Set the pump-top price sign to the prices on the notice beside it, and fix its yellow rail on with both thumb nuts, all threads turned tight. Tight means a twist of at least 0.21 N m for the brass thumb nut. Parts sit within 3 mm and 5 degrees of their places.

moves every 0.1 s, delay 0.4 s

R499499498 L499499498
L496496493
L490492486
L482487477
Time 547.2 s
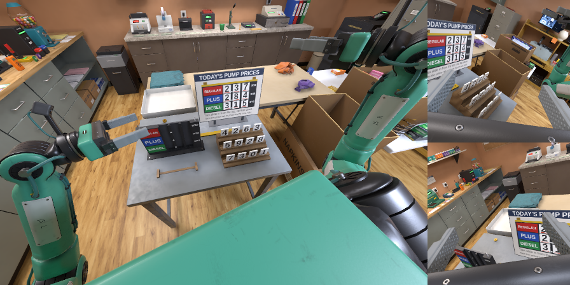C550 R559529361430511570571514569110e617613316 L452566323579507560560475424110e394639238 E476550

L476483469
L473481465
L473480465
L477483470e485492487
L483487478e491495492
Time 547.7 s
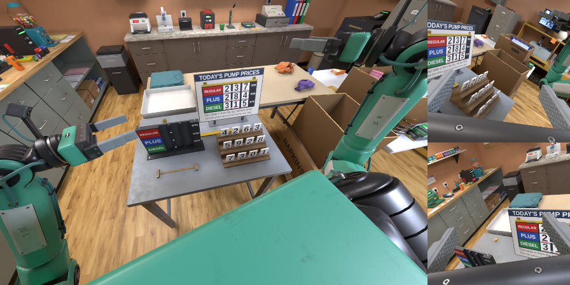C550 R559529361430511570571514569110e617613316 L445561315579507561560475424110e388636234 E476550

L490492487
hold
hold
hold
hold
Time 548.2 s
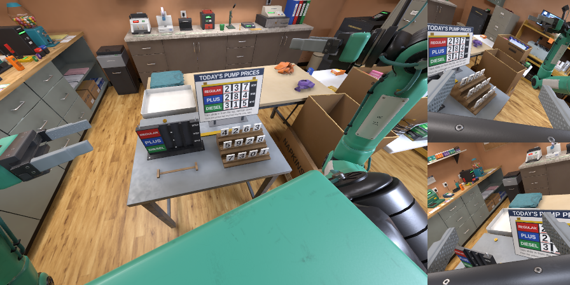C550 R559529361430511570571514569110e617613316 L434554302579507561560475424110e381633227 E476550

L500499498
L499499497
L499499497
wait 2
B500501499
B498508490
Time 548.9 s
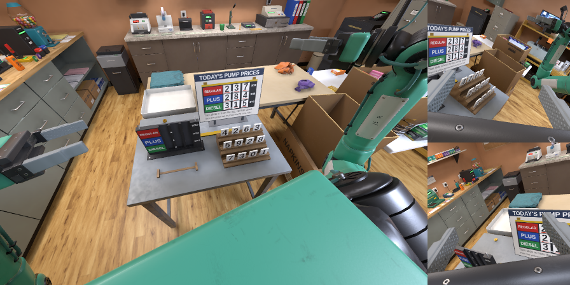C550 R559529361430512570571514569110e617613316 L434554301579507560560475424110e381633227 E476550

B496520476
B494533461
B492544448
B491552438
B491557431
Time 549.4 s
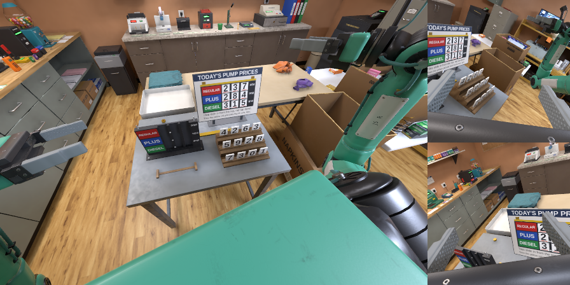C550 R559530361430512570571514569110e616613314 L434554301579508560560475424110e379633225 E476550

B491558430
B491556432
B492551438
B493543448
B494532462
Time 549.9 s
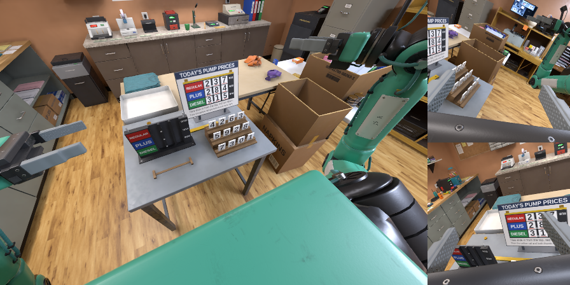C550 R559529361430511570571514569110e617613316 L434554301579507560560475424110e381633227 E476550

B496519478
hold
hold
hold
hold
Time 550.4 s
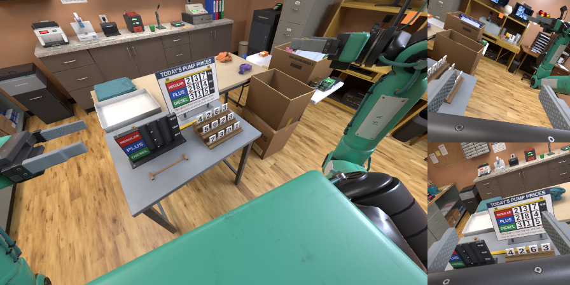C550 R559529361430512570571514569110e618613317 L434554301579507560560475424110e382633228 E476550

hold
hold
hold
hold
hold
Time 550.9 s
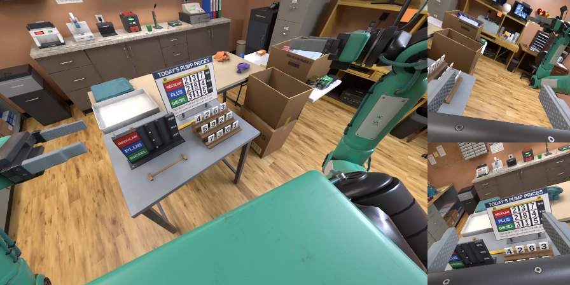C550 R559529361430511570571514569110e617613316 L434554301579507560560475424110e381633227 E476550

hold
hold
R498499499
R496499501499499500500
R493500503
R490500505499499500500e498498505
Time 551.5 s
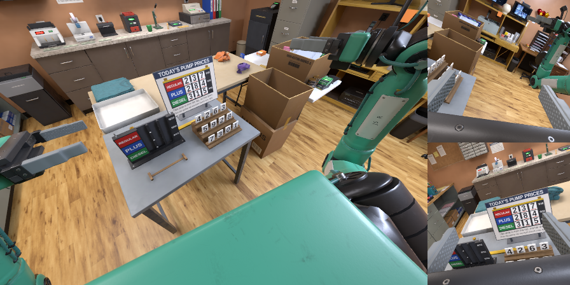C550 R559529361430512570571514569110e617613316 L434554301579507560560475424110e381633227 E476550

R486501507498498500500e497497507
R483502509497497500500e497495507
R479503511497497500500e497494508
R476504512496498500500e497493509
R474506513495498499500e497492510
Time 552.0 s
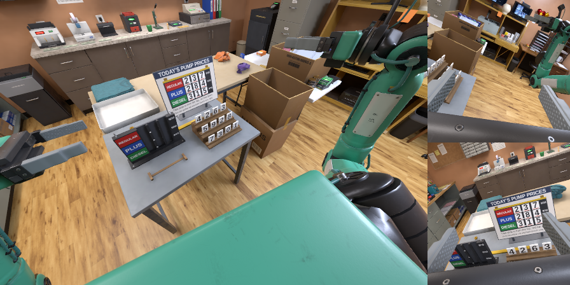C550 R554530364428513568570516570110e617611318 L434553301579507560560475424110e380633227 E476550

R471507514495497499500e497491510
R468510515495497499500
R466513515495497498500
R465516515495497497500e497489512
R463519515494498497500e498487512
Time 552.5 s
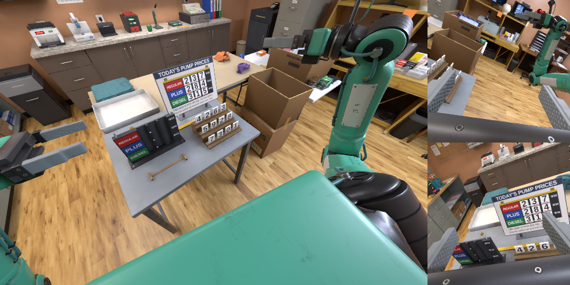C550 R541533371425519563566521572110e616607322 L434554301579507560560475424110e381633227 E476550

R463523515494498496500e498487511
R464526514494499495500e497487511
R464531514494499495500e497487510
R465535514495500495500e499487509
R468538513495500494500e499487509
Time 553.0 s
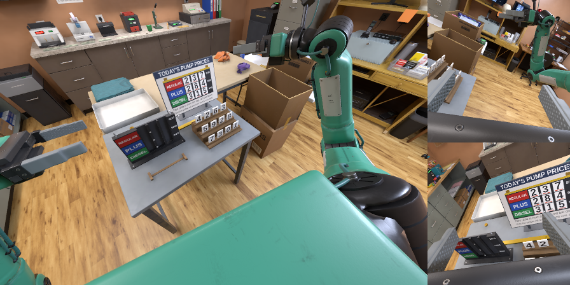C550 R522542381424530557564525573110e614601328 L434554301579507560560475424110e381633227 E476550

R472542512495500493500e498486509
R476544511495501492500e498485509
R480547510496502492500e499485508
R484549509496502492500e500485507
R489550509496502492500e500486506
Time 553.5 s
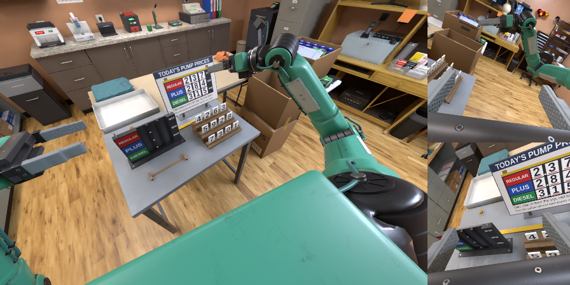C550 R502565389428546552567525570110e613593334 L434554301579507560560475424110e381633227 E476550

R494550509497502492500e500486505
R498550507498502491500e500486505
R503549506498502491500e500488504
R507548505498502492500e501489503
R510545505498502493500e500489503
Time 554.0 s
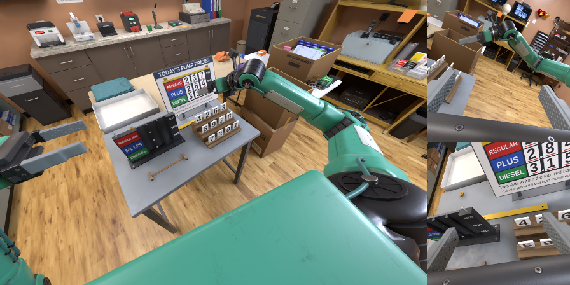C550 R495589395437558551572520566110e614585337 L434554301579507560560475424110e381632227 E476550

R513542504498502492500e502490502
R515539503499502493500e500491502
R516536502499502493500e500492502
R516532502499502494500e500492502
R516528501499501494500e501493501
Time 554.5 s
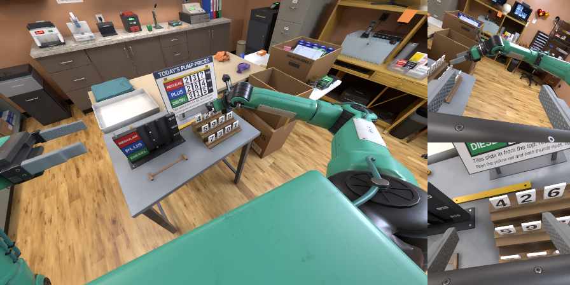C550 R499615398449569551577511563110e615579338 L434554301579507560560475424110e381633226 E476550

R515524500499501495500e501494501
R513520500499501496500e500496501
R511516500500501497500e500497501
R509511499500501498500e499498501
R506507499500501498500e499499501
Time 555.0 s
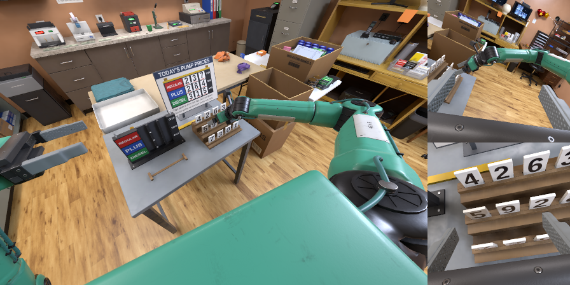C550 R507632400458575551579503561110e616575338 L434554301579507560560475424110e381633226 E476550

hold
R501500499
hold
hold
hold
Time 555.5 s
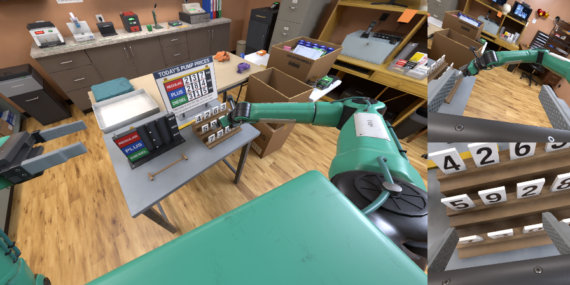C550 R511638400462577552580500559110e616574338 L434554301579507560560475424110e381633226 E476550

hold
R500499498
R500498497
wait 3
R499507499500500500460
R500516499500500500460
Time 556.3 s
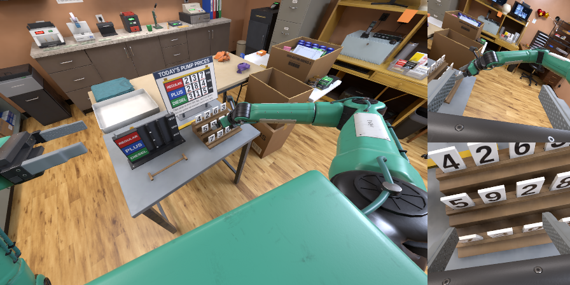C550 R511638400462577552580500559110e617574338 L434554301579507560560475424110e381633226 E476550

R500520499500500500460
R500518499500500500474
R500511498
hold
hold
hold
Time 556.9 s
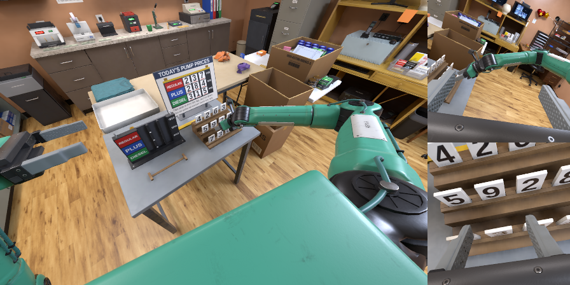C550 R511644400462577551580500559054e615577338 L434554301579507560560475424110e381633226 E476550

R497508502501499501500
R494518504502498502500
R493524504503498502500
R494523503e489512504
R497520501e491510503
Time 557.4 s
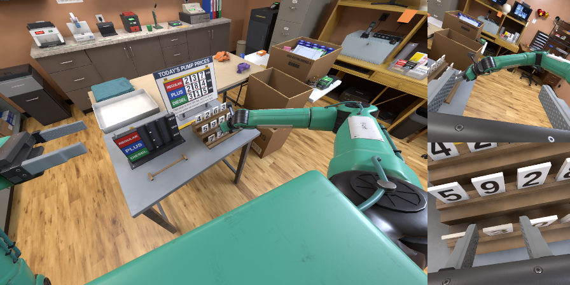C550 R511648400461576552580500560054e615578338 L434554301579507560560475424110e381633227 E476550

R499515499e493508502
R500509498
hold
hold
R500498499501500500479
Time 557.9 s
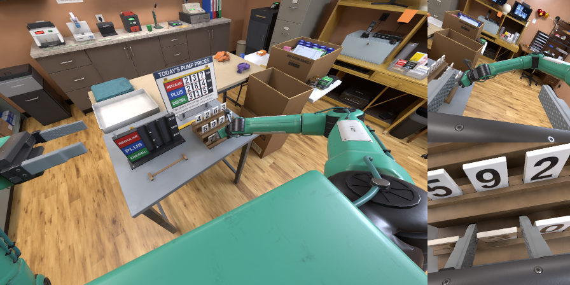C550 R508660402459574553579500561054e611584339 L434554301579507560560475424110e381633226 E476550

hold
R500499499500500500500
hold
hold
hold
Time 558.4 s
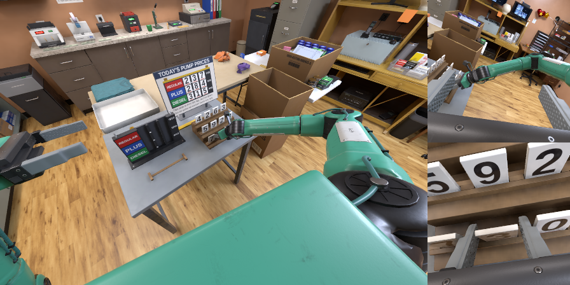C550 R508660402459574553579500561043e611585339 L434554301579507560560475424110e381633226 E476550

hold
R500489499
R500476499
R500462500
R498456498e506480502
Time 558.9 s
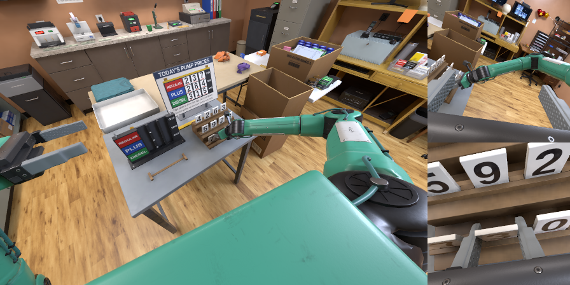C550 R508660402459574553579500561043e611585339 L434554301579507560560475424110e381633226 E476550

R489454491e501481505
R479456484
R467465481
R458472480
R452477481e464502521
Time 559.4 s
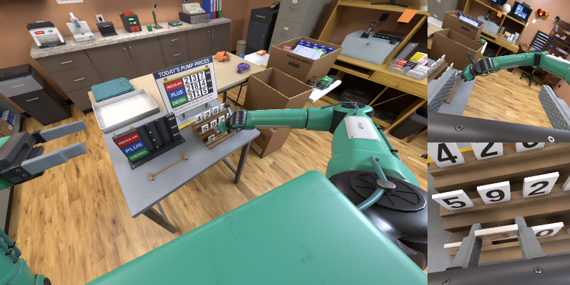C550 R506641401459574553579500561043e614576340 L434554301579507560560475424110e381633227 E476550

R450478483e459500522
R451479484e457501520
R452479484e455501518
R451478483e452499517
R450478484e450497515
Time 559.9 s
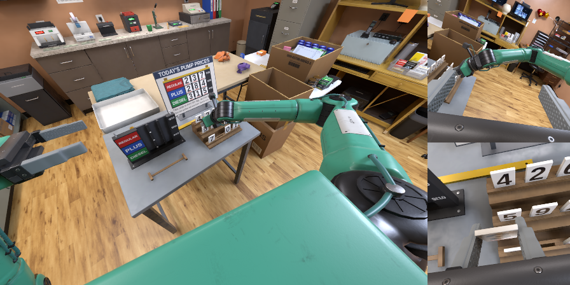C550 R484626391459574553579500561043e599576349 L434554301579507560560475424110e381632227 E476550

R450479484e449497512
R451479484e448496509
R451479483e447494507
R452478484e447493504
R452479484e447492501
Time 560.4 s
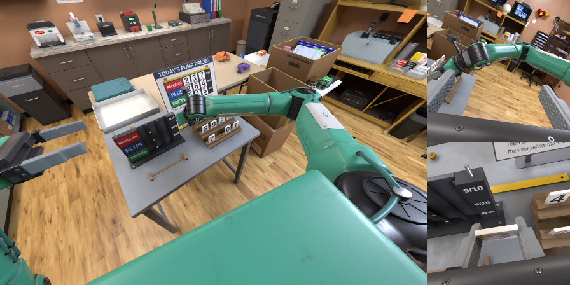C550 R458616383459574553579500561043e574575357 L434554301579507560560475424110e381633226 E476550

R451479485e446491498
R450487490e447493495
R450494495
R461505500
R474510503501500501500
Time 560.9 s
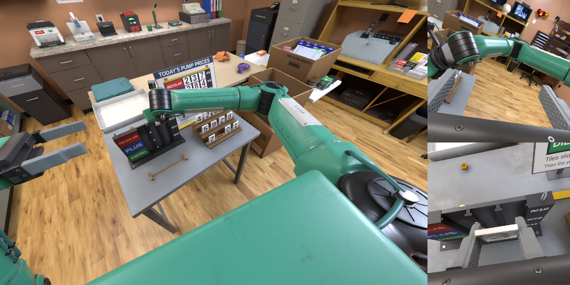C550 R431605374459574553579500561043e546571358 L434554301579507560560475424110e381633226 E476550

R489508503
R499503501
hold
hold
hold
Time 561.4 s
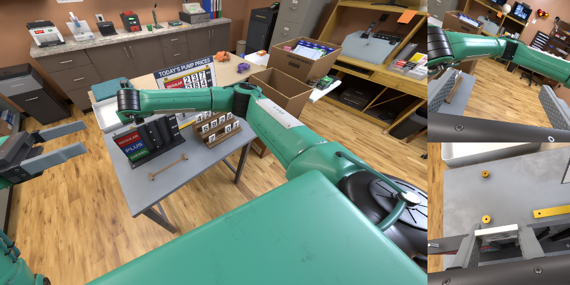C550 R413607374459574553579500561043e529571355 L435554301579507560560475424110e381632227 E476550

hold
R502499500
hold
R502499500
hold
hold
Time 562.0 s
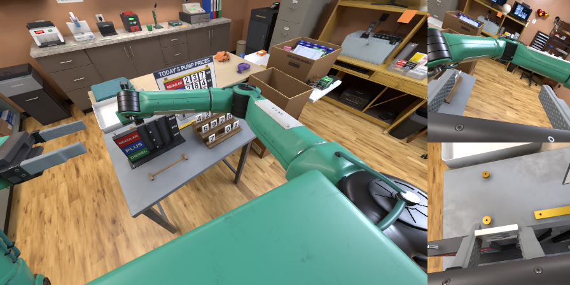C550 R413607374459574553579500561043e528571355 L434553301579507560560475424110e381632227 E476550

R502497499
R502495499
R502494499
R502495499
R502497499
R502500499
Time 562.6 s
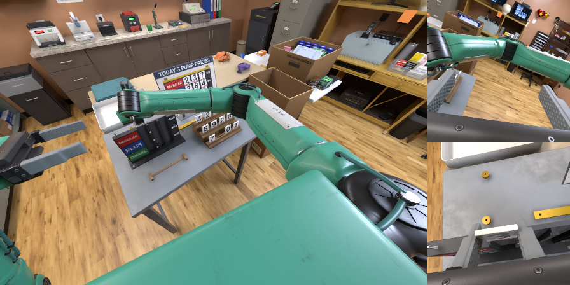C550 R413606374459574553579500561043e529571355 L434553301579507560560475424110e381632227 E476550

R502503499
R502505499
R501505499
R501504499
R501504499
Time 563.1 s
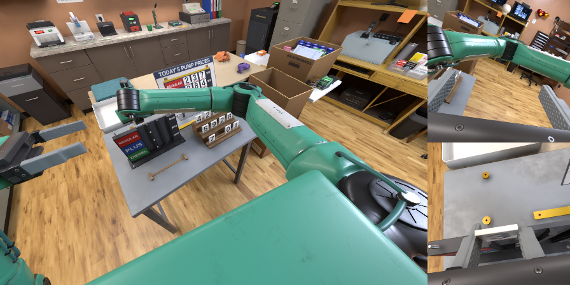C550 R413606374459574553579500561043e529571355 L434553301579507560560475424110e381632227 E476550

R502504500
R502504500
R502504500
R501505499
R501505499
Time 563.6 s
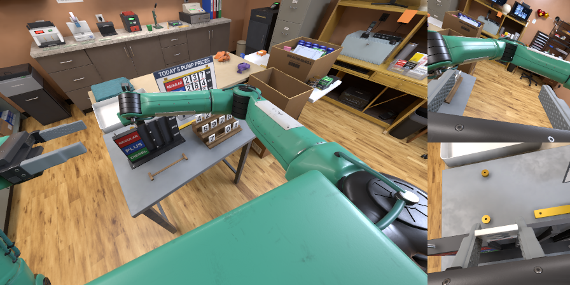C550 R413609374459574553579500561043e529572355 L434553301579507560560475424110e381632227 E476550

R502505499
R502507499
R501499500
R501499499
hold
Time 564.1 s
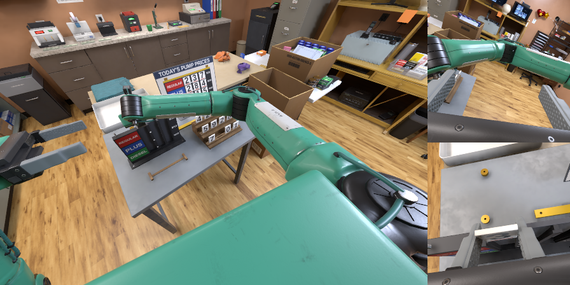C550 R413611374458573554579500561043e529574355 L434553301579507560560475424110e381633227 E476550

R502499499
hold
hold
R502500499
R502501499
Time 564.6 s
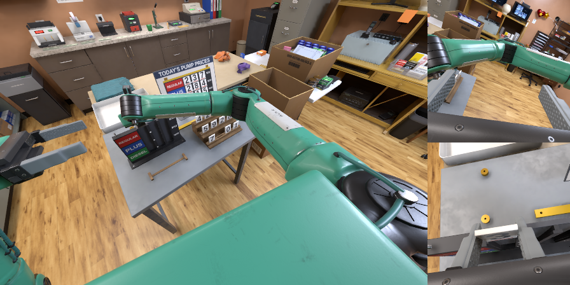C550 R413611374459574553579500561043e529573354 L434553301579507560560475424110e381632227 E476550

R502503499
R501505499
R501507499
R501499500500500500500
hold
hold
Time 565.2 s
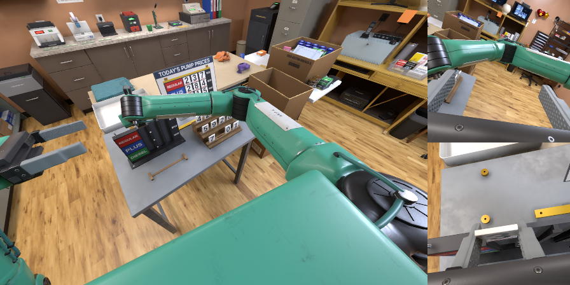C550 R413611374458573554579500561043e529574355 L434553301579507560560475424110e381633227 E476550

hold
R502499498500500500500
hold
hold
R501498501499500499500
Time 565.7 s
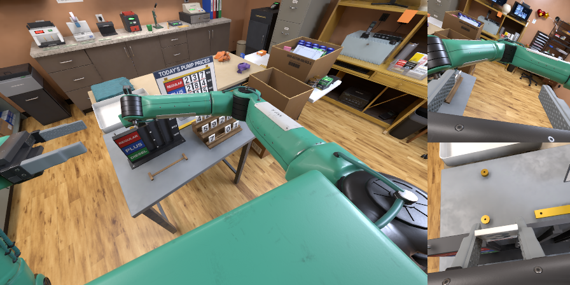C550 R413611374458573554579500561043e529574355 L434553301579507560560475424110e381632227 E476550

R500497501
R500499501
R501502500
R501504500
R502505499
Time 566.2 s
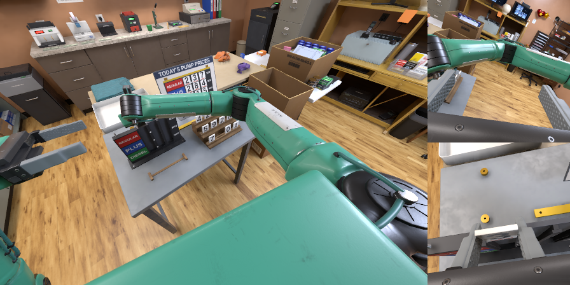C550 R413611374459574553579500561043e528573354 L434553301579507560560475424110e381632227 E476550

R502506499
R502505499500500500500
R502504499
R502503499500500500511
hold
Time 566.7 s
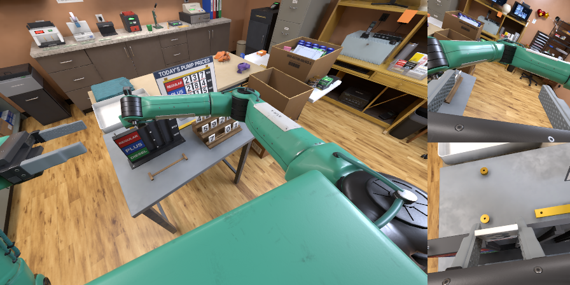C550 R413613374459574553579500561043e529575354 L435553301579507560560475424110e381632227 E476550

hold
R501499499
hold
hold
hold
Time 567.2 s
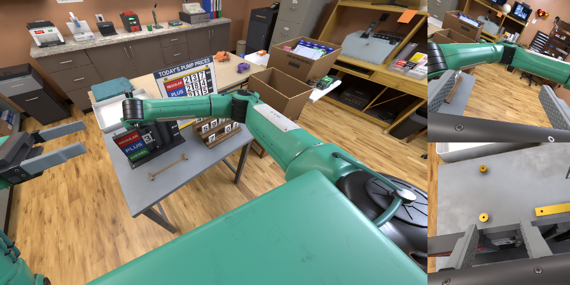C550 R413615374459574553579500561054e529576354 L435553301579507560560475424110e381632227 E476550

hold
hold
R509490492
R519483485
R533482486
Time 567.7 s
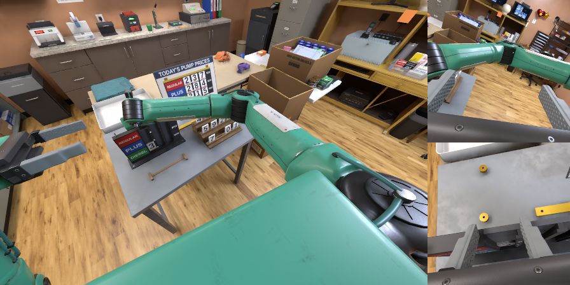C550 R413615374459574553579500561054e528576354 L434553301579507560560475424110e381632227 E476550

R546488493
R551499506
R552509516e551503505
R551514521e552503502
R551514521e552504499
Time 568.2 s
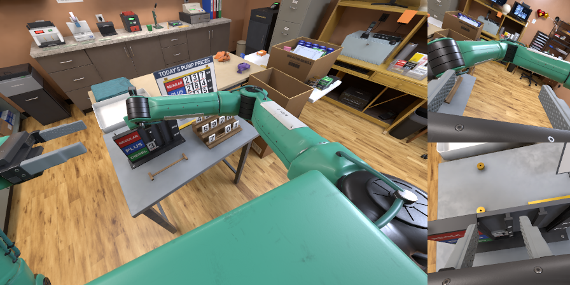C550 R425609370459574553579500561054e540574357 L435553301579507560560475424110e381632227 E476550

R551514521e552504496
R551513521e551503493
R552513521e551503490
R551514521e550502488
R550514520e545498487
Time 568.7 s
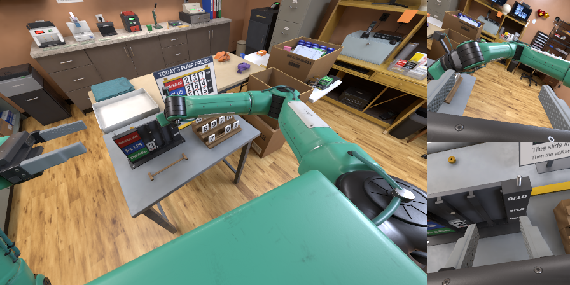C550 R452615380459574553579500561054e568575358 L434553301579507560560475424110e381632227 E476550

R550513521
R550513521
R550513521
R550513521
R550513520e533492482
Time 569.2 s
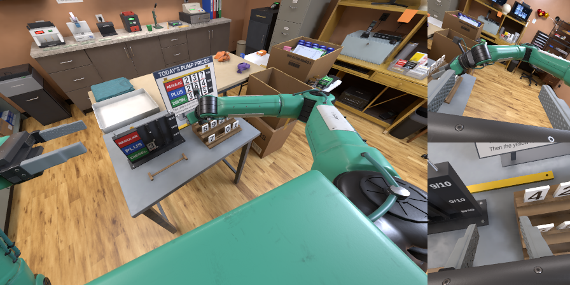C550 R479623392459574553579499561054e594575351 L434553301579507560560475424110e381632227 E476550

R550513521
R550512521
R550513520
R549514520500500501500
R546519520
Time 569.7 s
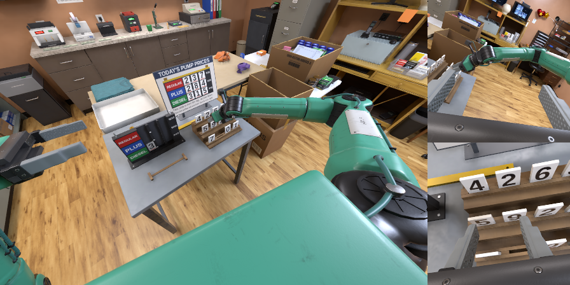C550 R506630404459574554579499561054e614573341 L434553301579507560560475424110e381632227 E476550

R542523520501500501500e510498491
R531524516
R519520511502501501500
R508513504
R502503500500500500500
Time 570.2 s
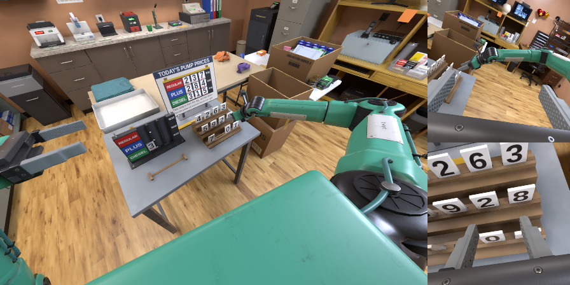C550 R531641416458574553579500561054e624571332 L434553301579507560560475424110e380632227 E476550

hold
hold
hold
hold
R499499498
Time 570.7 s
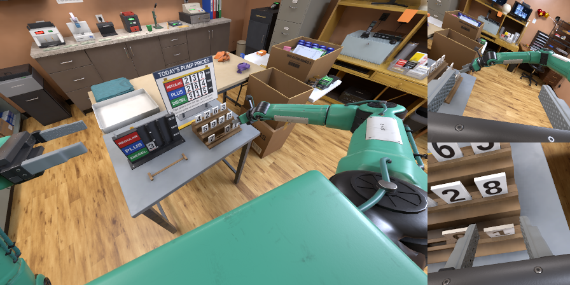C550 R536647419458573554579500561054e625572331 L434554301579507560560475424110e381633226 E476550

R498498498
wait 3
R497507502
R494515505
R495518504
R498516501
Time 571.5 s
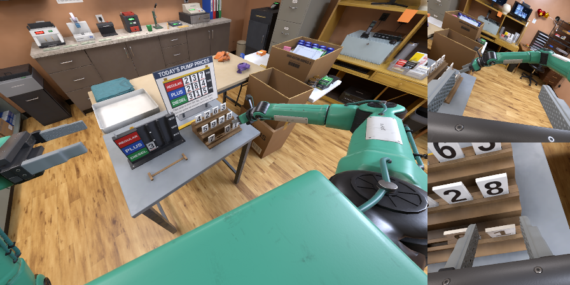C550 R536647419458573554579500561054e625572331 L434554301579507560560475424110e381633226 E476550

R500508499
hold
R500499498
R499499498500500500479
R499499499
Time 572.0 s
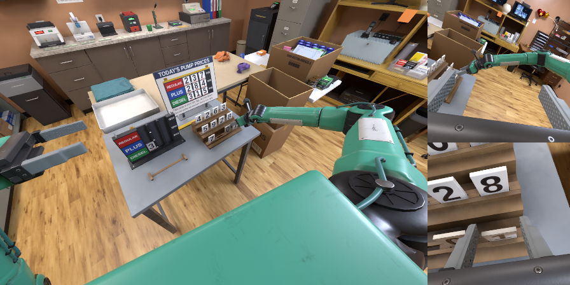C550 R534654420458573554579500561054e621576333 L434554301579507560560475424110e381633226 E476550

hold
hold
hold
hold
R500489499
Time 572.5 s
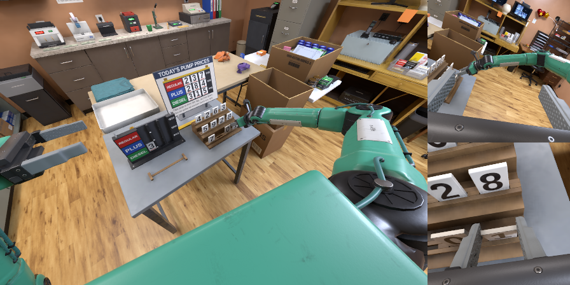C550 R534655421458573554579500561043e621576334 L434554301579507560560475424110e381633226 E476550

R500478499
R500465499e506486498
R498457498e507482498
R492454493
R482457486
R471465481
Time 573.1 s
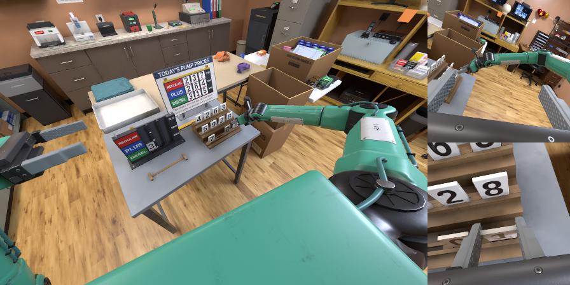C550 R534647420458573554579500561043e623573333 L434554301579507560560475424110e381633226 E476550

R461473478
R454480478
R452482481e476501520
R452484481
R452484480
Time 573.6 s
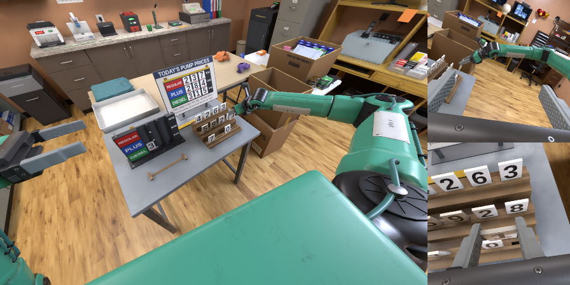C550 R523626413458573554579500561043e623568334 L434553301579507560560475424110e380632227 E476550

R452484481
R452483481
R452484481e462500521
R453485481e460497520
R453484481
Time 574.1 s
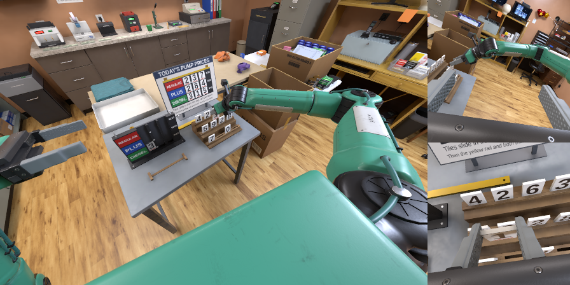C550 R497618403458573554579500561043e609570344 L434553301579507560560475424110e381632227 E476550

R453484481
R452483481
R453484481501500500500
R453484481e452494511
R454484482
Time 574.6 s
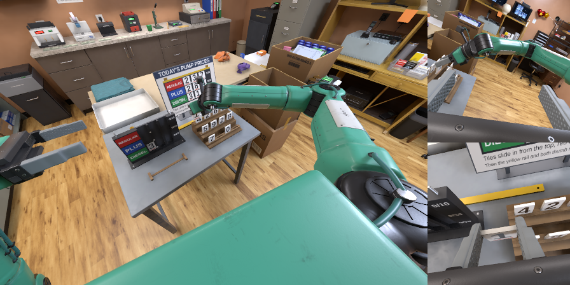C550 R471610393458573554579501561043e588570354 L434553301579507560560475424110e381632227 E476550

R453484481
R453486482
R451491488
R453499496e450498497
R462507500
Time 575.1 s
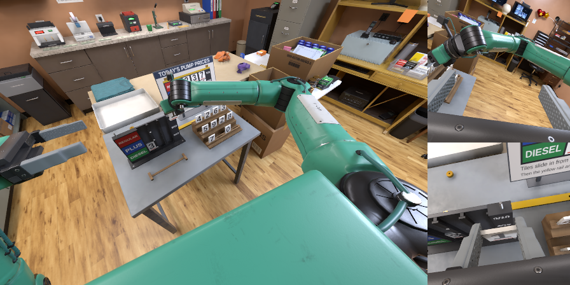C550 R446602384458572555579500561043e562568359 L434553301579507560560475424110e381632227 E476550

R477510502
R490508502
hold
hold
R502499499
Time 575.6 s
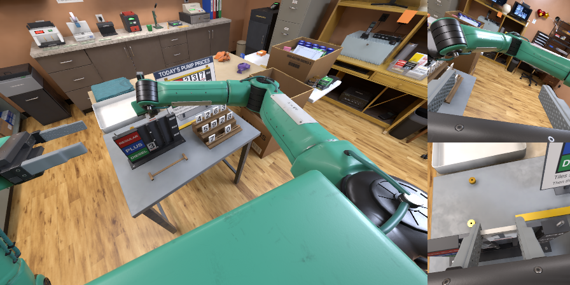C550 R424603381458573555579500561043e541568358 L435554301579507560560475424110e382633226 E476550

hold
hold
R502499500
R503499500
hold
hold
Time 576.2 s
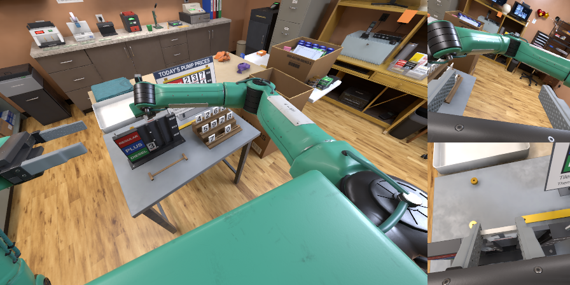C550 R423604382458572555579500561043e540568358 L434554301579507560560475424110e381633226 E476550

hold
R502501499
R502503499
R502504500
R502504500
R502505499
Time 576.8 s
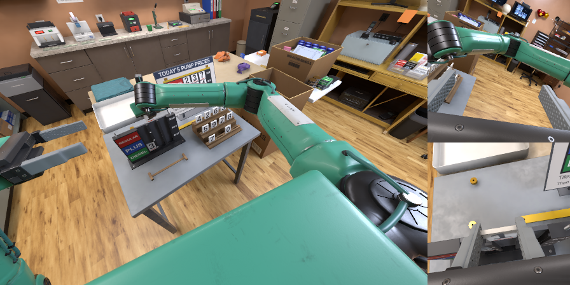C550 R424604382458572555579500561043e540569358 L434554301579507560560475424110e381633226 E476550

R502505499
R501505499
R501505499500500499500
R501505499
R502504499
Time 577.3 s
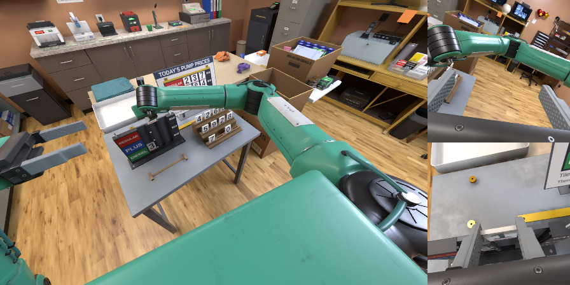C550 R424607382458572555579500561043e541570358 L434554301579507560560475424110e381633226 E476550

R502504499
R502504500
R502505499
R502505499
R501505499
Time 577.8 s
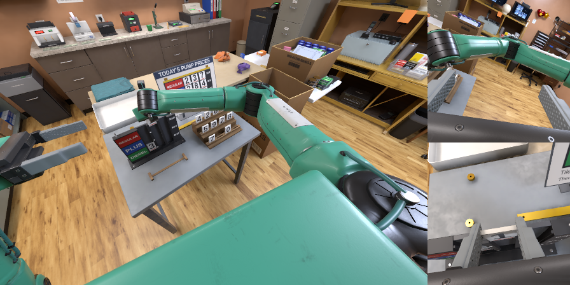C550 R424610382458572555579500561043e540572357 L434554301579507560560475424110e381633226 E476550

R501505499
R502504499
R502504499
R502503499500500500511
hold
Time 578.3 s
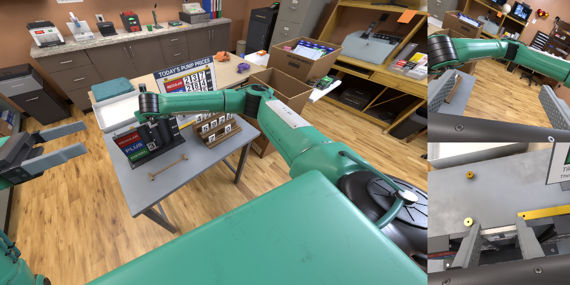C550 R424613382458573555579500561043e540573357 L434554301579507560560475424110e381633226 E476550

hold
R501499500
hold
hold
hold
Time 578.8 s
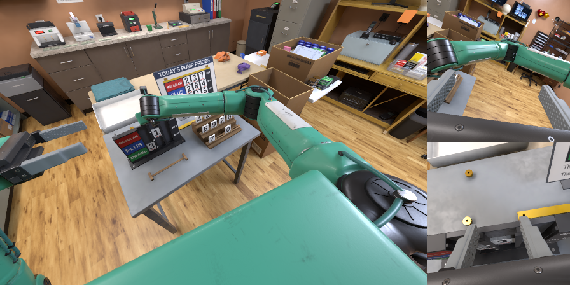C550 R424615382458573555579500561054e540574357 L434554301579507560560475424110e381633226 E476550

hold
hold
hold
R509491492
R518484485
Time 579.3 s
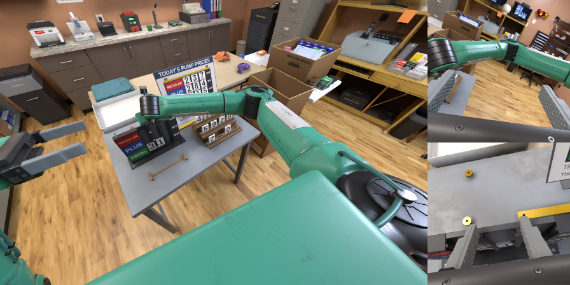C550 R424615382458573555579500561054e540574357 L434554301579507560560475424110e381633226 E476550

R532484486e527491505
R543490492
R548503505
R548515516499500500500
R548520521
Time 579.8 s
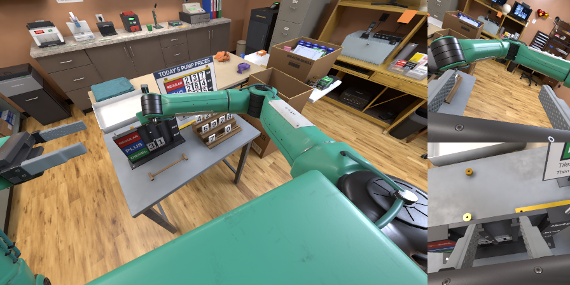C550 R431610378458572555579499561054e547572358 L435554301579507560560475424110e382633227 E476550

R547520521e546505494
R546520521e544503492
R547520521e543504490
R546520520e541505488
R546521521e539503487
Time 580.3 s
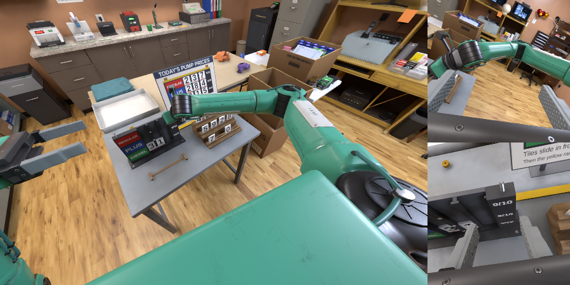C550 R455617385458573554579500561054e572574357 L434553301579507560560475424110e381632226 E476550

R542524520e534503487
R539528519e527505488
R529528514
R518522510
R508513504
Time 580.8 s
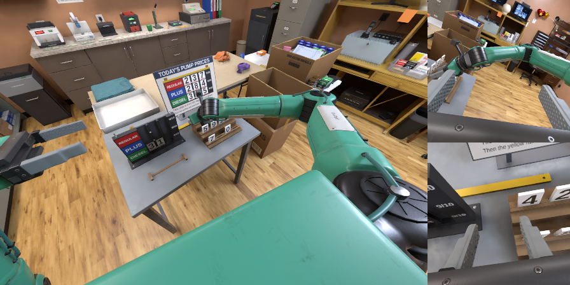C550 R479629397458573555579500561054e594576351 L434553301579507560560475424110e381633227 E476550

hold
R500499499
hold
hold
hold
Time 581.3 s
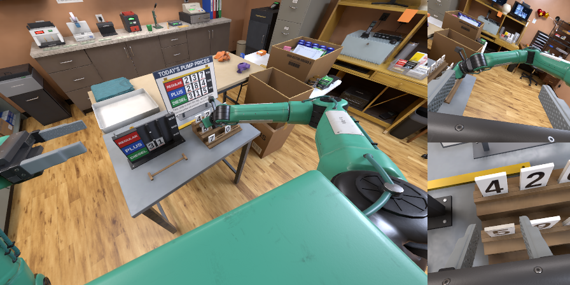C550 R488639402458573554579500561054e599579348 L434553301579507560560475424110e381632227 E476550

R499499499
R499498499
R499498499
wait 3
R498507502
R495515505
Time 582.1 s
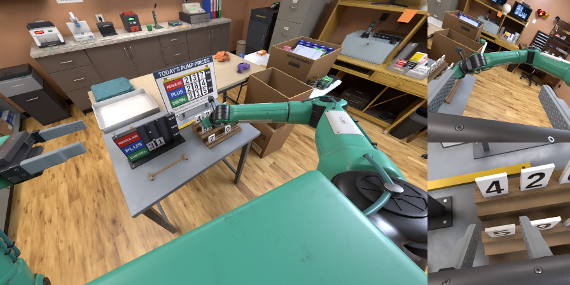C550 R488638402458573555579500561054e599579348 L434553301579507560560475424110e381632227 E476550

R496518504
R499516502
R501509499
hold
hold
R500499499500500500479
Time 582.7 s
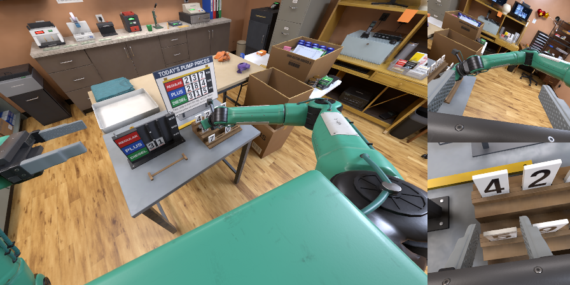C550 R486645404458573554579500561054e596582348 L434553301579507560560475424110e381632227 E476550

hold
hold
hold
R500499499
hold
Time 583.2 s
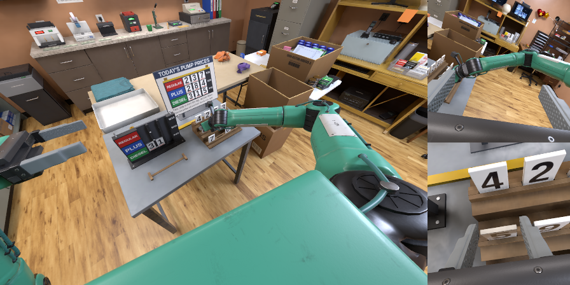C550 R486646404458573554579500561044e596583348 L434553301579507560560475424110e381632227 E476550

hold
R500490499e499494502
R500479499e501488503
R501467499e503484503
R499461499e503483503
R494457495e500482504
R487456490e494484506
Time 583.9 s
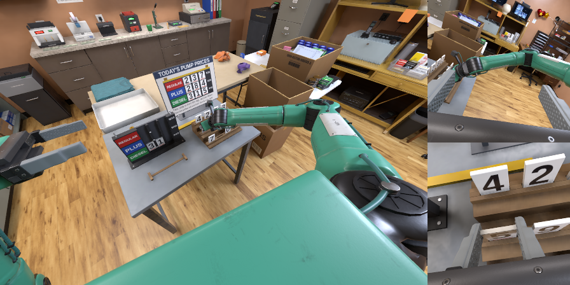C550 R486642404458573554579500561043e597580348 L434553301579507560560475424110e381632227 E476550

R476461485e482487510
R466469481
R461473482
R460473484
R459473485e462492512
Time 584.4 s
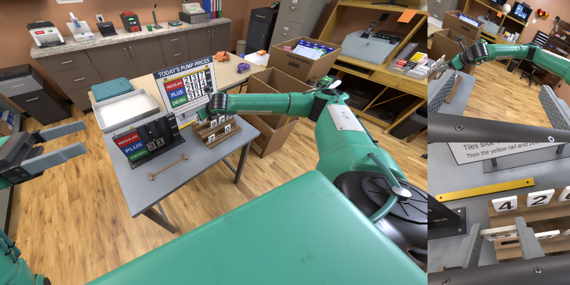C550 R481621400458573554579500561043e595572351 L434554301579507560560475424110e381633227 E476550

R459473486e459490511
R459473487e459489509
R457475488e456490507
R455483493e453493505
R455495498e453499502
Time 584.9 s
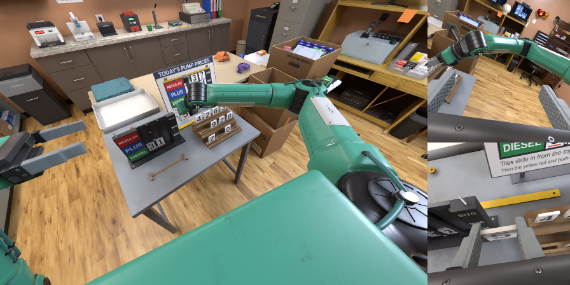C550 R459607392458573554579500561043e576568358 L434554301579507560560475424110e381633226 E476550

R465505501e464502500
R478509502e476504499
R491507502e489506499
R499502500
hold
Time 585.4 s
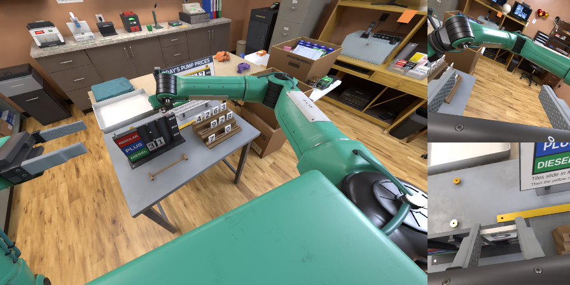C550 R437602389459573554579500561043e553565360 L434554301579507560560475424110e381633226 E476550

hold
hold
hold
hold
R502499500
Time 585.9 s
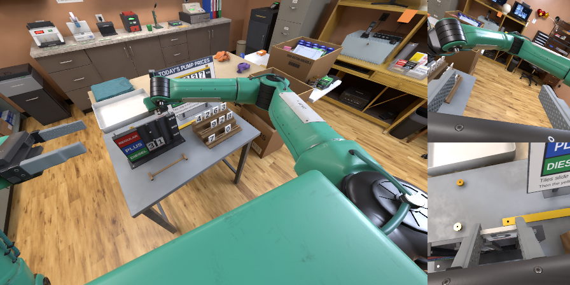C550 R434603390458573554579500561043e550566359 L434553301579507560560475424110e381632227 E476550

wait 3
R501500499
R502503499
R502504499
R502505499
R501505499
R501505499
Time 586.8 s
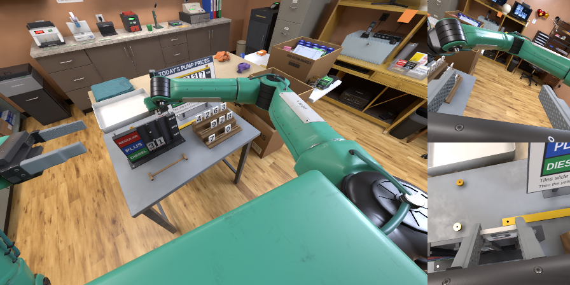C550 R434604390458573554579500561043e551566359 L434553301579507560560475424110e381632227 E476550

R501504499
R501504499
R501504499
R501505499
R501505499
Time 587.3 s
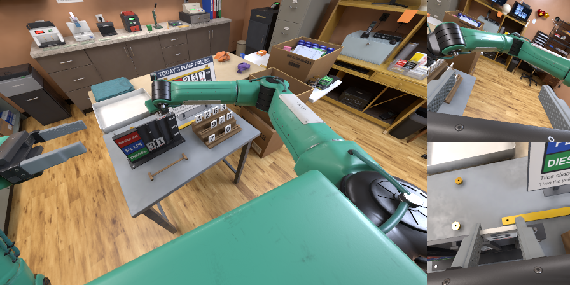C550 R434607390458573554579500561043e551568359 L434553301579507560560475424110e381632227 E476550

R501504500
R501504499
R501505499
R501505499
R501504499
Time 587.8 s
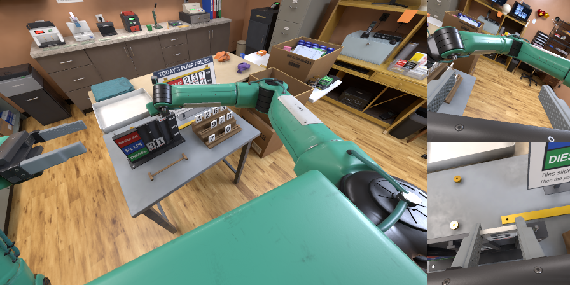C550 R434610390458573554579500561043e551569359 L434553301579507560560475424110e381632227 E476550

R501504499
R501504499
R501503499500500500511
hold
hold
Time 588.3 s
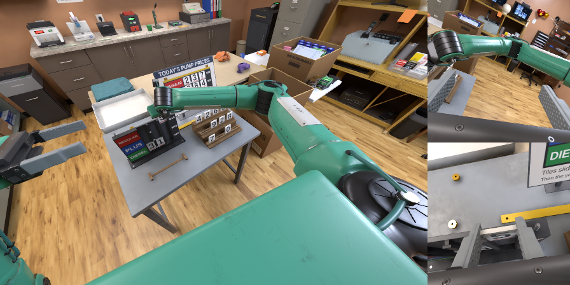C550 R434613390458573554579500561043e551571359 L434553301579507560560475424110e381632227 E476550

hold
hold
hold
hold
R508492493
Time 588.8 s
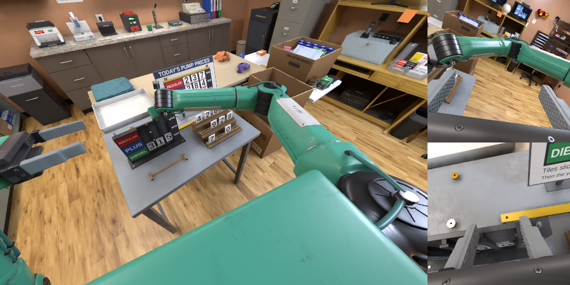C550 R434614390458573554579500561054e551572359 L434553301579507560560475424110e381632227 E476550

R517485486
R530482486
R540486491e537493500
R545498505e542496498
R545510517e544502495
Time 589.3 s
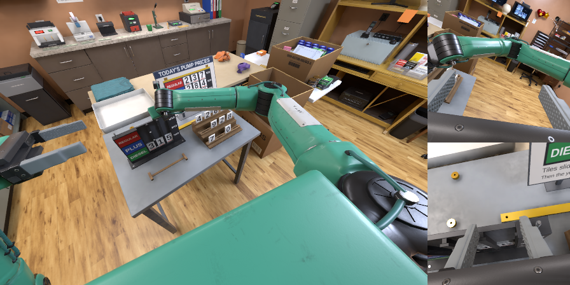C550 R436612388458573554579500561054e554571359 L435553301579507560560475424110e381632227 E476550

R545516522e542505493
R544515523e541504491
R544515522e539503490
R544514522e537501489
R545514522
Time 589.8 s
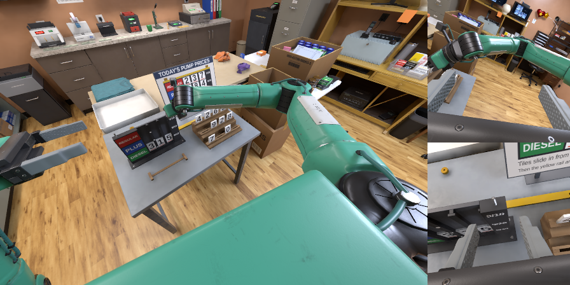C550 R457611390458573554579500561054e576570357 L434554301579507560560475424110e381633226 E476550

R544514523
R543515522
R543515522e527500487
R544514523e526496487
R543515522
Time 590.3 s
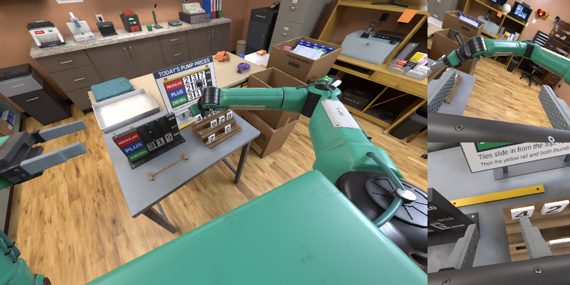C550 R481619403458573554579500561054e596571351 L434553301579507560560475424110e381632227 E476550

R540520521500500501500
R535525519501500501500
R527524515
R515519509501500501500
R507511504
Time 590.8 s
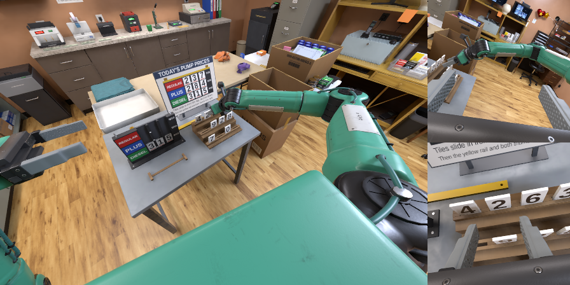C550 R503628415458573554579500561054e609571344 L434554301579507560560475424110e381633227 E476550

hold
R500498499
hold
hold
hold
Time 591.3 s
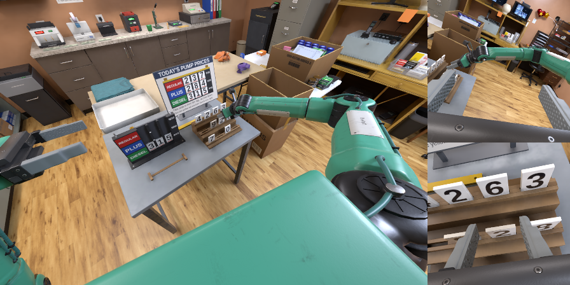C550 R513639422457572555579500561054e612574341 L434554301579507560560475424110e381633226 E476550

R499499498
R498498498
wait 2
R500499499
hold
R499504501
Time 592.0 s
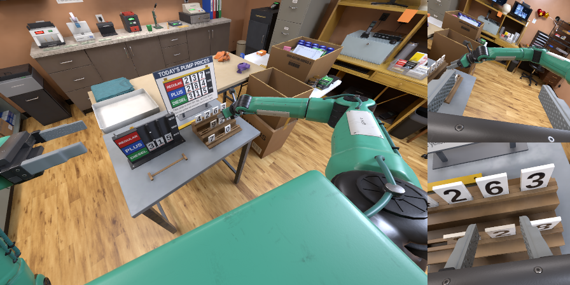C550 R513638422457571555579500561054e612574341 L434554301579507560560475424110e381633226 E476550

R496511504
R495516504e489506506
R497517502e490506505
R500512500
hold
R500500498
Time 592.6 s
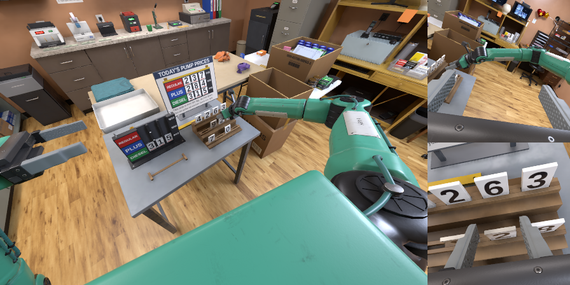C550 R511643423457572555579501561054e609575343 L434553301579507560560475424110e381632227 E476550

hold
R499499499500500500479
hold
R500499499
hold
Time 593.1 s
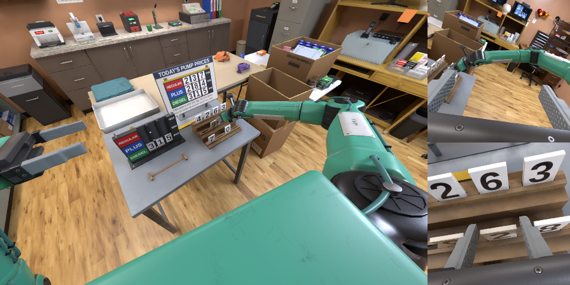C550 R512647423457571555579500561054e608577343 L434554301579507560560475424110e381633226 E476550

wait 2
R500488499
R500476499
R500464499
R499458498
R491453492e501481503
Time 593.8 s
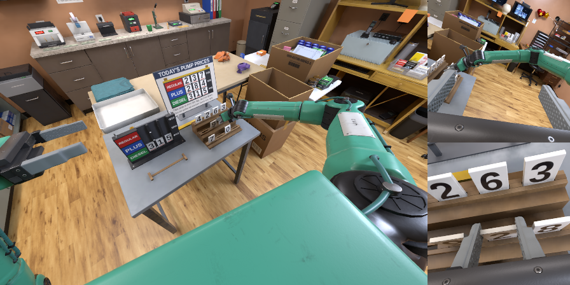C550 R512645423457572555579500561043e609576343 L434554301579507560560475424110e381633226 E476550

R481456485
R470466479
R460475474
R455482473
R455485473e470500516
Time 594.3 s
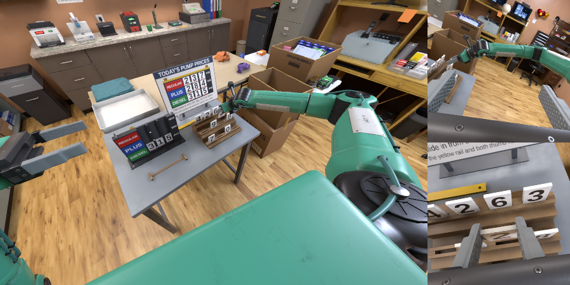C550 R509626422457571555579500561043e611568343 L434553301579507560560475424110e380633227 E476550

R454487473e468500516
R454487472e465499516
R454487472
R454486473
R454487473
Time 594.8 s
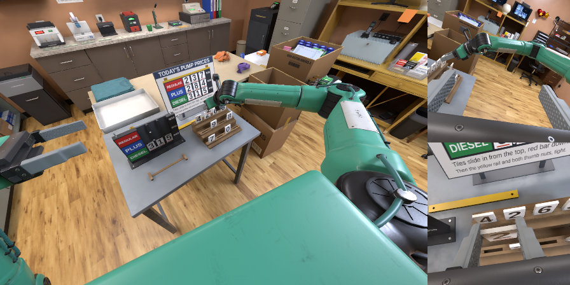C550 R488615408457571555579500561043e598568350 L434554301579507560560475424110e381633226 E476550

R454487473e454496512
R455487473
R455487473
R455487473
R455487473501500499500
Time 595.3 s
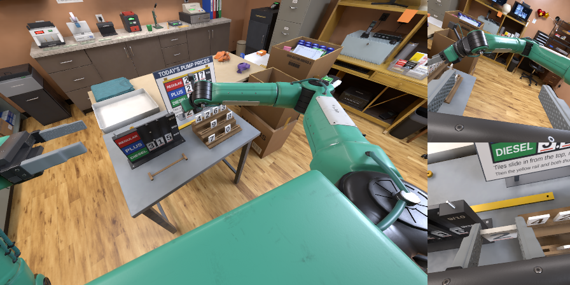C550 R460607392457571555579501561043e577567357 L434553301579507560560475424110e381632227 E476550

R455487473e449493500
R454487474e450491498
R452493481e448496494
R453501490e452501492
R463506498
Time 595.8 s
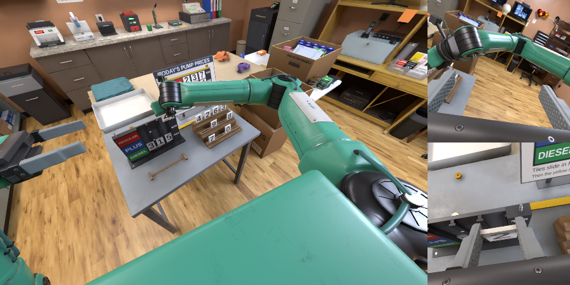C550 R438602380458572555579500561043e551565360 L434553301579507560560475424110e381632227 E476550

R475512502
R489507503
hold
hold
hold
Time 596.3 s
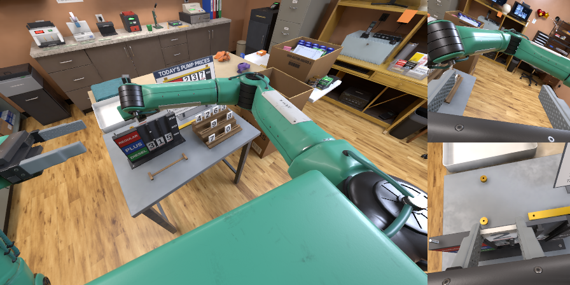C550 R415601373458572555579499561043e530564356 L435553301579507560560474424110e381632227 E476550

hold
hold
R502499500
R503499500
hold
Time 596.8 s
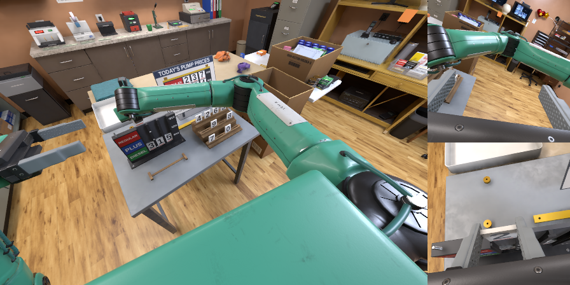C550 R413603374458572555579500561043e529565356 L434553301579507560560475424110e381632227 E476550

hold
hold
R502500499
R502502498
R502504498
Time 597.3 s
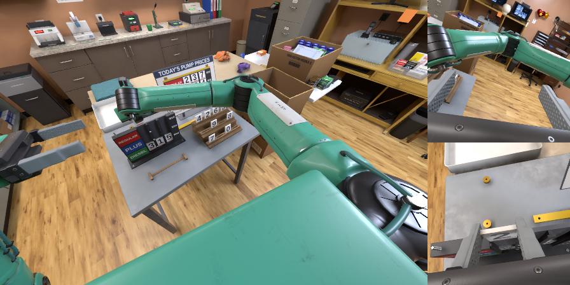C550 R413603374458572555579500561043e529565356 L434553301579507560560475424110e381632227 E476550

R502504499
R501504499
R501504499
R502505499
R502504500
R502504500
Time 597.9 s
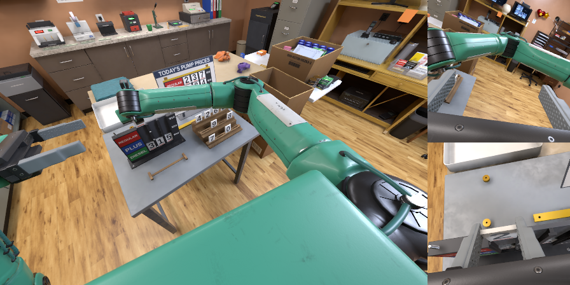C550 R413605374457572555579500561043e529566356 L434553301579507560560475424110e381632227 E476550

R501504499
R502504499
R502504499
R502504500
R501504500
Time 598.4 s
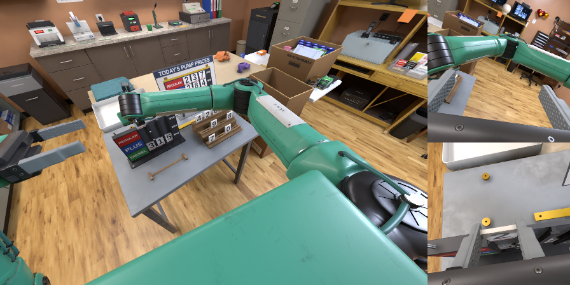C550 R413608374458572555579500561043e529568356 L434553301579507560560475424110e381632227 E476550

R501504500
R502504499
R502504499
R502504499
R501503500
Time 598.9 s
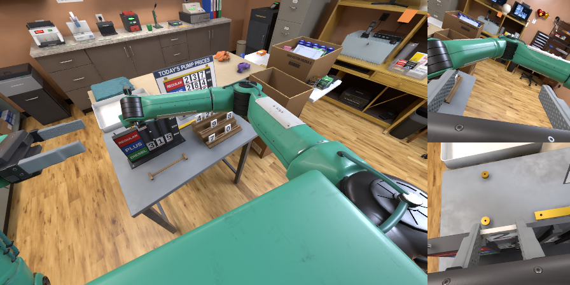C550 R413611374458572555579500561043e529569355 L434553301579507560560475424110e381632227 E476550

R501503500
R502503499500500500511
hold
hold
hold
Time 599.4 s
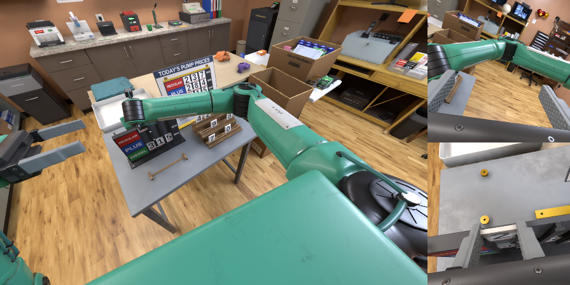C550 R413613374458572555579500561043e529571355 L435553301579507560560475424110e381632227 E476550

hold
hold
hold
R508491492
R517484486
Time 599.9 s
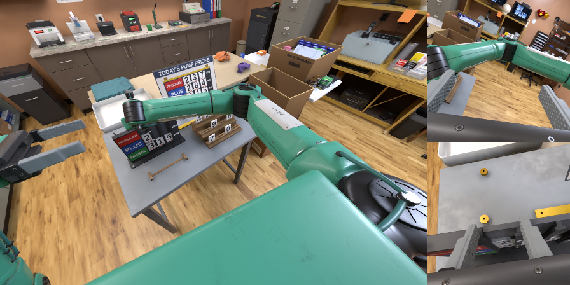C550 R413614374458572555579500561054e530571355 L434553301579507560560475424110e381632227 E476550

R532481488
R543485495
R548495509e544496507
R547505522e548498505
R547510527
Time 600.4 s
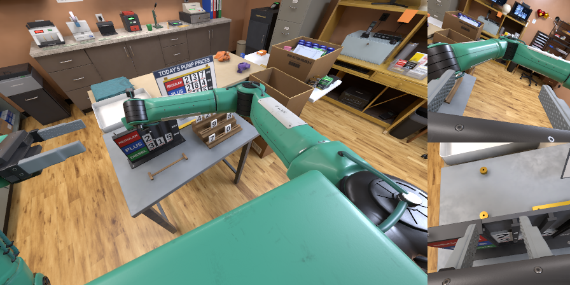C550 R420609370457571555579500561054e536569357 L435553301579507560560475424110e381632227 E476550

R547511527
R547510527
R546510527e546501495
R546510527e545500493
R546509527e544500491
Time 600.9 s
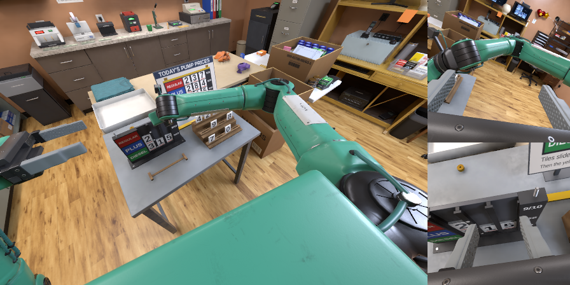C550 R445611380457571556579500561054e561569359 L434553301579507560560475424110e381632227 E476550

R546510527e540499490
R546510527e540500488
R545510527e537500487
R546510527499500501500e532498487
R546509527e532497486
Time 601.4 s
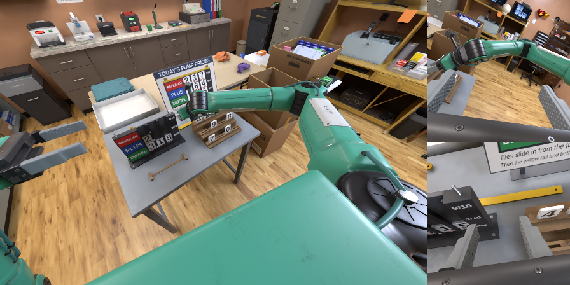C550 R469617395457571556579500561054e585570355 L434554301579507560560475424110e381633226 E476550

R545509526e527497487
R545509527e525497487
R545509527e523497487
R546510526e520497488
R545511526e516498490
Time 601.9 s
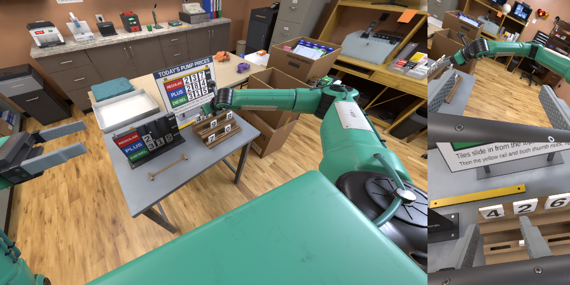C550 R493623411457572555579501561054e603569347 L434554301579507560560475424110e381633227 E476550

R542516525501501500500e513501491
R538521523
R529523518501500500500
R517519511
R508511505
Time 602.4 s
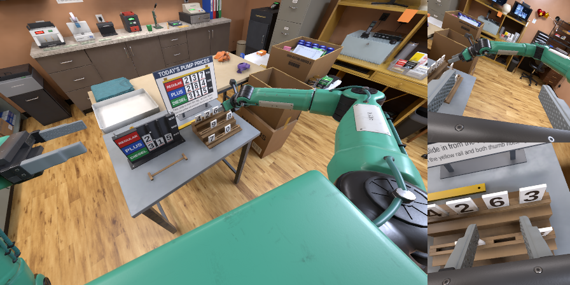C550 R517630426457571555579501561054e614567341 L434553301579507560560475424110e380632227 E476550

hold
hold
hold
hold
R500499499
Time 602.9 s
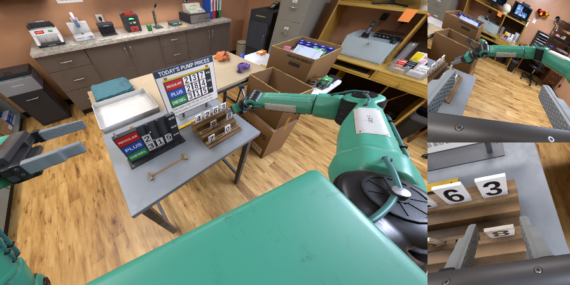C550 R526638432457571556579500561054e615569340 L434553301579507560560475424110e380632227 E476550

R499499498
R498499498
hold
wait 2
R497506502
R494514505
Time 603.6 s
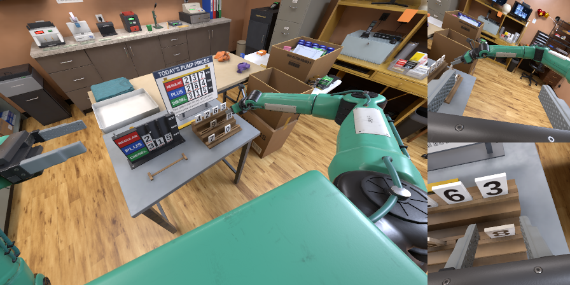C550 R526638431457571556579500561054e615570340 L434553301579507560560475424110e380632227 E476550

R495518504
R498516501
R500508499
hold
hold
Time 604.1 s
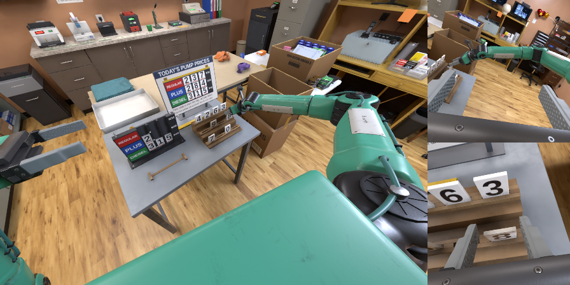C550 R524644433457571555579500561054e612572342 L434553301579507560560475424110e380632227 E476550

R500499498501500500479
hold
R500499499500500500500
hold
hold
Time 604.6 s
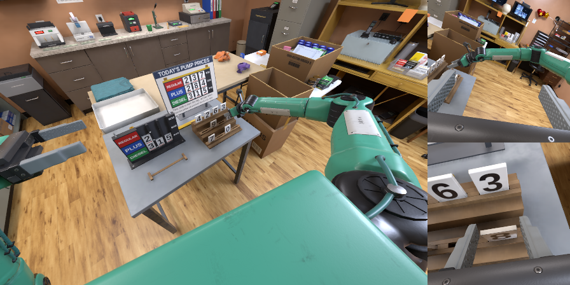C550 R524646433457570556579500561043e611573342 L434553301579507560560475424110e380632227 E476550

hold
R499489498
R499477498e503488500
R500463499
R498455498
R490454491
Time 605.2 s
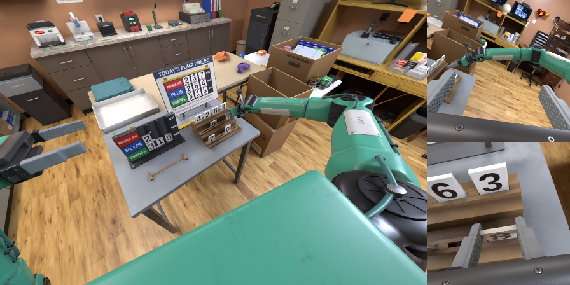C550 R524646433457571556579500561043e612573342 L434553301579507560560475424110e380632227 E476550

R480456484
R468466478
R459476474e485494511
R454483472e481496513
R453486472e478499514
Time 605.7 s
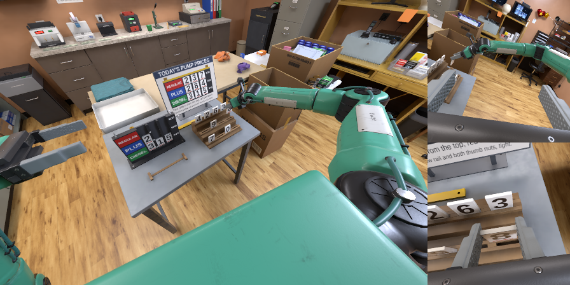C550 R521625431457571556579500561043e615565341 L434553301579507560560475424110e380632227 E476550

R453487472e475500515
R454487472
R454487472
R454488472
R454488472e464498515
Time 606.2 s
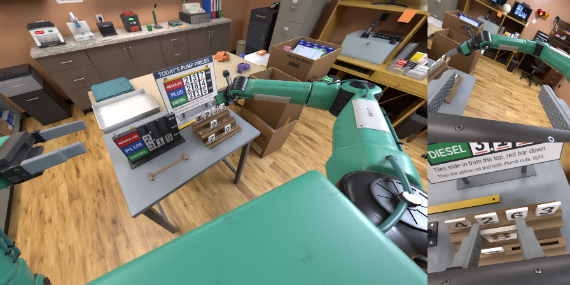C550 R499615417457571556579500561043e605564347 L434553301579507560560475424110e381633227 E476550

R453487472e459496515
R453486472e457496514
R454487472 Le500500501
R454487472
R454486472
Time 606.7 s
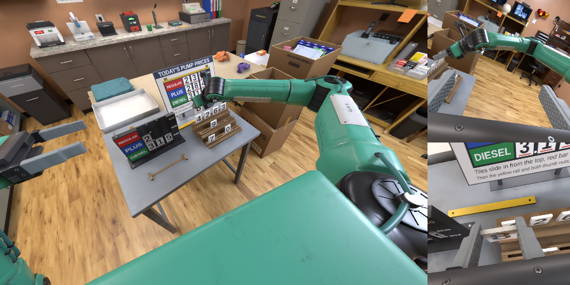C550 R474608403457571556579500561043e587563355 L434554301579507560560475424110e381632226 E476550

R454488471
R454488474
R450493480
R450500489e448498498
R461508497e459502496 Le500500501
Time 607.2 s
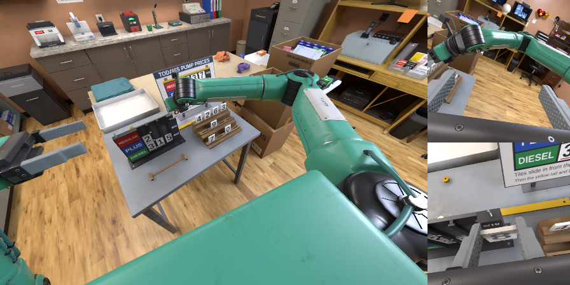C550 R449602388457571556579500561043e564562360 L434554301579507560560475424110e381632227 E476550

R475511502
R490507502
R499503500
hold
hold
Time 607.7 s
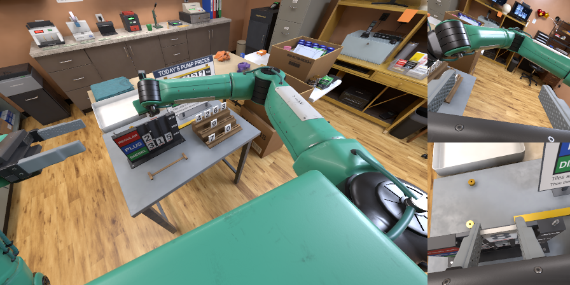C550 R425602381457571556579500561043e542562359 L435553301579507560560474424110e381632227 E476550

hold
hold
R502499500
R503499500
hold
hold
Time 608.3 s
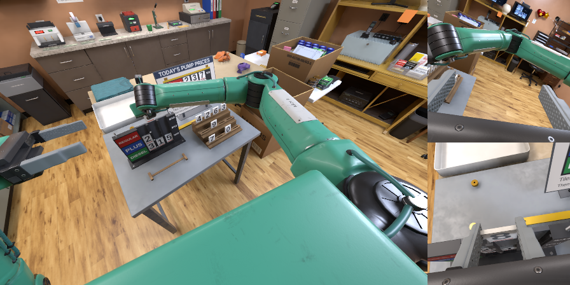C550 R423604382457571556579500561043e540563359 L434553301579507560560475424110e381632227 E476550

hold
R501500500
R502502500
R502504499
R502505499
R501505499
R501504499
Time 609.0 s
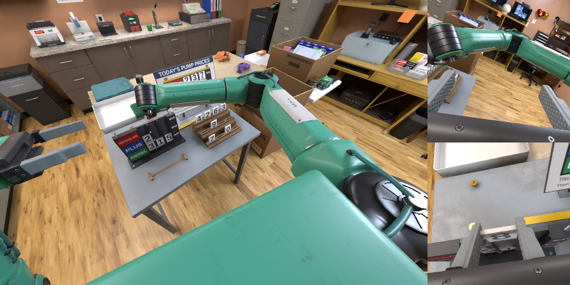C550 R423604382457571556579500561043e541563359 L434553301579507560560475424110e381632227 E476550

R501504499
R502505500
R502505500
R502504499
R501504499
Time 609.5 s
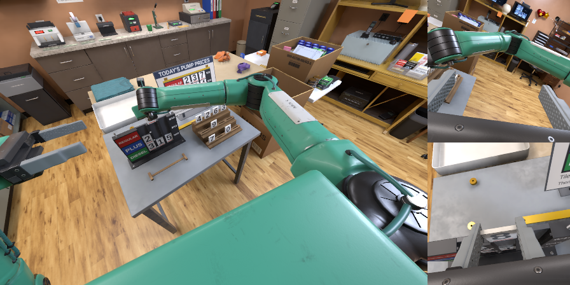C550 R424607382457571556579500561043e541565358 L434553301579507560560475424110e381632227 E476550

R501505499
R501505499
R501504500
R501504500
R501504499
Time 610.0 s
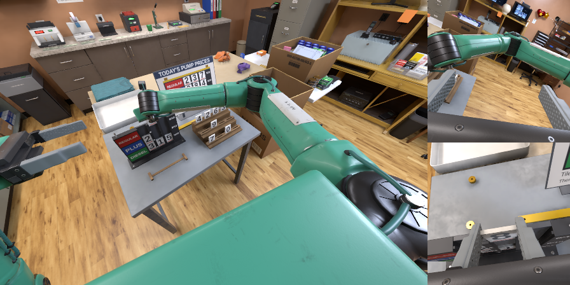C550 R424610382457571556579500561043e541567358 L434553301579507560560475424110e381632227 E476550

R502505499
R502504499
R501503499500500500511
hold
hold
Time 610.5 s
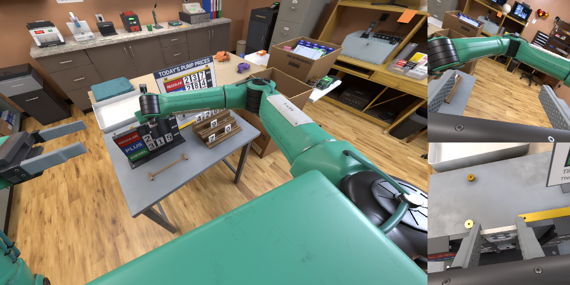C550 R424613382457571556579500561043e541568358 L434553301579507560560475424110e381632227 E476550

hold
hold
hold
hold
R508492492
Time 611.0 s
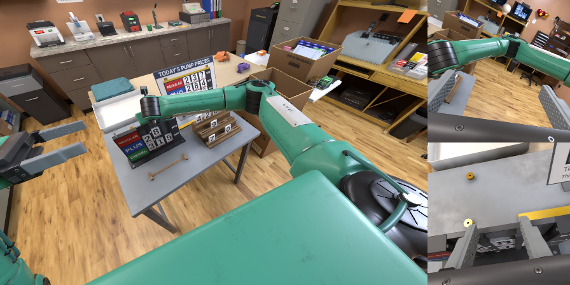C550 R424614382457571556579500561054e541569358 L434553301579507560560475424110e381632227 E476550

R517484486
R530482489e524490504
R541487497e535490504
R544498512
R543508525
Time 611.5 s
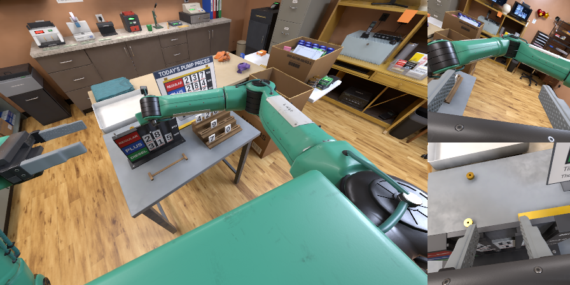C550 R427611379457571556579500561054e544568358 L435553301579507560560475424110e381632226 E476550

R541514531
R541514532e539504496
R541513531e537501495
R541513531e535501494
R540514530
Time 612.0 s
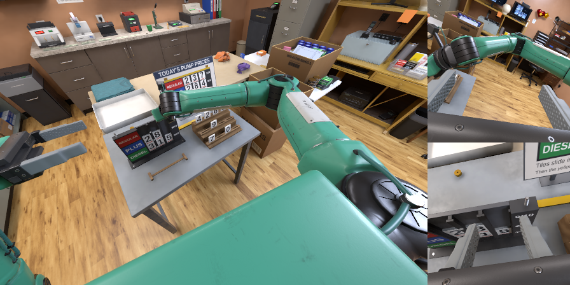C550 R446611385457571556579500561054e565567359 L434554301579507560560475424110e381632227 E476550

R540515531
R535519530
R529524528
R519524522e506506497
R510519514
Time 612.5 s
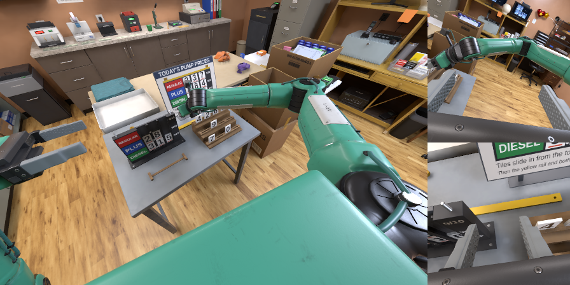C550 R467619403457571556579500561054e584568356 L434553301579507560560475424110e381632227 E476550

R504509506
hold
R501499499
hold
R500500500
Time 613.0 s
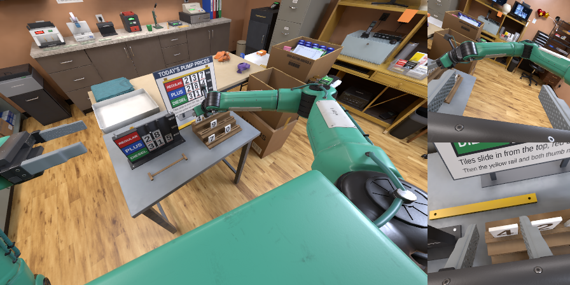C550 R478631415457571556579500561054e588572354 L434554301579507560560475424110e381633226 E476550

R497507502
R495514505
R496517504
R498514501
R500508499
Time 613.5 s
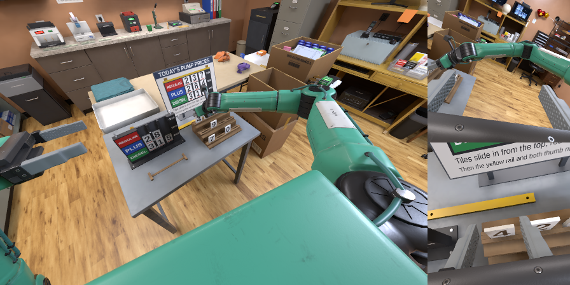C550 R478631415457571556579500561054e587572354 L434554301579507560560475424110e381633226 E476550

hold
hold
R500499499500500500479
hold
hold
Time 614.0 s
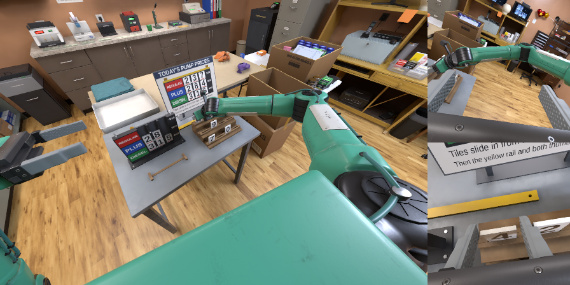C550 R477638417457571556579500561054e585576354 L434554301579507560560475424110e381633226 E476550

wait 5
R500500498
hold
hold
hold
R500489499
R500477499
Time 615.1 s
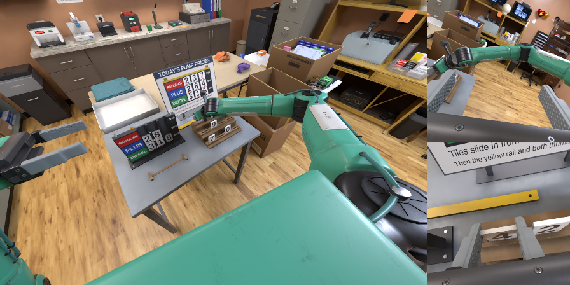C550 R476638417457571556579500561043e585576354 L434554301579507560560475424110e381633226 E476550

R500463499e502481503
R500456497e503476503
R496454489
R489458478
R480465469
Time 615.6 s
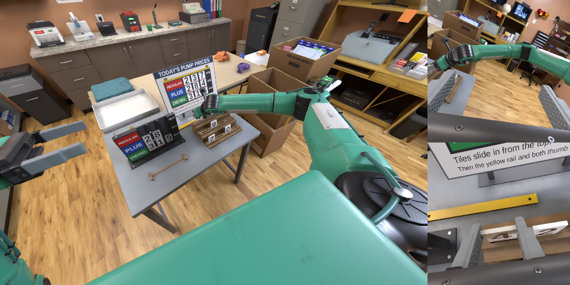C550 R476630416457571556579500561043e586572354 L434554301579507560560475424110e381632226 E476550

R471471465
R465477466e472492508
R461479469e464490509
R459479470e461491508
R457481472e457492507 Le499501502
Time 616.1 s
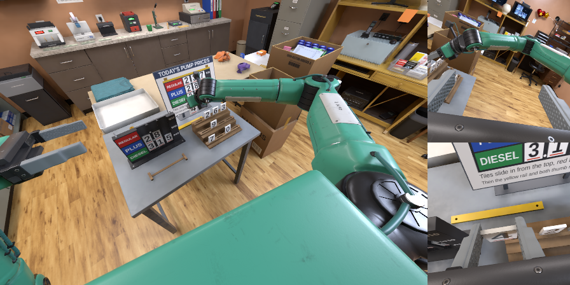C550 R468610405457571556579500561043e584564356 L434553301579507560560475424110e381632227 E476550

R455487479
R454497488
R462504496
R475511501
R489508502
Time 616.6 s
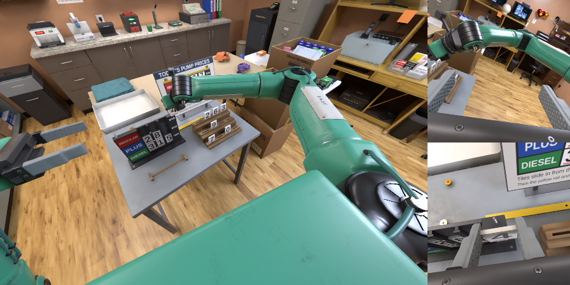C550 R443600390457571556579500561043e563559360 L434553301579507560560475424110e381632227 E476550

hold
hold
hold
hold
hold
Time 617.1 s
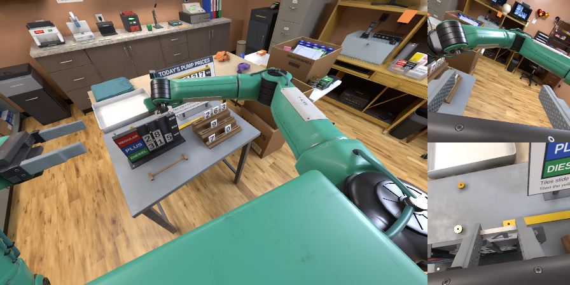C550 R434603390457571556579500561043e551561360 L434553301579507560560475424110e381632226 E476550

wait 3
R502501500
R502503500
R502504499
R501504499
R501505499
R501505499
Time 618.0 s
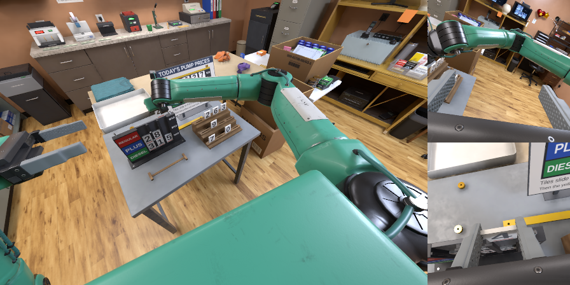C550 R434604390457571556579500561043e551562360 L434553301579507560560475424110e381632227 E476550

R501504500
R501504500
R501504499
R501505499e498499500
R501505499e499499500
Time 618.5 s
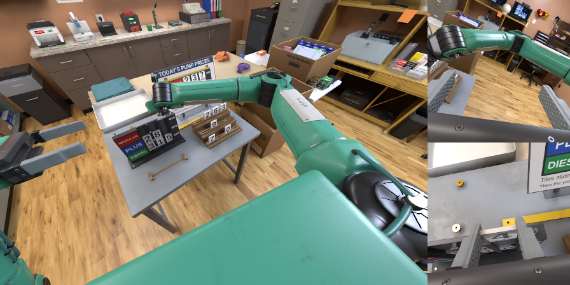C550 R434607390457571556579500561043e551564360 L434553301579507560560475424110e381632226 E476550

R501504499e498502500
R502504499e498503500
R501504499e498504499 Le502500500
R501504499
R501505499
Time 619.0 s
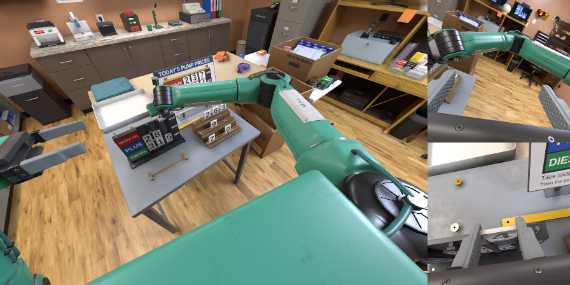C550 R434610390457571556579500561043e551564360 L434553301579507560560475424110e381632227 E476550

R501505499
R501504500
R501503499500500500511
hold
R501499499
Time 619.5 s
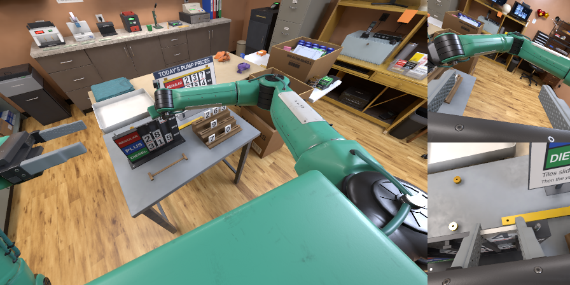C550 R434613390457571556579500561043e551566360 L434553301579507560560475424110e381632227 E476550

hold
hold
hold
hold
R509491492
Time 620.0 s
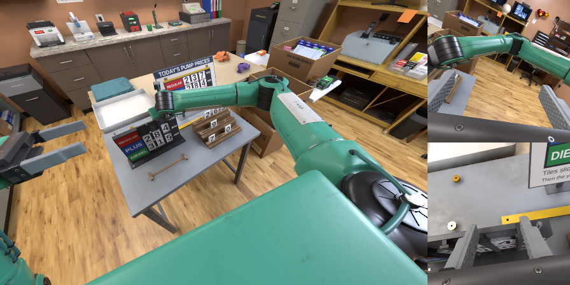C550 R434614390457571556579500561054e551566359 L434553301579507560560475424110e381632227 E476550

R518484485
R531482489
R541487498
R545498514e541497497
R543509526e539500496 Le500500500
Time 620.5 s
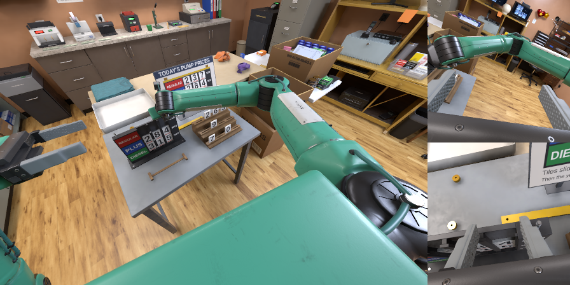C550 R436612388457571556579500561054e555565360 L435553301579507560560475424110e381632226 E476550

R542514532e538503494
R542515533e534505493
R541512532e532503492
R542513531e531503491
R543512532e528502491
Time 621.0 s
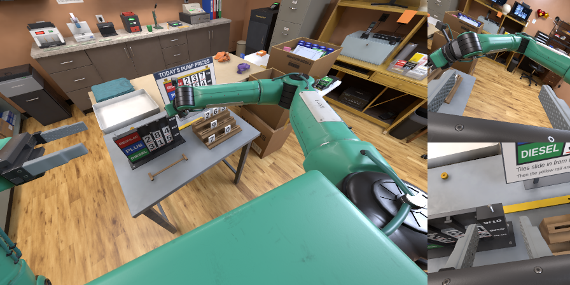C550 R457611394457571556579500561054e575564358 L434554301579507560560475424110e381633227 E476550

R542514532e525503491
R537520532e517506493
R531524530e510508495
R521524523e504509497
R512520515e500507499
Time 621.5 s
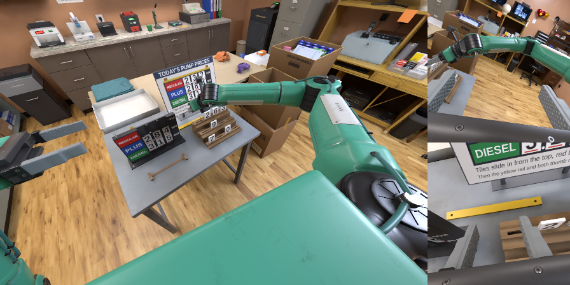C550 R479618412457571556579500561054e592565353 L434553301579507560560475424110e381632227 E476550

R505510506501500500500
hold
R500498499
hold
hold
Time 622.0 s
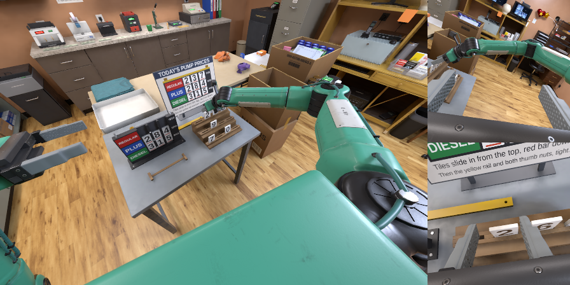C550 R491630424457571556579500561054e595569351 L434553301579507560560475424110e380632226 E476550

hold
hold
R499499498
hold
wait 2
R498507503
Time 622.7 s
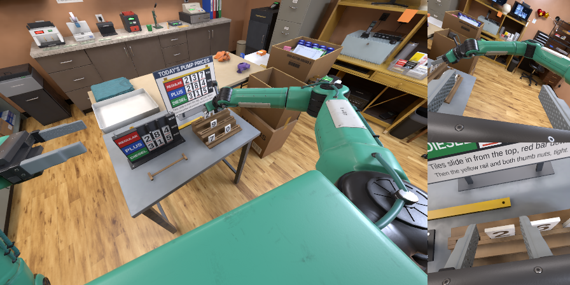C550 R491630425457571556579500561054e595569351 L434553301579507560560475424110e381632227 E476550

R495515506
R496518504
R498515501
R500508499
hold
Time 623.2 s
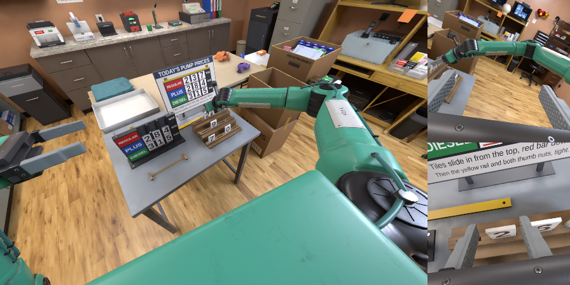C550 R490632426457571556579500561054e593570352 L434553301579507560560475424110e380632227 E476550

hold
R500499499500500500479
hold
hold
hold
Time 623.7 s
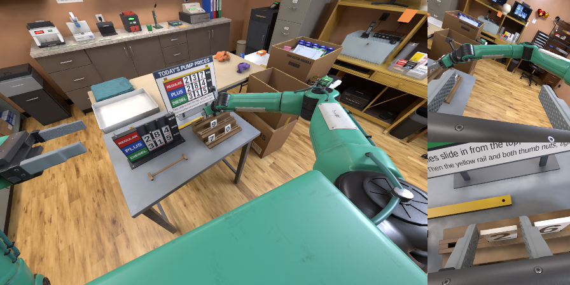C550 R489638426457571556579500561054e592573352 L434553301579507560560475424110e381632227 E476550

hold
hold
hold
hold
R501489499
R501478499
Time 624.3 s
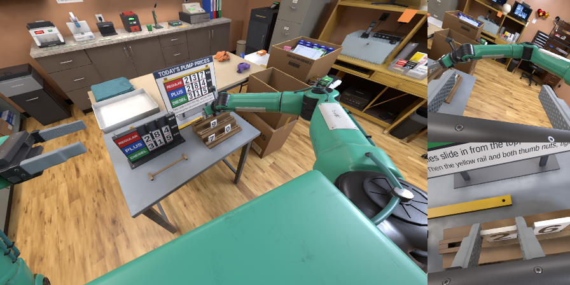C550 R489638427457571556579500561043e592573352 L434553301579507560560475424110e381632227 E476550

R500466499e503484501
R499460496e504479501
R496456490
R491458482
R482465473
R473475465
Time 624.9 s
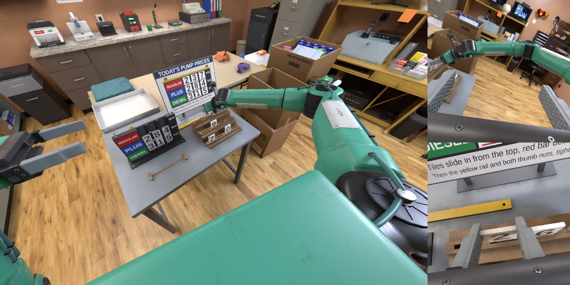C550 R489628426457570556579500561043e594567352 L434554301579507560560475424110e381632226 E476550

R466484463e480494508
R462488467
R459489468
R458491468
R459490469e464497509
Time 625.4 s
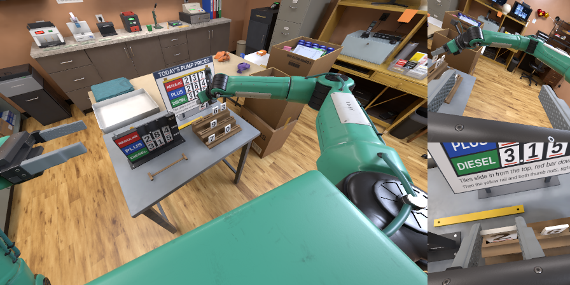C550 R480611414457570556579500561043e591561354 L434553301579507560560475424110e381632227 E476550

R460490469e462495508
R460490469e461498506
R459490469e458498505 Le501500501
R459490469e456497503
R459491469e455498501 Le498502504
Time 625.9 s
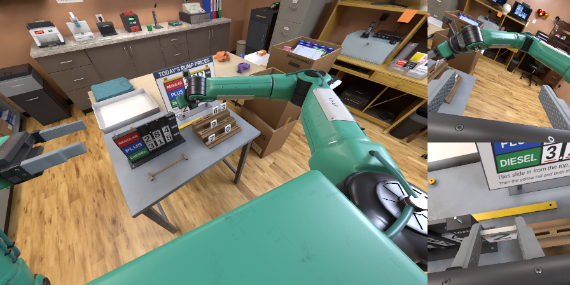C550 R458605397457571556579500561043e573560359 L434553301579507560560475424110e381632226 E476550

R459489470e454495499
R459492470e455497497
R456495479e452499494
R456502489e454504492
R465509497e464507492
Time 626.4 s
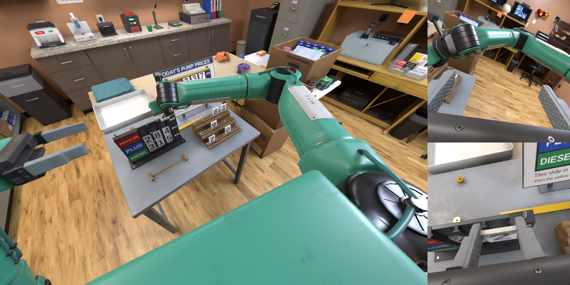C550 R436601381457571556579500561043e550558360 L434554301579507560560475424110e381633226 E476550

R478512501501500501500
R491508502
hold
hold
hold
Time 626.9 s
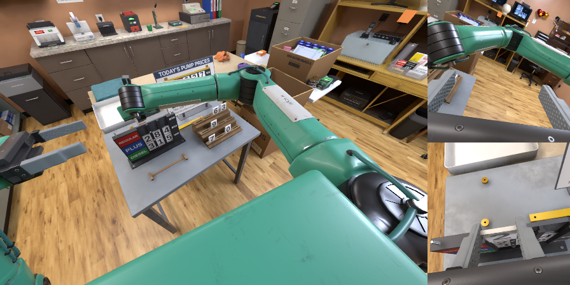C550 R415602373457571556579500561043e530559356 L435554301579507560560475424110e382633227 E476550

hold
hold
R502499500
R503498500
hold
hold
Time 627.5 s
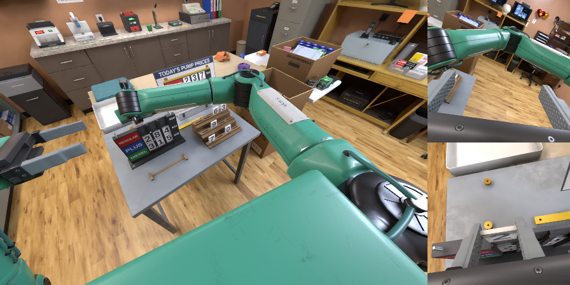C550 R413604374456570556579500561043e529560356 L434554301579507560560475424110e381633226 E476550

hold
R502501500
R502503500
R502504499
R502504499
R501505499
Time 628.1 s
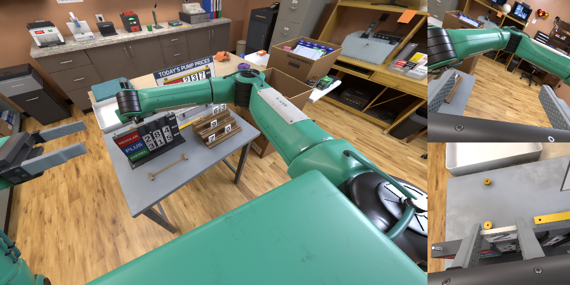C550 R413604374456570556579500561043e530560356 L434554301579507560560475424110e381633226 E476550

R501505500
R502504499
R502504499
R501505499
R501505499
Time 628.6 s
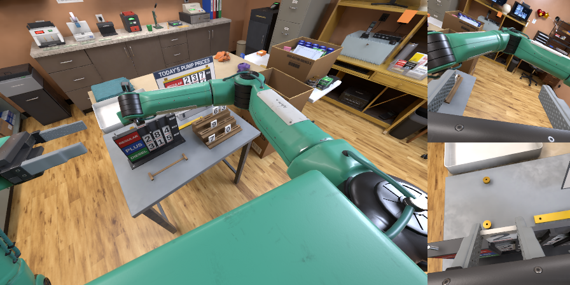C550 R413607374457570557579500561043e530562356 L434554301579507560560475424110e381633226 E476550

R501504499
R502504500
R502505500
R502505500
R501504499
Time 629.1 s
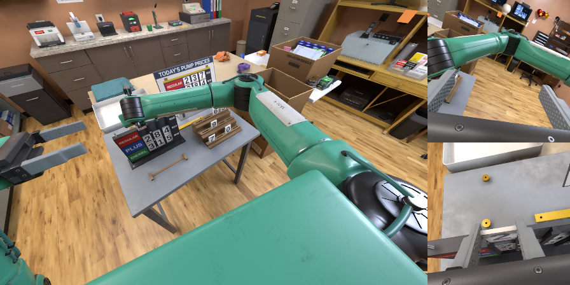C550 R413610374457570556579500561043e529564356 L434554301579507560560475424110e381633226 E476550

R502505499
R502505499
R502504500
R501503500500500500511
hold
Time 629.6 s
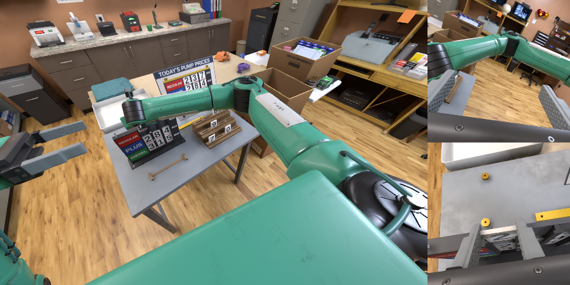C550 R413613374456570556579500561043e529566356 L434554301579507560560475424110e381633226 E476550

hold
R502499499
hold
hold
hold
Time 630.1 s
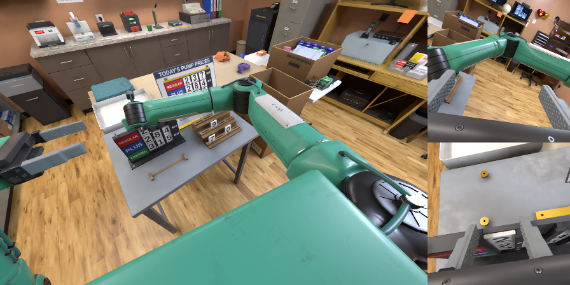C550 R413615374457570556579500561054e529567356 L434554301579507560560475424110e381633226 E476550

R508491492
R517483486
R531480489
R542483498e535489508
R545492513499500500500e542493507
R544501526e545498505 Le500500502
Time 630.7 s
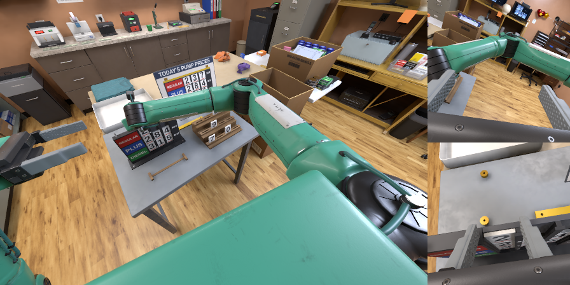C550 R415613372457570556579500561054e532565356 L435554301579507560560475424110e382633226 E476550

R544508532e546502503
R544507533e545501501
R544506532 Le500499500
R544506531
R543506531
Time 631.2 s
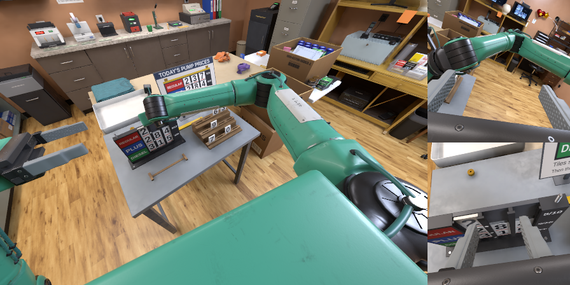C550 R436608378456570556579500561054e555562360 L434554301579507560560475424110e381633227 E476550

R543507531
R543506533
R543506533e532498492
R542506531
R542505531
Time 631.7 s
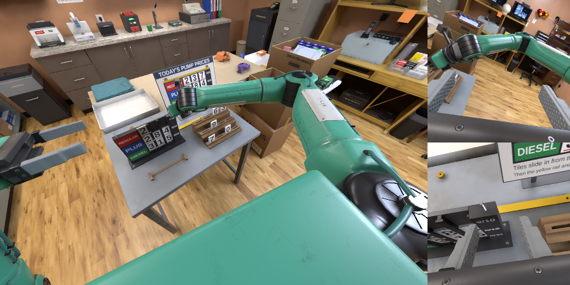C550 R459612395457570556579500561054e577563358 L434554301579507560560475424110e381633227 E476550

R542506532
R542506532e522497491
R542506531
R543505532
R542507531
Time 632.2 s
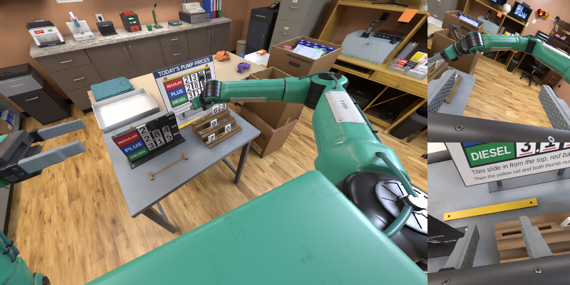C550 R482615413457570556579500561054e595562352 L434553301579507560560475424110e380632227 E476550

R542508532
R538514532e506502496
R532519530501500501500e498505501
R521520523
R512518516
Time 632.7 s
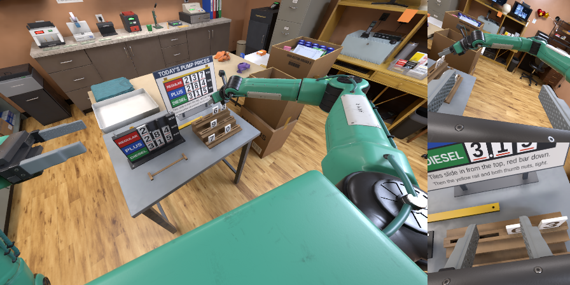C550 R504620431457571556579500561054e604562348 L434553301579507560560475424110e380632227 E476550

R504510507501501500500
hold
hold
hold
hold
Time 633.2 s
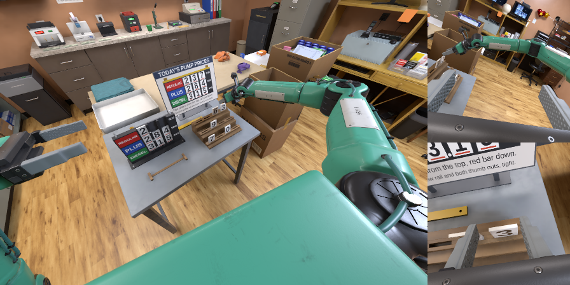C550 R516630444456570556579500561054e603566348 L434554301579507560560475424110e381633226 E476550

hold
R499499498
R498499498
hold
hold
hold
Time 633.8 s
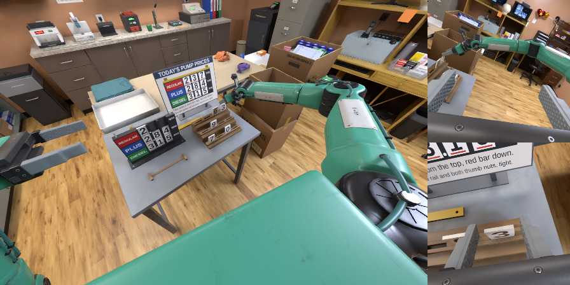C550 R516630444456569557579500561054e603566348 L434554301579507560560475424110e381633226 E476550

R497507502
R494515505
R495518504
R498514501
R500508498
hold
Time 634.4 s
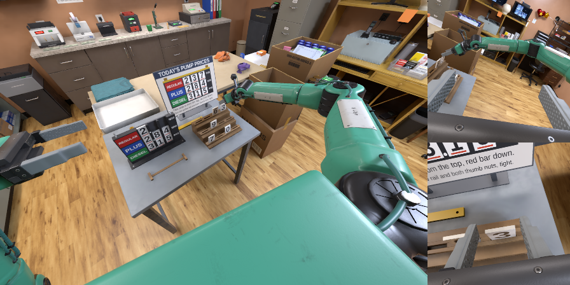C550 R515633445456570557579500561054e600568349 L434554301579507560560475424110e381633227 E476550

hold
R499498499500500500479
hold
R500499499
hold
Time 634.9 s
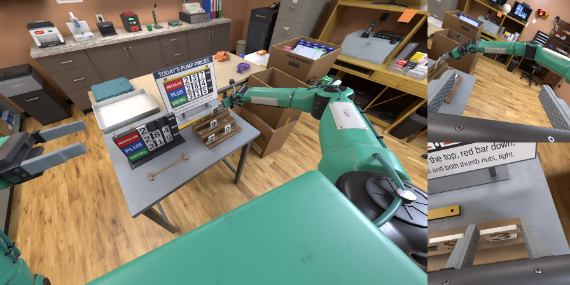C550 R514639446456570557579500561054e599570349 L434554301579507560560475424110e381633226 E476550

hold
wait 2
R500489499
R500476499
R499462498
R498456496e507481498
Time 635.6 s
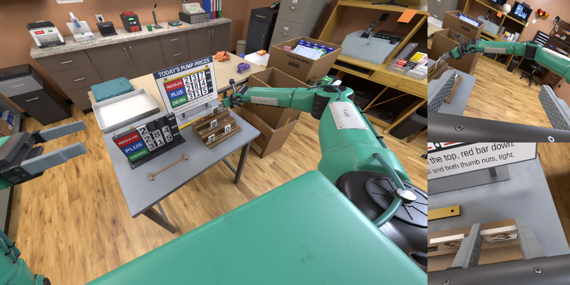C550 R514638446456570557579500561043e599570350 L434554301579507560560475424110e381633226 E476550

R495454488e509479497
R488458477
R479468468
R470477462
R462486462
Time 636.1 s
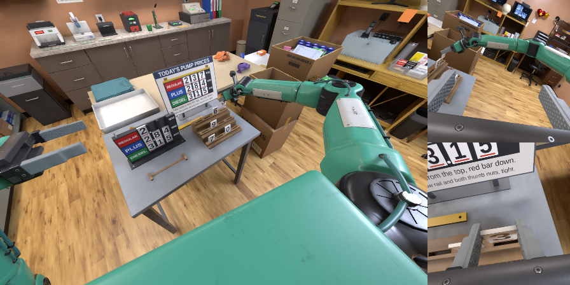C550 R514622445456569557580500561043e603561348 L434553301579507560560475424110e380632227 E476550

R457489465
R455491466e478496511
R457492467e476497511
R457491467500499500500e473497512
R457492466e469499512
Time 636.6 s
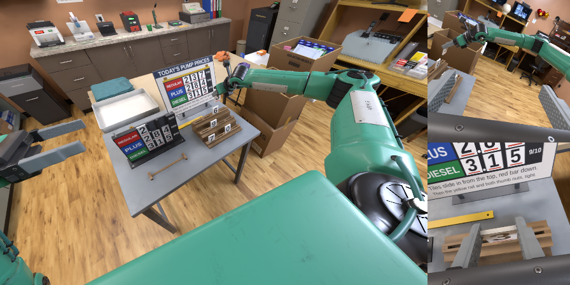C550 R499608428456569557580500561043e602558349 L434553301579507560560475424110e380632227 E476550

R456491467e466498512
R456492467e465498512
R456492466
R457491466
R457492467
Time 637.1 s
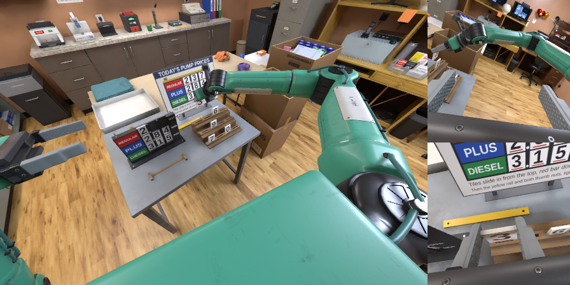C550 R473604409456569557579500561043e588556355 L434553301579507560560475424110e380632227 E476550

R457492467e456497507
R457492467e454495505
R457492469e452496502
R454497477e450500500
R453502486e449504498
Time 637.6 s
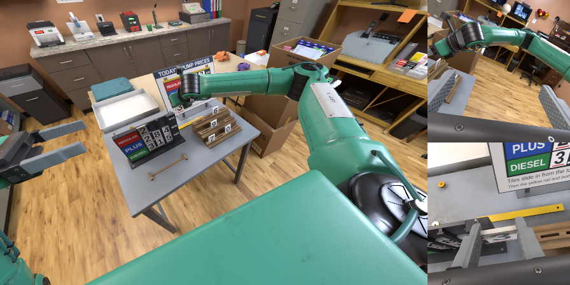C550 R452601393456569557579500561043e568556359 L434553301579507560560475424110e381632226 E476550

R461508495501500500500e459505497
R475512501e473507497
R489508502e488507498
hold
hold
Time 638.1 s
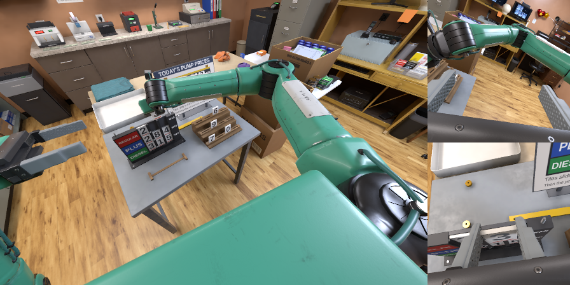C550 R428601381456570557579500561043e543556359 L434554301579507560560475424110e381633226 E476550

hold
hold
hold
R502500500
hold
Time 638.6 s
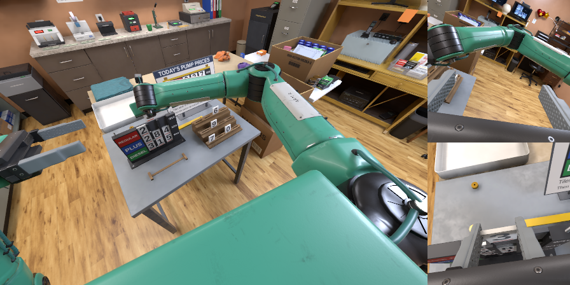C550 R423602382456569557579500561043e540556359 L434553301579507560560475424110e380632227 E476550

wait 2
R502500500
R502502500
R502504499
R502505499
R502505499
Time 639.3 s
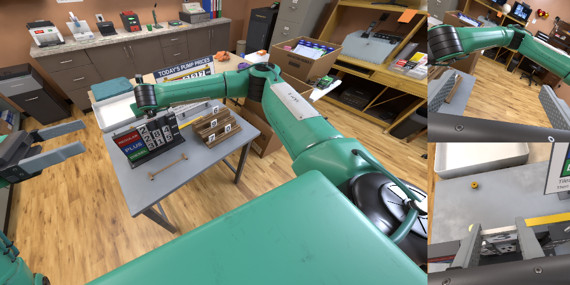C550 R423603382456569557579500561043e540556359 L434553301579507560560475424110e381632227 E476550

R502505500
R501504500
R501504500
R502505499
R502505499
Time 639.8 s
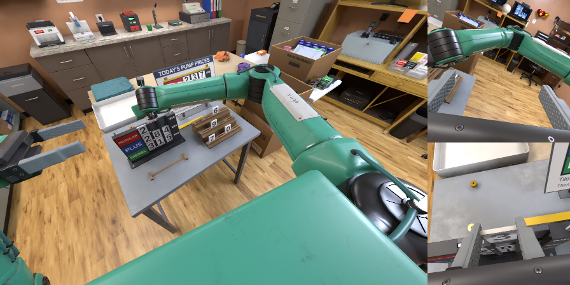C550 R424606382456569557579500561043e541558359 L434553301579507560560475424110e381632227 E476550

R502505499
R501505500
R501504500
R502504499
R502504499
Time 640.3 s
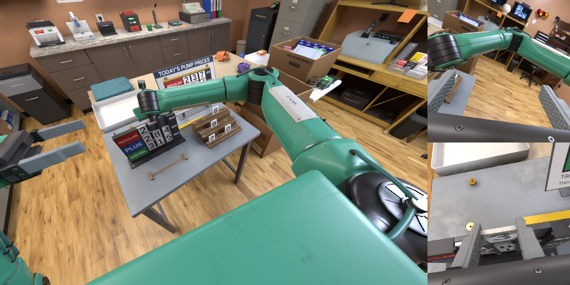C550 R424609382456569557579500561043e541560359 L434553301579507560560475424110e381632227 E476550

R502504500
R501504500
R501504500
R502504499500500500511
R502502499
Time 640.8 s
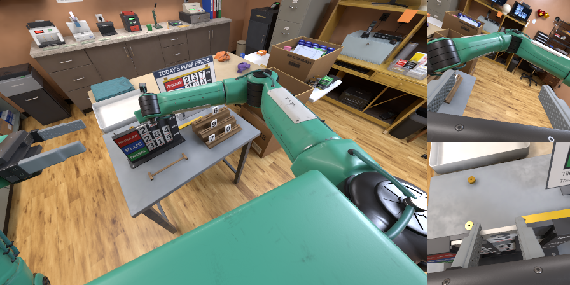C550 R424612382456569557579500561043e540562359 L434553301579507560560475424110e381632227 E476550

hold
hold
hold
hold
hold
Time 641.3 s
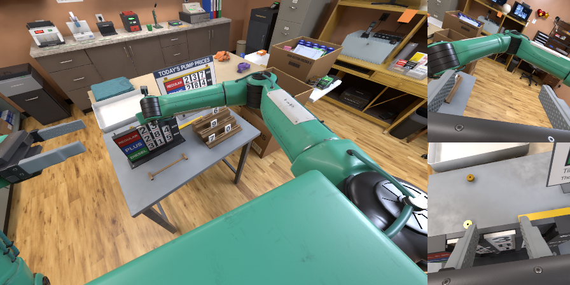C550 R424614382456569557579500561054e540563358 L434553301579507560560475424110e381632227 E476550

R508491492
R517484485
R530484483e524491503
R541491486e535492503 Le502499499
R548504494e542500502
R549518503e546508500
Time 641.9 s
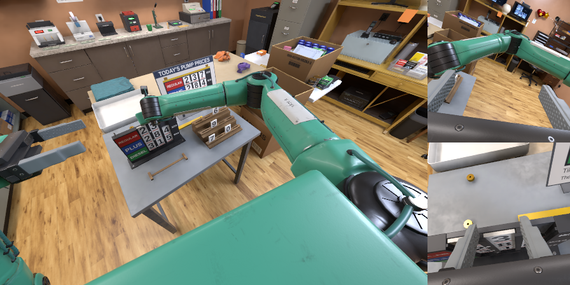C550 R426611380456569557579500561054e544561359 L435553301579507560560475424110e381632227 E476550

R548522509
R548524508
R548524508
R547523508e543509490
R547523507e542504489
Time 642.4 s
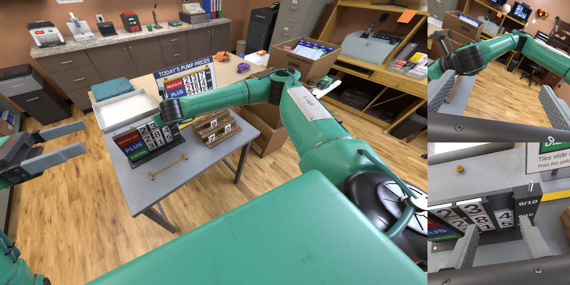C550 R447613377456569557579500561054e565562360 L434553301579507560560475424110e381632227 E476550

R547523508499500500500
R547524508
R546523509
R543528508499500499500e530503485
R538531509497500497500e522502488
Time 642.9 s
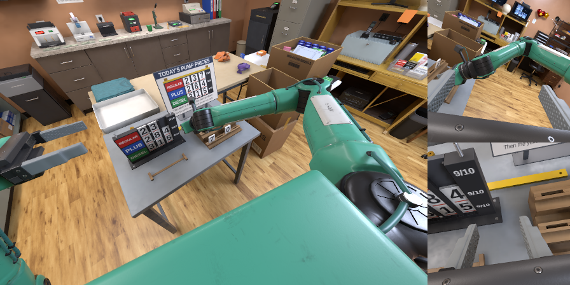C550 R472626382456569557579500561054e590567354 L434553301579507560560475424110e381632227 E476550

R528529509496500497500e512502493
R518523507496500497500e505503497
R508512503e499502500
Re498500501
hold
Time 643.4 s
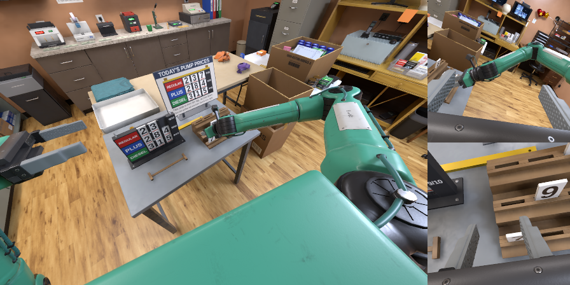C550 R495642388458572555579500561054e605570346 L434554301579507560560475424110e381633227 E476550

hold
hold
hold
R499498499
hold
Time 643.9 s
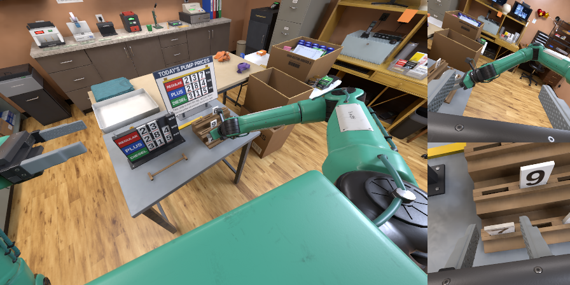C550 R498647389459574553579500561054e606570346 L434553301579507560560475424110e381632227 E476550

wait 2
R496507503
R494514506
R495518505
R498515502
R500509499
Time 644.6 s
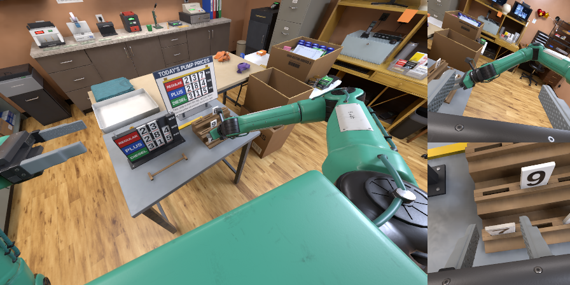C550 R497647389459574553579500561054e605570347 L434553301579507560560475424110e381632227 E476550

hold
hold
R500499499500500500479
hold
R500500499
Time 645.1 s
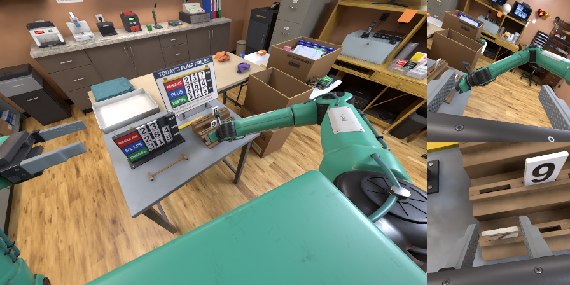C550 R496654391459574553579500561054e602574347 L434553301579507560560475424110e381632227 E476550

hold
hold
hold
R500490499
R500479499
R500467500e504482501
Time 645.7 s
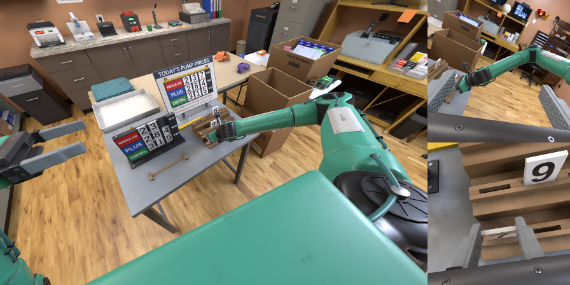C550 R496654391459574553579500561043e602574347 L434553301579507560560475424110e381632227 E476550

R499461498e504479501
R494456495e501479502
R487457490e494481505
R476461487
R466467487
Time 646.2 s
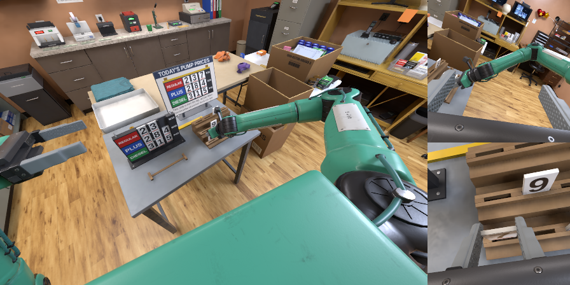C550 R496642391459574553579500561043e604568347 L434553301579507560560475424110e381632227 E476550

R459470492
R458471497
R458471500e459487515
R458470502e459485514
R459471502e459487511
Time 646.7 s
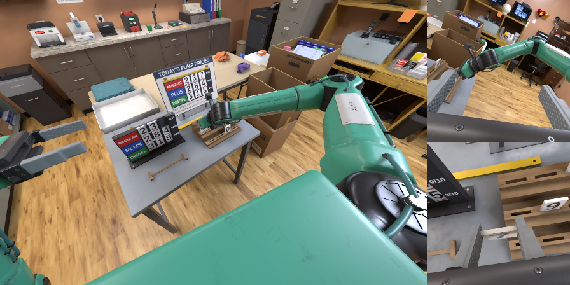C550 R482623386459575552579500561043e595561352 L434553301579507560560475424110e381632227 E476550

R458471501e458487509 Le501500501
R458471502501500500500e457487507
R457473502e456488505 Le499501503
R455481504e455493503
R456493506e455499501
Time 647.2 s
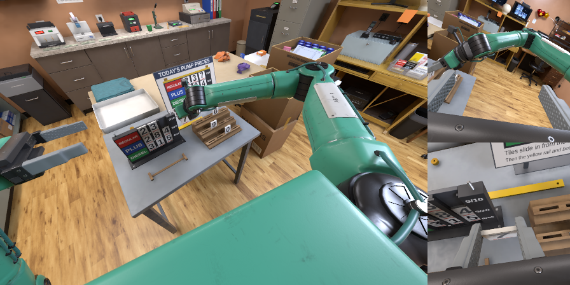C550 R459608387459575552579500561043e574554359 L434554301579507560560475424110e381633226 E476550

R465503506
R478510504
R491508501
hold
R502499499
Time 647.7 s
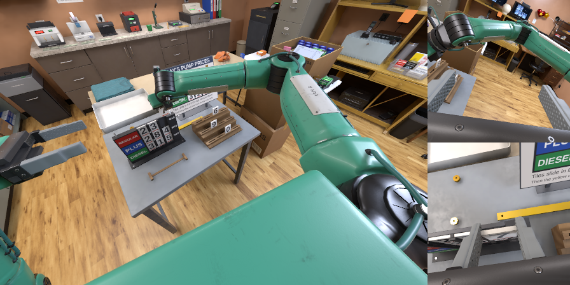C550 R436601389460575552579500561043e552550360 L435553301579507560560475424110e381632227 E476550

hold
hold
hold
R502499500
hold
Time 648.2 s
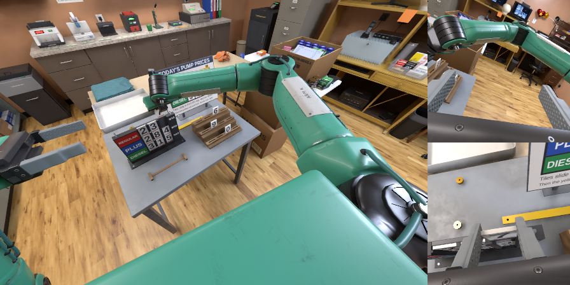C550 R434603390459575553579500561043e549552360 L434553301579507560560475424110e381632227 E476550

R502499499
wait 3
R501502499
R501504499
R501505499
R501504499
R501505499
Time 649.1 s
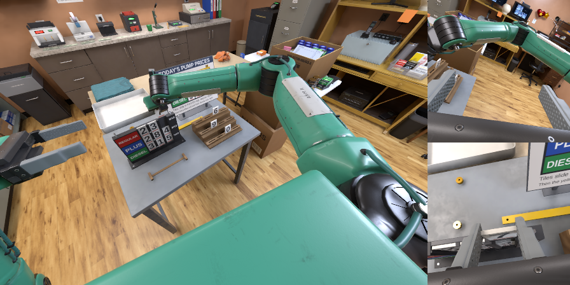C550 R434604390459575553579500561043e549552360 L434553301579507560560475424110e381632227 E476550

R501505499
R501505499
R501504499
R501504499
R502504499
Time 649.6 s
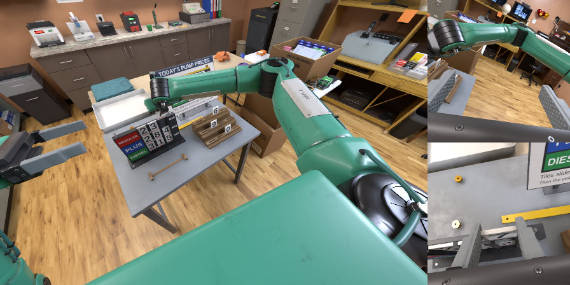C550 R434607390459575553579500561043e549554360 L434553301579507560560475424110e381632227 E476550

R502505499
R501505499
R501505499
R501504499
R501504500
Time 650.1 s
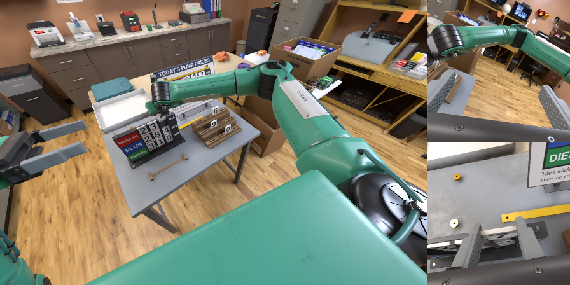C550 R434610390459575553579500561043e549556360 L434553301579507560560475424110e381632227 E476550

R501504500
R502505499
R502504499500501500511
R501502499
R501500499500500500500
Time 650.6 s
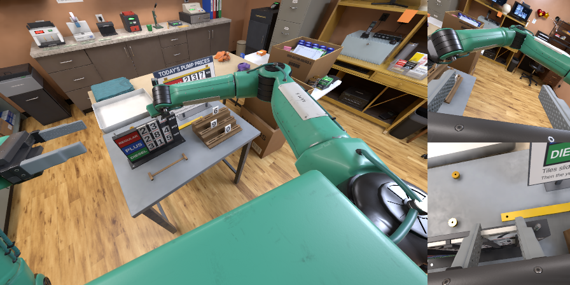C550 R434613390459575553579500561043e549557360 L434553301579507560560475424110e381632227 E476550

hold
hold
hold
R501488499
R501478499e500488500
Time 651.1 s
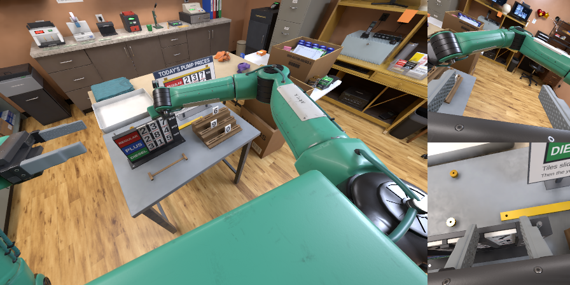C550 R434614390460575553579500561054e549558360 L434553301579507560560475424110e381632227 E476550

R501475499e500485500 Le501499498
R501478499
R500487499
R500495500
hold
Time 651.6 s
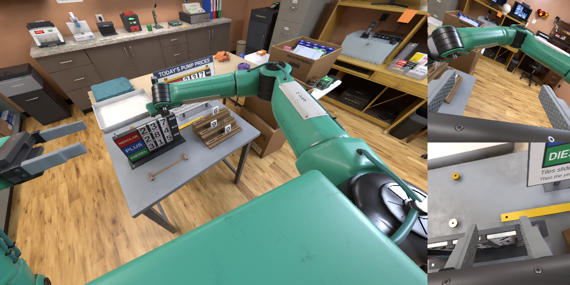C550 R434608390460575553579500561054e549555360 L434554301579507560560475424110e381633226 E476550

hold
B501500501
B507501511
R501499499 B518503528
B529505544
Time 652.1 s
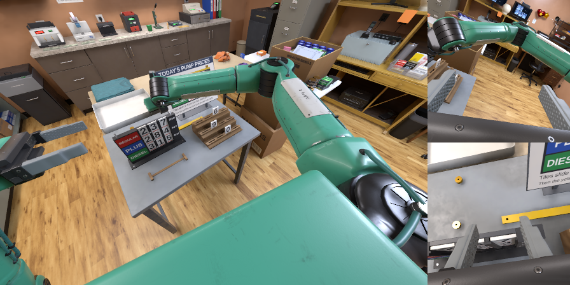C550 R434605390460575553579500561054e549553360 L434554301579507560560475424110e381633226 E476550

B536506554
B536506555
B533505550
B523504537
B510502518
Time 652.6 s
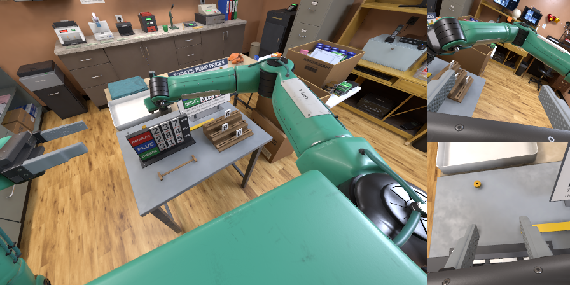C550 R434606390460575552579500561054e553553357 L434554301579507560560474424110e383633227 E476550

hold
hold
hold
hold
hold
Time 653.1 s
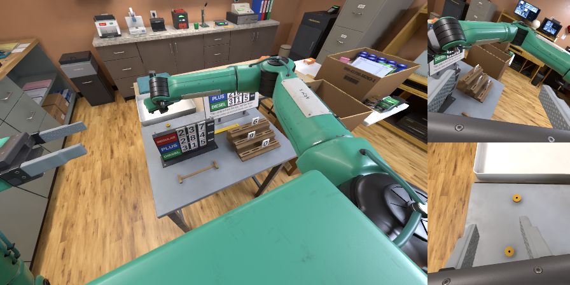C550 R434605389460575553579500561054e550553359 L435554300579507560560475424110e382633226 E476550

hold
hold
hold
hold
R513501504500495499500
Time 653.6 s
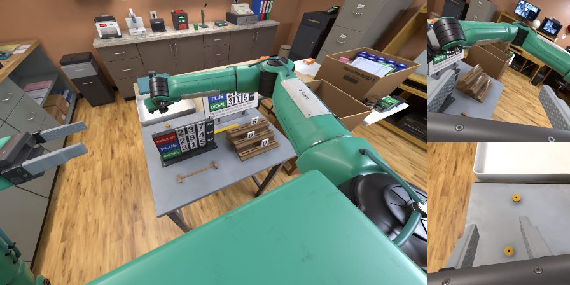C550 R434605390460575553579500561054e549553359 L435554301579507560560474424110e382633226 E476550

R526503509499490499500
R540503514498486499500
R548504516498483498503
R551505517498481498500e552499494
R551505518498481498500
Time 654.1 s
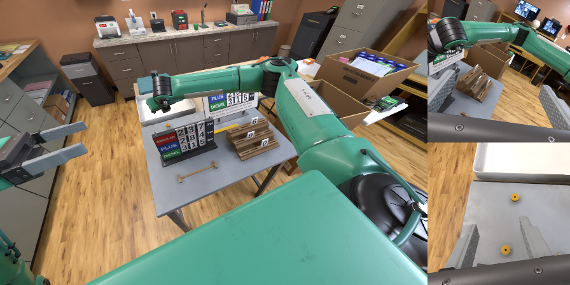C550 R439606392457575550575499566054e556553360 L435554301579507560560475424110e382633226 E476550

R551504518498481497500
R551505517498481497500
R550505517499481498500
R550505517499481497503
R550505517498481497500
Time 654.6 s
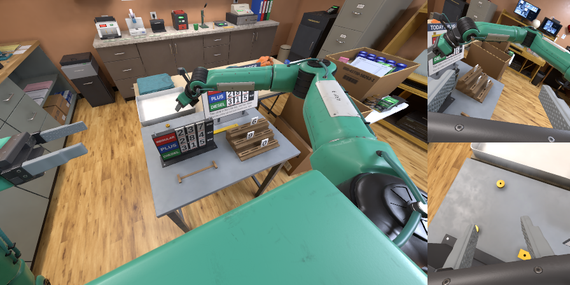C550 R468609402446580528545499589057e583554357 L434554301579507560560475424110e381633226 E476550

R549506515498481497500
R545512514499481497500
R538518511499481497500
R527528507498481497500
R518537503498480497500e483515506
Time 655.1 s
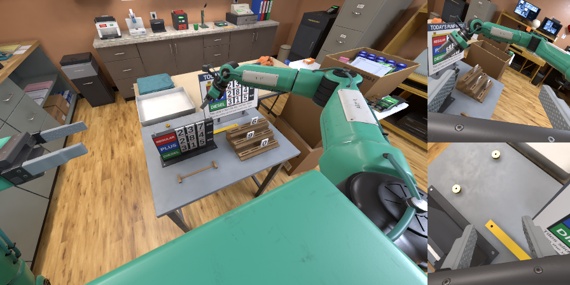C550 R492612411444583509516500599060e598560351 L434554301579507560560475424110e381633226 E476550

R510546500499480497500
R505550498499482497500
R502555496499483497500
R501552496499485498500
R501543497500490498500
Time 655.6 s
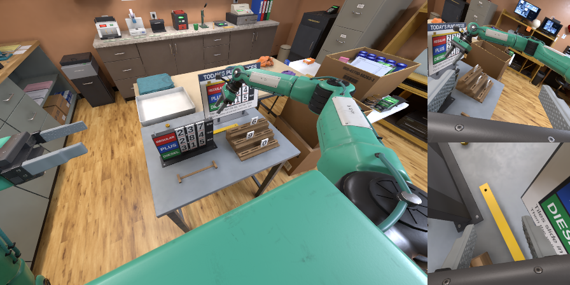C550 R506629415449585487480503598060e594567352 L434554301579507560560475424110e381633226 E476550

R501531498
R501516499501499499500
hold
R500499499500500500500
hold
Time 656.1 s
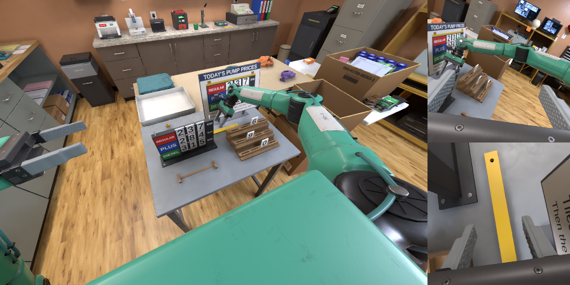C550 R506655414456586474459506591060e581580354 L434554301579507560560475424110e381632226 E476550

hold
hold
hold
R500498498
R499498498
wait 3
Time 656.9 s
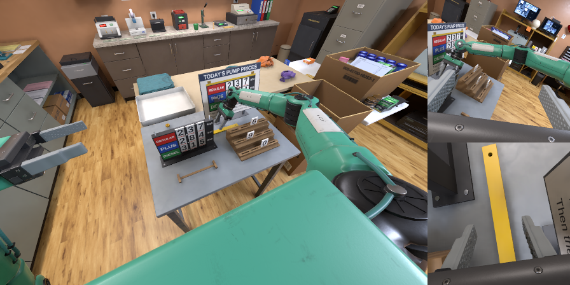C550 R506656414457586474459506591060e581580354 L434554301579507560560475424110e381633226 E476550

R501506499500500500490
R501513499500500500480
R500519498
R500520498
R500518498
R500513499
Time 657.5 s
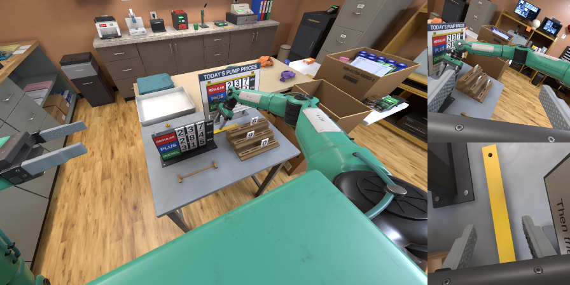C550 R506658414457586474459506591047e579582354 L434554301579507560560475424110e381633226 E476550

R500507499
hold
hold
R501498499501499500460
hold
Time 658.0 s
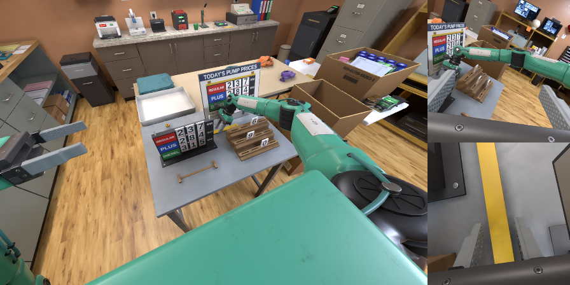C550 R506667414457586474459507591040e576587353 L434554301579507560560475424110e381633226 E476550

R500499499500500500500
hold
hold
hold
R500487499
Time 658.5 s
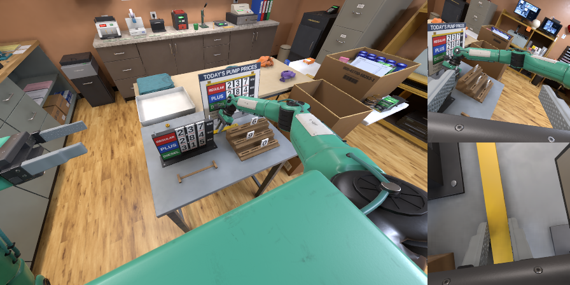C550 R506667414457586474458506591025e576587353 L434554301579507560560475424110e381633226 E476550

R500473499
R500459499e511478503
R500450498e512473504
R500446498
R500446499
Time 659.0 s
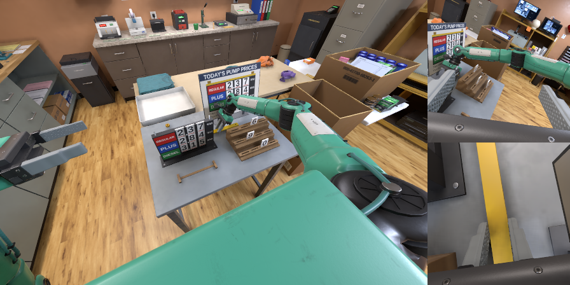C550 R506663414457587474458506591025e578584353 L434554301579507560560475424110e381633226 E476550

R500446499
R500447498
R500446499
R498447498
R493449493
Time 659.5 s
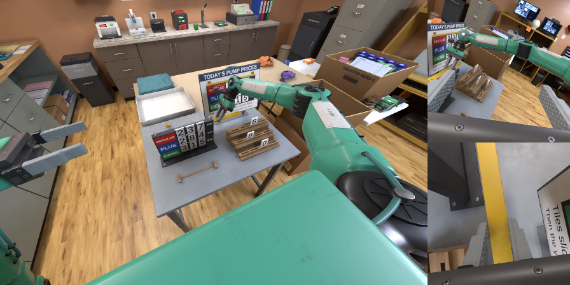C550 R506636414457587475458506591025e586570354 L434554301579507560560475424110e381633226 E476550

R487454487
R477466478e497484502
R468479469e495490502
R462491465e492495503
R461498463
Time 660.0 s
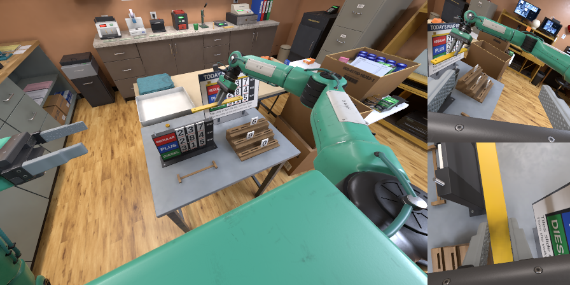C550 R503609411457587475458506591025e589560354 L434554301579507560560475424110e381633226 E476550

R461501464
R461501463
R461501463
R463501464
R465502463e480498506
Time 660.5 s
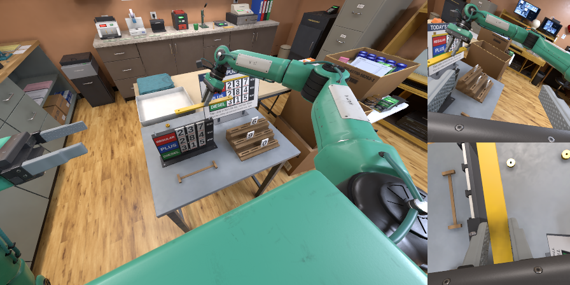C550 R484604394457587475458506591025e586556356 L434554301579507560560475424110e381633226 E476550

R470504465
R485506471
R498508478
R504505488
hold
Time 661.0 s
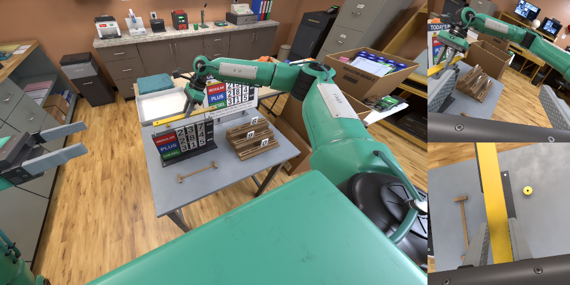C550 R465606375457587475458506591025e577556358 L434554301579507560560475424110e381633226 E476550

hold
hold
hold
hold
R502499499
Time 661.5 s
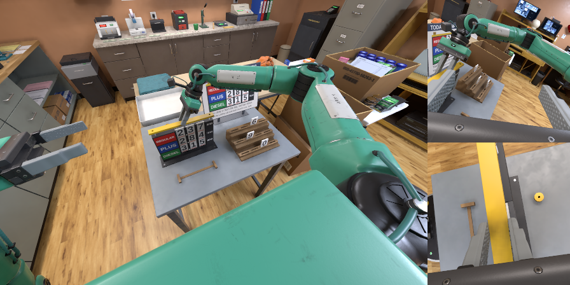C550 R464608369457586475458506591025e578557358 L434554301579507560560475424110e381633226 E476550

hold
R501499500
hold
hold
R501499499500501500500
R500499500
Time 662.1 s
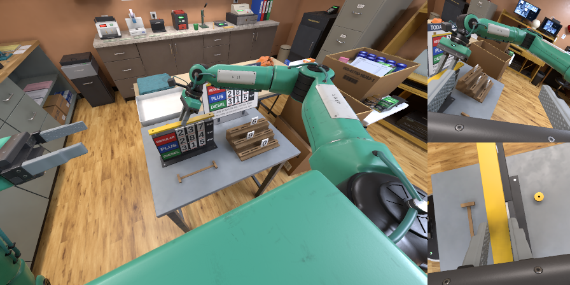C550 R465608369457587475458506591025e579557358 L434554301579507560560475424110e381633226 E476550

R500499502500500500500
R499500503
R499500503
R499500503
R499501503
R499503501
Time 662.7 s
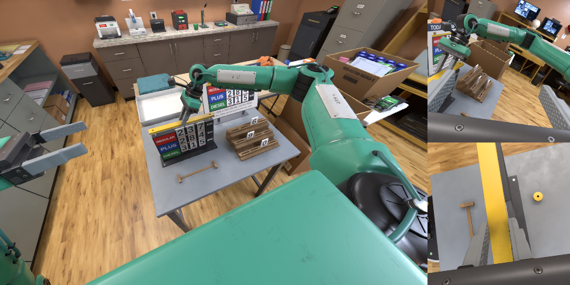C550 R464608371457587475459506591025e578557358 L434554301579507560560475424110e381633226 E476550

R500504500
R501504499
R501504499
R501505499
R501505499
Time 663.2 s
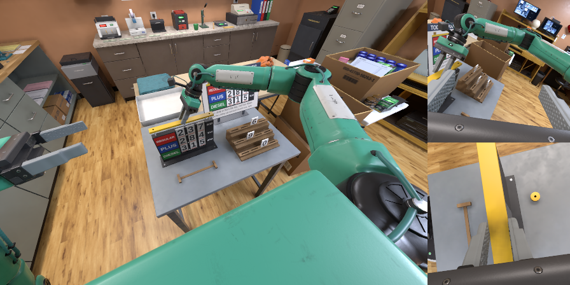C550 R464610372457587475459506591025e577558358 L434554301579507560560475424110e381633226 E476550

R501505499500500499500
R501505499
R501505499
R501499499500500500500
hold
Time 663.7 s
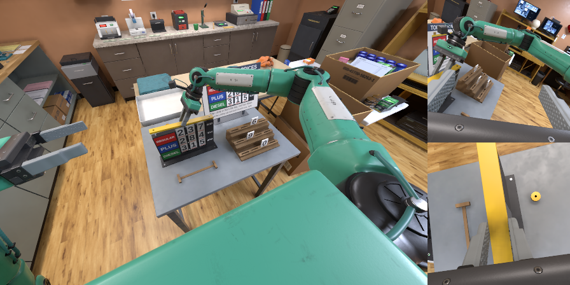C550 R464612372456586474458506591025e577560358 L434554301579507560560475424110e381633226 E476550

R500499499
hold
hold
hold
R500499499501500499500
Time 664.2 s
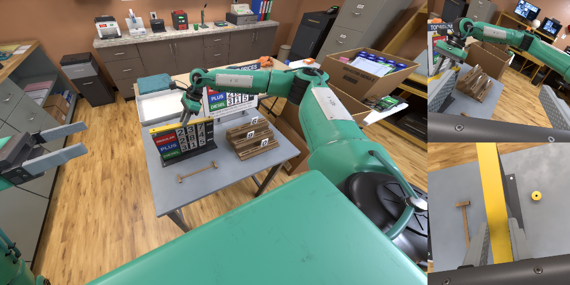C550 R464613372457586474458506591025e577560358 L434554301579507560560475424110e381633226 E476550

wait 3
R501500499
R501500499500501500500
hold
hold
R500500499
hold
hold
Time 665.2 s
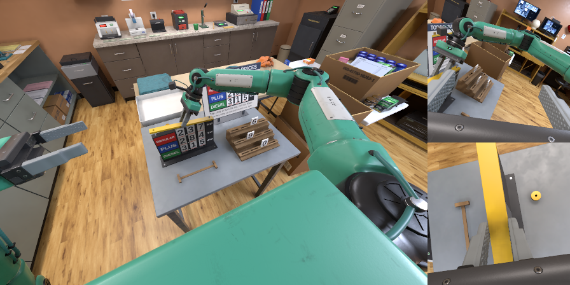C550 R464613372457586474458506591025e577560358 L434554301579507560560475424110e381633226 E476550

R501501499
R501503499
R501505499
R501507499500500499500
R501499499500500500500
hold
R500499499
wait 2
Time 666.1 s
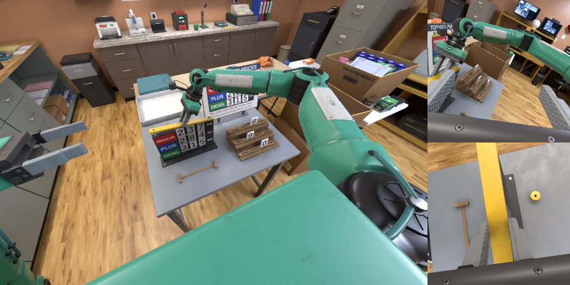C550 R464613373456586475458506591025e577560358 L434554301579507560560475424110e381633226 E476550

hold
R500499498500499499500
hold
hold
hold
R501499499500500500500
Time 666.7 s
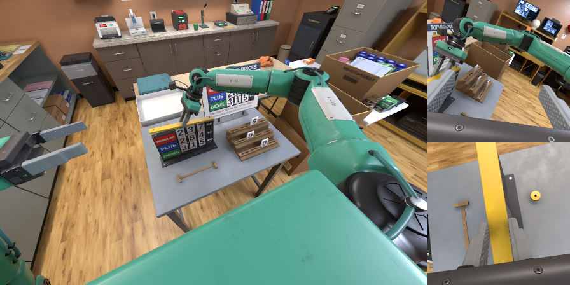C550 R464613372457586474458506591025e577560358 L434554301579507560560475424110e381633226 E476550

R500499499500501500500
R500499500
R500499500500502500500
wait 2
R501499498500500500500
R501499498500499500500
hold
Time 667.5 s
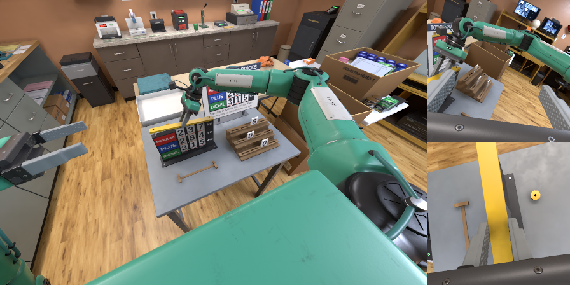C550 R464613372457586475459506591025e577560358 L434554301579507560560475424110e381633226 E476550

hold
hold
R500501499
R500503499
R500505499
R500499499
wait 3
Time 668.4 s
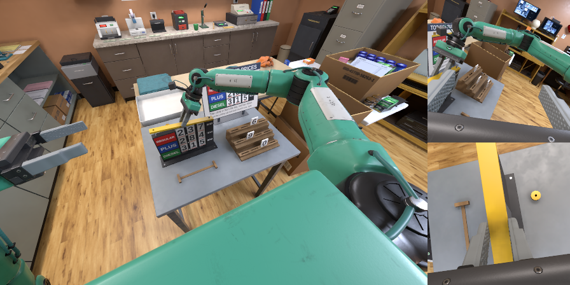C550 R463613373457586474458506591025e576560358 L434554301579507560560475424110e381633226 E476550

hold
hold
hold
R501499499500499500500
R500499499
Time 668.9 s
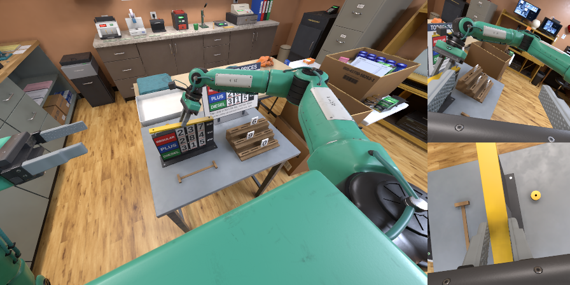C550 R464613372457587474458506591025e576560358 L434554301579507560560475424110e381633226 E476550

R500499499500499500500
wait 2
R500499499500501500500
hold
R501499498500502500500
hold
R501499498500502500500
hold
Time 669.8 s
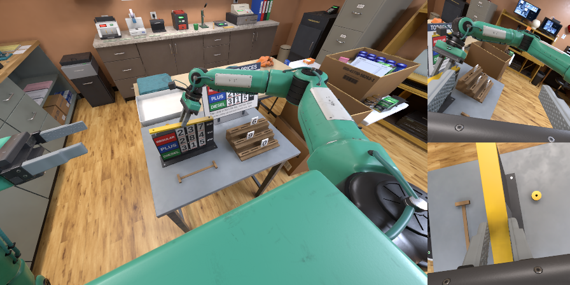C550 R464613372457587474458507590025e576560358 L434554301579507560560475424110e381633226 E476550

hold
R501499498500500500500
hold
R500500499500500500500
hold
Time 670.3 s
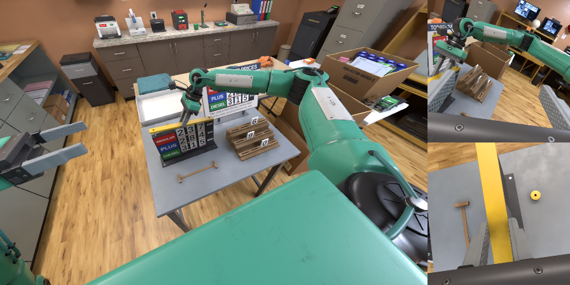C550 R464613372457587475459506591025e577560358 L434554301579507560560475424110e381633226 E476550

hold
hold
hold
R501502499
R501504499
R501506499
R500499499
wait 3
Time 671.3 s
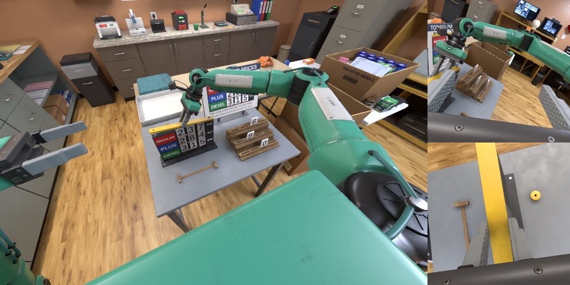C550 R464613373457587475459506591025e577560358 L434554301579507560560475424110e381633226 E476550

hold
hold
hold
R501499498500499500500
R501499497
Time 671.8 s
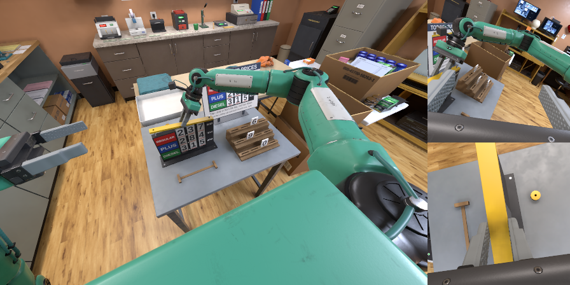C550 R464613372457586475459506591025e577560358 L434554301579507560560475424110e381633226 E476550

R501499497500499500500
R501500497
R501502498
R500503498
R500504498
R501504498
R501504498
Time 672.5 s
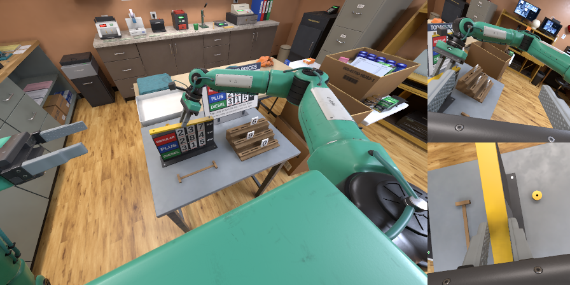C550 R464613372457587474457506590025e577560358 L434554301579507560560475424110e381633226 E476550

R501504498
hold
hold
hold
R501499499500500500500
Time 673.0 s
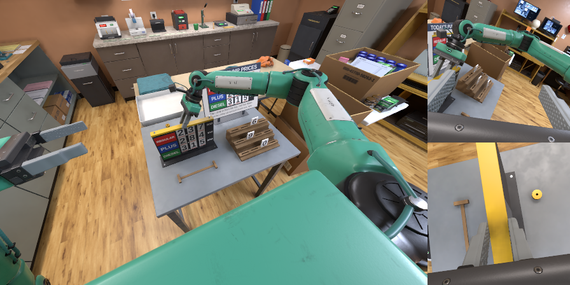C550 R464615372458587475458506590025e577561358 L434554301579507560560475424110e381633226 E476550

hold
hold
hold
R501499499500500500525
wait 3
R500495499
R500484498499499500500
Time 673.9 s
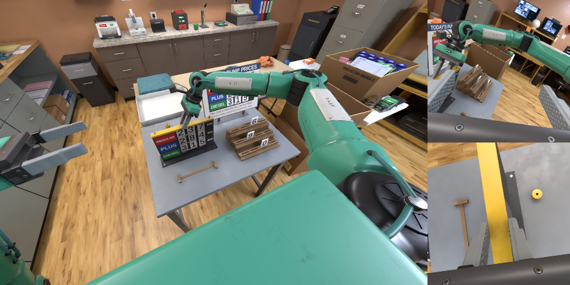C550 R464616372458587475458506590046e577561358 L434554301579507560560475424110e381633226 E476550

R500474498
R500472499
R500477499
R500488499
hold
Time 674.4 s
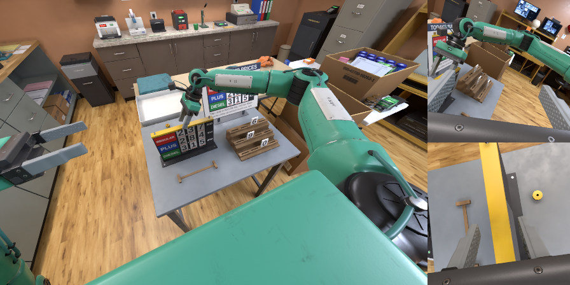C550 R464610371458587473457507590050e577559358 L434554301579507560560475424110e381633226 E476550

hold
B501502502
B505512510
B510526522
B515539533
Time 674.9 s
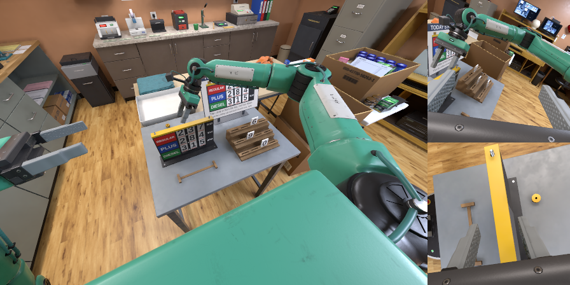C550 R464604372458587473457507590050e576557358 L434554301579507560560475424110e381633226 E476550

R492499497 B518548542
B519553545
B518551544
B516543538
B512531528
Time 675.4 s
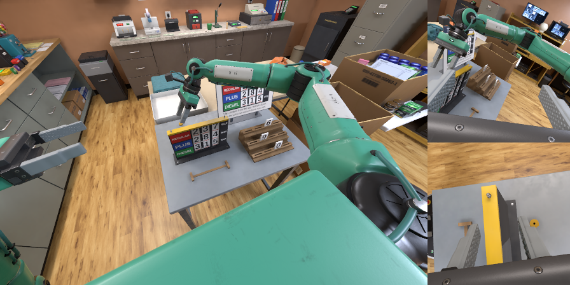C550 R463604371458587473457507590050e575557358 L433554301579507560560474424110e380633225 E476550

B507517515
hold
hold
hold
hold
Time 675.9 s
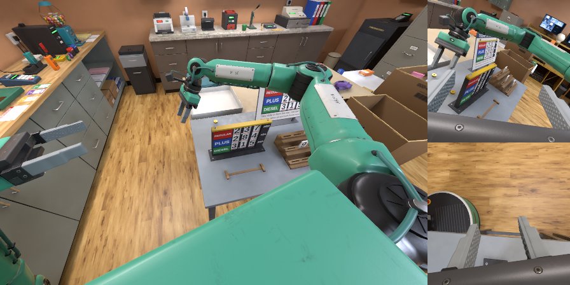C550 R465604371458587474457507590050e579557358 L435554301579507560560474424110e383633227 E476550

hold
hold
hold
hold
hold
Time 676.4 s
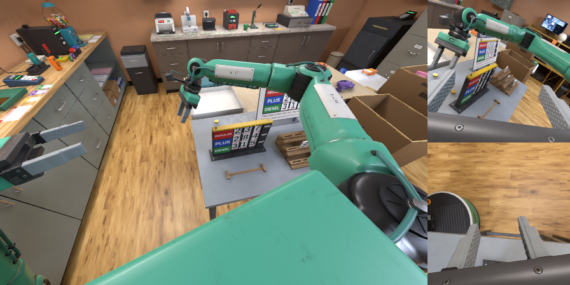C550 R464604371458587473457507590050e576557358 L434554301579507560560475424110e381633226 E476550

hold
E490501
E466503
E436505
E416506
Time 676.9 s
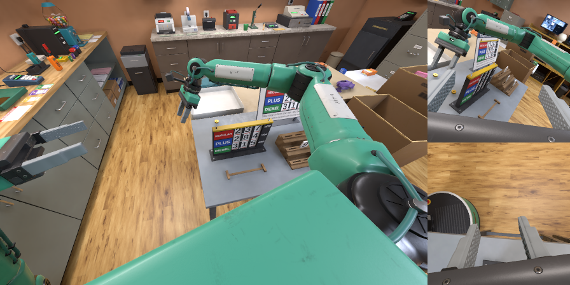C550 R464604371458587473457507590050e576557358 L434554301579507560560475424110e381633226 E476550

E418506
E441504
hold
hold
hold
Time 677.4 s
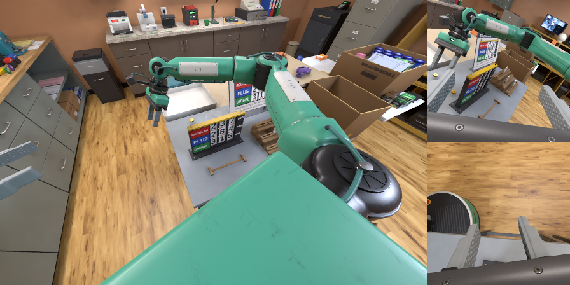C551 R423604354468587462432507573050e535556375 L417554278558507581580475446110e388632191 E458551

hold
hold
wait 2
R502502501500501499500
R505509507501506497500
R511520517502512493500e506495502
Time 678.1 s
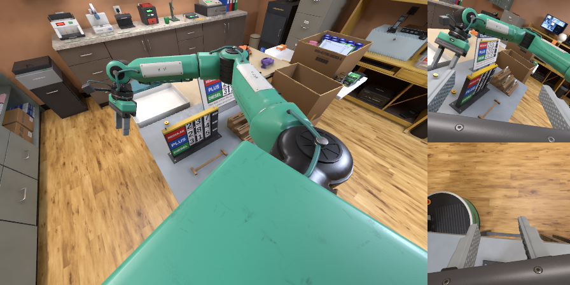C552 R410604345472587459424507565050e519556378 L412553268548507587586475455110e393632178 E452552

R518530527503518490500e510489502 Le501500500
R526537535504524488500e513486502
R534543542505529487500e516486502
R540544546505531487500e518488502 Le500500501
R544541546505530488500e519490502
R545536542505528490500e517489501
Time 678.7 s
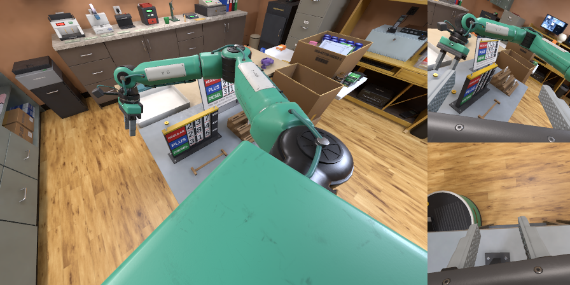C552 R415614354475591467441512580050e523553379 L412554268548507587586475455110e393633178 E452552

R542530535505524492500e514489500
R533521525504518494500e510493500
R521512515502511496500e505497500
R509505506
R503501501501501500500
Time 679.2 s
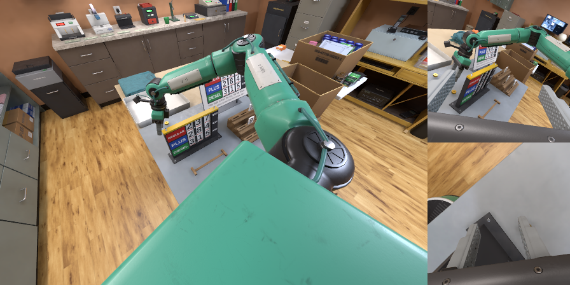C552 R439638379483598488498512599050e534546380 L412553268548507587586475455110e393632178 E452552

hold
hold
hold
hold
R500499498
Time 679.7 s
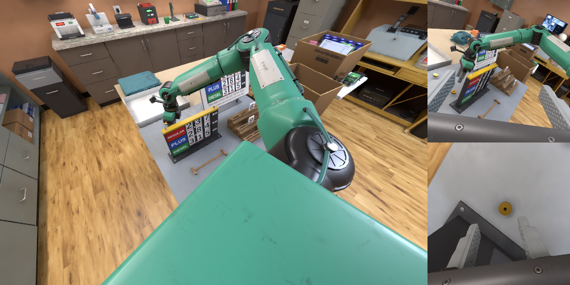C552 R444641383485599492509509599050e536545380 L412553268548507587586475455110e393632178 E452552

R499499498
hold
hold
hold
R501501499500503498500
R501505499501507497500e494505500
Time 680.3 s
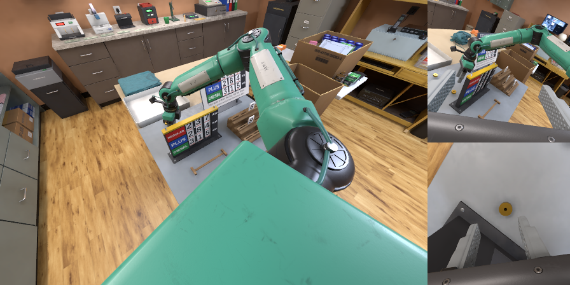C552 R444641383485599492508509599050e536545380 L412553268548507587586475455110e393632178 E452552

R501509500502510496500e493511501
R502511500502512495500
R503512500502514494500
R502514499502514494500
R502518500502514494500e484513499
R502523500502513495500e487519499
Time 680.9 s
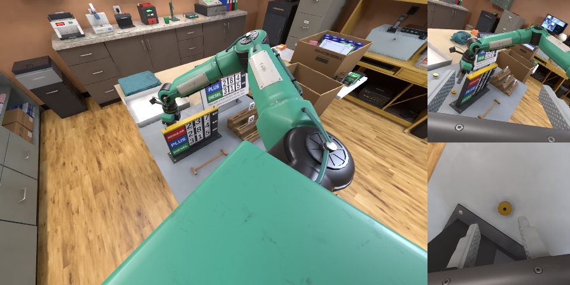C552 R444645383489599495520507598050e533548380 L412554268548507587585475455110e394632178 E452552

R502523500502509496500e489519499 Le498500502
R501519499501504498500e490514499
R501510499
hold
hold
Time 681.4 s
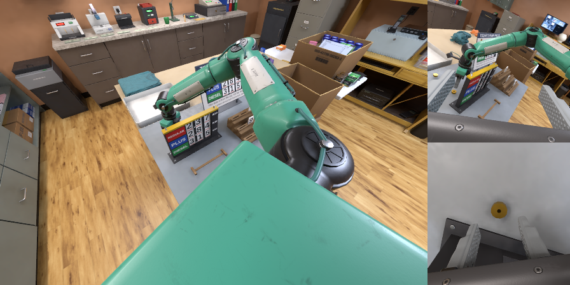C552 R445654384499600499544501590050e527553379 L412552268548507587586475455110e392631179 E452552

hold
R500502499500504500497
R500505499500508500495
R499507499500510500500
R499507499501510500497
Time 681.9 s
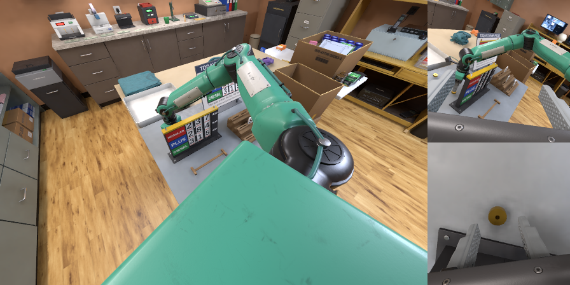C552 R445659384500600500546500589050e526555379 L412553268548507587586475455110e393632178 E452552

R499508499501510500500
R500509499500510500500
R500512499500506500500
R501513499500503500500
R501508499
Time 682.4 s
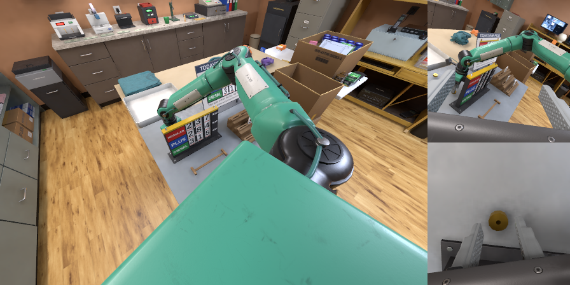C552 R445663384500600500560500580042e524557379 L412553268548507587586475455110e393632178 E452552

R501502499
hold
R501499499500500500460
R501499499500500500460
R500500499500500500471
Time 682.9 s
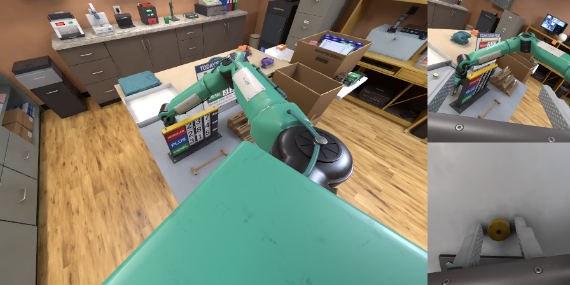C552 R444668383500600500565500576042e522560378 L412553268548507587586475455110e393632178 E452552

hold
hold
hold
hold
hold
hold
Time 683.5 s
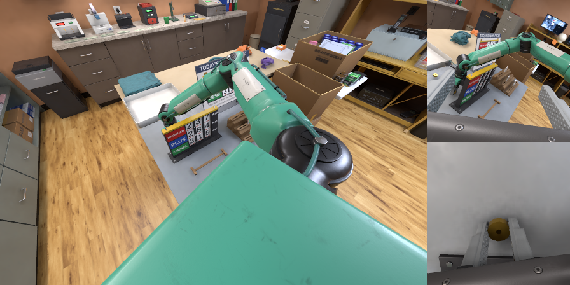C552 R444668383500600500565500576026e522561379 L412553268548507587586475455110e393632178 E452552

hold
R501487499500499500500
R501474499500497500500
R500459500500492501500
R500451499500486500500e509474501
R500447499500484500500
R500446499500483500500
R500446499500483500500
R500447499500483500500
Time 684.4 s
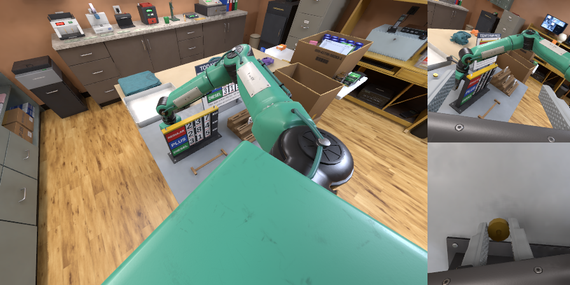C552 R444653383500600500556500583026e527552379 L412553268548507587586475455110e393632178 E452552

R500447499499483499500e507479498
R501448498499483499500e505478497
R502451494500483500500
R503457487500483500500
R506467477500482500500
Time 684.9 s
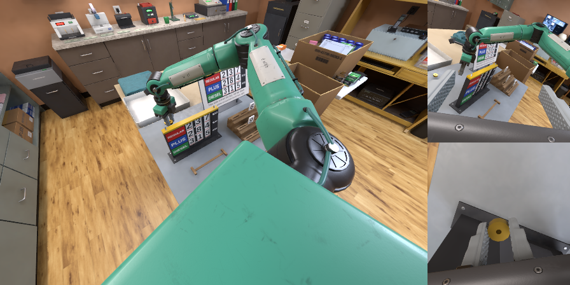C552 R444624383500600500527500596026e534540379 L412553268548507587585475455110e393632178 E452552

R509478468500482500500
R512490459500483500500
R513498455499484500500e504496499
R511507463499488499500
R507511476499492500500
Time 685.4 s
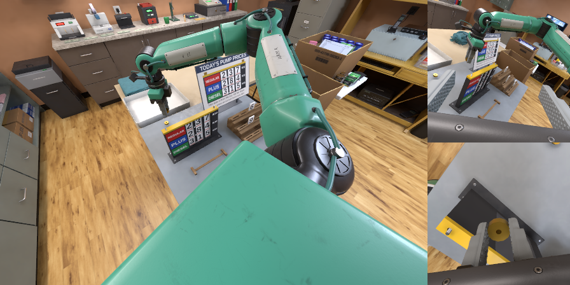C552 R447605374500600501494499600026e539532378 L412553268548507587585475455110e393632178 E452552

R503508488
R502503495500499500500
hold
hold
hold
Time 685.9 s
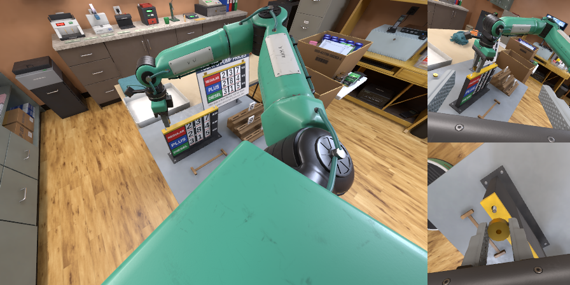C552 R451608359500600500475500597026e541532378 L412553268548507587586475455110e393632178 E452552

R498499499
R496500499
R496501499
R496501498
R496501498
R496501498
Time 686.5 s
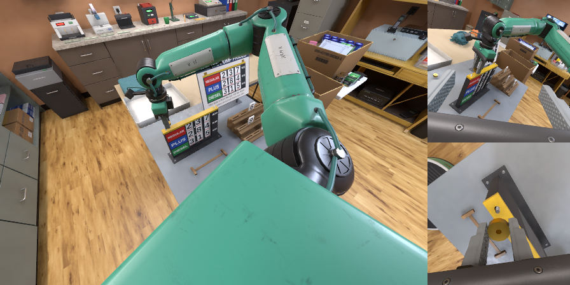C552 R451608358500600500475500597026e540532378 L412553268548507587586475455110e393632178 E452552

R497502498
R498502498
R500503499
R501504499
R501505499
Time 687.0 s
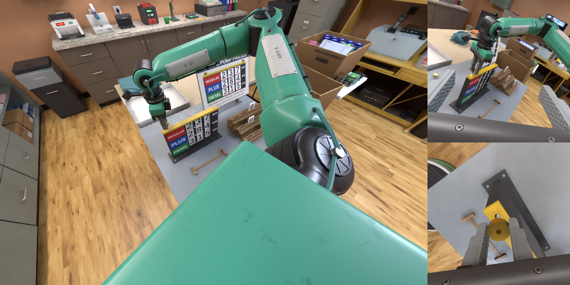C552 R448609358500600500475500597026e537533378 L412553268548507587586475455110e393632178 E452552

R501504499
R501504500
R501504499
R500504499
R500503499
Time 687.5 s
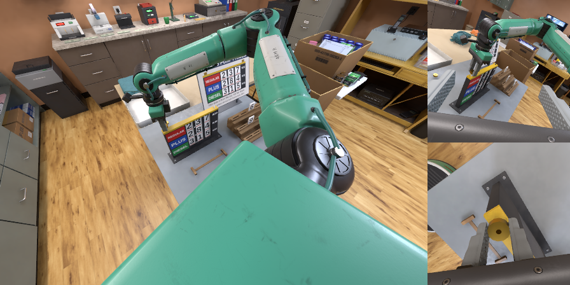C552 R448612358500600500475500597026e536534378 L412553268548507587586475455110e393632178 E452552

R501499499
hold
hold
R500499499
hold
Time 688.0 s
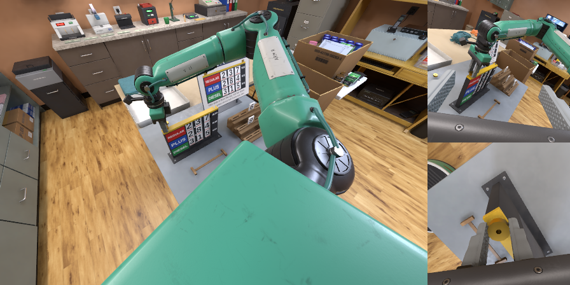C552 R448613358500600500475500597026e536535378 L412553268548507587586475455110e393632179 E452552

hold
R500499499500504500500
R500499499500522500500
R500499499500542500500
R500499499500552500500e497495499
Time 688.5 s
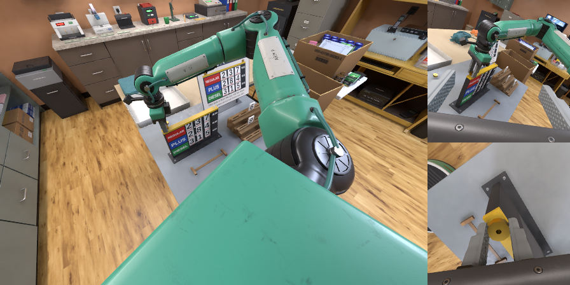C552 R448613358500600500475500597026e536534378 L412553268548507587586475455110e393632178 E452552

R500499499500554500500
R500499499500553499500
R500499499500554499500e495494498
R500499499501554499500
R500499499501554499500
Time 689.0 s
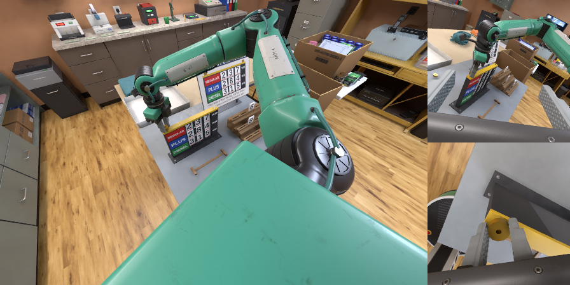C552 R448614358500600500545500589026e536533378 L412554268548507587586475455110e393632178 E452552

R500499499501554499500
R500499499501554499500e495493498
R500499499501554499500
R500499499500553499500
R500499499500554499500
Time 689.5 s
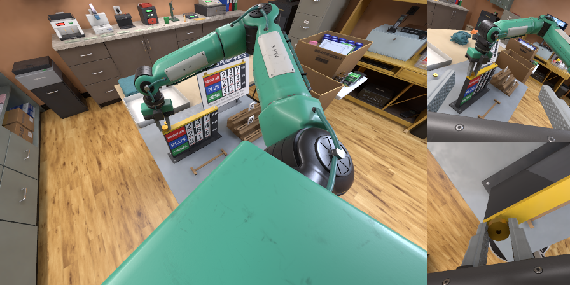C552 R448613358500600500599500511026e535531377 L412553268548507587586475455110e393632178 E452552

R500499499500547499510e495494498
R500499499500509500500
R501499499500469500500
R502500499500449500500e500507502
R501499500500446500500
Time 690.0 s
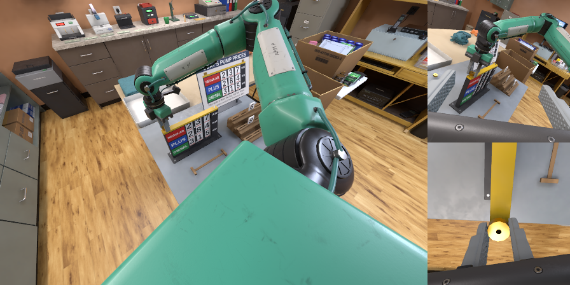C552 R447613358500600500565500424035e534527376 L412553268548507587586475455110e393632178 E452552

R501499499500445500500
R501499499500445500500e498505501
R501500499500446500500
R500499499499446501500
R501499499499445501500e500505501
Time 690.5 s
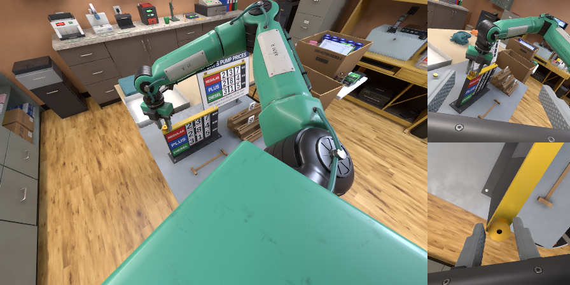C552 R448613358500600500600500495036e535530377 L412553268548507587586475455110e393632178 E452552

R501499500500446500500
R501499499500445500500
R501499499500446501500e499505501
R501500499500445501500
R501499499500445501500
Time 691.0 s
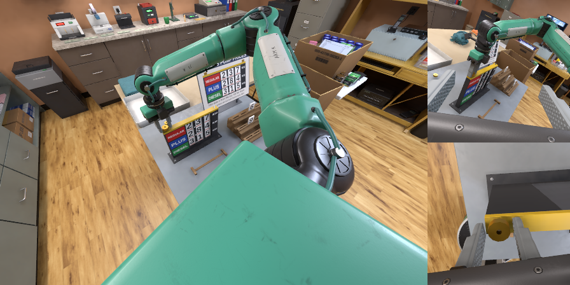C552 R448613358500600500556500583036e535533378 L412553268548507587586475455110e393632178 E452552

R501499499499446500500e500504501
R501499499500445500500
R500499499500445500500
R501500499500445500500e499505501
R501499500499446500500
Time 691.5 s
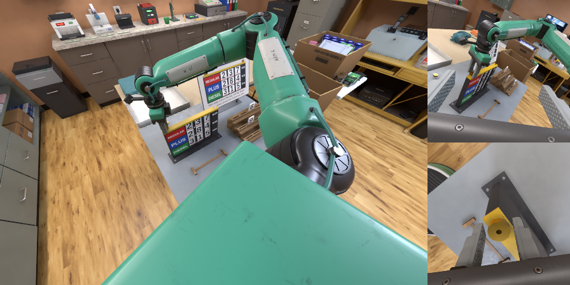C552 R448613358500600500460500592036e536535378 L412554268548507587586475455110e393632178 E452552

R501499499499445500500e500503501
R500499499500445501500
R500499499500446501500
R501499499500446500500e498502500
R501499500500446500500
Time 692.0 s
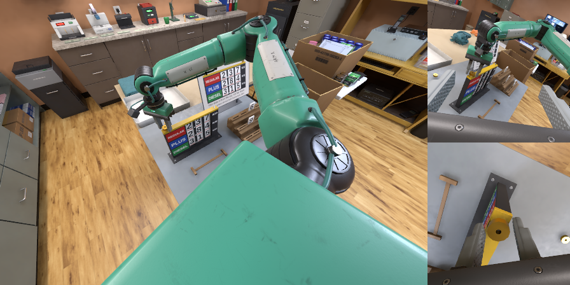C552 R448613358500600500401500514036e536538379 L412554268548507587586475455110e393632178 E452552

R500499499500446500500
R501500499500446500500e497502500
R501499499499445500500
R501499499499449500500
R501499499500469500500
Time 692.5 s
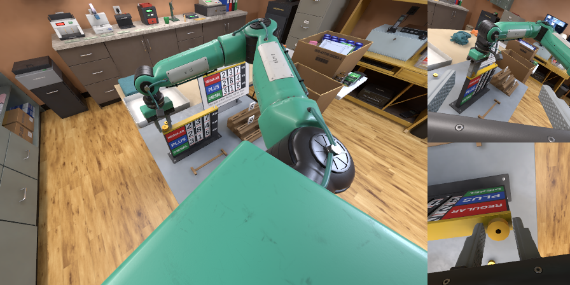C552 R448613358500600500436500423036e537539379 L412553268548507587586475455110e393632178 E452552

R501499499500489500500
R500499499
hold
hold
hold
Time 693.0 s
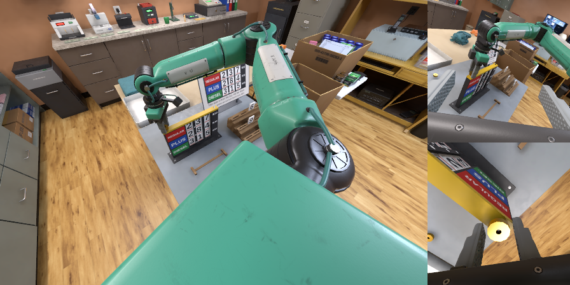C552 R448613358500600500500500400036e537540379 L412553268548507587586475455110e393632178 E452552

R501499500
R502499500
hold
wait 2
R501499499501522500464e499497500
R501499500501545500500
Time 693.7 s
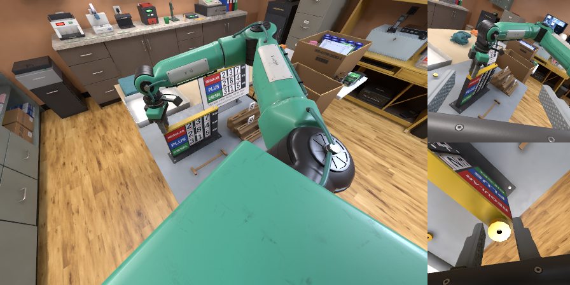C552 R448613358500600500499500400036e537540379 L412553268548507587586475455110e393632178 E452552

R500499499501554500500e497495499
R500499500500554500500
R500499501500554500500
R501499501501555500500e499498500
R501499501501555500500
R501499501501555500500e497495499
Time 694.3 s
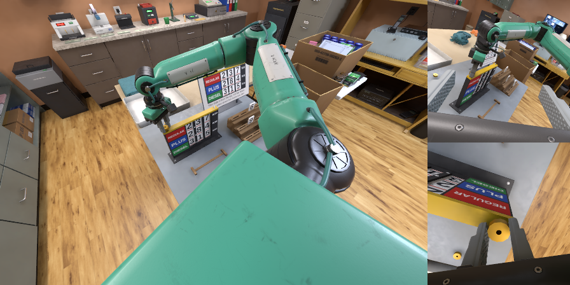C552 R448613358500600500441500419026e537539379 L412553268548507587586475455110e393632179 E452552

R501499501501555499500
R501499501501554499500
R501499501501554500500e497496499
R501499501500552500500
R502499501500540499500
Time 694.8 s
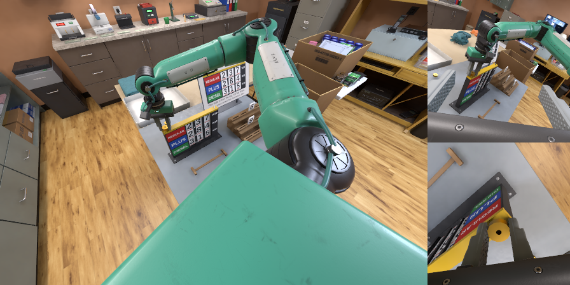C552 R448614358500600500400500508026e537538379 L412554268548507587586475455110e393632179 E452552

R502499501501526499500
R502499501501520499500
R502499501500518500500e498496499
R502499501500518500500
R502499501500518499500
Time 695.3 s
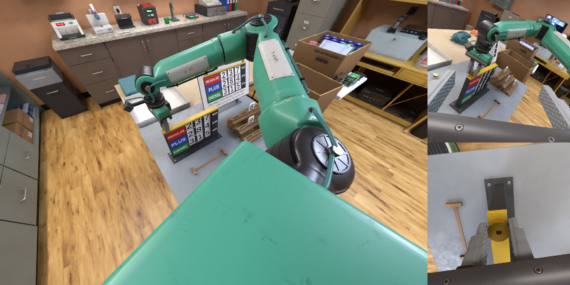C552 R448614358500600500441500581026e537536379 L412553268548507587586475455110e393632179 E452552

R502499501500518499500
R502499500500518500500
R502499500500518500500
R502499500500518499500
R502499500501518499500
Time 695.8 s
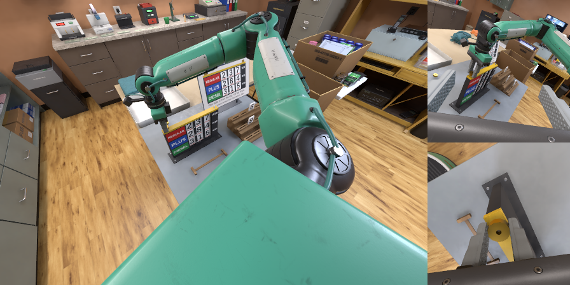C552 R448614358500600500472500596026e536535378 L412553268548507587586475455110e393632179 E452552

R502499500500518500500
R502499500500518500500
R502499500500518500500e497496499
R502499500500518499500
R502499500500518499500
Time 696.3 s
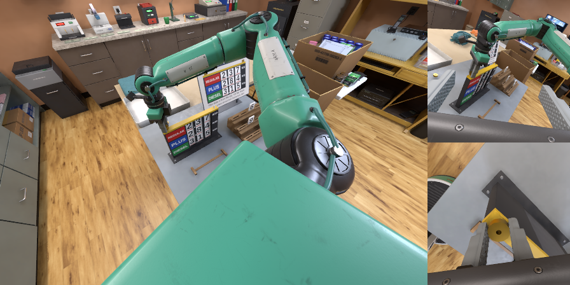C552 R448614358500600500505500600026e536535378 L412553268548507587586475455110e393632178 E452552

R502499500500518500500
R502499500501520500500
R502499500501533499500
R502499500500546499500e497496499
R502499500500553499500
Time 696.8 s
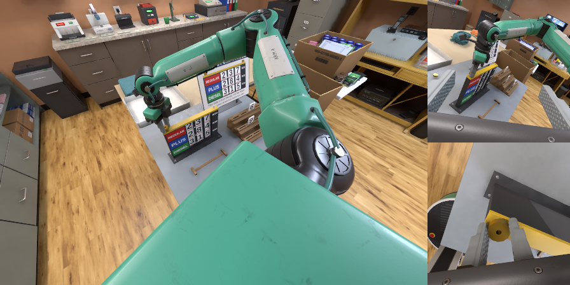C552 R448614358500600500538500592026e536534378 L412554268548507587586475455110e393632178 E452552

R502499500501552499500
R502499500501540499500e495494498
R501499500501527499500
R501499500501519499500
R501499500500518499500
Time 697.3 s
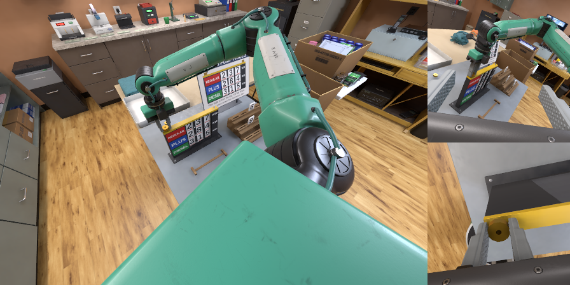C552 R448614358500600500591500542026e536532378 L412554268548507587586475455110e393632178 E452552

R501499500500518499500
R501499500500520499500
R501499500501533499500
R501499500501546499500e496493498
R501499500500553499500
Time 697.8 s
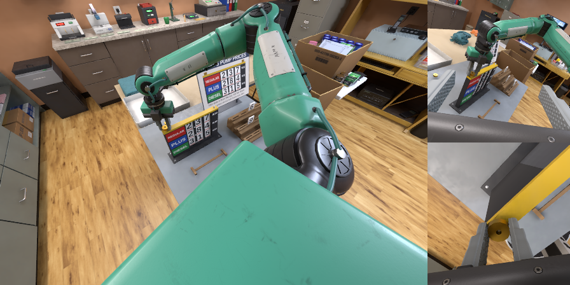C552 R448614358500600500600500496026e535531377 L412553268548507587586475455110e393632178 E452552

R501499500500547499510
R501499500500509500500
R501499500500469500500e499503501
R501499499500450500500
R501499498500446500500e498505501
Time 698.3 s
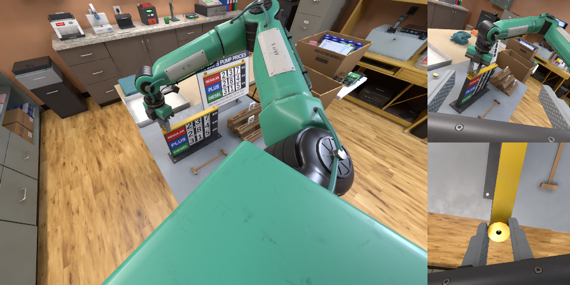C552 R448614358500600500571500430026e535528377 L412553268548507587586475455110e393632179 E452552

R501499498500445500500
R501499499500445500500
R501500500500446500500e498504501
R500500500499448501500
R500498499500461501500
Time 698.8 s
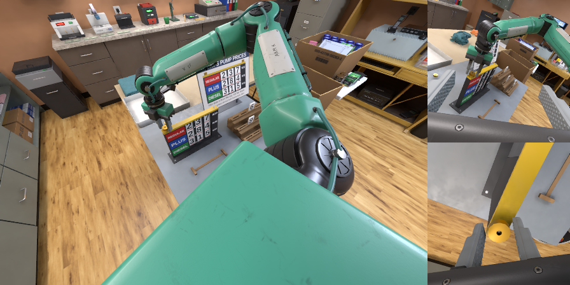C552 R448613358500600500599500486036e535530377 L412553268548507587586475455110e393632178 E452552

R501499499500474500500
R501499499500480500500
R501499499500482500500
R501499499500482500500
R501499499500482500500e498500500
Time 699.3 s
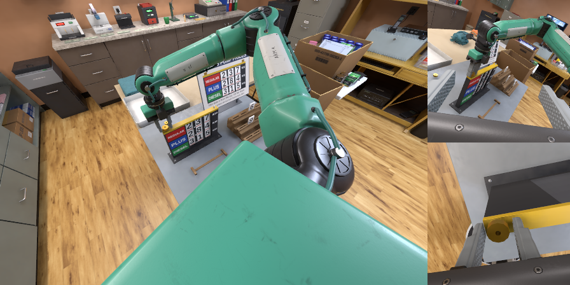C552 R448613358500600500575500566036e536533378 L412553268548507587586475455110e393632178 E452552

R501499499500483501500
R500499499500483501500
R501500499500482500500
R501500499500482500500
R501499499500482500500
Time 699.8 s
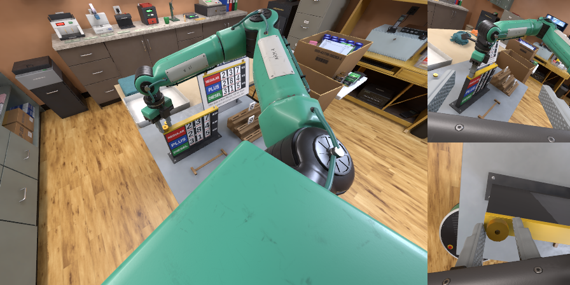C552 R448613358500600500545500589036e536533378 L412553268548507587586475455110e393632178 E452552

R500498499500479500500e498499500
R500499499500467500500
R501499499500456500500
R501499499499463500500
R501499500499474500500e499501500
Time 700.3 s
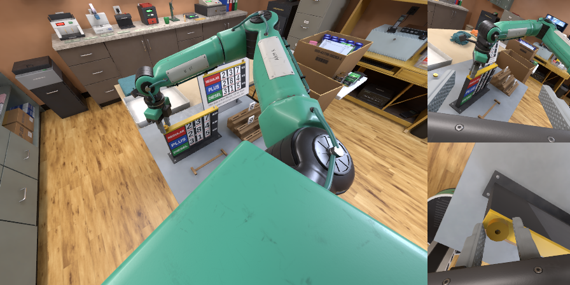C552 R448614358500600500516500599036e536534378 L412553268548507587586475455110e393632178 E452552

R501499500500481501500
R501499499500482501500
R501500499500482500500
R501500499500480500500
R500499499500467500500e496501500
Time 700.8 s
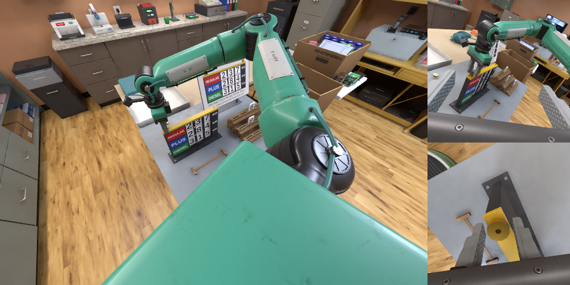C552 R448613358500600500454500589036e537535378 L412553268548507587586475455110e393632178 E452552

R500499499500453500500
R501498499500447500500
R501499499500446501500e501504501
R501499499499446501500
R501499499499446500500e497502500
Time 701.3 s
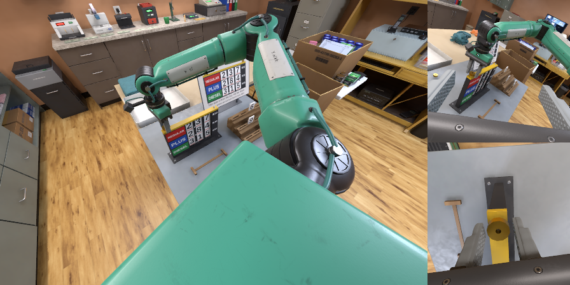C552 R448614358500600500420500559036e536537378 L412553268548507587586475455110e393632178 E452552

R501500499500446500500
R500499499500445500500
R501499499500445500500e499504501
R501499499500445501500
R501499499500446501500e498502500
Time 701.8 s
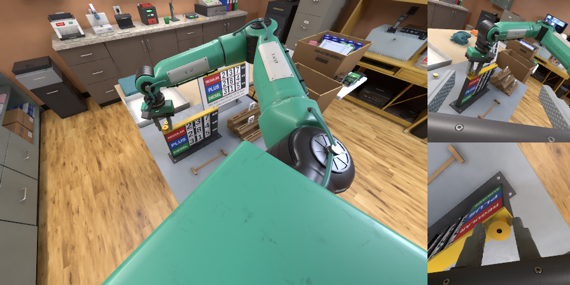C552 R448614358500600500411500455036e537538379 L412553268548507587586475455110e393632178 E452552

R501500499500449500500
R500499499500468500500
R500499499500488500500
hold
hold
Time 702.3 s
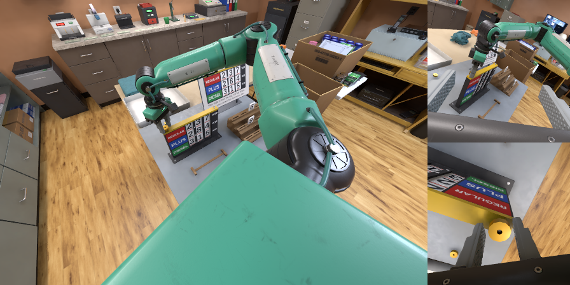C552 R448614358500600500481500402036e537540379 L412554268548507587586475455110e393632178 E452552

R501499500500523500464
R501499500500545500500e497497499
R501499500501555500500
R501499500501555499500
R501499500500554499500e496495499
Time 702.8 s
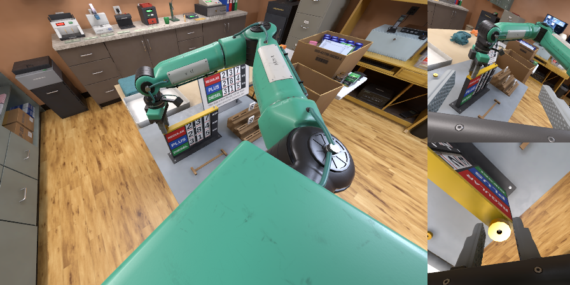C552 R448614358500600500497500400035e537541379 L412554268548507587586475455110e393632178 E452552

R501499501501555500500
R501499501501555500500
R501499501501556499500
R501499501501555499500e496495499
R501499501501555499500
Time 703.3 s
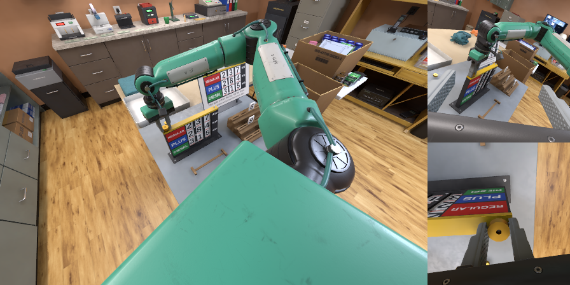C552 R448613358500600500415500448027e537538379 L412553268548507587586475455110e393632178 E452552

R501499501501555499500
R501499501501555499500e496495499
R501499501500555499500
R501499501500555499500
R502499501501555499500e497495499
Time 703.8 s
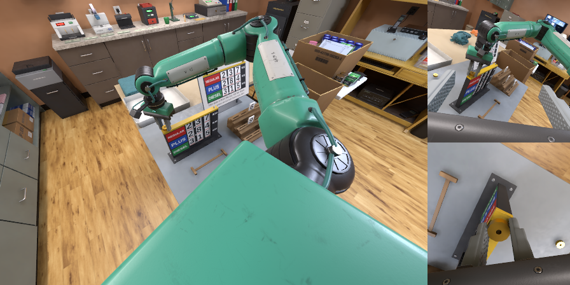C552 R448614358500600500411500545027e537537379 L412553268548507587586475455110e393632179 E452552

R502499501501553499500
R502499500500540499500
R502499500500526500500
R501499500501520500500
R501499500500518500500e497496499
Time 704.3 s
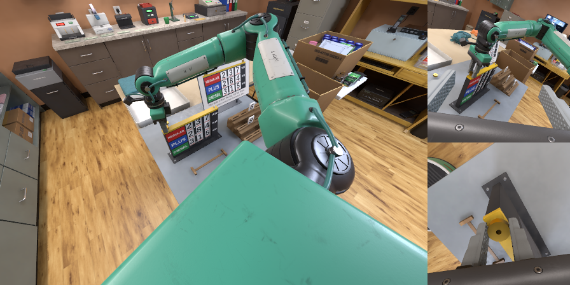C552 R448614358500600500492500600027e536535378 L412554268548507587585475455110e393632178 E452552

R501499500500518500500
R502499500501518499500
R502499500500518500500
R502499500500518500500
R502499500501518499500
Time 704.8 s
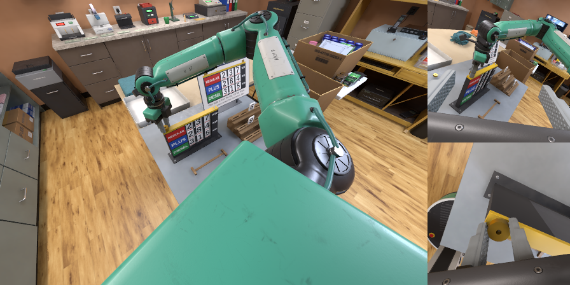C552 R448614358500600500538500593027e536534378 L412554268548507587586475455110e393632178 E452552

R501499500501518499500
R501499500500518500500
R501499500500521500500
R501499500501533499500e497495499
R501499500501544499500
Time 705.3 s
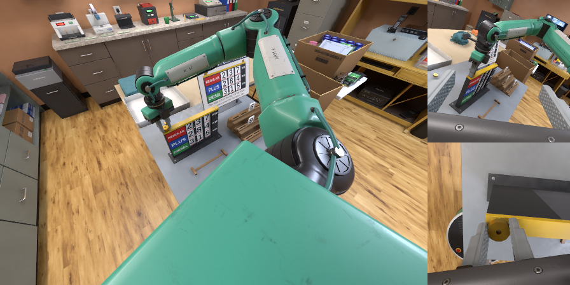C552 R448614358500600500569500573027e536533378 L412554268548507587586475455110e393632178 E452552

R501499500501538499500
R501499500500526499500e497496499
R501499500500519499500
R501499500501518499500
R501499500501518499500
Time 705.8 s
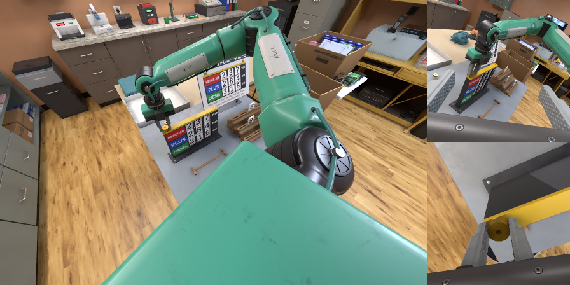C552 R448614358500600500597500526027e536532378 L412553268548507587586475455110e393632178 E452552

R501499500501521499500
R501499500501533499500
R501499500500546499500e496493498
R501499500500553499500
R501499500500547499510
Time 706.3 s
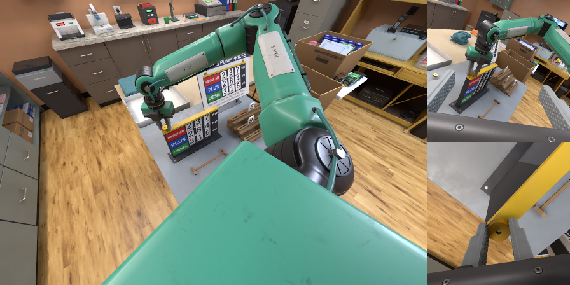C552 R448614358500600500599500489027e535531377 L412553268548507587586475455110e393632178 E452552

R501499500500510499509
R501499500500469500500
R501500499500449500500e498504501
R501500499500446500500
R500498499500446501500
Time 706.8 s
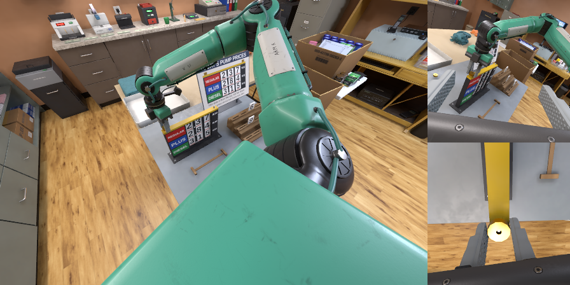C552 R448614358500600500564500423037e535529377 L412553268548507587586475455110e393632178 E452552

R501499499500445501500e499505501
R502500499500445500500
R501499499500446500500
R500499499500445500500
R500499499500445501500e500504501
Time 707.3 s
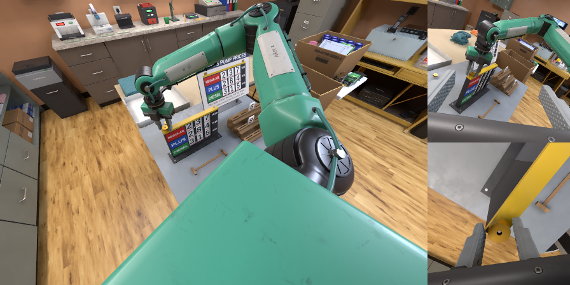C552 R448614358500600500600500506036e535531377 L412553268548507587586475455110e393632178 E452552

R501499499499445501500
R501499499499448500500
R501499499500461500500
R500499499500474501500e499500500
R501500499500481500500
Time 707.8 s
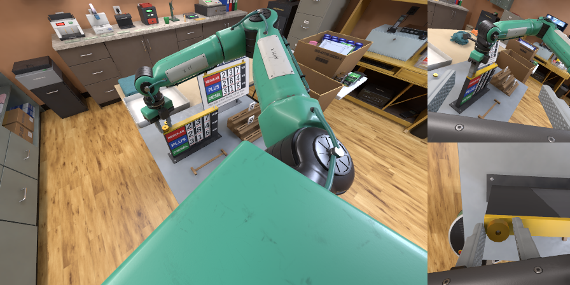C552 R448614358500600500548500588036e536534378 L412554268548507587586475455110e393632178 E452552

R501499499500482500500
R501499499500482500500
R501499499500483500500
R501499500500483500500
R501499500500482500500
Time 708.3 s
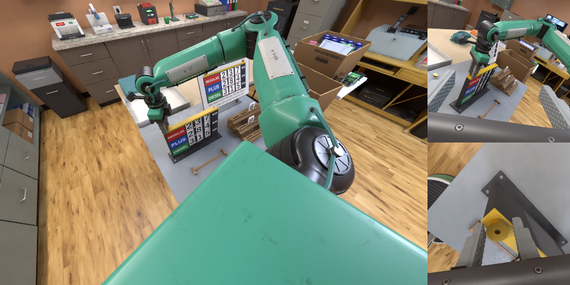C552 R448614358500600500490500599036e536535378 L412553268548507587586475455110e393632178 E452552

R501499499500482500500
R500499499500482501500
R500499499500482501500e499500500
R501499499500480500500
R501499499500467500500
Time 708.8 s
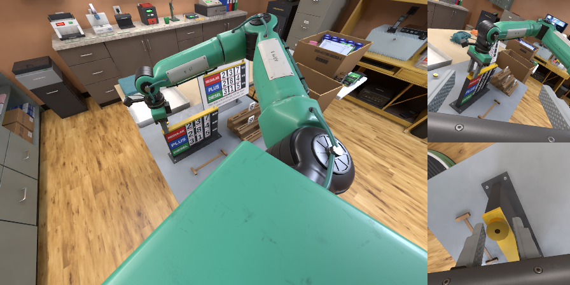C552 R448614358500600500457500590036e536536378 L412553268548507587586475455110e393632178 E452552

R501499499500456500500e498502500
R501499499500462500500
R500499499500474500500
R501499499499481500500
R501500499499482500500
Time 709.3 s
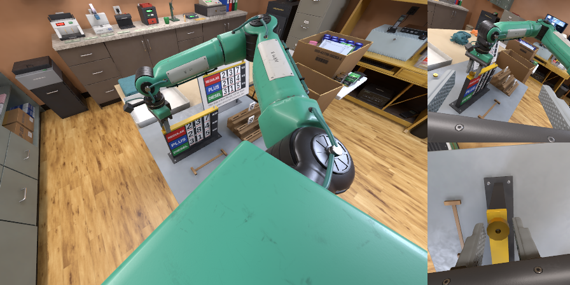C552 R448614358500600500420500560036e537537379 L412553268548507587586475455110e393632178 E452552

R501500499500482500500
R501499499500480500500
R500499499500468500500e497500500
R500499499500454501500
R501499499500447501500
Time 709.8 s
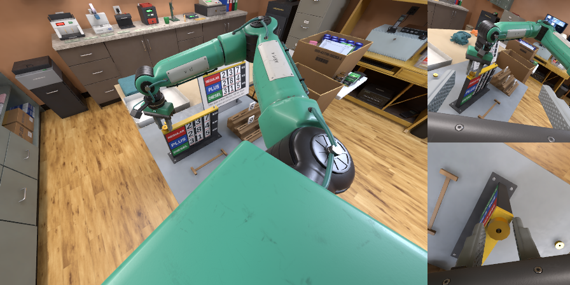C552 R448614358500600500402500518036e537538379 L412553268548507587586475455110e393632178 E452552

R502499500500446500500e498501500
R501499500500445500500
R500499499500446500500
R501499499500445500500
R500499499499449500500e497501500
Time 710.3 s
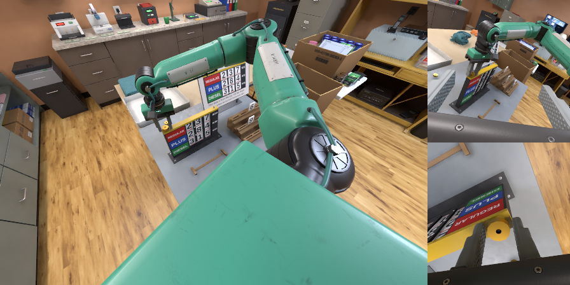C552 R448614358500600500416500446036e537539379 L412553268548507587586475455110e393632178 E452552

R501499499499468500500
R500499499500488500500
hold
hold
R501499499501523500464
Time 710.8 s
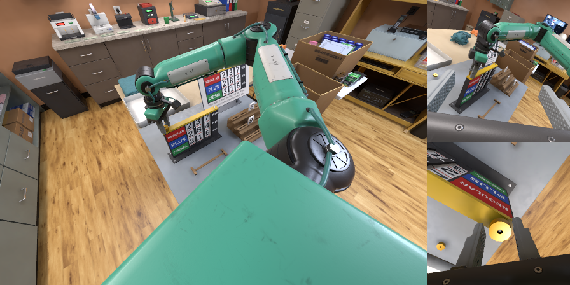C552 R448614358500600500495500400036e537540379 L412553268548507587586475455110e393632178 E452552

R501499499501545500500
R501499500501553500500e500498500
R501499501500555500500
R501499500501555500500e497495499
R501499501501555500500
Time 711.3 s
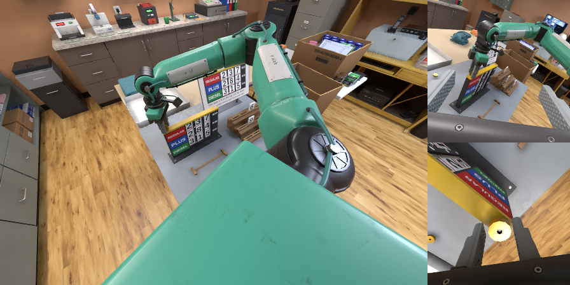C552 R448614358500600500478500402027e537540379 L412553268548507587586475455110e393632178 E452552

R501499500501555500500
R501499501501554499500e496496499
R501499501500555499500
R501499501501552499500
R501499501501540499500
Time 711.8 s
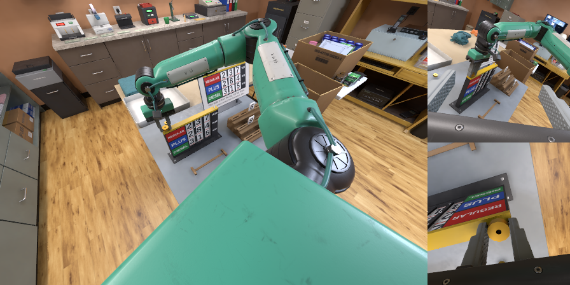C552 R448614358500600500406500467027e537539379 L412553268548507587586475455110e393632179 E452552

R501499501500526500500
R501499501500519500500e497496499
R501499501500518500500
R501499501501518499500
R501499501501518499500
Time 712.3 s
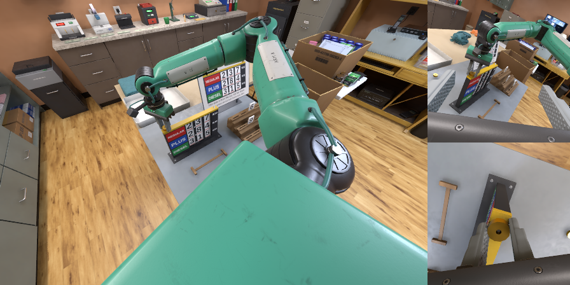C552 R448614358500600500414500551027e537538379 L412553268548507587586475455110e393632179 E452552

R501499501500518500500
R501499501500518500500
R501499501500518500500
R501499501500518500500
R501499501500518500500
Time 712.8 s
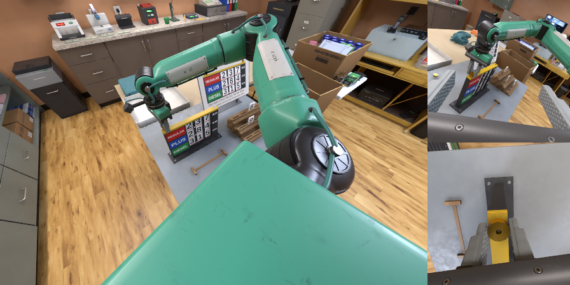C552 R448614358500600500436500577027e536536379 L412553268548507587586475455110e393632179 E452552

R501499501500518500500e497496499
R501499501500518500500
R501499501500518500500
R501499501500518499500
R501499501500517499500
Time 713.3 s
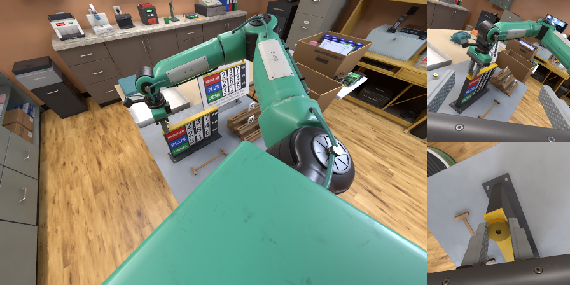C552 R448614358500600500466500594027e536536379 L412553268548507587586475455110e393632179 E452552

R501499501501518500500
R501499501501521500500
R501499501501533500500
R501499501501544500500e498495499
R501499501501538500500
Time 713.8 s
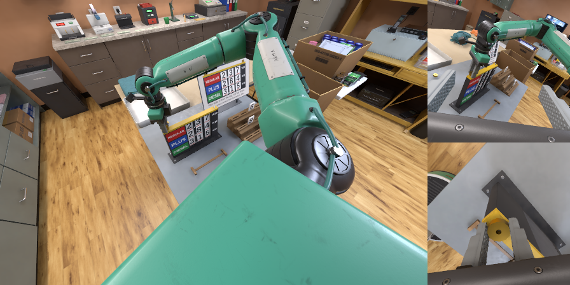C552 R448614358500600500498500600027e536535378 L412553268548507587586475455110e393632179 E452552

R501499501501525499500
R501499501501520499500
R501499501501519500500
R501499501501518500500
R501499501501520500500e497496499
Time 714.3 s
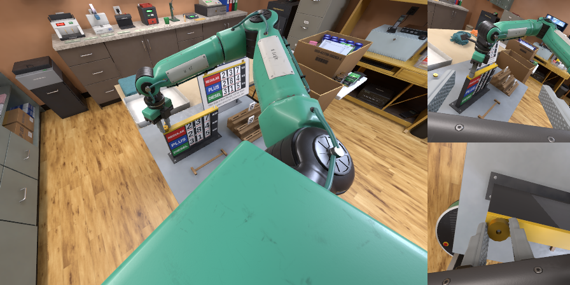C552 R448614358500600500555501583027e536534378 L412554268548507587586475455110e393632179 E452552

R501499501501533499500
R501499501501544499500
R501499501501538499500
R501499501501526499500e495494498
R501499501501520499500
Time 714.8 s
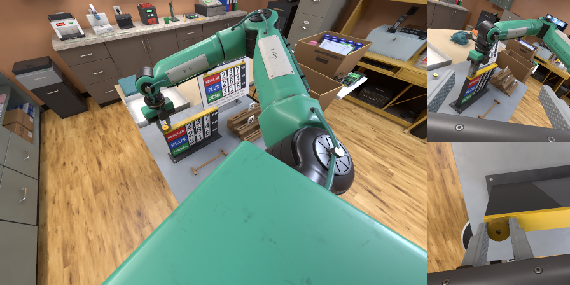C552 R448614358500600500583501556027e536533378 L412554268548507587586475455110e393632178 E452552

R501499501501518499500
R501499501501518499500
R501499501500520499500
R501499501500533499500
R501499501501546499500
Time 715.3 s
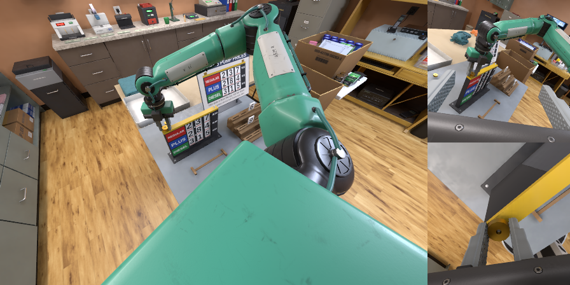C552 R448614358500600500600500499027e535531377 L412553268548507587586475455110e393632179 E452552

R501499501501553499500e495492498
R501499501501548499510
R501499501500511500509
R501499500500469500500
R501499499500449500500e498505501
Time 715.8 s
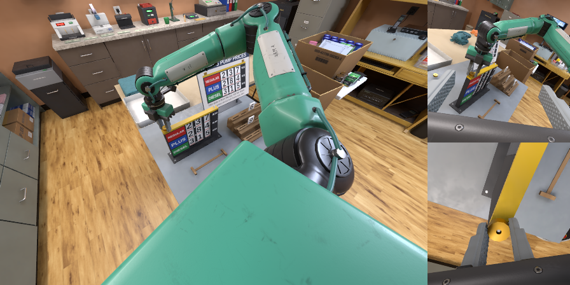C552 R448614358500600500583500445027e535529377 L412553268548507587586475455110e393632179 E452552

R501499499500446500500
R501499499500445500500
R501499499500446500500e499505501
R501499499500445501500
R500499499500445501500
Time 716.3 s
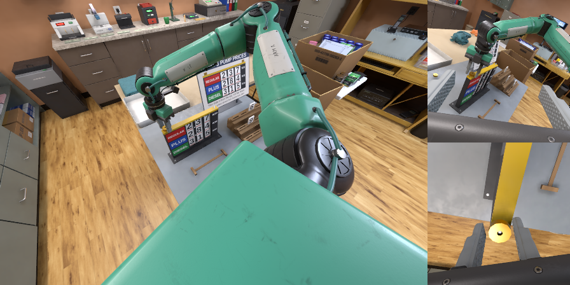C552 R448614358500600500594500466036e535531377 L412554268548507587586475455110e393632178 E452552

R501500499500445500500e498504501
R501499499500446500500
R500499499499445500500
R501499499499448500500e499505501
R501499499500460501500
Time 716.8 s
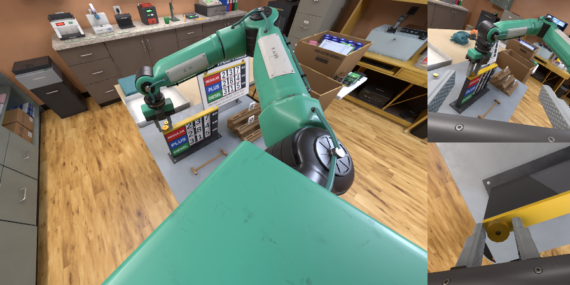C552 R448614358500600500579500562036e536533378 L412553268548507587586475455110e393632178 E452552

R501499499500474501500
R501499499500481500500
R501499499500482500500
R500500499500482500500
R501500500500483500500
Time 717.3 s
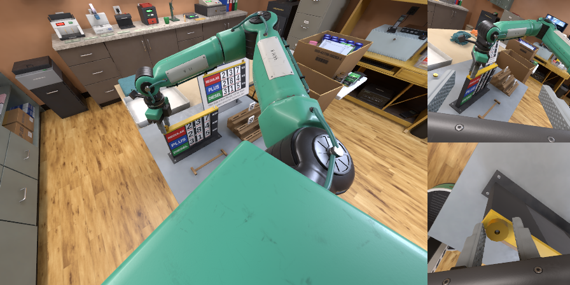C552 R448614358500600500504500600036e536535378 L412554268548507587586475455110e393632178 E452552

R501499500500483500500e499500500
R501498499500482500500
R500498498500481500500
R501499499500482500500
R501500500500483501500
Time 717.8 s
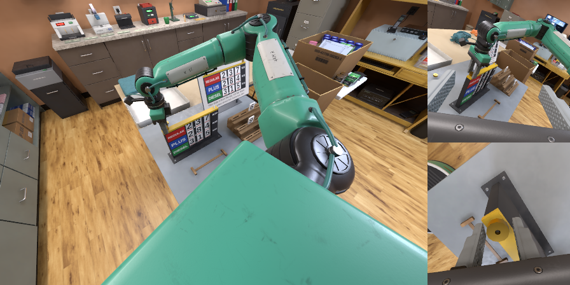C552 R448614358500600500471500596036e536536378 L412554268548507587586475455110e393632178 E452552

R501499499500480501500e499500500
R501499499500467500500
R500499499500453500500
R500500499499447500500e497502500
R501500499499449500500
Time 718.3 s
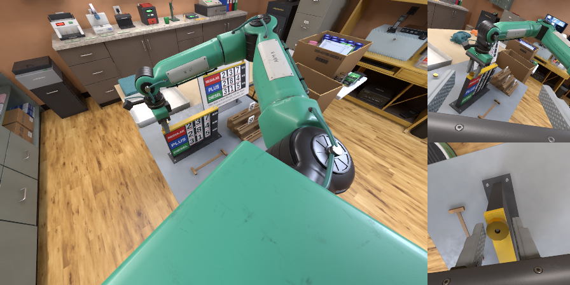C552 R448614358500600500440500580036e537537379 L412553268548507587586475455110e393632178 E452552

R501499499500461500500
R501499499500474500500
R501499499500480500500
R501499499500482500500
R501499499500482500500
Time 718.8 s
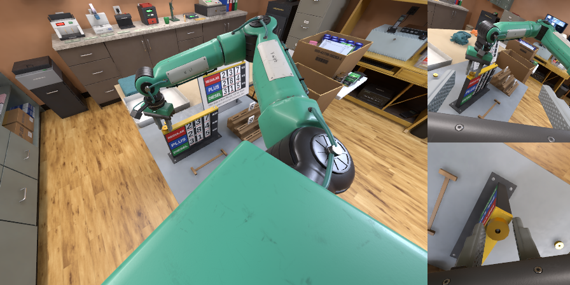C552 R448614358500600500400500508036e537538379 L412553268548507587586475455110e393632178 E452552

R500499499500480500500
R500499499500467501500e499500500
R501499499500453501500
R501499500500447500500
R501499500500446500500e497502500
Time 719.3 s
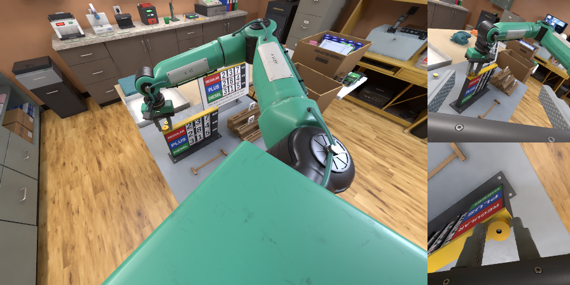C552 R448614358500600500404500471036e537539379 L412553268548507587586475455110e393632178 E452552

R500499499499446500500
R500499498500449500500
R501500499500468500500
R501499499500488500500
hold
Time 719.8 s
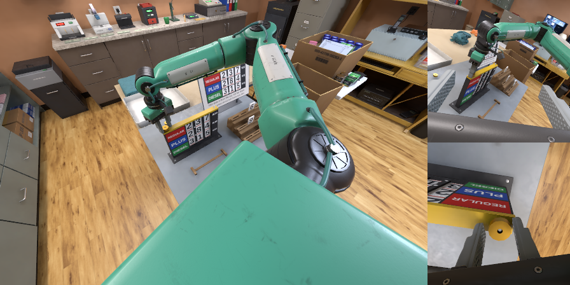C552 R448614358500600500462500408036e537540379 L412553268548507587586475455110e393632178 E452552

hold
R501499500500523500464e497496499
R501499500500544500500
R500499499501553500500
R501499501501553500500
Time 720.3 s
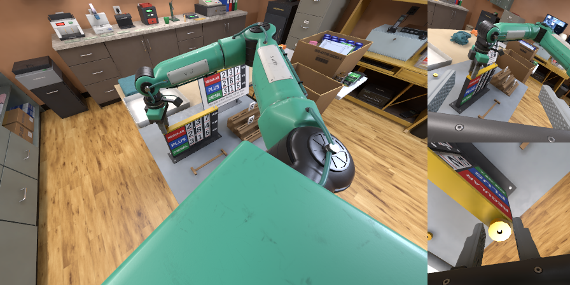C552 R448614358500600500500500400036e537541379 L412553268548507587586475455110e393632178 E452552

R501499501501554500500e496496499
R501499501501554500500
R501499501501553500500
R501499501501553499500e496496499
R501499501501553499500
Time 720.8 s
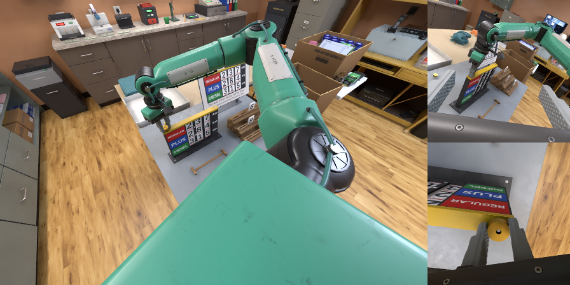C552 R448614358500600500428500431026e537539379 L412553268548507587586475455110e393632178 E452552

R501499501501554499500
R501499501501554499500e496495499
R501499501501554499500
R501499501500553499500
R501499501500551499500
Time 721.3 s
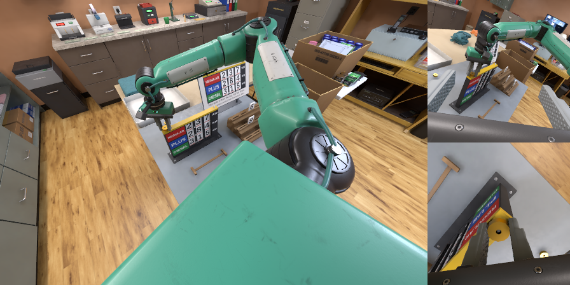C552 R448614358500600500403500522026e537538379 L412553268548507587586475455110e393632179 E452552

R501499501500538500500e497496499
R501499501500526500500
R501499501500519500500
R501499501500518500500
R501499501500518500500
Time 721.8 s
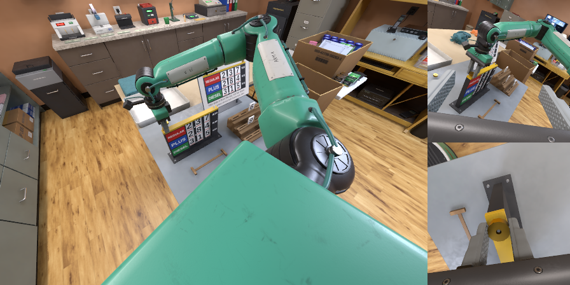C552 R448614358500600500462500592026e536536379 L412553268548507587586475455110e393632179 E452552

R501499501500520499500
R501499501501532499500
R501499501501543500500e498496499
R501499501501537500500
R501499501501526500500
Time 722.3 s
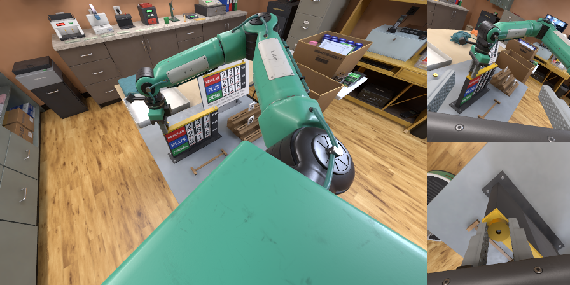C552 R448614358500600500497500600026e536536379 L412554268548507587586475455110e393632178 E452552

R501499501501520500500
R501499501501518500500
R501499501501517500500
R501499501501520499500e496495499
R501499501501532499500
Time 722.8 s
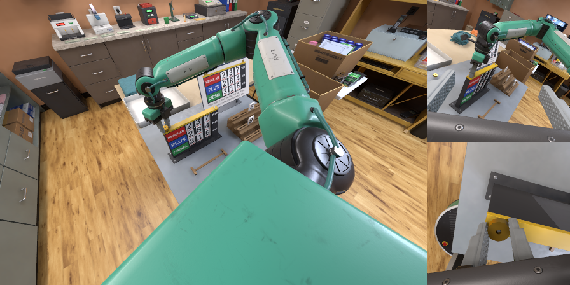C552 R448614358500600500553501585026e536534378 L412553268548507587586475455110e393632179 E452552

R501499501501545499500
R501499501501552499500e495494498
R501499501501553499500
R501499501501553499500
R501499501501553499500
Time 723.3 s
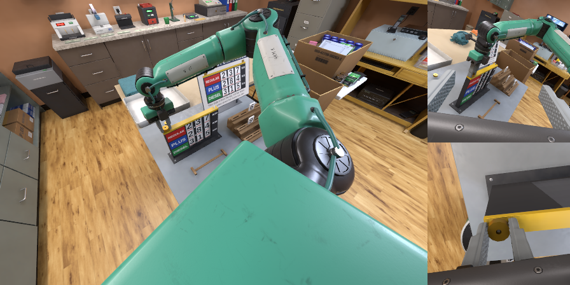C552 R448615358500600500586500551026e536533378 L412554268548507587586475455110e393632178 E452552

R501499501501553499500e495493498
R501499501500552499500
R501499501500540499500
R501499501500523499510
R501499501500492499500
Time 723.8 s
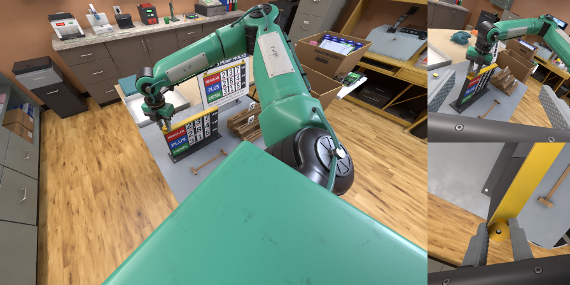C552 R448614358499600500590501457026e535530377 L412553268548507587586475455110e393632179 E452552

R501499501500463500500e498502500
R501499499500450500500
R501498499500448500500
R501499499500448500500e500506502
R501500499500448500500
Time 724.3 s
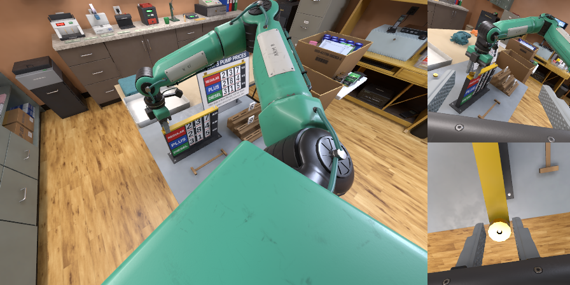C552 R448614358500600500572500430036e535530377 L412553268548507587586475455110e393632178 E452552

R501500499500448500500
R501499499499448501500e500505501
R501499499499448501500
R500499499500451500500
R500499499500462500500e496502500
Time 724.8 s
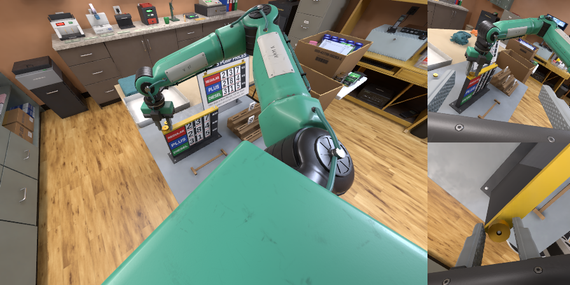C552 R448614358500600500598500520036e535533378 L412553268548507587586475455110e393632178 E452552

R501499499500475500500
R501499499500482501500
R501499499500483501500
R501499499500483500500
R501499499500481500500
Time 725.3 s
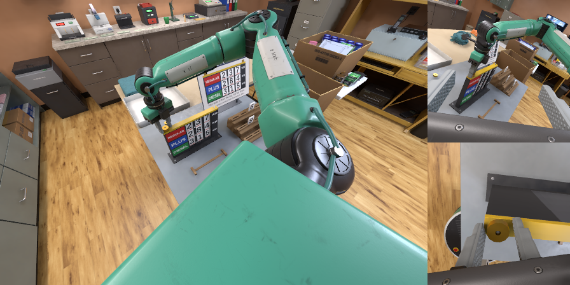C552 R448614358500600500552500585036e535534378 L412553268548507587586475455110e393632178 E452552

R500499499500468500500
R500499499500459500500e497501500
R501500500500472500500
R501499500500490500500
R501499499
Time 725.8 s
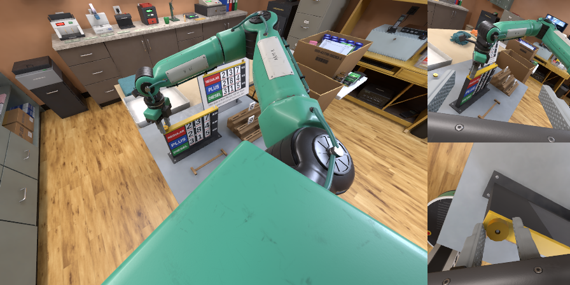C552 R448614358500600500518500598036e536535378 L412553268548507587586475455110e393632178 E452552

hold
R501499499500501500464
R501499499500505500500
R500499500500511500500
R500499501500520500500
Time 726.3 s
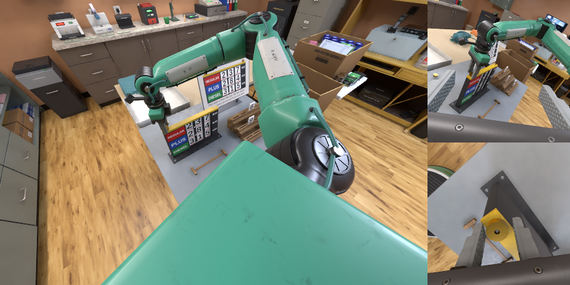C552 R448614358500600500484500599036e536535378 L412553268548507587586475455110e393632178 E452552

R500499501501528500500
R500499501501532500500
R500499501501533500500e497495499
R500499501501533500500
R500499501501533500500
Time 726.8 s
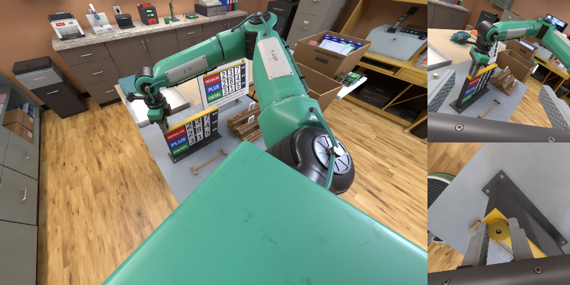C552 R448614358501600500506500600026e536535378 L412553268548507587586475455110e393632179 E452552

R500499501501533500500
R500499502501533500500
R500499502501533500500
R500499502501531500500e497496499
R500499502501524500500
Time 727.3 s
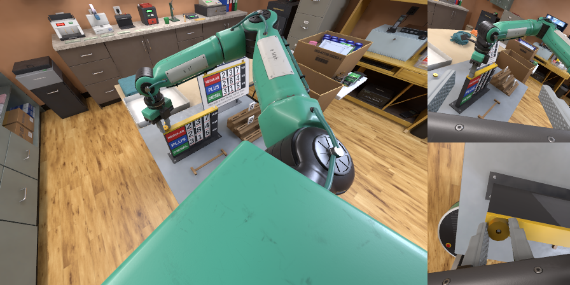C552 R448614358500600499561500579026e535534378 L412553268548507587586475455110e393632179 E452552

R501499500500496500500
hold
hold
hold
hold
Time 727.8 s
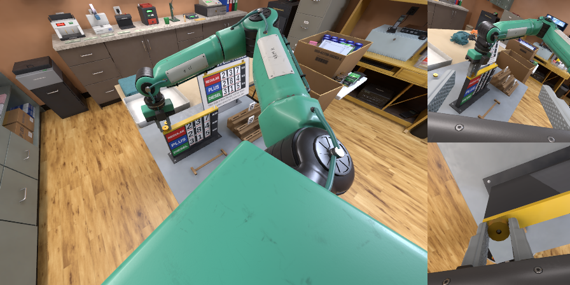C552 R448615358500600499590500543026e536533378 L412554268548507587586475455110e393632179 E452552

R501499500500506500500
R501499500500512500500
R501499500500514500500
R501499500500514500500
R501499499500510500500
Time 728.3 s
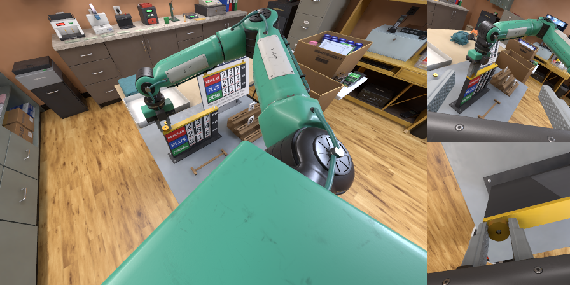C552 R448614358500600499587500549026e536534378 L412554268548507587586475455110e393632178 E452552

hold
hold
R501499499500501500524
hold
hold
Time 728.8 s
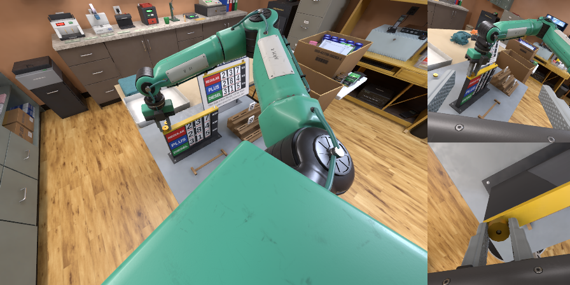C552 R448614358500600499594501534026e536534378 L412554268548507587586475455110e393632178 E452552

hold
R500497500
R500486499
R501472499
R501458499
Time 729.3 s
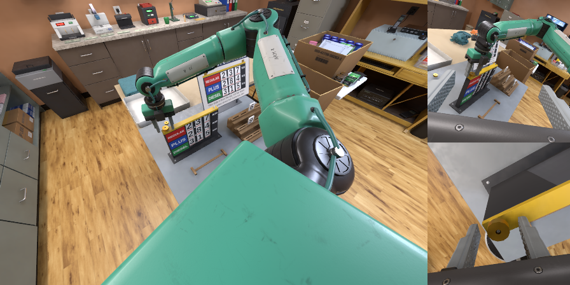C552 R448614358500600499594501533050e536534378 L412554268548507587586475455110e393632178 E452552

R501448499e505479494
R501445499e504477493
R500446499e503479493
R500457499
R500469499
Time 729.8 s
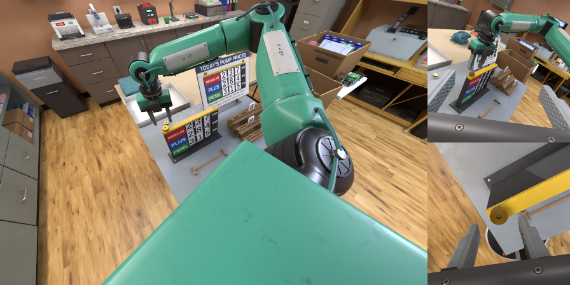C552 R448598358500600499594501533050e539527376 L412553268548507587586475455110e393632178 E452552

R501484499
hold
hold
hold
R501501499 L501501499
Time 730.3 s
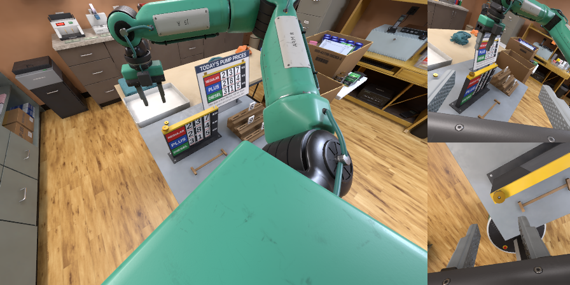C552 R448578358500600499594501533050e540519374 L412553268548507587586475455110e393632178 E452552

R501507499e498507500 L501507499e501508500
R501515499e498516500 L501515499e500516501
R500522499e498522500 L501522499e501523500
R500526500e497524501 L500526499e504525498
R501525499e498524501 L501525499e504524499
R501521499e498522500 L501521499e501522500
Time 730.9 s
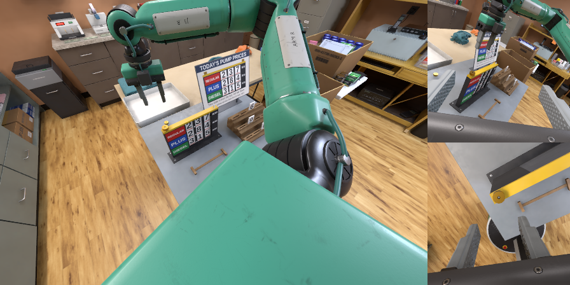C552 R448579358500600499594500533050e540520374 L412554268548507587586475455110e393633178 E452552

R501519499e498520500 L501519499e499520501
R501519499e498521500 L501520499e499520501
R501516499e498521500 L501517499e497519503
R500510499e499516499 L501510499e494513504
hold
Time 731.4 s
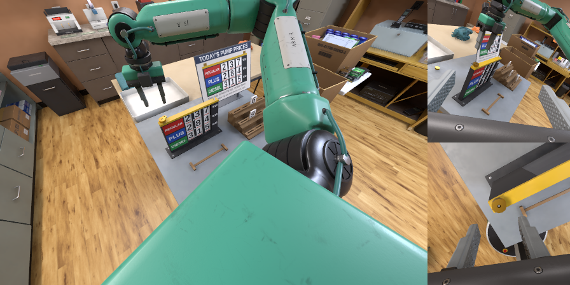C552 R448580358500600499594500533050e540520374 L412555268548507587586475455110e395633177 E452552

R501499499
hold
hold
hold
R497507509500498500500
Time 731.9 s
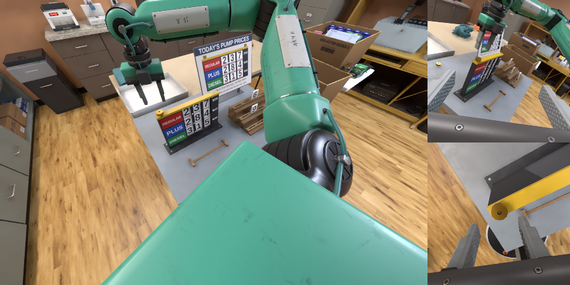C552 R448578358500600499594500533050e540519374 L412553268548507587586475455110e393632178 E452552

R493516519501496500500
R489524529501494500500
R486528536500492501500
R485531540500491501500
R485531539501491500500
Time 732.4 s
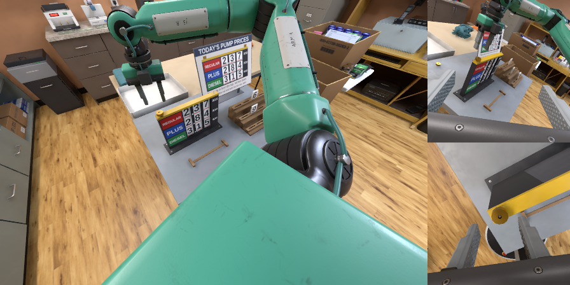C552 R446582362500600499593500536050e539521375 L412553268548507587586475455110e393632179 E452552

R485532540501491500500e478517503
R484531539501491501500e477517502
R485531540501491501500e476518501
R485531540501491501500
R484530540501492501500
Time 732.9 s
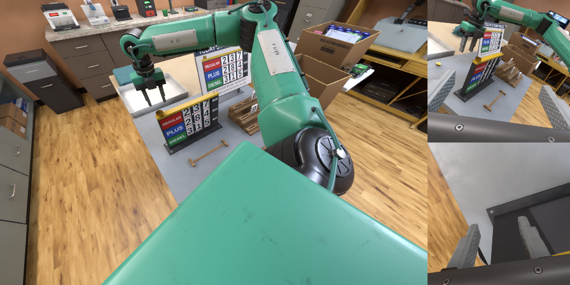C552 R438598383501600499587500550050e530531377 L412554268548507587586475455110e393632178 E452552

R484531540501492501500
R484530539501491501500
R485531539502491500500
R485533537502492500500
R486534532501493501500
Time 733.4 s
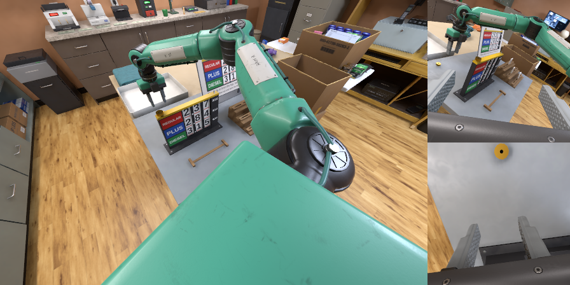C552 R429615404500600499577500563050e517542377 L412553268548507587586475455110e393632178 E452552

R492532521501495501500
R497526509
R500514503
hold
R500499499
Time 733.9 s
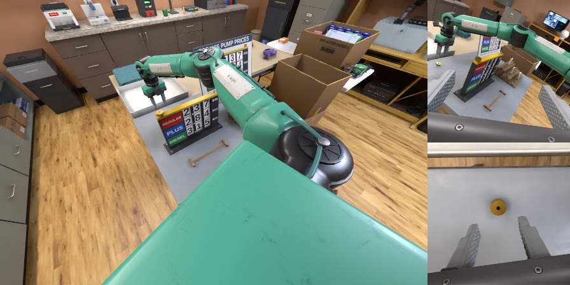C552 R422634422500600499568500573050e498558371 L412554268548507587586475455110e393632178 E452552

hold
R501500498500499500494
R502503496500496500500
R502507493500494500493
R501512494500494500500
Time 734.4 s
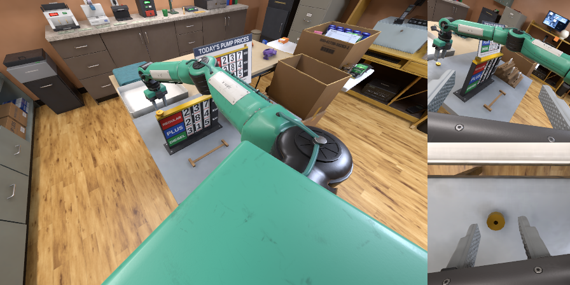C552 R421638423500600500568500573050e496561370 L412553268548507587586475455110e393632178 E452552

R501516495500496500500
R501516497
R501514498
R501507499
hold
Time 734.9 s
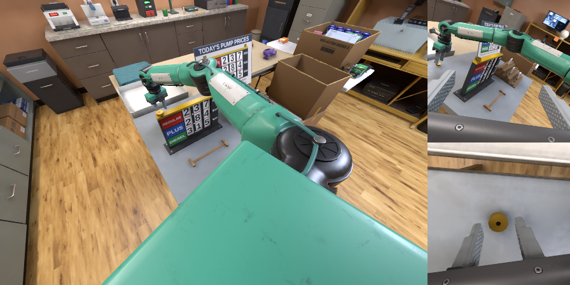C552 R422643421500600500562500579042e496563370 L412553268548507587586475455110e393632178 E452552

hold
R501499499500500500460
R501499499500500500460
R501499499500499500460
hold
hold
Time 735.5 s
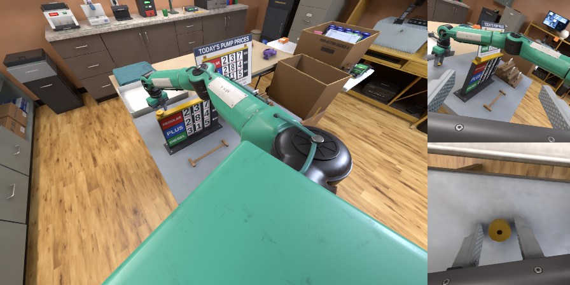C552 R422647421500600500561500579042e495566369 L412553268548507587586475455110e393632178 E452552

hold
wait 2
R501486498
R501472498
R504458498
R507450497500499501500
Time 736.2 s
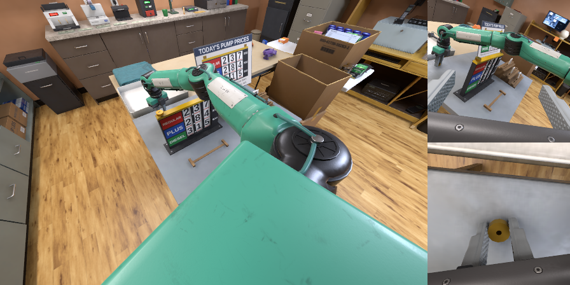C552 R422647421500600500561500579026e495566369 L412553268548507587586475455110e393632178 E452552

R517449495500495500500
R527455492499491500500e534468511
R537464489499488500500e543473512
R544471487499486500500
R548475486499485500500
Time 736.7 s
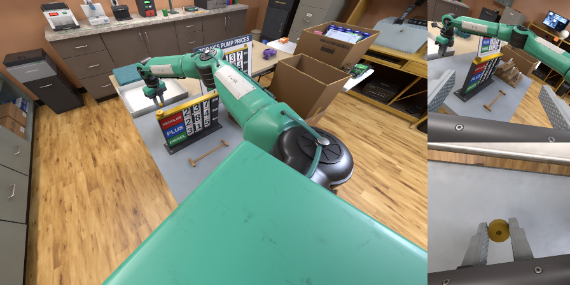C552 R425626420500600501558499581026e505552374 L412554268548507587585475455110e393632178 E452552

R549476485499484499500
R548477485499484499500
R547478485499484500500
R548478485499484500500
R548477485499484499500e548495493
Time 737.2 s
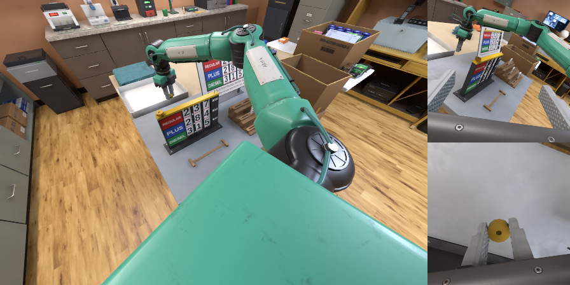C552 R450609413500600501532499595026e534541379 L412553268548507587585475455110e393632178 E452552

R549477485499484499500e547497491
R548478485499485499500e545503490
R548477485500484500500e545506488
R548477485500484500500e543507486
R547478485499484499500
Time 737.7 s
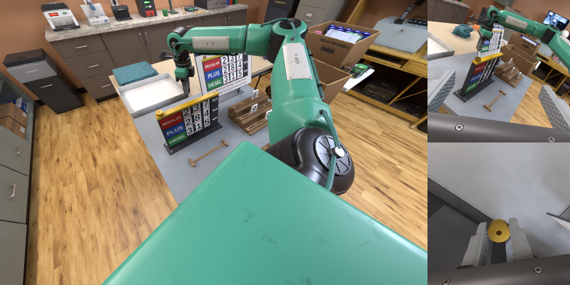C552 R473598407499600500507500600026e562538376 L412553268548507587585475455110e393632178 E452552

R546479486499484499500
R537488489499488499500
R525497492499492500500
R512501495500495499500
R504500498500498499500
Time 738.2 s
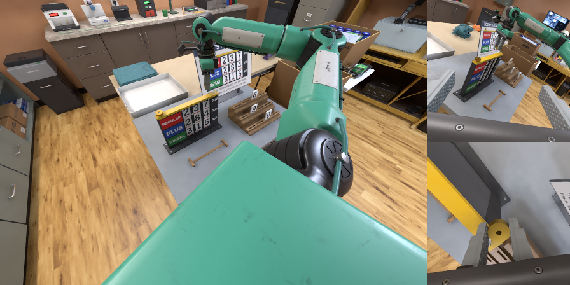C552 R498587399499600501478499597026e586544368 L412553268548507587585475455110e393632178 E452552

hold
hold
hold
R499500498
R496500498
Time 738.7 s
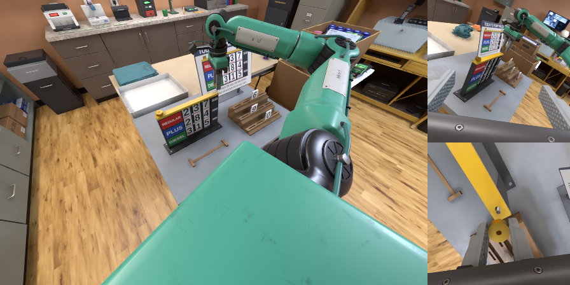C552 R504586398500600500470500595026e591547366 L412553268548507587586475455110e393632178 E452552

R495500498
R495500498
R496501497
R496501497
R496501498
R497502499
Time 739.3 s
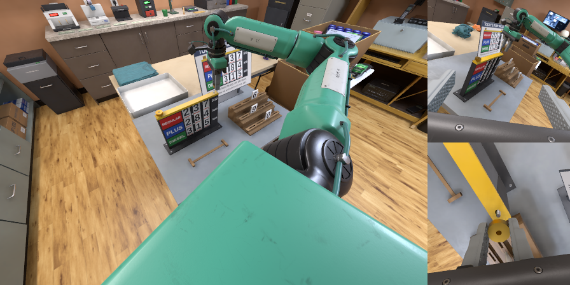C552 R503587398500600500470500595026e590546366 L412553268548507587586475455110e393632178 E452552

R499503498
R500504498
R500504498
R500504499
R500503499
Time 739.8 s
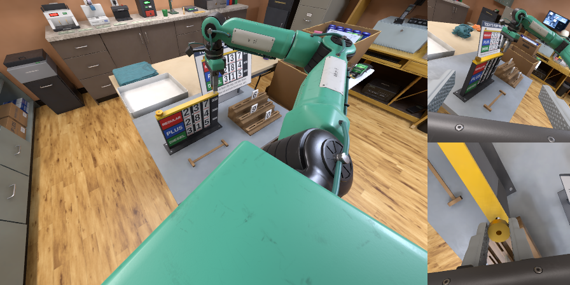C552 R501589397500600500470500595026e589546367 L412553268548507587586475455110e393632178 E452552

R500503498
R500504498
R501504499
hold
R500499499
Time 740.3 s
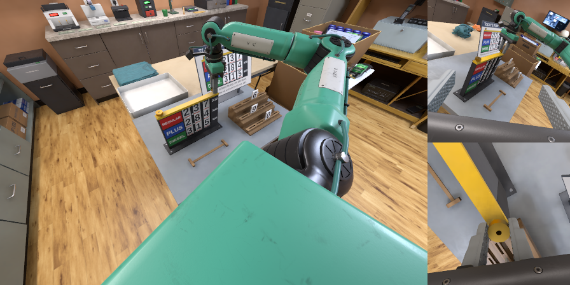C552 R501591397500600500470500595026e589546367 L412553268548507587586475455110e393632178 E452552

hold
hold
hold
hold
hold
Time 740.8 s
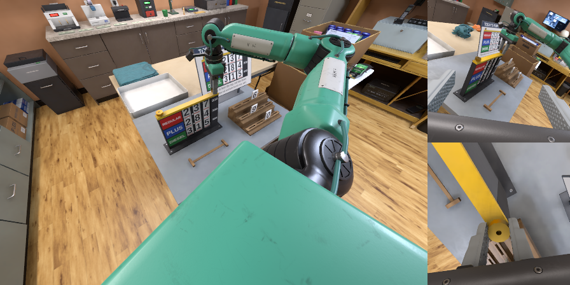C552 R501592397500600500470500595026e589546367 L412554269548507587586475455110e393632178 E452552

R501499499500521500500
R501499499500542500500
R501499499500551500500
R501499499500550500500
R501499499500550499500e500497500
R501499498500552499500
R501499498500551499500
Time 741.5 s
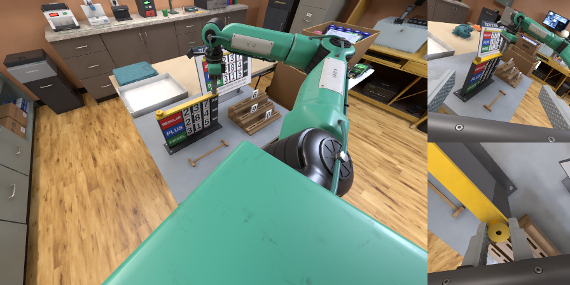C552 R501592397500600500519500598026e589547367 L412553268548507587586475455110e393632178 E452552

R501499498500551499500
R501499498500551499500
R501499498500551499500e497496501
R501499498500551499500
R500499498500551499500
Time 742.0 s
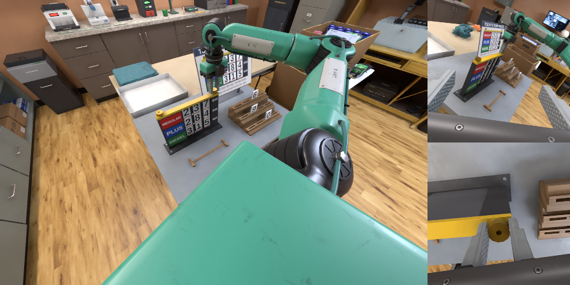C552 R501592397500600500586500551026e589547367 L412554268548507587586475455110e393632178 E452552

R500499498499551499500
R500499498499551499500
R500499498500550499500
R500499498500551499500e497496501
R500499498499551499500
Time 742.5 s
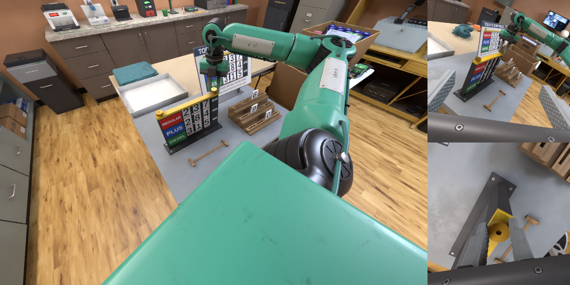C552 R501592397499600501591501458026e589547367 L412553268548507587586475455110e393632178 E452552

R500499498499544499510
R500499498500507500500
R500499499500468500500
R500499499500449500500
R500498499500446500500e498497501
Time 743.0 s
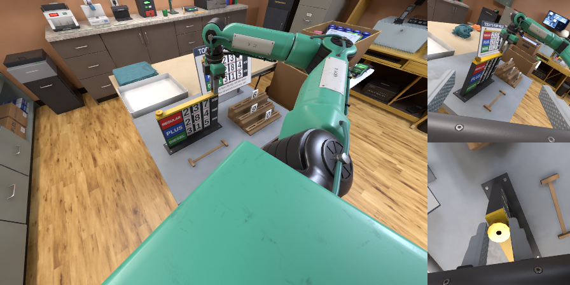C552 R501592397500600500521501402028e589546367 L412553268548507587586475455110e392632178 E452552

R500499498500446500500
R500499498500446501500
R500499498500446501500
R501499499500446500500
R500498499500446500500e497496501
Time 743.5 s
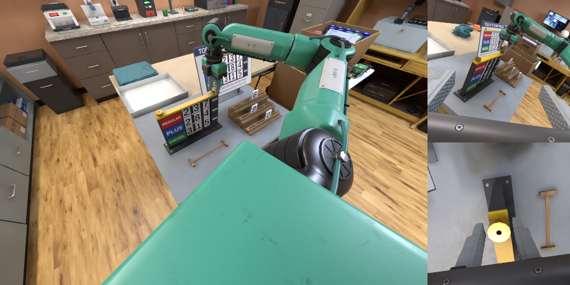C552 R501592397500600500576500435036e589547367 L412554268548507587586475455110e393632178 E452552

R500499499500446501500
R500498499500445501500
R501499498500445500500
R500499498500445501500
R500499499500446501500
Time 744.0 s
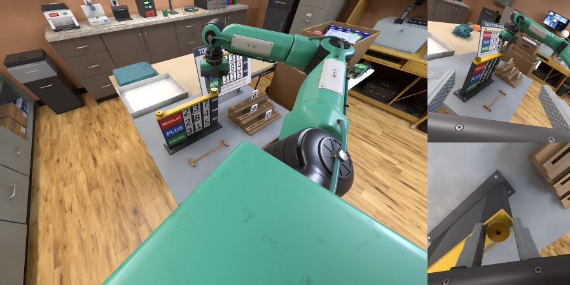C552 R501592397500600500596500530036e589546367 L412553268548507587586475455110e393632178 E452552

R500498499500446501500e499496500
R500498499500445501500
R500498498500445501500
R501500498500445500500
R500499499500446500500
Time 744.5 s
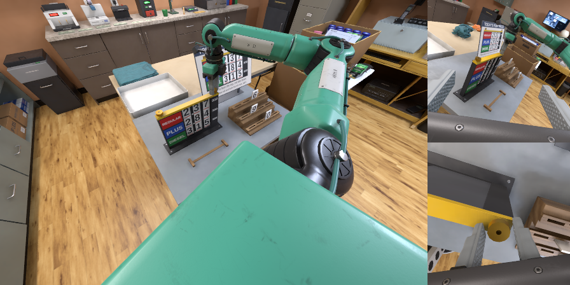C552 R501592397500600500525500597036e589547367 L412553268548507587586475455110e393632178 E452552

R500499499500446501500
R500499499500445501500e500498500
R501499498500446501500
R500498498500446500500
R500499499500446500500
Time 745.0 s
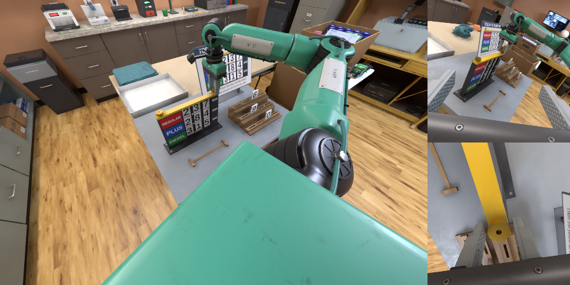C552 R501592397500600500431500572036e589547367 L412553268548507587586475455110e393632178 E452552

R500499499500446501500
R500498499500446501500e500499500
R501499498501445501500
R500499498501449500500
R500499498500468500500
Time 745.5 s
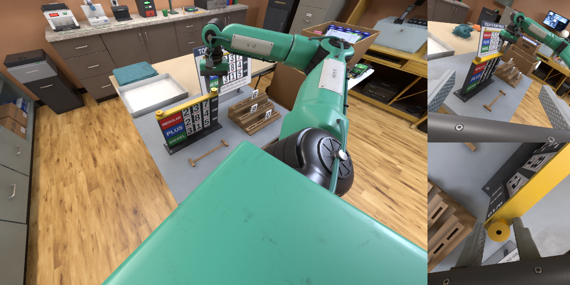C552 R501592397500600500402500479036e589548367 L412554268548507587586475455110e393632178 E452552

R500498499500488500500
hold
hold
hold
hold
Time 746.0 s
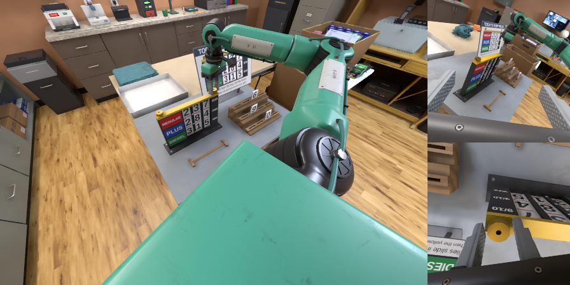C552 R501592397500600500446500416036e589548367 L412554268548507587586475455110e393632178 E452552

hold
R499499498
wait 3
R500499498500523500464
R500499498500545500500e499496500
R500499497500553499500
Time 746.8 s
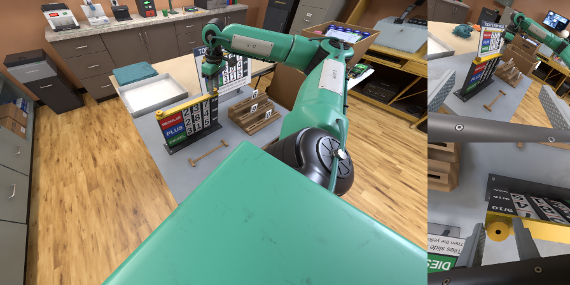C552 R501592397500600500446500416036e589548367 L412554268548507587586475455110e393632178 E452552

R500499497500554499500
R500499497500555500500
R500499497500555500500
R500499497500555499500
R499499497500554499500e497495501
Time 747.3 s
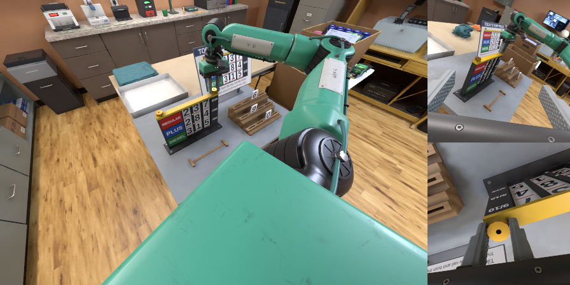C552 R501592397500600500404500473027e589547367 L412554268548507587586475455110e393632178 E452552

R499499497500555499500
R499499497500554500500
R499499497500555500500
R499499497499552500500
R499499498499539500500
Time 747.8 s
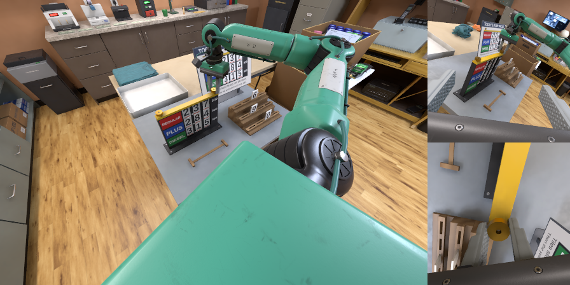C552 R501592397500600501426500567027e589547367 L412553268548507587586475455110e392632178 E452552

R499499498500526500500
R499499498500520500500
R499499498499518500500
R499499498500518500500
R499499498500518500500e497496501
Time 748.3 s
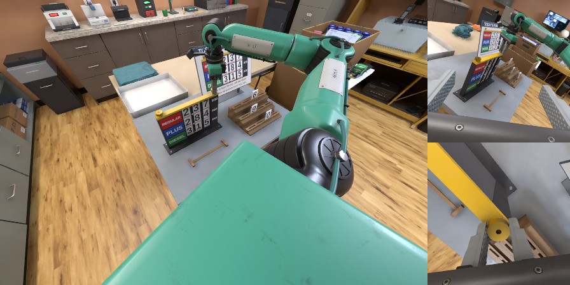C552 R501592397500600501497499600027e589547367 L412553268548507587586475455110e392632178 E452552

R499499498499518500500
R499499498500517500500
R499499498500517500500
R499499498500518500500
R499499498500518500500
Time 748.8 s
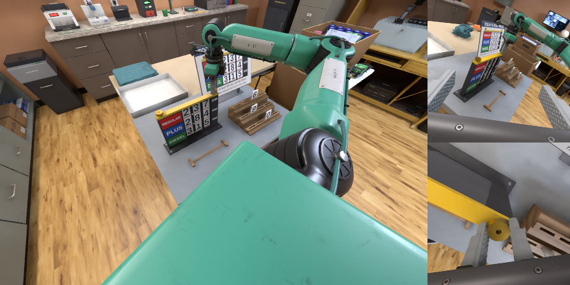C552 R501592397500600500531500595027e589547367 L412553268548507587586475455110e392632178 E452552

R499499498500521500500
R499499498500533500500
R499499498500546499500
R499499498500552499500e497495501
R499499498500552500500
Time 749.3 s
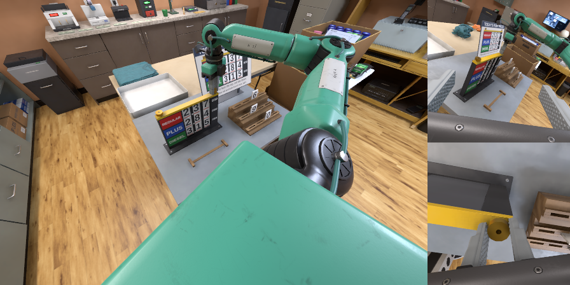C552 R501592397500600500562500579027e589547367 L412553268548507587586475455110e393632178 E452552

R499499498500540500500
R499499498500526500500
R499499498500519500500
R499499498500518500500
R499499498500518500500
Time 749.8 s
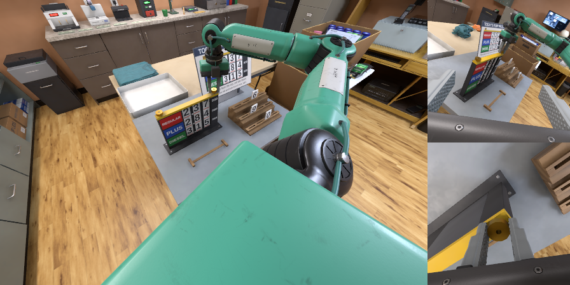C552 R501592397500600500600500501027e589546367 L412553268548507587586475455110e392632178 E452552

R499499498500521499500
R500499498500533499500
R500499498500546499500
R500499498500552499500e497496501
R500499498500554499500
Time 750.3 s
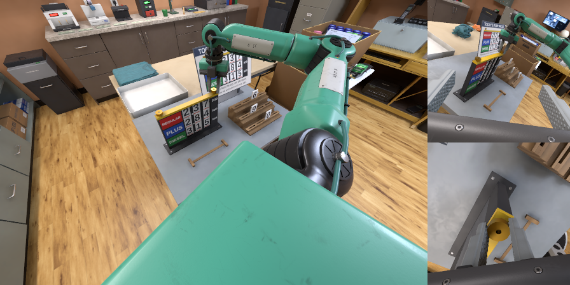C552 R501592397500600500595500469027e589547367 L412553268548507587586475455110e392632178 E452552

R500499498500554499500
R500499498499547500510
R500499498499510500509
R500498498500469500500
R500498498500449500500e498497501
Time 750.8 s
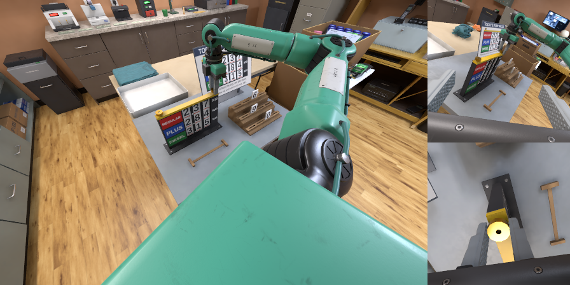C552 R501592397500600501531501405027e589546367 L412553268548507587586475455110e392632178 E452552

R500499499500446500500
R500499499500446501500
R500499499500445501500
R501499499500445500500
R500498499501445500500e500498500
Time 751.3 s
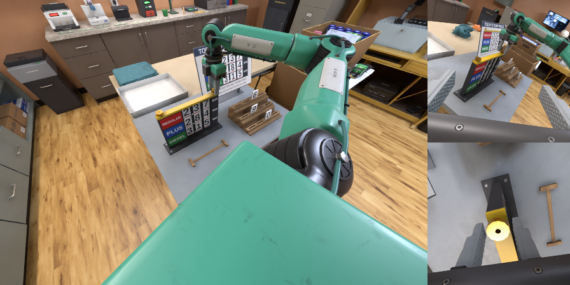C552 R501592397500600500569500427036e589547367 L412554268548507587586475455110e393632178 E452552

R500499498500446501500
R500498498500445501500
R501499498500446501500
R500499499500445501500e499496500
R500499499500446500500
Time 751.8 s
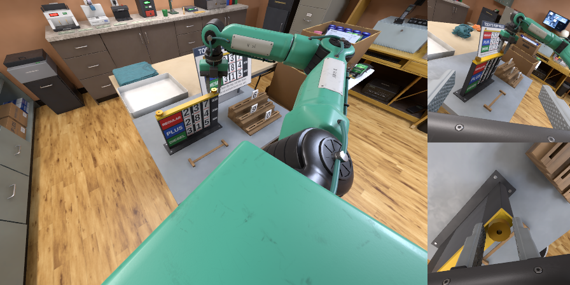C552 R501592397500600500598500521036e589547367 L412553268548507587586475455110e393632178 E452552

R500498499500445500500
R500499498500445501500
R500499499500448501500
R501499498500461500500
R500498498500474500500
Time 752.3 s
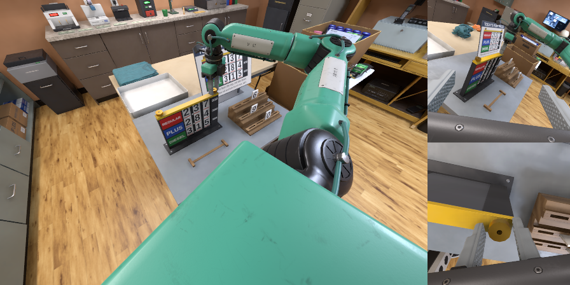C552 R501592397500600500535500594036e589546367 L412553268548507587586475455110e393632178 E452552

R500499499500481501500
R500499499500482501500
R500499499500482500500
R500499498500480500500
R500499498500467500500e500497500
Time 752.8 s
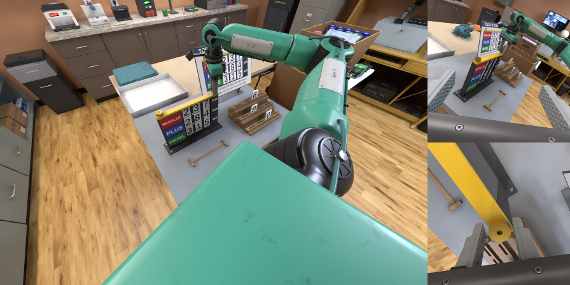C552 R501592397500600500469500595036e589547367 L412553268548507587586475455110e393632178 E452552

R501498499501453501500
R500498499500447501500
R500499498500446500500
R500499499500446500500
R500499499500445501500e499497500
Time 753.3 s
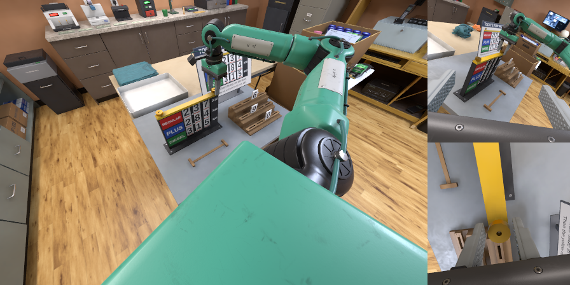C552 R501592397500600500423500564036e589547367 L412554268548507587586475455110e393632178 E452552

R501499499500446501500
R500498498500446500500
R500499498500445500500
R500499499500449501500
R501499499500468500500
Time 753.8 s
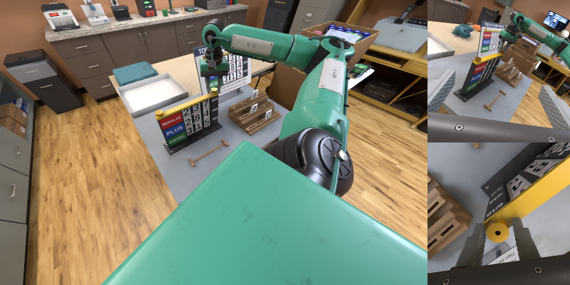C552 R501592397500600500408500460036e589547367 L412553268548507587586475455110e393632178 E452552

hold
R500498498501498500500
hold
hold
R500499499500523500464
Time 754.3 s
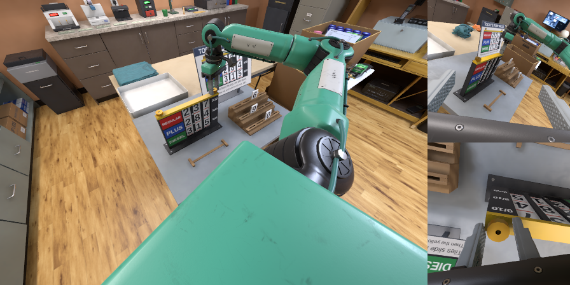C552 R501592397500600500447500415036e589548367 L412553268548507587586475455110e393632178 E452552

R500499498500546500500e497497501
R500499498500554500500
R499499497500554500500
R499499497500555499500
R499499497500555499500e498497501
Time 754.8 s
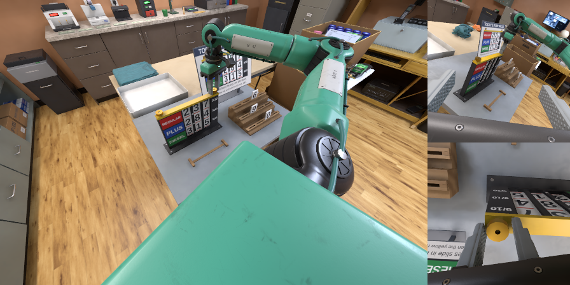C552 R501592397500600500422500437027e589547367 L412553268548507587586475455110e393632178 E452552

R499499497500555500500
R499499497500555500500
R499499497500555500500
R499499497500554499500e497496501
R499499497500555499500
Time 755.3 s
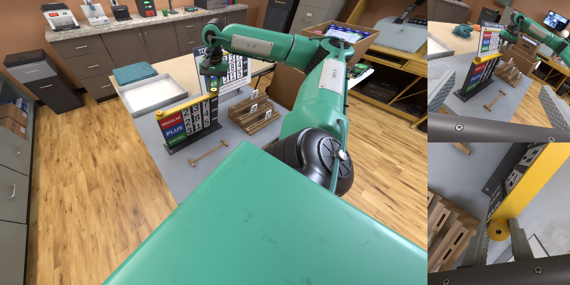C552 R501592397500600500405500532027e589547367 L412554268548507587586475455110e393632178 E452552

R499499497500552500500
R499499497500539500500
R499499497500527500500
R499499497499519500500
R499499497499518500500
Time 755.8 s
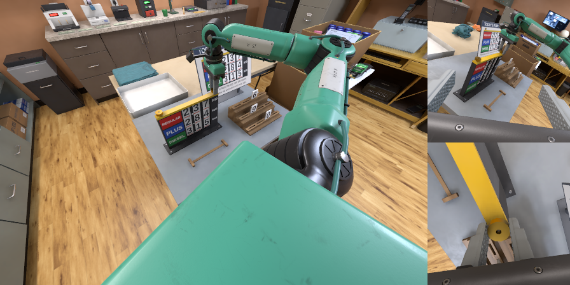C552 R501592397500600501476499597027e589547367 L412553268548507587586475455110e392632178 E452552

R499499497500518500500
R499499497500518500500
R499499497500518500500
R499499497500518500500
R499499497500518500500
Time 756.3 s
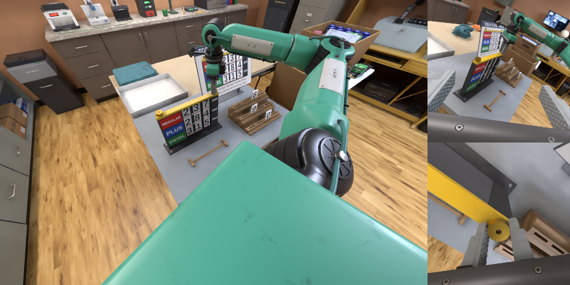C552 R501592397500600501517499599027e589547367 L412553268548507587586475455110e392632178 E452552

R499499497500518500500e497496501
R499499497500518500500
R499499497500520500500
R499499497500533500500
R499499497500547500500
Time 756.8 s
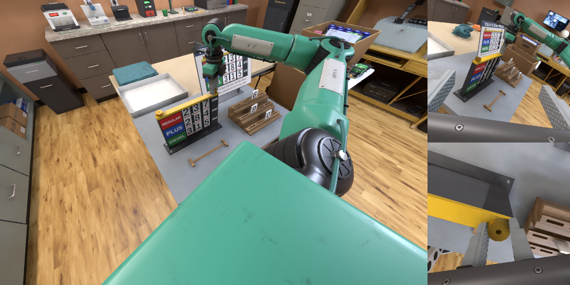C552 R501592397500600500549500587027e589547367 L412553268548507587586475455110e392632178 E452552

R499499497500554499500
R499499497500555499500e497495501
R499499497500554499500
R499499497500555499500
R499499497500554499500
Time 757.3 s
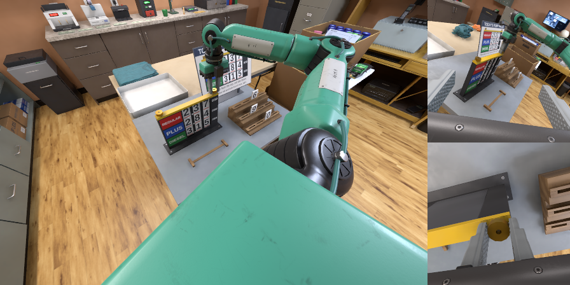C552 R501592397500600500593500536027e589547367 L412553268548507587586475455110e393632178 E452552

R499499497500554499500
R499499497499554499500
R499499497499555500500e497497501
R499499497499555499500
R499499497499548499510
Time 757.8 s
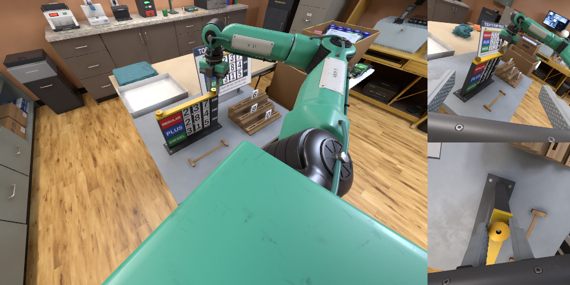C552 R501592397500600501580501440027e589547367 L412553268548507587586475455110e392632178 E452552

R499499497500510500509
R500499498500469500500
R501499499499449500500
R501499499499446500500e498498501
R500499498500446501500
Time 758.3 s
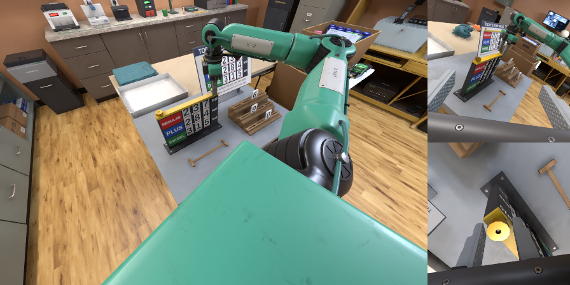C552 R501592397500600501518501402036e589546367 L412553268548507587586475455110e393632178 E452552

R500498498500445501500
R500499498500445501500
R500499499500445501500e499496500
R500499499501445501500
R500498499501445501500
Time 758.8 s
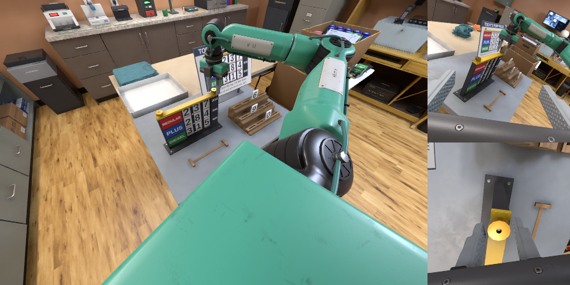C552 R501592397500600500592500460036e589547367 L412553268548507587586475455110e393632178 E452552

R501499498500446500500
R501499498500446500500
R500499499500446500500
R500499499500447501500
R500498499500461501500e499496500
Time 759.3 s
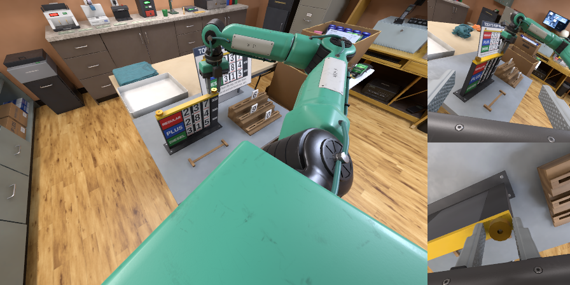C552 R501592397500600500582500557036e589547367 L412553268548507587586475455110e393632178 E452552

R500498498500474500500
R500498498500481500500
R500499498500482500500
R500499499500482501500
R500499499500482500500
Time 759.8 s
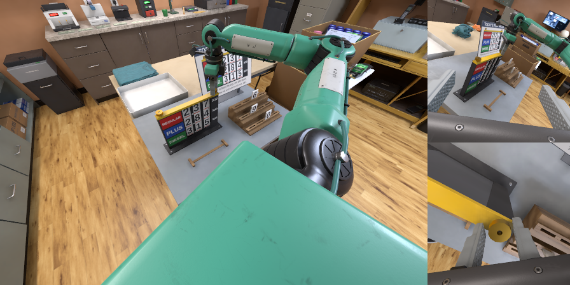C552 R501592397500600500516500599036e589546367 L412553268548507587586475455110e393632178 E452552

R501499499500483500500
R500499498500482500500
R500499498500482500500
R500498499500482500500
R500498499500482501500
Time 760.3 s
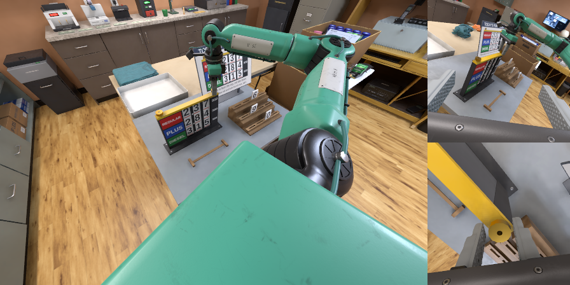C552 R501592397500600500482500598036e589547367 L412553268548507587586475455110e393632178 E452552

R500499498500480501500
R501499498501468500500
R501499499501454500500
R500499499500447501500e497497501
R500499499500446501500
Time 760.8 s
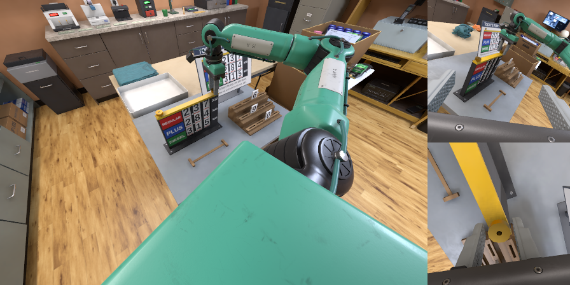C552 R501592397500600500449500586036e589547367 L412553268548507587586475455110e393632178 E452552

R500498499500445500500
R501499498500444500500
R500499498500445500500
R500499499500445501500e497498501
R500499499500445501500
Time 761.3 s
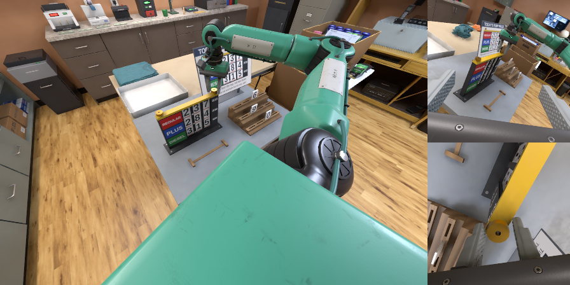C552 R501593397500600500400500510036e589547367 L412554268548507587586475455110e393632178 E452552

R500498499500450500500
R501499498500468500500
R500498498500488500500
hold
R500499499
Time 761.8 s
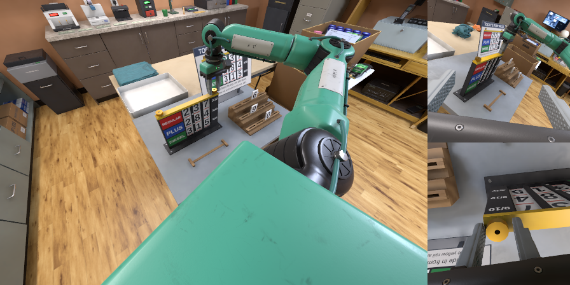C552 R501592397500600500438500422036e589547367 L412553268548507587586475455110e393632178 E452552

R500499499501504500464
R500499498501523500500
R500499497500543500500
R499499496500553500500e499496500
R499499496500555500500
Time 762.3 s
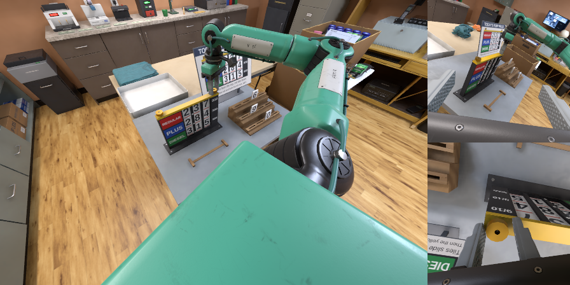C552 R501592397500600500445500417029e589548367 L412553268548507587586475455110e393632178 E452552

R499499496500555500500
R499499496499555500500
R499499496499555500500
R499499496499555499500
R499499496499555499500e498497501
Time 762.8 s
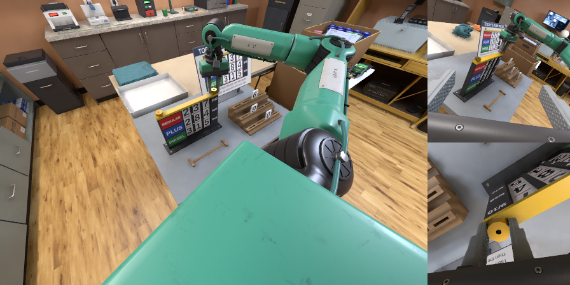C552 R501592397500600501400500493026e589547367 L412553268548507587586475455110e392632178 E452552

R499499496500553500500e497496501
R499499496500541500500
R499499496500528500500
R499499496500520500500
R499499496499518500500
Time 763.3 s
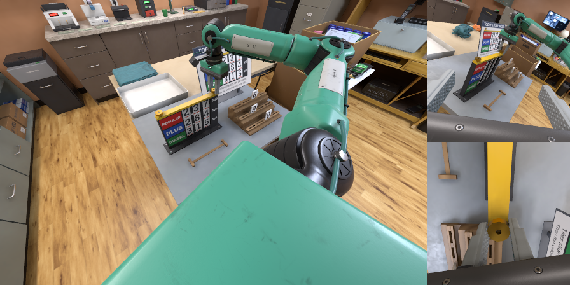C552 R501593397500600500439500580026e589547367 L412553268548507587586475455110e393632178 E452552

R499499496499518500500
R499499496500518500500
R499499496499518500500
R499499496499519500500
R499499496500519500500
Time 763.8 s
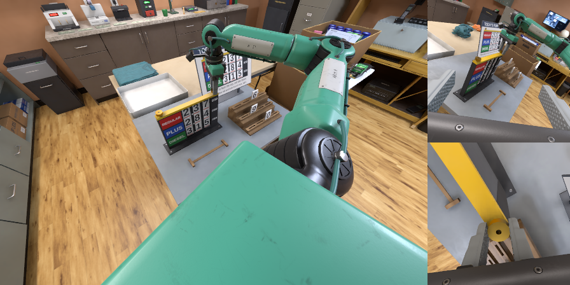C552 R501593397500600501477499597026e589547367 L412553268548507587586475455110e393632178 E452552

R499499496499518500500
R499499496499518500500
R499499496499521500500
R499499496499533499500e497495501
R499499496499547499500
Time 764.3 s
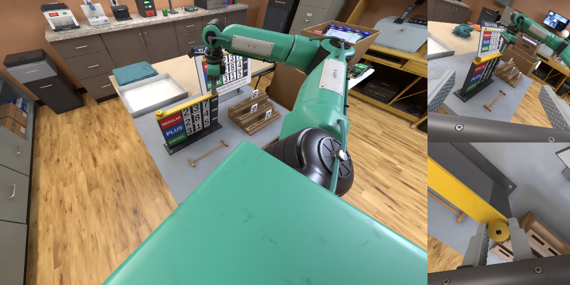C552 R501593397500600501511500599026e589547367 L412553268548507587586475455110e393632178 E452552

R499499497500554500500
R499499497500554500500
R499499497500555500500
R499499497500556499500e498497501
R499499497500555499500
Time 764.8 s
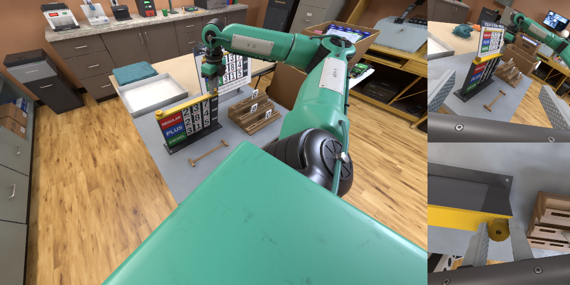C552 R501592397500600500571500570026e589547367 L412553268548507587586475455110e392632178 E452552

R499499497500555499500
R499499497500554499500
R499499497500555499500
R499499497499556499500e497495501
R499499497499556500500
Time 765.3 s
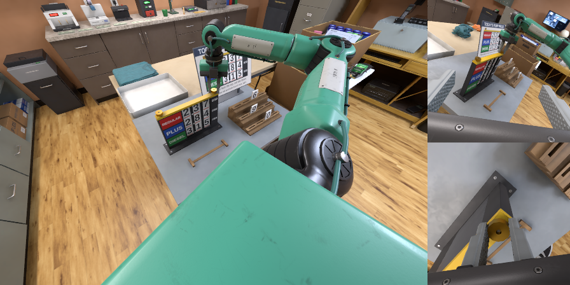C552 R501593397500600501597500476026e589547367 L412553268548507587586475455110e393632178 E452552

R499499497500555500500
R499499497499548500510
R499499496499510500500
R499498497500469500500
R500498498500449500500
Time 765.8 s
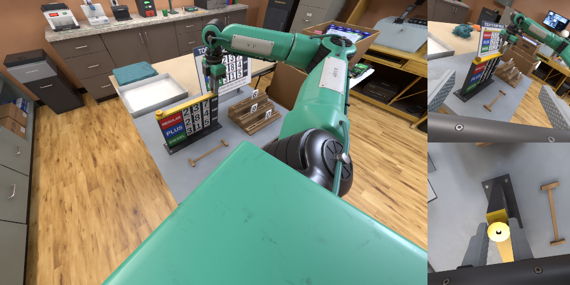C552 R501593397500600501531501405026e589546367 L412553268548507587586475455110e392632178 E452552

R501499499500446500500e500497500
R501499499500445501500
R500498499500445501500
R500499498500446500500
R500499498500446500500
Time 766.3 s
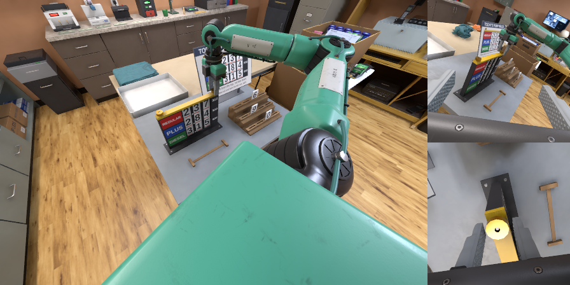C552 R501593397500600500568500427036e589547367 L412553268548507587586475455110e393632178 E452552

R500499499500446501500e500499500
R501499499500445501500
R501499499500446501500
R500499498500445501500
R500498499500446501500e499496500
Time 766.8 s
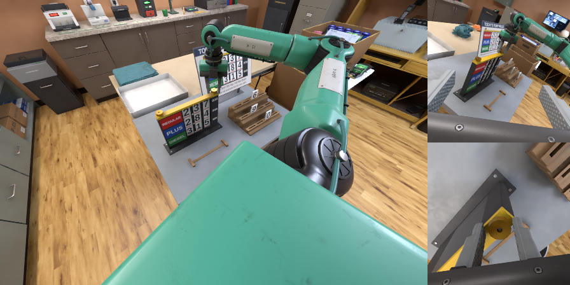C552 R501593397500600500596500529036e589547367 L412554268548507587586475455110e393632178 E452552

R500499498501448500500
R500498498501460500500
R500499498500474500500
R500499499500481501500
R500499499500482500500
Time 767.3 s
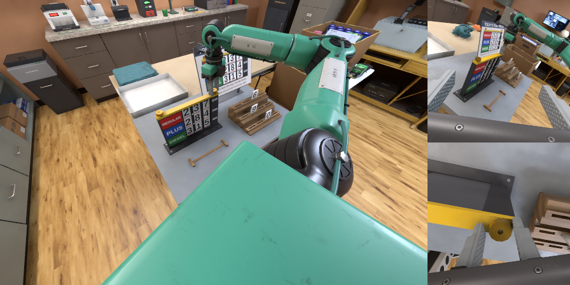C552 R501592397500600500536500593036e589546367 L412553268548507587586475455110e393632178 E452552

R501499499500483500500
R500499499500483500500
R500499498500482500500
R500498498500482500500
R501498499500482500500
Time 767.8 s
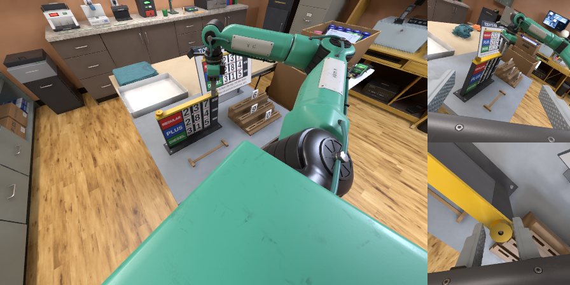C552 R501593397500600500496500600036e589547367 L412553268548507587586475455110e393632178 E452552

R501499499500482501500
R500499499500482501500
R500499498500480500500
R500499498500468500500
R500499499500454500500e498498501
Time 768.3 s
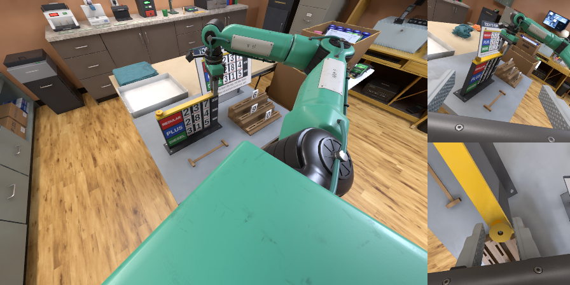C552 R501593397500600500463500593036e589547367 L412553268548507587586475455110e393632178 E452552

R500498499500447500500
R500498499500445501500
R500499498500445501500
R500499499500446501500e499497500
R501499499500446500500
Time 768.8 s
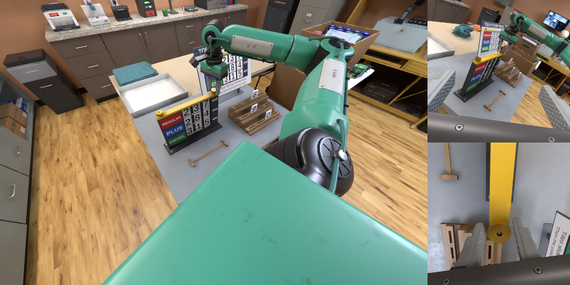C552 R501593397500600500413500549036e589547367 L412554268548507587586475455110e393632178 E452552

R500498499500445500500
R500499498500446500500
R500499498500449501500
R501499498500468501500
R500499499501488500500
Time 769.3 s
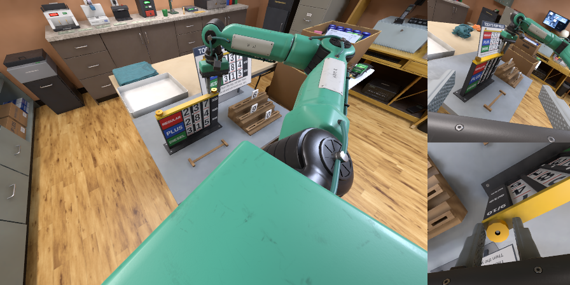C552 R501592397500600500413500451036e589547367 L412553268548507587586475455110e392632178 E452552

R500499499
hold
R500499498500505500464
R500499498500523500500e500497500
R499499496499543500500
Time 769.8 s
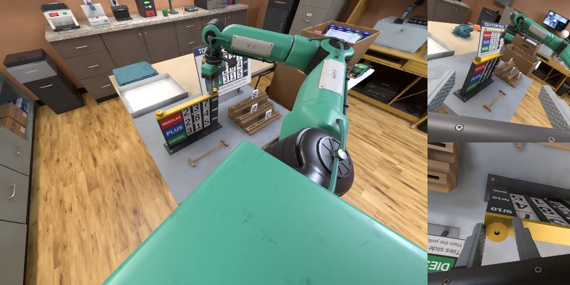C552 R501593397500600500447500415036e589548367 L412553268548507587586475455110e392632178 E452552

R499499496500553500500
R499499496500555500500
R499499496499556500500
R499499496499555500500e497497501
R499499496499555500500e499495500
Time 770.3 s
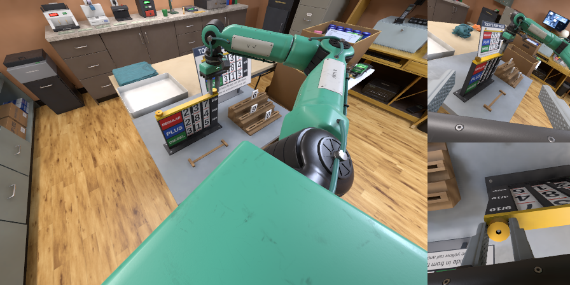C552 R501593397500600501411500454027e589548367 L412554268548507587586475455110e393632178 E452552

R499499496500556500500
R499499496500555499500
R499499496499553499500
R499499496499541500500
R499499496499527500500
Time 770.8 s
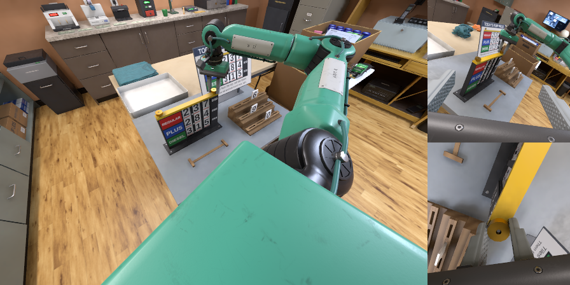C552 R501593397500600501415499552027e589547367 L412553268548507587586475455110e392632178 E452552

R499498496499520500500
R499499496499519500500
R499499496499519500500
R499499496499518500500
R499499496499518500500
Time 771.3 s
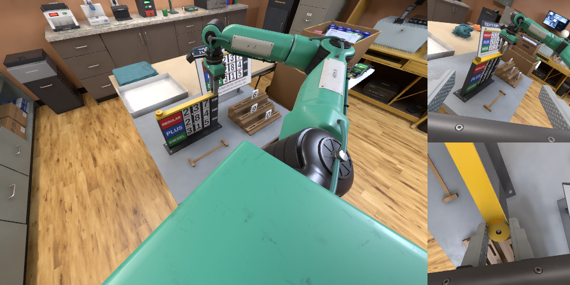C552 R501593397500600501466499594027e589547367 L412553268548507587586475455110e392632178 E452552

R499499496499519500500e497496501
R498499496499519500500
R498499496499518500500
R499499496499518500500
R499499496499519500500
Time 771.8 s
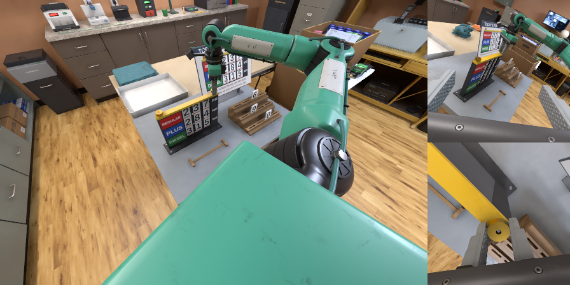C552 R501593397500600501500499600027e589547367 L412553268548507587586475455110e392632178 E452552

R499499496499519500500
R499499496499518500500
R499499496499518500500
R499499496499519500500
R499499496499519500500
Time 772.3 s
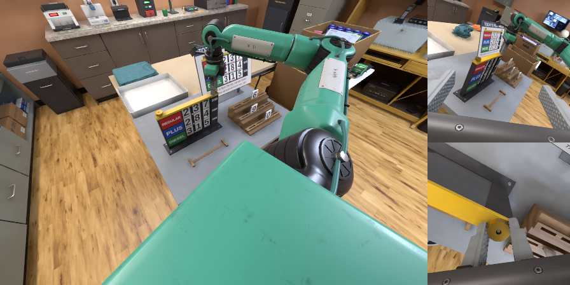C552 R501593397500600501533499594027e589547367 L412553268548507587586475455110e392632178 E452552

R499498496499521500500
R499499496499534500500e497496501
R499499496499547500500
R499499496499554500500
R499499496499556499500
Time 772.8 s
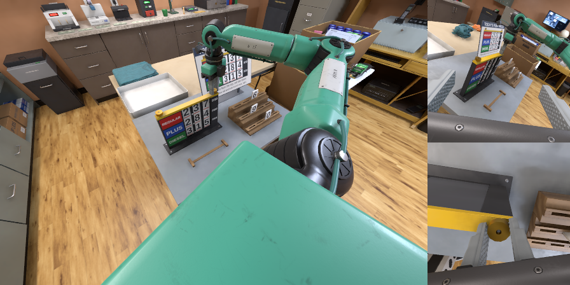C552 R501593397500600501564500577027e589547367 L412553268548507587586475455110e392632178 E452552

R499499496499555499500
R499499496500556499500e498498501
R499499496500555499500e497495501
R499499496500553499500
R499499496499544500500
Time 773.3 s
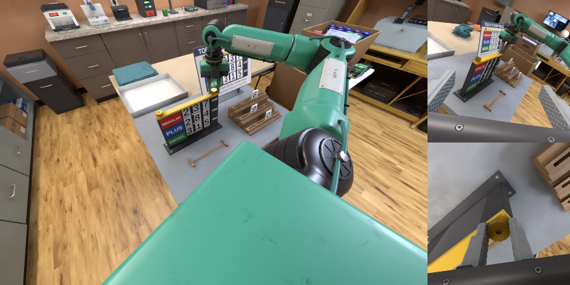C552 R501593397500600500600500492027e589547367 L412553268548507587586475455110e393632178 E452552

R499499496499533500500
R499498496499528500500
R499498496499526500500
R499499496499526500500
R499499496499526500500
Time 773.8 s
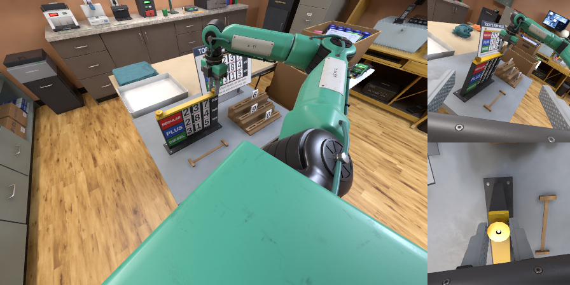C552 R501593397500600501560501420027e589546366 L412553268548507587586475455110e392632178 E452552

R499499496499526499500
R499499496499521500510
R499499496499496500509
R500498497500469500500e497497501
R501498499500456500500
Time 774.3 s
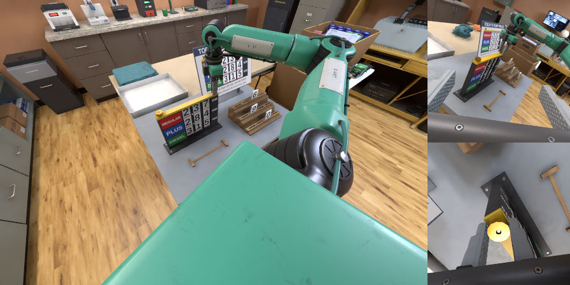C552 R501593397500600501517501401027e589547367 L412553268548507587586475455110e392632178 E452552

R501499499500454500500
R500500499500453500500
R500499499500454501500
R500499498500454501500e499497500
R500498498500453500500
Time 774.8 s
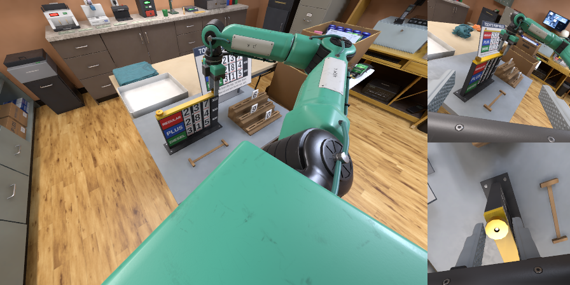C552 R501593397500600500561500421036e589547367 L412553268548507587586475455110e393632178 E452552

R500498499500453500500
R500499499500453500500
R501499499500454501500
R501499498500457501500
R500499498500472500500
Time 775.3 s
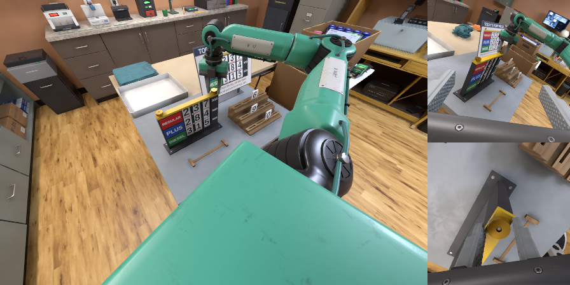C552 R501593397500600500600500496036e589546367 L412553268548507587586475455110e393632178 E452552

hold
hold
hold
R501499498500513500464
R500499498500526500500e499495500
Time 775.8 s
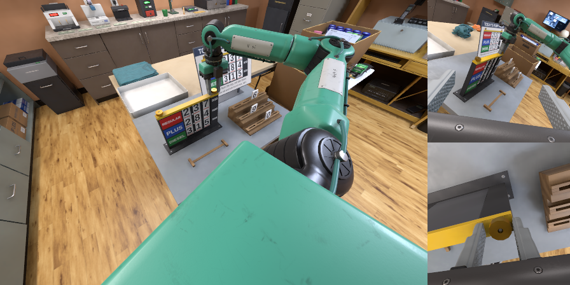C552 R501593397500600500585500553036e589547367 L412553268548507587586475455110e392632178 E452552

R500499499500531500500
R498499497500531500500
R498499497500532500500
R499499497500531500500
R500499498500496500500
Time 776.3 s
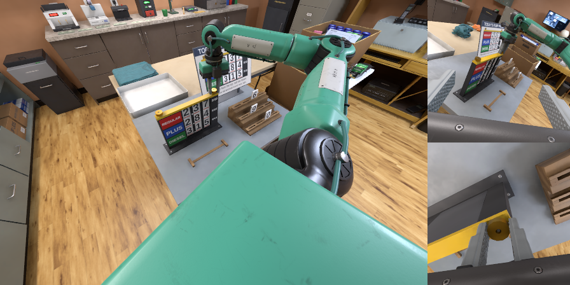C552 R501593397500600500597500525026e589546367 L412553268548507587586475455110e392632178 E452552

hold
hold
hold
hold
R499499499500505500500
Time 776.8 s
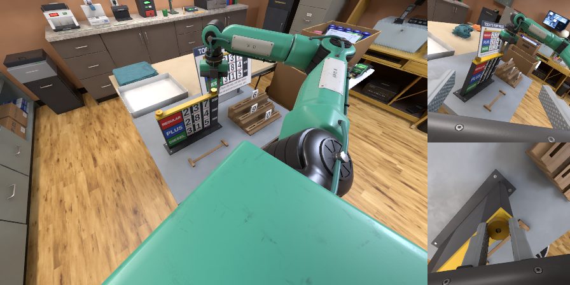C552 R501593397500600500600500505026e589547367 L412553268548507587586475455110e393632178 E452552

R499499499500511500500
R499499499500514500500
R500499499500514500500
R500499499500510500500
hold
hold
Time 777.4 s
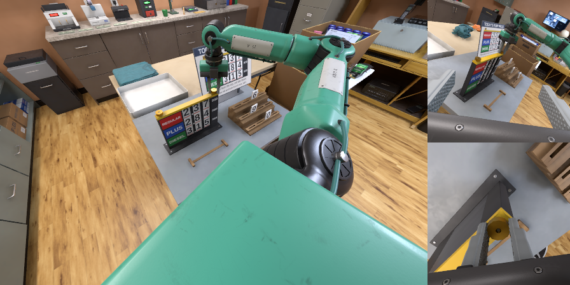C552 R501593397500600500600500494026e589547367 L412553268548507587586475455110e392632178 E452552

R500499499501501500524
hold
R500499498500501500500
R500498498
R500496499
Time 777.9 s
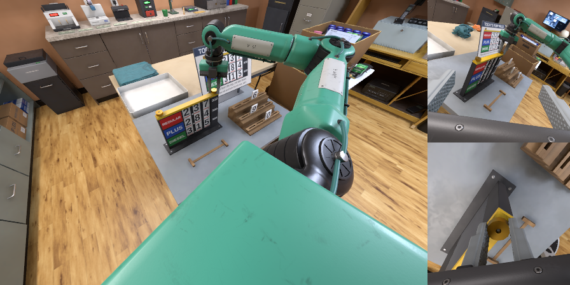C552 R501593397500600500599500486026e589547367 L412553268548507587586475455110e393632178 E452552

R500488499
R501478498
R508469494
R518465489
R529468484
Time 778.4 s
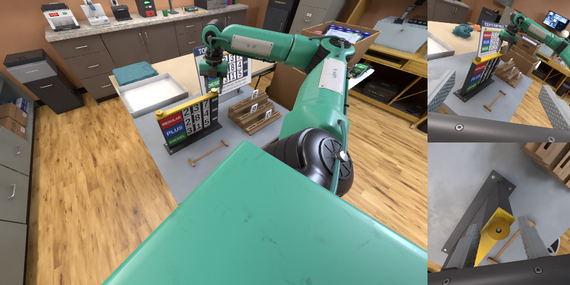C552 R501592397500600500599500485050e589547367 L412553268548507587586475455110e393632178 E452552

R536475480
R539480479
R536482481
R526486485
R515491490
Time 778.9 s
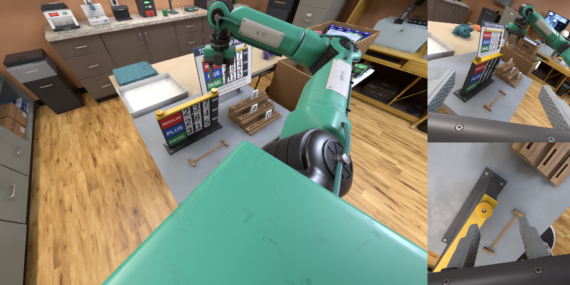C552 R510577392500600500599500485050e597549362 L412553268548507587585475455110e393632178 E452552

R510494493
R507496496500500500500
hold
R501499498
hold
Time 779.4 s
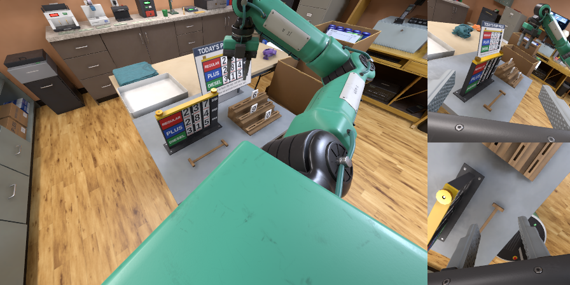C552 R524570385500600500599500485050e604555357 L411553269548507587586475455110e392632179 E452552

hold
hold
hold
hold
hold
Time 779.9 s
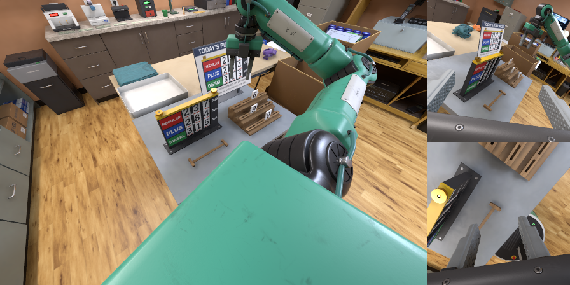C552 R526569384500600500599500485050e605555356 L412553269548507587586475455110e393632178 E452552

hold
hold
hold
hold
hold
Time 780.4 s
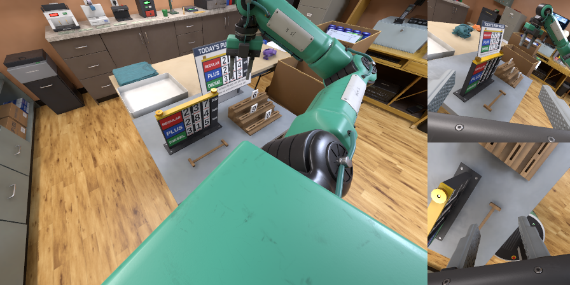C552 R526569384500600500599500485050e605555356 L412553269548507587586475455110e393632178 E452552

done
